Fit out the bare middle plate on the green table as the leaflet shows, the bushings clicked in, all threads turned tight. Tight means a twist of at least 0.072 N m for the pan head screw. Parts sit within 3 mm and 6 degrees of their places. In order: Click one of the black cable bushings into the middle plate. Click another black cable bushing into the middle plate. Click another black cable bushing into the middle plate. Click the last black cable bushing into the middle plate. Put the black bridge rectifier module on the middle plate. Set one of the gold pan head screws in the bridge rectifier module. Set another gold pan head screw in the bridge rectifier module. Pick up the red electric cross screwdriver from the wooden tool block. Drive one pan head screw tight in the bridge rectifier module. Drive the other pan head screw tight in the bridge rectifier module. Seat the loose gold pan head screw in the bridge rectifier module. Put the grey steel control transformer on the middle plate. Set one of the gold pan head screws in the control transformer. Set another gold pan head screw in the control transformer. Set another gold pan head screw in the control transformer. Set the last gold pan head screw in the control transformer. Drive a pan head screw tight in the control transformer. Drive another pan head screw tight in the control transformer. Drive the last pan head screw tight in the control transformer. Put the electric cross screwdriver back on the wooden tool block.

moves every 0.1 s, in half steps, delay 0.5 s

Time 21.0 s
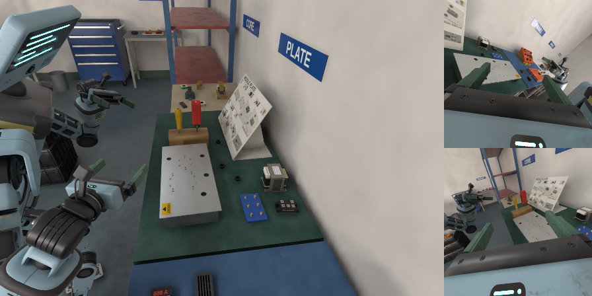C535 R439599369519508598598498481110e386657301 L405599458581507442448461424110e330664506

hold
R500494500 L500494500
R500480500e500482498 L500480500e498478508
R498464498e498466500 L498464500500500498500e489458511
R498452500500500498500e500456498 L498450500e493446512
R500444500e506450494 L498444500e503442512
R500450500e504452496 L500450498e500446508
R500458500500500500500e498458500 L500458500e492452504
R500460500e496460502 L500460500e488454501
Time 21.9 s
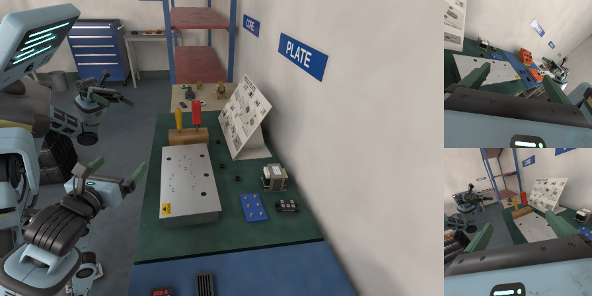C535 R439596369519508598598498481110e386655300 L405596458581507442448461424110e331662507

R500456500e498456500 L500456500e486450503
R500462500e494456500 L500462502e482452501
R502474500e488462501 L502474502e472458499
R502490500500500502500e484476503 L502492502500500502500e470474497
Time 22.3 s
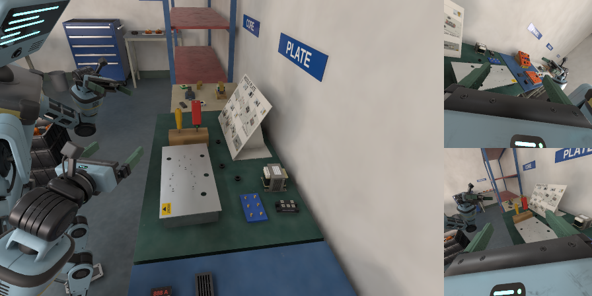C535 R439585368519507598598497481110e387645299 L405585457581506442448461424110e330650509

R502502502 L502504502e482492497
Le496502500
hold
hold
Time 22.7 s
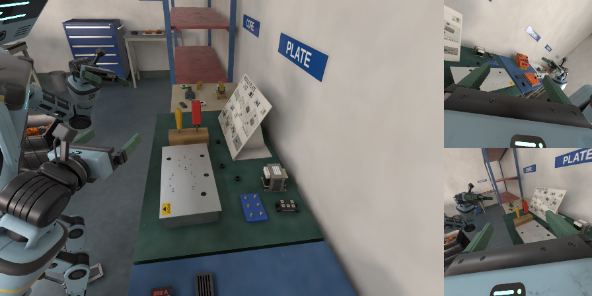C535 R439576369519507598598497481110e387635299 L405576458581506442448461424110e327640510

R511502511500508500495 L497498520504494502497
R529508523500516500485 L494502544508486506490
R548516540502524500500 L490504572511478511500
R564520551502532500489 L489504594515474513492
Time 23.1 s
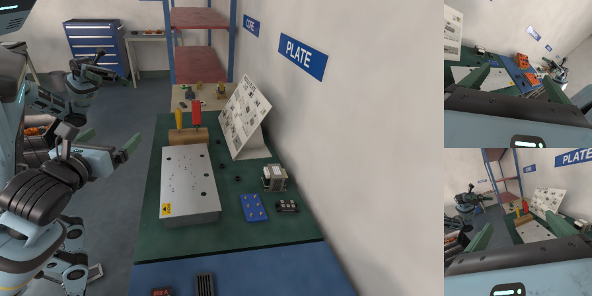C535 R439576369519508598598498481110e384633300 L406576458581507441448461424110e323637509

R571522558502538502500 L489504606517470515500
R573522562500540502489e529498513 L489504610517468515493
R569516561496540506500e555492523 L487504607517468515500
R565506559489540511492e581480532 L487504601517470515493
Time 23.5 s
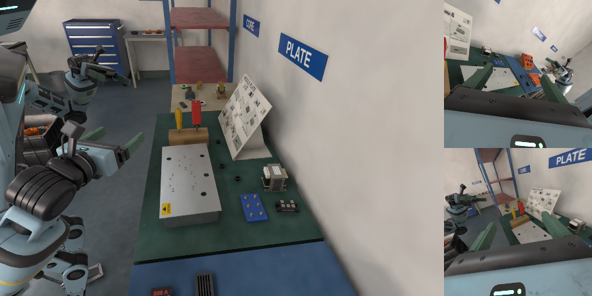C535 R444577372527507596596498473095e384633300 L405577464584512448455462419100e322635512

R552494551485534515500e595454523 L488504588513474513500
R536482540483526519500e599432515 L490502572512478509500
R526482531481522523500e599420519 L491504562510482508500
R521478525479520523496e593416527 L491502560510482508492
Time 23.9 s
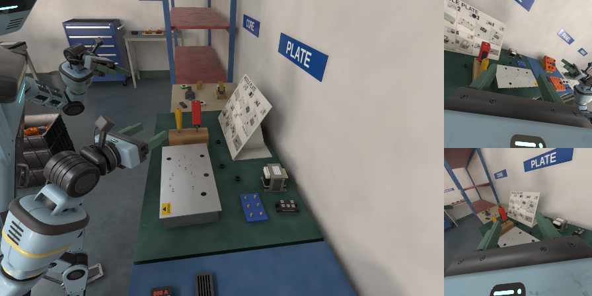C535 R459583385551508585586499449073e388632302 L402578487592527470479470407085e315628523

R513474519477516525500e588422544 L491502562510482508500
R505468514477512527500e579428558 L489502562510482508500
R501468514477510529500 L489502560510482508500
R497460512474508531500e566428583 L489492566511480515493
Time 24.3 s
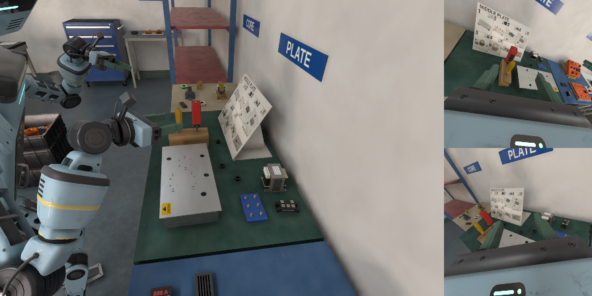C535 R469581396567525570572501431065e407624307 L400579505592537490498478402078e309621529

R491454512470506535500e563420597 L486482575511474527500
R485450511470504537500e552406585 L486468573506472536497e546420532
R486460505477504529500e530410542 L488454543498476542500e581412522
R490470500483502519500e512422503 L492442510492482544500e591400512
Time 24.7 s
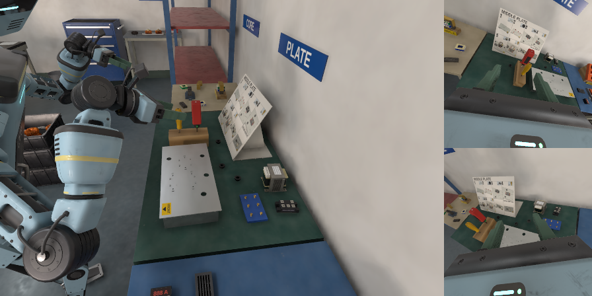C535 R471575400567548556563502423061e426607316 L398579518590543505513485402070e305617533

R494482496491502512500e504446490 L494442490492488538500e559392513
L495452486493492528500e517394515
R498498502500500500500 L494472492493496518500e498426510
R500498502 L496488498e496466504
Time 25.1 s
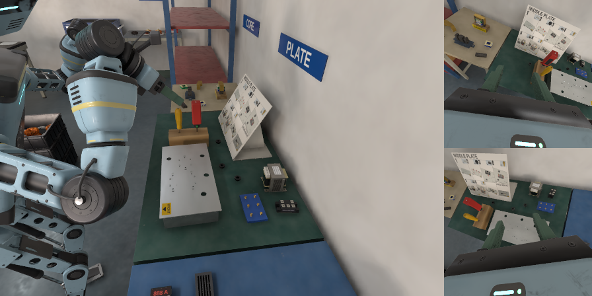C535 R469566402554574540559501420061e439590334 L395575533576560523532496405060e308605539

L500498500
hold
hold
hold
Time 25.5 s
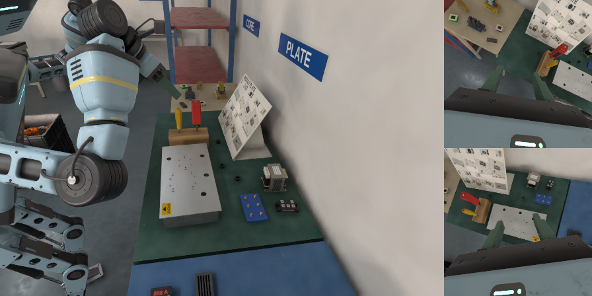C535 R468563402549580535558500419061e440578334 L394564531556579525541500409060e321583542

L506516494500504500497e488502503
L513536487500510502494e480502505
L519560477500518506500e466502508
L525576471498524506495e462502508
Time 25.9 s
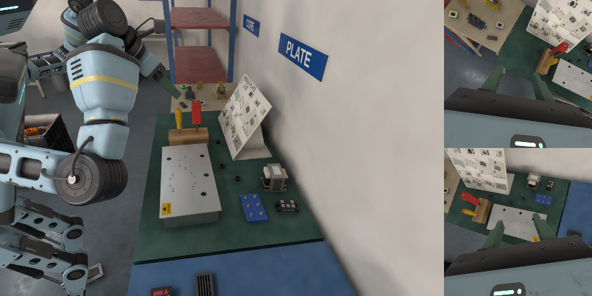C535 R468563402549580535558500419061e440578334 L394563531555580524540500408060e320578542

L530588467498528506500e474516505
L532594464498530508495
L532594464500530508500
L532590466500530506496
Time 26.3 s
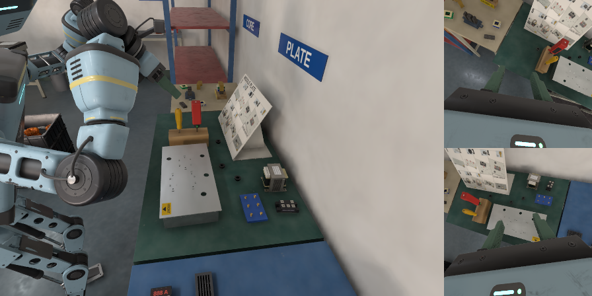C535 R468563402549580535558500419061e440578334 L396568529555581521535501406054e318579543

L530590465498528506500
L528580469498526506500
L521562477500520506500
L513542485500512504500
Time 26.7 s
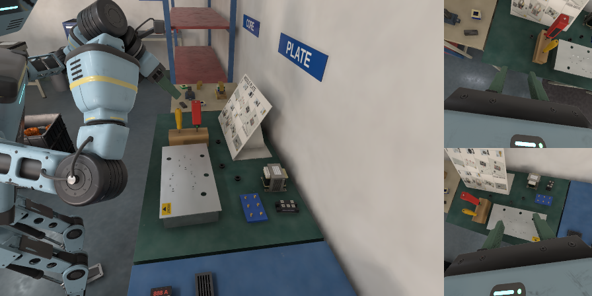C535 R468563402549580535558500419061e440578334 L402587522554584509515501401044e313582544

L506520490500506502500
L502506498500502500497
L500498502500500498497
hold
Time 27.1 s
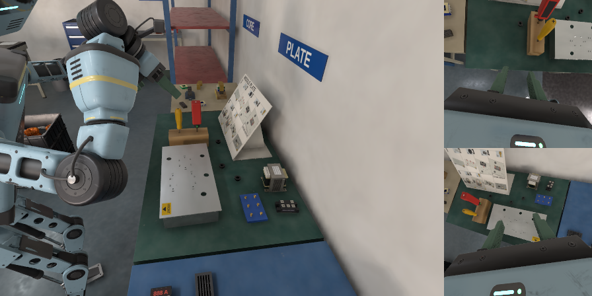C535 R468563402549580535558500419061e440578334 L408606515550586497495500400040e315591542

hold
hold
B503499500
B512498500
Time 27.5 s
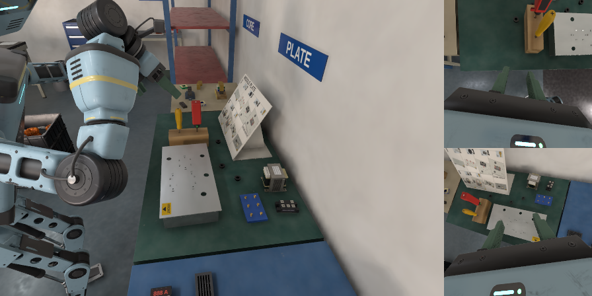C535 R468563402549580535558500419061e440578334 L410610513549587495490500400037e317594541

B526496500
B539494500
B549492500
B556490500
B561489501
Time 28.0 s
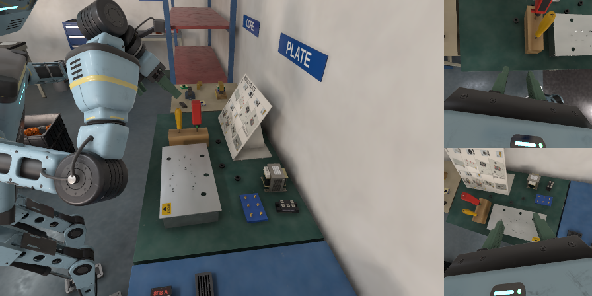C535 R469563402549580535558500419061e441578334 L410609513550587495490500400037e317594541

B561490501
L502502500 B558490500
B551491500
B543493500
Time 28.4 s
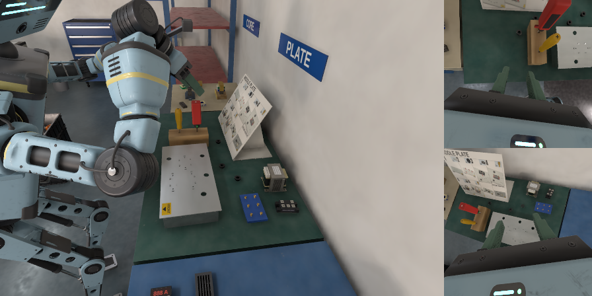C535 R486563409549580535558500419061e455578339 L427610520550587495491500400037e331594546

B531495500
B517497500
hold
hold
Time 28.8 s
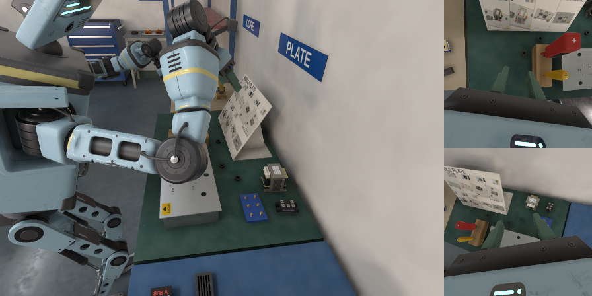C535 R511563418549580535558500419061e480578349 L453610529549587495491500400037e356594555

hold
hold
hold
hold
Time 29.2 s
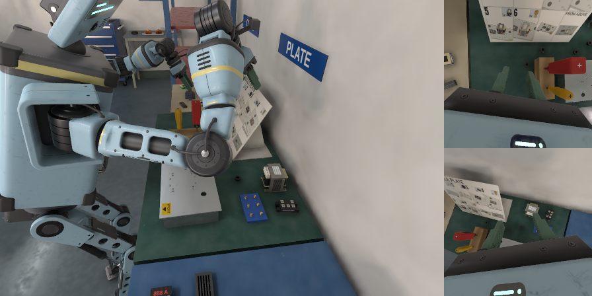C535 R523564423548580535559500419061e494578354 L464610534549587495491500400037e369594560

hold
hold
hold
hold
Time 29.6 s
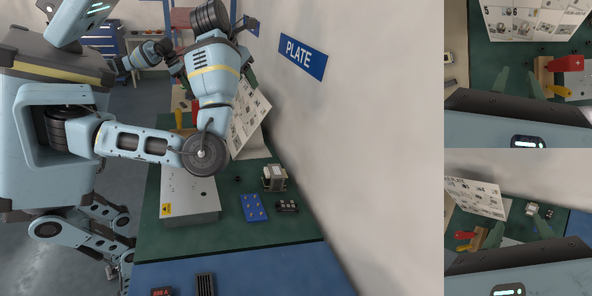C535 R521563422549580535559500419061e494578354 L463610533549587495491500400037e369594560

L506516494500506502500
L511536487502512502500
L519560481502518504500
L525578475502524506500
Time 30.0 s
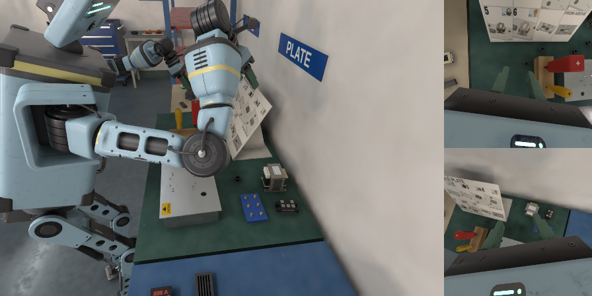C535 R521563422549580535559500419061e494578354 L463610533549587495491500400037e369594560

L528590469504528508500
L528594467504528508500
L530594467504528506500
L530592469504528506500
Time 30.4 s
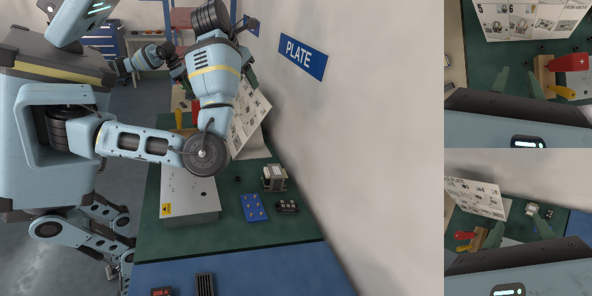C535 R521563422549580535559500419061e494578354 L464615531548587493485500401037e370595560

L527588471504528506500
L525582473502526506500
L519564479502520506500
L511542487502512502500
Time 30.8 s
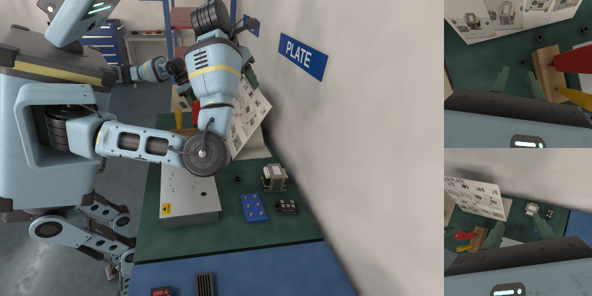C535 R521563422549580535558500419061e494578354 L470634524540590485465501406037e375602556

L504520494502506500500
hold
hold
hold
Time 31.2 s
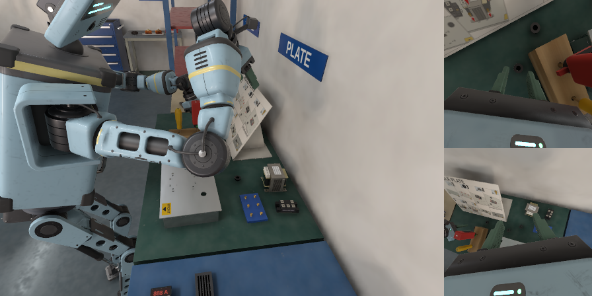C535 R521563422549580535558500419061e494578354 L476653518532592479447500415037e383609550

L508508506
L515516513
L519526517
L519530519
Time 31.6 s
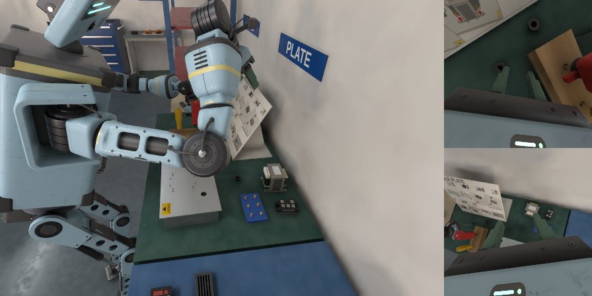C535 R521563422549580535559500419061e494578354 L477657517531593479443500418037e385611547

L511532513
L504526504
L500514500500500500500
hold
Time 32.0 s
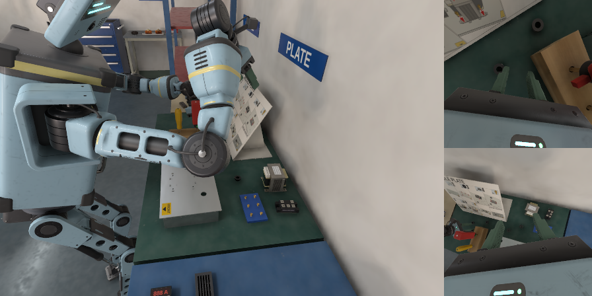C535 R521563422549580535559500419061e494578354 L479659518531593479443500418037e386611547

L498510500500500502463
hold
hold
L498510500
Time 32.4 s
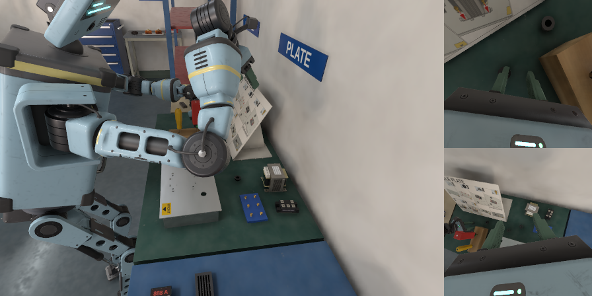C535 R521563422549580535559500419061e494578354 L482664521531593479443500418037e388613545

hold
L500500500
hold
hold
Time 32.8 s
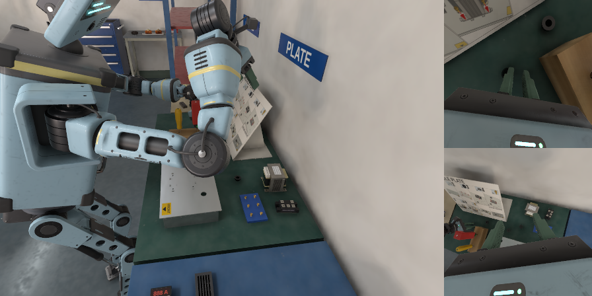C535 R521563422549580535559500419061e494578354 L482664521531593479443501418012e388613545

L500500500500500500538
hold
hold
hold
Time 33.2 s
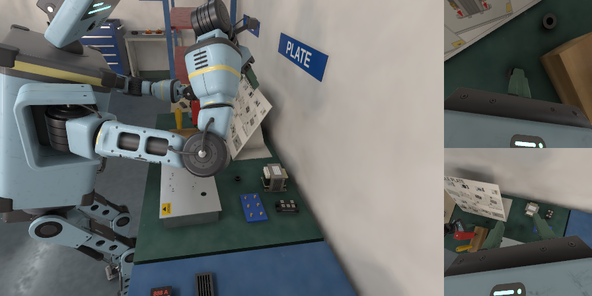C535 R521563422549580535558500419061e494578354 L482665521531593479443500418000e388613544

hold
hold
hold
hold
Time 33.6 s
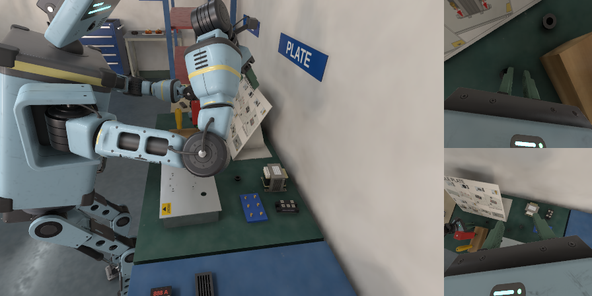C535 R521563422549580535559500419061e494578354 L482665521531593479443500418028e388613544

L500480500
L500460500498500500500
L500452500
L500458500
L500474498
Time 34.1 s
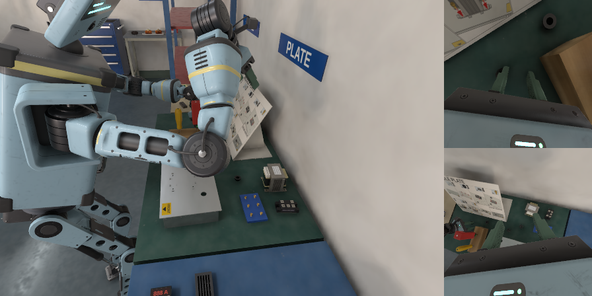C535 R521563422549580535559500419061e494578354 L482665521531593479443500418038e388613544

hold
L500500500
hold
L500498502
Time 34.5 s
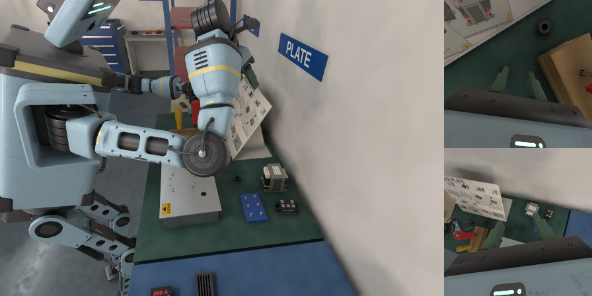C535 R521563422549580535559500419061e494578354 L481659521531593478443500418038e388610546

L492486506
L481468513
L469450521
L461440526
L467446524
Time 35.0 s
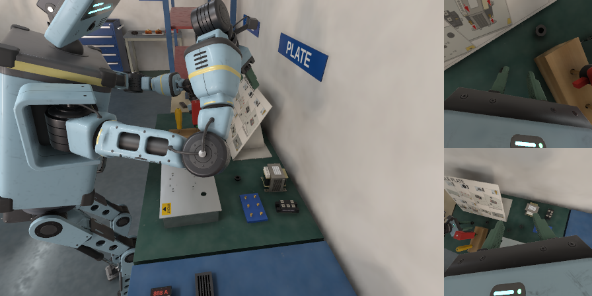C535 R521563422549580535559500419061e494578354 L481655521531593478443499418038e388609546

L477462515
L490482506
L496494502
hold
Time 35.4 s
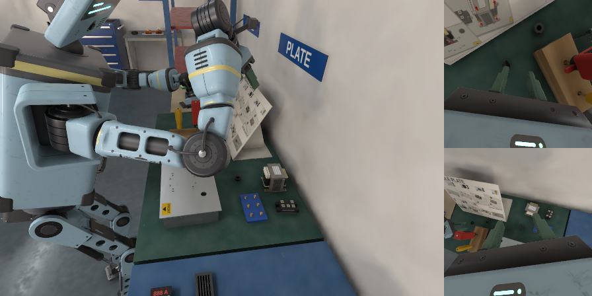C535 R521563422549580535559500419061e494578354 L476647524531593478443500418038e385607550

hold
L499492512
L497480526
L492466542
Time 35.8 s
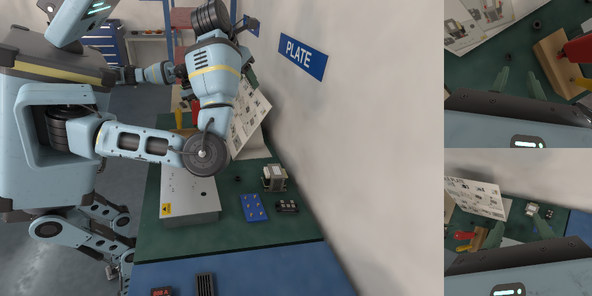C535 R521563422549580535559500419061e494578354 L472640527531593478443500418038e380603553

L489458552
L492464546
L495474530
L497488514
L500496504
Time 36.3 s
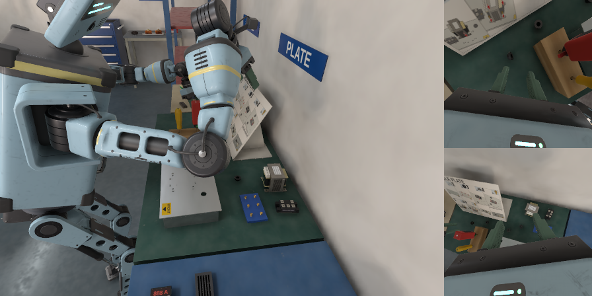C535 R521563422549580535558500419061e494578354 L472638530531593478443500418038e380602554

hold
hold
L508518494502490504503
L518538491504480510506
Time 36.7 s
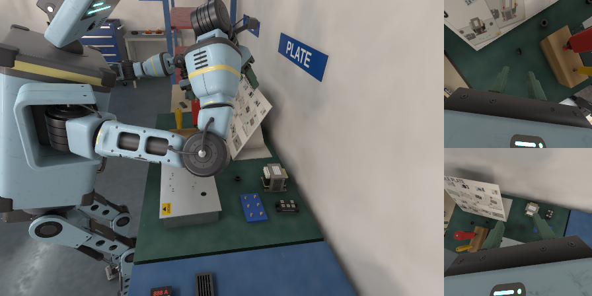C535 R521563422549580535559500419061e494578354 L470631539531593478443500418038e378598556

L531560483505466516500
L539576480509454522504
L543586478509450524500
L541580480509452522500
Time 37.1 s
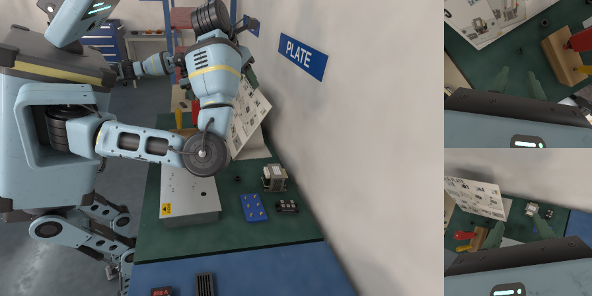C535 R521563422549580535559500419061e494578354 L470630539530593479444500417038e378597557

L531562483507464518500
L519540489505476512500
L508520494
L502506498502496500503
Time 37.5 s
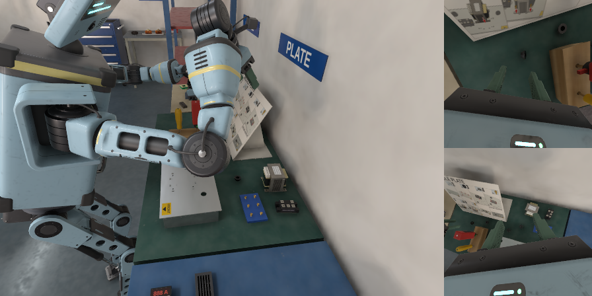C535 R521563422549580535558500419061e494578354 L477645535521597491469498405048e387600551

hold
L500500500500500500500
hold
hold
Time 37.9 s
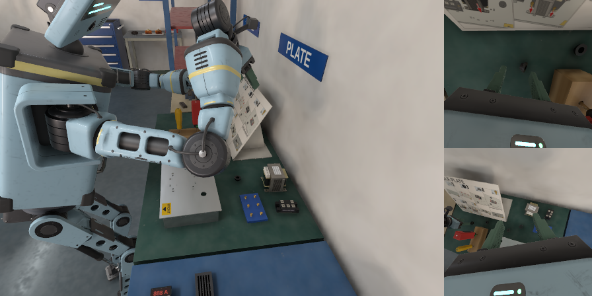C535 R522563422549580535558500419061e494578354 L483657532510599499493500400048e400603541

hold
L502512502
L504526504
L504530506500502500500
L504524506
L502516508
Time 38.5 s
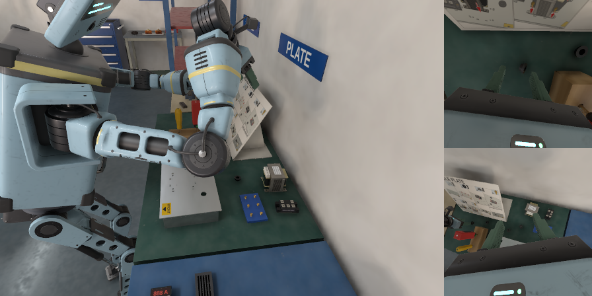C535 R521563422549580535559500419061e494578354 L483657532510599499494500400051e400603541

L502508510
L501502512
L501498512
L501498512
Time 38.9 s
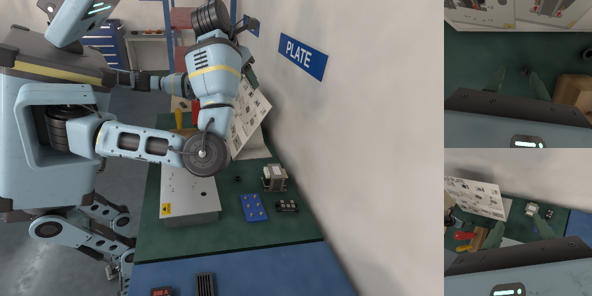C535 R521563422549580535558500419061e494578354 L484662533511599499493500400051e401605540

L502496508
L500484496
L499470486
L497466480
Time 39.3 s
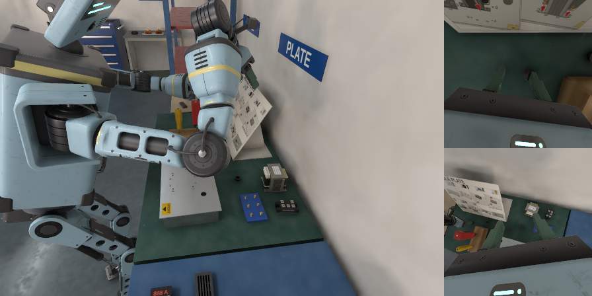C535 R521563422549580535559500419061e494578354 L484663535511599499492500400051e401605539

L497470478
L499482486
L500494494
hold
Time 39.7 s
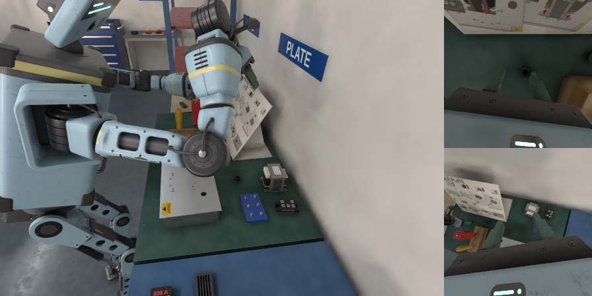C535 R521563422549580535559500419061e494578354 L485661536511599499493500400051e401604540

hold
L502500500500492490500
L504500500501484476500
L504500502502476462500
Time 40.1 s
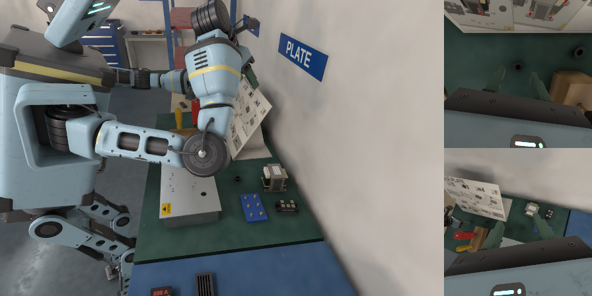C535 R521563422549580535559500419061e494578354 L484656532511599499493500400051e401603541

L506498500502472456500
L506498500502476460500
L504496498501484472500
L502498500501492486500
hold
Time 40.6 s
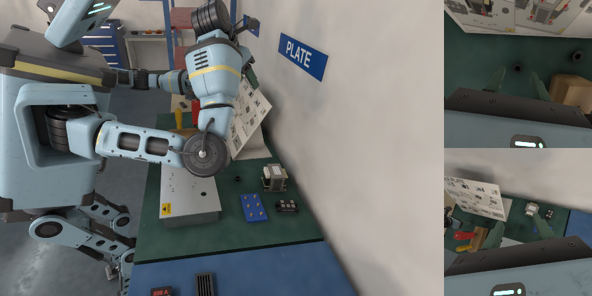C535 R522563422549580535559500419061e494578354 L485656532519598501499501400051e397605543

hold
L500500500500500500500
hold
L500502500
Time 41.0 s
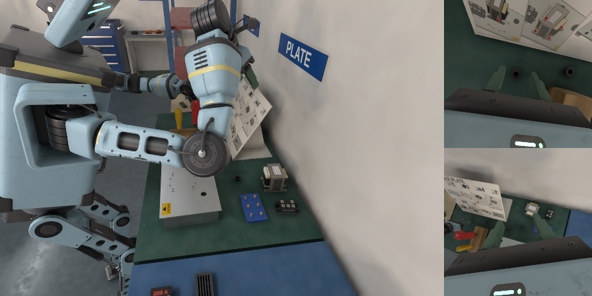C535 R521563422549580535559500419061e494578354 L486655532545589508516500401051e386610547

L500512500
L500524500
L500534500
L500538502
L500536502
L500524500
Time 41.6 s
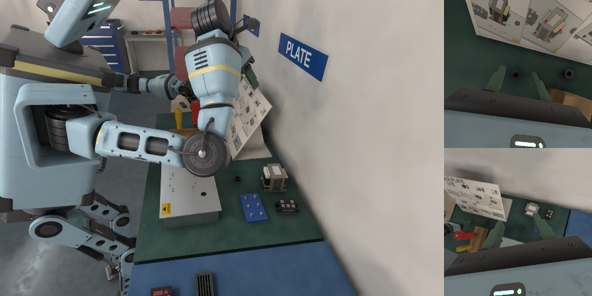C535 R521563422549580535559500419061e494578354 L486655532546588508518500402051e385611547

L500514500
hold
hold
L498500500500500500460
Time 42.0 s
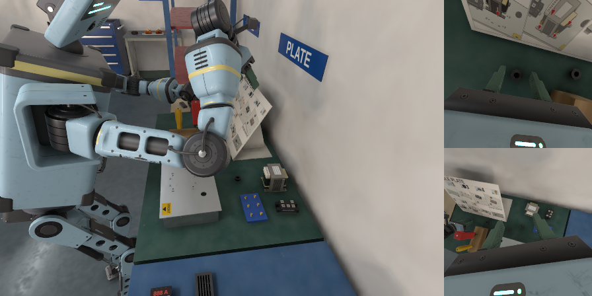C535 R521563422549580535559500419061e494578354 L486662532546588508518500402051e385614546

L498500500500500500460
L500500500500500500460
L500500500500500500464
hold
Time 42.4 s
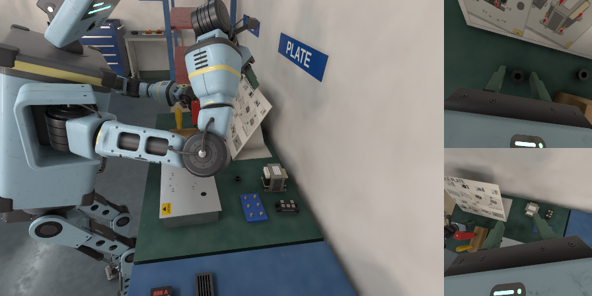C535 R521563422549580535559500419061e494578354 L486665533546588508518500402051e385615545

L500500500
hold
hold
L500480500
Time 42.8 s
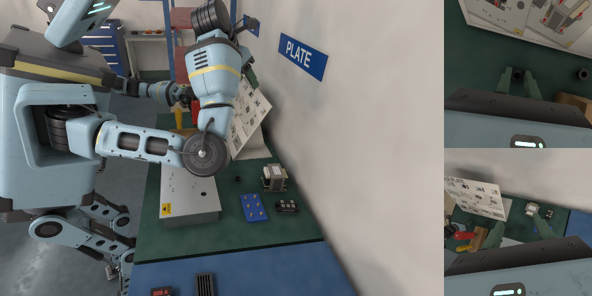C535 R521563422549580535559500419061e494578354 L486665533546588508518500402026e385615545

L498458498
L490430494500502500500
L481412485
L475402481500504500500
L473400481500504500500
L473396479498506500500
L471398479498506502500
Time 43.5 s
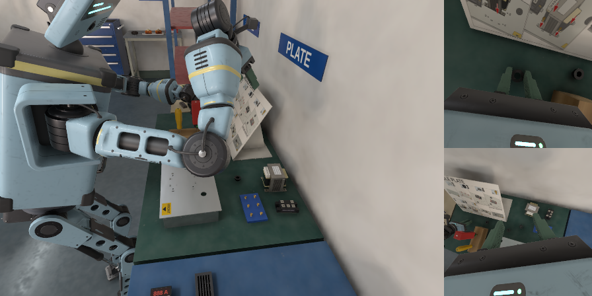C535 R521563422549580535559500419061e494578354 L486661532546588508518500402026e385613546

L471398477500504502500
L471398475500504500500
L468402466500508500500
L464410456498510502500
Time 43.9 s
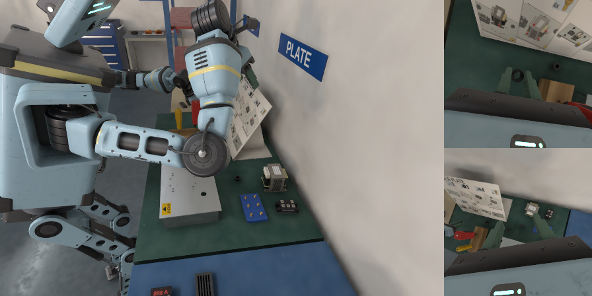C535 R521563422549580535559500419061e494578354 L480640529547588507515500401026e383606551

L461420442498510502500
L457430430500512500500
L456448418500514500500e520458499
L456464408498516500500e520452499
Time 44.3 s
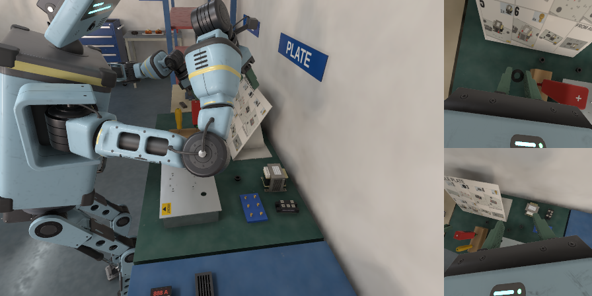C535 R521563422549580535559500419061e494578354 L474618524547588506511500401026e384598554

L457480402498518500500e529466489
L457492398500518502500e533466486
L459506398500518502500e537474480
L463518398498518500500e544492470
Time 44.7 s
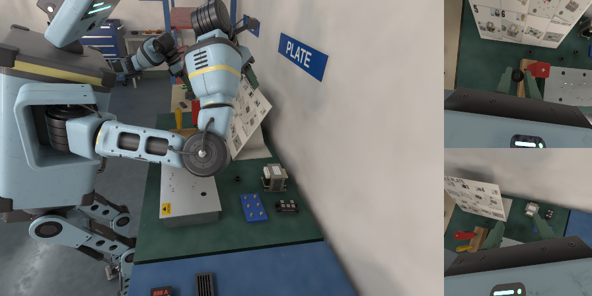C535 R521563422549580535559500419061e494578354 L465600512547588502504500400026e387590554

L467538402498516502500
L473550407500516502500
L482564417500514500500
L488576425500512500500
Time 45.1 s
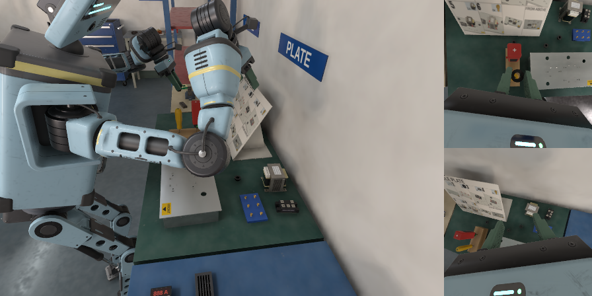C535 R521563422549580535559500419061e494578354 L455595492547588496491500400026e393582553

L495588438500510500500
L501594446500508500500
L504598454500506500500
L506600456500506500500
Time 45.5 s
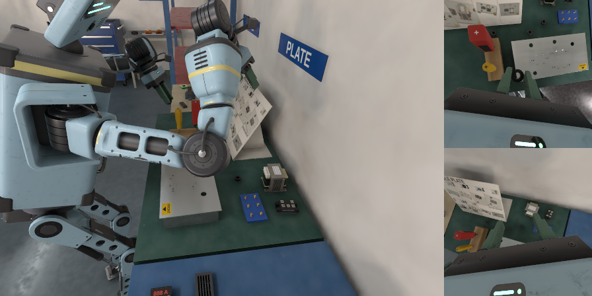C535 R521563422549580535558500419061e494578354 L448602471546588490479500402026e403583545

L506596460500506498500e497550476
L506588464500506498500e497544478
L503570472e497536482
L501548482500502500500
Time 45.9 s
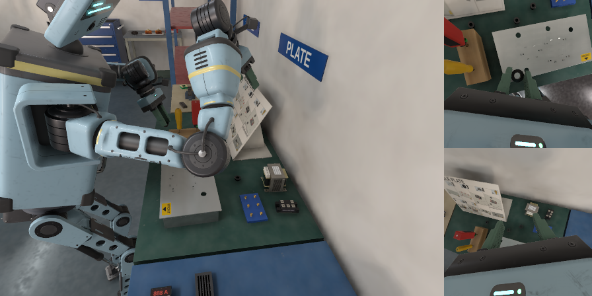C535 R521563422549580535558500419061e494578354 L446620456545588487471500404026e409594537

L502522492500502500500
hold
hold
hold
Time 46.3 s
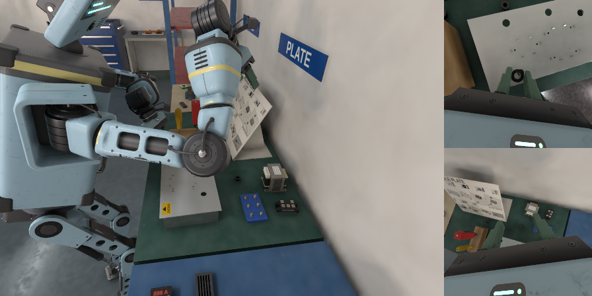C535 R521563422549580535558500419061e494578354 L448641447545588485467500405026e409606531

L502504498
L502510496
L502512496
L502510500
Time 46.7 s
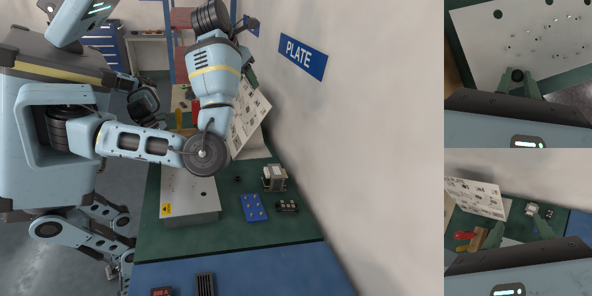C535 R521563422549580535559500419061e494578354 L448647445544588484466500406026e408609529

L500510500
L500510500
L500506500
hold
hold
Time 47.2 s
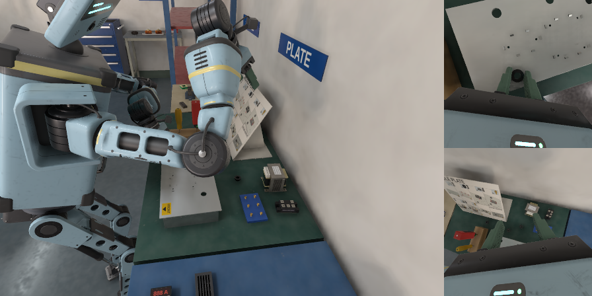C535 R521563422549580535559500419061e494578354 L449649444544588484466500406026e408610528

L500504498
L500502498
hold
hold
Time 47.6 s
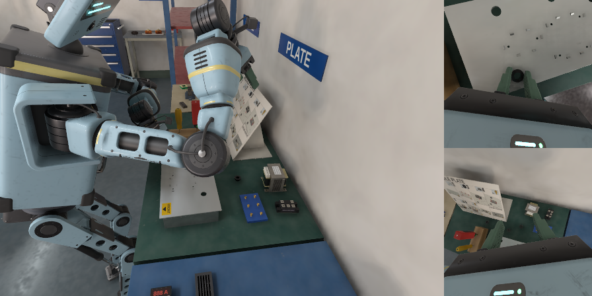C535 R521563422549580535559500419061e494578354 L449650444545588484466500406026e408611528

L500502500
L500502502
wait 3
L500502500
L500504500
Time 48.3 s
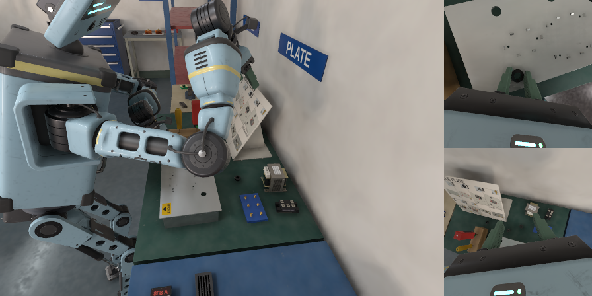C535 R521563422549580535558500419061e494578354 L449650444545588484466500406026e408611528

hold
L500506500
hold
hold
L498504500
L498502500
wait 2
L502500500
L504500498
hold
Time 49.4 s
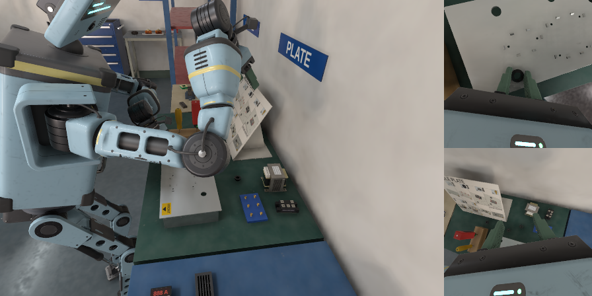C535 R521563422549580535559500419061e494578354 L449650444545588484466500406026e408611528

hold
hold
L500500500
hold
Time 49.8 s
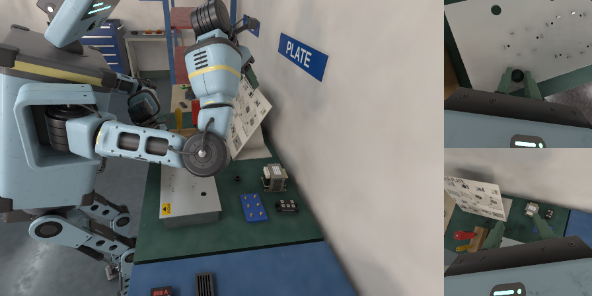C535 R521563422549580535559500419061e494578354 L449651444544588484466500406026e408611528

L500502500
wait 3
L500500500500500500510
L500500500500500500508
hold
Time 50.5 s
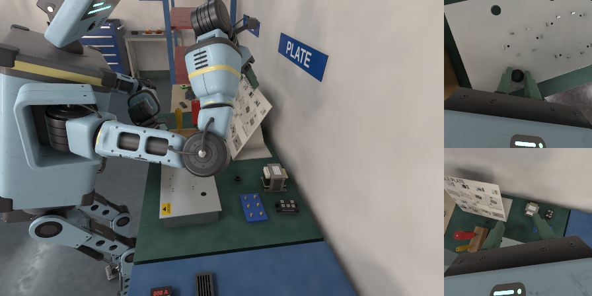C535 R521563422549580535559500419061e494578354 L449651444544588484466500406026e408611528

hold
L502496500
L504486500
L504484500500500500480
hold
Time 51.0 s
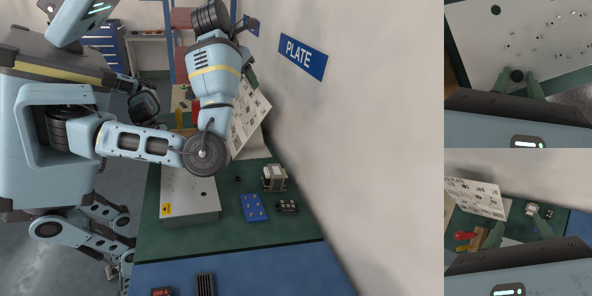C535 R521563422549580535559500419061e494578354 L449651444544588484466500406035e408611528

L500498500
hold
L500504500
L500510500
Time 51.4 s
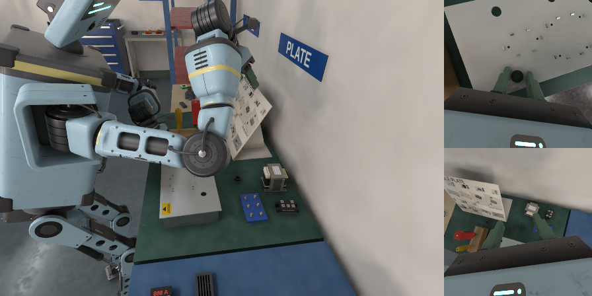C535 R521563422549580535559500419061e494578354 L449650444544588484466500406034e408610528

L500516500
L500518500
L500518500
hold
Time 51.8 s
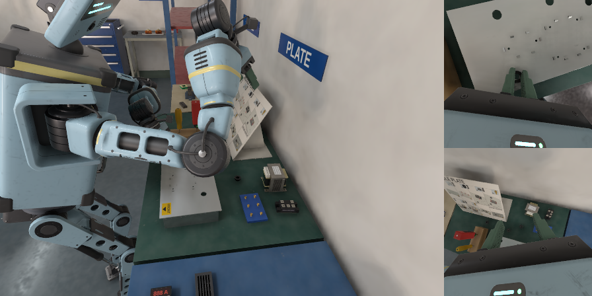C535 R521563422549580535559500419061e494578354 L449649444544588484466500406014e408610528

hold
hold
hold
R497516514498496500500e498500494 L500496500
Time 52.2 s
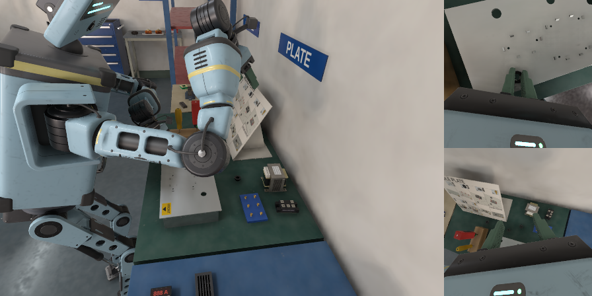C535 R521563422549580535559500419061e494578354 L449650444545588484466500406014e408611528

R493534530498492502496e497498488 L502472506500498502505
R488550543498486502500e497494486 L509442528498494500500
R483562555496482502500e497494486 L509426557500488500506
R483572563494480504500e500508502 L512424575500484498500
R481578567494478504496 L516420583500484496507
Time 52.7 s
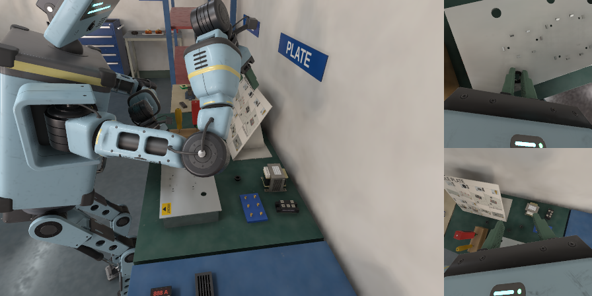C535 R521563422549580535559500419061e494578354 L449650444545588484466500406014e408611528

R481584569494478504500 L516424587498482498500
R481580569496480504500 L518424587498482498506
R481580569496480504500 L516424585500482498500
R481580567494478504496 L514424585500482498506
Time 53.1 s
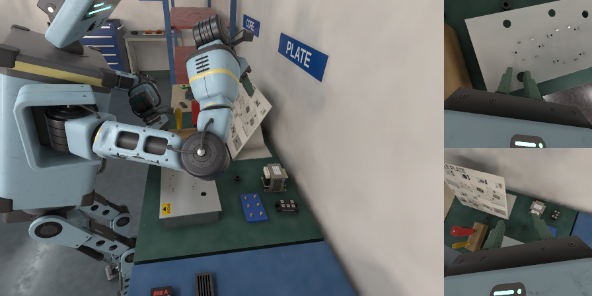C535 R519573431544581537566498425057e493578351 L450640450545588486470500404025e408605533

R481580567494478504500 L514424587500482498500e462448540
R481580567496478502500 L514428591500482498505
R481580567496478502500 L509434597500482496500
R481580567494480504496 L503442600500480496504
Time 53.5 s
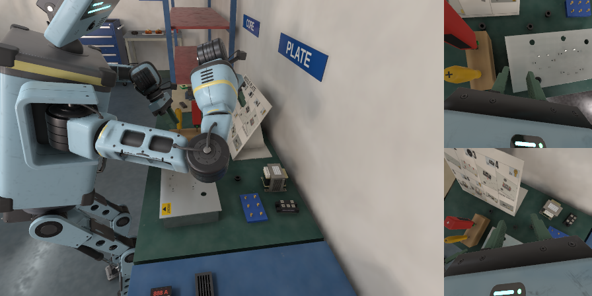C535 R515591445536584540577497436053e494584358 L454623469549587491483499401038e401595544

R481580567494480504500 L497452606500478498500
R481580567494478502500 L491462610500476498500
R481580567496478504500 L484478613502476496500
R481580567496480504496 L478490613502476496500
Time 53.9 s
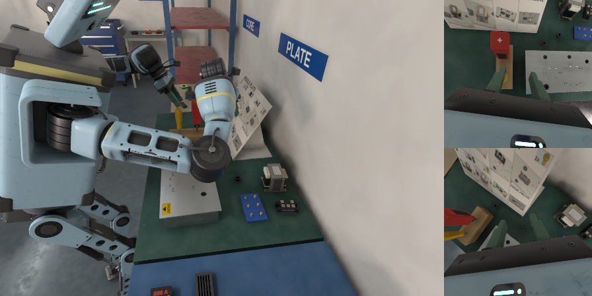C535 R510609460527587542587497450049e494592367 L457607488550586498496500400049e392584553

R481582567494480502500 L472502615502476496500
R481578565494478502500 L466512612502478496503
R481572561496480504500 L465518610502478496500e411498512
R483564555496484504497 L463518608500476498500
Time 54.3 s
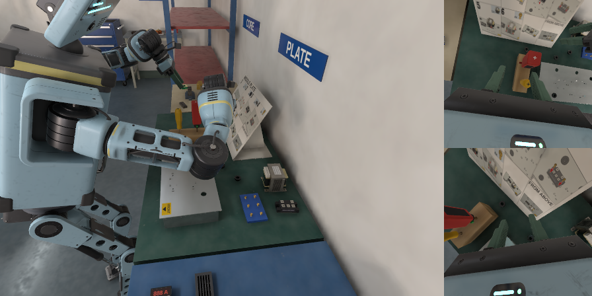C535 R506626475518589541594497465045e492599379 L457596511552585506513499401053e379579560

R488554543498486502500 L463520608500476498500
R491538530498490500500 L465520600502478496500
R495520516 L472514579502484498500
R500506506500498500500 L481508551502490498500
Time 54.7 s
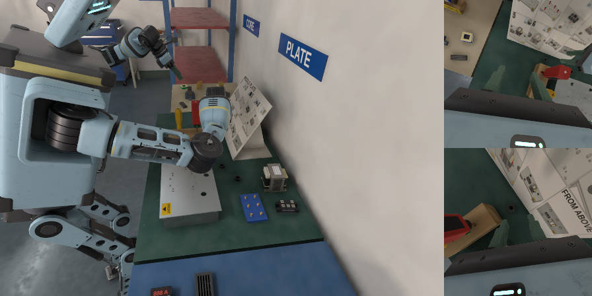C535 R502644489509592539598499481041e487604392 L451596535552584516530500404056e361580564

L493504526
L498502508500498500500
hold
hold
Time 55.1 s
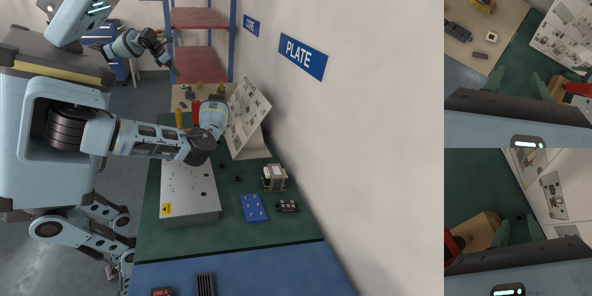C535 R498656499503593537600500491038e483607403 L443600559551582526546500411056e345580565

hold
hold
R500512500
R502524502
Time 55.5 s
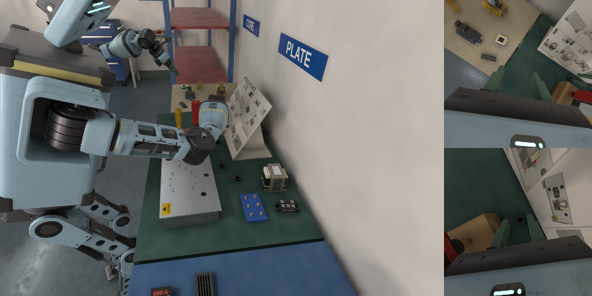C535 R498657500503593537600500492038e482607404 L441602566550582528550500413056e340579564

R502534502
R502538502
R500536502
R500526502
R500512500
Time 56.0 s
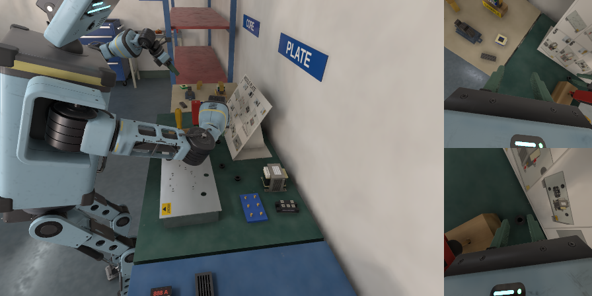C535 R498658500503593537600500492038e482607404 L441602566550582528550500413056e341579565

hold
hold
hold
R500502500500500500462
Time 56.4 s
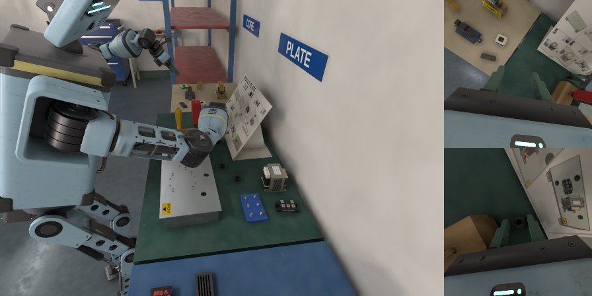C535 R499666500503593537600500492038e480610405 L441602566550582528550500413056e341580565

hold
R500500500
hold
hold
hold
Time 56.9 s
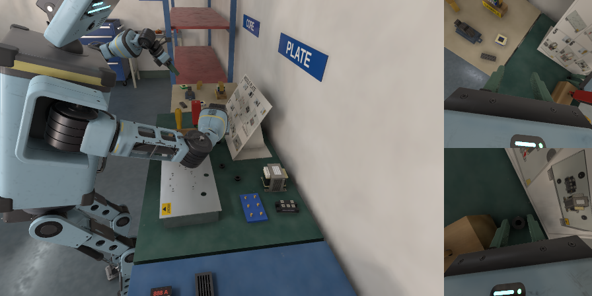C535 R499667500503593537600500492038e480611405 L441602566550582528550500413056e341579565

R500480500
R502462494500504500500
R508448466500514500500
R513444437500524500500
R516442419500530500500
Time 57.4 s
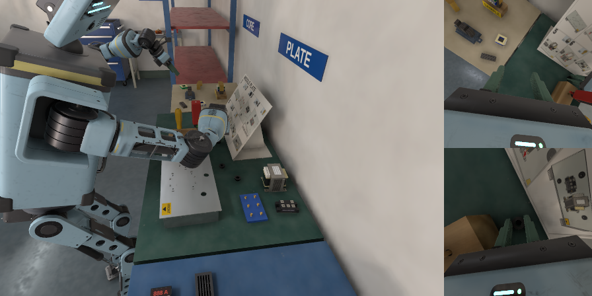C535 R499667500503593537600500492026e480611405 L441602566550582528550500413056e341579565

R512446410500534502500
R501456404500540502500
R487466403500544502500
R465480406498544500500
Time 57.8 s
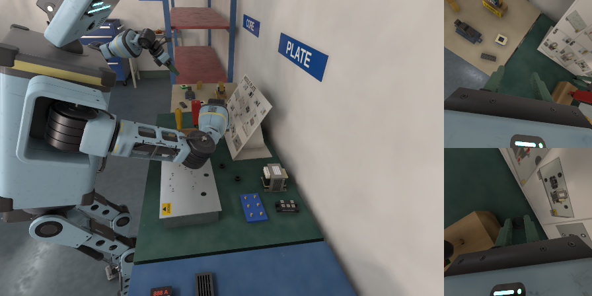C535 R500658495506593537599500485026e482609401 L441602566550582528550500413056e341579565

R446496413498544500500
R434510423498542502500
R431516435500538502500
R444514451500528502500
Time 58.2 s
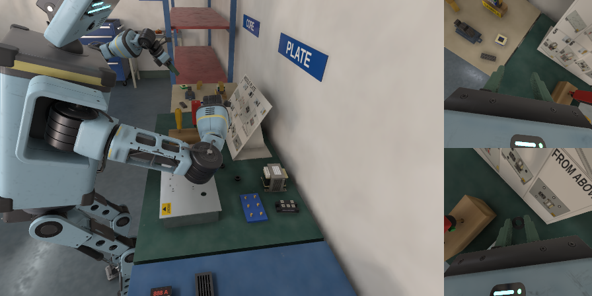C535 R501647476516592535591500458026e488607383 L441602566550582528550500413056e341579565

R462510468500520502500
R483506485
R494504496
R500502500498500500500
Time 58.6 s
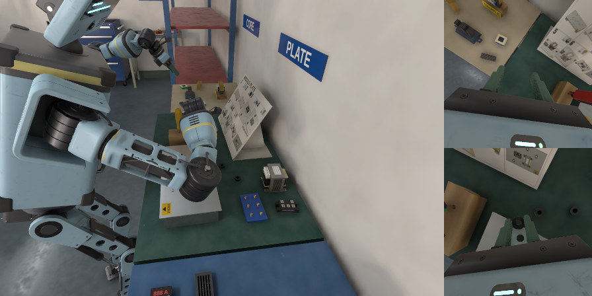C535 R489646458526593528574500432026e487611369 L441602566550582528550500413056e341579565

hold
hold
R500508502
R500514504
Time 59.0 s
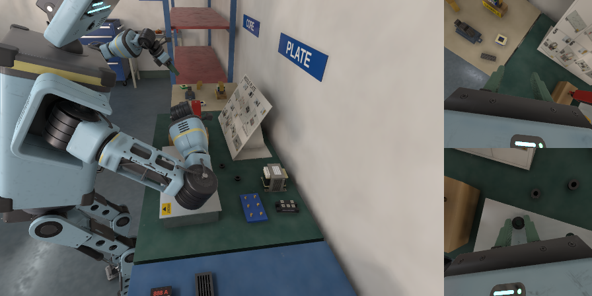C535 R483648452528593525565501424026e485614365 L441602566550582528550500413056e341579565

R500516502
R500512502
R500510500
R498510500
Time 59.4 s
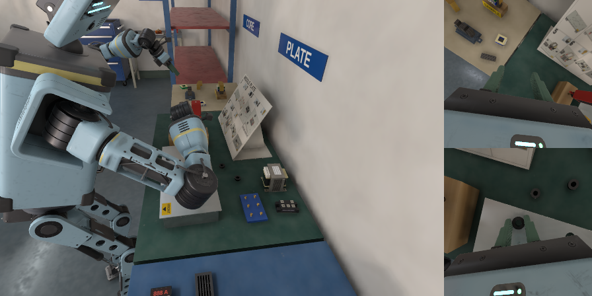C535 R483648452529593524565500424026e485614366 L441602566550582528550500413056e341579565

R500508500
R500508500
hold
hold
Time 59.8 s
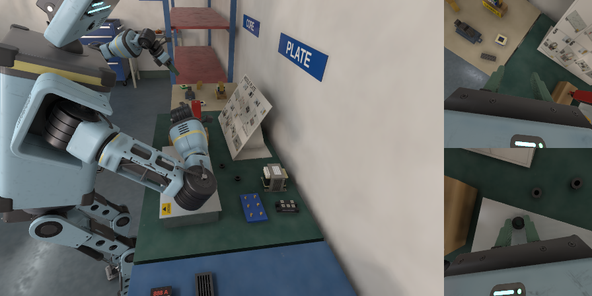C535 R483651452529593524565500424026e484616366 L441602566550582528550500413056e341579565

hold
R500500500500500500510
R500500500500500500508
hold
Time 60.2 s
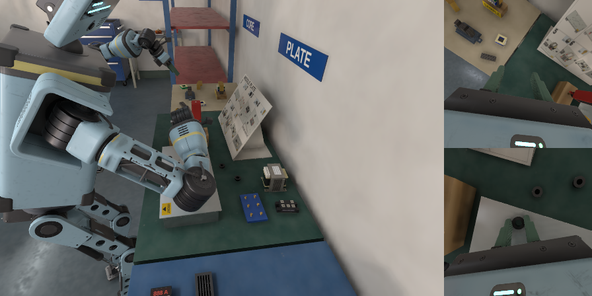C535 R482653452528593524565500424026e483616365 L441602566550582528550500413056e341579565

hold
R502494502
R504486502
R504484502500500500480
R502492502
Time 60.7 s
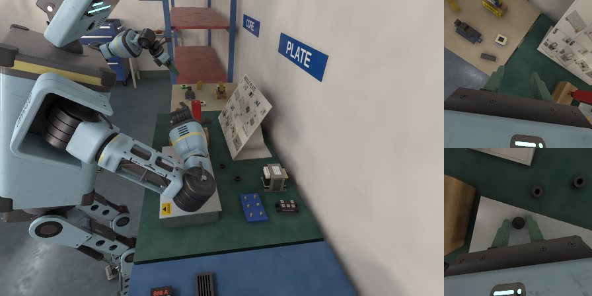C535 R482653452529593524565500424034e483616365 L441602566550582528550500413056e341579565

hold
R500500500
R500504500
R500510500
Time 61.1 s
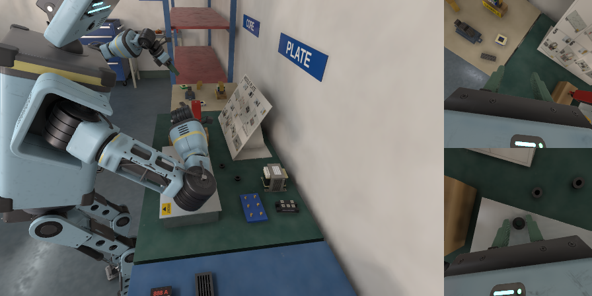C535 R483651453529593524565500424034e484616366 L441602566550582528550500413056e341579565

R500516500
R502518500
R500516500
hold
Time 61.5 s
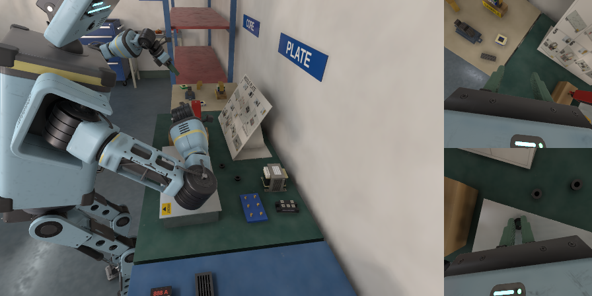C535 R483650453529593524565500424014e484615366 L441602566550582528550500413056e341579565

R500516500
hold
hold
R502520500
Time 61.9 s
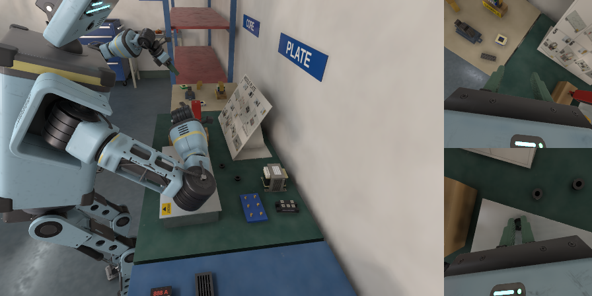C535 R483652453529592525565500424014e484616366 L441601565550582528550500413056e341579564

R502526500
R502530500
R502534500
R502538500
R502540500
R502542500
hold
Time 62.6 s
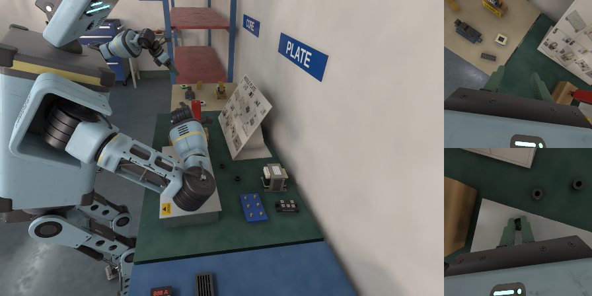C535 R483652453529592525565500424014e483616366 L440602565550582528550500413056e341579564

R502544500
hold
L506500502
hold
hold
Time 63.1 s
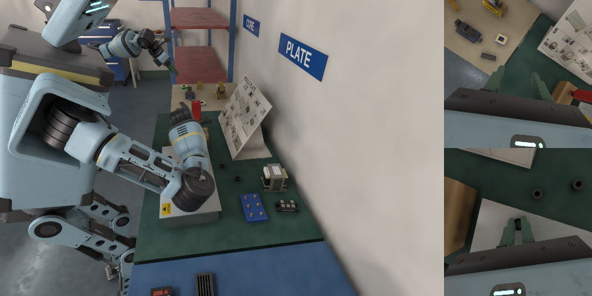C535 R483652453530592525565500424014e483616365 L440602565550582528550500413056e341579564

R502508500
R502508498496500506504
R508494496498504506500
R520480495496508508519
R546492494493516512500
R568520493491522514513
R574534492491526514500
R568532493491524514505
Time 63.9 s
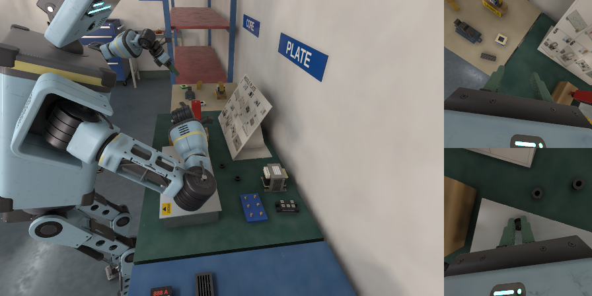C535 R483652453528593524565500424014e484616366 L441602566550582528550500413056e341580565

R552524495494518510500
R534516496496512506500
R514510499498506504500
hold
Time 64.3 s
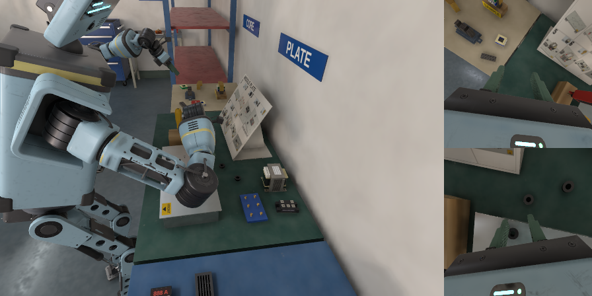C535 R493652451523596516556501417045e485614367 L441601566550582528550500413056e341579565

hold
hold
hold
hold
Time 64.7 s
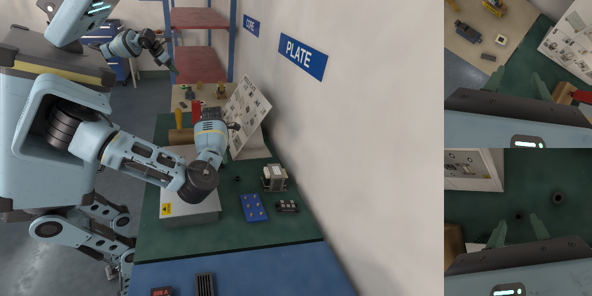C535 R504657450517598508543500410050e485614370 L441601566550582528550500413056e341579565

R500502498
hold
R500502500
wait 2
R498520502500500498500
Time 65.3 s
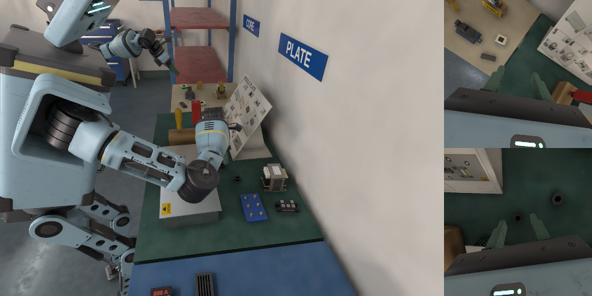C535 R504658450517598508543500409050e485614370 L441601565550582528550500413056e341579565

R498538506500500496500
R498544504500500496500
R502536502
R500524500
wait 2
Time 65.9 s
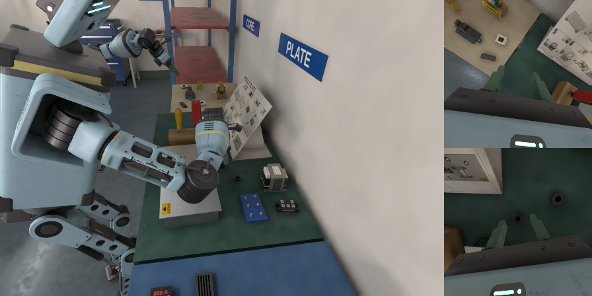C535 R504659450517598508543500409050e485614370 L441601566550582528550500413056e341579565

R500500500502500500460
R500500500502500500460
R500500500500500500460
R500500500500500500467
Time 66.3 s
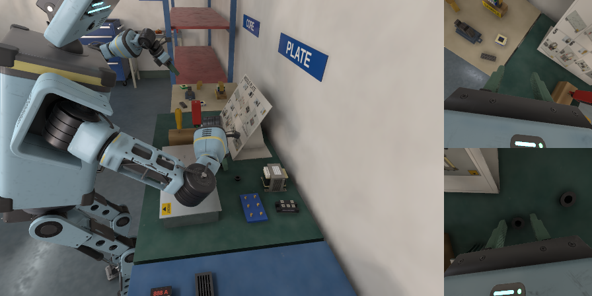C535 R504667451519598508543499409050e483617370 L441602565550582528550500413056e341580565

hold
hold
hold
hold
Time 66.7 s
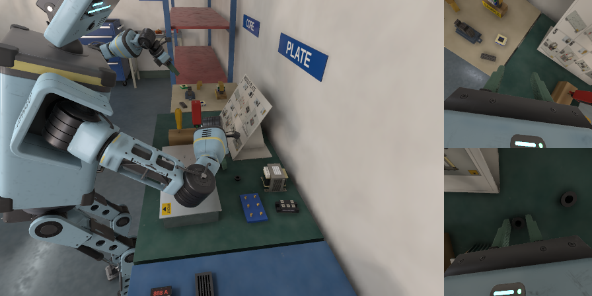C535 R504667451519598509543500410027e483617370 L441601565550582528550500413056e341579565

hold
hold
hold
R500498500
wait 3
R500484500
R498464498
R493442484
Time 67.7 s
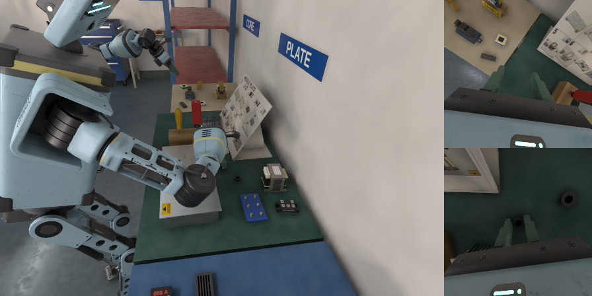C535 R504667451519598509543500410026e483617370 L441602565550582528550500413056e341579565

R483428469
R476420457
R473422447
R467440434
R462464424e501468430
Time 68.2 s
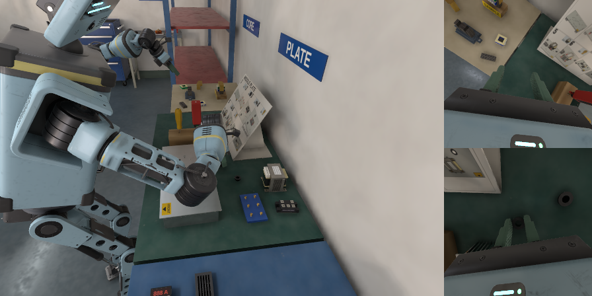C535 R504663451519598509543500409026e484616370 L441602566550582528550500413056e341579565

R460498422e494468420
R463522428e484482423
R471530446
R482526465
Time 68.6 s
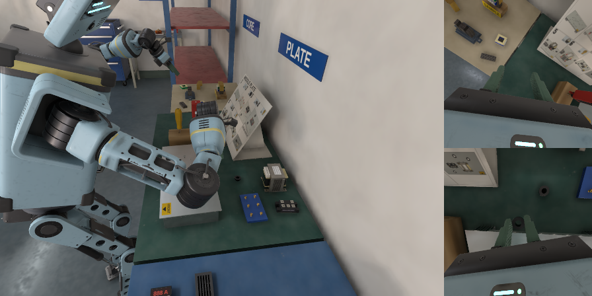C535 R500647442520598509543500409026e486611362 L441602565550582528550500413056e341579565

R493514484
hold
hold
R498510500
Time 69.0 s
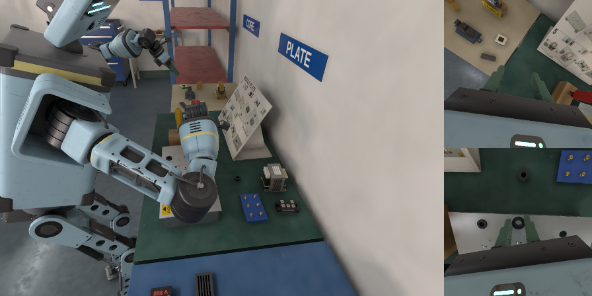C535 R492644426520598509542500409026e485605346 L441602565550582528550500413056e341580565

R498518500
R498518500
R500512500
R500512500
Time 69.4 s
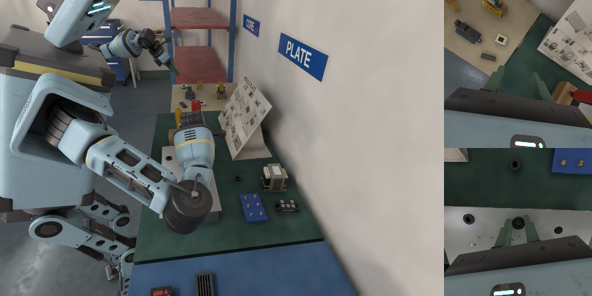C535 R489647421519598509542500409026e482606340 L441602566550582528550500413056e341580565

R500512500
R500510500
R500508500
hold
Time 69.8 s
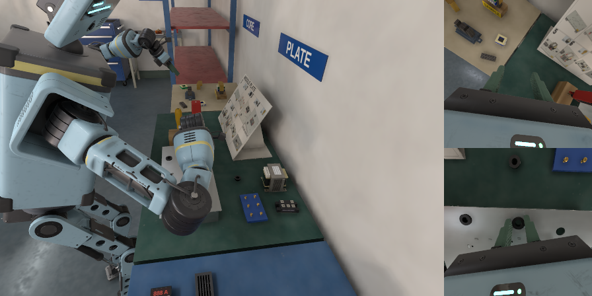C535 R489650421519598509543500409026e482607340 L441602565550582528550500413056e341580565

R500502500
hold
hold
R500500500500500500510
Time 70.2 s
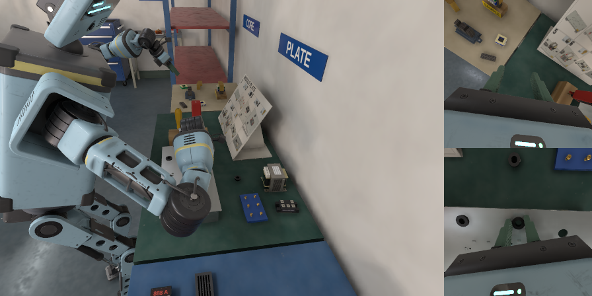C535 R489653421519598509542500409026e481608340 L441602565550582528550500413056e341580565

R500500500500500500508
hold
hold
R502494502
R504484502
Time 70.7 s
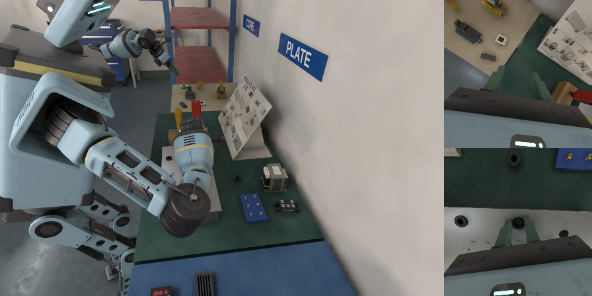C535 R489653421519598509542500409026e481608340 L441602565550582528550500413056e341580565

R506482502500500500480
hold
hold
hold
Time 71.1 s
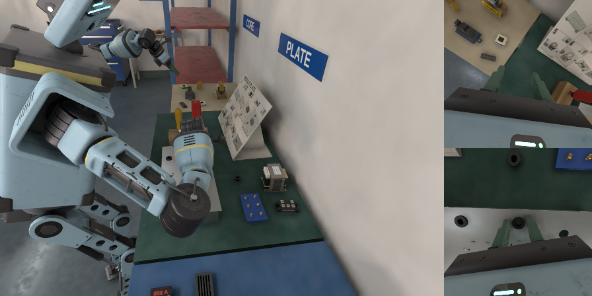C535 R489653421519598509542500409034e481608340 L441602565550582528550500413056e341580565

R500504500
R500510500
R500514500
R500516500
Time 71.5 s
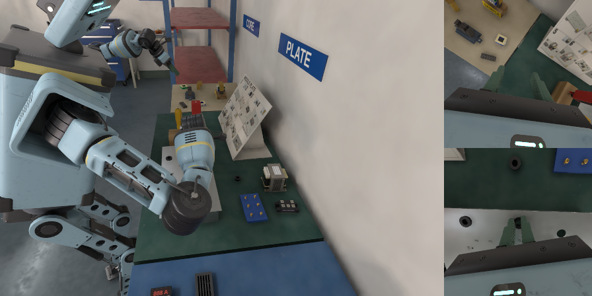C535 R490651422519598509542500409014e482607341 L441602566550582528550500413056e341580565

R500518500
R500524500
R500526500
hold
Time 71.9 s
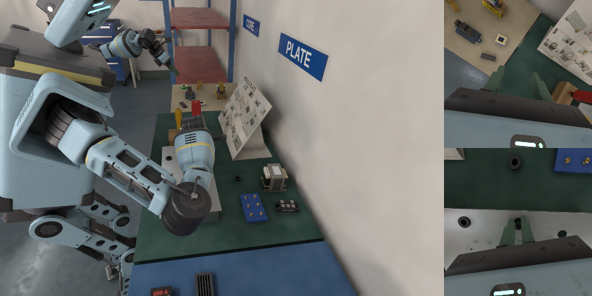C535 R490652422519598509542500409014e482607340 L441602566550582528550500413056e341580565

hold
R500506500
R504490502498500502508
R526482509
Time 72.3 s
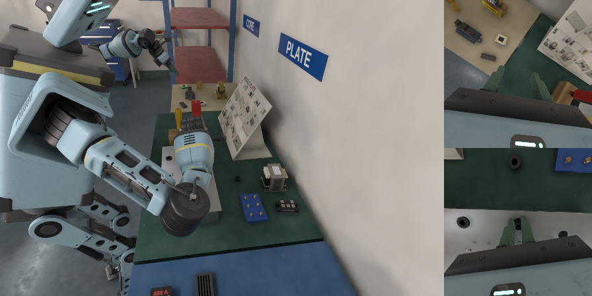C535 R490652422520598509542500409014e481608340 L441602565550582528550500413056e341580565

R551482517502500500515
R575502522
R591520526500500500511
R595528529
R587526526500500498505
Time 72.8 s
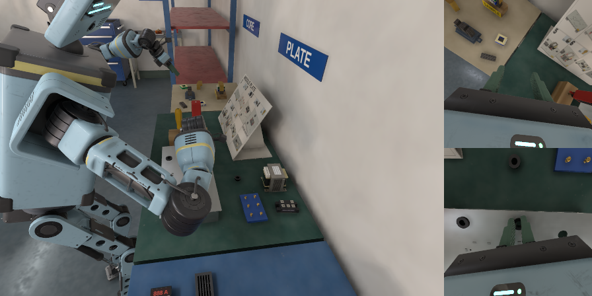C535 R490652422519598508542499409019e482608341 L441602566550582528550500413056e341580565

R567520519
R543512514
R522506507
hold
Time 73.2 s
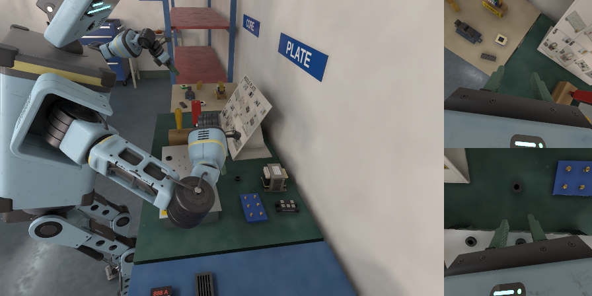C535 R505652426518598508542500409045e484607346 L441601565550582528550500413056e341580565

hold
hold
R500512500
R500524500e498502498
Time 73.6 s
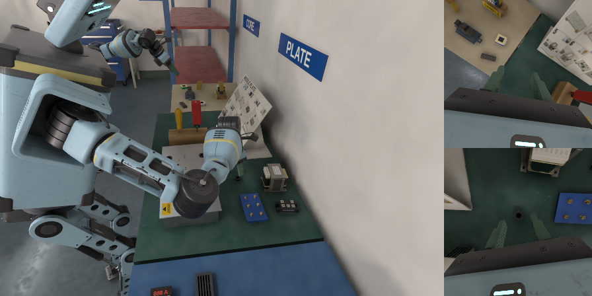C535 R520657431519598508542499409050e486608353 L441601565550582528550500413056e341580565

R500534500
R502538500
R500536500
R500524500
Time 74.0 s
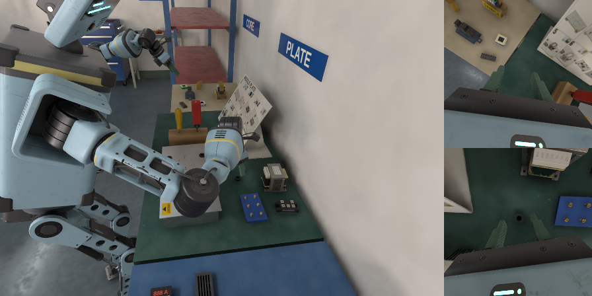C535 R520657431519598508542499409050e486608353 L441602565550582528550500413056e341580565

R500512500
hold
hold
R500500500500500500460
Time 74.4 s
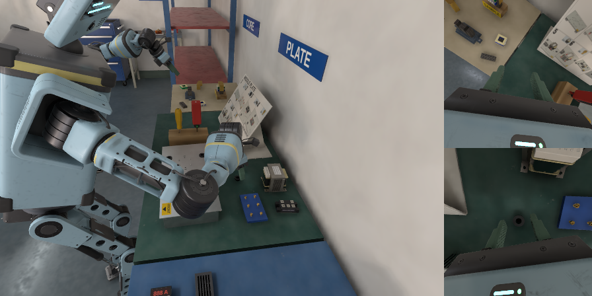C535 R520664431519598508542499409050e485609354 L441602565550582528550500413056e341580565

R500500500500500500460
R500500500500500500460
hold
hold
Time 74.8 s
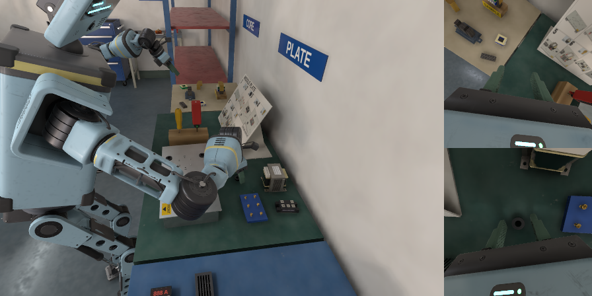C535 R521667431519598508542499409050e485611354 L441602565550582528550500413056e341580565

hold
hold
hold
R500484500
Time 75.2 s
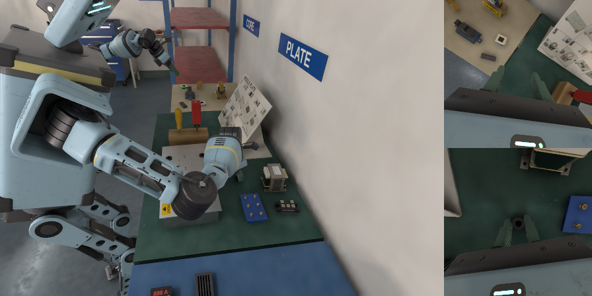C535 R521667431519598508542499409026e485611354 L441602566550582528550500413056e341580565

R496464496500504500500
R481448479502522500500
R464440458502540502500
R453440444500554502500
R445444437498564502500
R441456433498568502500
R439466431500570502500e486486457
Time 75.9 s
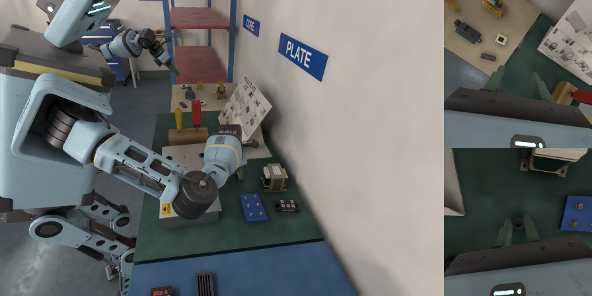C535 R520663431519598508541499409026e485609353 L441602566550582528550500413056e341580565

R439482431500570502500e488476453
R437494431500570502500e486474453
R439508435500568502500e484474453
R443514439500564502500e482478455
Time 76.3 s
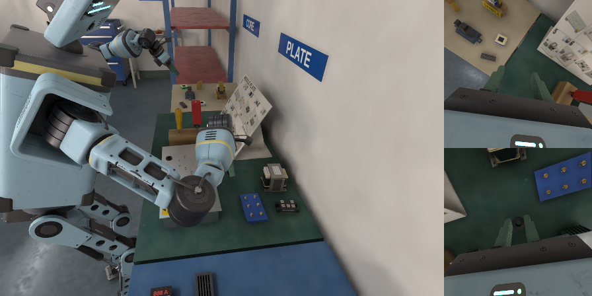C535 R511650420521598501505500400026e484606345 L441602565550582528550500413056e341580565

R456514454500550502500
R472510469500532502500
R485504485500516500500
hold
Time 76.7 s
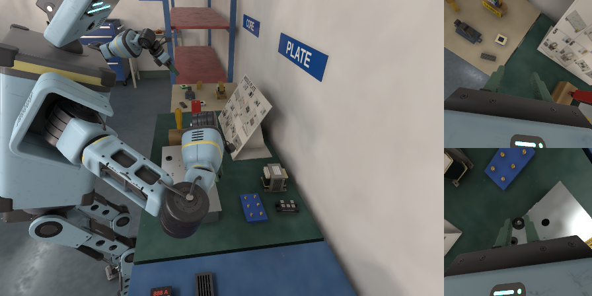C535 R498645405519598491455500411026e481602334 L441602565550582528550500413056e341580565

R500500500
hold
R502502500
R500508502
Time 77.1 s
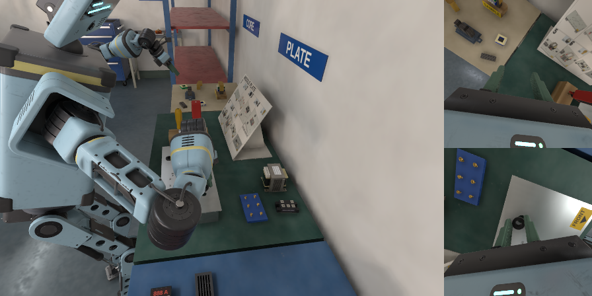C535 R488647395514598485425500434026e477599327 L441602565550582528550500413056e341580565

R500514502500500502500
R500514502
R500512502
R500510500
R500510498
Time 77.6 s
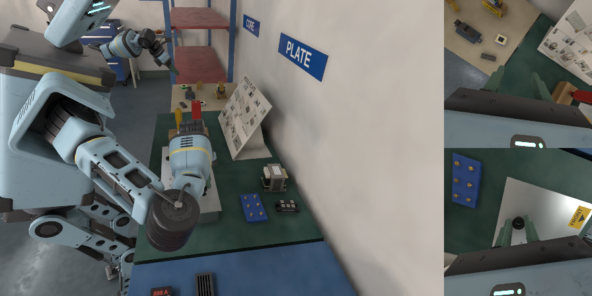C535 R488648394514598484424500435026e477599326 L441602565550582528550500413056e341580565

R500510498
R500508500
hold
hold
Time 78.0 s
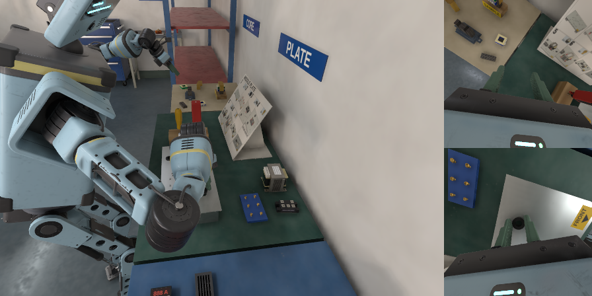C535 R488651395513598484424500435026e477600327 L441602565550582528550500413056e341580565

hold
R500500500500500500510
R500500500500500500508
hold
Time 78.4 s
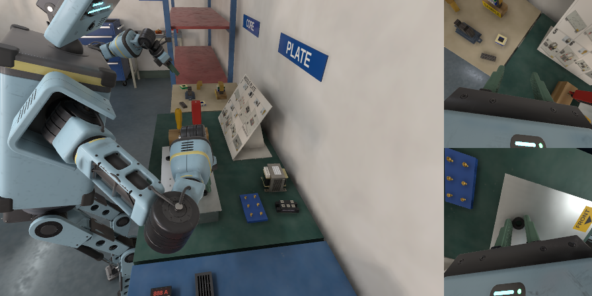C535 R488653395513598484424500435026e476601326 L441602565550582528550500413056e341580565

hold
R500496500
R502486496
R502484496500500500480
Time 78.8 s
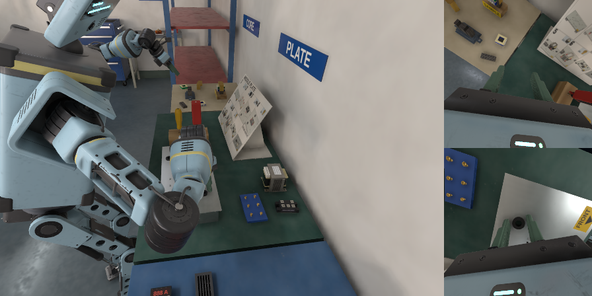C535 R488653395513598484424500435036e476601326 L441602565550582528550500413056e341580565

hold
hold
hold
R500504500
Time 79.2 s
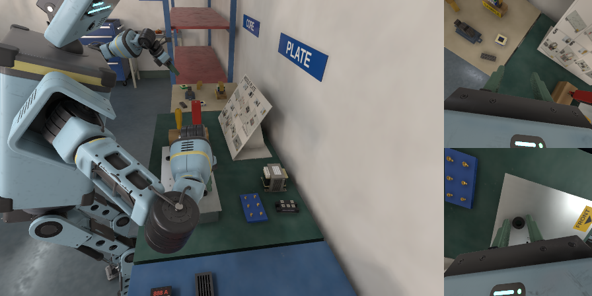C535 R488652395513598484424500435034e476601327 L441602565550582528550500413056e341580565

R500510500
R500514500
R500514500
R500516500
R500522500
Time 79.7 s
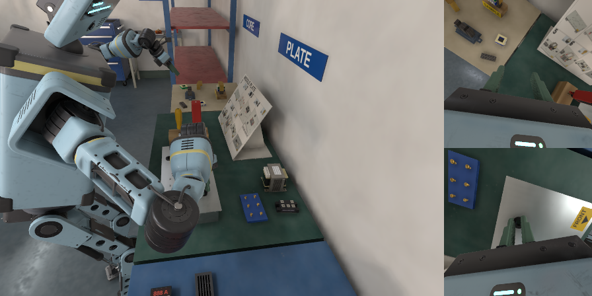C535 R488650394513598484424500435014e476600326 L441602566550582528550500413056e341580565

R500524500
hold
hold
R500504500
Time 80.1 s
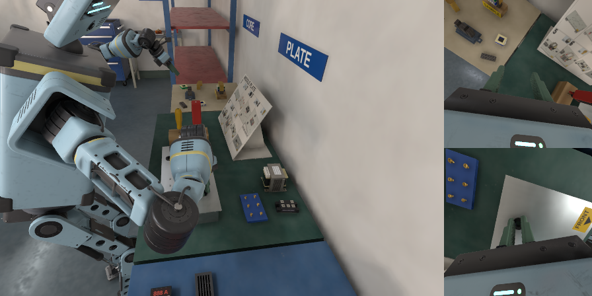C535 R488652394513598484424500435014e476601326 L441601565550582528550500413056e341580565

R506486500500498500505
R534474500500490498500
R566474497500480498513
R592488497500470498500
R608504499500464498507
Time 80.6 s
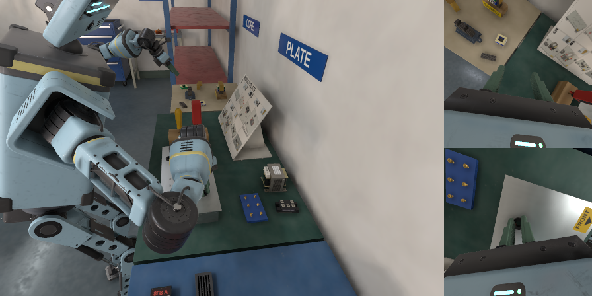C535 R488652394514598484424500435014e476601326 L441602565550582528550500413056e341580565

R614512500498462498500e511490511
R616512500498462498507
R614510498500462498500
R612512497500462496508
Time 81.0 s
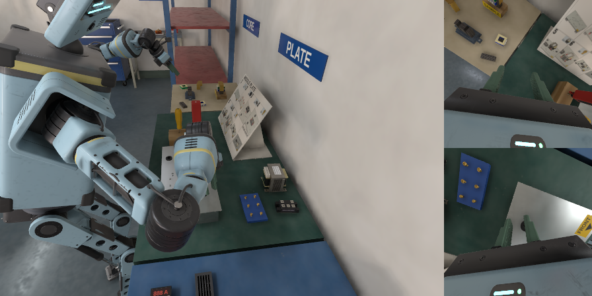C535 R495649394515598485429500430027e477599326 L441601566550582528550500413056e341580565

R614512500500460496500
R614512500500460496506
R612510499500462496500
R602510499498466496503
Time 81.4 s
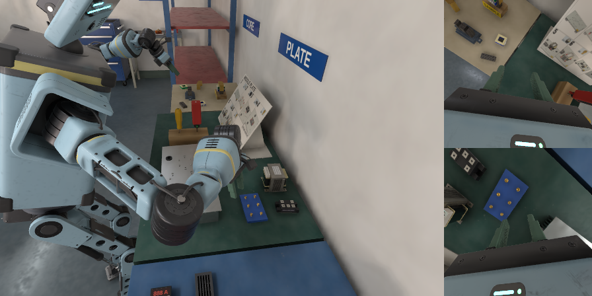C535 R519650394519598489451499413041e479597329 L441601565550582528550500413056e341580565

R580508500498474498500
R554506501500482498500
R528502501500490498500
hold
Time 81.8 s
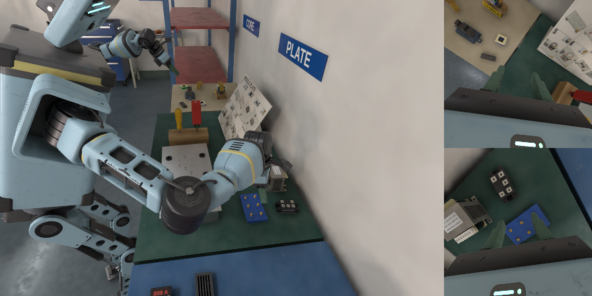C535 R544653393522597495478500402055e483598336 L441602565550582528550500413056e341580565

hold
R500502500
hold
R500504502
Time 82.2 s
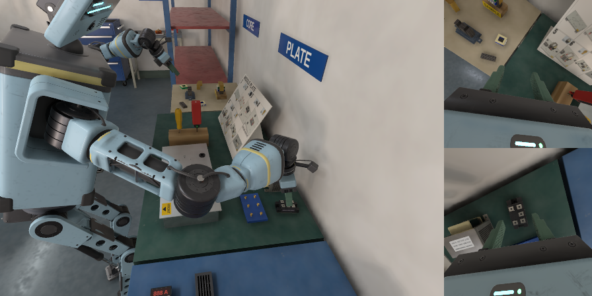C535 R561655393523597499498500400058e488598346 L441602566550582528550500413056e341580565

R500516502
R498528500502498500500
R498538500
R500540500
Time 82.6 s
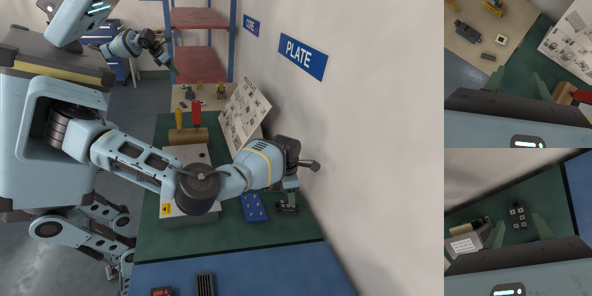C535 R562655393524597499499500400058e488598347 L441602565550582528550500413056e341580565

R500540502
R500530500
R500518500
hold
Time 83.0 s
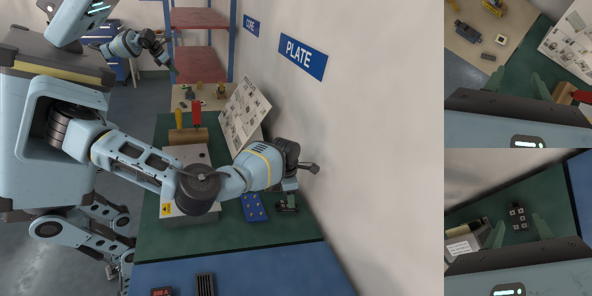C535 R562658393524597500500500400058e488599347 L441602566550582528550500413056e341580565

hold
R500500500500500500460
R500500500500500500460
R500500500500500500460
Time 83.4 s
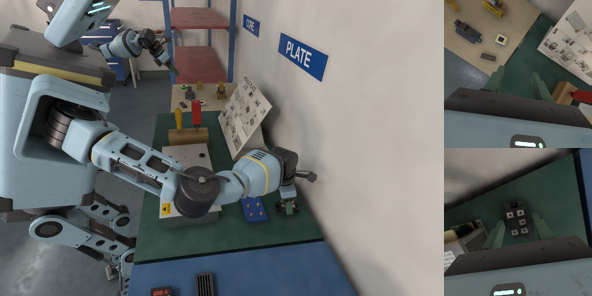C535 R562666393524597501500501400058e487602348 L441602566550582528550500413056e341580565

R500500500500500500460
R500500500500500500490
R500500500500500500490
R500500500500500500490
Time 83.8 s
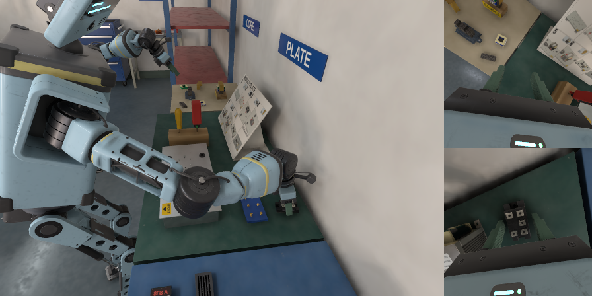C535 R562667393524597501500500400051e487602348 L441602566550582528550500413056e341580565

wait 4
R500478500
R496458500500496500500
R482448505500476498500
R462452508498452500500
R447464513498436500500
R441476515500426500500
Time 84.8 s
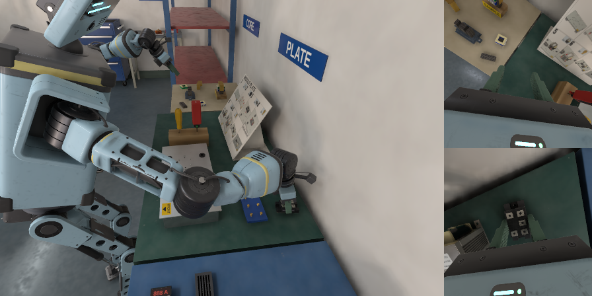C535 R562667393524597501500500400039e487602348 L441602566550582528550500413056e341580565

R439482515500424500500
R437482515500424500500
R435482515500422500500
R435482515500422500500
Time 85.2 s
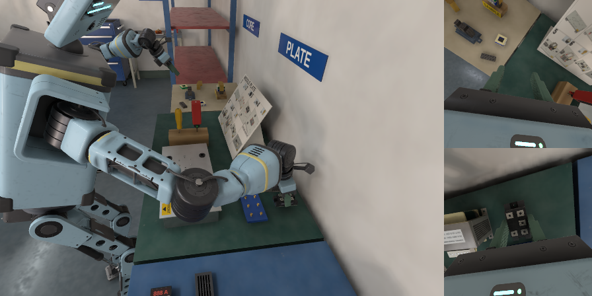C535 R558658394524597504519500402039e486599342 L441602566550582528550500413056e341580565

R437482515500424500500e491482478
R437482515500424500500
R437482513498422500500
R437486513498424500500
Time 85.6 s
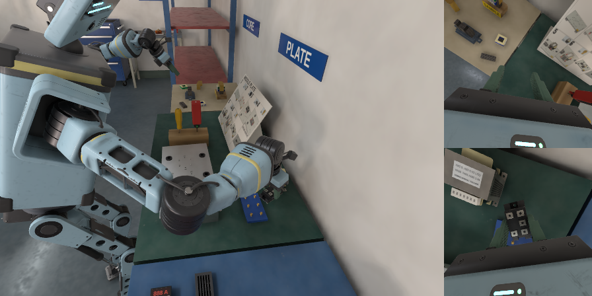C535 R545653397518597516568500427039e482596332 L441602565550582528550500413056e341580565

R439484515500424500500
R439486517500424500500
R439488519498424500500
R441488519498424500500
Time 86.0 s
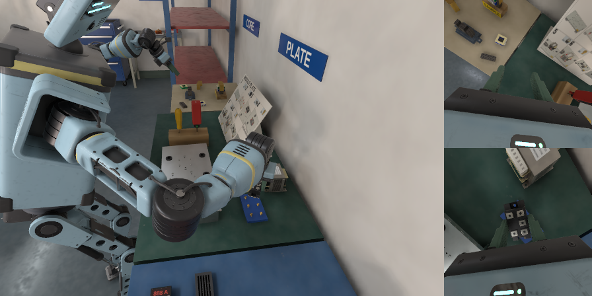C535 R531649400506597524597500476039e480592327 L441601566550582528550500413056e341579565

R443488521500424500500
R445490523500424500500
R447492523500424500500e517502529
R447492523500424500500e518502533
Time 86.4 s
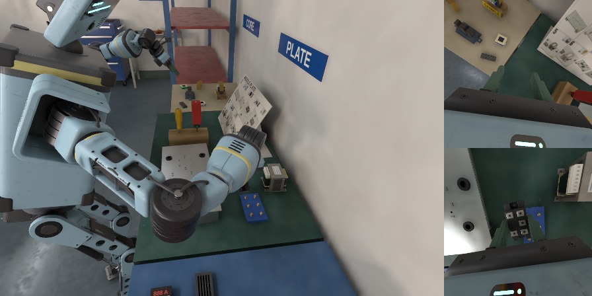C535 R517646404492597523594500534039e480592327 L441602565550582528550500413056e341579565

R449494526498424500500e518506539
R449496528498424500500
R450496530500422500500
R452498532500424500500
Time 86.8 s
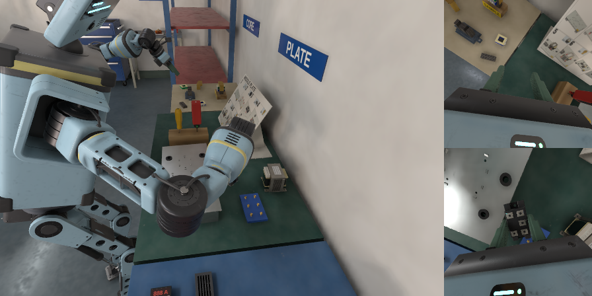C535 R505644408481597514560500580039e482593331 L441602565550582528550500413056e341579565

R456496532500424498500
R454496534500422498500e523488557
R456498536498424500500e525474559
R458498538498424500500e523470563
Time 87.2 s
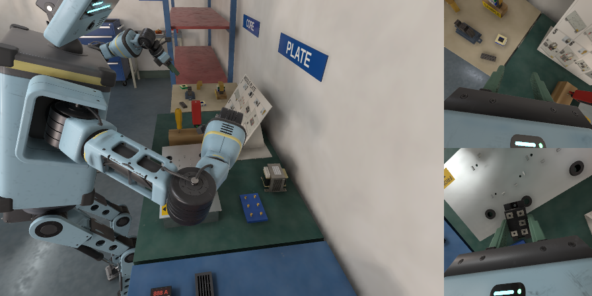C535 R494642414476597501507500600039e486594339 L441601565550582528550500413056e341579564

R458498538500424500500e519466565
R458500538500424500500e515472565
R458500538500424500500e511470569
R458500540500424500500e509472571
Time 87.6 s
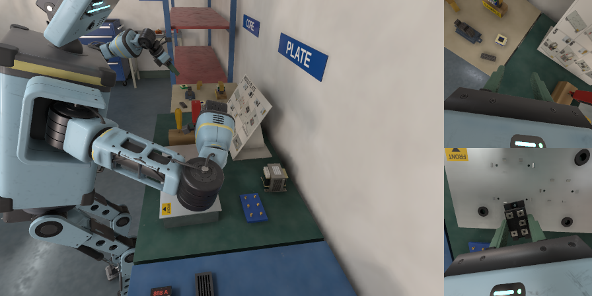C535 R483642421480597488451500587039e490595350 L441602565550582528550500413056e341580565

R460504540500426500500e503480570
R462512536498432500500e501478566
R477522525500454500500e498484546
R487530513500476500500
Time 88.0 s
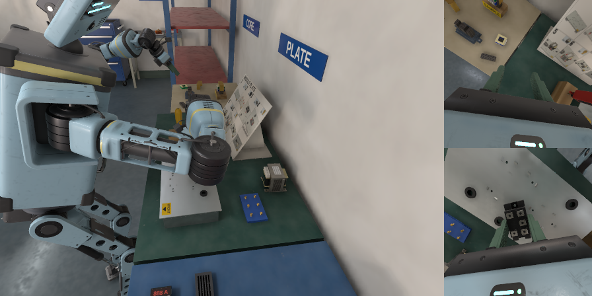C535 R474642429489597479411500546039e494588365 L441602566550582528550500413056e341579565

R496522506502490500500
hold
hold
hold
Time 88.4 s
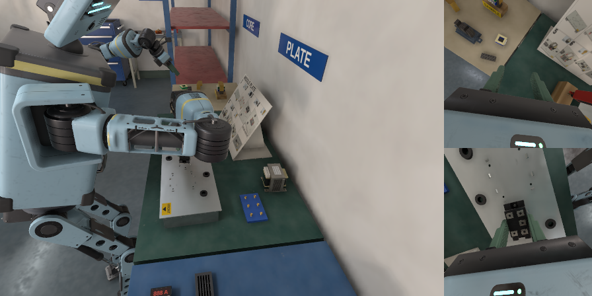C535 R466643437502597476400500493039e495583380 L441602566550582528550500413056e341580565

R504506500
R508514500
R506516500
R502514500
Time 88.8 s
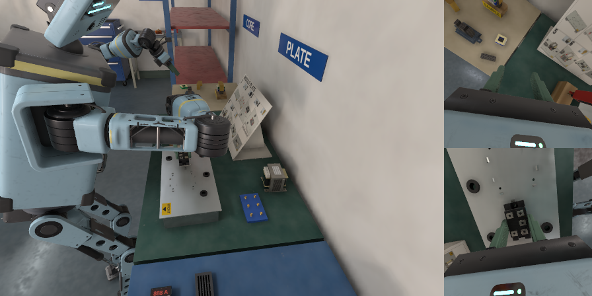C535 R464648439505597477402500481039e495584383 L441602565550582528550500413056e341580565

R502512502
R502508502
R500508500
hold
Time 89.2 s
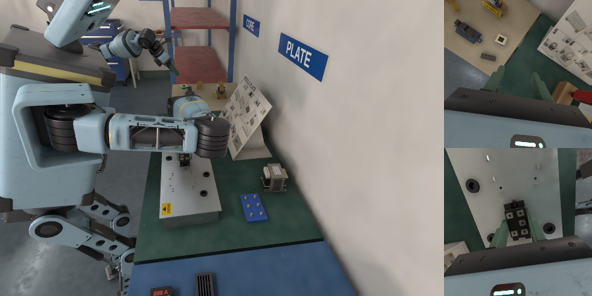C535 R465650439505597477402500481039e495585382 L441602565550582528550500413056e341580565

hold
R502500500500500500500
hold
hold
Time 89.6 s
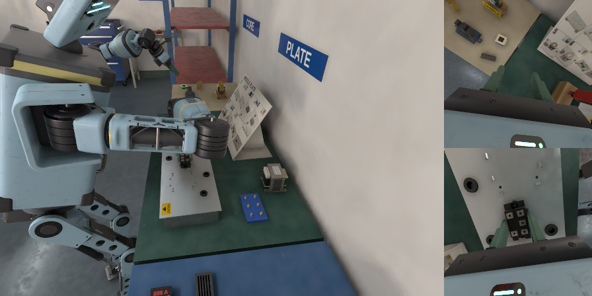C535 R465651439505597476402501481039e494586383 L441601565550582528550500413056e341580565

hold
R500500500
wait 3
R500500500500500500517
hold
hold
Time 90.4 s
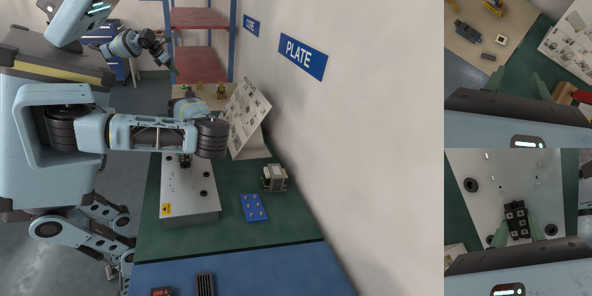C535 R465651439505597476402501481039e494586383 L441602566550582528550500413056e341580565

hold
hold
hold
R500482500502500502500
R506466496504506502500
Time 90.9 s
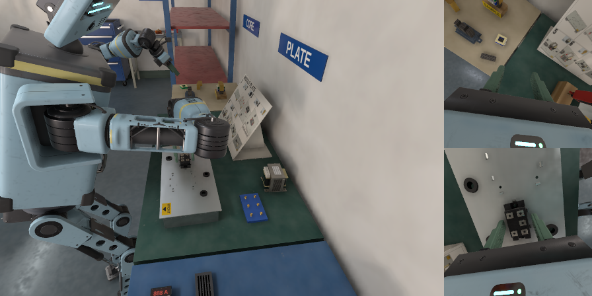C535 R465651439505597475402501481056e494586383 L441602565550582528550500413056e341580565

R527458483506530500500
R546460468506556500497
R560468459506570500500
R566480457506574498494
R566490457506576496500
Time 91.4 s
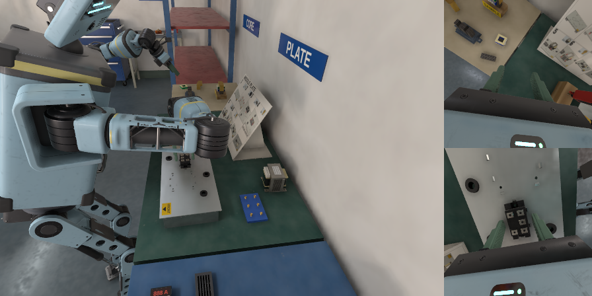C535 R465649439505597477402500482056e494585383 L441602566550582528550500413056e341580565

R566496457504578496493
R568498457504576496500
R570500457504576494493e487490437
R570502457504576494500
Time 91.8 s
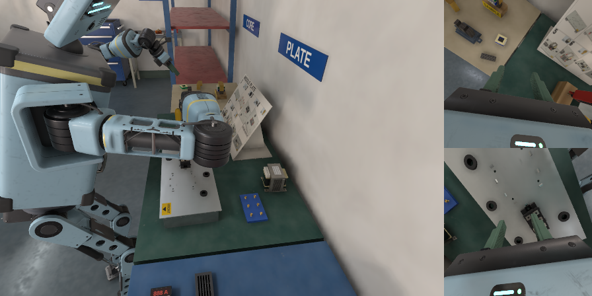C535 R476641432496598481403501524048e496581370 L441602565550582528550500413056e341580565

R568504457504576494495
R568512457504576494500
R570520457502578494495
R572532457502578494500
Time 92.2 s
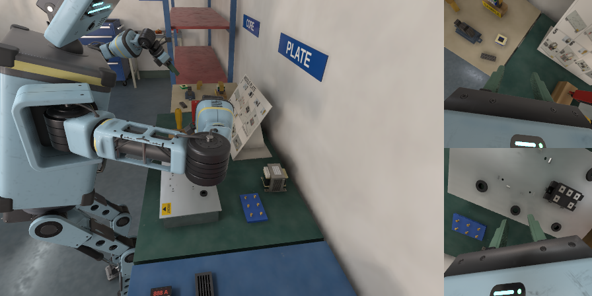C535 R491640423490599489432501573034e494581354 L441602566550582528550500413056e341580565

R572544457502576494500
R568556459500572494500
R562562463500566494500e494514494
R545554472500550496500
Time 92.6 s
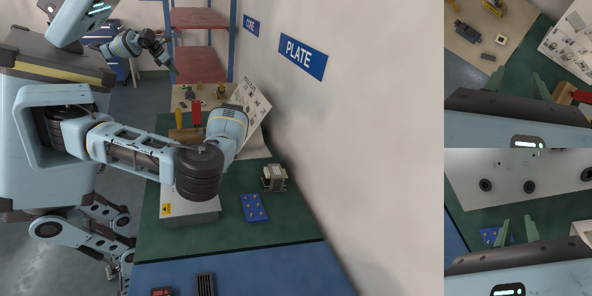C535 R506642413490600497484501599023e490580342 L441601565550582528550500413056e341580565

R531540481500532496500
R514522493500516498500
hold
R500500500
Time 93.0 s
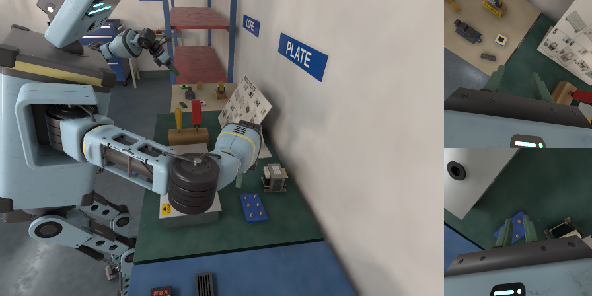C535 R520653404494600502539501592023e487583337 L441602565550582528550500413056e341580565

hold
R500502500
R504512500
R506524500498498500500
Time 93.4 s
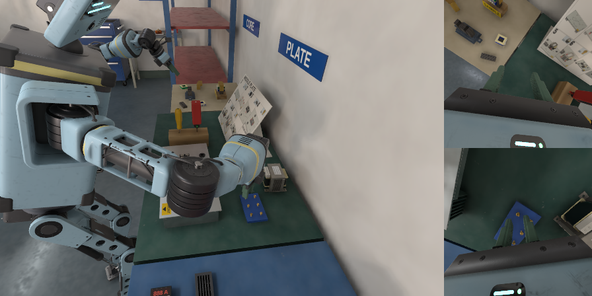C535 R526660401497600503558500582023e487586337 L441602566550582528550500413056e341580565

R504524500
R502520500
hold
R500504500
hold
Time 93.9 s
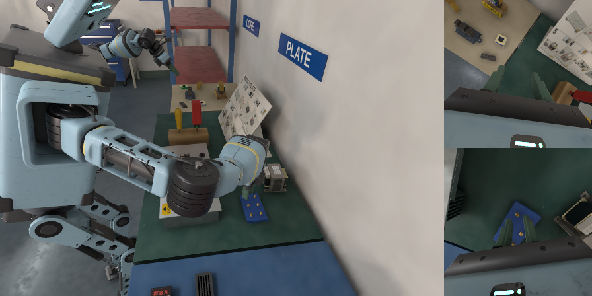C535 R527662401497600502557500582023e487586337 L441602565550582528550500413056e341580565

R500500500500500500477
hold
hold
hold
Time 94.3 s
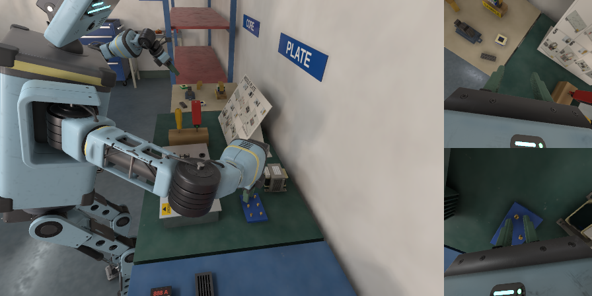C535 R527665401497600502557500582023e487588339 L441602565550582528550500413056e341580565

hold
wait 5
R500484500
R496468504500498498500
R479454517500480498500
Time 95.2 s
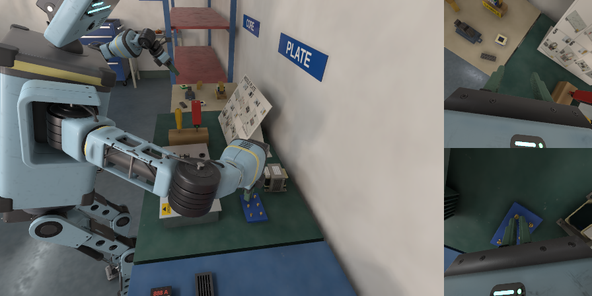C535 R527665401497600502557500582007e487588339 L441602565550582528550500413056e341580565

R458448532500460500500
R444448545500442500500
R433454553498432500500
R429458557498428500500e515482527
R429458559498426502500
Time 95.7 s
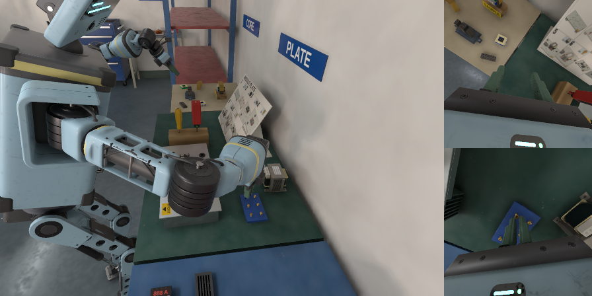C535 R526661401498600502555500584007e487586338 L441602565550582528550500413056e341580565

R431460557498428502500
R431466557500428500500
R429472557500428500500
R429476557500430500500
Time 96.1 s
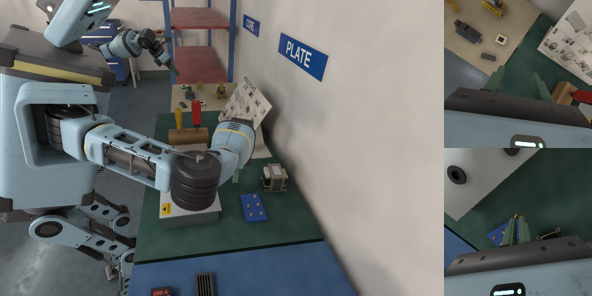C535 R514650412498600500513500599007e488583339 L441602565550582528550500413056e341580565

R431482557500428500500
R433488557498428500500e513490565
R431492557498428500500
R431496557500428500500
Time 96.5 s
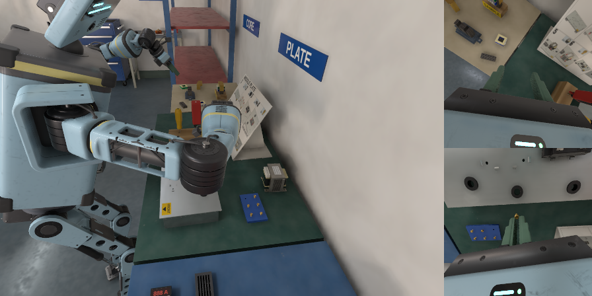C535 R498642424498600498459500591007e492580347 L441602565550582528550500413056e341580565

R431500557500428500500
R433502557500430500500
R435514553500432500500
R442526543500440500500
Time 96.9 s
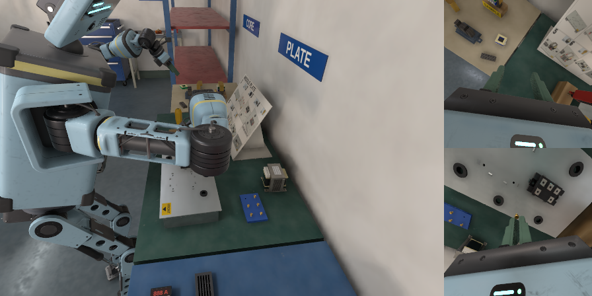C535 R484638437499600497417501556007e495579360 L441601565550582528550500413056e341580565

R465534522500462500500
R488534503500484500500
R498522496
hold
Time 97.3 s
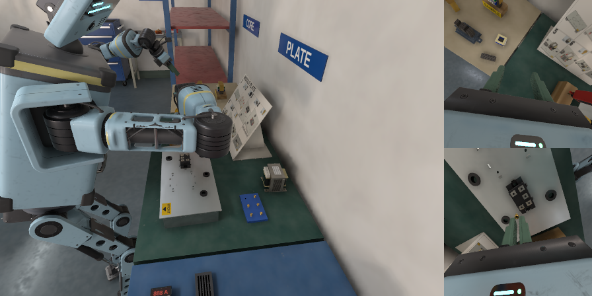C535 R469638449500600496400501505007e496579377 L441602565550582528550500413056e341580565

R500502498500500500500
hold
hold
R502506492
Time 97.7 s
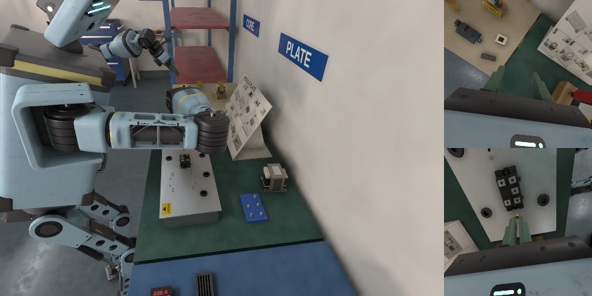C535 R462645453501600496402500481007e494583386 L441602566550582528550500413056e341580565

R505514484
R505516484500500502500
R502516490
R500512496
R500510500
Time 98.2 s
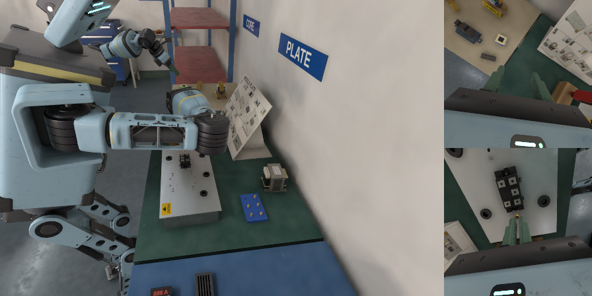C535 R462645453501600497402501481007e494584385 L441602566550582528550500413056e341580565

R500506500
hold
hold
hold
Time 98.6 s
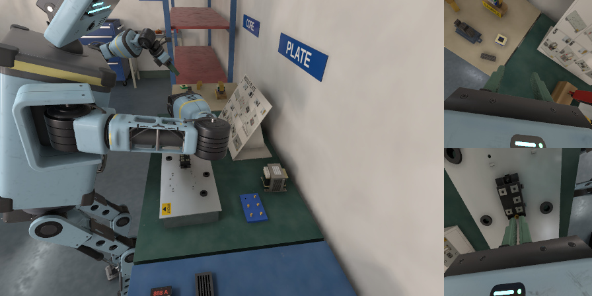C535 R463649450500600496402500481007e495585382 L441602565550582528550500413056e341580565

hold
R500498500
hold
R500498500500500500510
R500498500500500500505
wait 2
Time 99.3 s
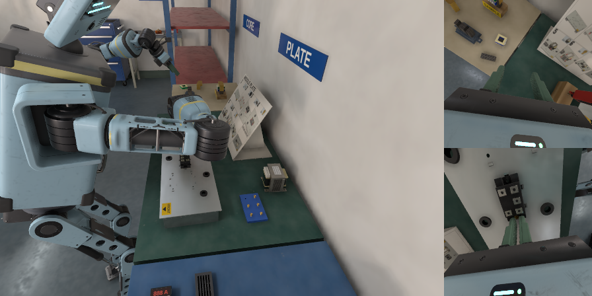C535 R463650450500600496402500481007e494586382 L441602566550582528550500413056e341580565

hold
hold
hold
R500482504
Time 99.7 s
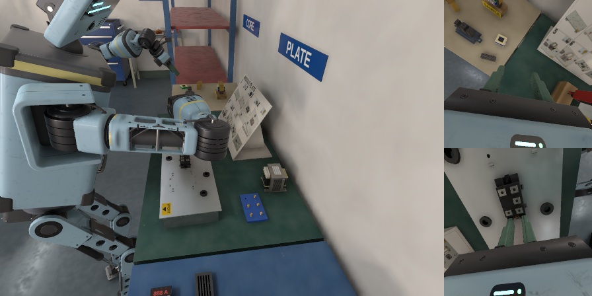C535 R463649450500600496402500481012e494586382 L441602565550582528550500413056e341580565

R502466502500506500503e504474502
R521468485500530500503
R544482462500556500500
R557492449500570500500
R559498445500574500503
R557500447500574500500
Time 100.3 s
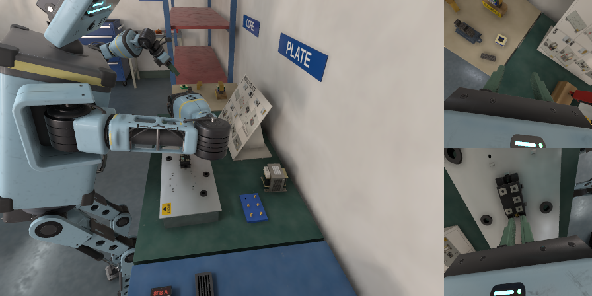C535 R463647450500600497402500482012e495585382 L441602565550582528550500413056e341580565

R557500447500574500500
R557502445500574500500
R559504445500574500500
R559508447500574500500
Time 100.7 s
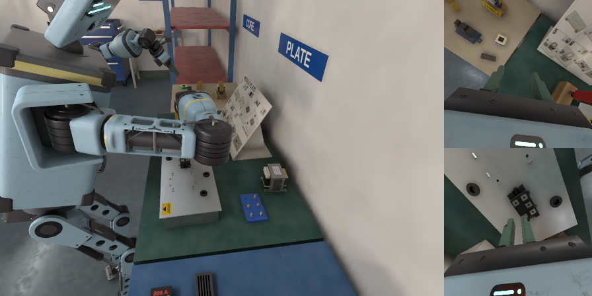C535 R472643442499600497403500523018e496582372 L441602565550582528550500413056e341580565

R559510447502574500503e483494441
R559512447502574500500
R561514445500576500500
R559520447500574502500
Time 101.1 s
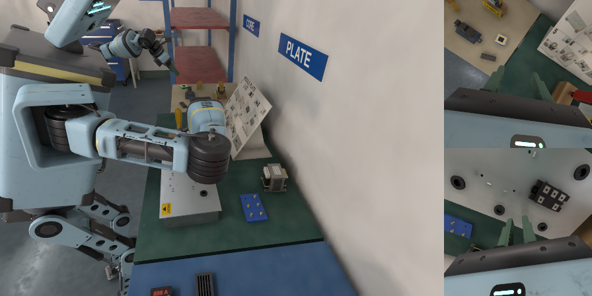C535 R485643430498600497430500571018e494582357 L441602566550582528550500413056e341580565

R559520449500572500500
R559522447500574500500
R559526447500576500500
R559528447500574500500
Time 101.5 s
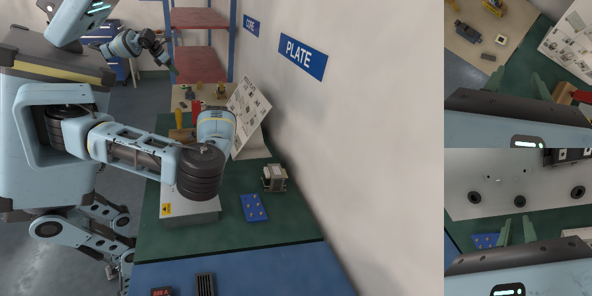C535 R497646418497600500479500598021e490582344 L441602565550582528550500413056e341579565

R559528447502574500500e487500477
R557526447502572500500e489496479
R554524451500566500500
R542520462500552500500
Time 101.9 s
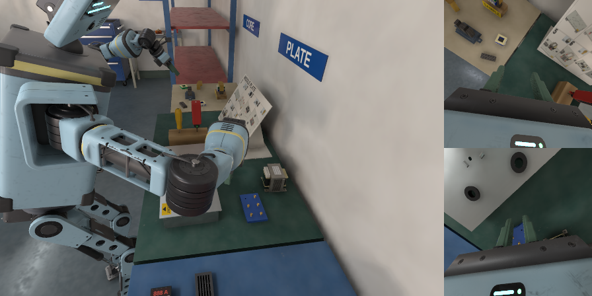C535 R510650407496600501535500594021e487583335 L441602566550582528550500413056e341580565

R527512475500536498500
R513506487500518498500
R504502496
hold
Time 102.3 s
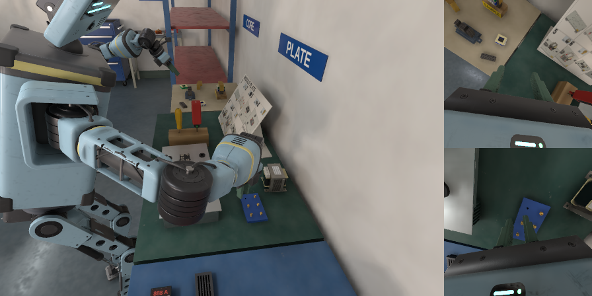C535 R523657395497600503579500562021e484583330 L441602565550582528550500413056e341579565

hold
R500514500
R500528500498498500500
R500530500
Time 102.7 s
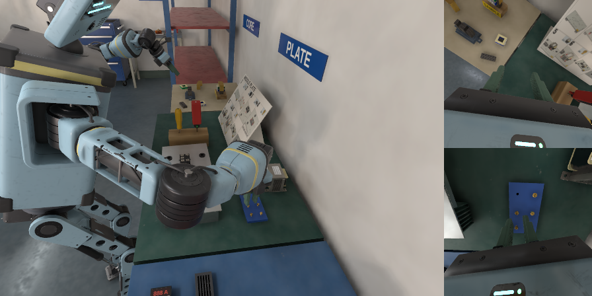C535 R528659390499600503591500542021e483584329 L441602565550582528550500413056e341580565

R500522500
hold
hold
R500500500500500500479
hold
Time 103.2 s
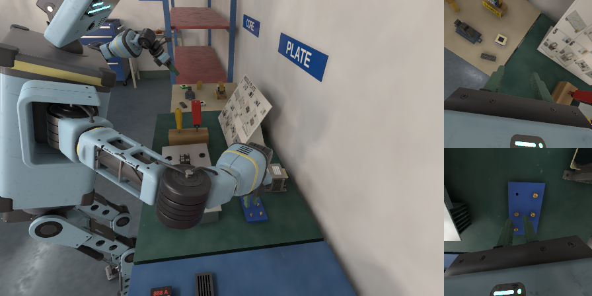C535 R528662390499600503590500543021e483585330 L441602565550582528550500413056e341580565

hold
hold
hold
hold
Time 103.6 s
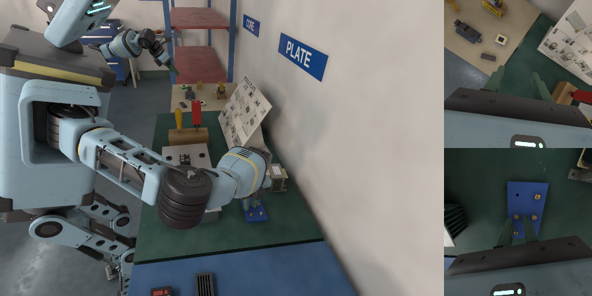C535 R528665390499600503590500543021e483586331 L441602565550582528550500413056e341580565

R500484500
R498468504502500502500
R485454521
R470450541
R459450560498498500500
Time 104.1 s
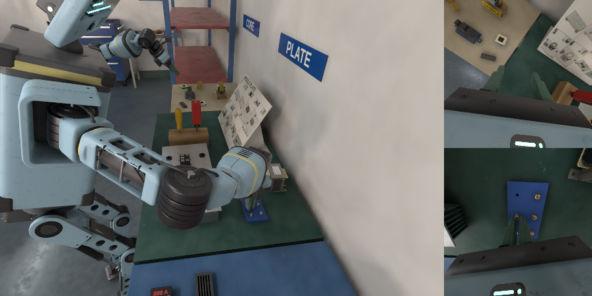C535 R528665390499600502590500543007e483586331 L441602565550582528550500413056e341580565

R452454574
R448456580500498500500
R446458577500496500500e522488541
R446458577
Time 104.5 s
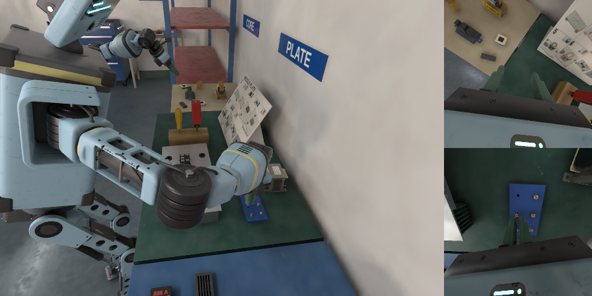C535 R527659392498600504590500543007e483585330 L441602565550582528550500413056e341580565

R448458578500498502500
R450458576
R455462568500498500500
R463470552502498500500
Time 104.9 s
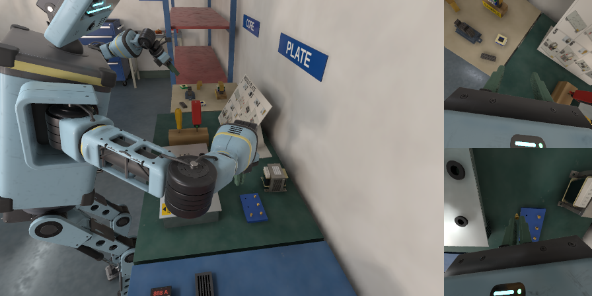C535 R517649407499600503590500544007e487583335 L441602566550582528550500413056e341580565

R474480535
R487492517500498500500
hold
hold
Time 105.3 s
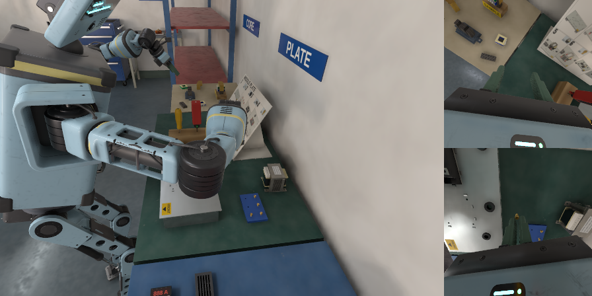C535 R505639424498600503589501546007e492581347 L441602566550582528550500413056e341580565

hold
hold
B500500499
B496499491
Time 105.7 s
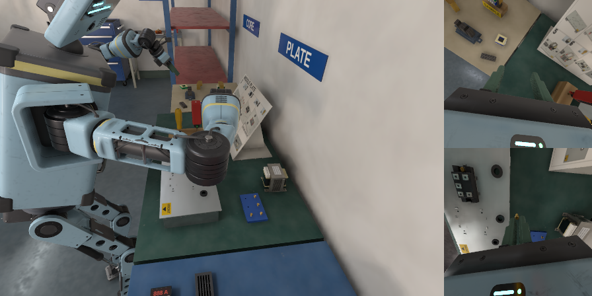C535 R500635432498600503588500547007e494580354 L441602565550582528550500413056e341580565

B490496475
B483494458
B478492445
B474492437
B473492435
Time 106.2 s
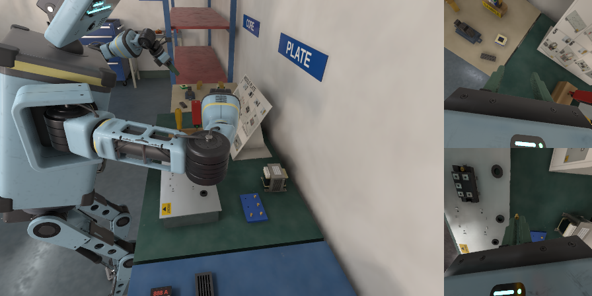C535 R500635432498600503588500547007e494580354 L441602565550582528550500413056e341580565

B475492438
B478492445
B484494458
B490497474
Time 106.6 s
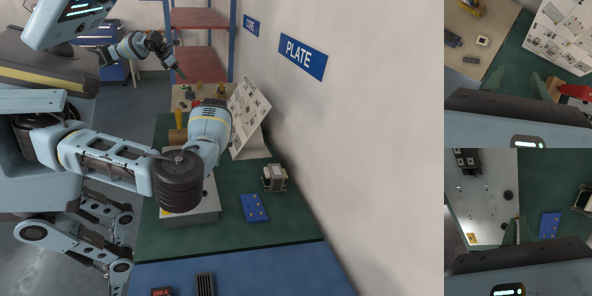C535 R495635408499600503594500534007e481580335 L455602548553582521537500407056e353580562

hold
hold
hold
hold
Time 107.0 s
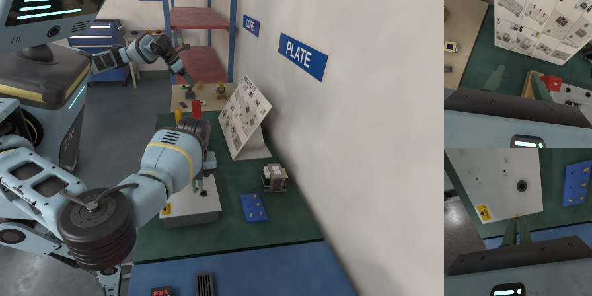C535 R482635378500600504599500517007e455580307 L468601523556582511520500402056e371580554

hold
hold
hold
R495502520
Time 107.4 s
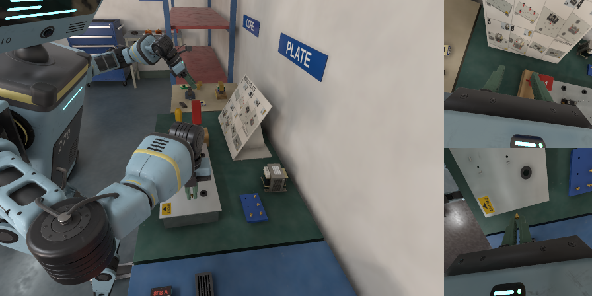C535 R480635374499600503599500514007e448580302 L470602519556582510518500402056e376580552

R490502542
R483502569500498500500
R478504591
R475506605500496500500
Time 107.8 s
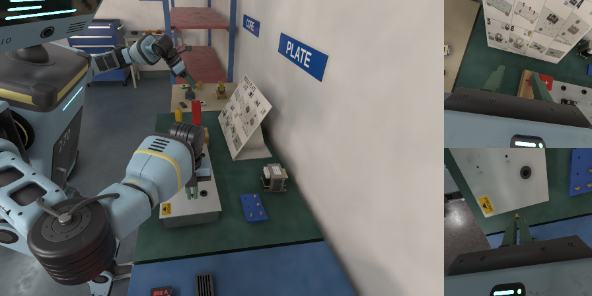C535 R480635374499600503599500514007e448580302 L470602519556582510517500402056e376580552

R475506605
R473504607500498500500
R475506605500498500500e521500593
R475518599
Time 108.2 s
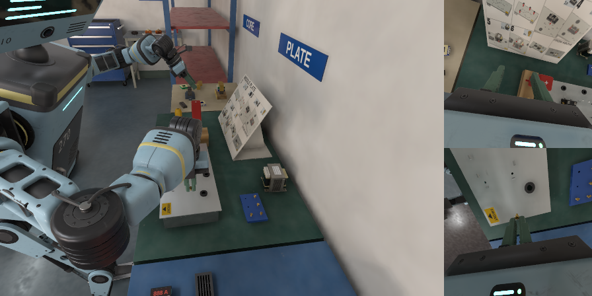C535 R477635385499600503599500515007e451581308 L470602519556582510517500402056e376580552

R480528585502498500500
R487536555
R495534528
R498522510
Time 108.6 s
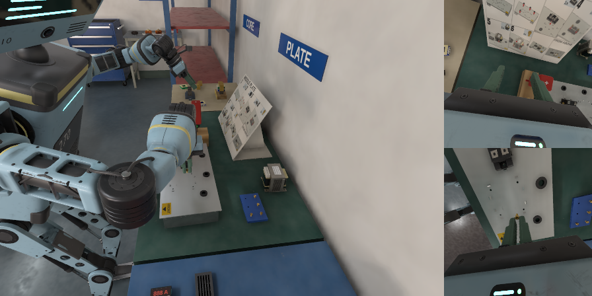C535 R472636408499600503599501517007e458583327 L470602519556582510517500402056e376580552

hold
R500500500
hold
hold
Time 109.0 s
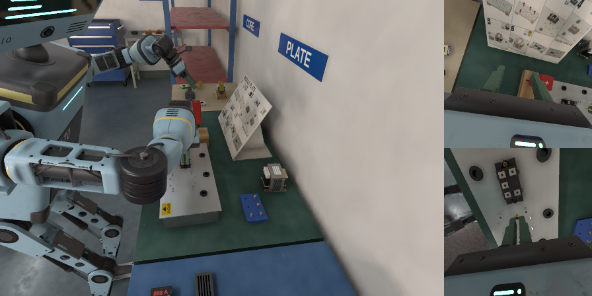C535 R468643423499600503598501518007e460585344 L470602519556582510517500402056e376580552

R500506508
R497510518
R495514522500498500500
R495514522
R497514516
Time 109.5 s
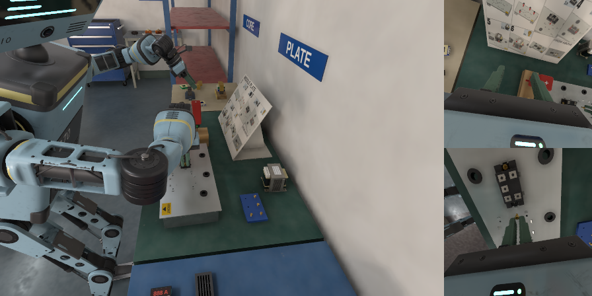C535 R468645424499600503598500518007e460587345 L470602519556582510517500402056e376580552

R500512508
R500512502
R498510500
hold
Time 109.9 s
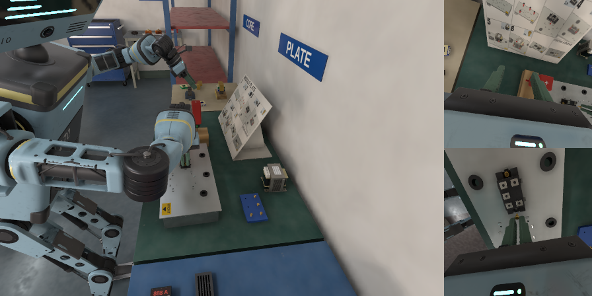C535 R467647427499600503598501519007e460588348 L470602519556582510517500402056e376580552

hold
R500500500
hold
hold
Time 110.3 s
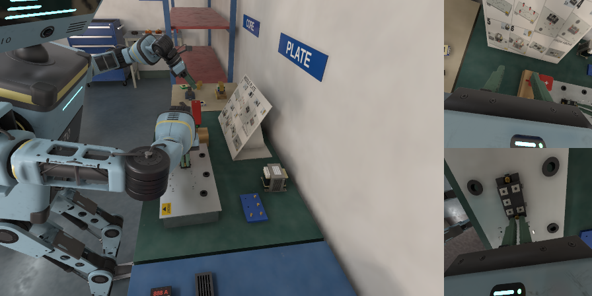C535 R467650429499600503598500519007e460589351 L470602519556582510517500402056e376580552

hold
R500498500
hold
R500498500500500498510
R500500500500500500505
R500500500500500500500
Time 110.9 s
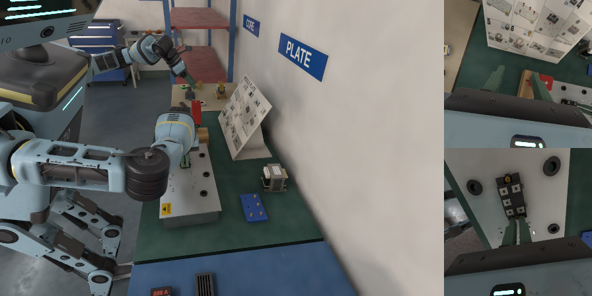C535 R467650429499600504598500519007e460590351 L470602519556582510517500402056e376580552

hold
hold
hold
hold
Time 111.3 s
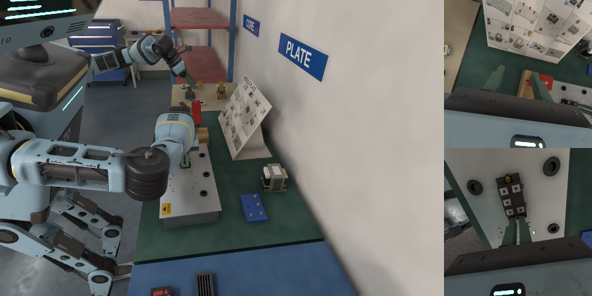C535 R467650429499600504598500519007e460590350 L470602519556582510517500402056e376580552

R502480496 L503504486498500510500
R505460488500504500509 L504508468497502524507
R516452461506520498500 L507512448494502538500
R527452429514536497516 L507516432492502550511
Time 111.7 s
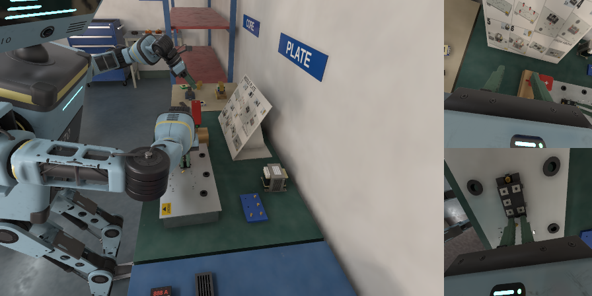C535 R467650429499600504598500519012e460590350 L470602519556582510517500402056e376580552

R534452412518546497500 L508516422491502556500
R537454406520550497509 L506512424491504556500e599474443
R537456408518550497500 L503508444494502542500e566462457
R537456408518550495507 L502504464495500528500e542468470
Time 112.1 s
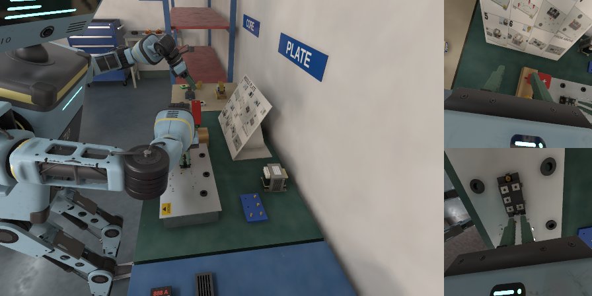C535 R467645428500600504598500518016e460587349 L470602516550586508517500401057e381580551

R537456408516548495500 L501502484497500514500e517484487
R539456404516550493505 L500500496500500504503
R541454404516550491500
R541454406514550491500 L500500500
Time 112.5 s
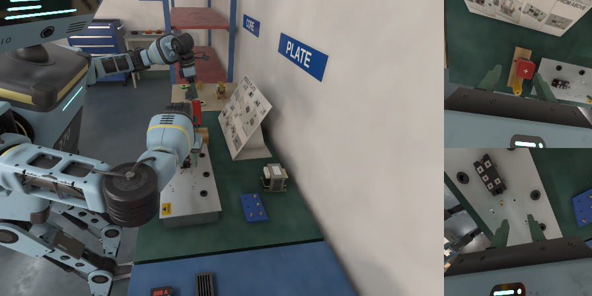C535 R474635411505599515599497486041e458585327 L472606501513599502515500401068e404578540

R541456404513550489500e447478431
R541456402513550487500
R541454400513550485500
R541454402511550485500
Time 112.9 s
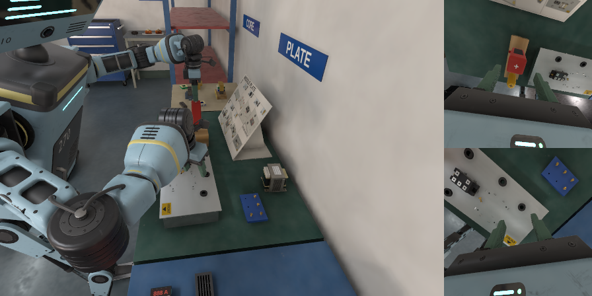C535 R482625390517596524586497450053e449582304 L472606496499600500514500401071e409574536

R539454402509548484500
R536458410509544486500
R530466427507536488500
R518478451504524492500
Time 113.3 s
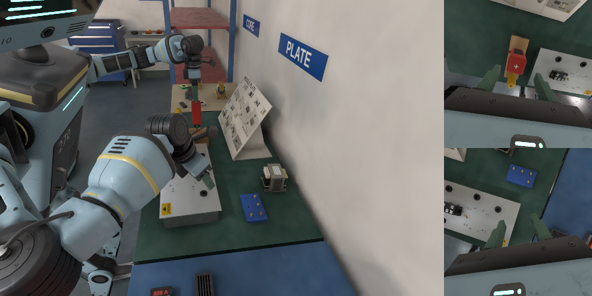C535 R491615369535591524561497421053e437578288 L472606496500600500515500401071e409574536

R509490476502512496500
hold
hold
R500500500500500500500
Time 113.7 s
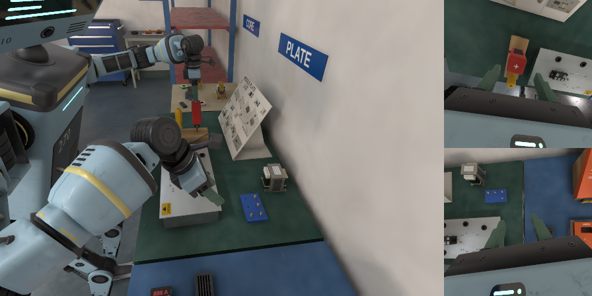C535 R500606348552584515529499404053e427576279 L472606496500600500514500401071e409574536

R500500500 L500502500
L504516504500502500500e496498504
L506532510e490496508
L504540510500502500500e490504508
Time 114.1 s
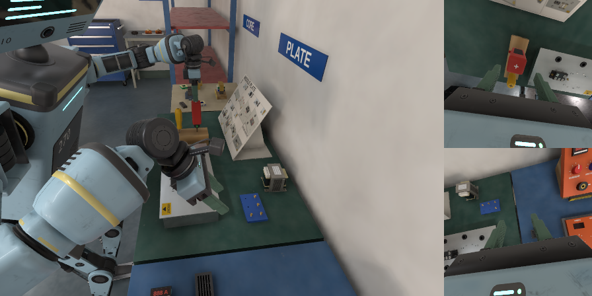C535 R502603342556582510518500402053e424575278 L472606496500600500515500401071e409574536

L502544506
L500548502
L500544500
L500546500
L500544500
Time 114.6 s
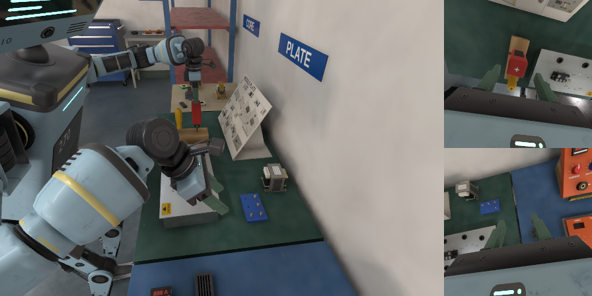C535 R502603341556582510518500402053e424575278 L473610497500600500514500401071e408573536

L500540500
L500532500
L500518500
hold
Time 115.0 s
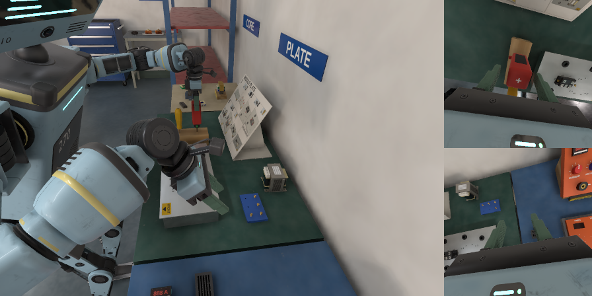C535 R502603342556582510518500402053e424575278 L473619498500600500513500401071e407577537

hold
L500500500500500498460
L500500500500500498460
L500500500500500500460
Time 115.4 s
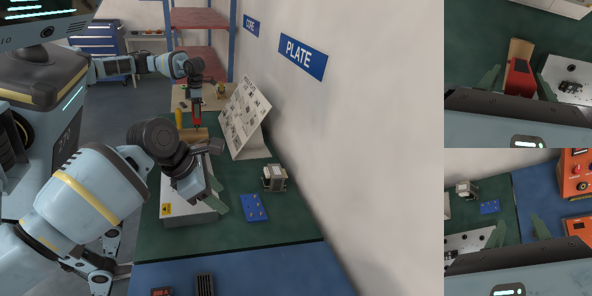C535 R502603342556582510518500402053e424575278 L473628498500600500513500401071e406581537

L500500500500500502460
L500500502500500500490
L500500502500500500490
L500500502502500500490
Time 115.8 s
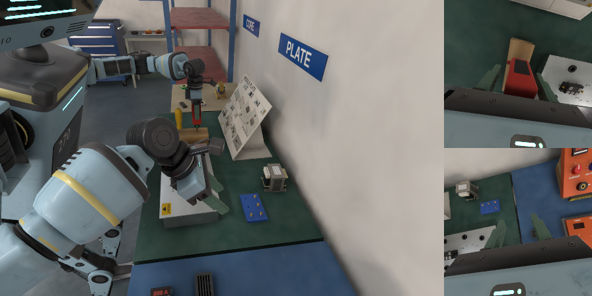C535 R502603342556582510518500402053e424575278 L473629498500600500513500401067e406581537

hold
hold
hold
hold
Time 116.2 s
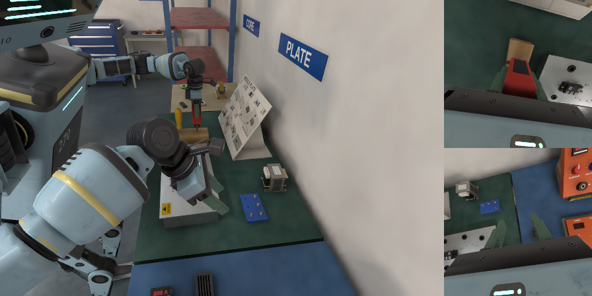C535 R502603341556582510518500402053e424575278 L473629497500600499513499401042e406581537

L500482502
L500462502
L500438500
L498424498
L498420494500502500500
L497426484500504500500e510462492
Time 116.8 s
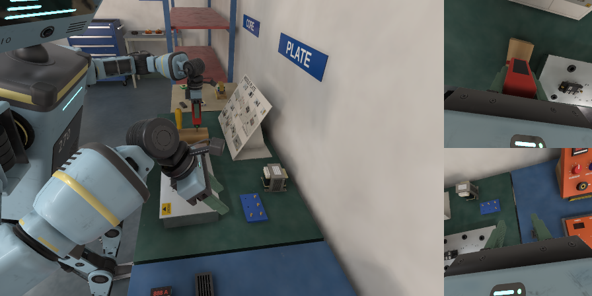C535 R502603342556582510518500402053e424575278 L473629497500600499513499401042e406581537

L492448452500514500500e517456487
L484470417500526500500e523468479
L479480399500530500500e534484470
L479482397498532500500e536486466
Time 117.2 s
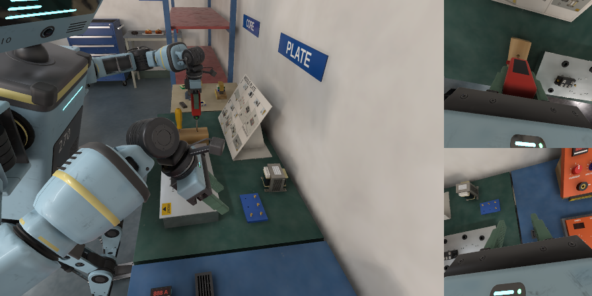C535 R502603342556582510518500402053e424575278 L473615498500600500513500401042e407577537

Re498494500 L479486399498532502500e536472462
L481482399498532500500e536468456
L481488403500528500500e538480452
L482500411500526500500e539494450
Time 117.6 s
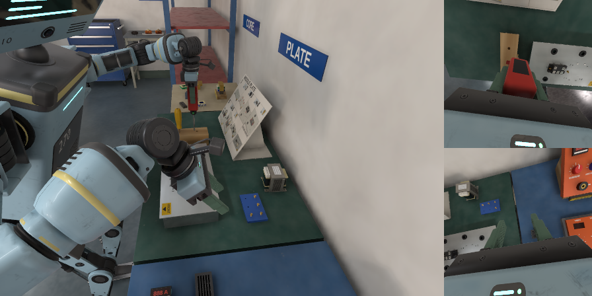C535 R502603342556582510518500402053e424575278 L470606485500600501499501400042e411569534

L491512439500516500500e526502465
L497520470498506500500
L498518490
L500504498
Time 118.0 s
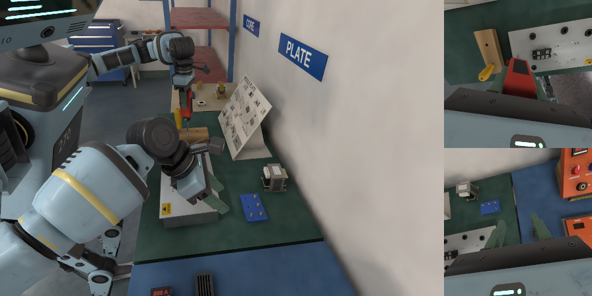C535 R502603342556582510518500402053e424574278 L466602463500600500476500403042e419564526

hold
hold
L498510490
L497520482502502498500
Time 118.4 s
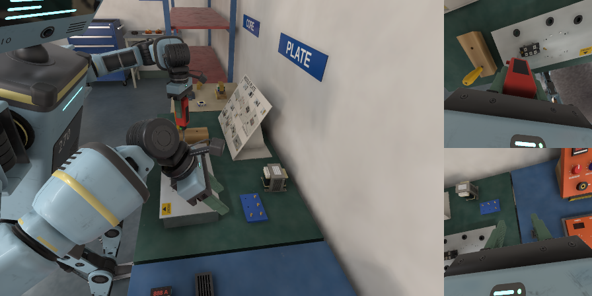C535 R502603342556582510518500402053e424574278 L464606452500600499466499406042e424564518

L497524480
L499520484
L498518492
L498516498
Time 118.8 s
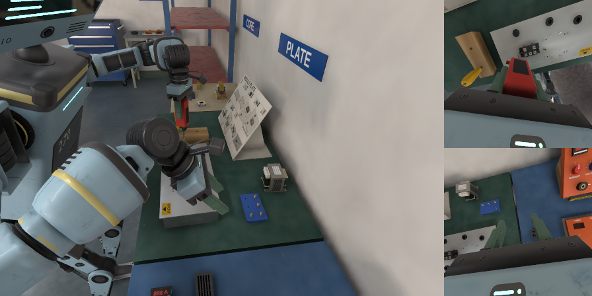C535 R502603342556582510518500402053e424574278 L464606452500600499466499406042e425565518

hold
hold
L500506500
hold
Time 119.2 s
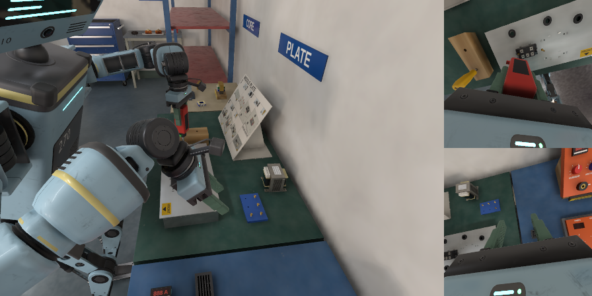C535 R502603341556582510518500402053e424574278 L463611448501600500465500406042e426567516

hold
L500510502
L500514502
L500518502
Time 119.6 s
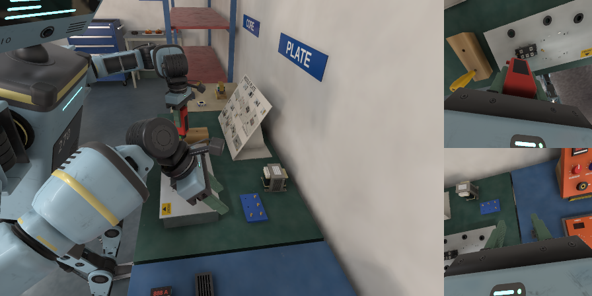C535 R502603342556582510518500402053e424574278 L463612448501600500465500406042e426568516

L500522500
hold
L500522502
L500524502
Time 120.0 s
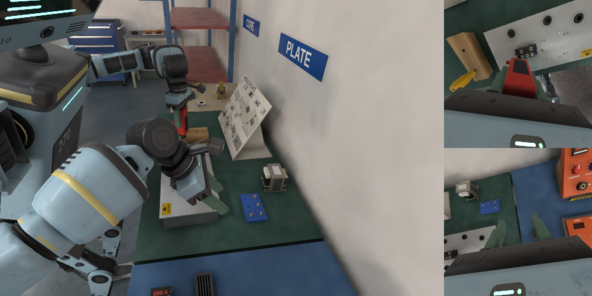C535 R502603342556582510518500402053e424574278 L463612448501600500465500406042e426568516

hold
hold
hold
hold
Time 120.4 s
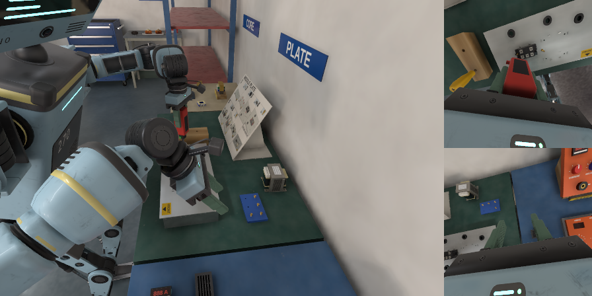C535 R502603341556582510518500402053e424574278 L463613447501600500465501406042e426568516

hold
hold
hold
L500522502
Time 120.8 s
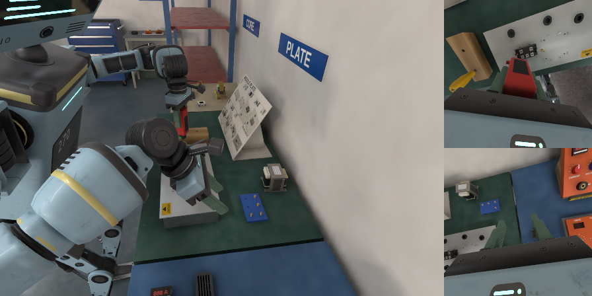C535 R502603341556582510518500402053e424574278 L463613447501600500465500406042e426568516

hold
L500524502
hold
hold
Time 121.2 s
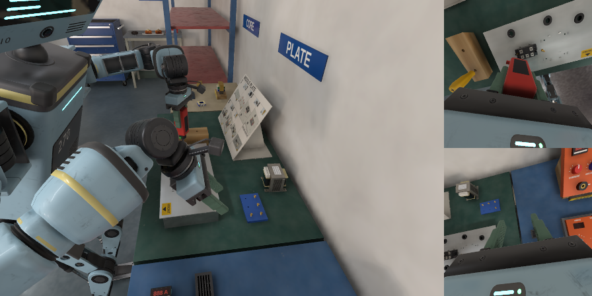C535 R502603341556582510518500402053e424574278 L463613447501600500465500406042e426568516

hold
hold
hold
L502524502
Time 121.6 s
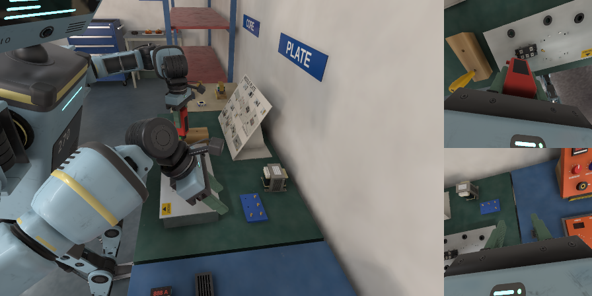C535 R502603341557582510518500402053e424574278 L463613447502600500465500406042e426568516

hold
hold
L500522502
L500524502
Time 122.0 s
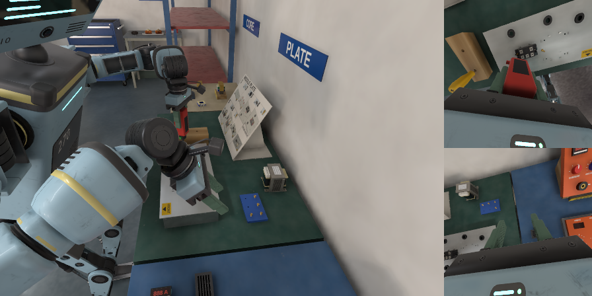C535 R502603341556582510518500402053e424574278 L463613447501600500465500406042e426568516

hold
hold
hold
hold
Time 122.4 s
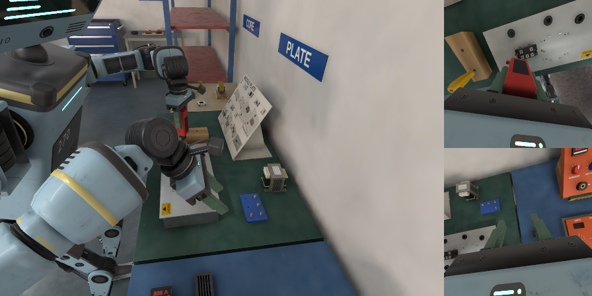C535 R502603341557582510518500402053e424574278 L463614447501600500466500406042e426569516

hold
hold
hold
hold
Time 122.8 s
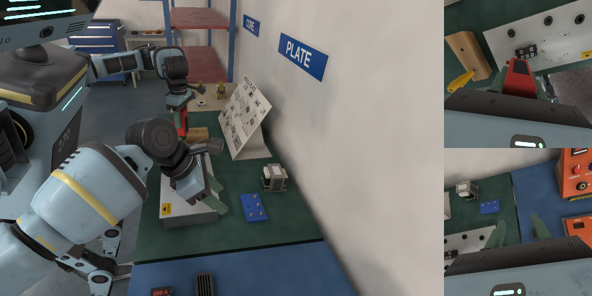C535 R502603341557582510518500402053e424574278 L463614447501600500467500406042e426569516

L500520502502496500500
L500516502502492500500
L500504502
L502490502500496502500
L502470502
L500454496500500500500
L504458464502504500500
L509468430500508500500
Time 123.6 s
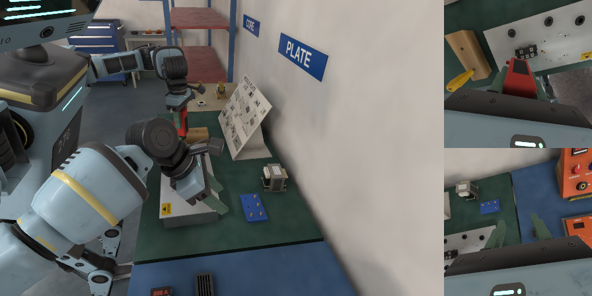C535 R502603341556582510518500402053e424574278 L463614447502600500469501405042e426569516

L514478417500508500500
L512488420500506500500
L506506452500504500500
L503522486
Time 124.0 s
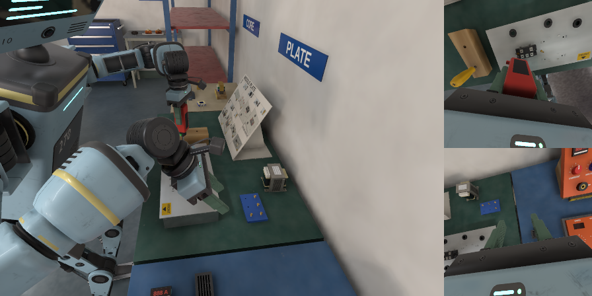C535 R502602342557582510518500402053e424574278 L463608447501600500471500404042e427566515

L500518502
hold
hold
hold
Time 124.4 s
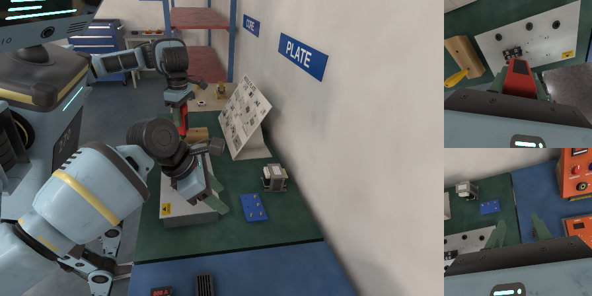C535 R502603341556582510518500402053e424574278 L466603431500600501466501406042e433562501

L500510506
L502522510
L502524510
L502520506
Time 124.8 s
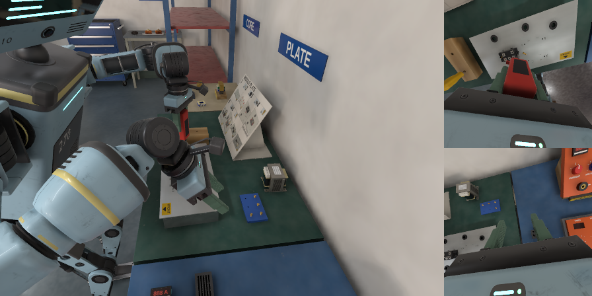C535 R502603342556582510518500402053e424574278 L466607430501600500465501406042e434564500

L500516502
L498514500
hold
hold
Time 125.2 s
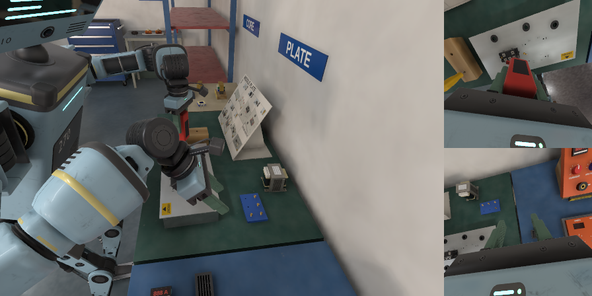C535 R502603342556582510518500402053e424574278 L466609431500600500465500406042e434565501

hold
hold
L500504500
L500510500
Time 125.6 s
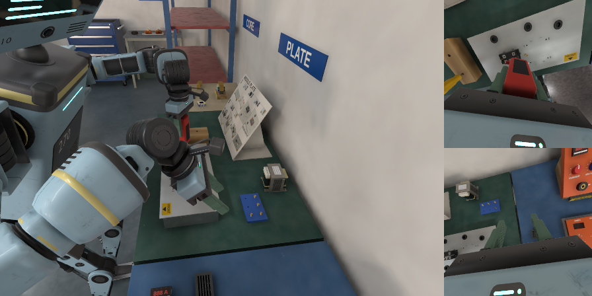C535 R502603342556582510518500402053e424574278 L466613431501600500465500406042e434568501

L500514500
L500516500
L500520500
L500516502
L500518502
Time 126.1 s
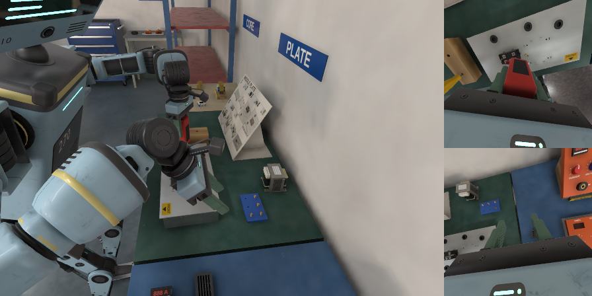C535 R502603342556582510518500402053e424574278 L466614431501600500465500406042e434568502

L500518502
L500520502
L500522502
L500524502
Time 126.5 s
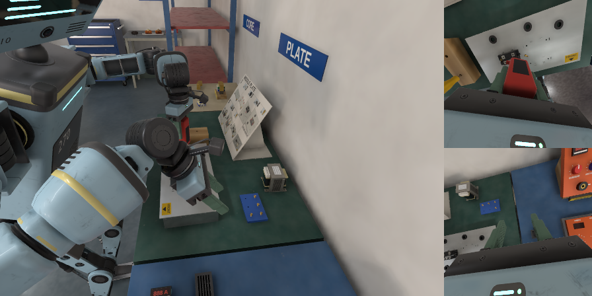C535 R502603342556582510518500402053e424574278 L466615431501600500465500406042e433569502

hold
hold
hold
hold
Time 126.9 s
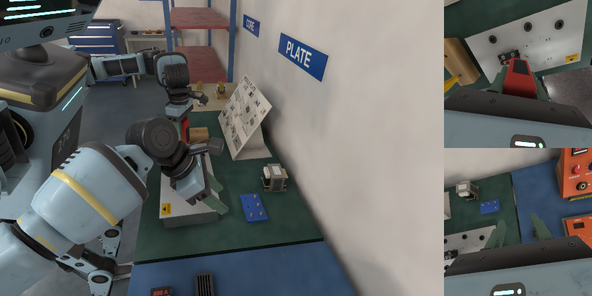C535 R502603342556582510518500402053e424574278 L466615431501600500465500406042e433569502

hold
L500522502
hold
L500524502
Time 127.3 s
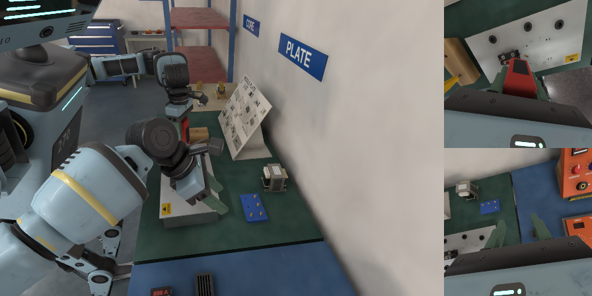C535 R502603342556582510518500402053e424574278 L466615431501600500465500406042e434569502

hold
hold
hold
hold
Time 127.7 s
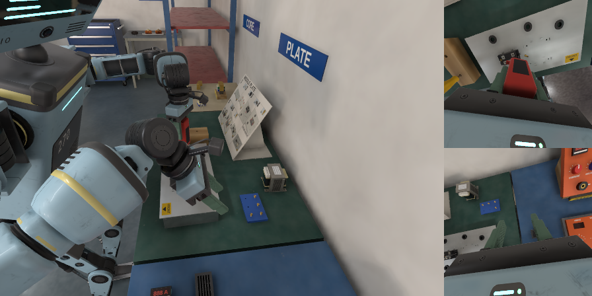C535 R502603342556582510518500402053e424574278 L466615431501600500465500406042e434569502

hold
hold
hold
hold
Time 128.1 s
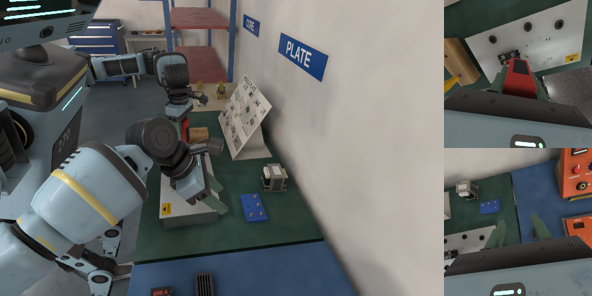C535 R502603342557582510518500402053e424574278 L466615431501600500465500406042e434569502

hold
hold
hold
hold
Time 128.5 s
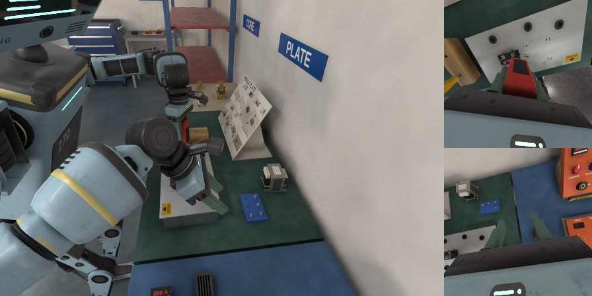C535 R502603342557582510518500402053e424574278 L466615431501600500465500406042e434569502

hold
hold
hold
hold
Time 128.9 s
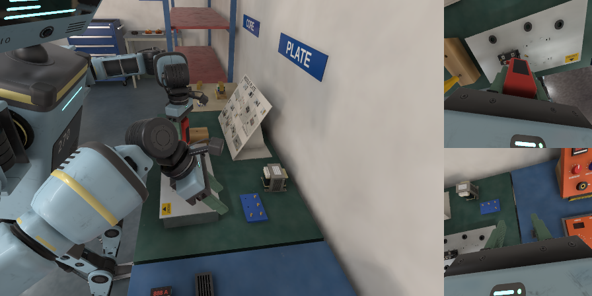C535 R502603341557582510518500402053e424574278 L466615431501600500465500406042e434569502

L502522502500500500500
L502520502500494500500
L502514502500490500500
L502500502500492500500
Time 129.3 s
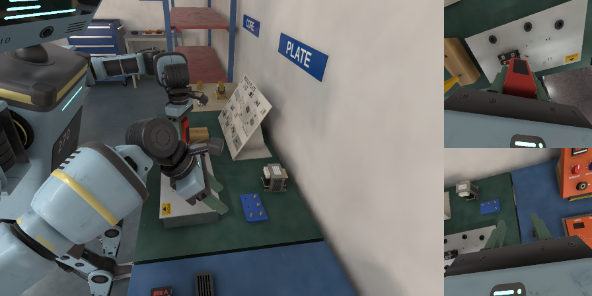C535 R502603342557582510518500402053e424574278 L466615431501600500465500406042e434569502

L500486502
L500468500
L500452498
L500446494502504500500
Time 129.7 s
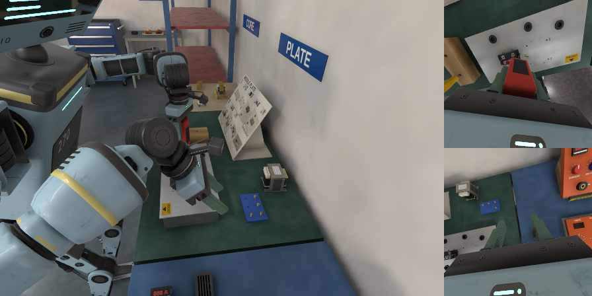C535 R502603342556582510518500402053e424574278 L466615431501600500467500406042e433569502

L498474490502510502500
L504488492
hold
L498500500
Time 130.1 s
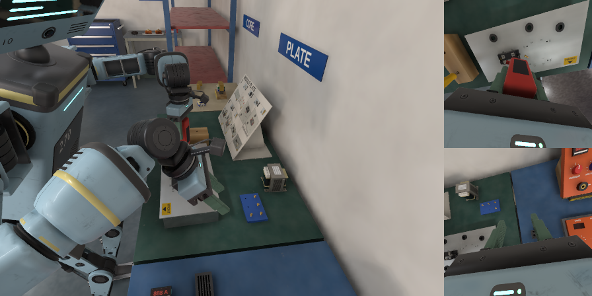C535 R503603342556582510518500402053e424574277 L466614431500600499470500405042e433569502

hold
hold
hold
hold
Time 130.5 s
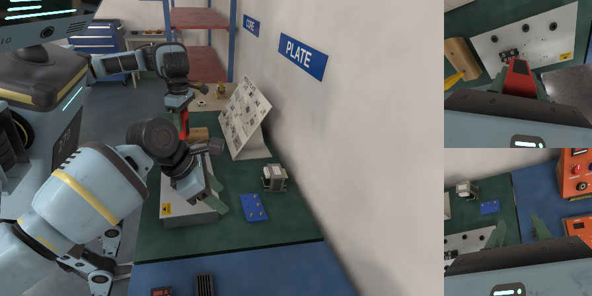C535 R502603341556582510518500402053e424574278 L466606430501600500466501406042e434564499

L500502500
hold
hold
L500498500
hold
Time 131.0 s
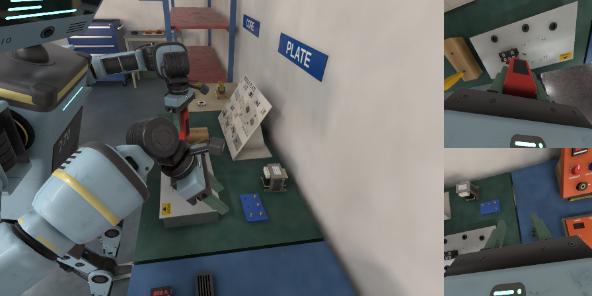C535 R502603342556582510518500402053e424574278 L466606430501600500466500406042e434564499

L500504502
L498514508500502500500
L498522510
L500520506
L500516502
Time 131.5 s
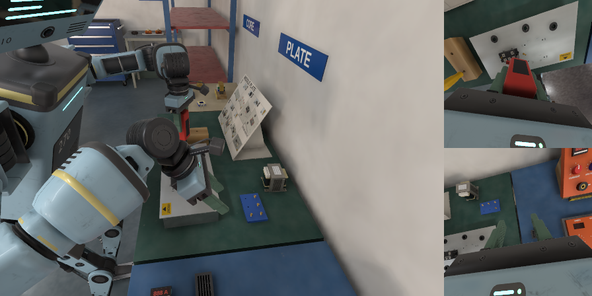C535 R502603342556582510518500402053e424574278 L466607430501600500466500406042e434564499

L500516500
L500510500
L500504500
hold
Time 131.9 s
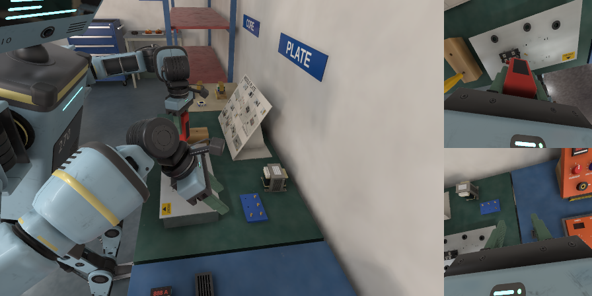C535 R502603342556582510518500402053e424574278 L466610431501600500465500406042e434566501

hold
hold
hold
hold
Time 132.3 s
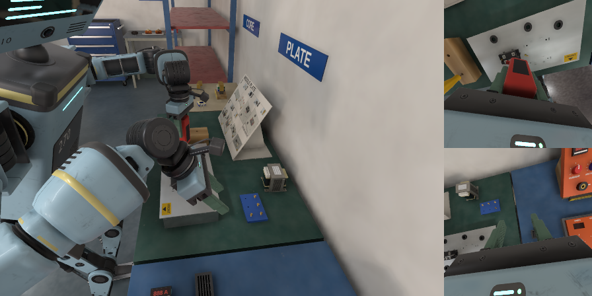C535 R502603342556582510518500402053e424574278 L466613431500600500465500406042e434568501

L498496500
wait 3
L500500500
L500506500
L500512500
L500514500
L500514502
L500516502
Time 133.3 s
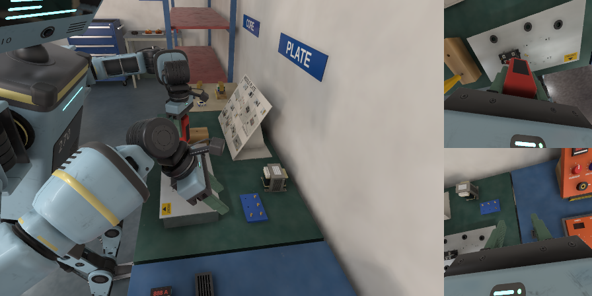C535 R502603342556582510518500402053e424574278 L466613431501600500465500406042e434568501

L500520502
L500522502
L502520502
L502522502
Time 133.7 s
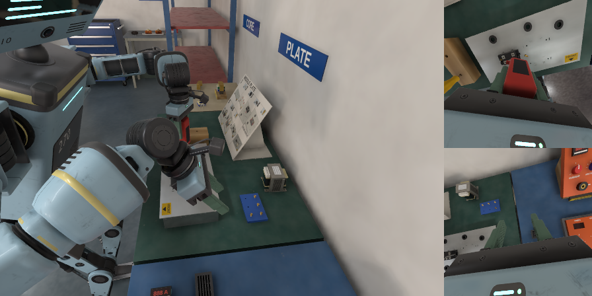C535 R502603342556582510518500402053e424574278 L466615431501600500465500406042e434569502

hold
L500524502
hold
hold
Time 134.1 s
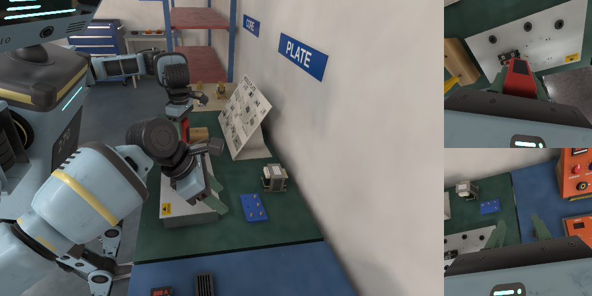C535 R502603342556582510518500402053e424574278 L466615431501600500465500406042e433569502

hold
hold
hold
L500522502
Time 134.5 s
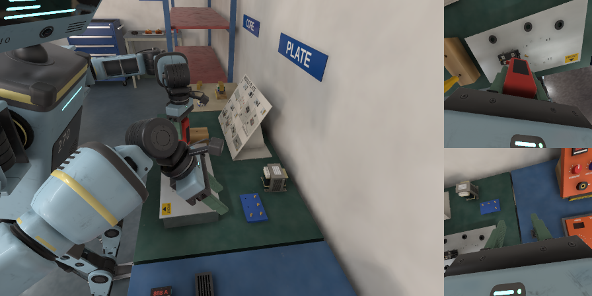C535 R502603342556582510518500402053e424574278 L466615431501600500466500406042e434570502

hold
L502524502
hold
hold
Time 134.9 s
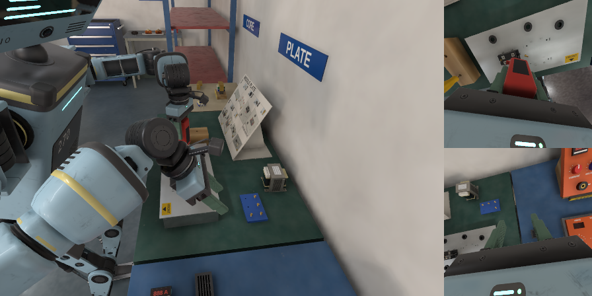C535 R502603342556582510518500402053e424574278 L466615431501600500466500406042e434570502

hold
L500524502
hold
hold
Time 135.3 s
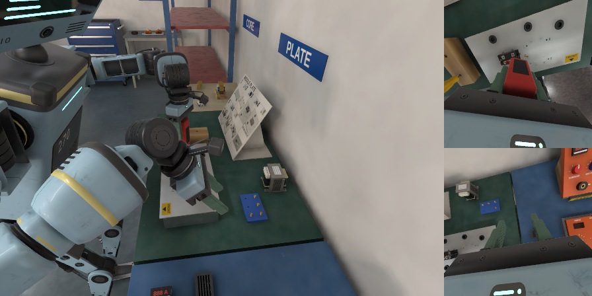C535 R502603342556582510518500402053e424574278 L466615431501600500465500406042e434570502

hold
hold
hold
hold
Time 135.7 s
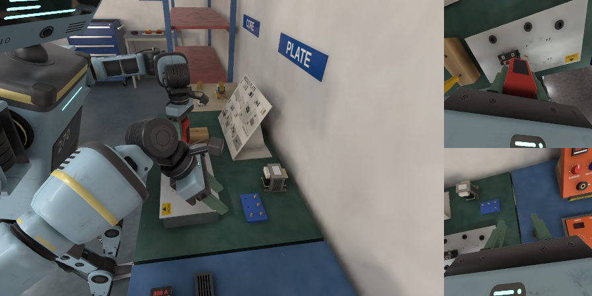C535 R502603342557582510518500402053e424574278 L466615431501600500466500406042e434570502

hold
hold
hold
L500526502
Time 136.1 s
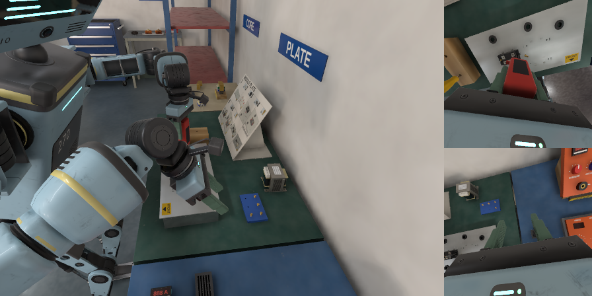C535 R502603341557582510518500402053e424574278 L466615431501600500466500406042e434570502

hold
hold
L502526502
hold
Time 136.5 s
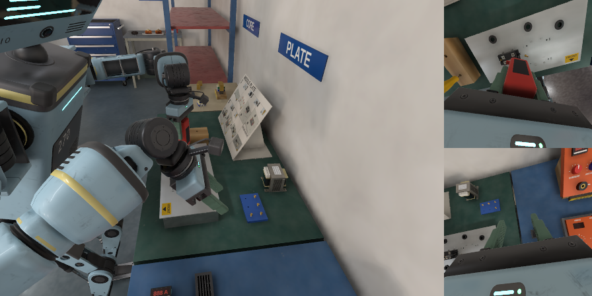C535 R502603341557582510518500402053e424574278 L466615431501600500466500406042e434570502

hold
hold
hold
hold
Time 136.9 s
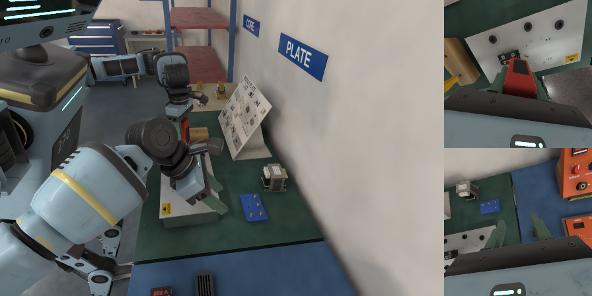C535 R502603342557582510518500402053e424574278 L466615431501600500465500406042e434570502

hold
hold
hold
hold
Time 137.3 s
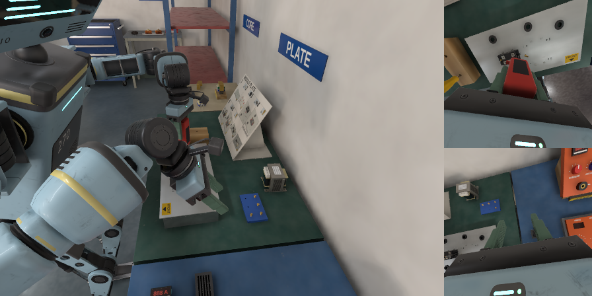C535 R502603341557582510518500402053e424574278 L466615431501600500465500406042e434570502

hold
hold
hold
hold
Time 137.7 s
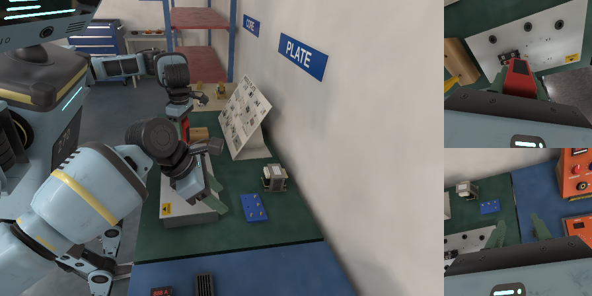C535 R502603341557582510518500402053e424574278 L466615431501600500466500406042e434570502

hold
hold
hold
hold
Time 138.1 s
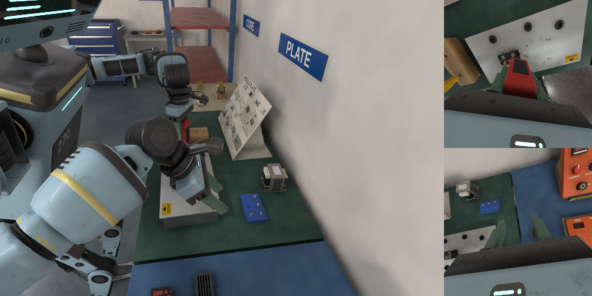C535 R502603341557582510518500402053e424574278 L466615431501600500466500406042e434570502

hold
hold
hold
hold
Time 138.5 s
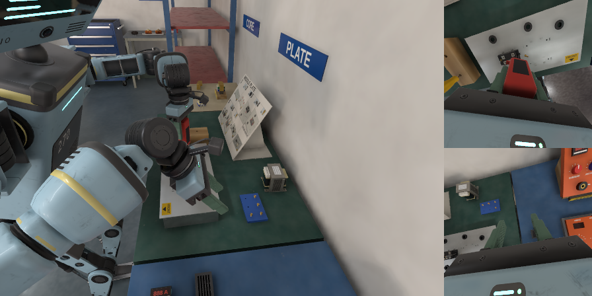C535 R502603341557582510518500402053e424574278 L466615431501600500466500406042e434570502

hold
hold
hold
hold
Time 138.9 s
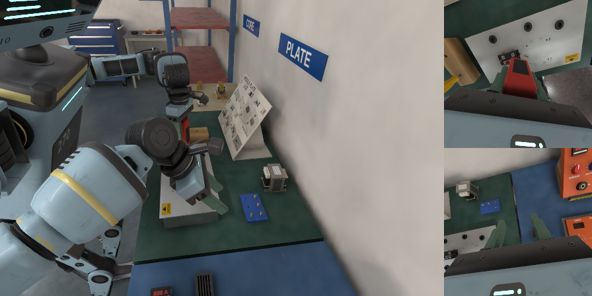C535 R502603341557582510518500402053e424574278 L466615431501600500465500406042e434570502

hold
hold
hold
hold
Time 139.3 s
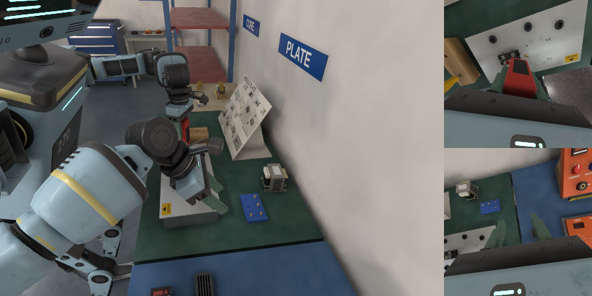C535 R502603341557582510518500402053e424574278 L466615431501600500465500406042e434570502

hold
hold
hold
hold
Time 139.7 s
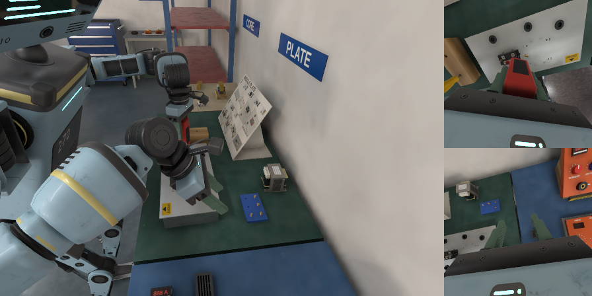C535 R502602341557582510518500402053e424574278 L466615431501600500465500406042e434570502

hold
hold
hold
hold
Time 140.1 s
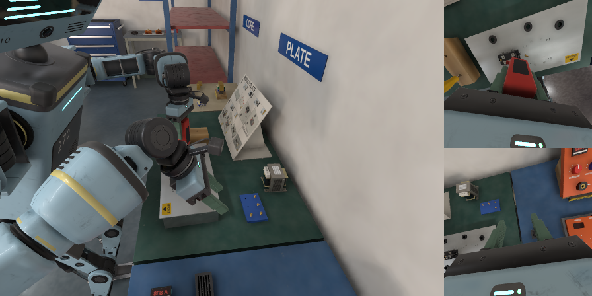C535 R502602341557582510518500402053e424574278 L466615431501600500466500406042e434570502

hold
hold
hold
hold
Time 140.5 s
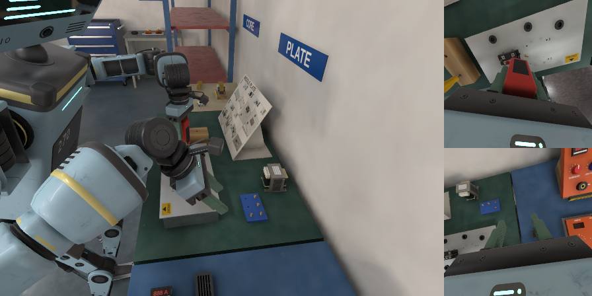C535 R502602341557582510518500402053e424574278 L466615431501600500466500406042e434570502

hold
hold
hold
hold
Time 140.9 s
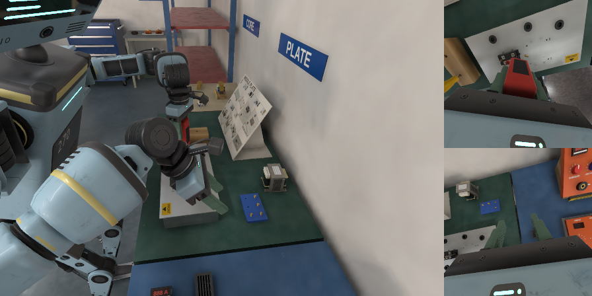C535 R502602341557582510518500402053e424574278 L466615431501600500466500406042e434570502

hold
hold
hold
hold
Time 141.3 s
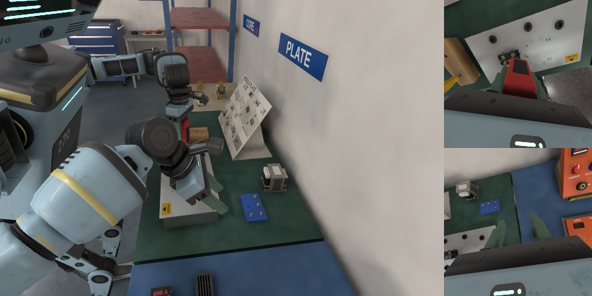C535 R502602341557582510518500402053e424574278 L466615431501600500466500406042e434570502

hold
hold
hold
hold
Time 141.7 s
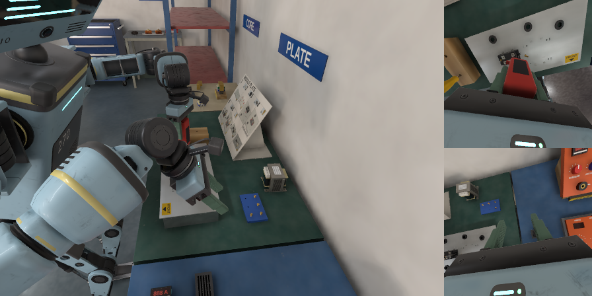C535 R502602341557582510518500402053e424574278 L466615431501600500465500406042e434570502

hold
hold
hold
hold
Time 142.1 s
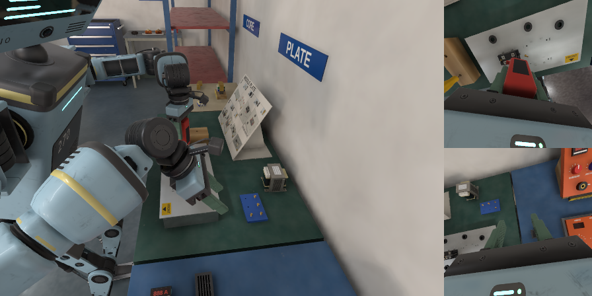C535 R502602341557582510518500402053e424574278 L466615431501600500465500406042e434570502

hold
hold
hold
hold
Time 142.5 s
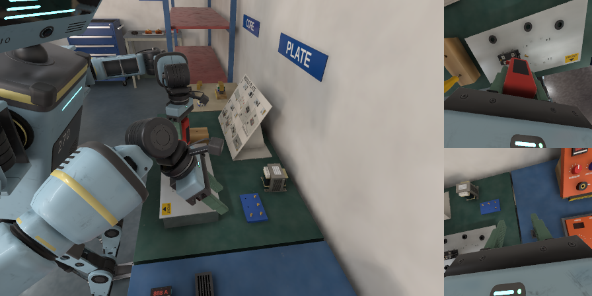C535 R502602341557582510518500402053e424574278 L466615431501600500465500406042e434570502

hold
R497506514498486500500 L500520502500494500500
R493512528496470502494 L500514502500490500500
R486520543494452502500 L502500502500492500500
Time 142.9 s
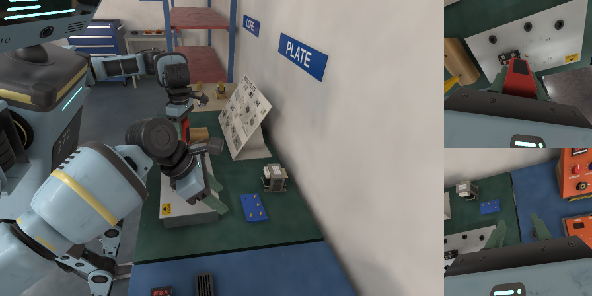C535 R502602342557582510518500402053e424574278 L466615431501600500466500406042e434570502

R479526557494436502490 L502482500
R475528563494428504500 L500462498
R471526561492426504495 L500448504502500496500
R469530561492424504500 L502456540500494492500
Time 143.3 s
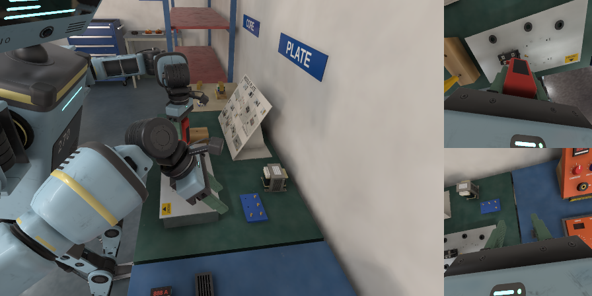C535 R502603343556582512522500402053e424574277 L466615431501600500467500406042e433570502

R471530563492424502496e531508524 L504466580499488484500
R471530563492424502500 L505470604497484480500
R469528561492424502496 L505472612499482480500
R469530557492426500500 L505472610499482480500
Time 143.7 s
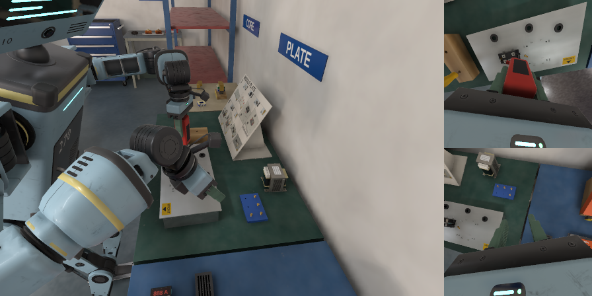C535 R498608354545584531561496421043e425576278 L466612431501600499471500404042e434568502

R469530555492426500497 L505472610499484478500
R469530553492424500500 L505472612499484478500
R469530555492424498500 L505472612499484478500
R471530553494426496500e545508562 L505472612499484478500e421500562
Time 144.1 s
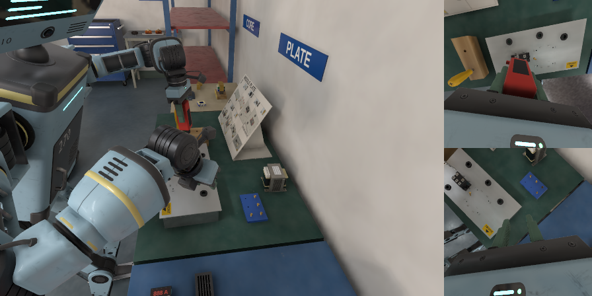C535 R491614367521587545594495467034e431578283 L467603446512599499478502402042e427564514

R471530551494426496496 L505470612499482478500e419498554
R472528549494424496500 L505470612499482478500
R473528551494426496500 L503472610499484478500
R475530551494426494500 L503472610499484480500
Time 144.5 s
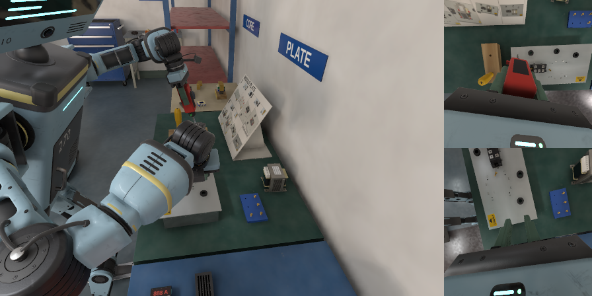C535 R484620379494589545597495523027e442582294 L468597470528596501491503400042e412564533

R476530549496426492500 L503472602501484480500
R476530549496424492500 L502478578501488484500
R478528549496424492497 L501484552500492490500
R480528547498426492500 L501492526500496494500
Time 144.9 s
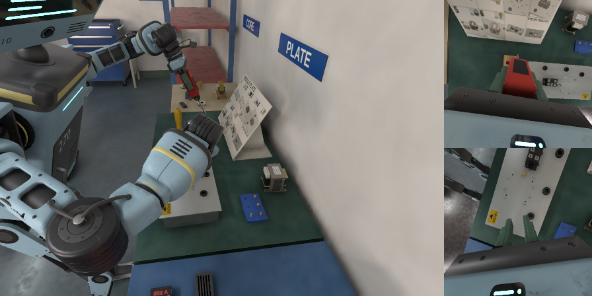C535 R478626390475591532570494572023e451584308 L470591494543590504505503400042e394565545

R482528547498426492500 L502496508
R482528549498426492500
R481528551498426492500
R482528549498426492500
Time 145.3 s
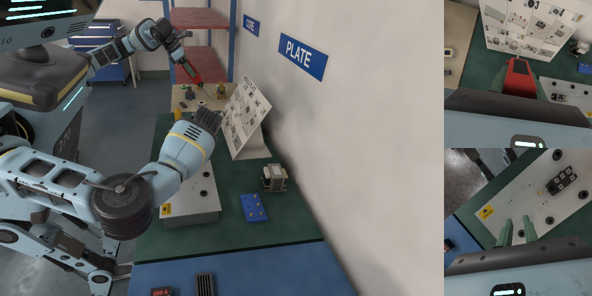C535 R473632402466593512520495598023e458586326 L470586515555583509516501401042e380567551

R484524547500432492500
R490518536500448494500
R493514526500464496500
R497508512500482498500
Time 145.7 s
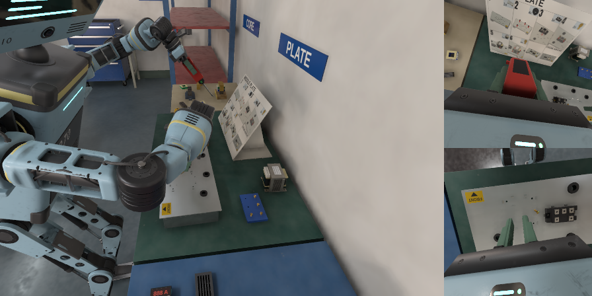C535 R468638412471595492464496593020e460587343 L471585519557582510517500402042e378567552

hold
hold
hold
R498510500500496500500
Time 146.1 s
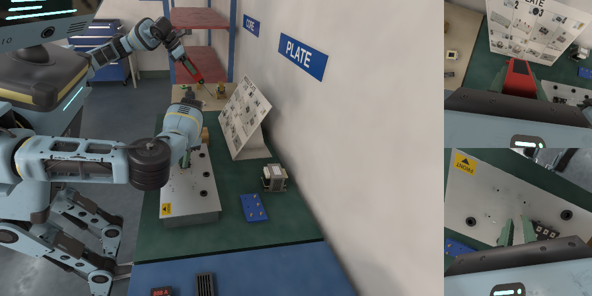C535 R465643422482596480424500565020e460587357 L471585519557582510517500402042e378567552

R498522500500492500497
R498528502500490500500
R500528502502490500500
R498526500502492500500
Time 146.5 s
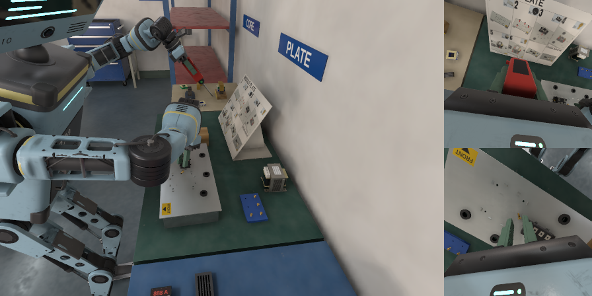C535 R465644423485597479419500559020e459587359 L471585519557582510517500401042e378567552

R500520498
R500514500
R500510500
R500506500
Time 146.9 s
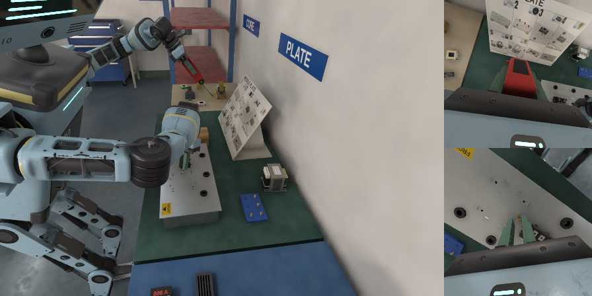C535 R465649424486597478416500554017e459589360 L471585519557582510517500402042e378567552

hold
hold
hold
R498500500
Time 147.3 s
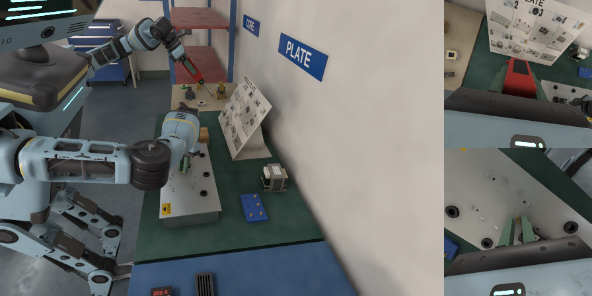C535 R464653424487597478414500552017e458591360 L471585519557582510517500402042e378567552

R498500500498498500500
hold
R500500500500500500500
hold
R500500498500500500483
hold
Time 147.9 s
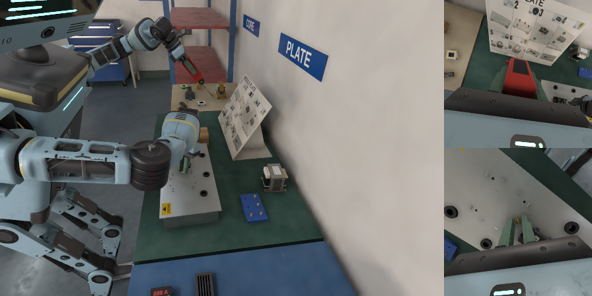C535 R464653424487597478414500552017e458592360 L471585519557582510517500402042e378567552

R500500500
hold
hold
hold
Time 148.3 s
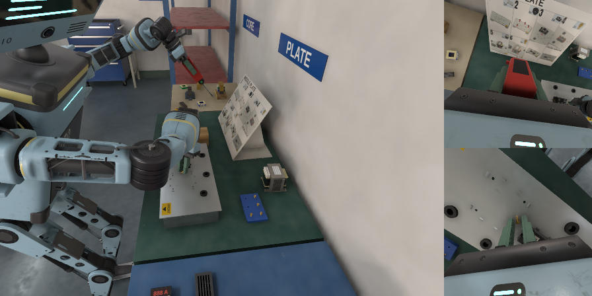C535 R464653424487597478414500551017e458591360 L471585519557582510517500402042e378567552

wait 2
R500480500500502500500
R498462498500508500500
R496462490500530500500 L498498500
R497476482500554500500
R497488480502568500500
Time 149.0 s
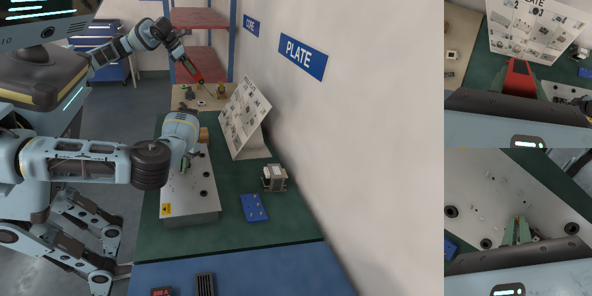C535 R464653424487597478414500551008e458591360 L471585519557582510517500402042e378567552

R495498480502574500500
R495500480502574502500e500506450
R497500480500574502500
R499502480500576502500
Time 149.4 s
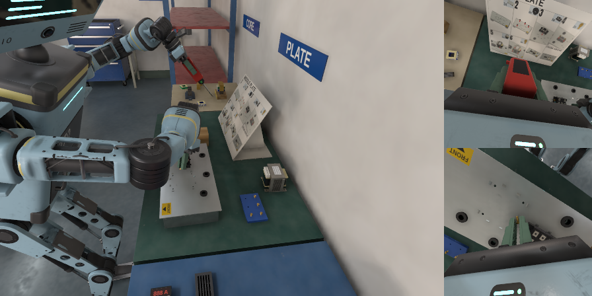C535 R464647422484597480423500564008e459589359 L471585519557582510517500402042e378567552

R499504480500574502500
R499502478500574500500
R499500480500574500500
R501502480502574500500
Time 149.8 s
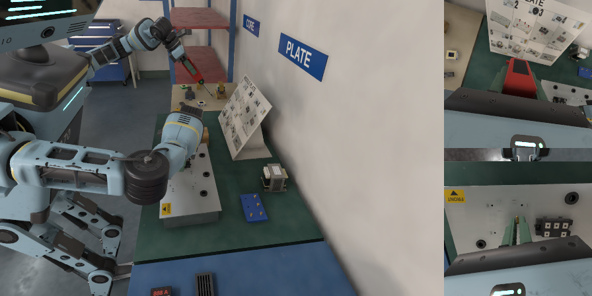C535 R463646418476597492467500595008e460591349 L471585519557582510517500401042e378567552

R501502480502574500500
R501502480500574502500
R503500478500576502500
R503500478500574500500
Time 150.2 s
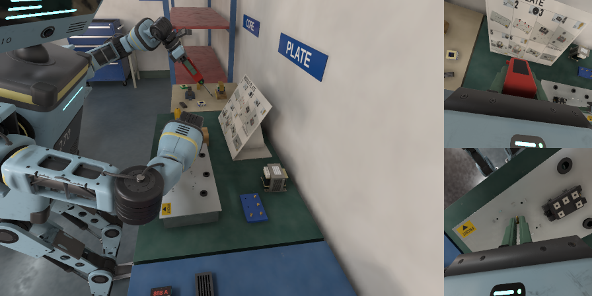C535 R463647414475597506523500597008e458593337 L471585519557582510517500401042e378567552

R503502478500574500500
R503502478500574500500
R503502476502574500500
R503502476502574500500
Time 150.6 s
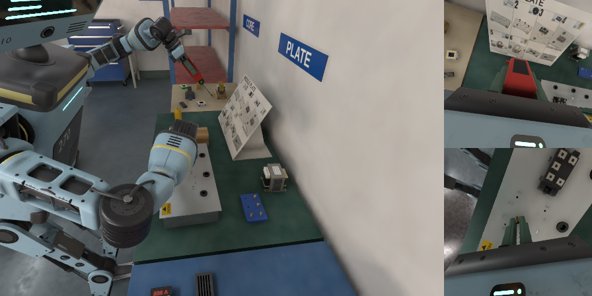C535 R463647409482597518571500570008e455595326 L471585519557582510517500401042e378567552

R503502474500574502500
R503502474500574502500
R503502474500576500500e491502482
R503502472500576500500
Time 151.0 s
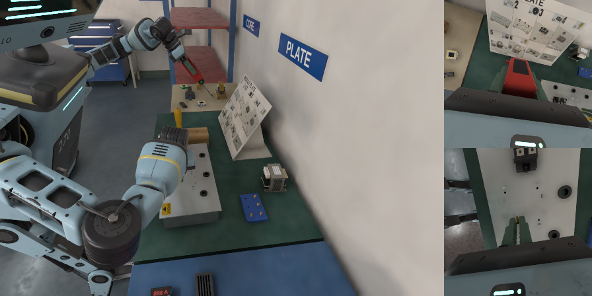C535 R464647404495597525598500522008e452597316 L471585519557582510517500401042e378567552

R503502472500574500500
R503502472500574500500
R501502472500574502500
R501500472502572502500
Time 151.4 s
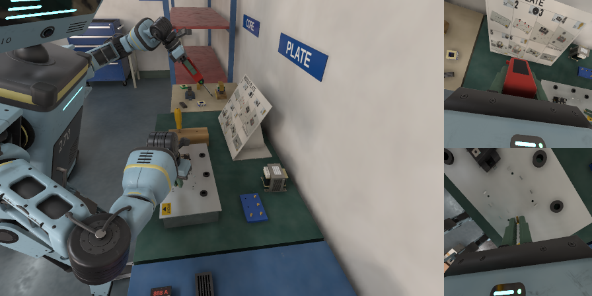C535 R465648399509597525594500467008e448599310 L471585519557582510517500402042e378567552

R501500474500568500500
R499502480500552500500
R499502488500536500500
R500500492500518500500
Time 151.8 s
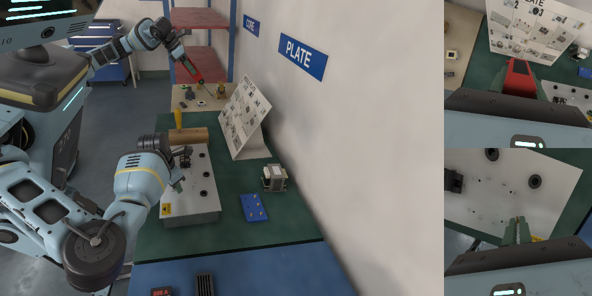C535 R466648393521597516562500422008e446600308 L471585519557582510517500402042e378567552

R500500496500506500500
R500500500
hold
R500502500
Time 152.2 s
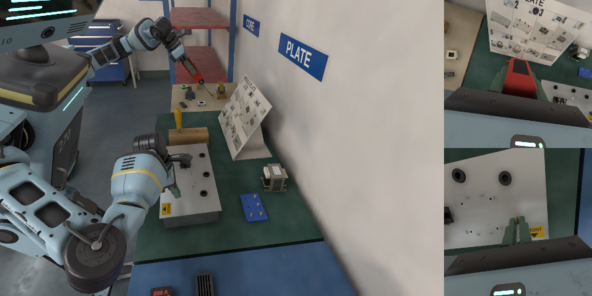C535 R466648388525597506523500403008e445603308 L471585519557582510517500402042e378567552

R500510500
R500518500
R500520500e498502498
R500518500
R500512500
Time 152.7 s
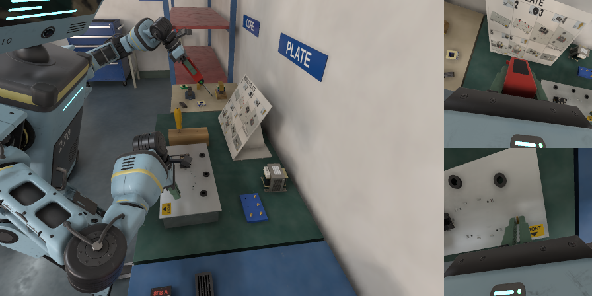C535 R466648387526597504517500402008e445604309 L471585519557582510517500402042e378567552

R500510500
hold
hold
hold
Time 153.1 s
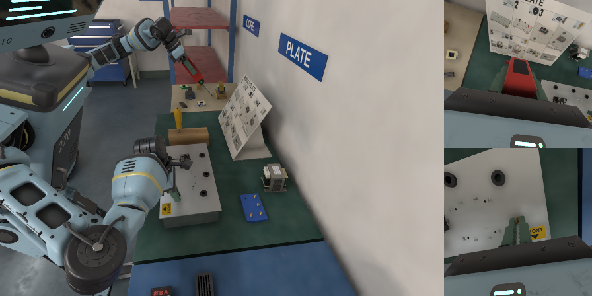C535 R466652387526597504517500402008e445605308 L471585519557582510517500402042e378567552

R500500500500500500510
R500500500500500500508
hold
hold
hold
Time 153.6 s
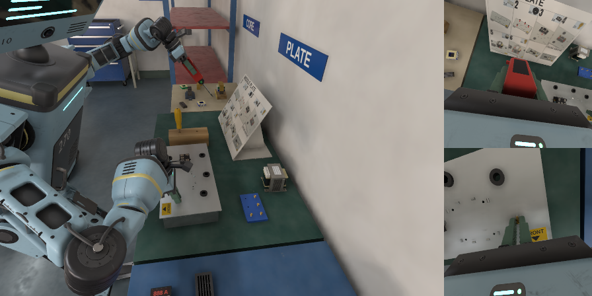C535 R466653387526597505517500402008e444605308 L471585519557582510517500402042e378567552

hold
R498484500
R498470500
R500464500
R500470498
R500480498
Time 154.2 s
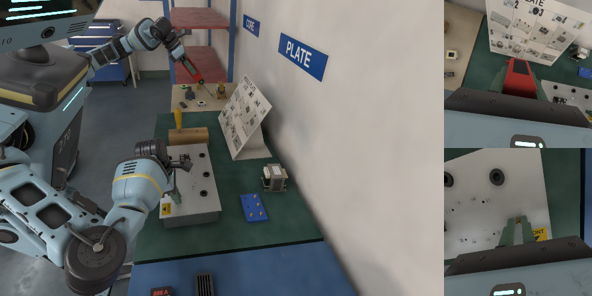C535 R466653387526597505517500402016e445605308 L471585519557582510517500402042e378567552

hold
hold
hold
R500482500
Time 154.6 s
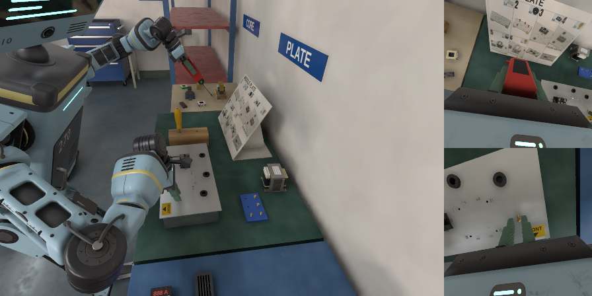C535 R466648387526597505517500402016e446603309 L471585519557582510517500402042e378567552

R500460500500500500503
R498436500
R498424500e518460507
R498432500e518452505
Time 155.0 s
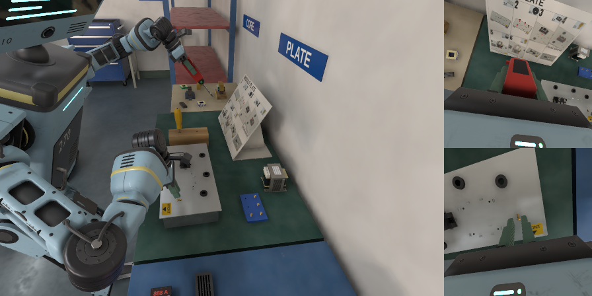C535 R466646387526597505517500402016e446602309 L471585519557582510517500402042e378567552

R500454500e514452501
R500478500e506470500
R500492500
hold
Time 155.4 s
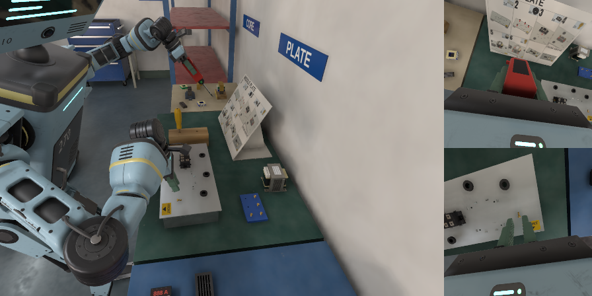C535 R466636387526597505517500402019e448599309 L471585519557582510517500402042e378567552

hold
B500500501
B498497506
B494491515
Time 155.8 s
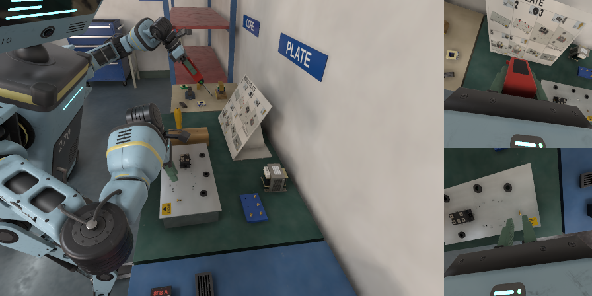C535 R466627387526597504517500402019e450590310 L471585519557582510517500401042e378567552

B490483527
B486477537
B483472545
B481468550
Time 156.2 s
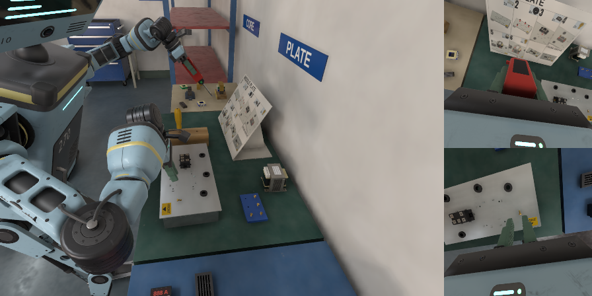C535 R466627388525597505518500402019e450590310 L470585519556582510518500402042e377567552

B480466554
B479465557
B480466556
B481467553
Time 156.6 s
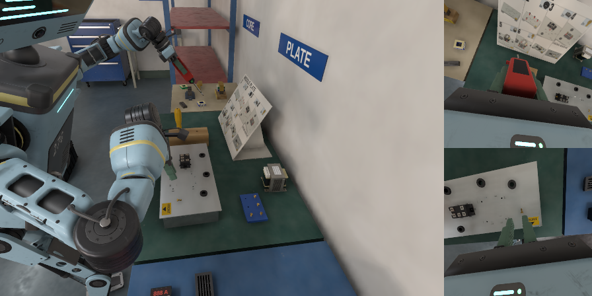C535 R464627389525597507526500404019e455590310 L457585520555582515526500404042e364567546

B483471547
B485476539
B488481531
B492488520
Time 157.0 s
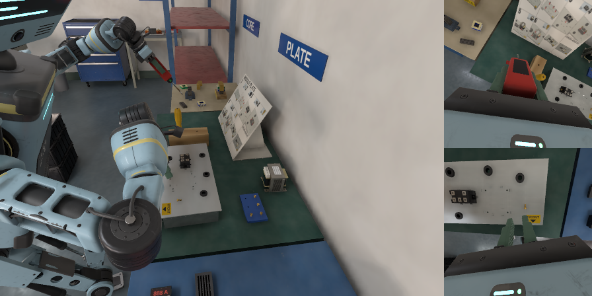C535 R460627391523597511542500409019e464590311 L431585519552582524542500409042e336567530

B497495509
hold
hold
hold
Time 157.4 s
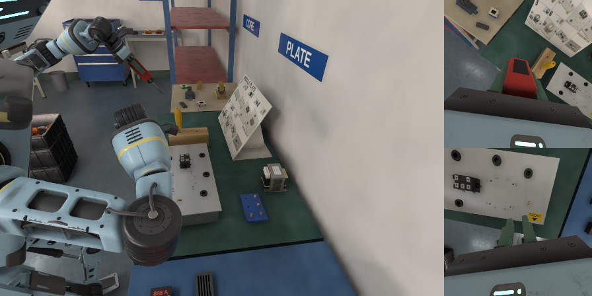C535 R456627392522597514554500416019e471590314 L410585515548582531554500416042e313567512

hold
hold
hold
hold
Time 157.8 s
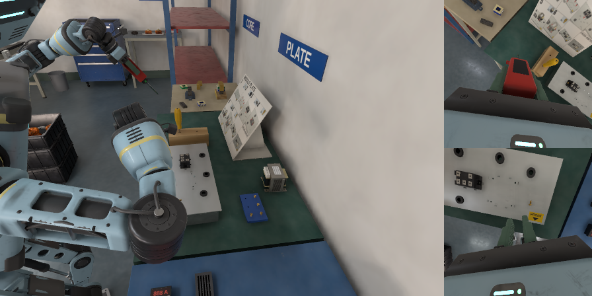C535 R456627393521597515556500417019e473590315 L407585515547582532556500417042e308567506

R506512498505506488500
R512526495511514475500
R516542491518522459500e496516496
R523550489523530445500e500506508
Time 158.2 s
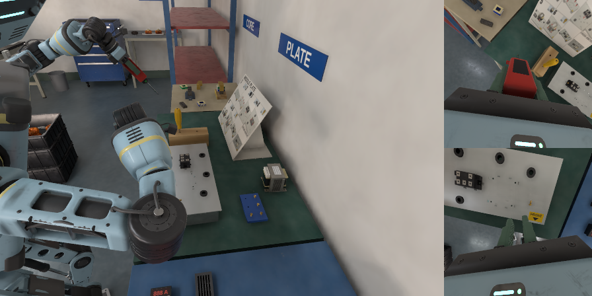C535 R456627392521597515556500417019e473590315 L407585514547582532556500417042e308567507

R525552487527532439500e501502528
R523548487527530443500e500504546
R515538489520524455500e499506552
R508524492514516469500e501480560
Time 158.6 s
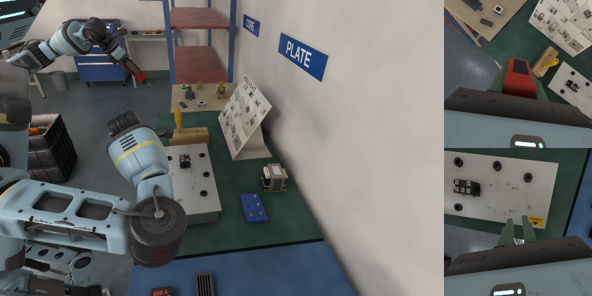C535 R457631392535592518550498413019e473592314 L407585514547582532556500417042e308567507

R506512494507508484500e504472542
R504502498502504494500e503484518
R500500498
hold
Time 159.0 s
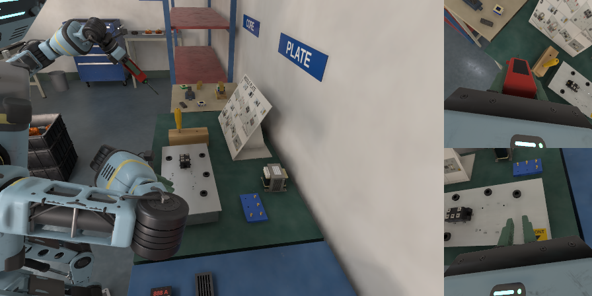C535 R462642389573565520528498404019e473593320 L407585515547582532556500417042e308567507

hold
hold
R504500494e502492494
R507500486e504484492
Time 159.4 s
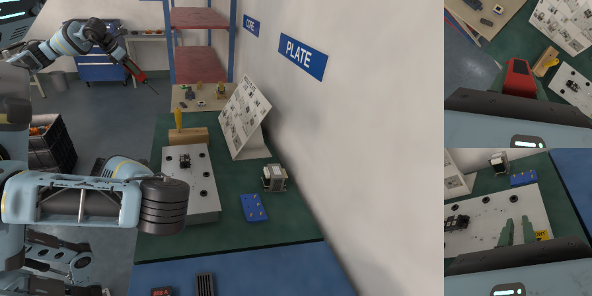C535 R463644388581556519523500403019e473590328 L407585515547582532556500417042e308567507

hold
hold
R500500500
hold
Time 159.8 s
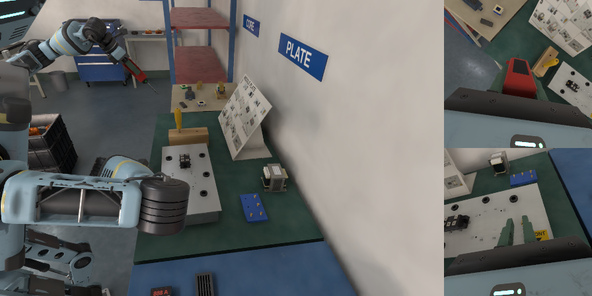C535 R463644388581556519523500403019e473590328 L407585515547582532556500417042e308567507

R502502500
R504510500500502500500e500498504
R506518502e500496510
R508524504500502500500e499496512
R510526504500502500500e499498512
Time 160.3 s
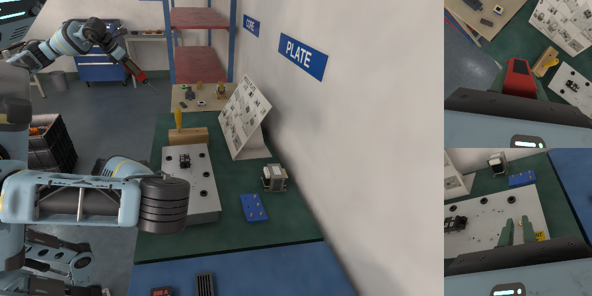C535 R464644386581556519522500403019e474588327 L407585515547582532556500417042e308567507

R508520502e499496512
R504516500e499494512
R502512502e500498510
R500510502
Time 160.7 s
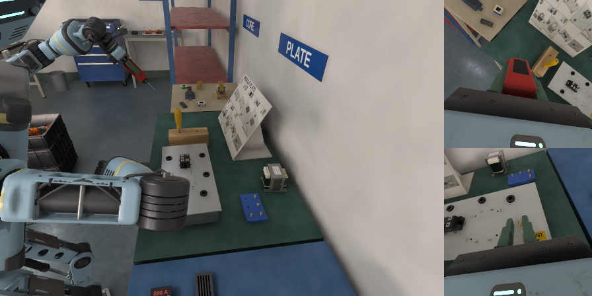C535 R465647387581556518522500402019e473587328 L407585514547582532556500417042e308567507

R500506500
R500504498
hold
R498504498500502502500
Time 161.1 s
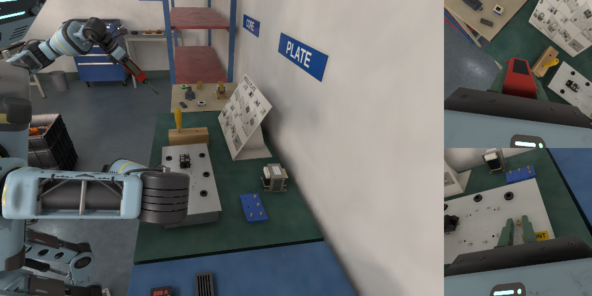C535 R466651387581556517521500402019e473587331 L407585514547582532556500417042e308567507

hold
hold
R500502500
hold
hold
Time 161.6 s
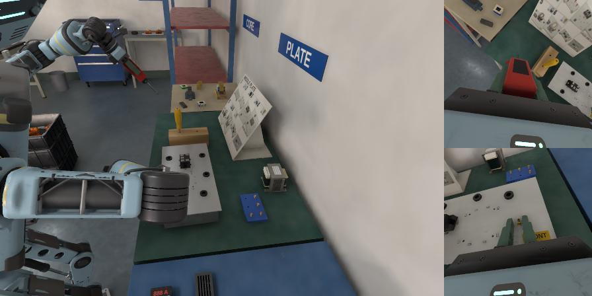C535 R467652387581555517521500402019e473587331 L407585514547582532556500417042e308567507

R500500498500500500481
hold
hold
hold
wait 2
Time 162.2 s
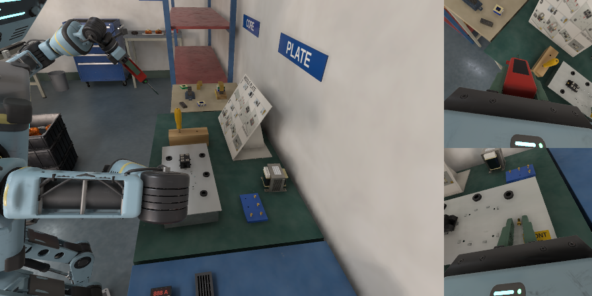C535 R466652388581556517520500402019e473587332 L407585514547582532556500417042e308567507

hold
hold
R500482500
R500460504500496502500e506456500
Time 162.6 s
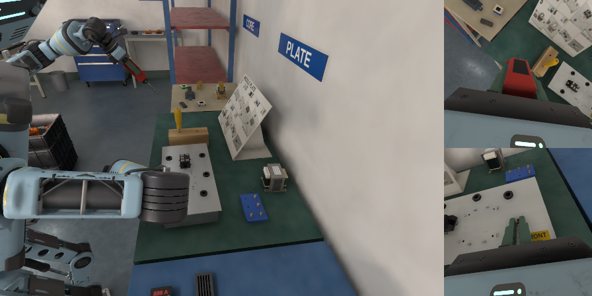C535 R466652387581556517520500402008e473587332 L407585515547582532556500417042e308567507

R503438522498486506500e508420500
R506426544494474510500e507410488
R507422562491464512500e503414476
R509422571491458514500e500426464
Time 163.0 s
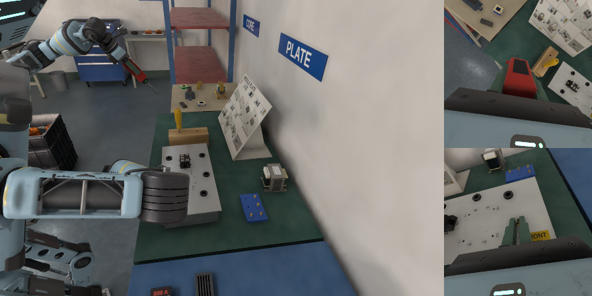C535 R466652387581556517520500402008e473587332 L407585515547582532556500417042e308567507

R512420575489454515500e496434458
R516422573487448515500e492436456
R521436565481442511500
R525450553476436507500
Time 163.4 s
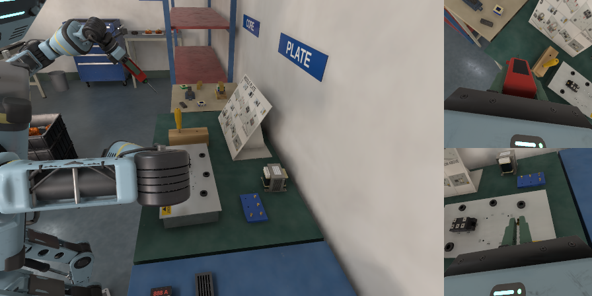C535 R467638394575561526533498406008e475573330 L407585515547582532556500417042e308567507

R530464540476436505500
R531476530476440501500e492468490
R531486522474444499500e492472504 Le498498500
R529490517474446497500
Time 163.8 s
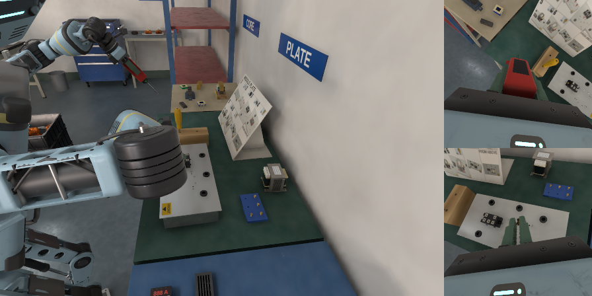C535 R470622410555571543565496424008e474558323 L407585514547582532556500417042e308567507

R529496513474444497500
R533492512474444495500
R534502506472444495500
R536504506472440495500
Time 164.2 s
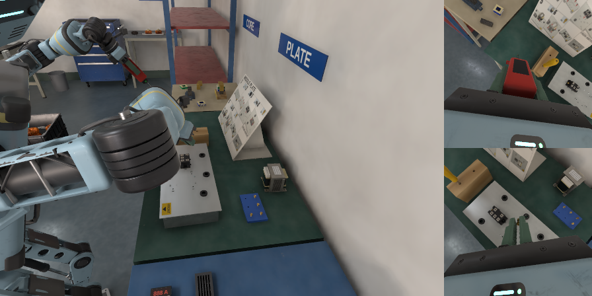C535 R477614418532581549591487462008e472549318 L407585514548582533556500417042e308567507

R542506504470434493500
R546510502468432490500
R548512498468432490500
R550518494469432488500
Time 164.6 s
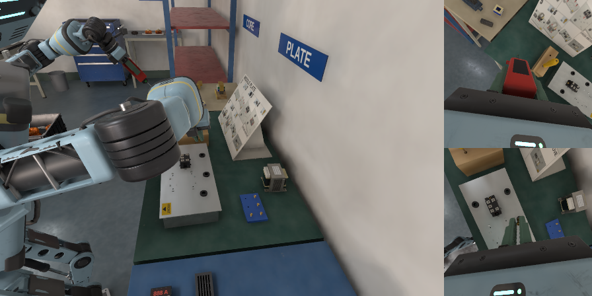C535 R484613421515590542598481504008e471548322 L407585514547582532556500417042e308567507

R553526491469430486500
R555540483471430485500
R559554475475432485500
R560570467481440483500
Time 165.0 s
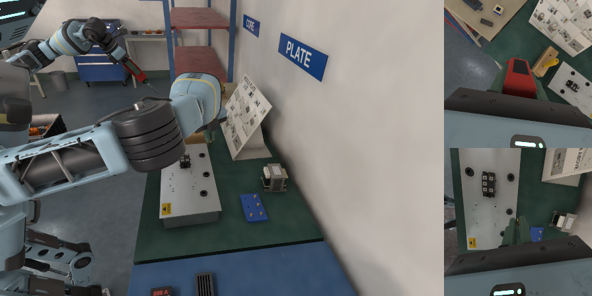C535 R493615422503597525583484553008e472552332 L407585514547582532556500417042e308567507

R552584460491450482500
R546590456497458482500
R542592454497462484500
R540590458497466486500
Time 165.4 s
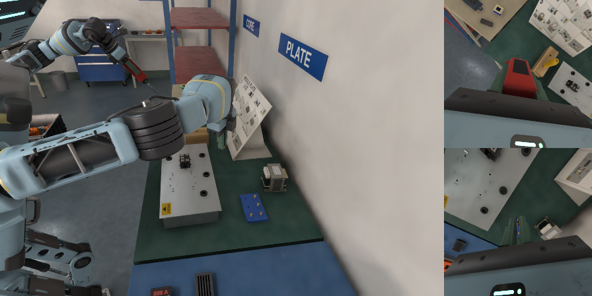C535 R505622419504600504544494589008e470558346 L407585515547582532556500417042e308567507

R538588460499468486500
R532574466501472488500
R523552473500478490500
R513530485500488494500
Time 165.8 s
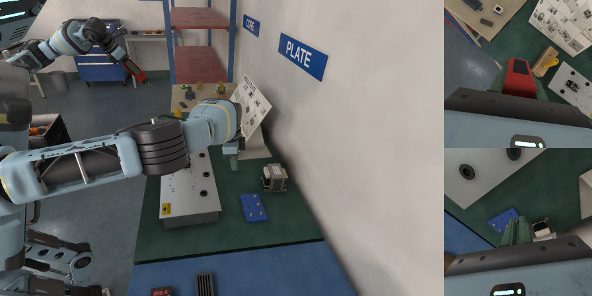C535 R516640410516599501509498600008e471567344 L407585514547582532556500417042e308567507

R504512494500496498500e500500502
hold
hold
hold
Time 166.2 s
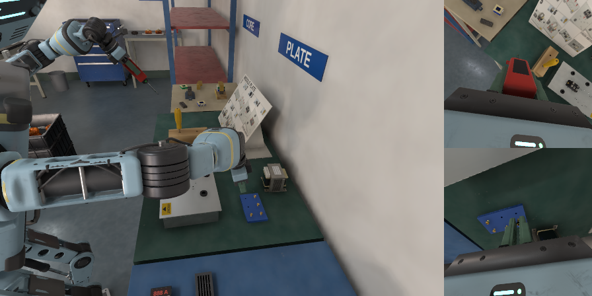C535 R523658402524597504486499599008e473576338 L407585515547582532556500417042e308567507

hold
hold
hold
R500498500
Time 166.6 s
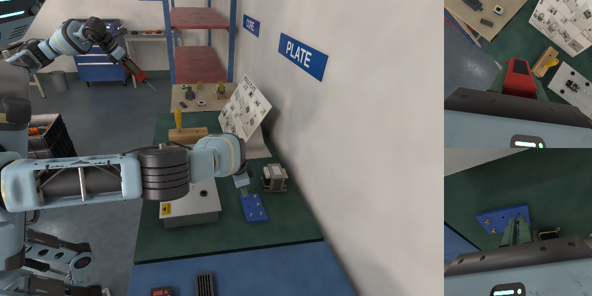C535 R524660401526597505482500598008e473577337 L407585515547582532556500417042e308567506

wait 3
R500510504498498500500
R502518508
R500518508
R502512502
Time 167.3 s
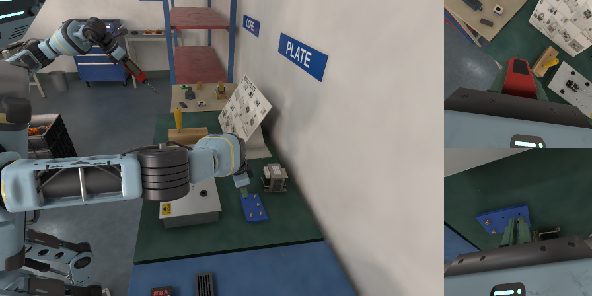C535 R524660401526597505482500598008e473577337 L407585514547582532556500417042e308567507

R500510500
R500508500
R500508500
R500508500
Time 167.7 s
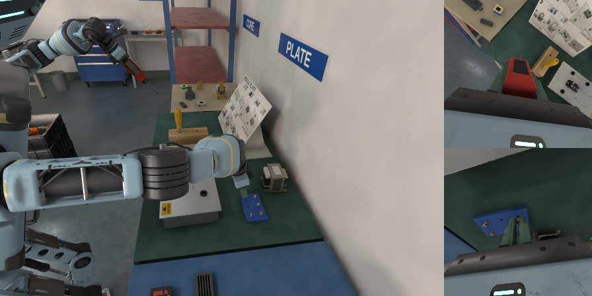C535 R524663402525597504481501598008e473578339 L407585515547582532556500417042e308567506

hold
hold
hold
R500496500
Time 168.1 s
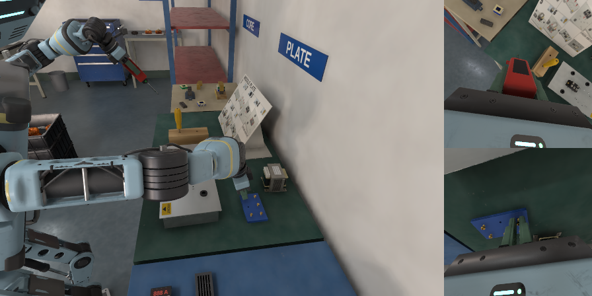C535 R524665402526597504481500598008e472580340 L407585514547582532556500417042e308567506

R500484500
R500472500
R500468498
R498480498
hold
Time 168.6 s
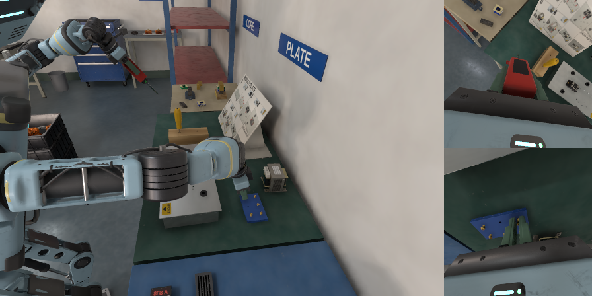C535 R524665402526597504481501598008e472580340 L406585514547582532556500417042e308567506

hold
hold
hold
hold
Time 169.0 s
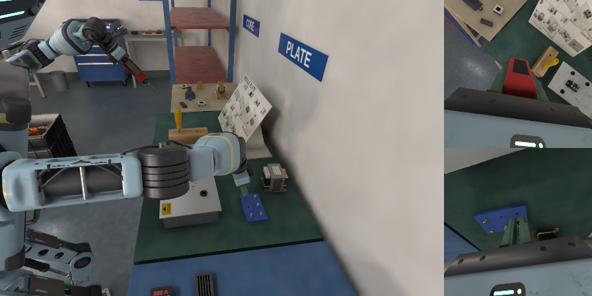C535 R524659402526597505481500598008e473577339 L407585514547582532556500417042e308567507

hold
R500502500
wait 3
R500512500
R500522500
R500524500
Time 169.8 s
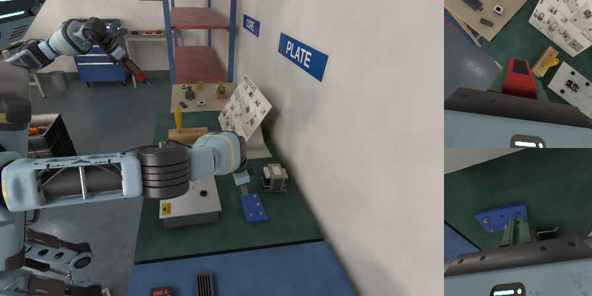C535 R524659402526597504481500598008e473577338 L407585515547582532556500417042e308567507

R500516500502500498500
R498512500
R500508498
R500508500
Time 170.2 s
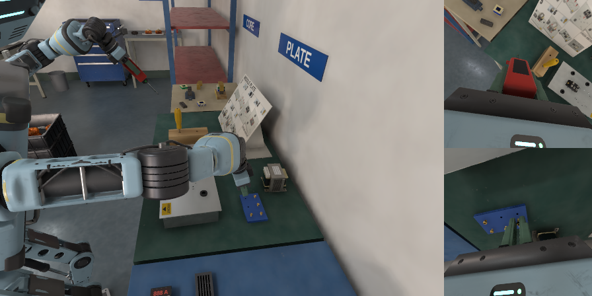C535 R524661402525597504481501598008e473577339 L407585514547582532556500417042e308567507

R500508500
hold
hold
hold
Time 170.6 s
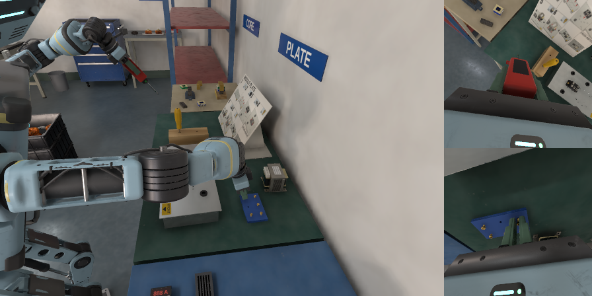C535 R524664402526596505482500598008e473580339 L407585514547582532556500417042e308567507

R500500500500500500510
R500500500500500500506
hold
hold
hold
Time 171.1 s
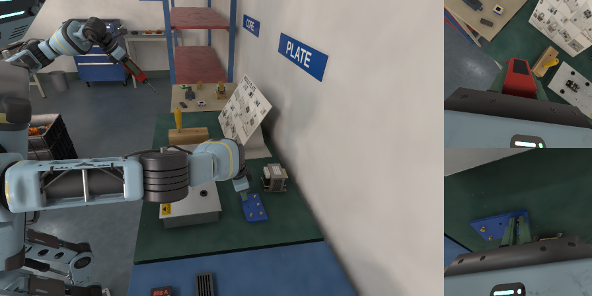C535 R524666402526596505481500598008e473581339 L407585514547582532556500417042e308567507

hold
hold
hold
R500486500
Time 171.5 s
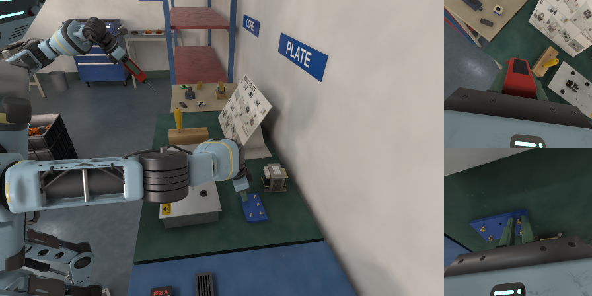C535 R524666402526596505481500598014e473581339 L407585515547582532556500417042e308567507

R498474500500504502500
R494464496500516504500
R491466488500530506504
R487470479502550510500
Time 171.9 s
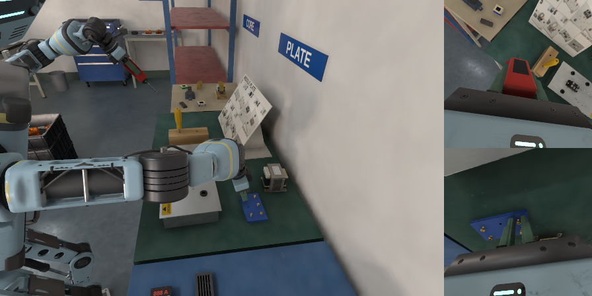C535 R524666402526596505481500598014e473581339 L407585515547582532556500417042e308567507

R483476475503566514505
R481480475503570514500
R481480477503566514500
R485484481503554512500
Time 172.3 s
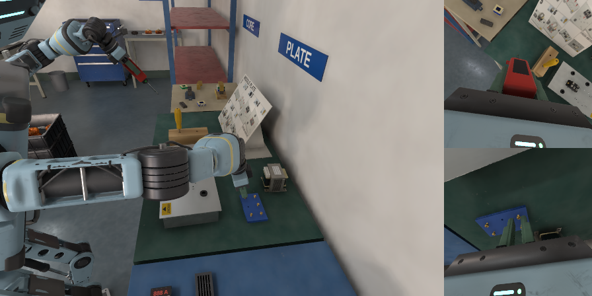C535 R523660401525597503489500599014e473578338 L407585515547582532556500417042e308567507

R489490487502536508500
R494496494500518504500
R498498498e500492502
hold
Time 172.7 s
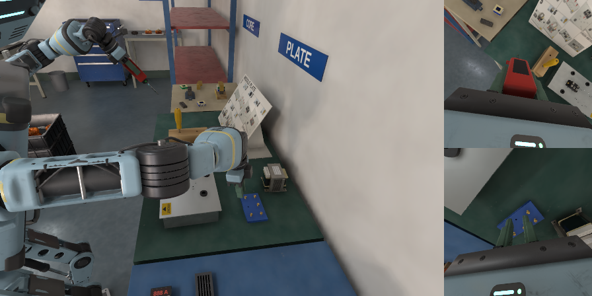C535 R520655396515599495536499593021e473575337 L407585514547582532556500417042e308567507

hold
B501500500
B510502500
B524504500
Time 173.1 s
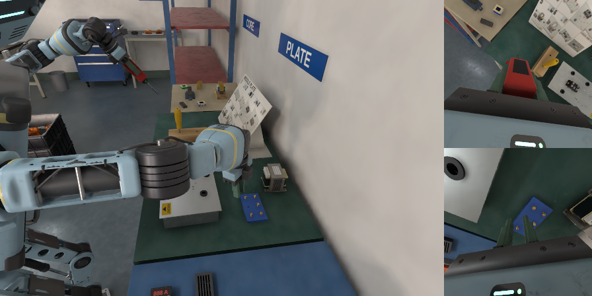C535 R518653394509599493557500582021e474573336 L407585514547582532556500417042e308567507

B537506500
B541507500
B534506500
B520503500
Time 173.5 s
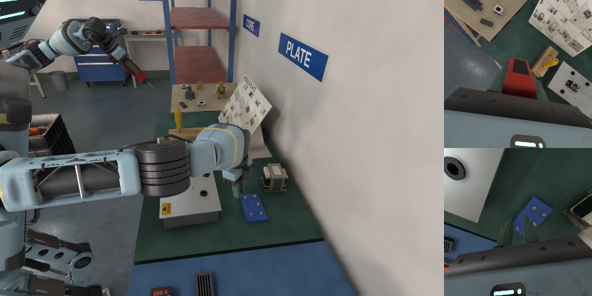C535 R518653394509599493557500582021e474573336 L407585515548582532556500417042e308567507

hold
hold
hold
hold
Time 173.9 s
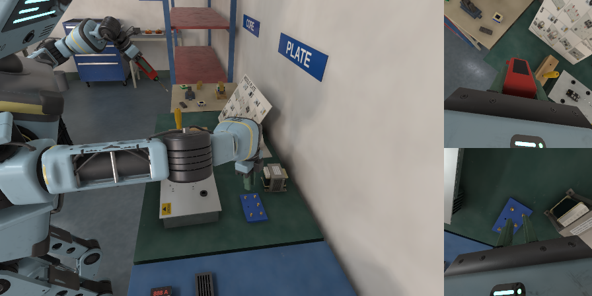C535 R530653406509599493557501582021e484573345 L419586526547582532556500417042e318567516

hold
hold
hold
hold
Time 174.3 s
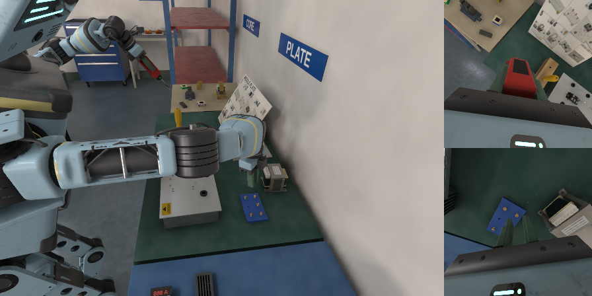C535 R531652407509599493557500582021e488573349 L420585527548582533556501417042e322567520

hold
R500502500500502500500
R496504496502514502500
R492508490506530504500
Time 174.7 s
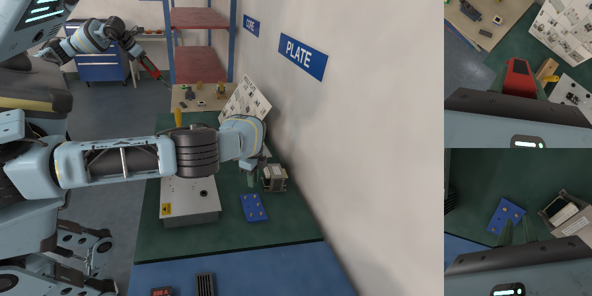C535 R532653407509599493557500582021e487573349 L420585527547582532556500417042e322567519

R487514483510548504500
R483520481512564507500
R481522479512570509500
R483520481512568509500
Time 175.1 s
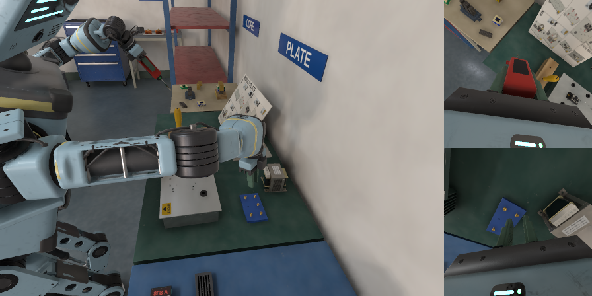C535 R532653407509599493558500581021e487573349 L420585528547582532556500417042e322567519

R487514485510554506500
R490510492506536504500
R494504496502520504500
hold
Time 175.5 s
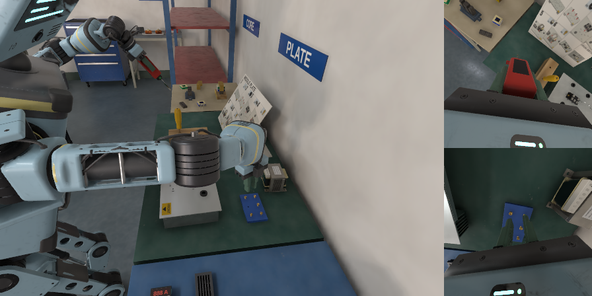C535 R529656403503600498585498552021e488574344 L420585527547582532556500417042e322567520

hold
hold
R500514498502500498500
R500528496
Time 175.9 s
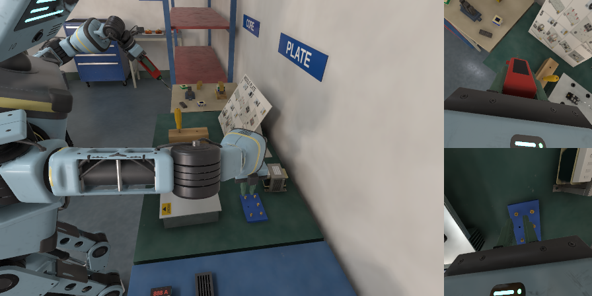C535 R526659401499600503598500519021e489575338 L420585527547582532556500417042e322567519

R500530496
R500520498
R500510500
hold
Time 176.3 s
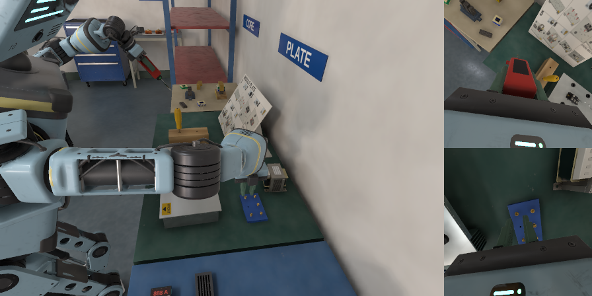C535 R526659401499600503598500518021e489575338 L420585527547582532556500417042e322567520

hold
R500500500500498500479
hold
R498500500500500500500
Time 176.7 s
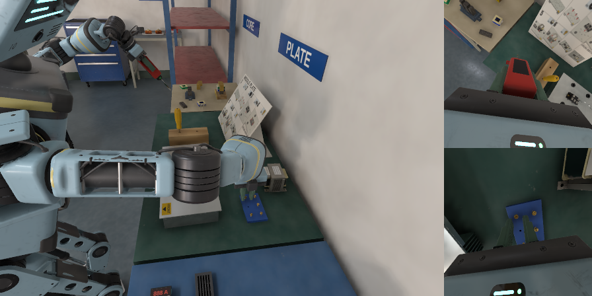C535 R526665400499600504598500518021e489578338 L420585527547582532556500417042e322567519

hold
hold
hold
R500484498
R496466500e502474496
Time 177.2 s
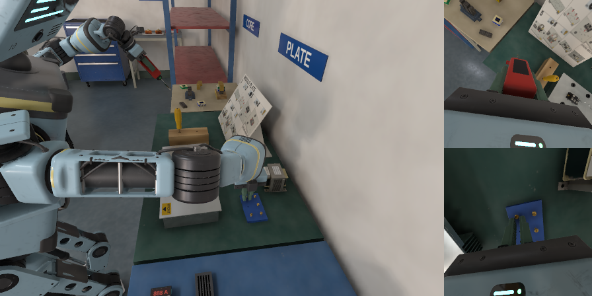C535 R526665400499600504598500519008e489579338 L420585527547582532556500417042e322567519

R473454511
R445450519
R423452526
R410456532
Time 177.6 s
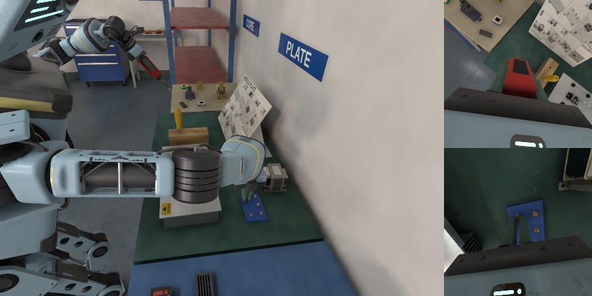C535 R526665400500600504598500519007e489578338 L420585527547582532556500417042e322567520

R404460535
R404464535
R402466535
R402470533498500502500e495468530
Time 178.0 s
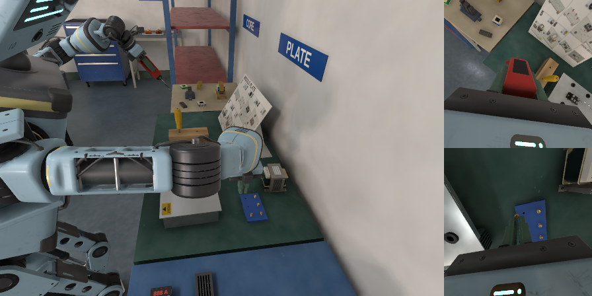C535 R520656402500600504598499519007e489572336 L420585527547582532556500417042e322567519

R402472535
R402476535
R408488538
R420504534
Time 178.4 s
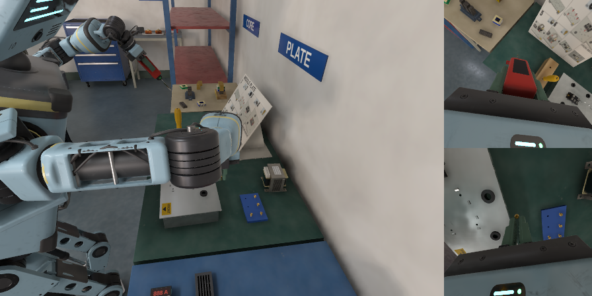C535 R500647410500600504598499518007e488565336 L420585527547582532556500417042e322567519

R449522528
R479530517
R496522508
R500508502
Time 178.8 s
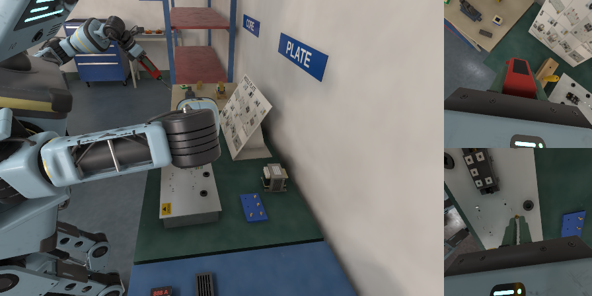C535 R479641417500600503598500518007e487559343 L420585527547582532556500417042e322567519

hold
hold
R500504510
R499508520
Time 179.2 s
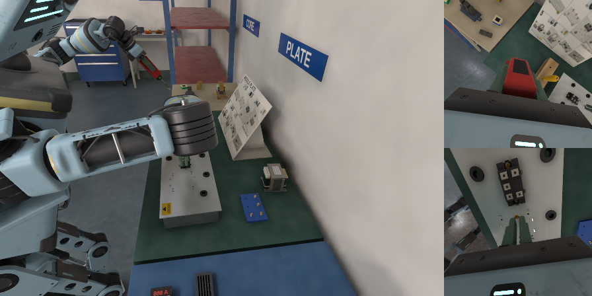C535 R467645423499600503598500518007e486561352 L420585528547582532556500417042e322567519

R499510524
R499510522
R499510514502498500500
R500512506
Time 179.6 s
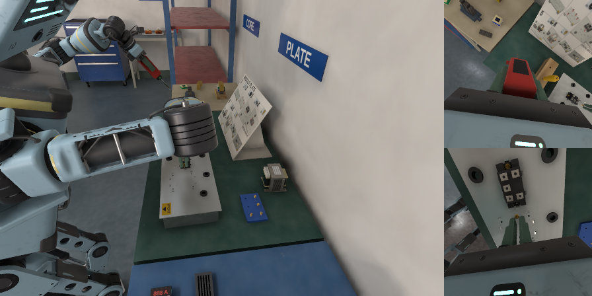C535 R467646424499600503598500518007e486561352 L420585527547582532556500417042e322567519

R500512502
R500510502
hold
hold
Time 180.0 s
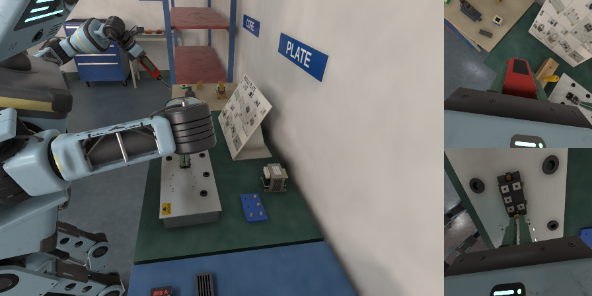C535 R467648428499600503598500519007e485563357 L420585528547582532556500417042e322567519

hold
R500496500e498490504
R500486498
R502476490
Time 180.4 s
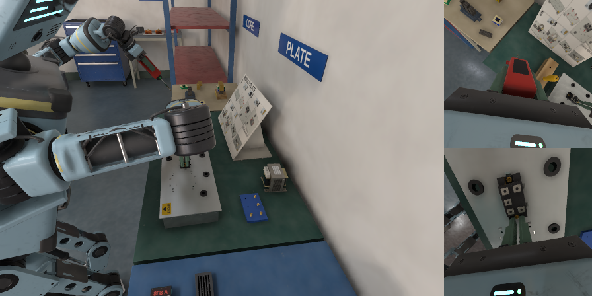C535 R467649429499600504598500519007e485564357 L420585527547582532556500417042e322567519

R505476482
R503486486
hold
hold
hold
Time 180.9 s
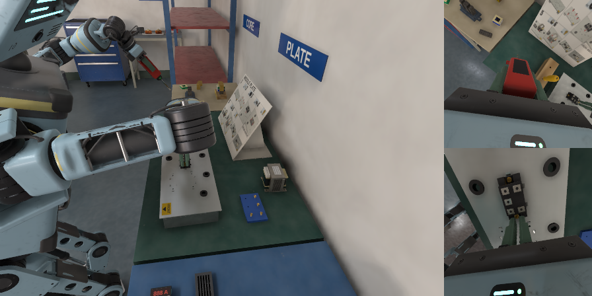C535 R467648429499600504598500519007e485563358 L420585528547582532556500417042e322567520

R498508508
R497516514
R497520514
R500516508
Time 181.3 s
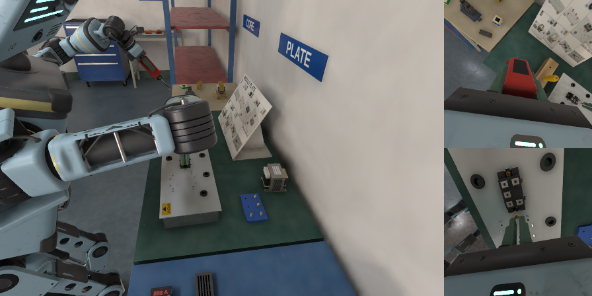C535 R467645426499600504598500519007e485561355 L420585527547582532556500417042e322567519

R500512504
R500510502
R500508502
hold
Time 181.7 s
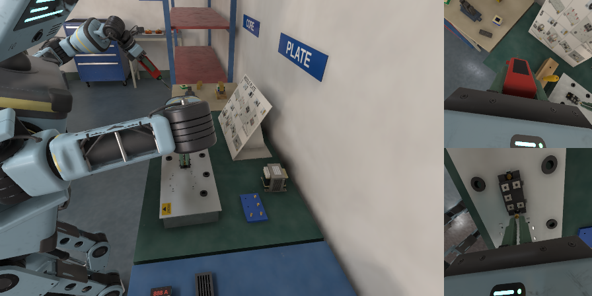C535 R467647428499600504598500519007e485562356 L420585527547582532556500417042e322567519

hold
R500494502
R500484500
R502476492
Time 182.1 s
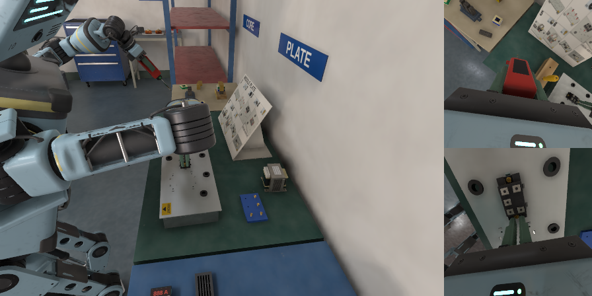C535 R467650429499600504598500519007e485564358 L420585527547582532556500417042e322567519

R503478482
R503486486
hold
R500500500498500500500
hold
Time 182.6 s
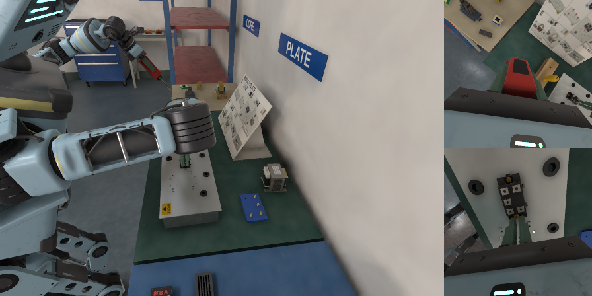C535 R467648429499600504598500519007e485563358 L420585527547582532556500417042e322567520

R498502500
R498508506
R497516514
R497518514
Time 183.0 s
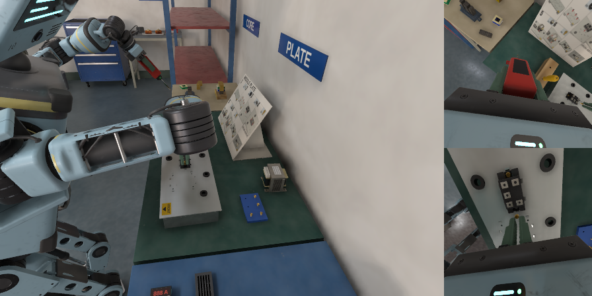C535 R467645427499600504598500519007e485561355 L420585527547582532556500417042e322567519

R498516510
R500512504
R500510504
R500508504
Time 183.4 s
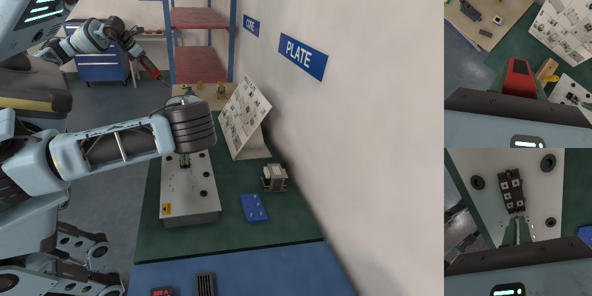C535 R467646427499600503598500519007e485562356 L420585527547582532556500417042e322567519

hold
hold
R498490502
R500480500
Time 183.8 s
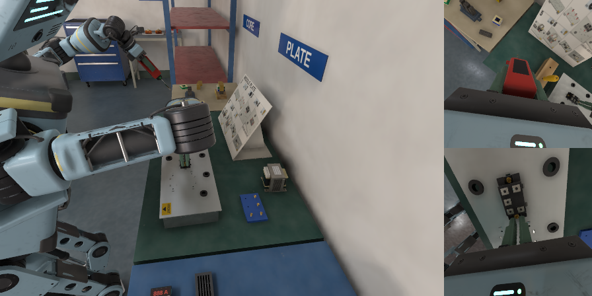C535 R467649429499600503598500519007e484564358 L420585527547582532556500417042e322567519

R502474492
R503476482
R503486484
hold
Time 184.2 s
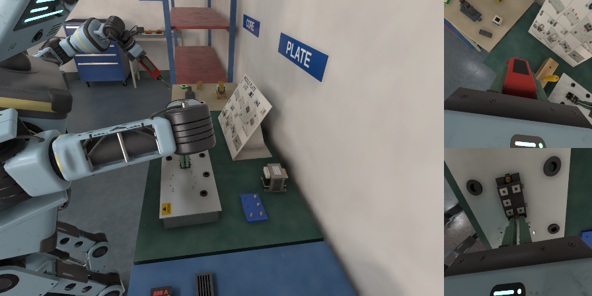C535 R467650429499600503598500519007e484564358 L420585527547582532556500417042e322567519

hold
hold
R498510506
R495518512
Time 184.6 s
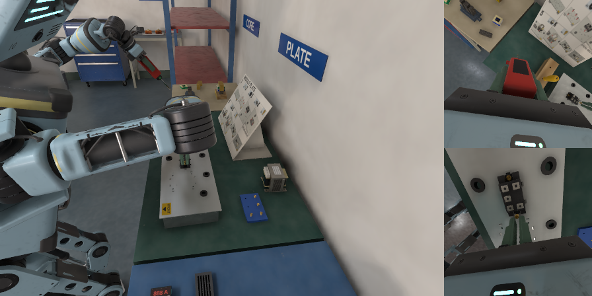C535 R467646427499600503598500519007e485562356 L420585528547582532556500417042e322567520

R497520512e495504518
R500516508e498502510
R500512504
R500510498
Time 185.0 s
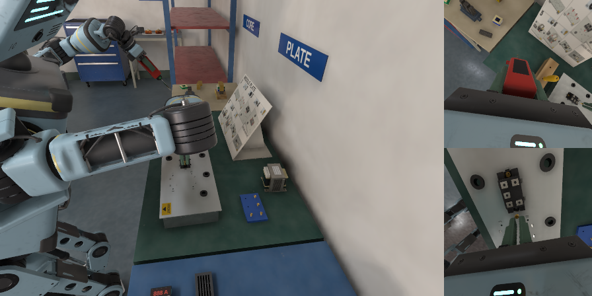C535 R467645427499600503598500519007e485562355 L420585528547582532556500417042e322567519

R500504498
hold
hold
hold
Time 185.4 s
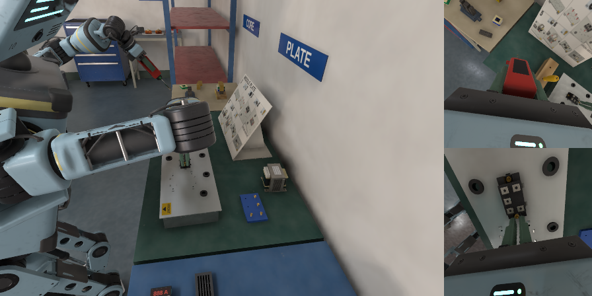C535 R467649429499600503598500519007e484563358 L420585528547582532556500417042e322567519

R500500500500502500510
R500500500500502500505
hold
hold
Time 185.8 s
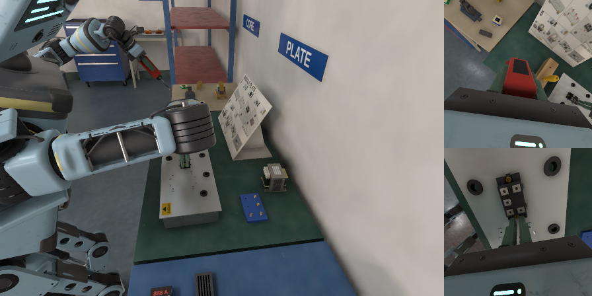C535 R467650429499600504598500519007e485564358 L420585527547582532556500417042e322567520

hold
hold
R500482496 L509494480500504502500
R504462490500502500508 L520490457498510506500
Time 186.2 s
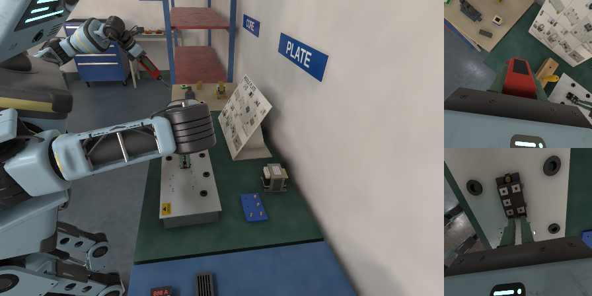C535 R467650429499600504598500518012e485564358 L420585527547582532556500417042e322567520

R521444477506512498500 L534484428496518510500
R538436462512524499511 L543480408493524514500
R550430450518532499500 L547478398493526516500
R557430447518536499509 L549478394495526516500e588468492
R559430447518538499500e497470398 L549482392495526516500e595464485
R557432447518538497508e491474401 L547486394495526516500e593468479
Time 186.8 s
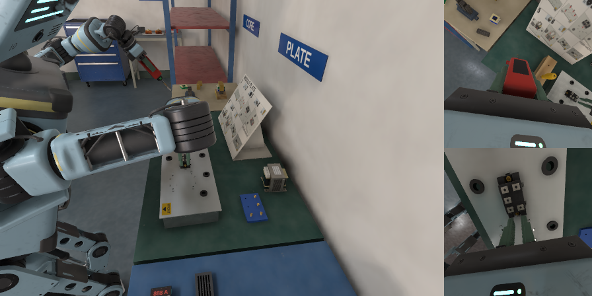C535 R467646428500600503598500518021e485562356 L422584523547583530553501415042e325566520

R559432445518538495500e487482401 L549494394495528516500
R561432445518536495504 L547500396495528516500
R561432445518536495500 L547510396495526518500
R561434445516538493500 L547520398497526518500
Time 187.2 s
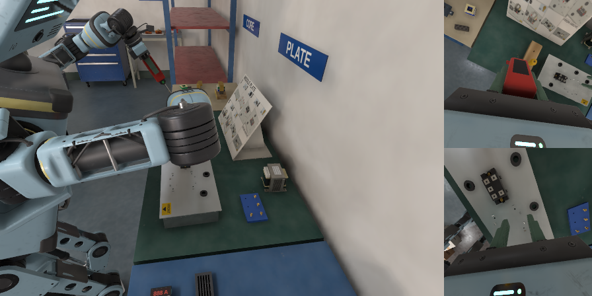C535 R477631418503599515600498495041e487555337 L432580502541589518536502407042e343561520

R561430445516538491500 L547524400499526516500
R563430443516538491500 L545530400499526516500
R563430443515538489500e473496443 L543536402501524514500
R561430443515538489503e474494455 L543542406501524514500
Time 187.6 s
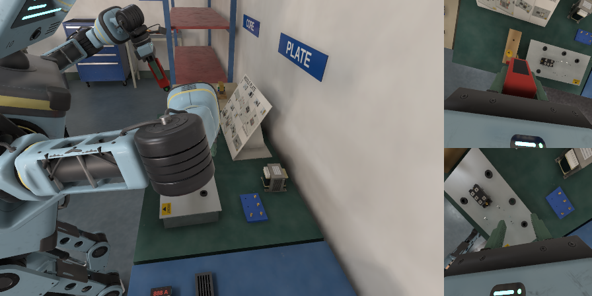C535 R490616407512596527594497467053e484551316 L442579479532594507516502401042e363555514

R559432445515536489500e476498459 L543546408501524516500
R557434449513534489500 L543544408501526516500
R542456460508526492500 L540550414503524514500
R527468473506518494500 L538548422501522512500
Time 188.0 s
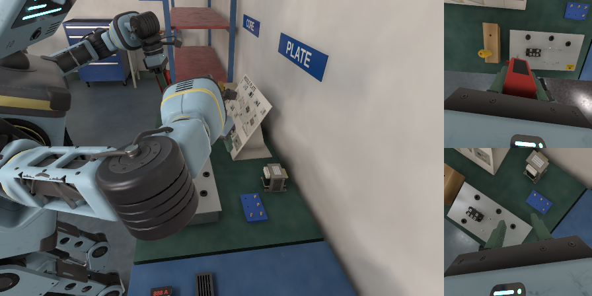C535 R504601395526591533581498442053e479551300 L452585457520598501496502400042e383554503

R515484487 L522546453502514508500
L509540486
R498500502 L502522504500502500500
L500506504
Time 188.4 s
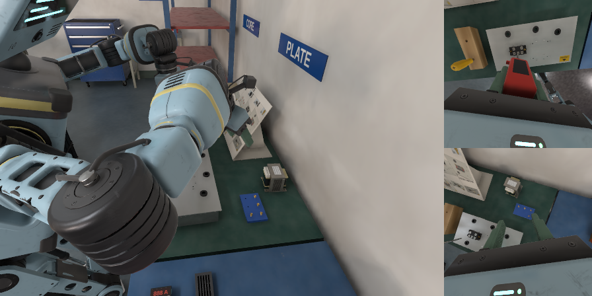C535 R517587383543584533562499422056e474551290 L461595437507600499478501403042e400558487

hold
hold
L498508510
L497518522
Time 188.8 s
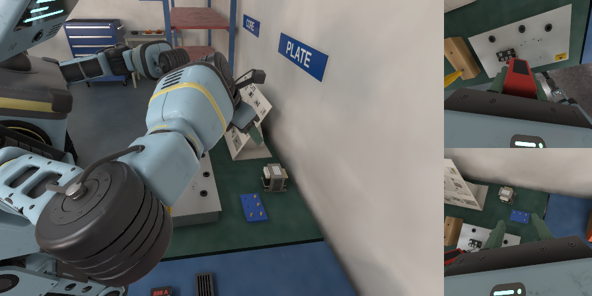C535 R521583379547582532556500417056e473551289 L467605426501600501467501406042e408562476

L497524524
L497522516
L500520508500498502500
L500514502
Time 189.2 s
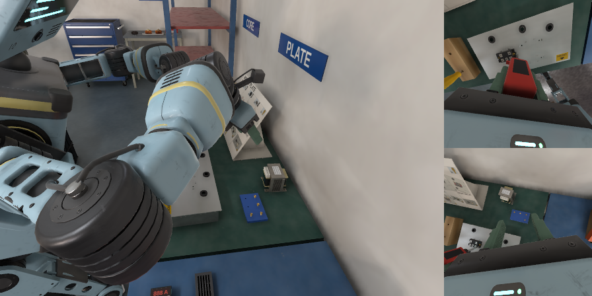C535 R521583379547582532556500417056e473551289 L467606426501600500466500406042e408563476

L500508500500500500500
hold
hold
hold
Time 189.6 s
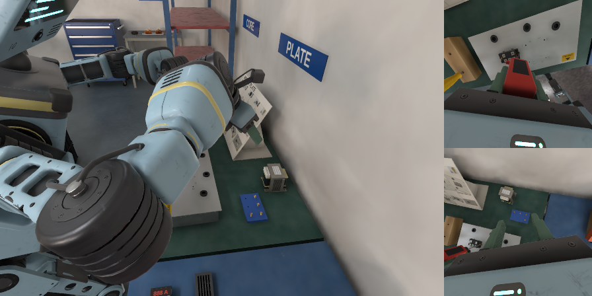C535 R521583379547582532556500417056e473551289 L466611430501600500466500406042e406565480

L500506500
L500512500
L498516500
L500520500
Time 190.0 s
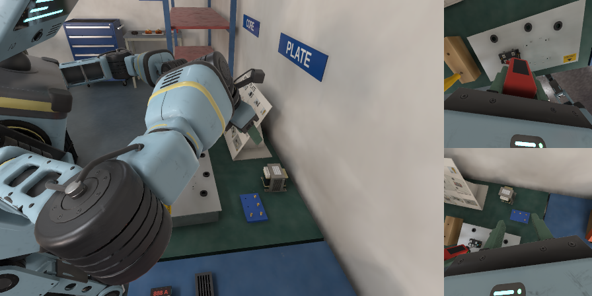C535 R521583379547582532556500417056e473551289 L466612430501600500467500406042e406566480

L500522500
hold
L500524500
hold
hold
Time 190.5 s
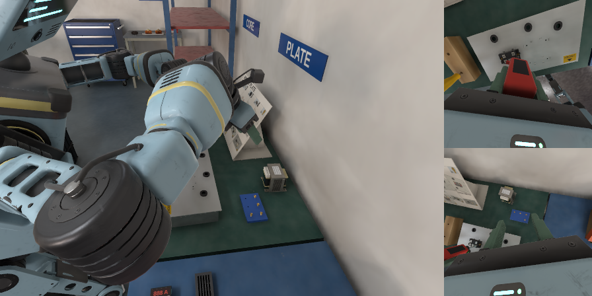C535 R520583379547582532556500417056e473551289 L466612430501600500467500406042e406567480

L500522500
hold
hold
L500522500
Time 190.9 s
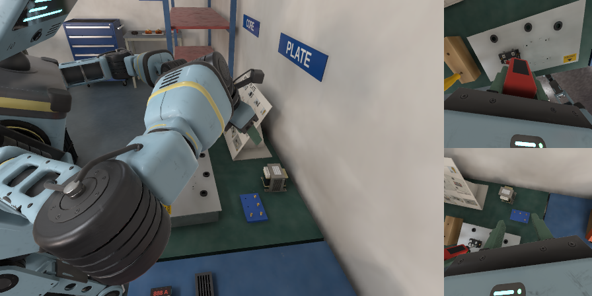C535 R520583379547582532556500417056e473551289 L466613430501600500467500406042e406567480

L500522500
hold
L500524500
hold
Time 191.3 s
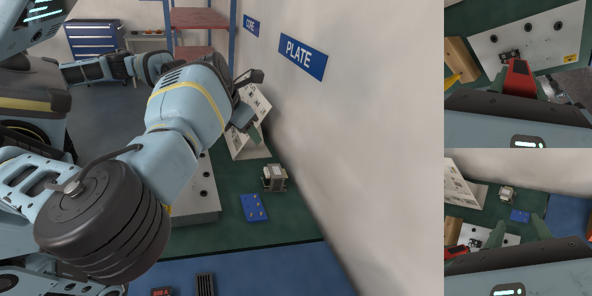C535 R520583379547582532556500417056e473551289 L466613430501600500467500406042e406567480

hold
hold
hold
hold
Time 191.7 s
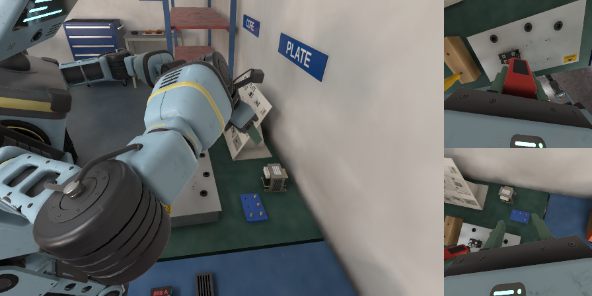C535 R520583379547582532556500417056e473551289 L466613430501600500467500406042e406567480

L500524500
hold
hold
hold
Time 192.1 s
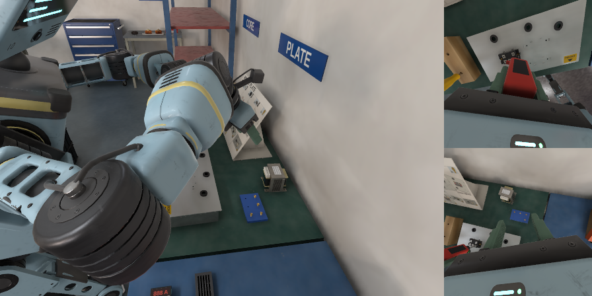C535 R520583379547582532556500417056e473551289 L466613430501600500467500406042e406567480

L500524502
hold
hold
L500522500
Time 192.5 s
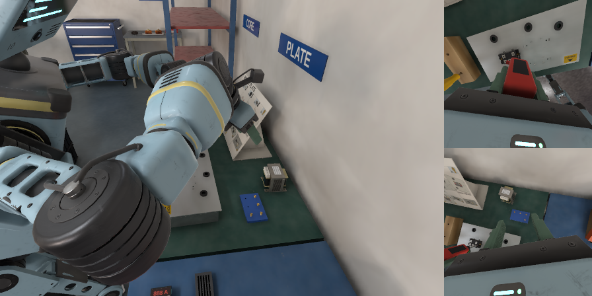C535 R520583379547582532556500417056e473551289 L466613430501600500467500406042e406567480

hold
L500524500
hold
hold
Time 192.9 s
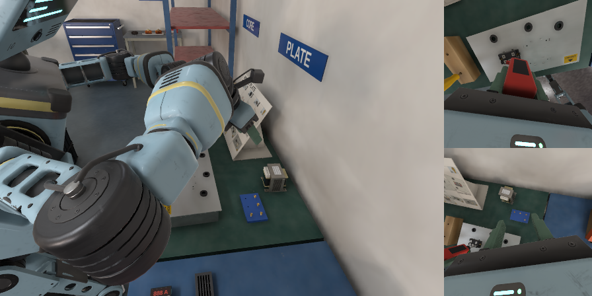C535 R520583379547582532556500417056e473551289 L466614430501600500467500405042e406567480

hold
hold
hold
R512516507500506502508 L500518500500498500500
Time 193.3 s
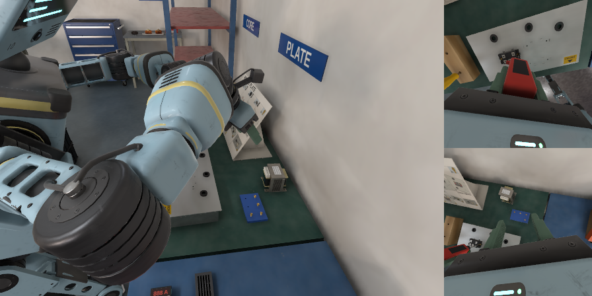C535 R520583379547582532556500417056e473551289 L466614430501600500469500405042e406567480

R521534511498510506528 L500512500500494500500
R533554520495516512500 L500498500500494502500
R543568524493522514528 L500482502
R545578526493526516500 L496458508498498500500
R539574524493524514512e527494565 L491442518498494496500
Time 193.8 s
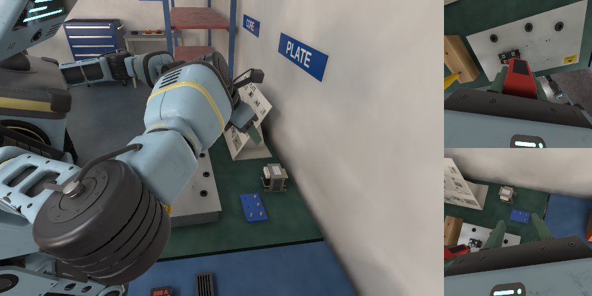C535 R520583379547582532556500417056e473551289 L466614430501600500469500405042e406567480

R529558519494518510500e520498551 L478438543498488490500
R519536511496512506500e514506535 L467442570499482488500
R510518506498506504500e507506516 L462440586499478486500
Re502502504 L460442588499478486500
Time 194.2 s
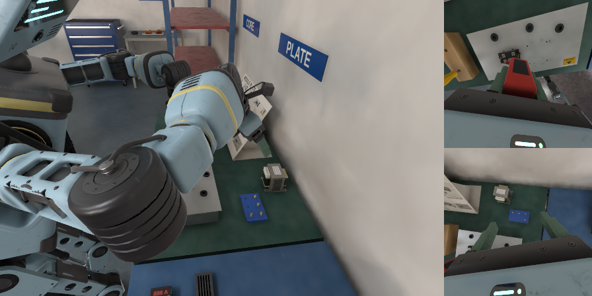C535 R527593383545586524546501411098e477551297 L466613431500600500472500404042e406567480

R500502500 L460444586499478484500
L462446586501478484500
L460450590501478486500
L459454592501478486500
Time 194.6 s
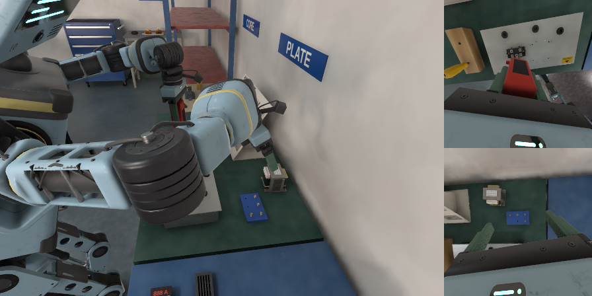C535 R534606386540591514533500405110e482551308 L462600440507600499480501402042e399561489

L457464596501476484500
L455472598501476482500
L453482600503476482500
L455490602505476484500
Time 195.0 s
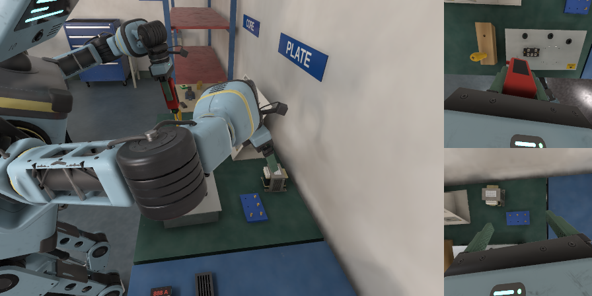C535 R534607387539591513532500405110e482551309 L454588459519598501497502400042e384557503

L455498602505474484500
L455506602505474484500e411516520
L453512602507476484500
L453516600507476484500
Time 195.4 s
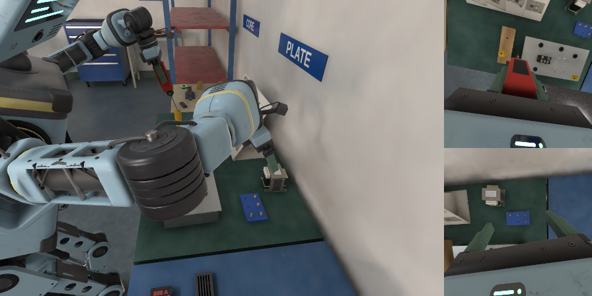C535 R534607387539591513532500405110e482551309 L445580480530595506515501401042e366557513

L453520598507476484500
L458516590507478486500
L467512570505484488500
L478508547502488492500
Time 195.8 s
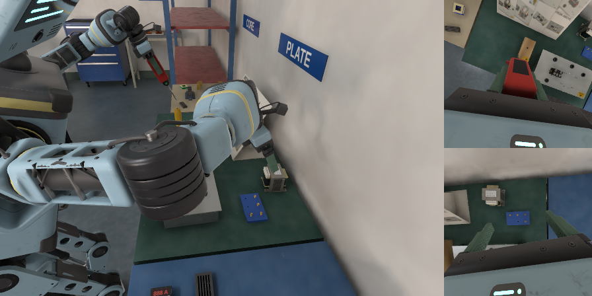C535 R534607387539591513532500405110e482551308 L435580502540590516534501406042e346561519

L489504523502494496500
hold
hold
hold
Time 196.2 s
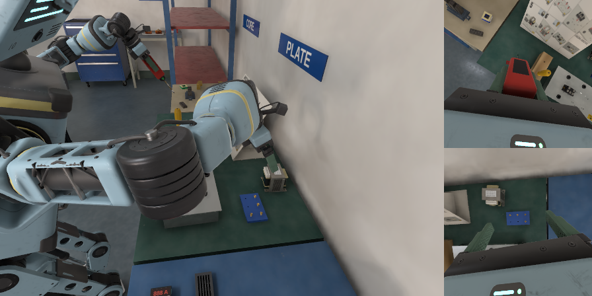C535 R534607387539591513532500405110e482551309 L425584523546584527550501413042e328566520

hold
hold
B503502500
B512508500
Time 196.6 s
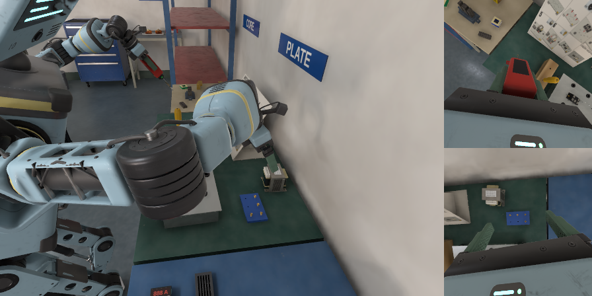C535 R534607387540591513532500405110e482551309 L422585530548582531554500416042e323568520

B525517500
B536524500
R504504510 B542528500
B542529500
B537526500
B527519500
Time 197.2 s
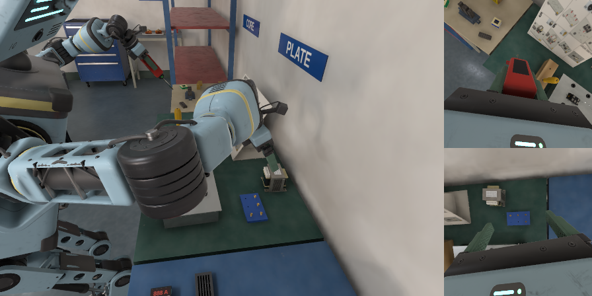C535 R535606388540591513532500405110e483551311 L423584531548582531554500416042e325568522

B515510500
hold
hold
hold
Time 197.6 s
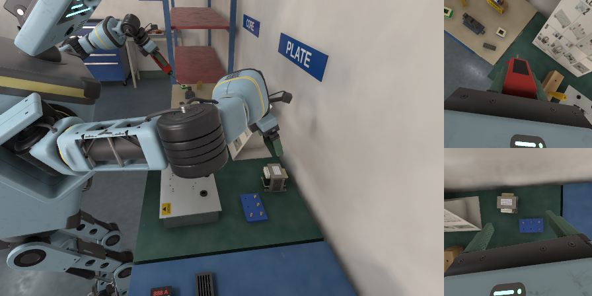C535 R543607408539591513532500405110e491551329 L431586551548582531554500416042e332568541

hold
hold
hold
hold
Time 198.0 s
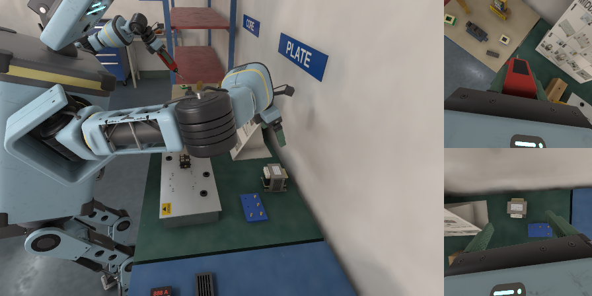C535 R546607418539591513532499405110e494551339 L435586561548582531554500416042e336568550

hold
R506516504500504502500
R514536509500508506500
R521560515498512508500
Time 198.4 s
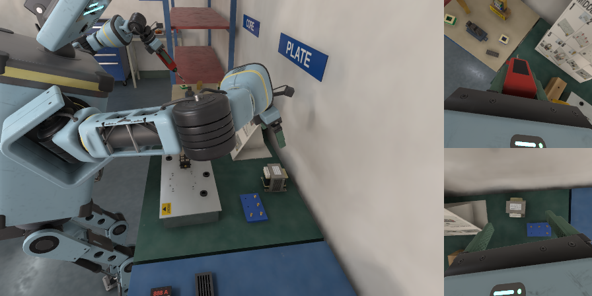C535 R546607416539591513532500405110e494551338 L434585559548582531554500416042e335568549

R529578517498516510500
R531588520497518512500
R533592522499518514500
R531588522499518512500e513538565
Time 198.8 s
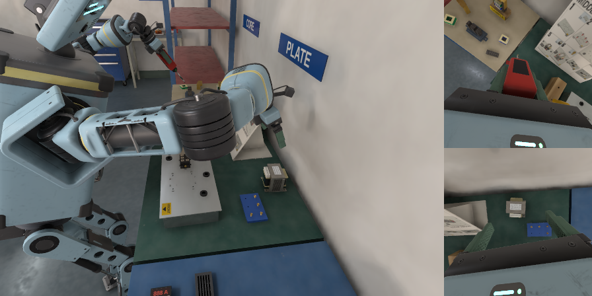C535 R546608417539591513531500405110e494551339 L434585559548582531554500416042e335568550

R529582519499516512500
R521562515498512508500
R514542509500508506500
R508518504500506502500
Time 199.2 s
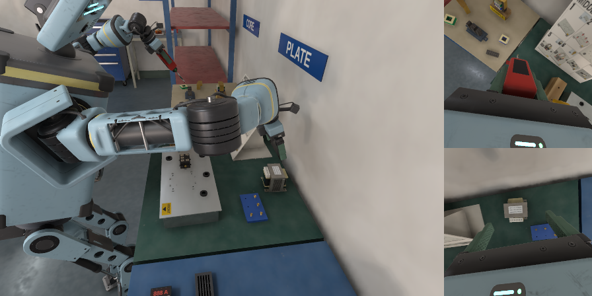C535 R552624420533594507520500402110e498557349 L434585559548582531554500416042e335568550

R502506500500502500500
hold
hold
R494514498
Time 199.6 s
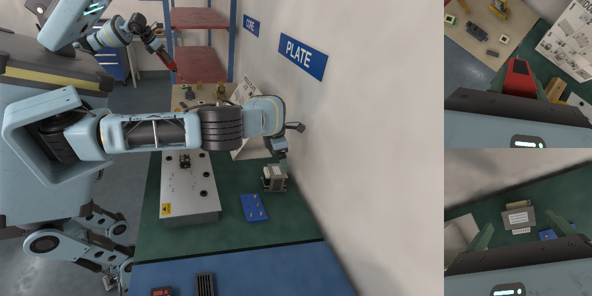C535 R558641424525597502508500400110e500566363 L434585559548582531554500416042e336568550

R490530496
R490540496
R494542498
R496544500
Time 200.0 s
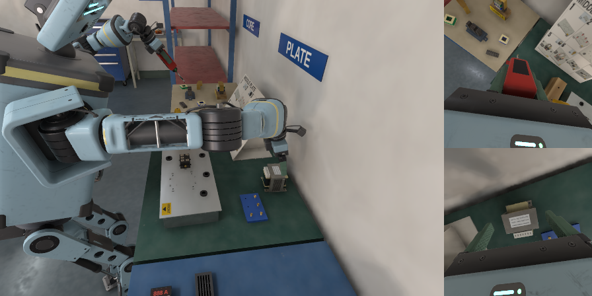C535 R559644425524597502506500400110e501568365 L434585559548582531554500416042e335568550

R498542500
R500538500
R500532500
R500518500
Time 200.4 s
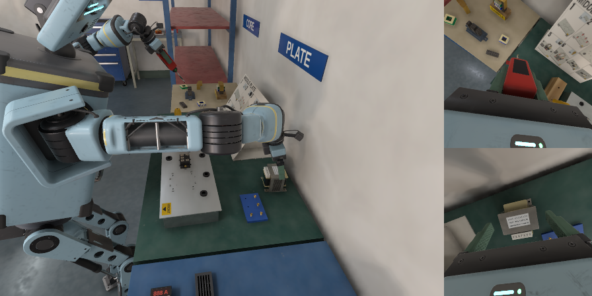C535 R557649424524597502506500400110e501570364 L434585559548582531554500416042e335568550

hold
hold
R500500500500500500460
R500500500500500500460
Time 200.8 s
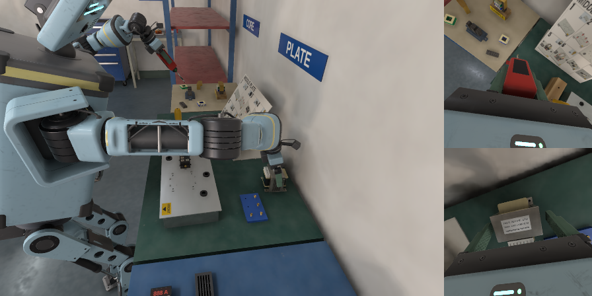C535 R557658424524597502506500400110e501575366 L434585559548582531554500416042e335568550

R500500500500500500460
R500500500500500500467
hold
R500498498
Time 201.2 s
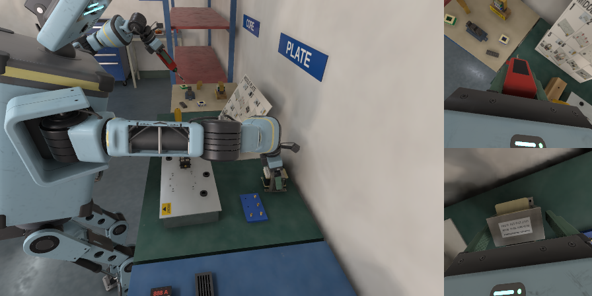C535 R557660424524597502506500400110e501576367 L434585559548582531554500416042e335568550

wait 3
R500478498
R496460496500496500500
R486444499502476500500
R474436503502456496500e500458456
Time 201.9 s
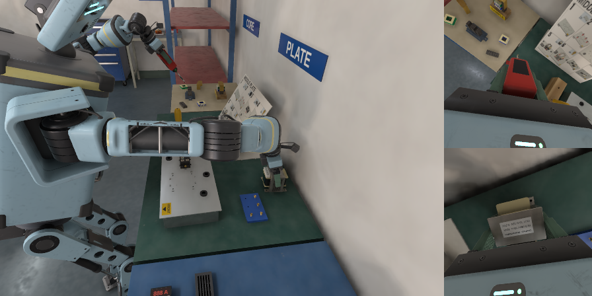C535 R557661425524597502506500400085e501576367 L434585559548582531554500416042e335568550

R460436502502446496500
R456452498500444498500
R460462498500444498500
R460472498500442500500
R460470498502442498500
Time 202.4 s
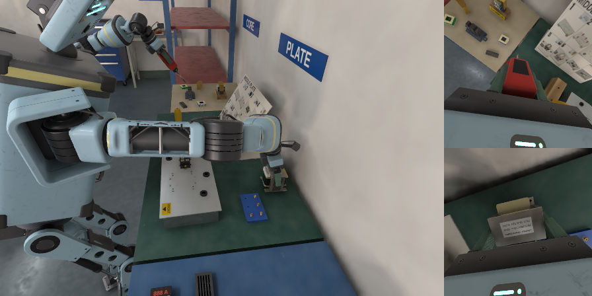C535 R556657423523597503514499401085e501574363 L435585559548582531554500416042e336568550

R458468498502444498500
R456470498500444498500
R458470498500442498500e495492476
R458472496500442500500e495492478
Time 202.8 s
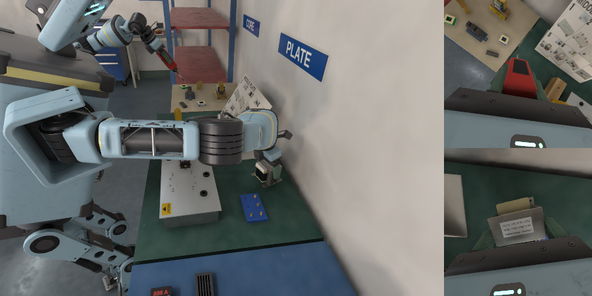C535 R547650423520597512553499415085e500569353 L434585559548582531554500416042e335568550

R458472494500444500500e495494480
R456472494502444498500e495496480
R456470494502442498500e495496482
R456474494500442500500e497496488
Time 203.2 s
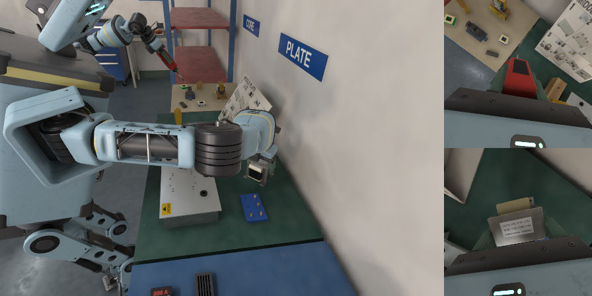C535 R539646423513597520584500446085e499569346 L435585559548582531554500416042e335568550

R456474494500442500500e497498488
R458474492500444498500e497498488
R458474492502444498500e498494494
R458474494502444500500e498492496
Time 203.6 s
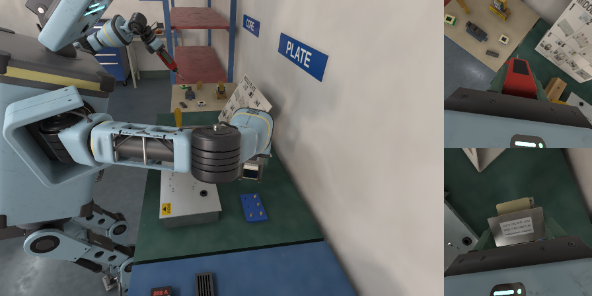C535 R530643422503597524599500486085e498568341 L435585559548582531554500416042e335568550

R456478492500442500500e500494502
R458478492500442500500e500496502
R458480492500442500500e500498500
R458480490500442500500e500496500
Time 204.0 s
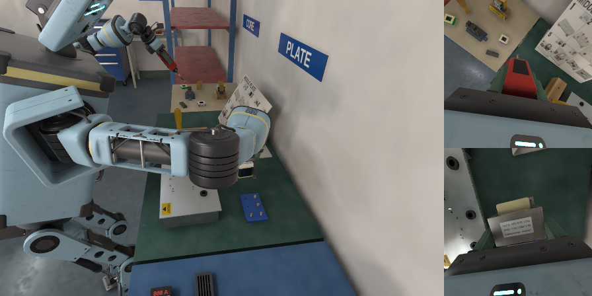C535 R521641421493597522595500530085e497568338 L435585559548582531554500416042e336568550

R458478490500444498500e502496506
R460478492502444498500e502494508
R460482492500442500500e502492508
R460482490500442500500e502494508
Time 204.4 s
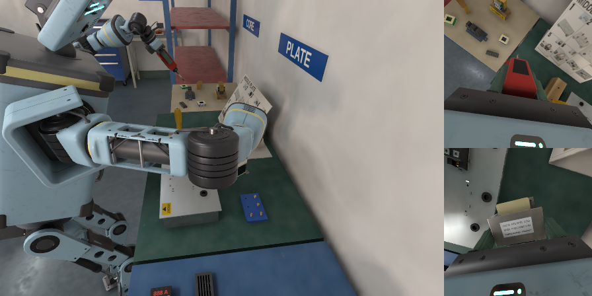C535 R512638419484597517574500567085e497567338 L434585559548582531554500416042e335568550

R460484490500444500500e502492508
R462484490500444500500e503494514
R462484490500442500500e503494516
R462484492500444500500e503494516
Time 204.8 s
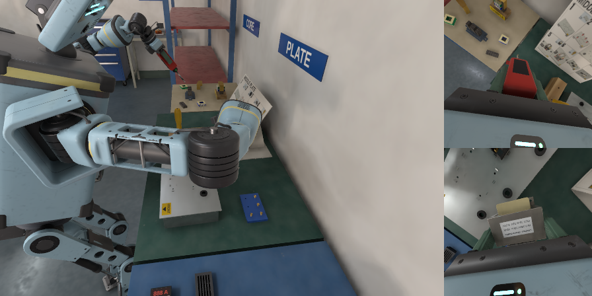C535 R503637417478597509538500592085e497567339 L434585559548582531554500416042e336568550

R462484492500444500500e501490512
R462486490500444500500e501492514
R462486490500444500500e503494518
R462490490498444500500e503492518
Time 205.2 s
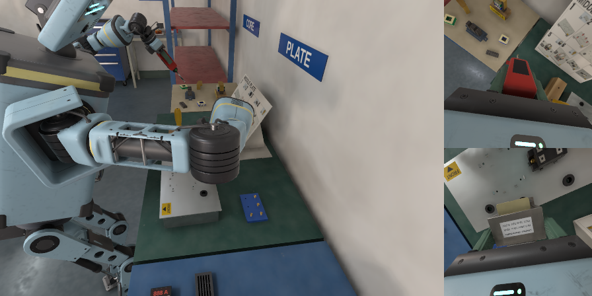C535 R495636415476597499495500600085e498567341 L434585559548582531554500416042e336568550

R464486492498444500500e503492520
R466482496500442500500e503488520
R464492492498442500500e503496522
R464486492500444500500e501492518
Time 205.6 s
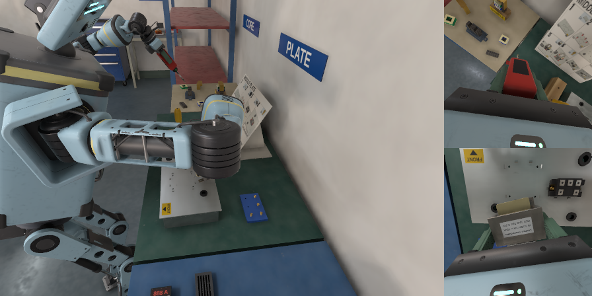C535 R487635414479597489453500588085e498566344 L434585559548582531554500416042e335567549

R464484494500444500500e501490522
R462490492498444500500e503492522
R466488496500444500500e501490526
R466494496500446500500e501494526
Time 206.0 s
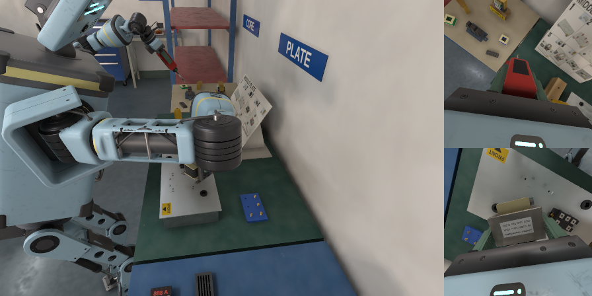C535 R479636412485597480420500560085e499565348 L434586559548582531554500416042e336568550

R468500494498448500500e503498524
R476512497498462500500e503506522
R486518499500480500500e501510516
R494506500e500504506
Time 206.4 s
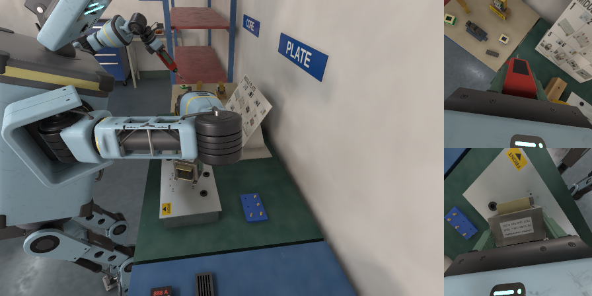C535 R472636410495597476402500521085e500565352 L434585559548582531554500416042e335568550

R498492500500498500500e498496504
R498486502e500492500
Re500492502
hold
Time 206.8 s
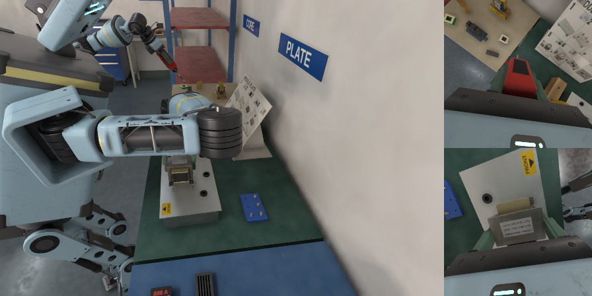C535 R466639409504597476401500484085e500566357 L434585559548582531554500416042e335568550

R500486502
R504492506
R506500510e500500510
R504502510e500502510
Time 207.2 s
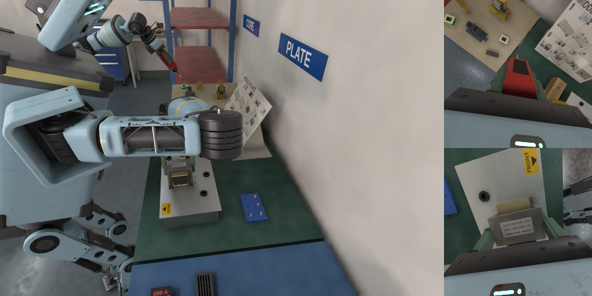C535 R465641409505597476402500481085e500567358 L434585559548582531554500416042e335568550

R502500506500502500500e498500510
R500498504e500498504
R498498500e498500506
Re498502502
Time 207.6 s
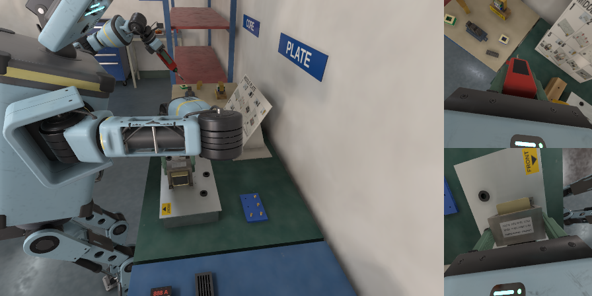C535 R465642409505597476402500481085e500568358 L434585559548582531554500416042e336568550

Re498500498
Re500498500
Re500494498
hold
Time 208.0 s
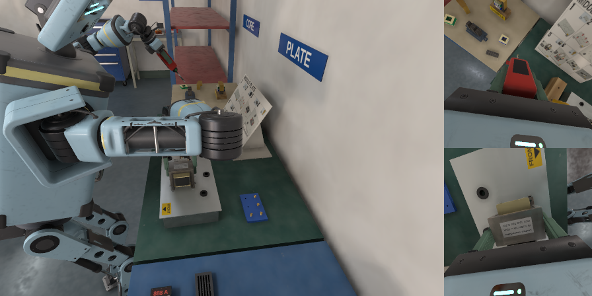C535 R466645411504597476402500482085e501569360 L434585559548582531554500416042e336568550

hold
R498486500500500500500
hold
hold
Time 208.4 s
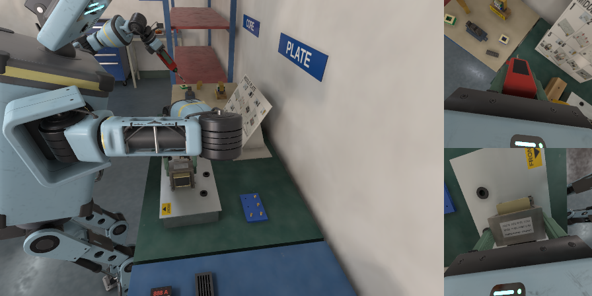C535 R466645411504597475402499482085e501569360 L434585559548582531554500416042e335568550

R498488502
R498500500498500500521
hold
hold
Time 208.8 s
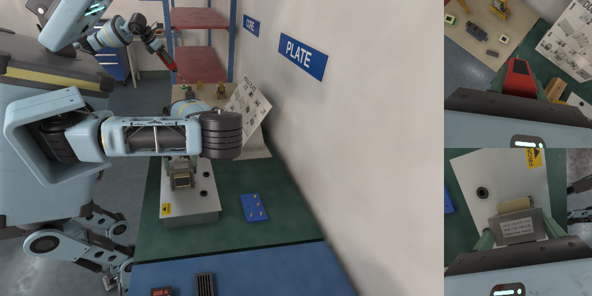C535 R466645411504597475402499482085e501569360 L434585559548582531554500416042e336568550

hold
hold
hold
R500484498502500498500
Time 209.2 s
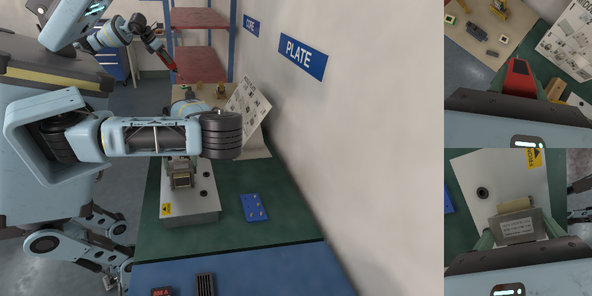C535 R466645411504597475402499481092e501569360 L434585559548582531554500416042e336568550

R500464496
R500444492502506500500
R505434486504516500500
R514446465506540498500
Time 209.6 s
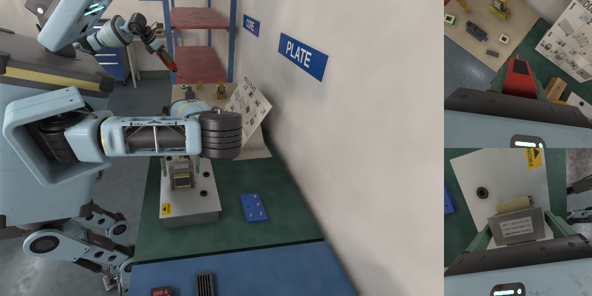C535 R466645411504597475402499481106e501569360 L434585559548582531554500416042e336568550

R523466445508562498496e481486399
R531480441510572498500
R535486448510574496491
R538490458508576492500
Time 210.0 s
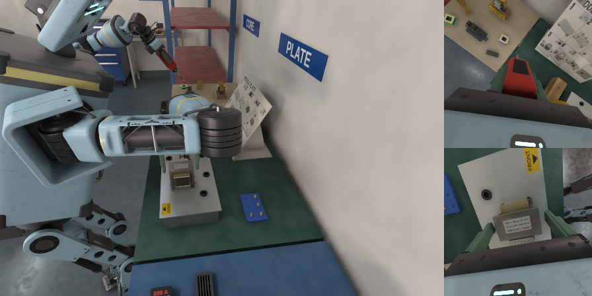C535 R466638410504597476401500483106e500566358 L434585559548582531554500416042e336568550

R544492466506574490488
R549494472505574488500
R551498474503576488488e476500455
R551500478503574488500
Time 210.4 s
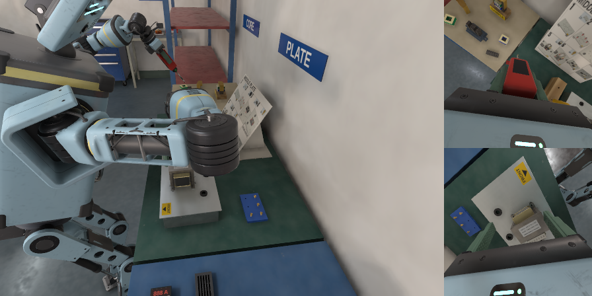C535 R471629401497598482403501524102e496562338 L434585559548582531554500416042e335568550

R553500481503574486487
R553502479503574488500
R553500479503574488489
R553504481503574486500
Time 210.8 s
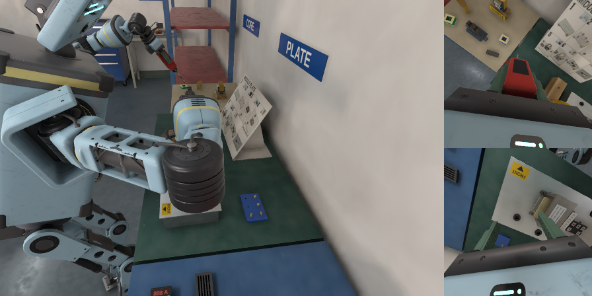C535 R480627393496599490431505572081e490565322 L434585559548582531554500416042e335568550

R553508483503574486489
R555514483501574488500
R557522485501574488492
R557532489499574488500e511500515
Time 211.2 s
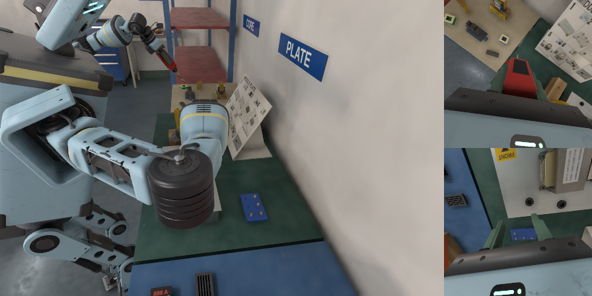C535 R492627388500600492481507598056e486566315 L434585559548582531554500416042e335567549

R558544493499574488497e517500523
R560560499496572490500e524506535
R558576505496568492500
R552586511494560494500
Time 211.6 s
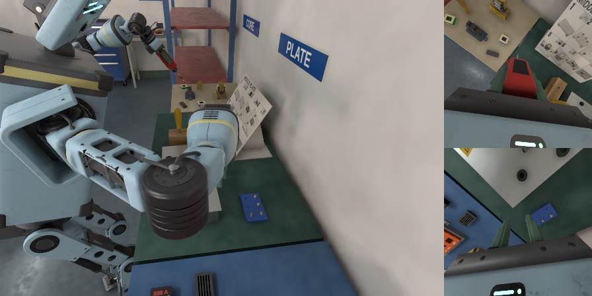C535 R503629384506599492537506593033e484568313 L434585559548582531554500416042e335567549

R545586512494552496500
R533566512496538496500
R522544509496524496500
R510522504498512498500
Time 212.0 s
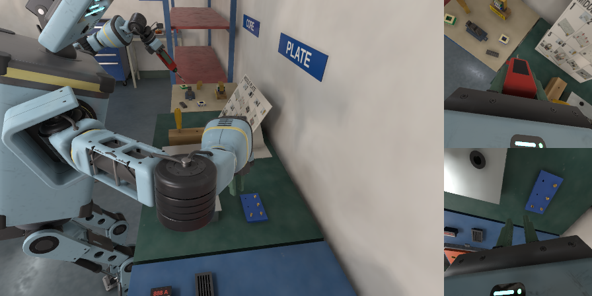C535 R516639382508599486581502559022e488569318 L434585559548582531554500416042e336568550

hold
hold
hold
hold
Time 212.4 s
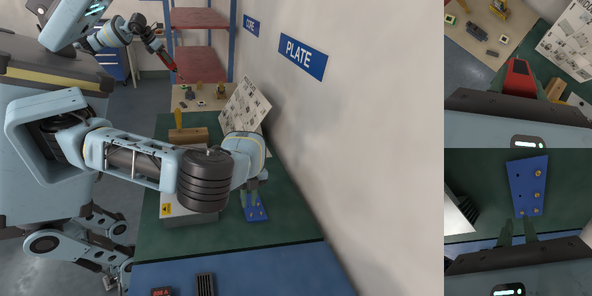C535 R526656384505598478597501523022e494574330 L434585559548582531554500416042e336568550

R504514496
R508526494502500500500
R506528496
R502522500
R500512500
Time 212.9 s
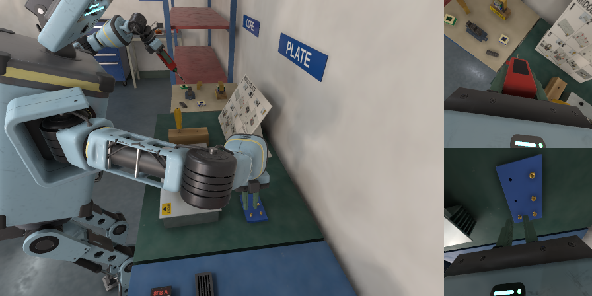C535 R527659385504597477598500518022e495575333 L434585559548582531554500416042e336568550

hold
hold
R500500500500500500478
hold
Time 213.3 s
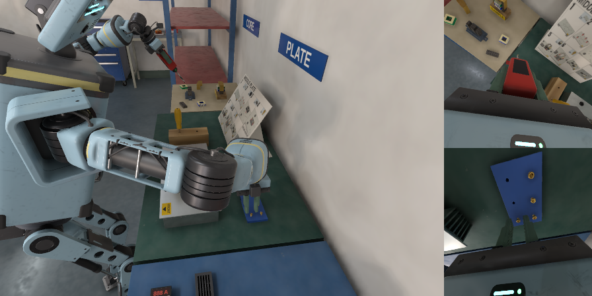C535 R528664384504597478598500518022e495577333 L434585559548582531554500416042e336568550

hold
hold
hold
hold
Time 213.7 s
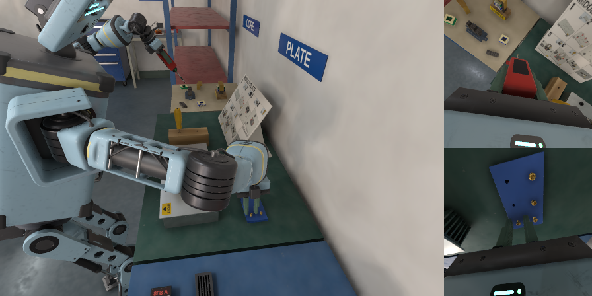C535 R528665384504597478598500518022e495578333 L434585559548582531554500416042e336568550

R498482498
R494464502e498480494
R475454521500512500500
R450452542498526502500
R431456557498534502500
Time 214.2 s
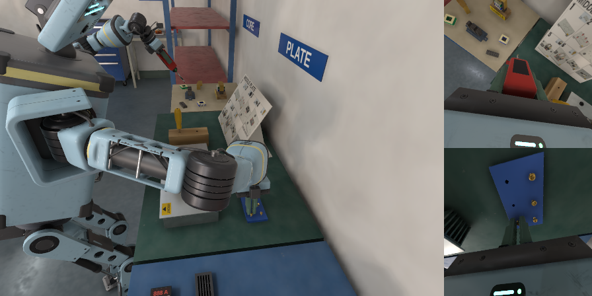C535 R528665384504597478598500518008e495578334 L434585559548582531554500416042e336568550

R423460564498538502500
R419464568498540502500
R418464570500542500500e514484549
R416468570500542500500e512484551
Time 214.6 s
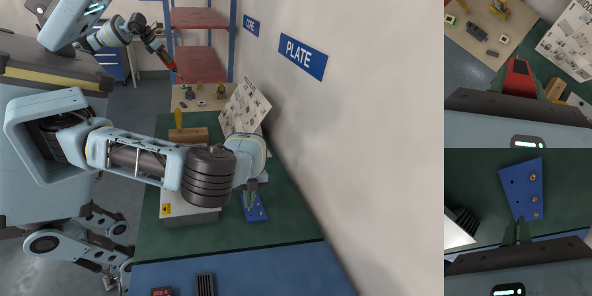C535 R524657387503597478599500512008e495575333 L434585559548582531554500416042e336568550

R416470570498542502500e511488557
R416472572498542504500e509492563
R416478570498542502500e507496562
R421486564500540502500e505498558
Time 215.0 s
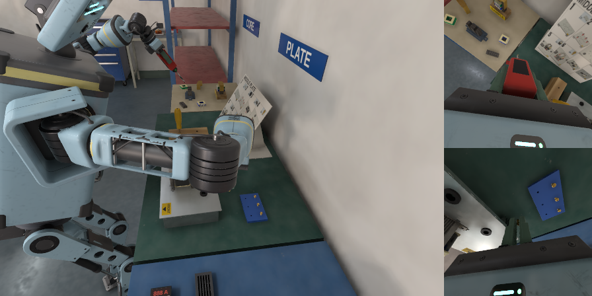C535 R508649401496597477599500484008e498572340 L434585559548582531554500416042e336568550

R425504554500536502500e503506554
R452518532500522502500
R476528509500510500500
R492526498
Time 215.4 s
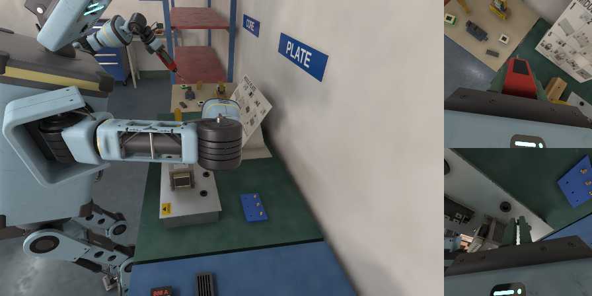C535 R490642417488597478589500454008e500570353 L434585559548582531554500416042e336568550

hold
R500500500502500500500
hold
R500500498
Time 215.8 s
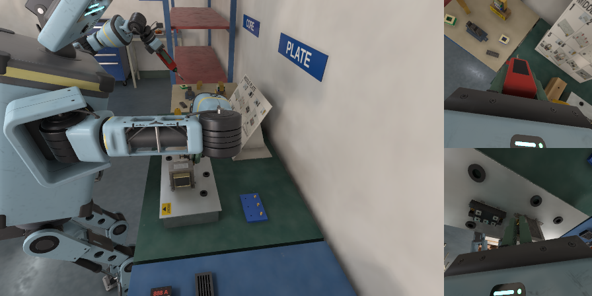C535 R477644426483597480577500436008e501570364 L434585559548582531554500416042e336568550

R498508492
R495514488
R495516486
R497514488
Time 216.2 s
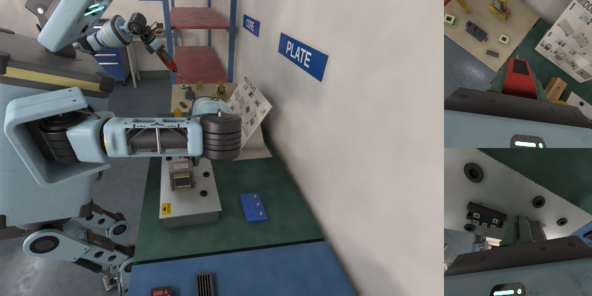C535 R476646426483597481577500436008e501572364 L434585559548582531554500416042e336568550

R496514494
R498512498
R500510500
R500508500
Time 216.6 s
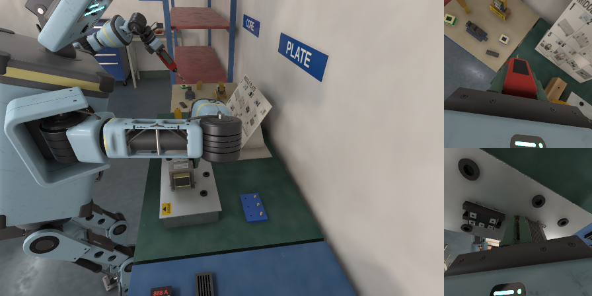C535 R475648424483597481577500436008e501573363 L434585559548582531554500416042e336568550

hold
hold
hold
R500502500
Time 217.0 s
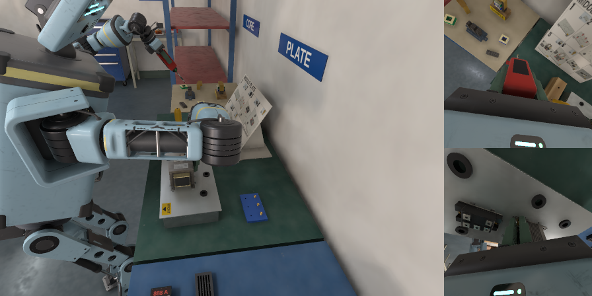C535 R475651423483597481577500436008e501575362 L434585559548582531554500416042e336568550

R500506500
hold
R502502500498500500510
R502500500498500500505
hold
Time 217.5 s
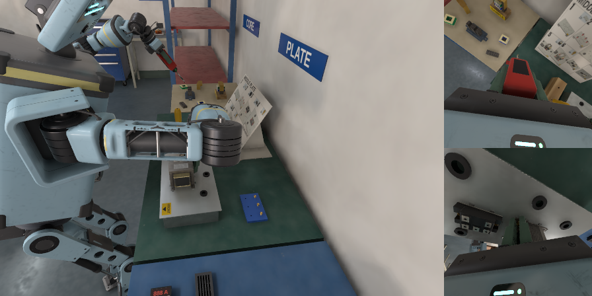C535 R475652423483597481577500436008e501575362 L434585559548582531554500416042e336568550

R500500498
hold
hold
hold
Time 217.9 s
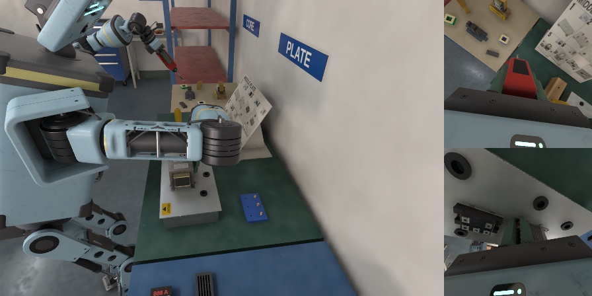C535 R475652423483597480576500436016e501576362 L434585559548582531554500416042e336568550

R508488508
R515474515502500498500
R532462510504500496500
R548460496506498494505
R569476477512496491500
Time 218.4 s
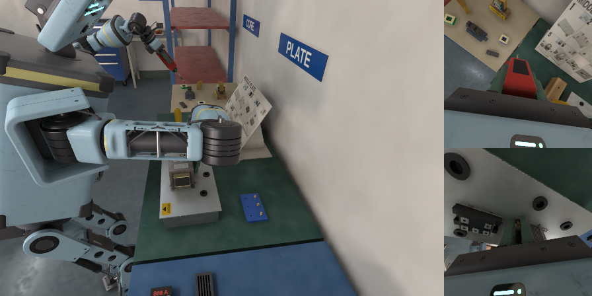C535 R475652423483597480577500436013e501576362 L434585559548582531554500416042e336568550

R588496462517496487506e494488426
R592508456517496485500
R588508460517496485500
R565506471512496491500
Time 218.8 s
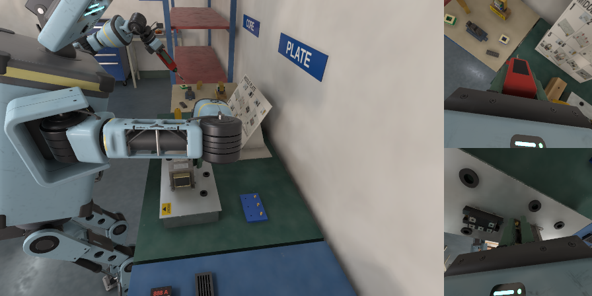C535 R480646425485597482577500436013e501573362 L434585559548582531554500416042e336568550

R543504480508498492500
R520502491
hold
R500500500
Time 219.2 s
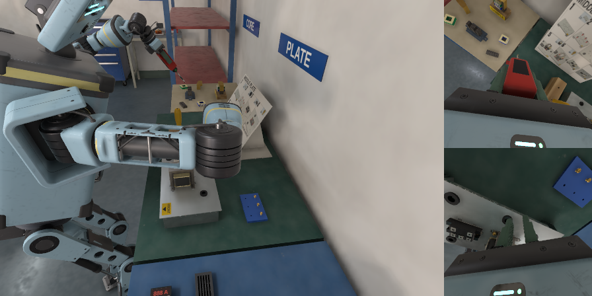C535 R498646417495600493579500438021e500571348 L434585559548582531554500416042e336568550

hold
R500498500 L500496498
R502484500502500500500e494508494 L498480498e504502500
R502462502502500498500e489510489 L496458498502500498500e508496496
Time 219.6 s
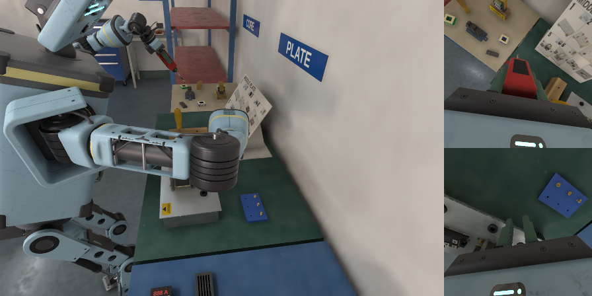C535 R506646414499600499579500439021e498572340 L434585559548582531554500416042e336568550

R504446502502500496500e482502491 L496442498502500496500e508484492
R500444500e480496495 L498442498502500498500e510478491
R500450498e478494497 L498450500e513476489
R498468498e478496503 L502468500e511480487
R496492498498500502500e478502507 L504490502498500502500e507488484
R496510498498500504500e486516507 L504510502498500504500e508504490
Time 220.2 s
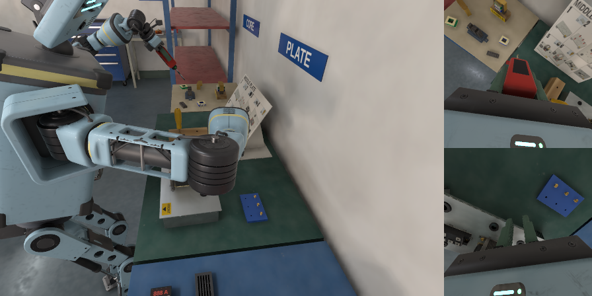C535 R507642414500600499579500439021e497573339 L434580559549582531554500416042e337568549

Re494518504 L502514502
hold
hold
hold
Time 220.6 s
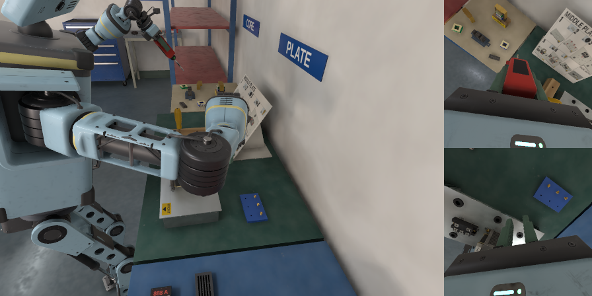C535 R507631414501600500579499439021e492571339 L434569559549581532554500416042e339563547

R510512492502500498500
R527526487506498496500
R543542480508498494500 L500496498
R557554475512498491500
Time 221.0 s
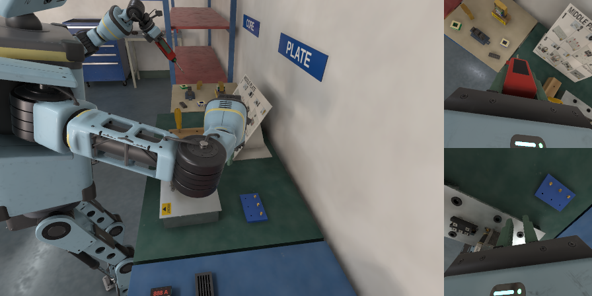C535 R506633414499600499579500439021e490574339 L434572560548582531554500416042e340564546

R565564471515496489500
R568566469515496489500
R563562471515496489500
R559558471513496489500
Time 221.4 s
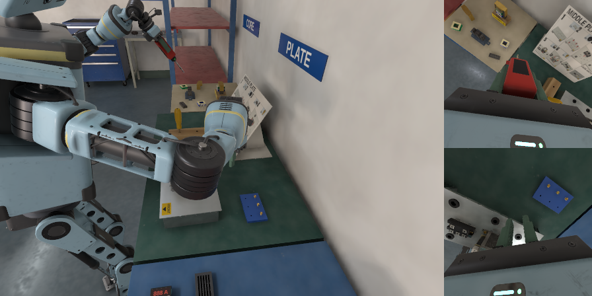C535 R509635413500600501580500440021e489575338 L434571560548582531554500416042e340563546

R547544478510498492500
R533530486508500494500
R514514495
hold
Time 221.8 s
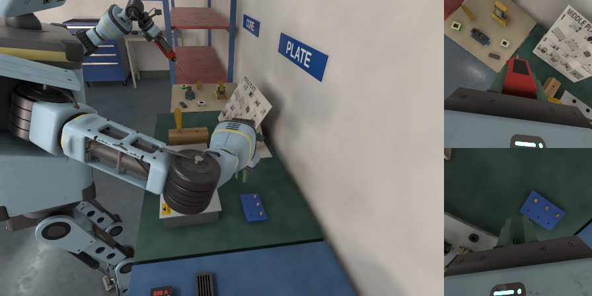C535 R522649407507599510581500442021e487579332 L434571559548582531554500416042e340563546

R500498500
hold
R500502500
R498514502
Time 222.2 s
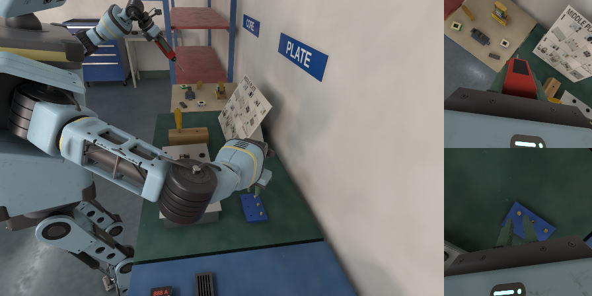C535 R532659402512598518582500443021e485582330 L434571559548582531554500416042e340563546

R498528502500498500500
R498530500
R500522500
hold
hold
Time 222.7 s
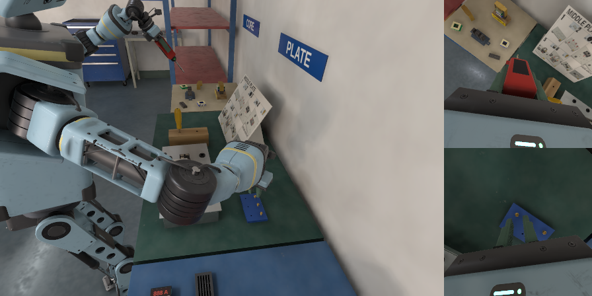C535 R533660401513597519582500443021e485583330 L434571559548582531554500416042e340563546

R500500500500500500479
hold
hold
hold
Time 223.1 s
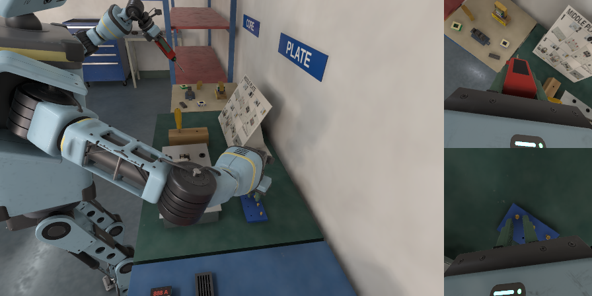C535 R533665402513597519583500444021e484585332 L434571559548582531554500416042e340563546

hold
hold
R500482498
R496464500500496500500
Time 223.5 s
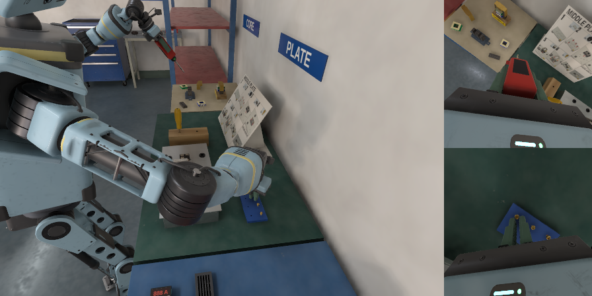C535 R533666402513597519583500444008e484585332 L434571559548582531554500416042e340563546

R474454501500476500500
R448454501500452500500
R430458501502434498500e494470462
R424466500502426500500
R420470500500424500500
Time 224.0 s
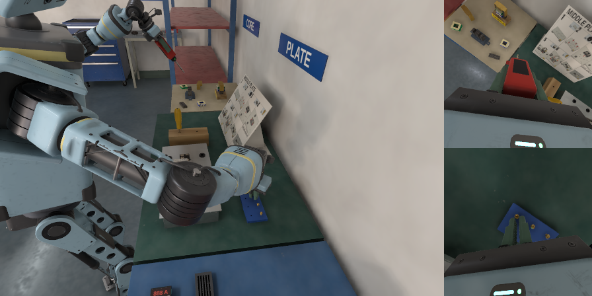C535 R533663402513597519583500444007e485585331 L434571559548582531554500416042e340563546

R420470500500422500500
R420470498502422502500
R420468496502424502500
R420468498500424500500
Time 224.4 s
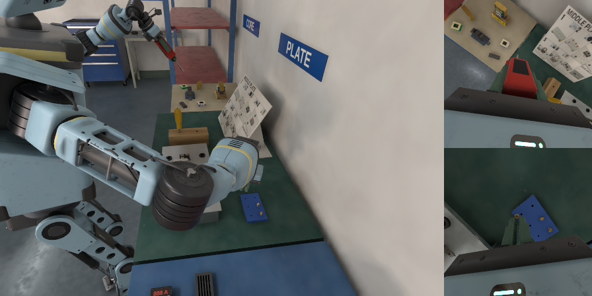C535 R521654402505597523598499479007e484579325 L434571559548582531554500416042e340563546

R422472498500424500500
R422482498500426502500
R428496498500434502500
R448516501500456500500
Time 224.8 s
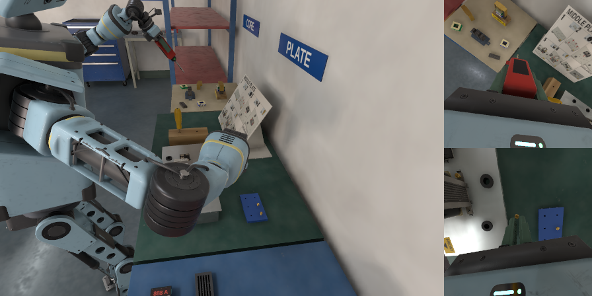C535 R503647402491597523593500536007e482576319 L434571559548582531554500416042e340563546

R472530503500480500500
R488522501e504502506
hold
R502500500
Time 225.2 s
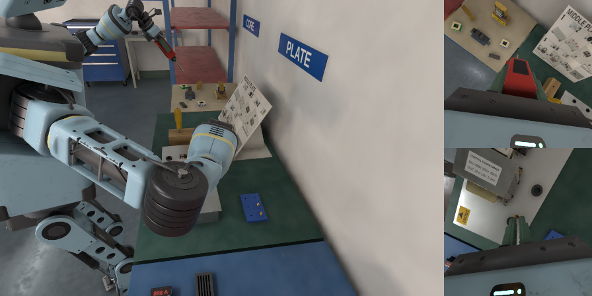C535 R486642401480597515559500580007e482575318 L434571559548582531554500416042e340563546

hold
R500502500
R494508502
R490514506
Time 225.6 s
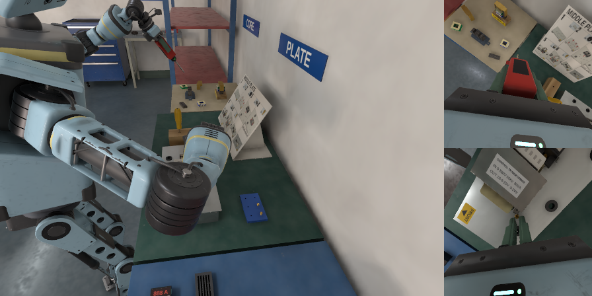C535 R481646402477597512547500588007e483576321 L434571559548582531554500416042e340564546

R488516505
R492516504
R496514504
R498512502
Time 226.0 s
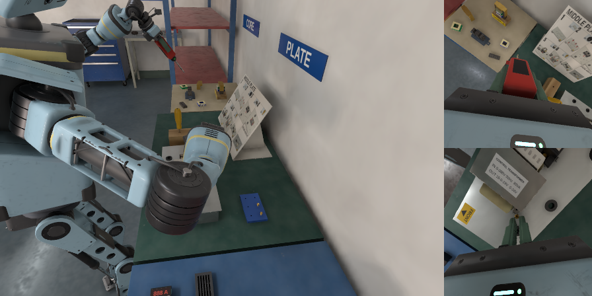C535 R481646402478597512547500588007e483576321 L434571559548582531554500416042e340564546

R498510500
R500508500
R500504500
hold
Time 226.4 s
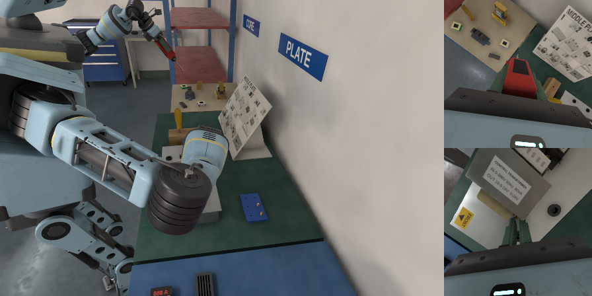C535 R479650403478597512547500588007e483578322 L434571559548582531554500416042e340564546

hold
hold
R500502498
R500506498
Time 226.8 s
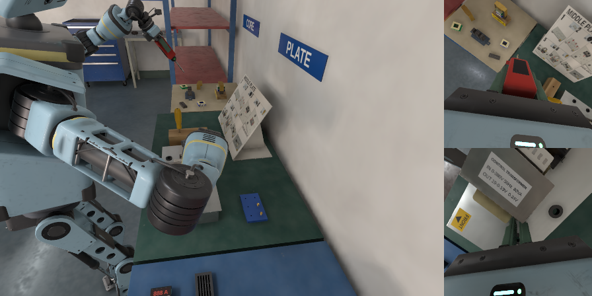C535 R479652403477597512547500588007e483579322 L434571559548582531554500416042e340564546

R500506500500500502500
R500502500500500502510
R500502500500500500505
hold
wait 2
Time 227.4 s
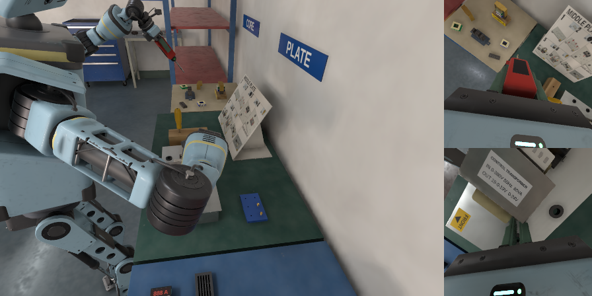C535 R479652403478597512547500588007e483579322 L434571559548582531554500416042e340564546

hold
R510486494
R521472489500502500500
R533460488500516500500
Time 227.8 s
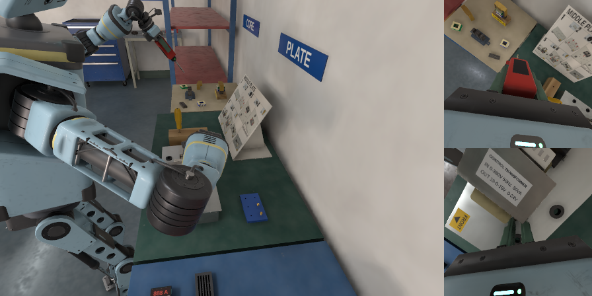C535 R478653403477597512547500588012e483579322 L434571559548582531554500416042e340564546

R541458488500534500504
R551470490500554500500
R556490493500568500505
R558500493500572500500
R561504491500572500500
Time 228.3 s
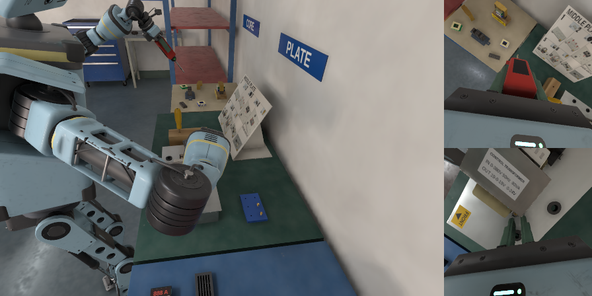C535 R481650402477597513548500588012e483578321 L434571559548582531554500416042e340564546

R561504491498574500500
R558508493498574500503
R561514491500574500500e502498502
R561518489500574500500
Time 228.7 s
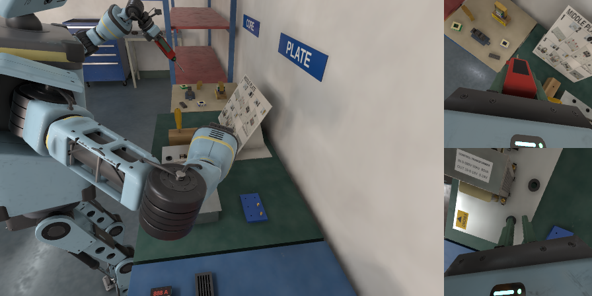C535 R491644400484597520577500564018e481574316 L434571559548582531554500416042e340564546

R561522489500574500500
R561528491500576502500
R559532489500574502500
R559534489500574500500
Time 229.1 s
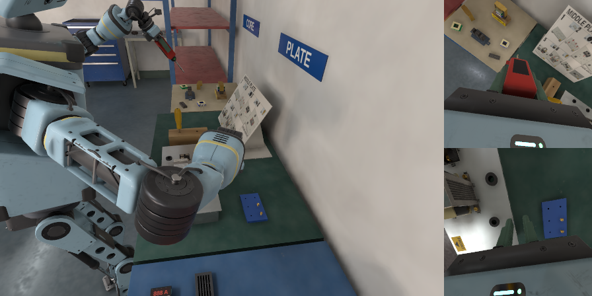C535 R504645398496597524599500514021e480574315 L434571559548582531554500416042e340564546

R557534487498572500500
R553532489498566502500
R541524490500552500500
R526516493500536500500
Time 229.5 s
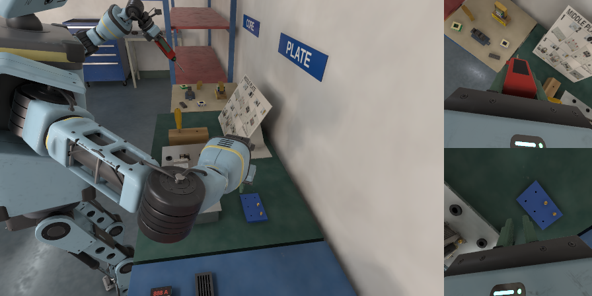C535 R518650396509597522591501459021e481576317 L434571559548582531554500416042e340564546

R512508497500518500500
hold
R500500500
hold
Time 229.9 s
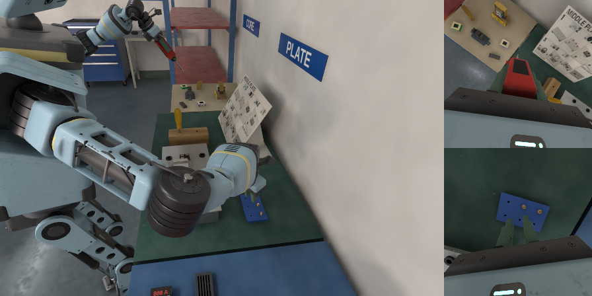C535 R530657393518598513558501418021e483581323 L434571559548582531554500416042e340564546

R500504500
R500516500
R498528500
R498528500
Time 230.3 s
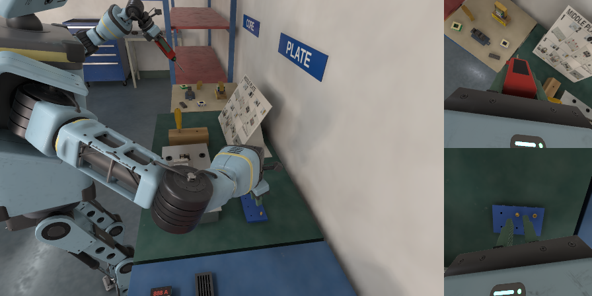C535 R534660393520598510543500410021e483582325 L434571559548582531554500416042e340564546

R500522500500500498500
hold
R500504498
hold
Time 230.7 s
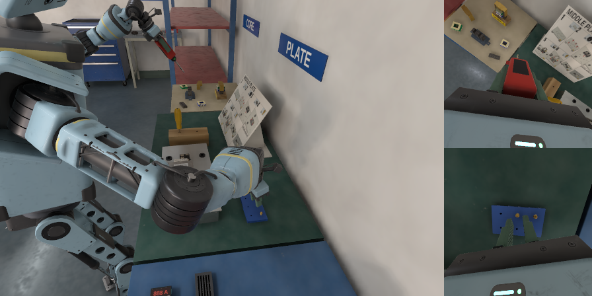C535 R533662393520598510543500410021e483583326 L434571559548582531554500416042e340564546

R500500500500500500479
hold
hold
hold
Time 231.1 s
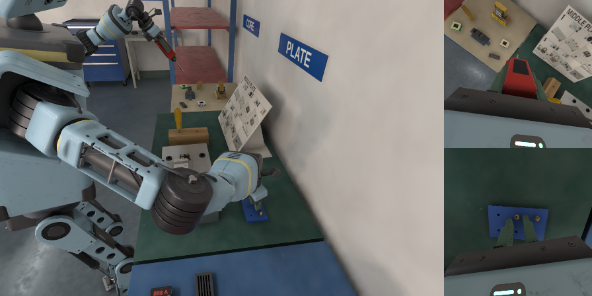C535 R533666393521597510544500410021e483585327 L434571559548582531554500416042e340564546

hold
hold
R500484498e504486498
R500462498
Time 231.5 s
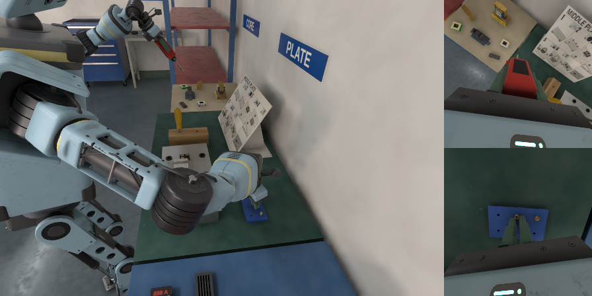C535 R533666393521597510544500410008e483585327 L434571559548582531554500416042e340564546

R500434498
R498416500
R498398500
R496392500500502502500
R486394501500504502500
R474400509500508500500
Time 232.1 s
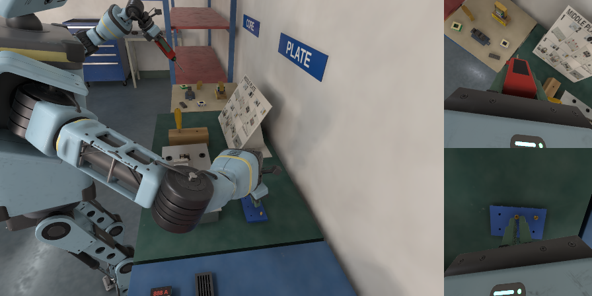C535 R534662393521597510543500410008e483582326 L434571559548582531554500416042e340563546

R449418518500516500500
R425442526500524500500
R408468532500530500500
R400488535500532500500e511500521
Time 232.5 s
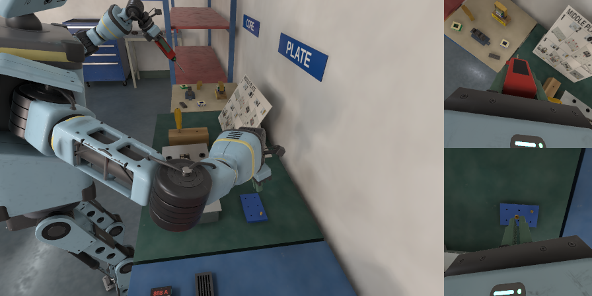C535 R533641393521597510543500410008e483575321 L434571559548582531554500416042e340563546

R398498537500534500500
R398500535500534500500
R398502535500534500500
R396502535500534502500
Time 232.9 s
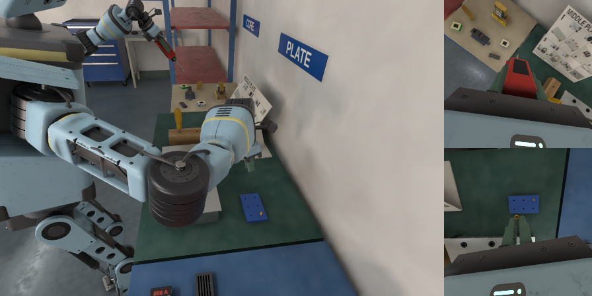C535 R523623396522597508532500405008e484570320 L434571559548582531554500416042e340564546

R398502535500534502500e518520573
R398500537500532500500e520500583
R396500537500532500500e521482595
R396502535500534500500e519470605 L500498500
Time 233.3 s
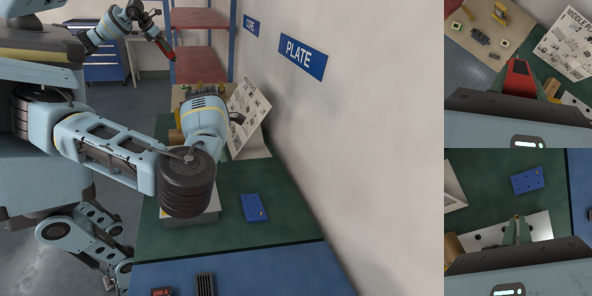C535 R501621404525597502508500400008e486572326 L434571559548582531554500416042e340564546

R398506535500534500500e512464615
R404510533500532500500e502466614
R425540526500526502500e492500588
R449574518500518502500e485540555
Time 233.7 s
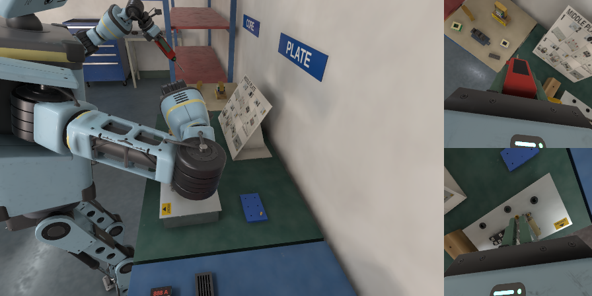C535 R479621412525597496484500401008e490575342 L434571559548582531554500416042e340563546

R478592507500510502500e487556519
R500588498e490548496
R508570494
R508548494
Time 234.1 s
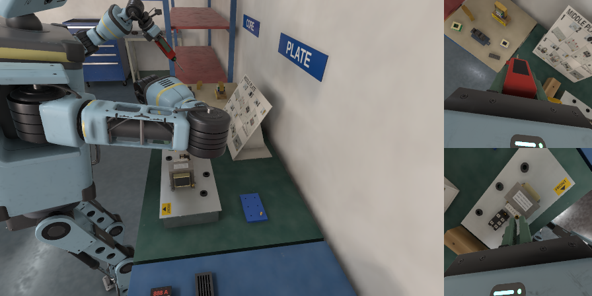C535 R457622419524596490460500408008e493568366 L434571559548582531554500416042e340563546

R504524498
hold
R500500500
hold
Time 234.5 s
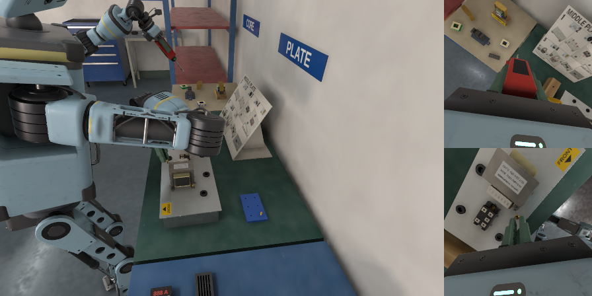C535 R450640421523597487453499412008e490577372 L434571559548582531554500416042e340564546

hold
R506506498
R510514496
R510516494
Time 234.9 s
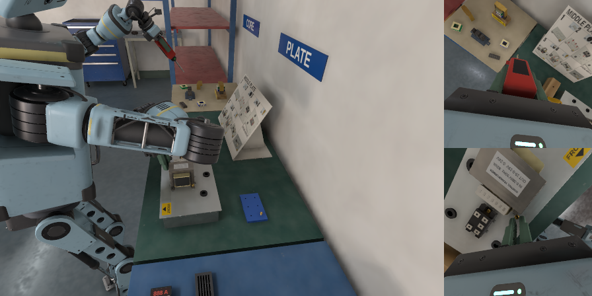C535 R452647421523597488453500412008e490581371 L434571559548582531554500416042e340563546

R508514496
R504512498502500498500
R500510500
R500508500
R500508500
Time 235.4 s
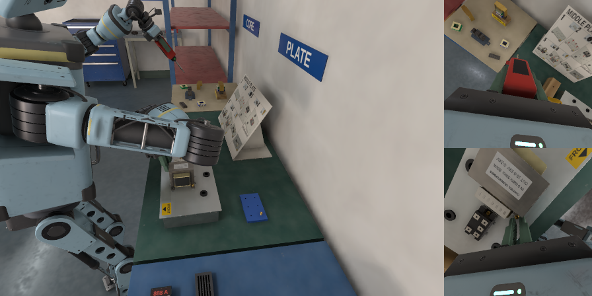C535 R453649420522597487453500412008e490581370 L434571559548582531554500416042e340564546

hold
hold
hold
R500502500
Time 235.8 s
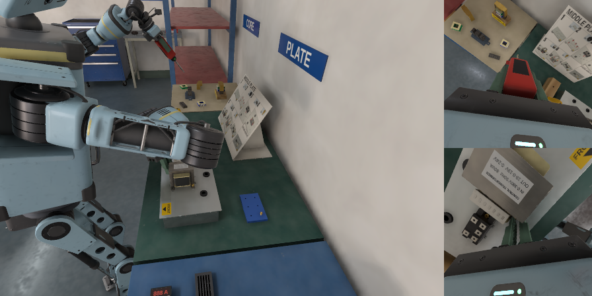C535 R454651420523597488453501412008e489582368 L434571559548582531554500416042e340564546

R500506500
R500504500498500500500
R500502500498500500510
R500500500500500500505
hold
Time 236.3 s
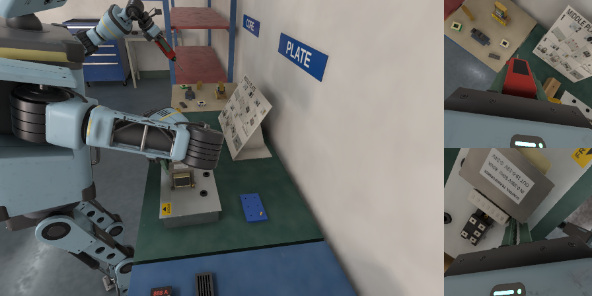C535 R454652420523597488453501412008e489583368 L434571559548582531554500416042e340564546

hold
hold
hold
R490486506
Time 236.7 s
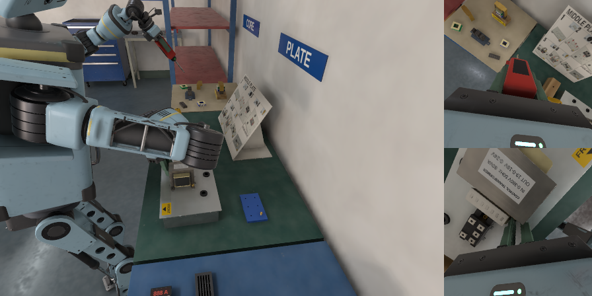C535 R454653420523596488453500412016e489583369 L434571559548582531554500416042e340564546

R480468509
R479440511e505472524
R486416507e509454518
R504402498500496500500e514444499
R527406485500492502503e517442471
R559438471500486502500e518452429
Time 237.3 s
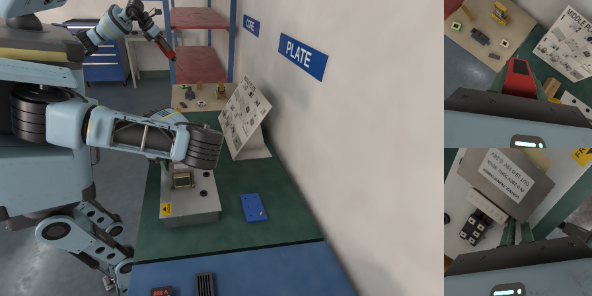C535 R453652420523596488453500412013e489583369 L434571559548582531554500416042e340564546

R588474458500482500500e511464396
R602492453500478500500e504472382
R605498451500476500504e494478384
R602500453500476500500e485480393
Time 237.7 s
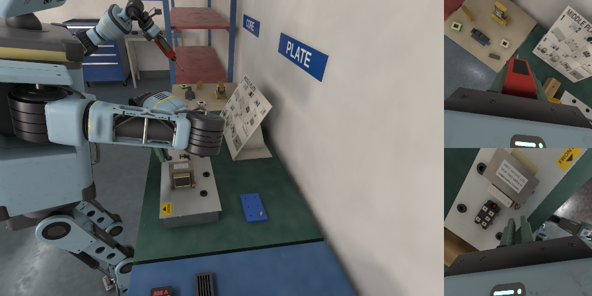C535 R451635422523597488454501411013e491575372 L434571559548582531554500416042e340563546

R602498453500476500500
R602500453500476500500
R602500453500476500500
R602500455500476500500
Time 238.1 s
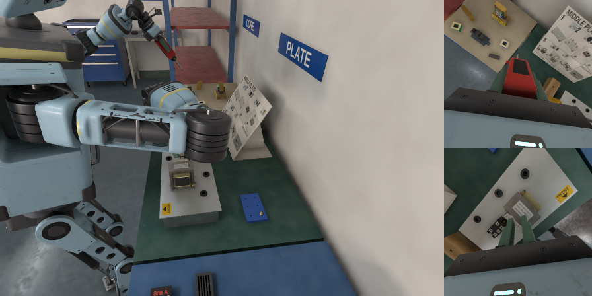C535 R468626414524597491466500406016e493566352 L434571559548582531554500416042e340564546

R602500453500476500503
R600500455500476500500
R600506455500478500500e485492471
R596522457500478500500e491496484
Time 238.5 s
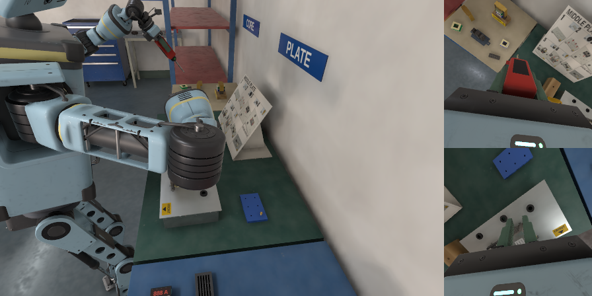C535 R490626404524597496483500401020e489562330 L434571559548582531554500416042e340563546

R590542458500478500500
R572570467500482500500
R549592478500488500500
R527604489
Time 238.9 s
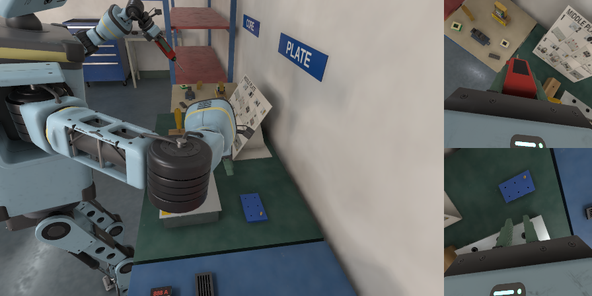C535 R512627394523597500500500400023e484561319 L434571559548582531554500416042e340564546

R510602496
R502582502500498498500
R498554502
R498528500
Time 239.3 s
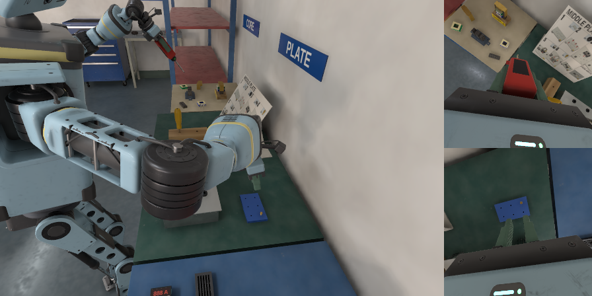C535 R531636385522598504515500401023e483563317 L434571559548582531554500416042e340563546

hold
hold
hold
hold
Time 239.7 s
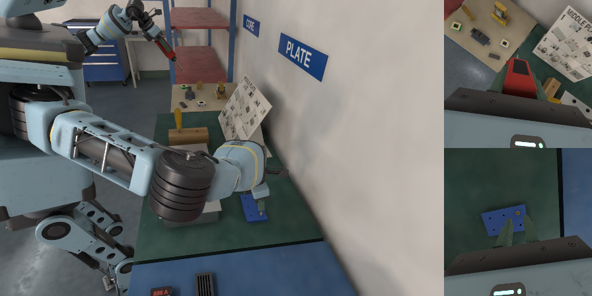C535 R535656383522597504518500402023e485570322 L434571559548582531554500416042e340563546

R498514500e504500508
R498528502
R500528502
R500524500
hold
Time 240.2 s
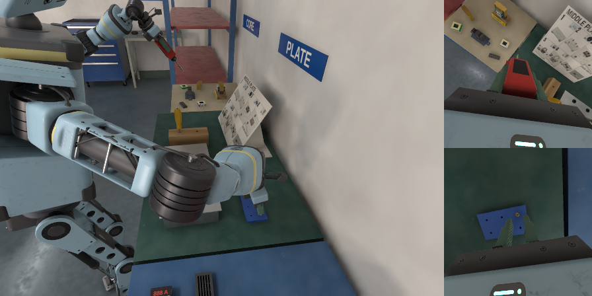C535 R535660383522597504519500402023e485572323 L434571559548582531554500416042e340563546

R498504500
hold
R500500498500500500477
hold
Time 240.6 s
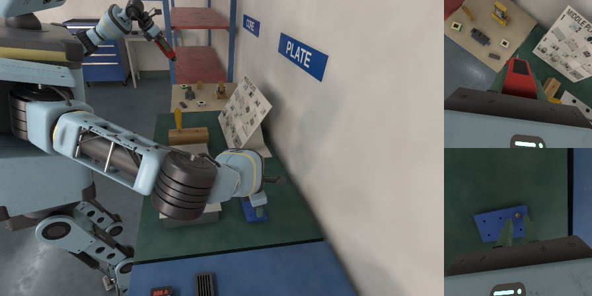C535 R535664383522597504518500402023e485573325 L434571559548582531554500416042e340563546

hold
hold
hold
hold
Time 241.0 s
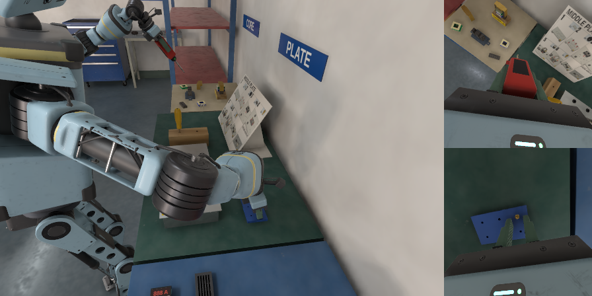C535 R535666383522597504519500402023e485573325 L434571559548582531554500416042e340563546

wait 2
R498484500
R496468504
R483452517500494500500
R466444532500488500500
R450440548500482500500
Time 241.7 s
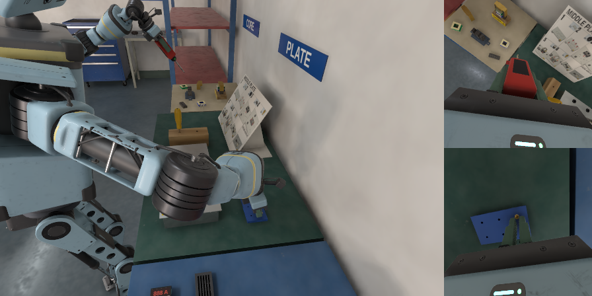C535 R535666383522597504519500402007e485573325 L434571559548582531554500416042e340563546

R439442557500476500500
R435444561500474500500e508480508
R435446561500476500500e511480515
R433446561500476500500e511484521
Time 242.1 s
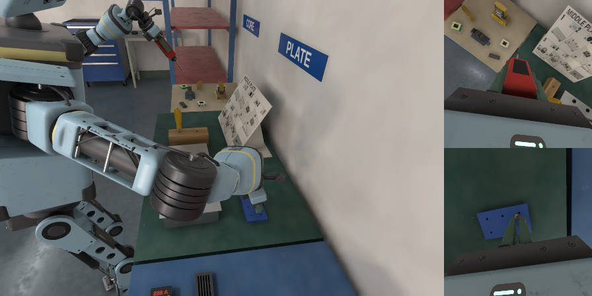C535 R533659385522597505520500402007e485571323 L434571559548582531554500416042e340563546

R435446561500476500500e511486525
R435442563500476500500e514484533
R433450561500476500500e516486537
R437450559500476500500e514484539
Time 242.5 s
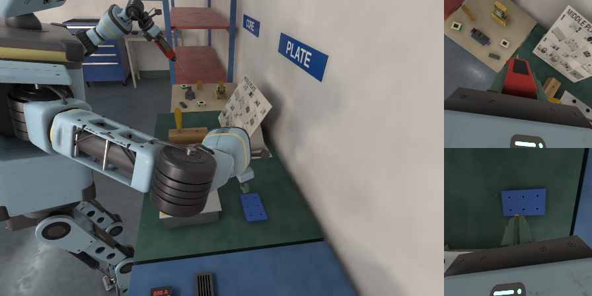C535 R521647397522597509536500407007e486567323 L434571559548582531554500416042e340563546

R443450555500478500500e514482541
R456462540500484500500
R469478526500488500500
R485486515
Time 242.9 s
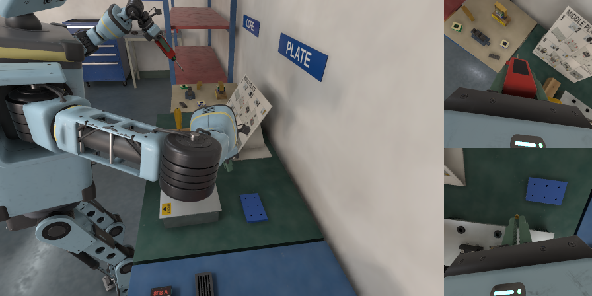C535 R507635410520597512552500415007e488563328 L434571559548582531554500416042e340563546

hold
hold
hold
B500500499
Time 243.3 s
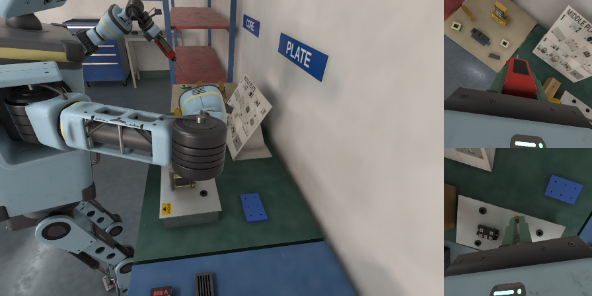C535 R495625421518597515565500424007e491560337 L434571559548582531554500416042e340564546

B496496491
B490490477
B483484461
B477478448
B472474438
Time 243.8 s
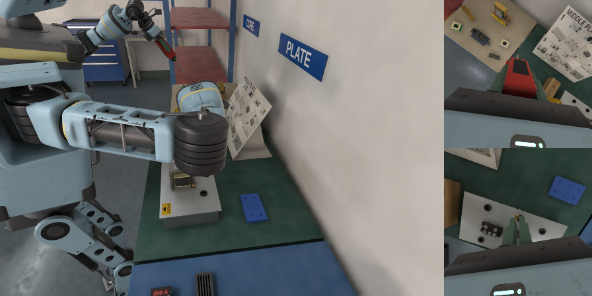C535 R493623423518597516567500425007e492560338 L434571559548582531554500416042e340564546

B469472432
R498498498 B469473431
B470474435
B475477444
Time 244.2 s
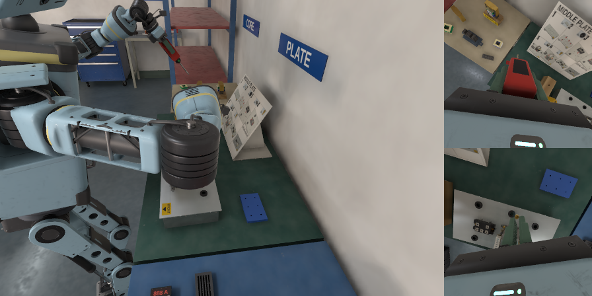C535 R493623411519597514562499421007e486560326 L443572551550582527548500412042e348564542

B480482455
B487488470
B494495486
hold
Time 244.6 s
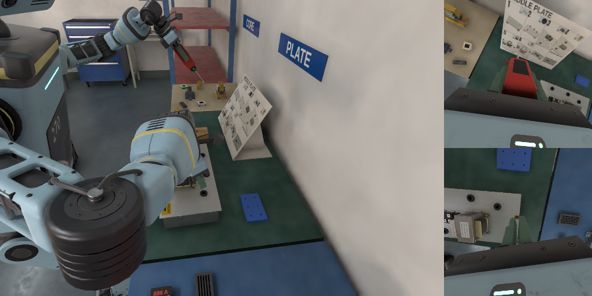C535 R486623369522597511545500411007e462560288 L465571516554582517530500405042e370564527

hold
hold
hold
hold
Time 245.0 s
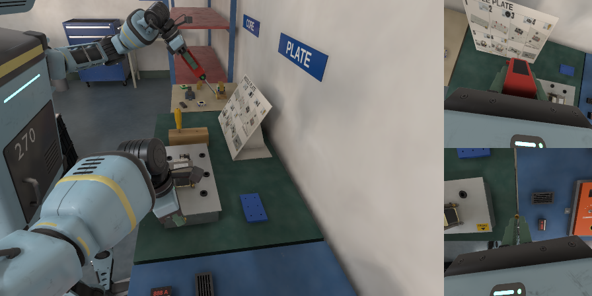C535 R476623341523597508532500405007e442560264 L475571489556582510517501401042e384564515

hold
hold
R493504518500496500500
R484510537500490500500
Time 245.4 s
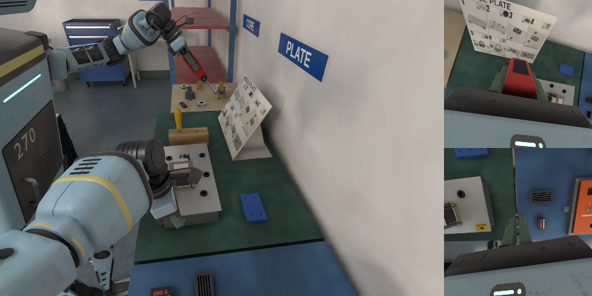C535 R476623342523597507532500405007e441560264 L476571490556582509516500401042e384564514

R473518561500482500500
R464524578500476500500
R460528590500472498500
R459528596502472498500e536516576
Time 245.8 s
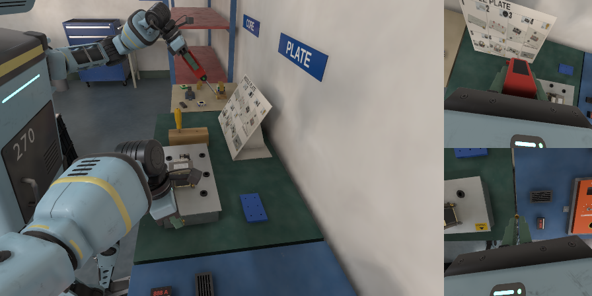C535 R476623341523597507532500405007e441560264 L476571489556582509516500401042e384564514

R459528596502472500500e534514580
R459528594502472500500e528518583
R457530594500470500500
R457528594500472498500
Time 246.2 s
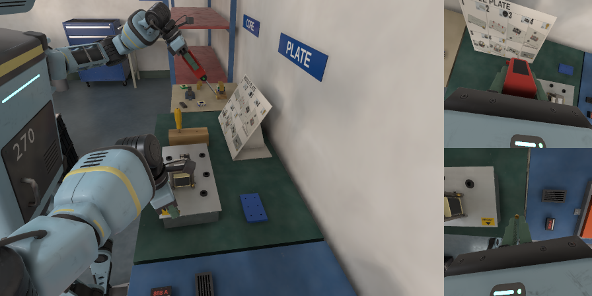C535 R470627353522597510543500410007e446562272 L476571489556582509516500401042e384564514

R466538584502476498500
R475546571502480500500
R490544544500488500500
R499536520
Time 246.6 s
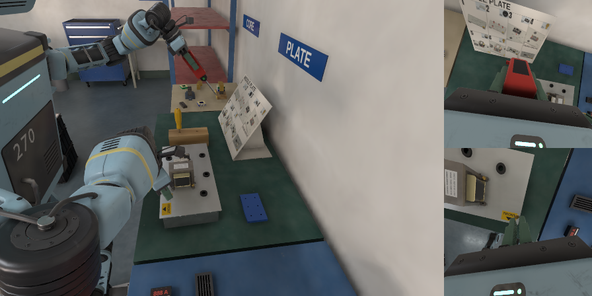C535 R462633374520597515561500421007e454566289 L476571489556582509516500401042e384564514

R504522506
hold
hold
hold
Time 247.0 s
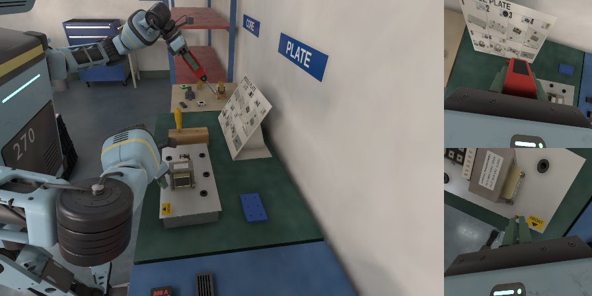C535 R454641392517597519575500434007e456573307 L476571489556582509516500401042e384564514

R506506508
R511512517
R513516521502498500500e501502520
R511516519
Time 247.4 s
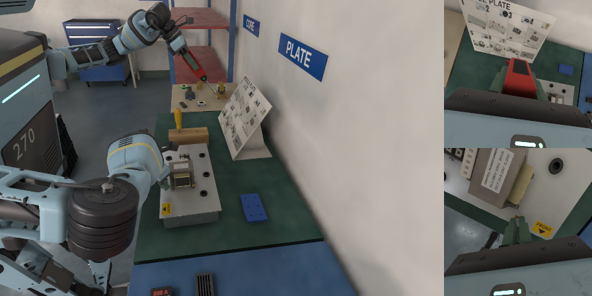C535 R454646395517597519576500435007e456576310 L476571489556582509516500401042e384564514

R507514512
R504514506
R502512500
R500510498
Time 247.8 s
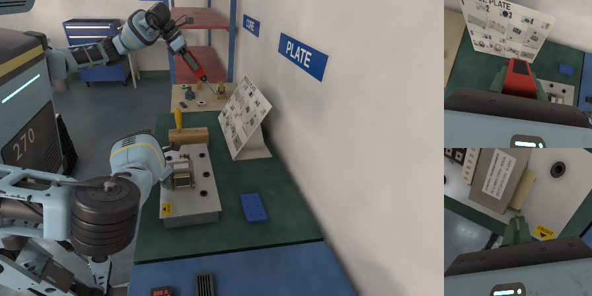C535 R456648397517597519576500435007e455577312 L476571489556582509516500401042e384564514

R500512498
hold
hold
hold
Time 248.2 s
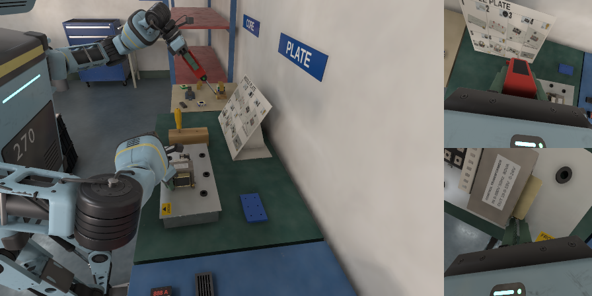C535 R457651400517596520577500436007e455578314 L476571489556582509516500401042e384564514

R500500498
R498490496
R492478492
R487474485
R491482488
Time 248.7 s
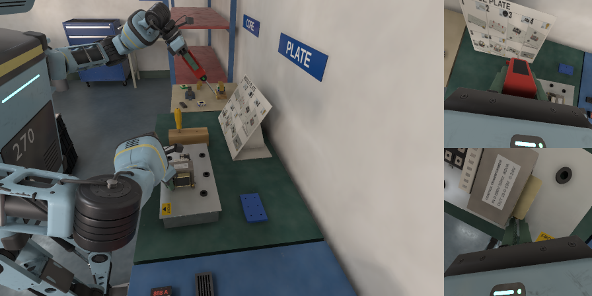C535 R457651400517596521577500436007e455578314 L476571489556582509516500401042e384564514

hold
R500500500
hold
hold
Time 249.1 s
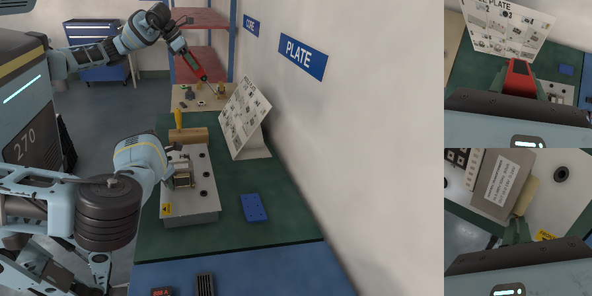C535 R456648399517597520577500436007e456577313 L476571489556582509516500401042e384564514

hold
R504508504
R508516508
R508518510
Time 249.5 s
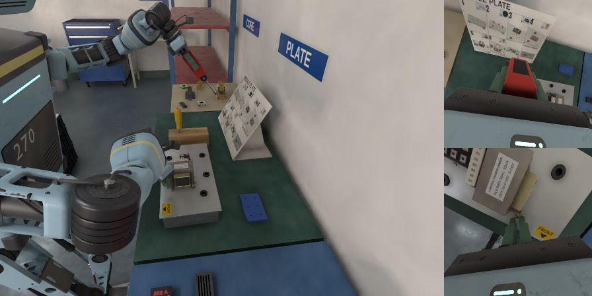C535 R455647398517597520577500436007e456576312 L476571489556582509516500401042e384564514

R506516508
R504512504
R502510502
R500510500
R500510500
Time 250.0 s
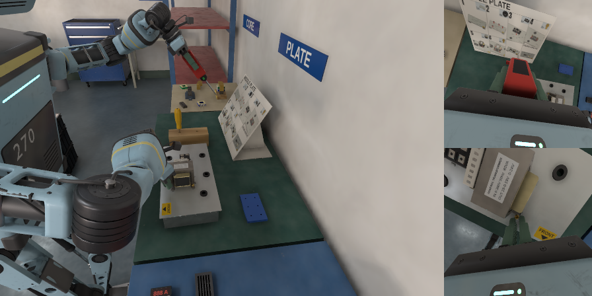C535 R456648398516597520576500436007e456577313 L476571489556582509516500401042e384564514

hold
hold
hold
R500502500
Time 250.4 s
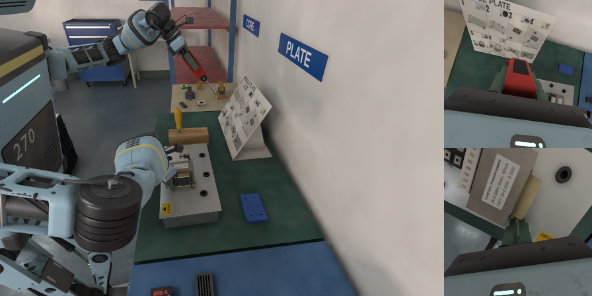C535 R457651400517597520577500436007e455578314 L476571489556582509516500401042e384564514

R500504500
hold
R500502500500500500510
R500502500500500500505
hold
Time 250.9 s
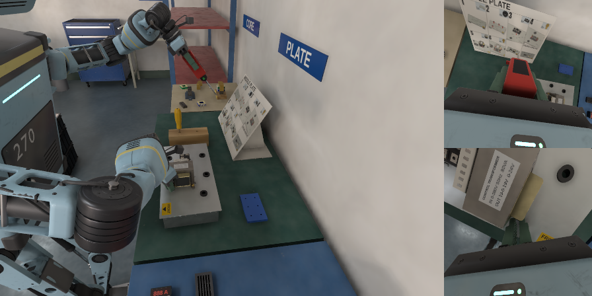C535 R457652400517597520577500436007e455579314 L476571489556582509516500401042e384564514

hold
hold
hold
R492488492 L491508480500504504500
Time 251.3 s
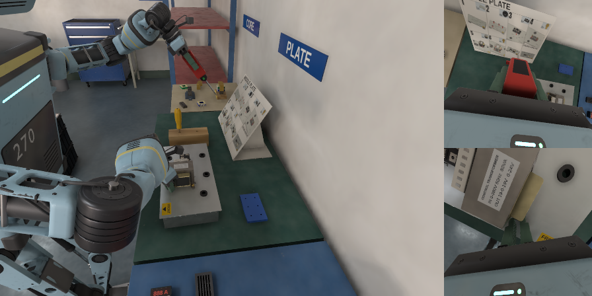C535 R457653400517597520577500436017e455579314 L476571489556582509516500401042e384564514

R487472481 L484518457502508510500
R496452468502504496503 L475530431501514516500
R508438456504510492508 L468538412501518522500
R529438439507516486500e499460430 L463546402503520524500
R546446424511520483505e492464414 L461546400503520524500
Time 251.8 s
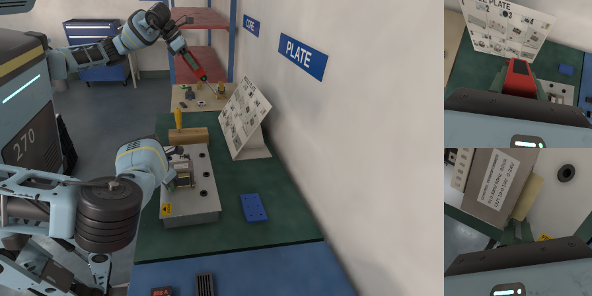C535 R457653399517597520577500436012e455579314 L476571489556582509516500401042e384564514

R554450417511522481500e485472405 L461544398501520524500
R554452415511522479506e477478407 L461548396501520526500e545494472
R556448419513522479500e470478410 L461544400501520526500e543474474
R556448419513522479505e464480412 L461544402501520526500e548480466
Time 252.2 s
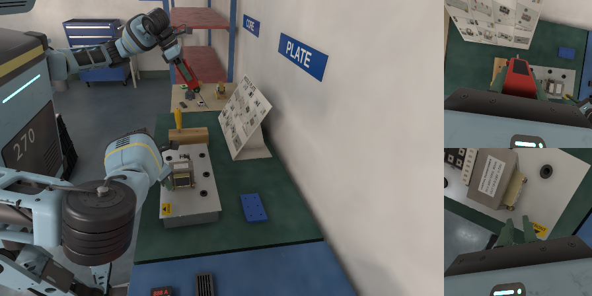C535 R457642392522595521573499432020e456575307 L470579473545589505505503400042e388565512

R554450417511522479500e460484418 L461546400501520524500e552486459
R554448415511522479506e456484420 L461544400503520524500e556494451
R554450415513522479500e452486426 L463544406503520524500e555496447
R554448417513522479505 L470546416501518522500e548496450
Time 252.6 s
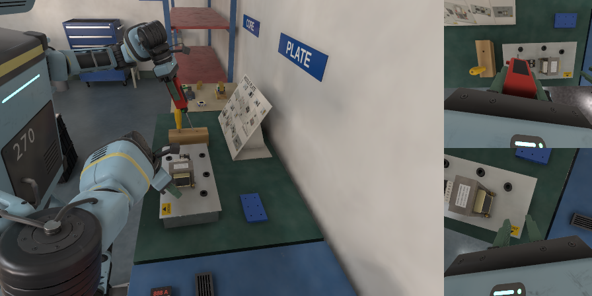C535 R469631374540588524561495421031e453568287 L461589451528596501489504401042e398566506

R554444417511524479500 L485542441499510512500e532502464
R552448416511524481506 L497540472500504506500
R552448418511522479500 L502520492
R548454422511520481500 L500506498
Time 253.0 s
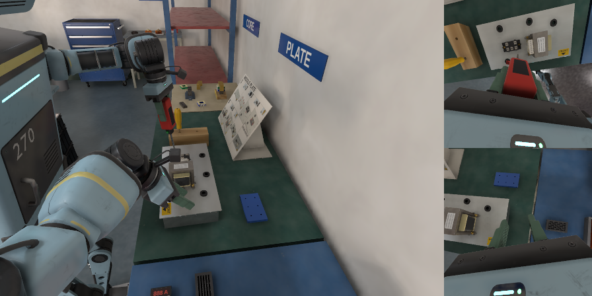C535 R481620356557578524546494411042e444564268 L452599430510600500473502404042e409563498

R535466440509516484500 L500498500
R524476459506510490500
R513488483
R504494496500502498500
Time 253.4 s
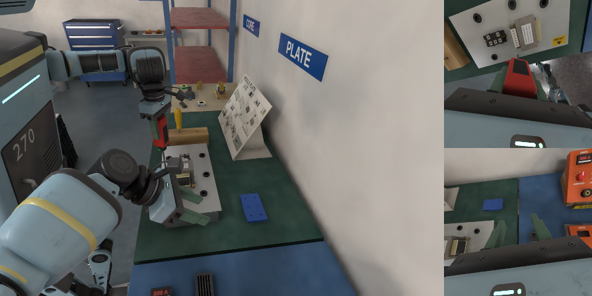C535 R493608337572566519529497404053e433562255 L449608420501600500466500406042e416564490

hold
hold
L514502497
L526508497
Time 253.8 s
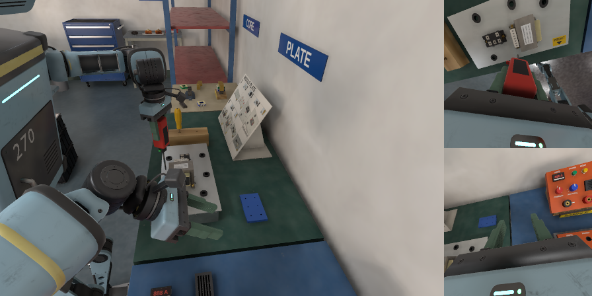C535 R500601326580558515519500402053e425561248 L450609419501600500466500406042e416565489

L528514497
L524516497
R500500500 L512516499
L502514500
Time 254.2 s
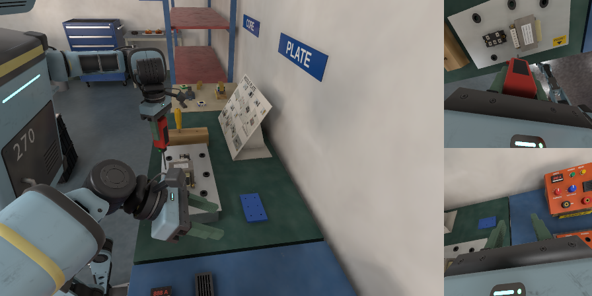C535 R500601326581557515518500402053e425561247 L450609419501600500466500406042e416565489

L500506500
hold
hold
hold
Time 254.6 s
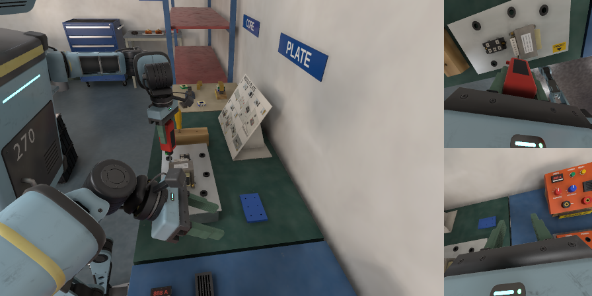C535 R500601326580558515518500402053e425561247 L455612419501600500466500406042e418566487

hold
L500508500
L500512500
L500518500
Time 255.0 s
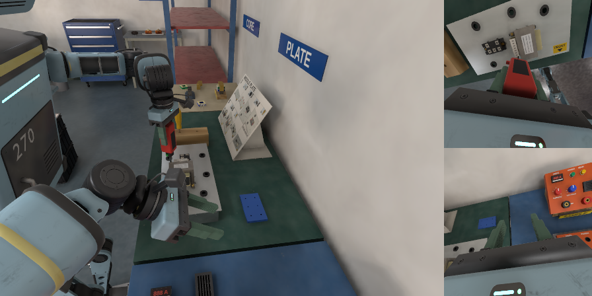C535 R500601326580557515518500402053e425561247 L455613419501600500466500406042e418567487

L500520500
hold
L500522502
hold
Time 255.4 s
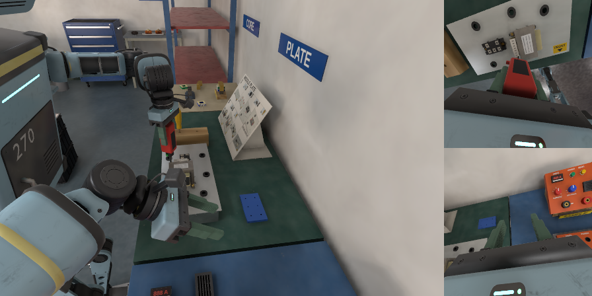C535 R500601326581557515518500402053e425561248 L455613419501600500466500406042e418567487

hold
hold
hold
hold
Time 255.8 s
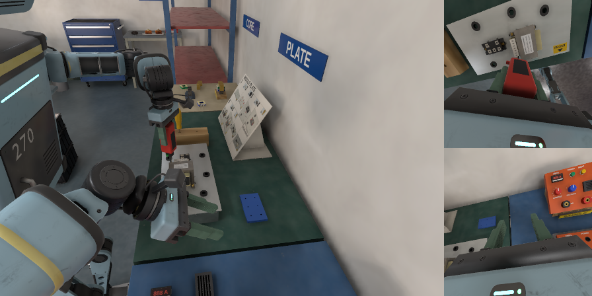C535 R500601326580558515518500402053e425561248 L455613418501600500466500406042e418567486

hold
hold
L500520500
L500522500
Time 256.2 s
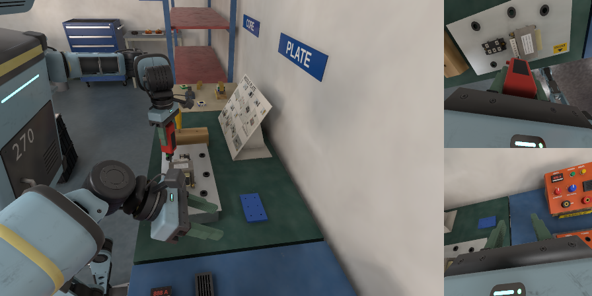C535 R500601326580558515518500402053e425561248 L455613419501600500466500406042e418567487

hold
hold
hold
L500522502
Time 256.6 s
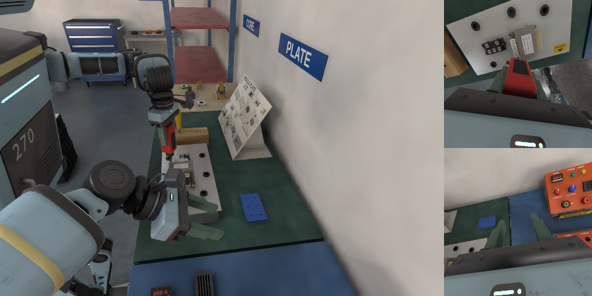C535 R500601326580557515518500402053e425561248 L455614419501600500466500406042e418567487

hold
hold
L500522500
hold
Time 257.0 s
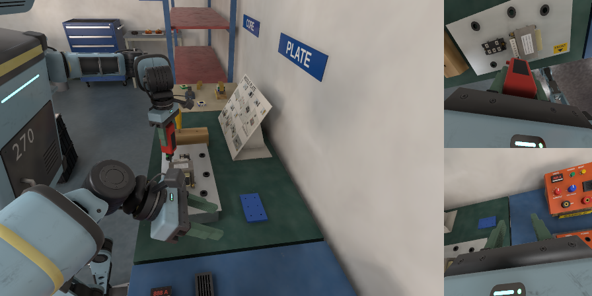C535 R500601326581557515518500402053e425561248 L455614419501600500466500406042e418567486

L500522500
hold
L500522500
L500524502
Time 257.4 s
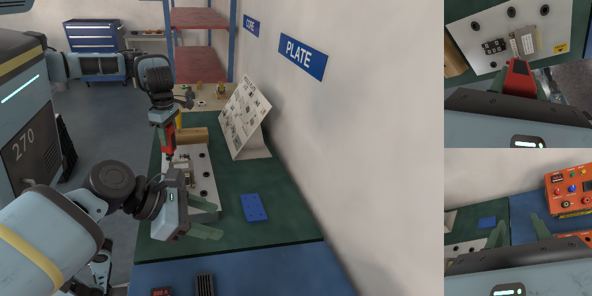C535 R500601326581557515518500402053e425561247 L455614419501600500466500406042e418568487

L500520502
hold
hold
L500522500
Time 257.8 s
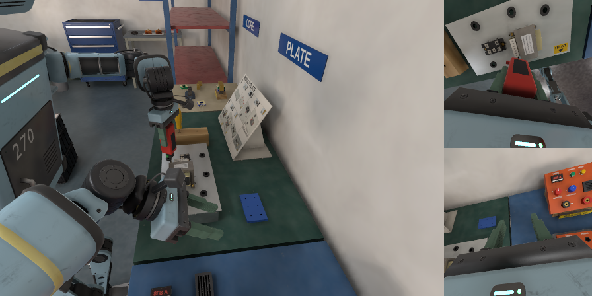C535 R500601326581557515518500402053e425561247 L455614418501600500467500406042e418568486

hold
L500524500
hold
hold
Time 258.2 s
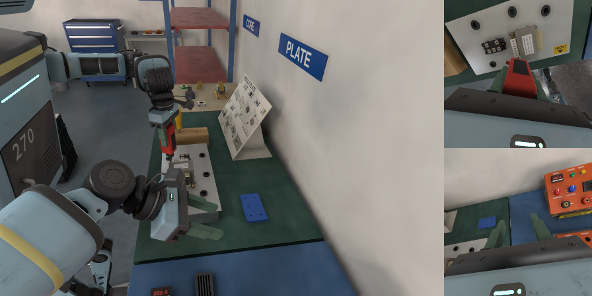C535 R500601326581557515518500402053e425561247 L455614419501600500468500405042e418568487

L500520502500498500500
L500514502500492500500
L500502502
L498488502
L496468502
L486454497
L461462474500502500500
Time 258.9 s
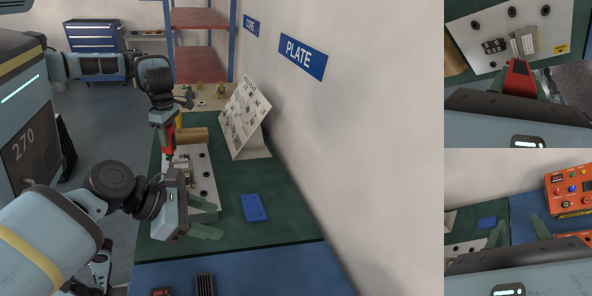C535 R500601326581557515518500402053e425561247 L455614419501600500468500405042e418568486

L444474451500504502500
L463482434500506502500
L498488426500506500500
L535500436500506500500
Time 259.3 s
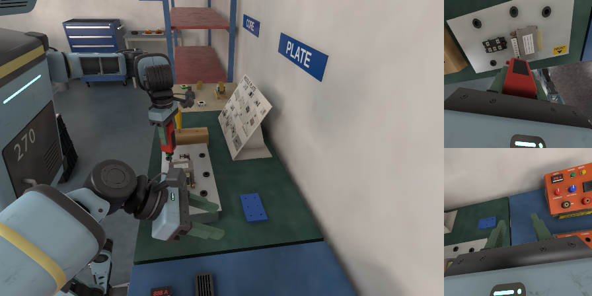C535 R500601326581557515518500402053e425561247 L455611419501600500471500404042e418567487

L558510453500506500500
L549520478
L526526497
L508520502
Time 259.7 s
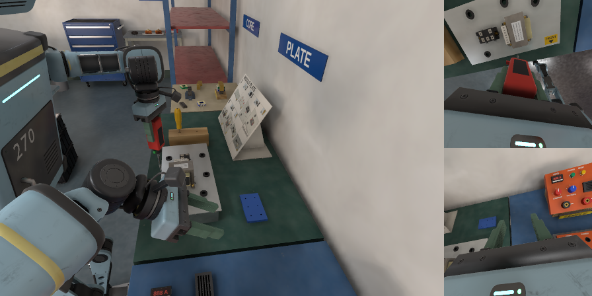C535 R500601326581557515518500402053e424561247 L447605410501600500468500405042e421564482

hold
L500500500
hold
hold
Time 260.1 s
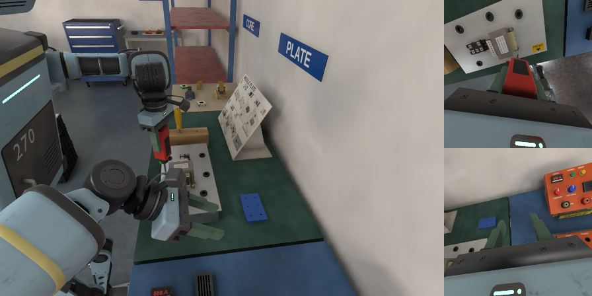C535 R500601326581557515518500402053e425561247 L456607399501600500465501406042e427564471

hold
L506506504
L512512509498498502500
L510514506
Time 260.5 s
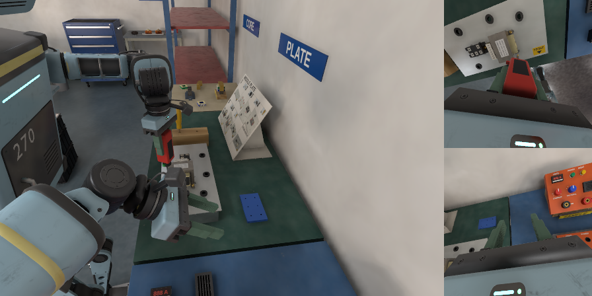C535 R500601326581557515518500402053e425561247 L457609400501600500465500406042e427565471

L504512502
L500514500
L500512500
hold
L500504500
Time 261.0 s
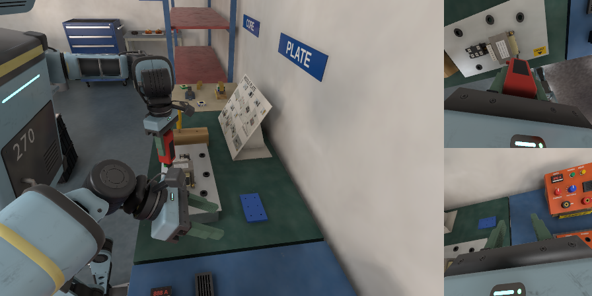C535 R500601326581557515518500402053e425561247 L458611401500600500465500406042e427566472

hold
hold
L498508500
L498514500
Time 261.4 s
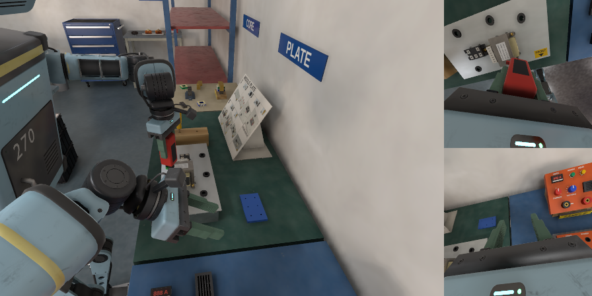C535 R500601326581557515518500402053e425561247 L459613401501600499466500406042e427567472

L500518500
L500520500
L500522500
L498524500500500500500
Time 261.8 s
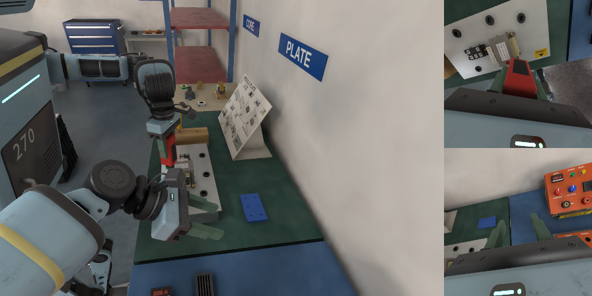C535 R500601326580557515518500402053e425561247 L459613401500600499466500406042e427567472

hold
L500522500
hold
hold
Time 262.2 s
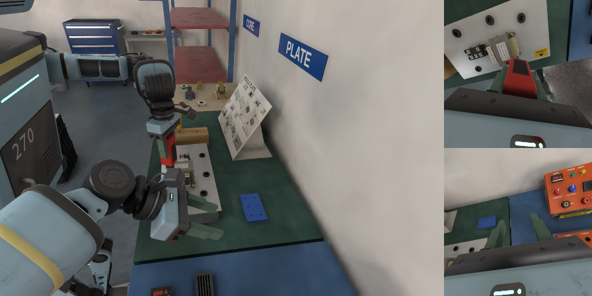C535 R500601326581557515518500402053e425561248 L459613401500600499466500406042e427567472

hold
hold
hold
hold
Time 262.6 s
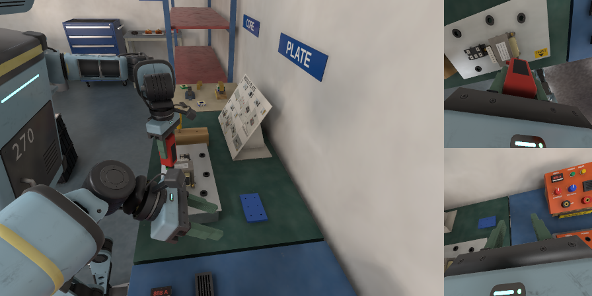C535 R500601326580558515518500402053e425561248 L459613401501600500466500406042e427567472

L500522502
hold
hold
L500522500
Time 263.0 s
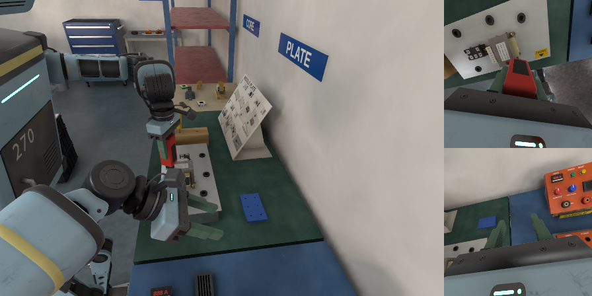C535 R500601326580557515518500402053e425561248 L459614401501600500466500406042e427568471

hold
hold
L500522502
hold
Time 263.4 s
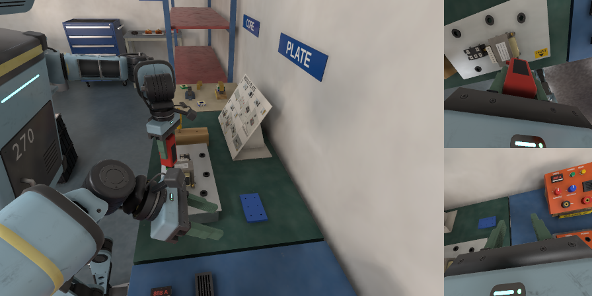C535 R500601326581557515518500402053e425561247 L459614401501600500466500406042e427568472

L500522500
L500522500
hold
hold
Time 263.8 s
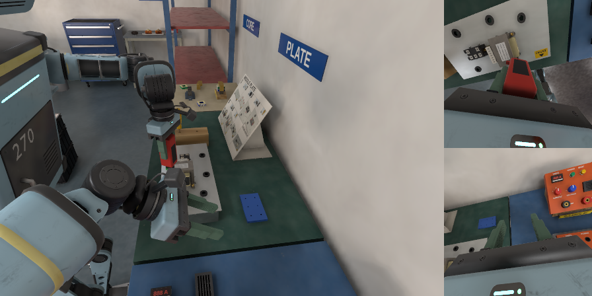C535 R500601326581557515518500402053e425561247 L459614401500600500466500406042e427568472

L500522502
hold
hold
hold
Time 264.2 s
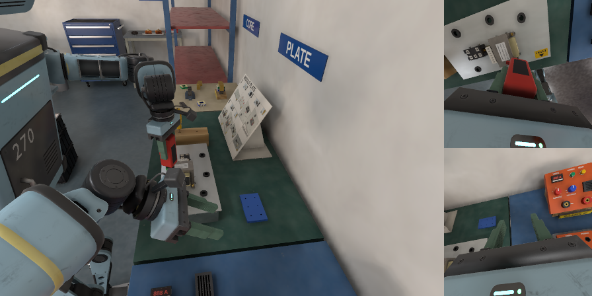C535 R500601326581557515518500402053e425561247 L459614401500600500466500406042e427568471

hold
L498524500
hold
L500522500
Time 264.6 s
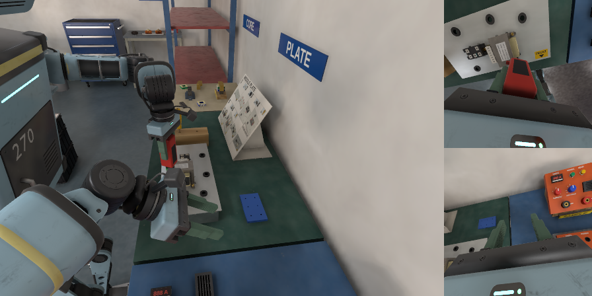C535 R500601326581557515518500402053e425561247 L459614401500600500468500405042e427568472

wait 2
L500518500500498500500
L500512500500492500500
L498498502
L498482500
L490460496500498502500
L479442487500498504500
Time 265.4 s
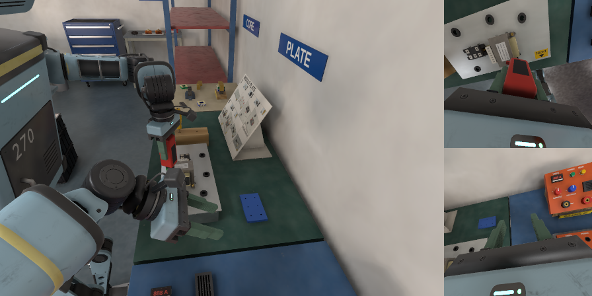C535 R500601326581557515518500402053e425561247 L459614401501600500467500405042e427568472

L457436480502500506500e506446492
L441438485502500508500e502440498
L445448525500496502500
L460464572498492494500
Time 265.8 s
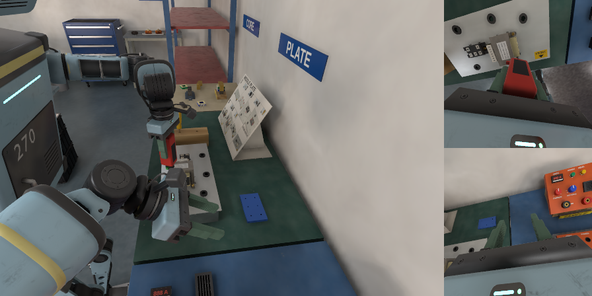C535 R500601326581557515518500402053e425561247 L458612401501600500471500404042e427568472

L473472601496490490500
L485476605496490490500
L511482599498490492500
L542490584500488494500
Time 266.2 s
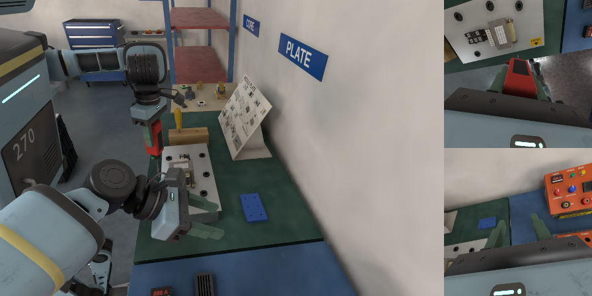C535 R500601326581557515518500402053e424561247 L449599398497600501471500404042e428558471

L575502558500488498500
L595512529500488502500
L604522509502490504500
L602528497502492504500
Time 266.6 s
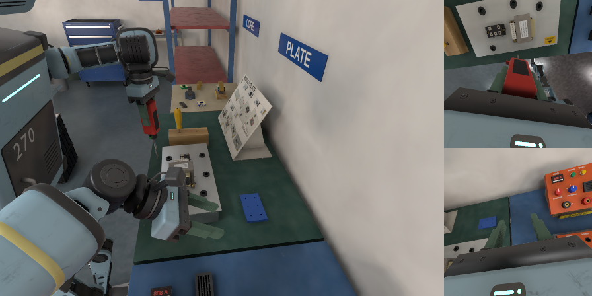C535 R500601326581557515518500402053e424561248 L444593419505600498478499402042e417555489

L577546478502494506500
L548562464502496506500
L522560469
L505546480
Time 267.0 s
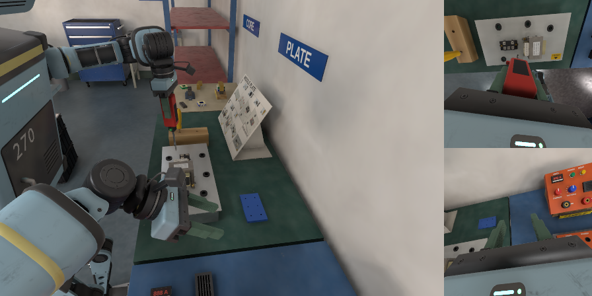C535 R500601326581557515518500402053e424561247 L460594430505600499487499401042e413556493

L498524490
hold
hold
hold
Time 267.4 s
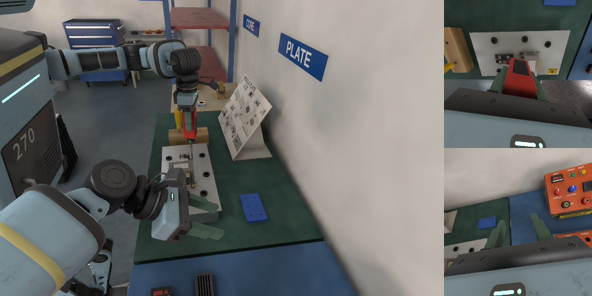C535 R500601326581557515518500402053e425561248 L475605425500600500491500400042e422560482

hold
L494506496
L488512491
L488516491
L494514496
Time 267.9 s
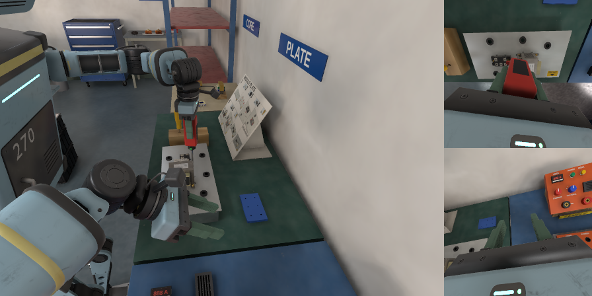C535 R500601326581557515518500402053e424561248 L475609423500600500491500400042e423563480

L498514500
L500512500
L500506500
hold
hold
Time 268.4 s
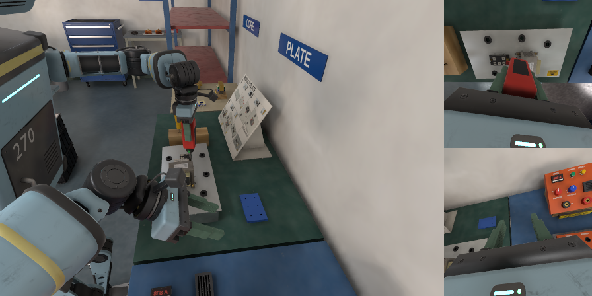C535 R500601326581557515518500402053e424561248 L473611422501600500491500400042e422564480

L500504500500500502500
hold
hold
hold
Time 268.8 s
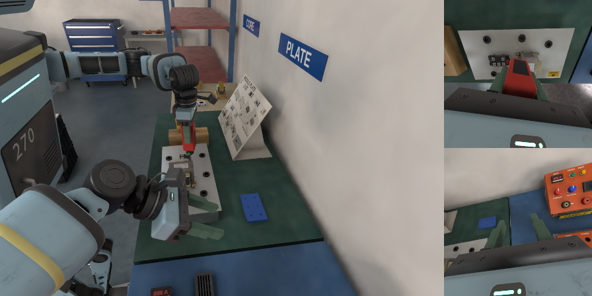C535 R500601326581557515518500402053e424561248 L473613422501600500491500400042e422565480

L498508500
L498514500
L498518500
L500522500
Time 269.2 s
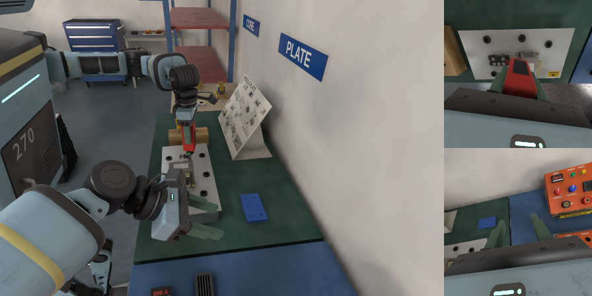C535 R500601326580557515518500402053e425561248 L473613422500600500491500400042e422565480

L500524500
hold
hold
hold
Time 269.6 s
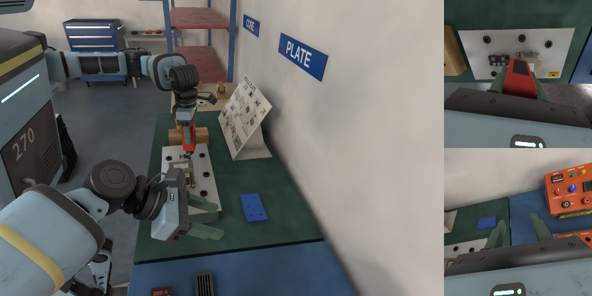C535 R500601326581557515518500402053e424561248 L473613422501600500491500400042e422565480

hold
hold
hold
hold
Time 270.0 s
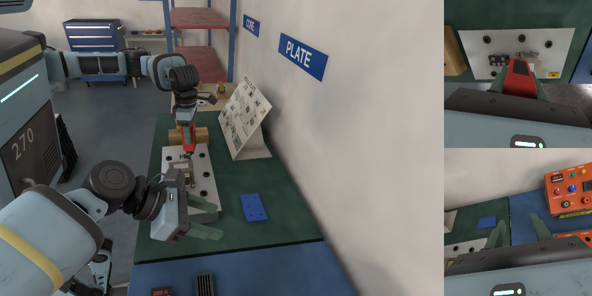C535 R500601326580557515518500402053e424561248 L473614421501600501491501400042e423565480

L498524502
hold
hold
hold
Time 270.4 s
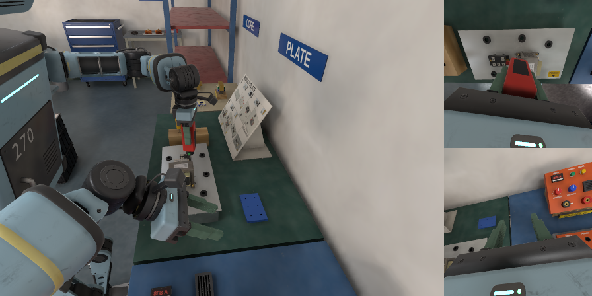C535 R500601326580558515518500402053e425561248 L473614421501600501491501400042e423565480

hold
L500524500
hold
hold
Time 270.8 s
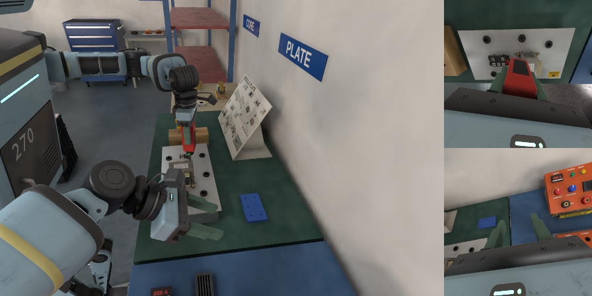C535 R500601326581557515518500402053e425561248 L473614421501600500491500400042e422565480

hold
L498524500
hold
L498524502
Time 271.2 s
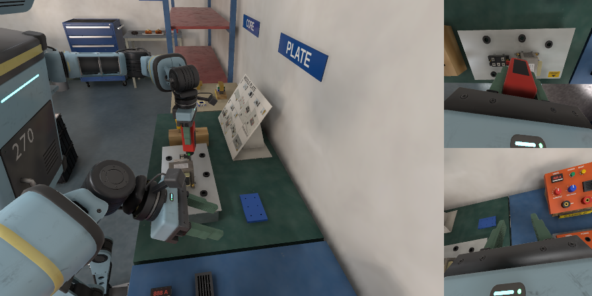C535 R500601326581557515518500402053e425561248 L473614421501600500491500400042e422565480

L500524502
hold
L498524500
hold
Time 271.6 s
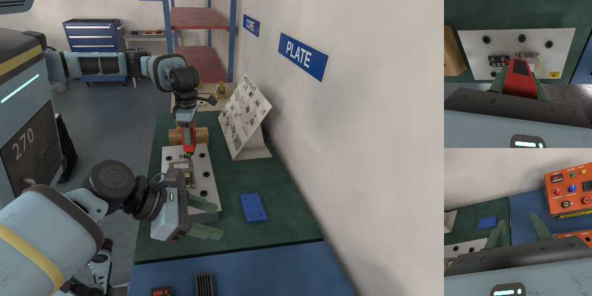C535 R500601326581557515518500402053e425561248 L473614421501600501491501400042e423565480

hold
L498526500
hold
hold
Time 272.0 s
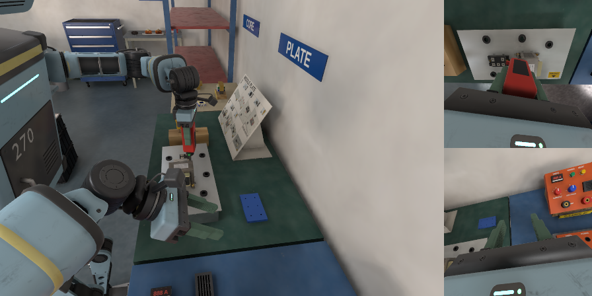C535 R500601326581557515518500402053e425561248 L473615421501600500492500400042e422566480

hold
hold
hold
L500522500500498502500
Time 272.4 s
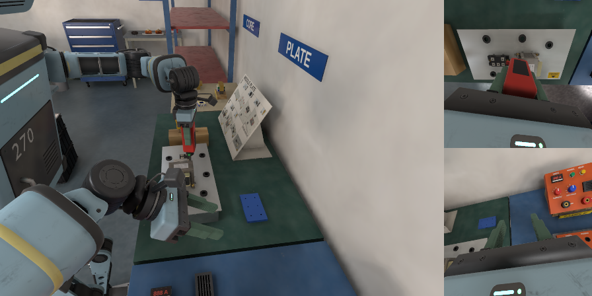C535 R500601326581557515518500402053e425561248 L473615421501600500493500400042e422566480

L500516500500492502500
L498504502
L498490502
L502470504
L510456500
L541468488
L565486471500502500500
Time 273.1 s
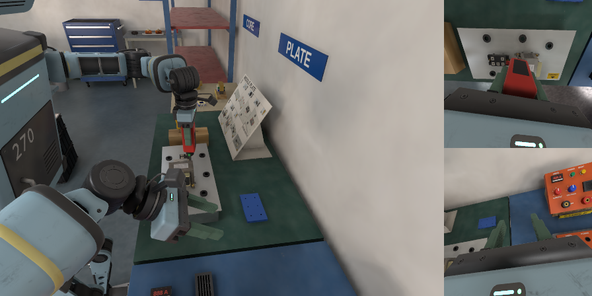C535 R500601326580557515518500402053e425561248 L473615421501600501496501400042e423566480

L559492447500506500500
L529490429500508500500
L485490429
L457496438498504500500
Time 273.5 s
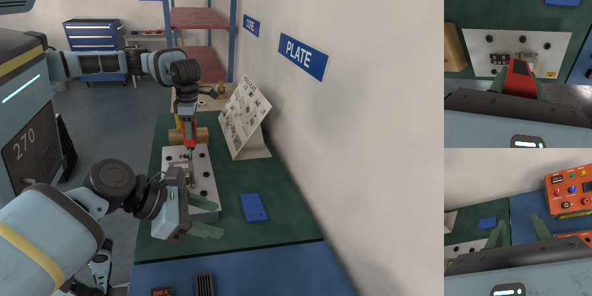C535 R500600326581557515518500402053e424561247 L475608422500600500496500400042e423563480

L460512462498504500500
L477524487
L490520500
hold
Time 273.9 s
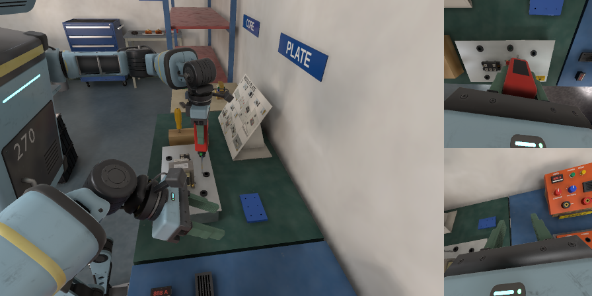C535 R500601326581557515518500402053e425561247 L484606409500600500492500400042e430560466

hold
hold
hold
hold
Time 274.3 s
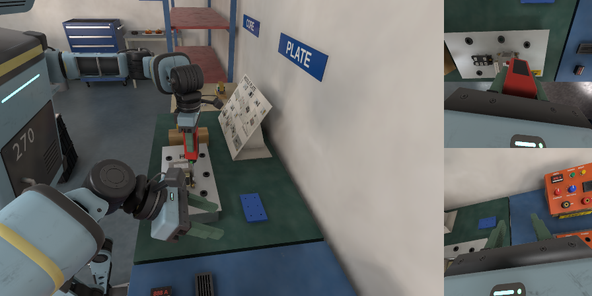C535 R500601326581557515518500402053e424561247 L477609403500600500490500400042e430562464

L500502500
L500502500
hold
hold
L496506504500498500500
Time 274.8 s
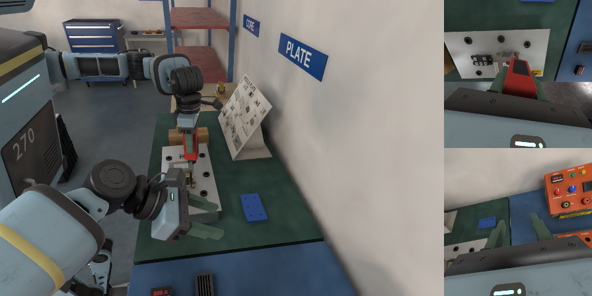C535 R500601326581557515518500402053e424561247 L477609403500600500490500400042e430563464

L494514506500498498500
L496516506500498498500
L498514504
L498512500
L500510500
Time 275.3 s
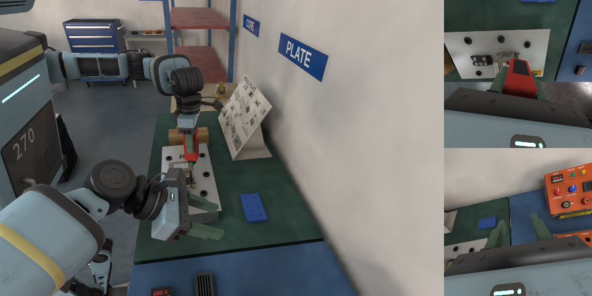C535 R500601326581557515518500402053e424561247 L477610403500600500490500400042e430563464

L500506500
hold
hold
hold
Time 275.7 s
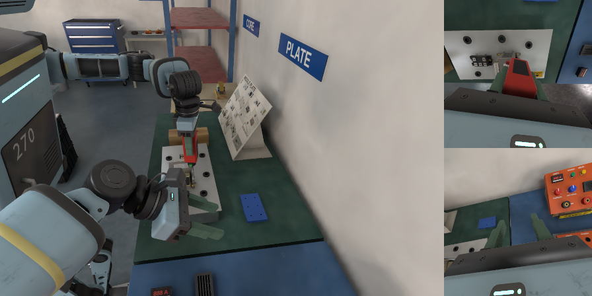C535 R500601326581557515518500402053e424561248 L476613404501600500492500400042e429565466

L500510500
L500514500
L500518500
L500522500
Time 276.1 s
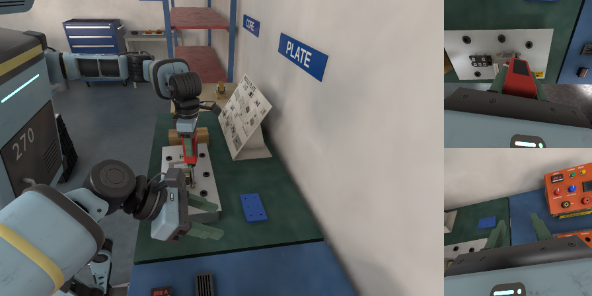C535 R500601326581557515518500402053e424561248 L476613404501600500491500400042e429565466

hold
L502524500
hold
hold
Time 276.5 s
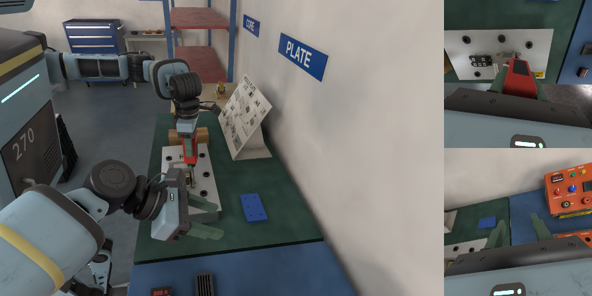C535 R500601326581557515518500402053e425561248 L476614404501600500492500400042e429565466

hold
hold
hold
hold
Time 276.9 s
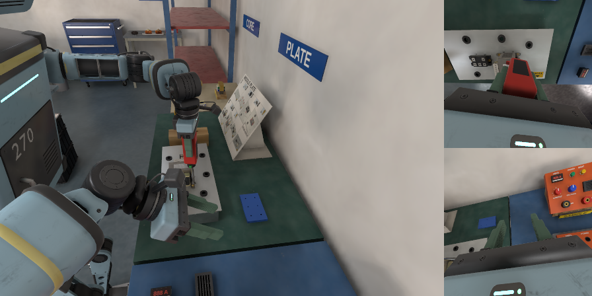C535 R500601326580557515518500402053e425561248 L476614404501600500492500400042e429565466

L500522502
hold
hold
L500524500
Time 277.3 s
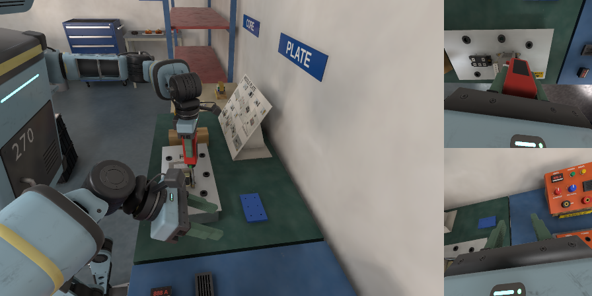C535 R500601326580558515518500402053e425561248 L476614404501600500492500400042e429565466

hold
hold
hold
L502524502
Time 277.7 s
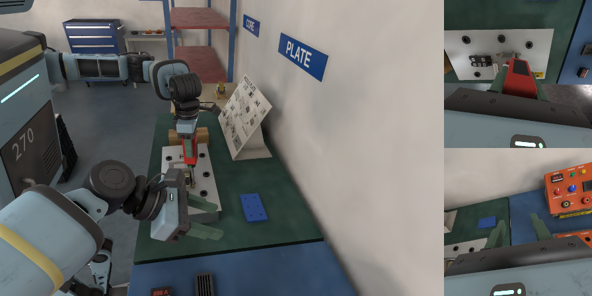C535 R500601326581557515518500402053e425561248 L476614404501600500492500400042e429565466

hold
L500524500
L500524500
hold
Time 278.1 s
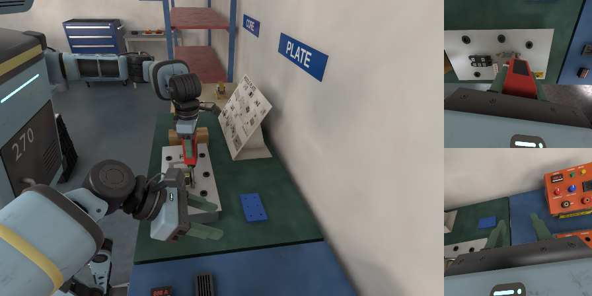C535 R500601326581557515518500402053e425561248 L476614404501600500492500400042e429565466

hold
hold
L500526500
hold
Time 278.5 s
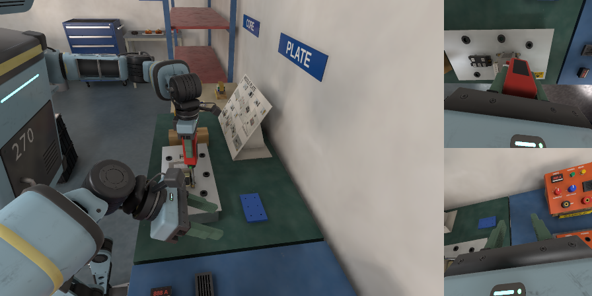C535 R500601326581557515518500402053e425561248 L476615404501600500492500400042e429566466

L500524500
hold
hold
hold
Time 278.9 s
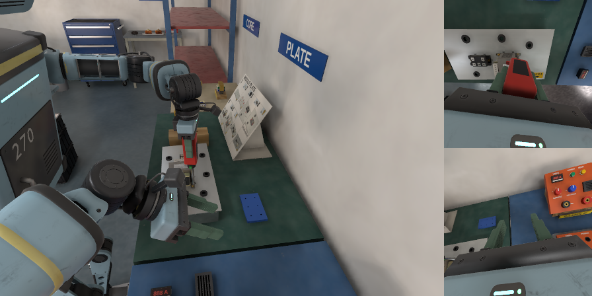C535 R500601326581557515518500402053e425561248 L476615404501600500493500400042e429566466

hold
L500526500
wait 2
L502520502500498500500
L502514502500492500500
L502500502
L504484504
L513468515500498498500
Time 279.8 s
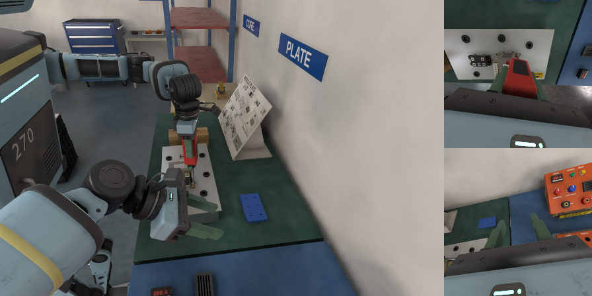C535 R500601326581557515518500402053e425561248 L476615404501600500493500400042e429566466

L526462531500498494500
L545482558500498492500
L560500583499498488500
L561510599499496488500
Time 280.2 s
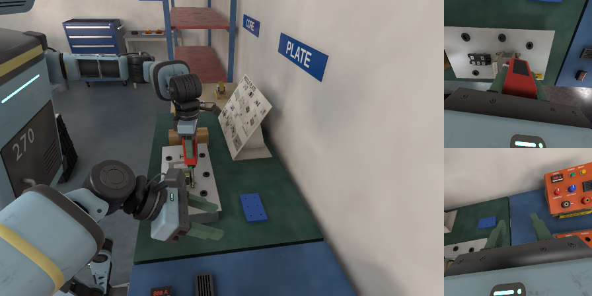C535 R500601326580557515518500402053e425561247 L476615404501600500496500400042e429566466

L555508603500496490500
L543504606500496492500
L531500606500494496500
L521498611500494500500
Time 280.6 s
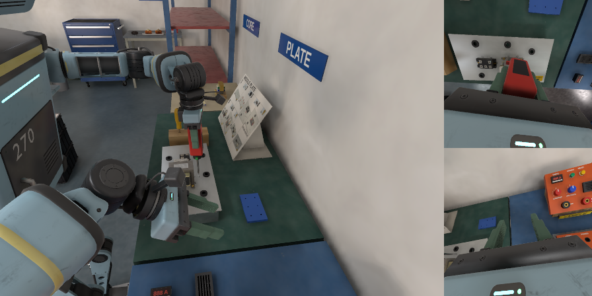C535 R500601326581557515518500402053e424561247 L482609411505600500498500400042e428562469

L512494613500494502500
L504494614500494502500
L495496612502494504500
L479496609502494506500
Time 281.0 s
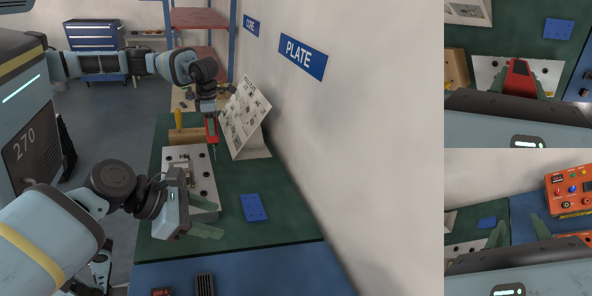C535 R500601326581557515518500402053e424561247 L494610433512599500500500400042e424562477

L463498606500494506500
L445500599500494506500
L433502591500496508500
L424502580500496508500
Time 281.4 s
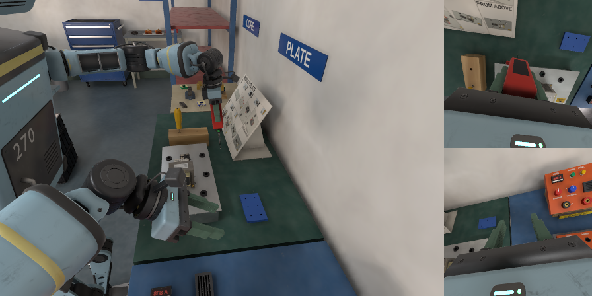C535 R500601326581557515518500402053e424561247 L498609457511599500505499400042e419561486

L423502568500498508500
L436502549500498508500
L456502532
L479502515
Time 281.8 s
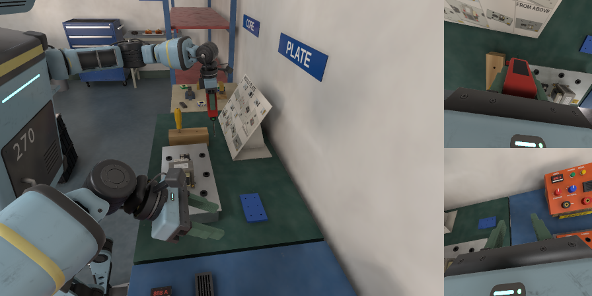C535 R500601326581557515518500402053e424561247 L491609480507600500510500400042e411561496

hold
L500498498500500502500
hold
hold
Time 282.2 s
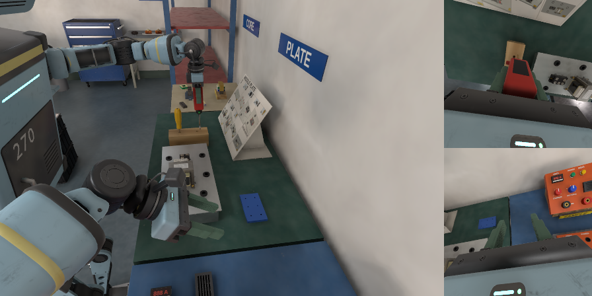C535 R500601326581557515518500402053e424561247 L475610495502600500512500401042e398561507

hold
hold
L502508498500498498500
L502516498
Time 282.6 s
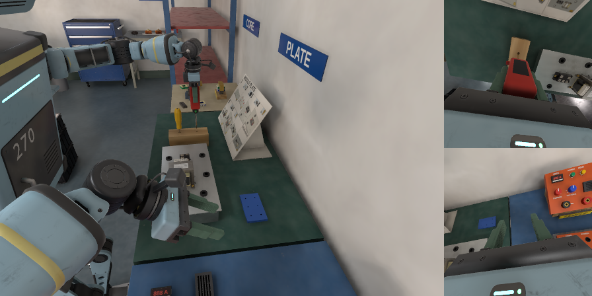C535 R500601326581557515518500402053e424561247 L472610497500600500512500401042e395562508

L502518500500498500500
L502512500
L500508500
hold
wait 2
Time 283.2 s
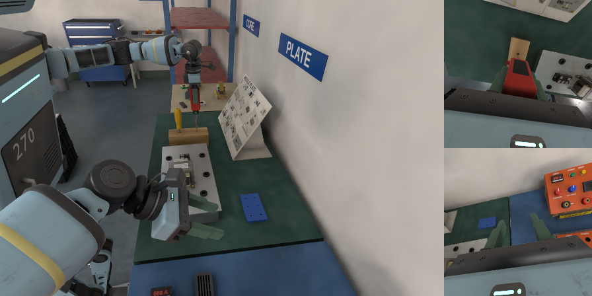C535 R500601326581557515518500402053e425561248 L473612497501600500513500401042e395562508

hold
hold
L500496498
hold
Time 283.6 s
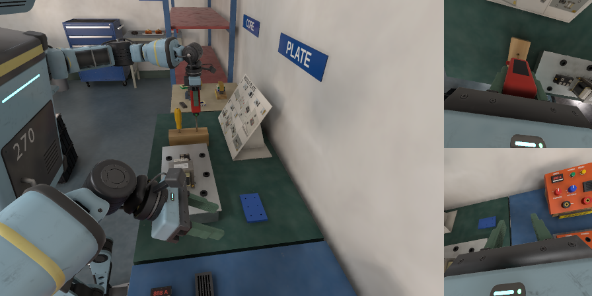C535 R500601326581557515518500402053e425561248 L473614497501600500513500401042e396563508

hold
L498498500
hold
L500500500
L500514500
L500530500
L500544500
L500550500
L500542502
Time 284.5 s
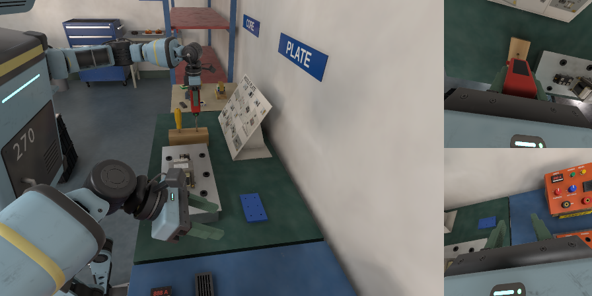C535 R500601326581557515518500402053e425561248 L473614497501600500513500401042e395563508

L498532500
L498522500
L498514500
hold
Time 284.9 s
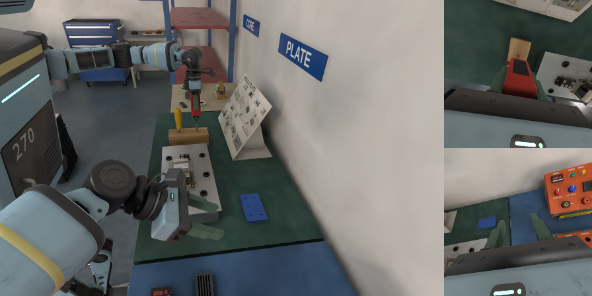C535 R500601326580557515518500402053e424561248 L473620497501600500513500401042e395566508

L498502500
hold
hold
L500500500500500500528
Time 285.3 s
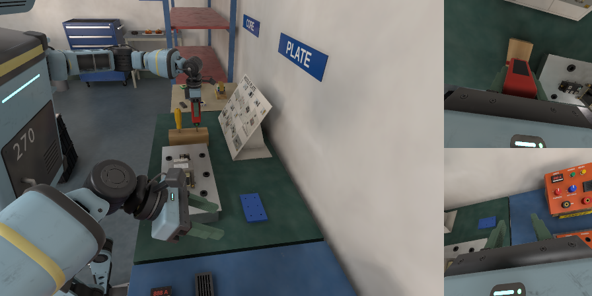C535 R500601326580557515518500402053e425561248 L473628497501600500513500401042e395569508

hold
hold
L500500500500500502500
hold
hold
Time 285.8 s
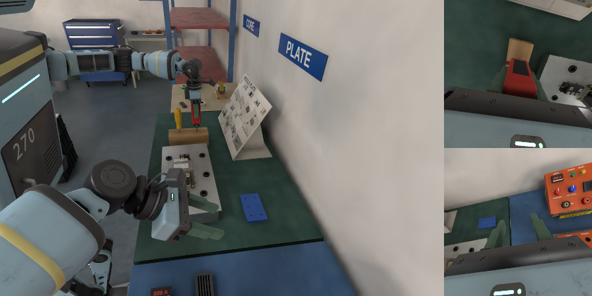C535 R500601326580557515518500402053e424561248 L473629497501600500513500401042e395569508

hold
L500482500
L500464500
L500444500
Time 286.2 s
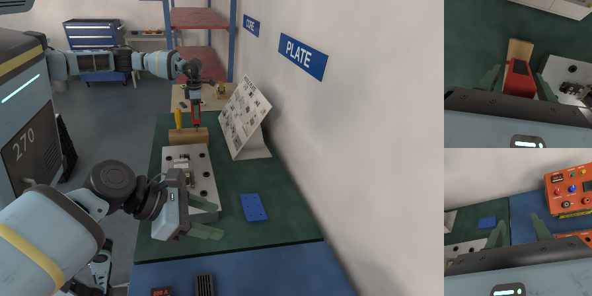C535 R500601326580557515518500402053e425561248 L473629497501600500513500401070e395569508

L498430500
L500420498500498498500
L500422494500498490500e487466511
L501430484505498470500
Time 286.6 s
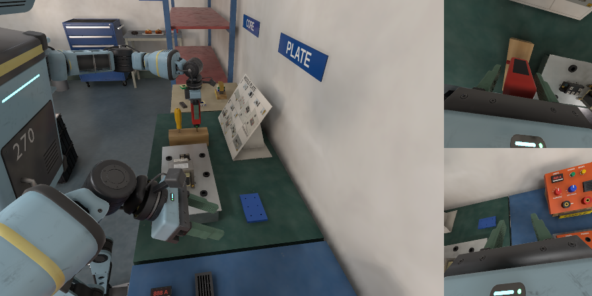C535 R500601326580558515518500402053e425561248 L473628497501600500513500401070e395569508

L501436476508496450500
L499438470509496440500
L499444470509496440500
L499456474506496452500
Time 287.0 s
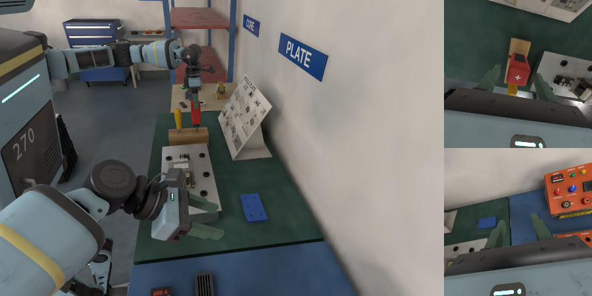C535 R500601326581557515518500402053e425561248 L473613497502600500514500401070e395563508

L501470482504498468500
L500486490503500484500
L500496496
hold
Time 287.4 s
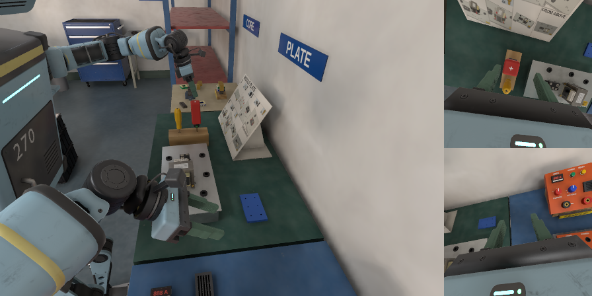C535 R500601326581557515518500402053e425561247 L473599493533594506517501401070e382560515

hold
hold
hold
hold
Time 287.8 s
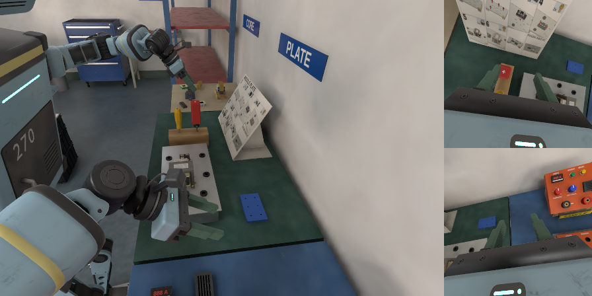C535 R500601326580557515518500402053e425561247 L473592489556582510519500402070e374560518

hold
hold
hold
hold
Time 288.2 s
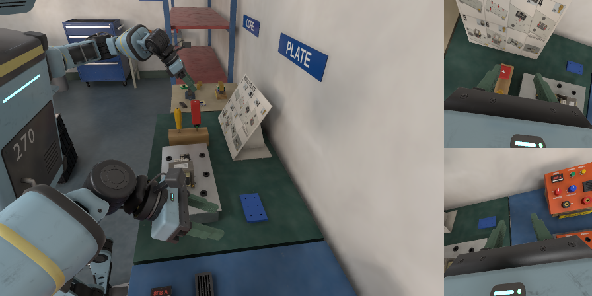C535 R500601326580557515518500402053e425561247 L473592488556582510518500402070e374560518

hold
hold
hold
hold
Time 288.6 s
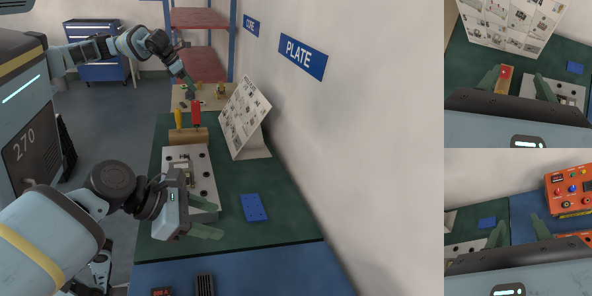C535 R500601326581557515518500402053e425561247 L473592488556582510518500402070e374560518

done
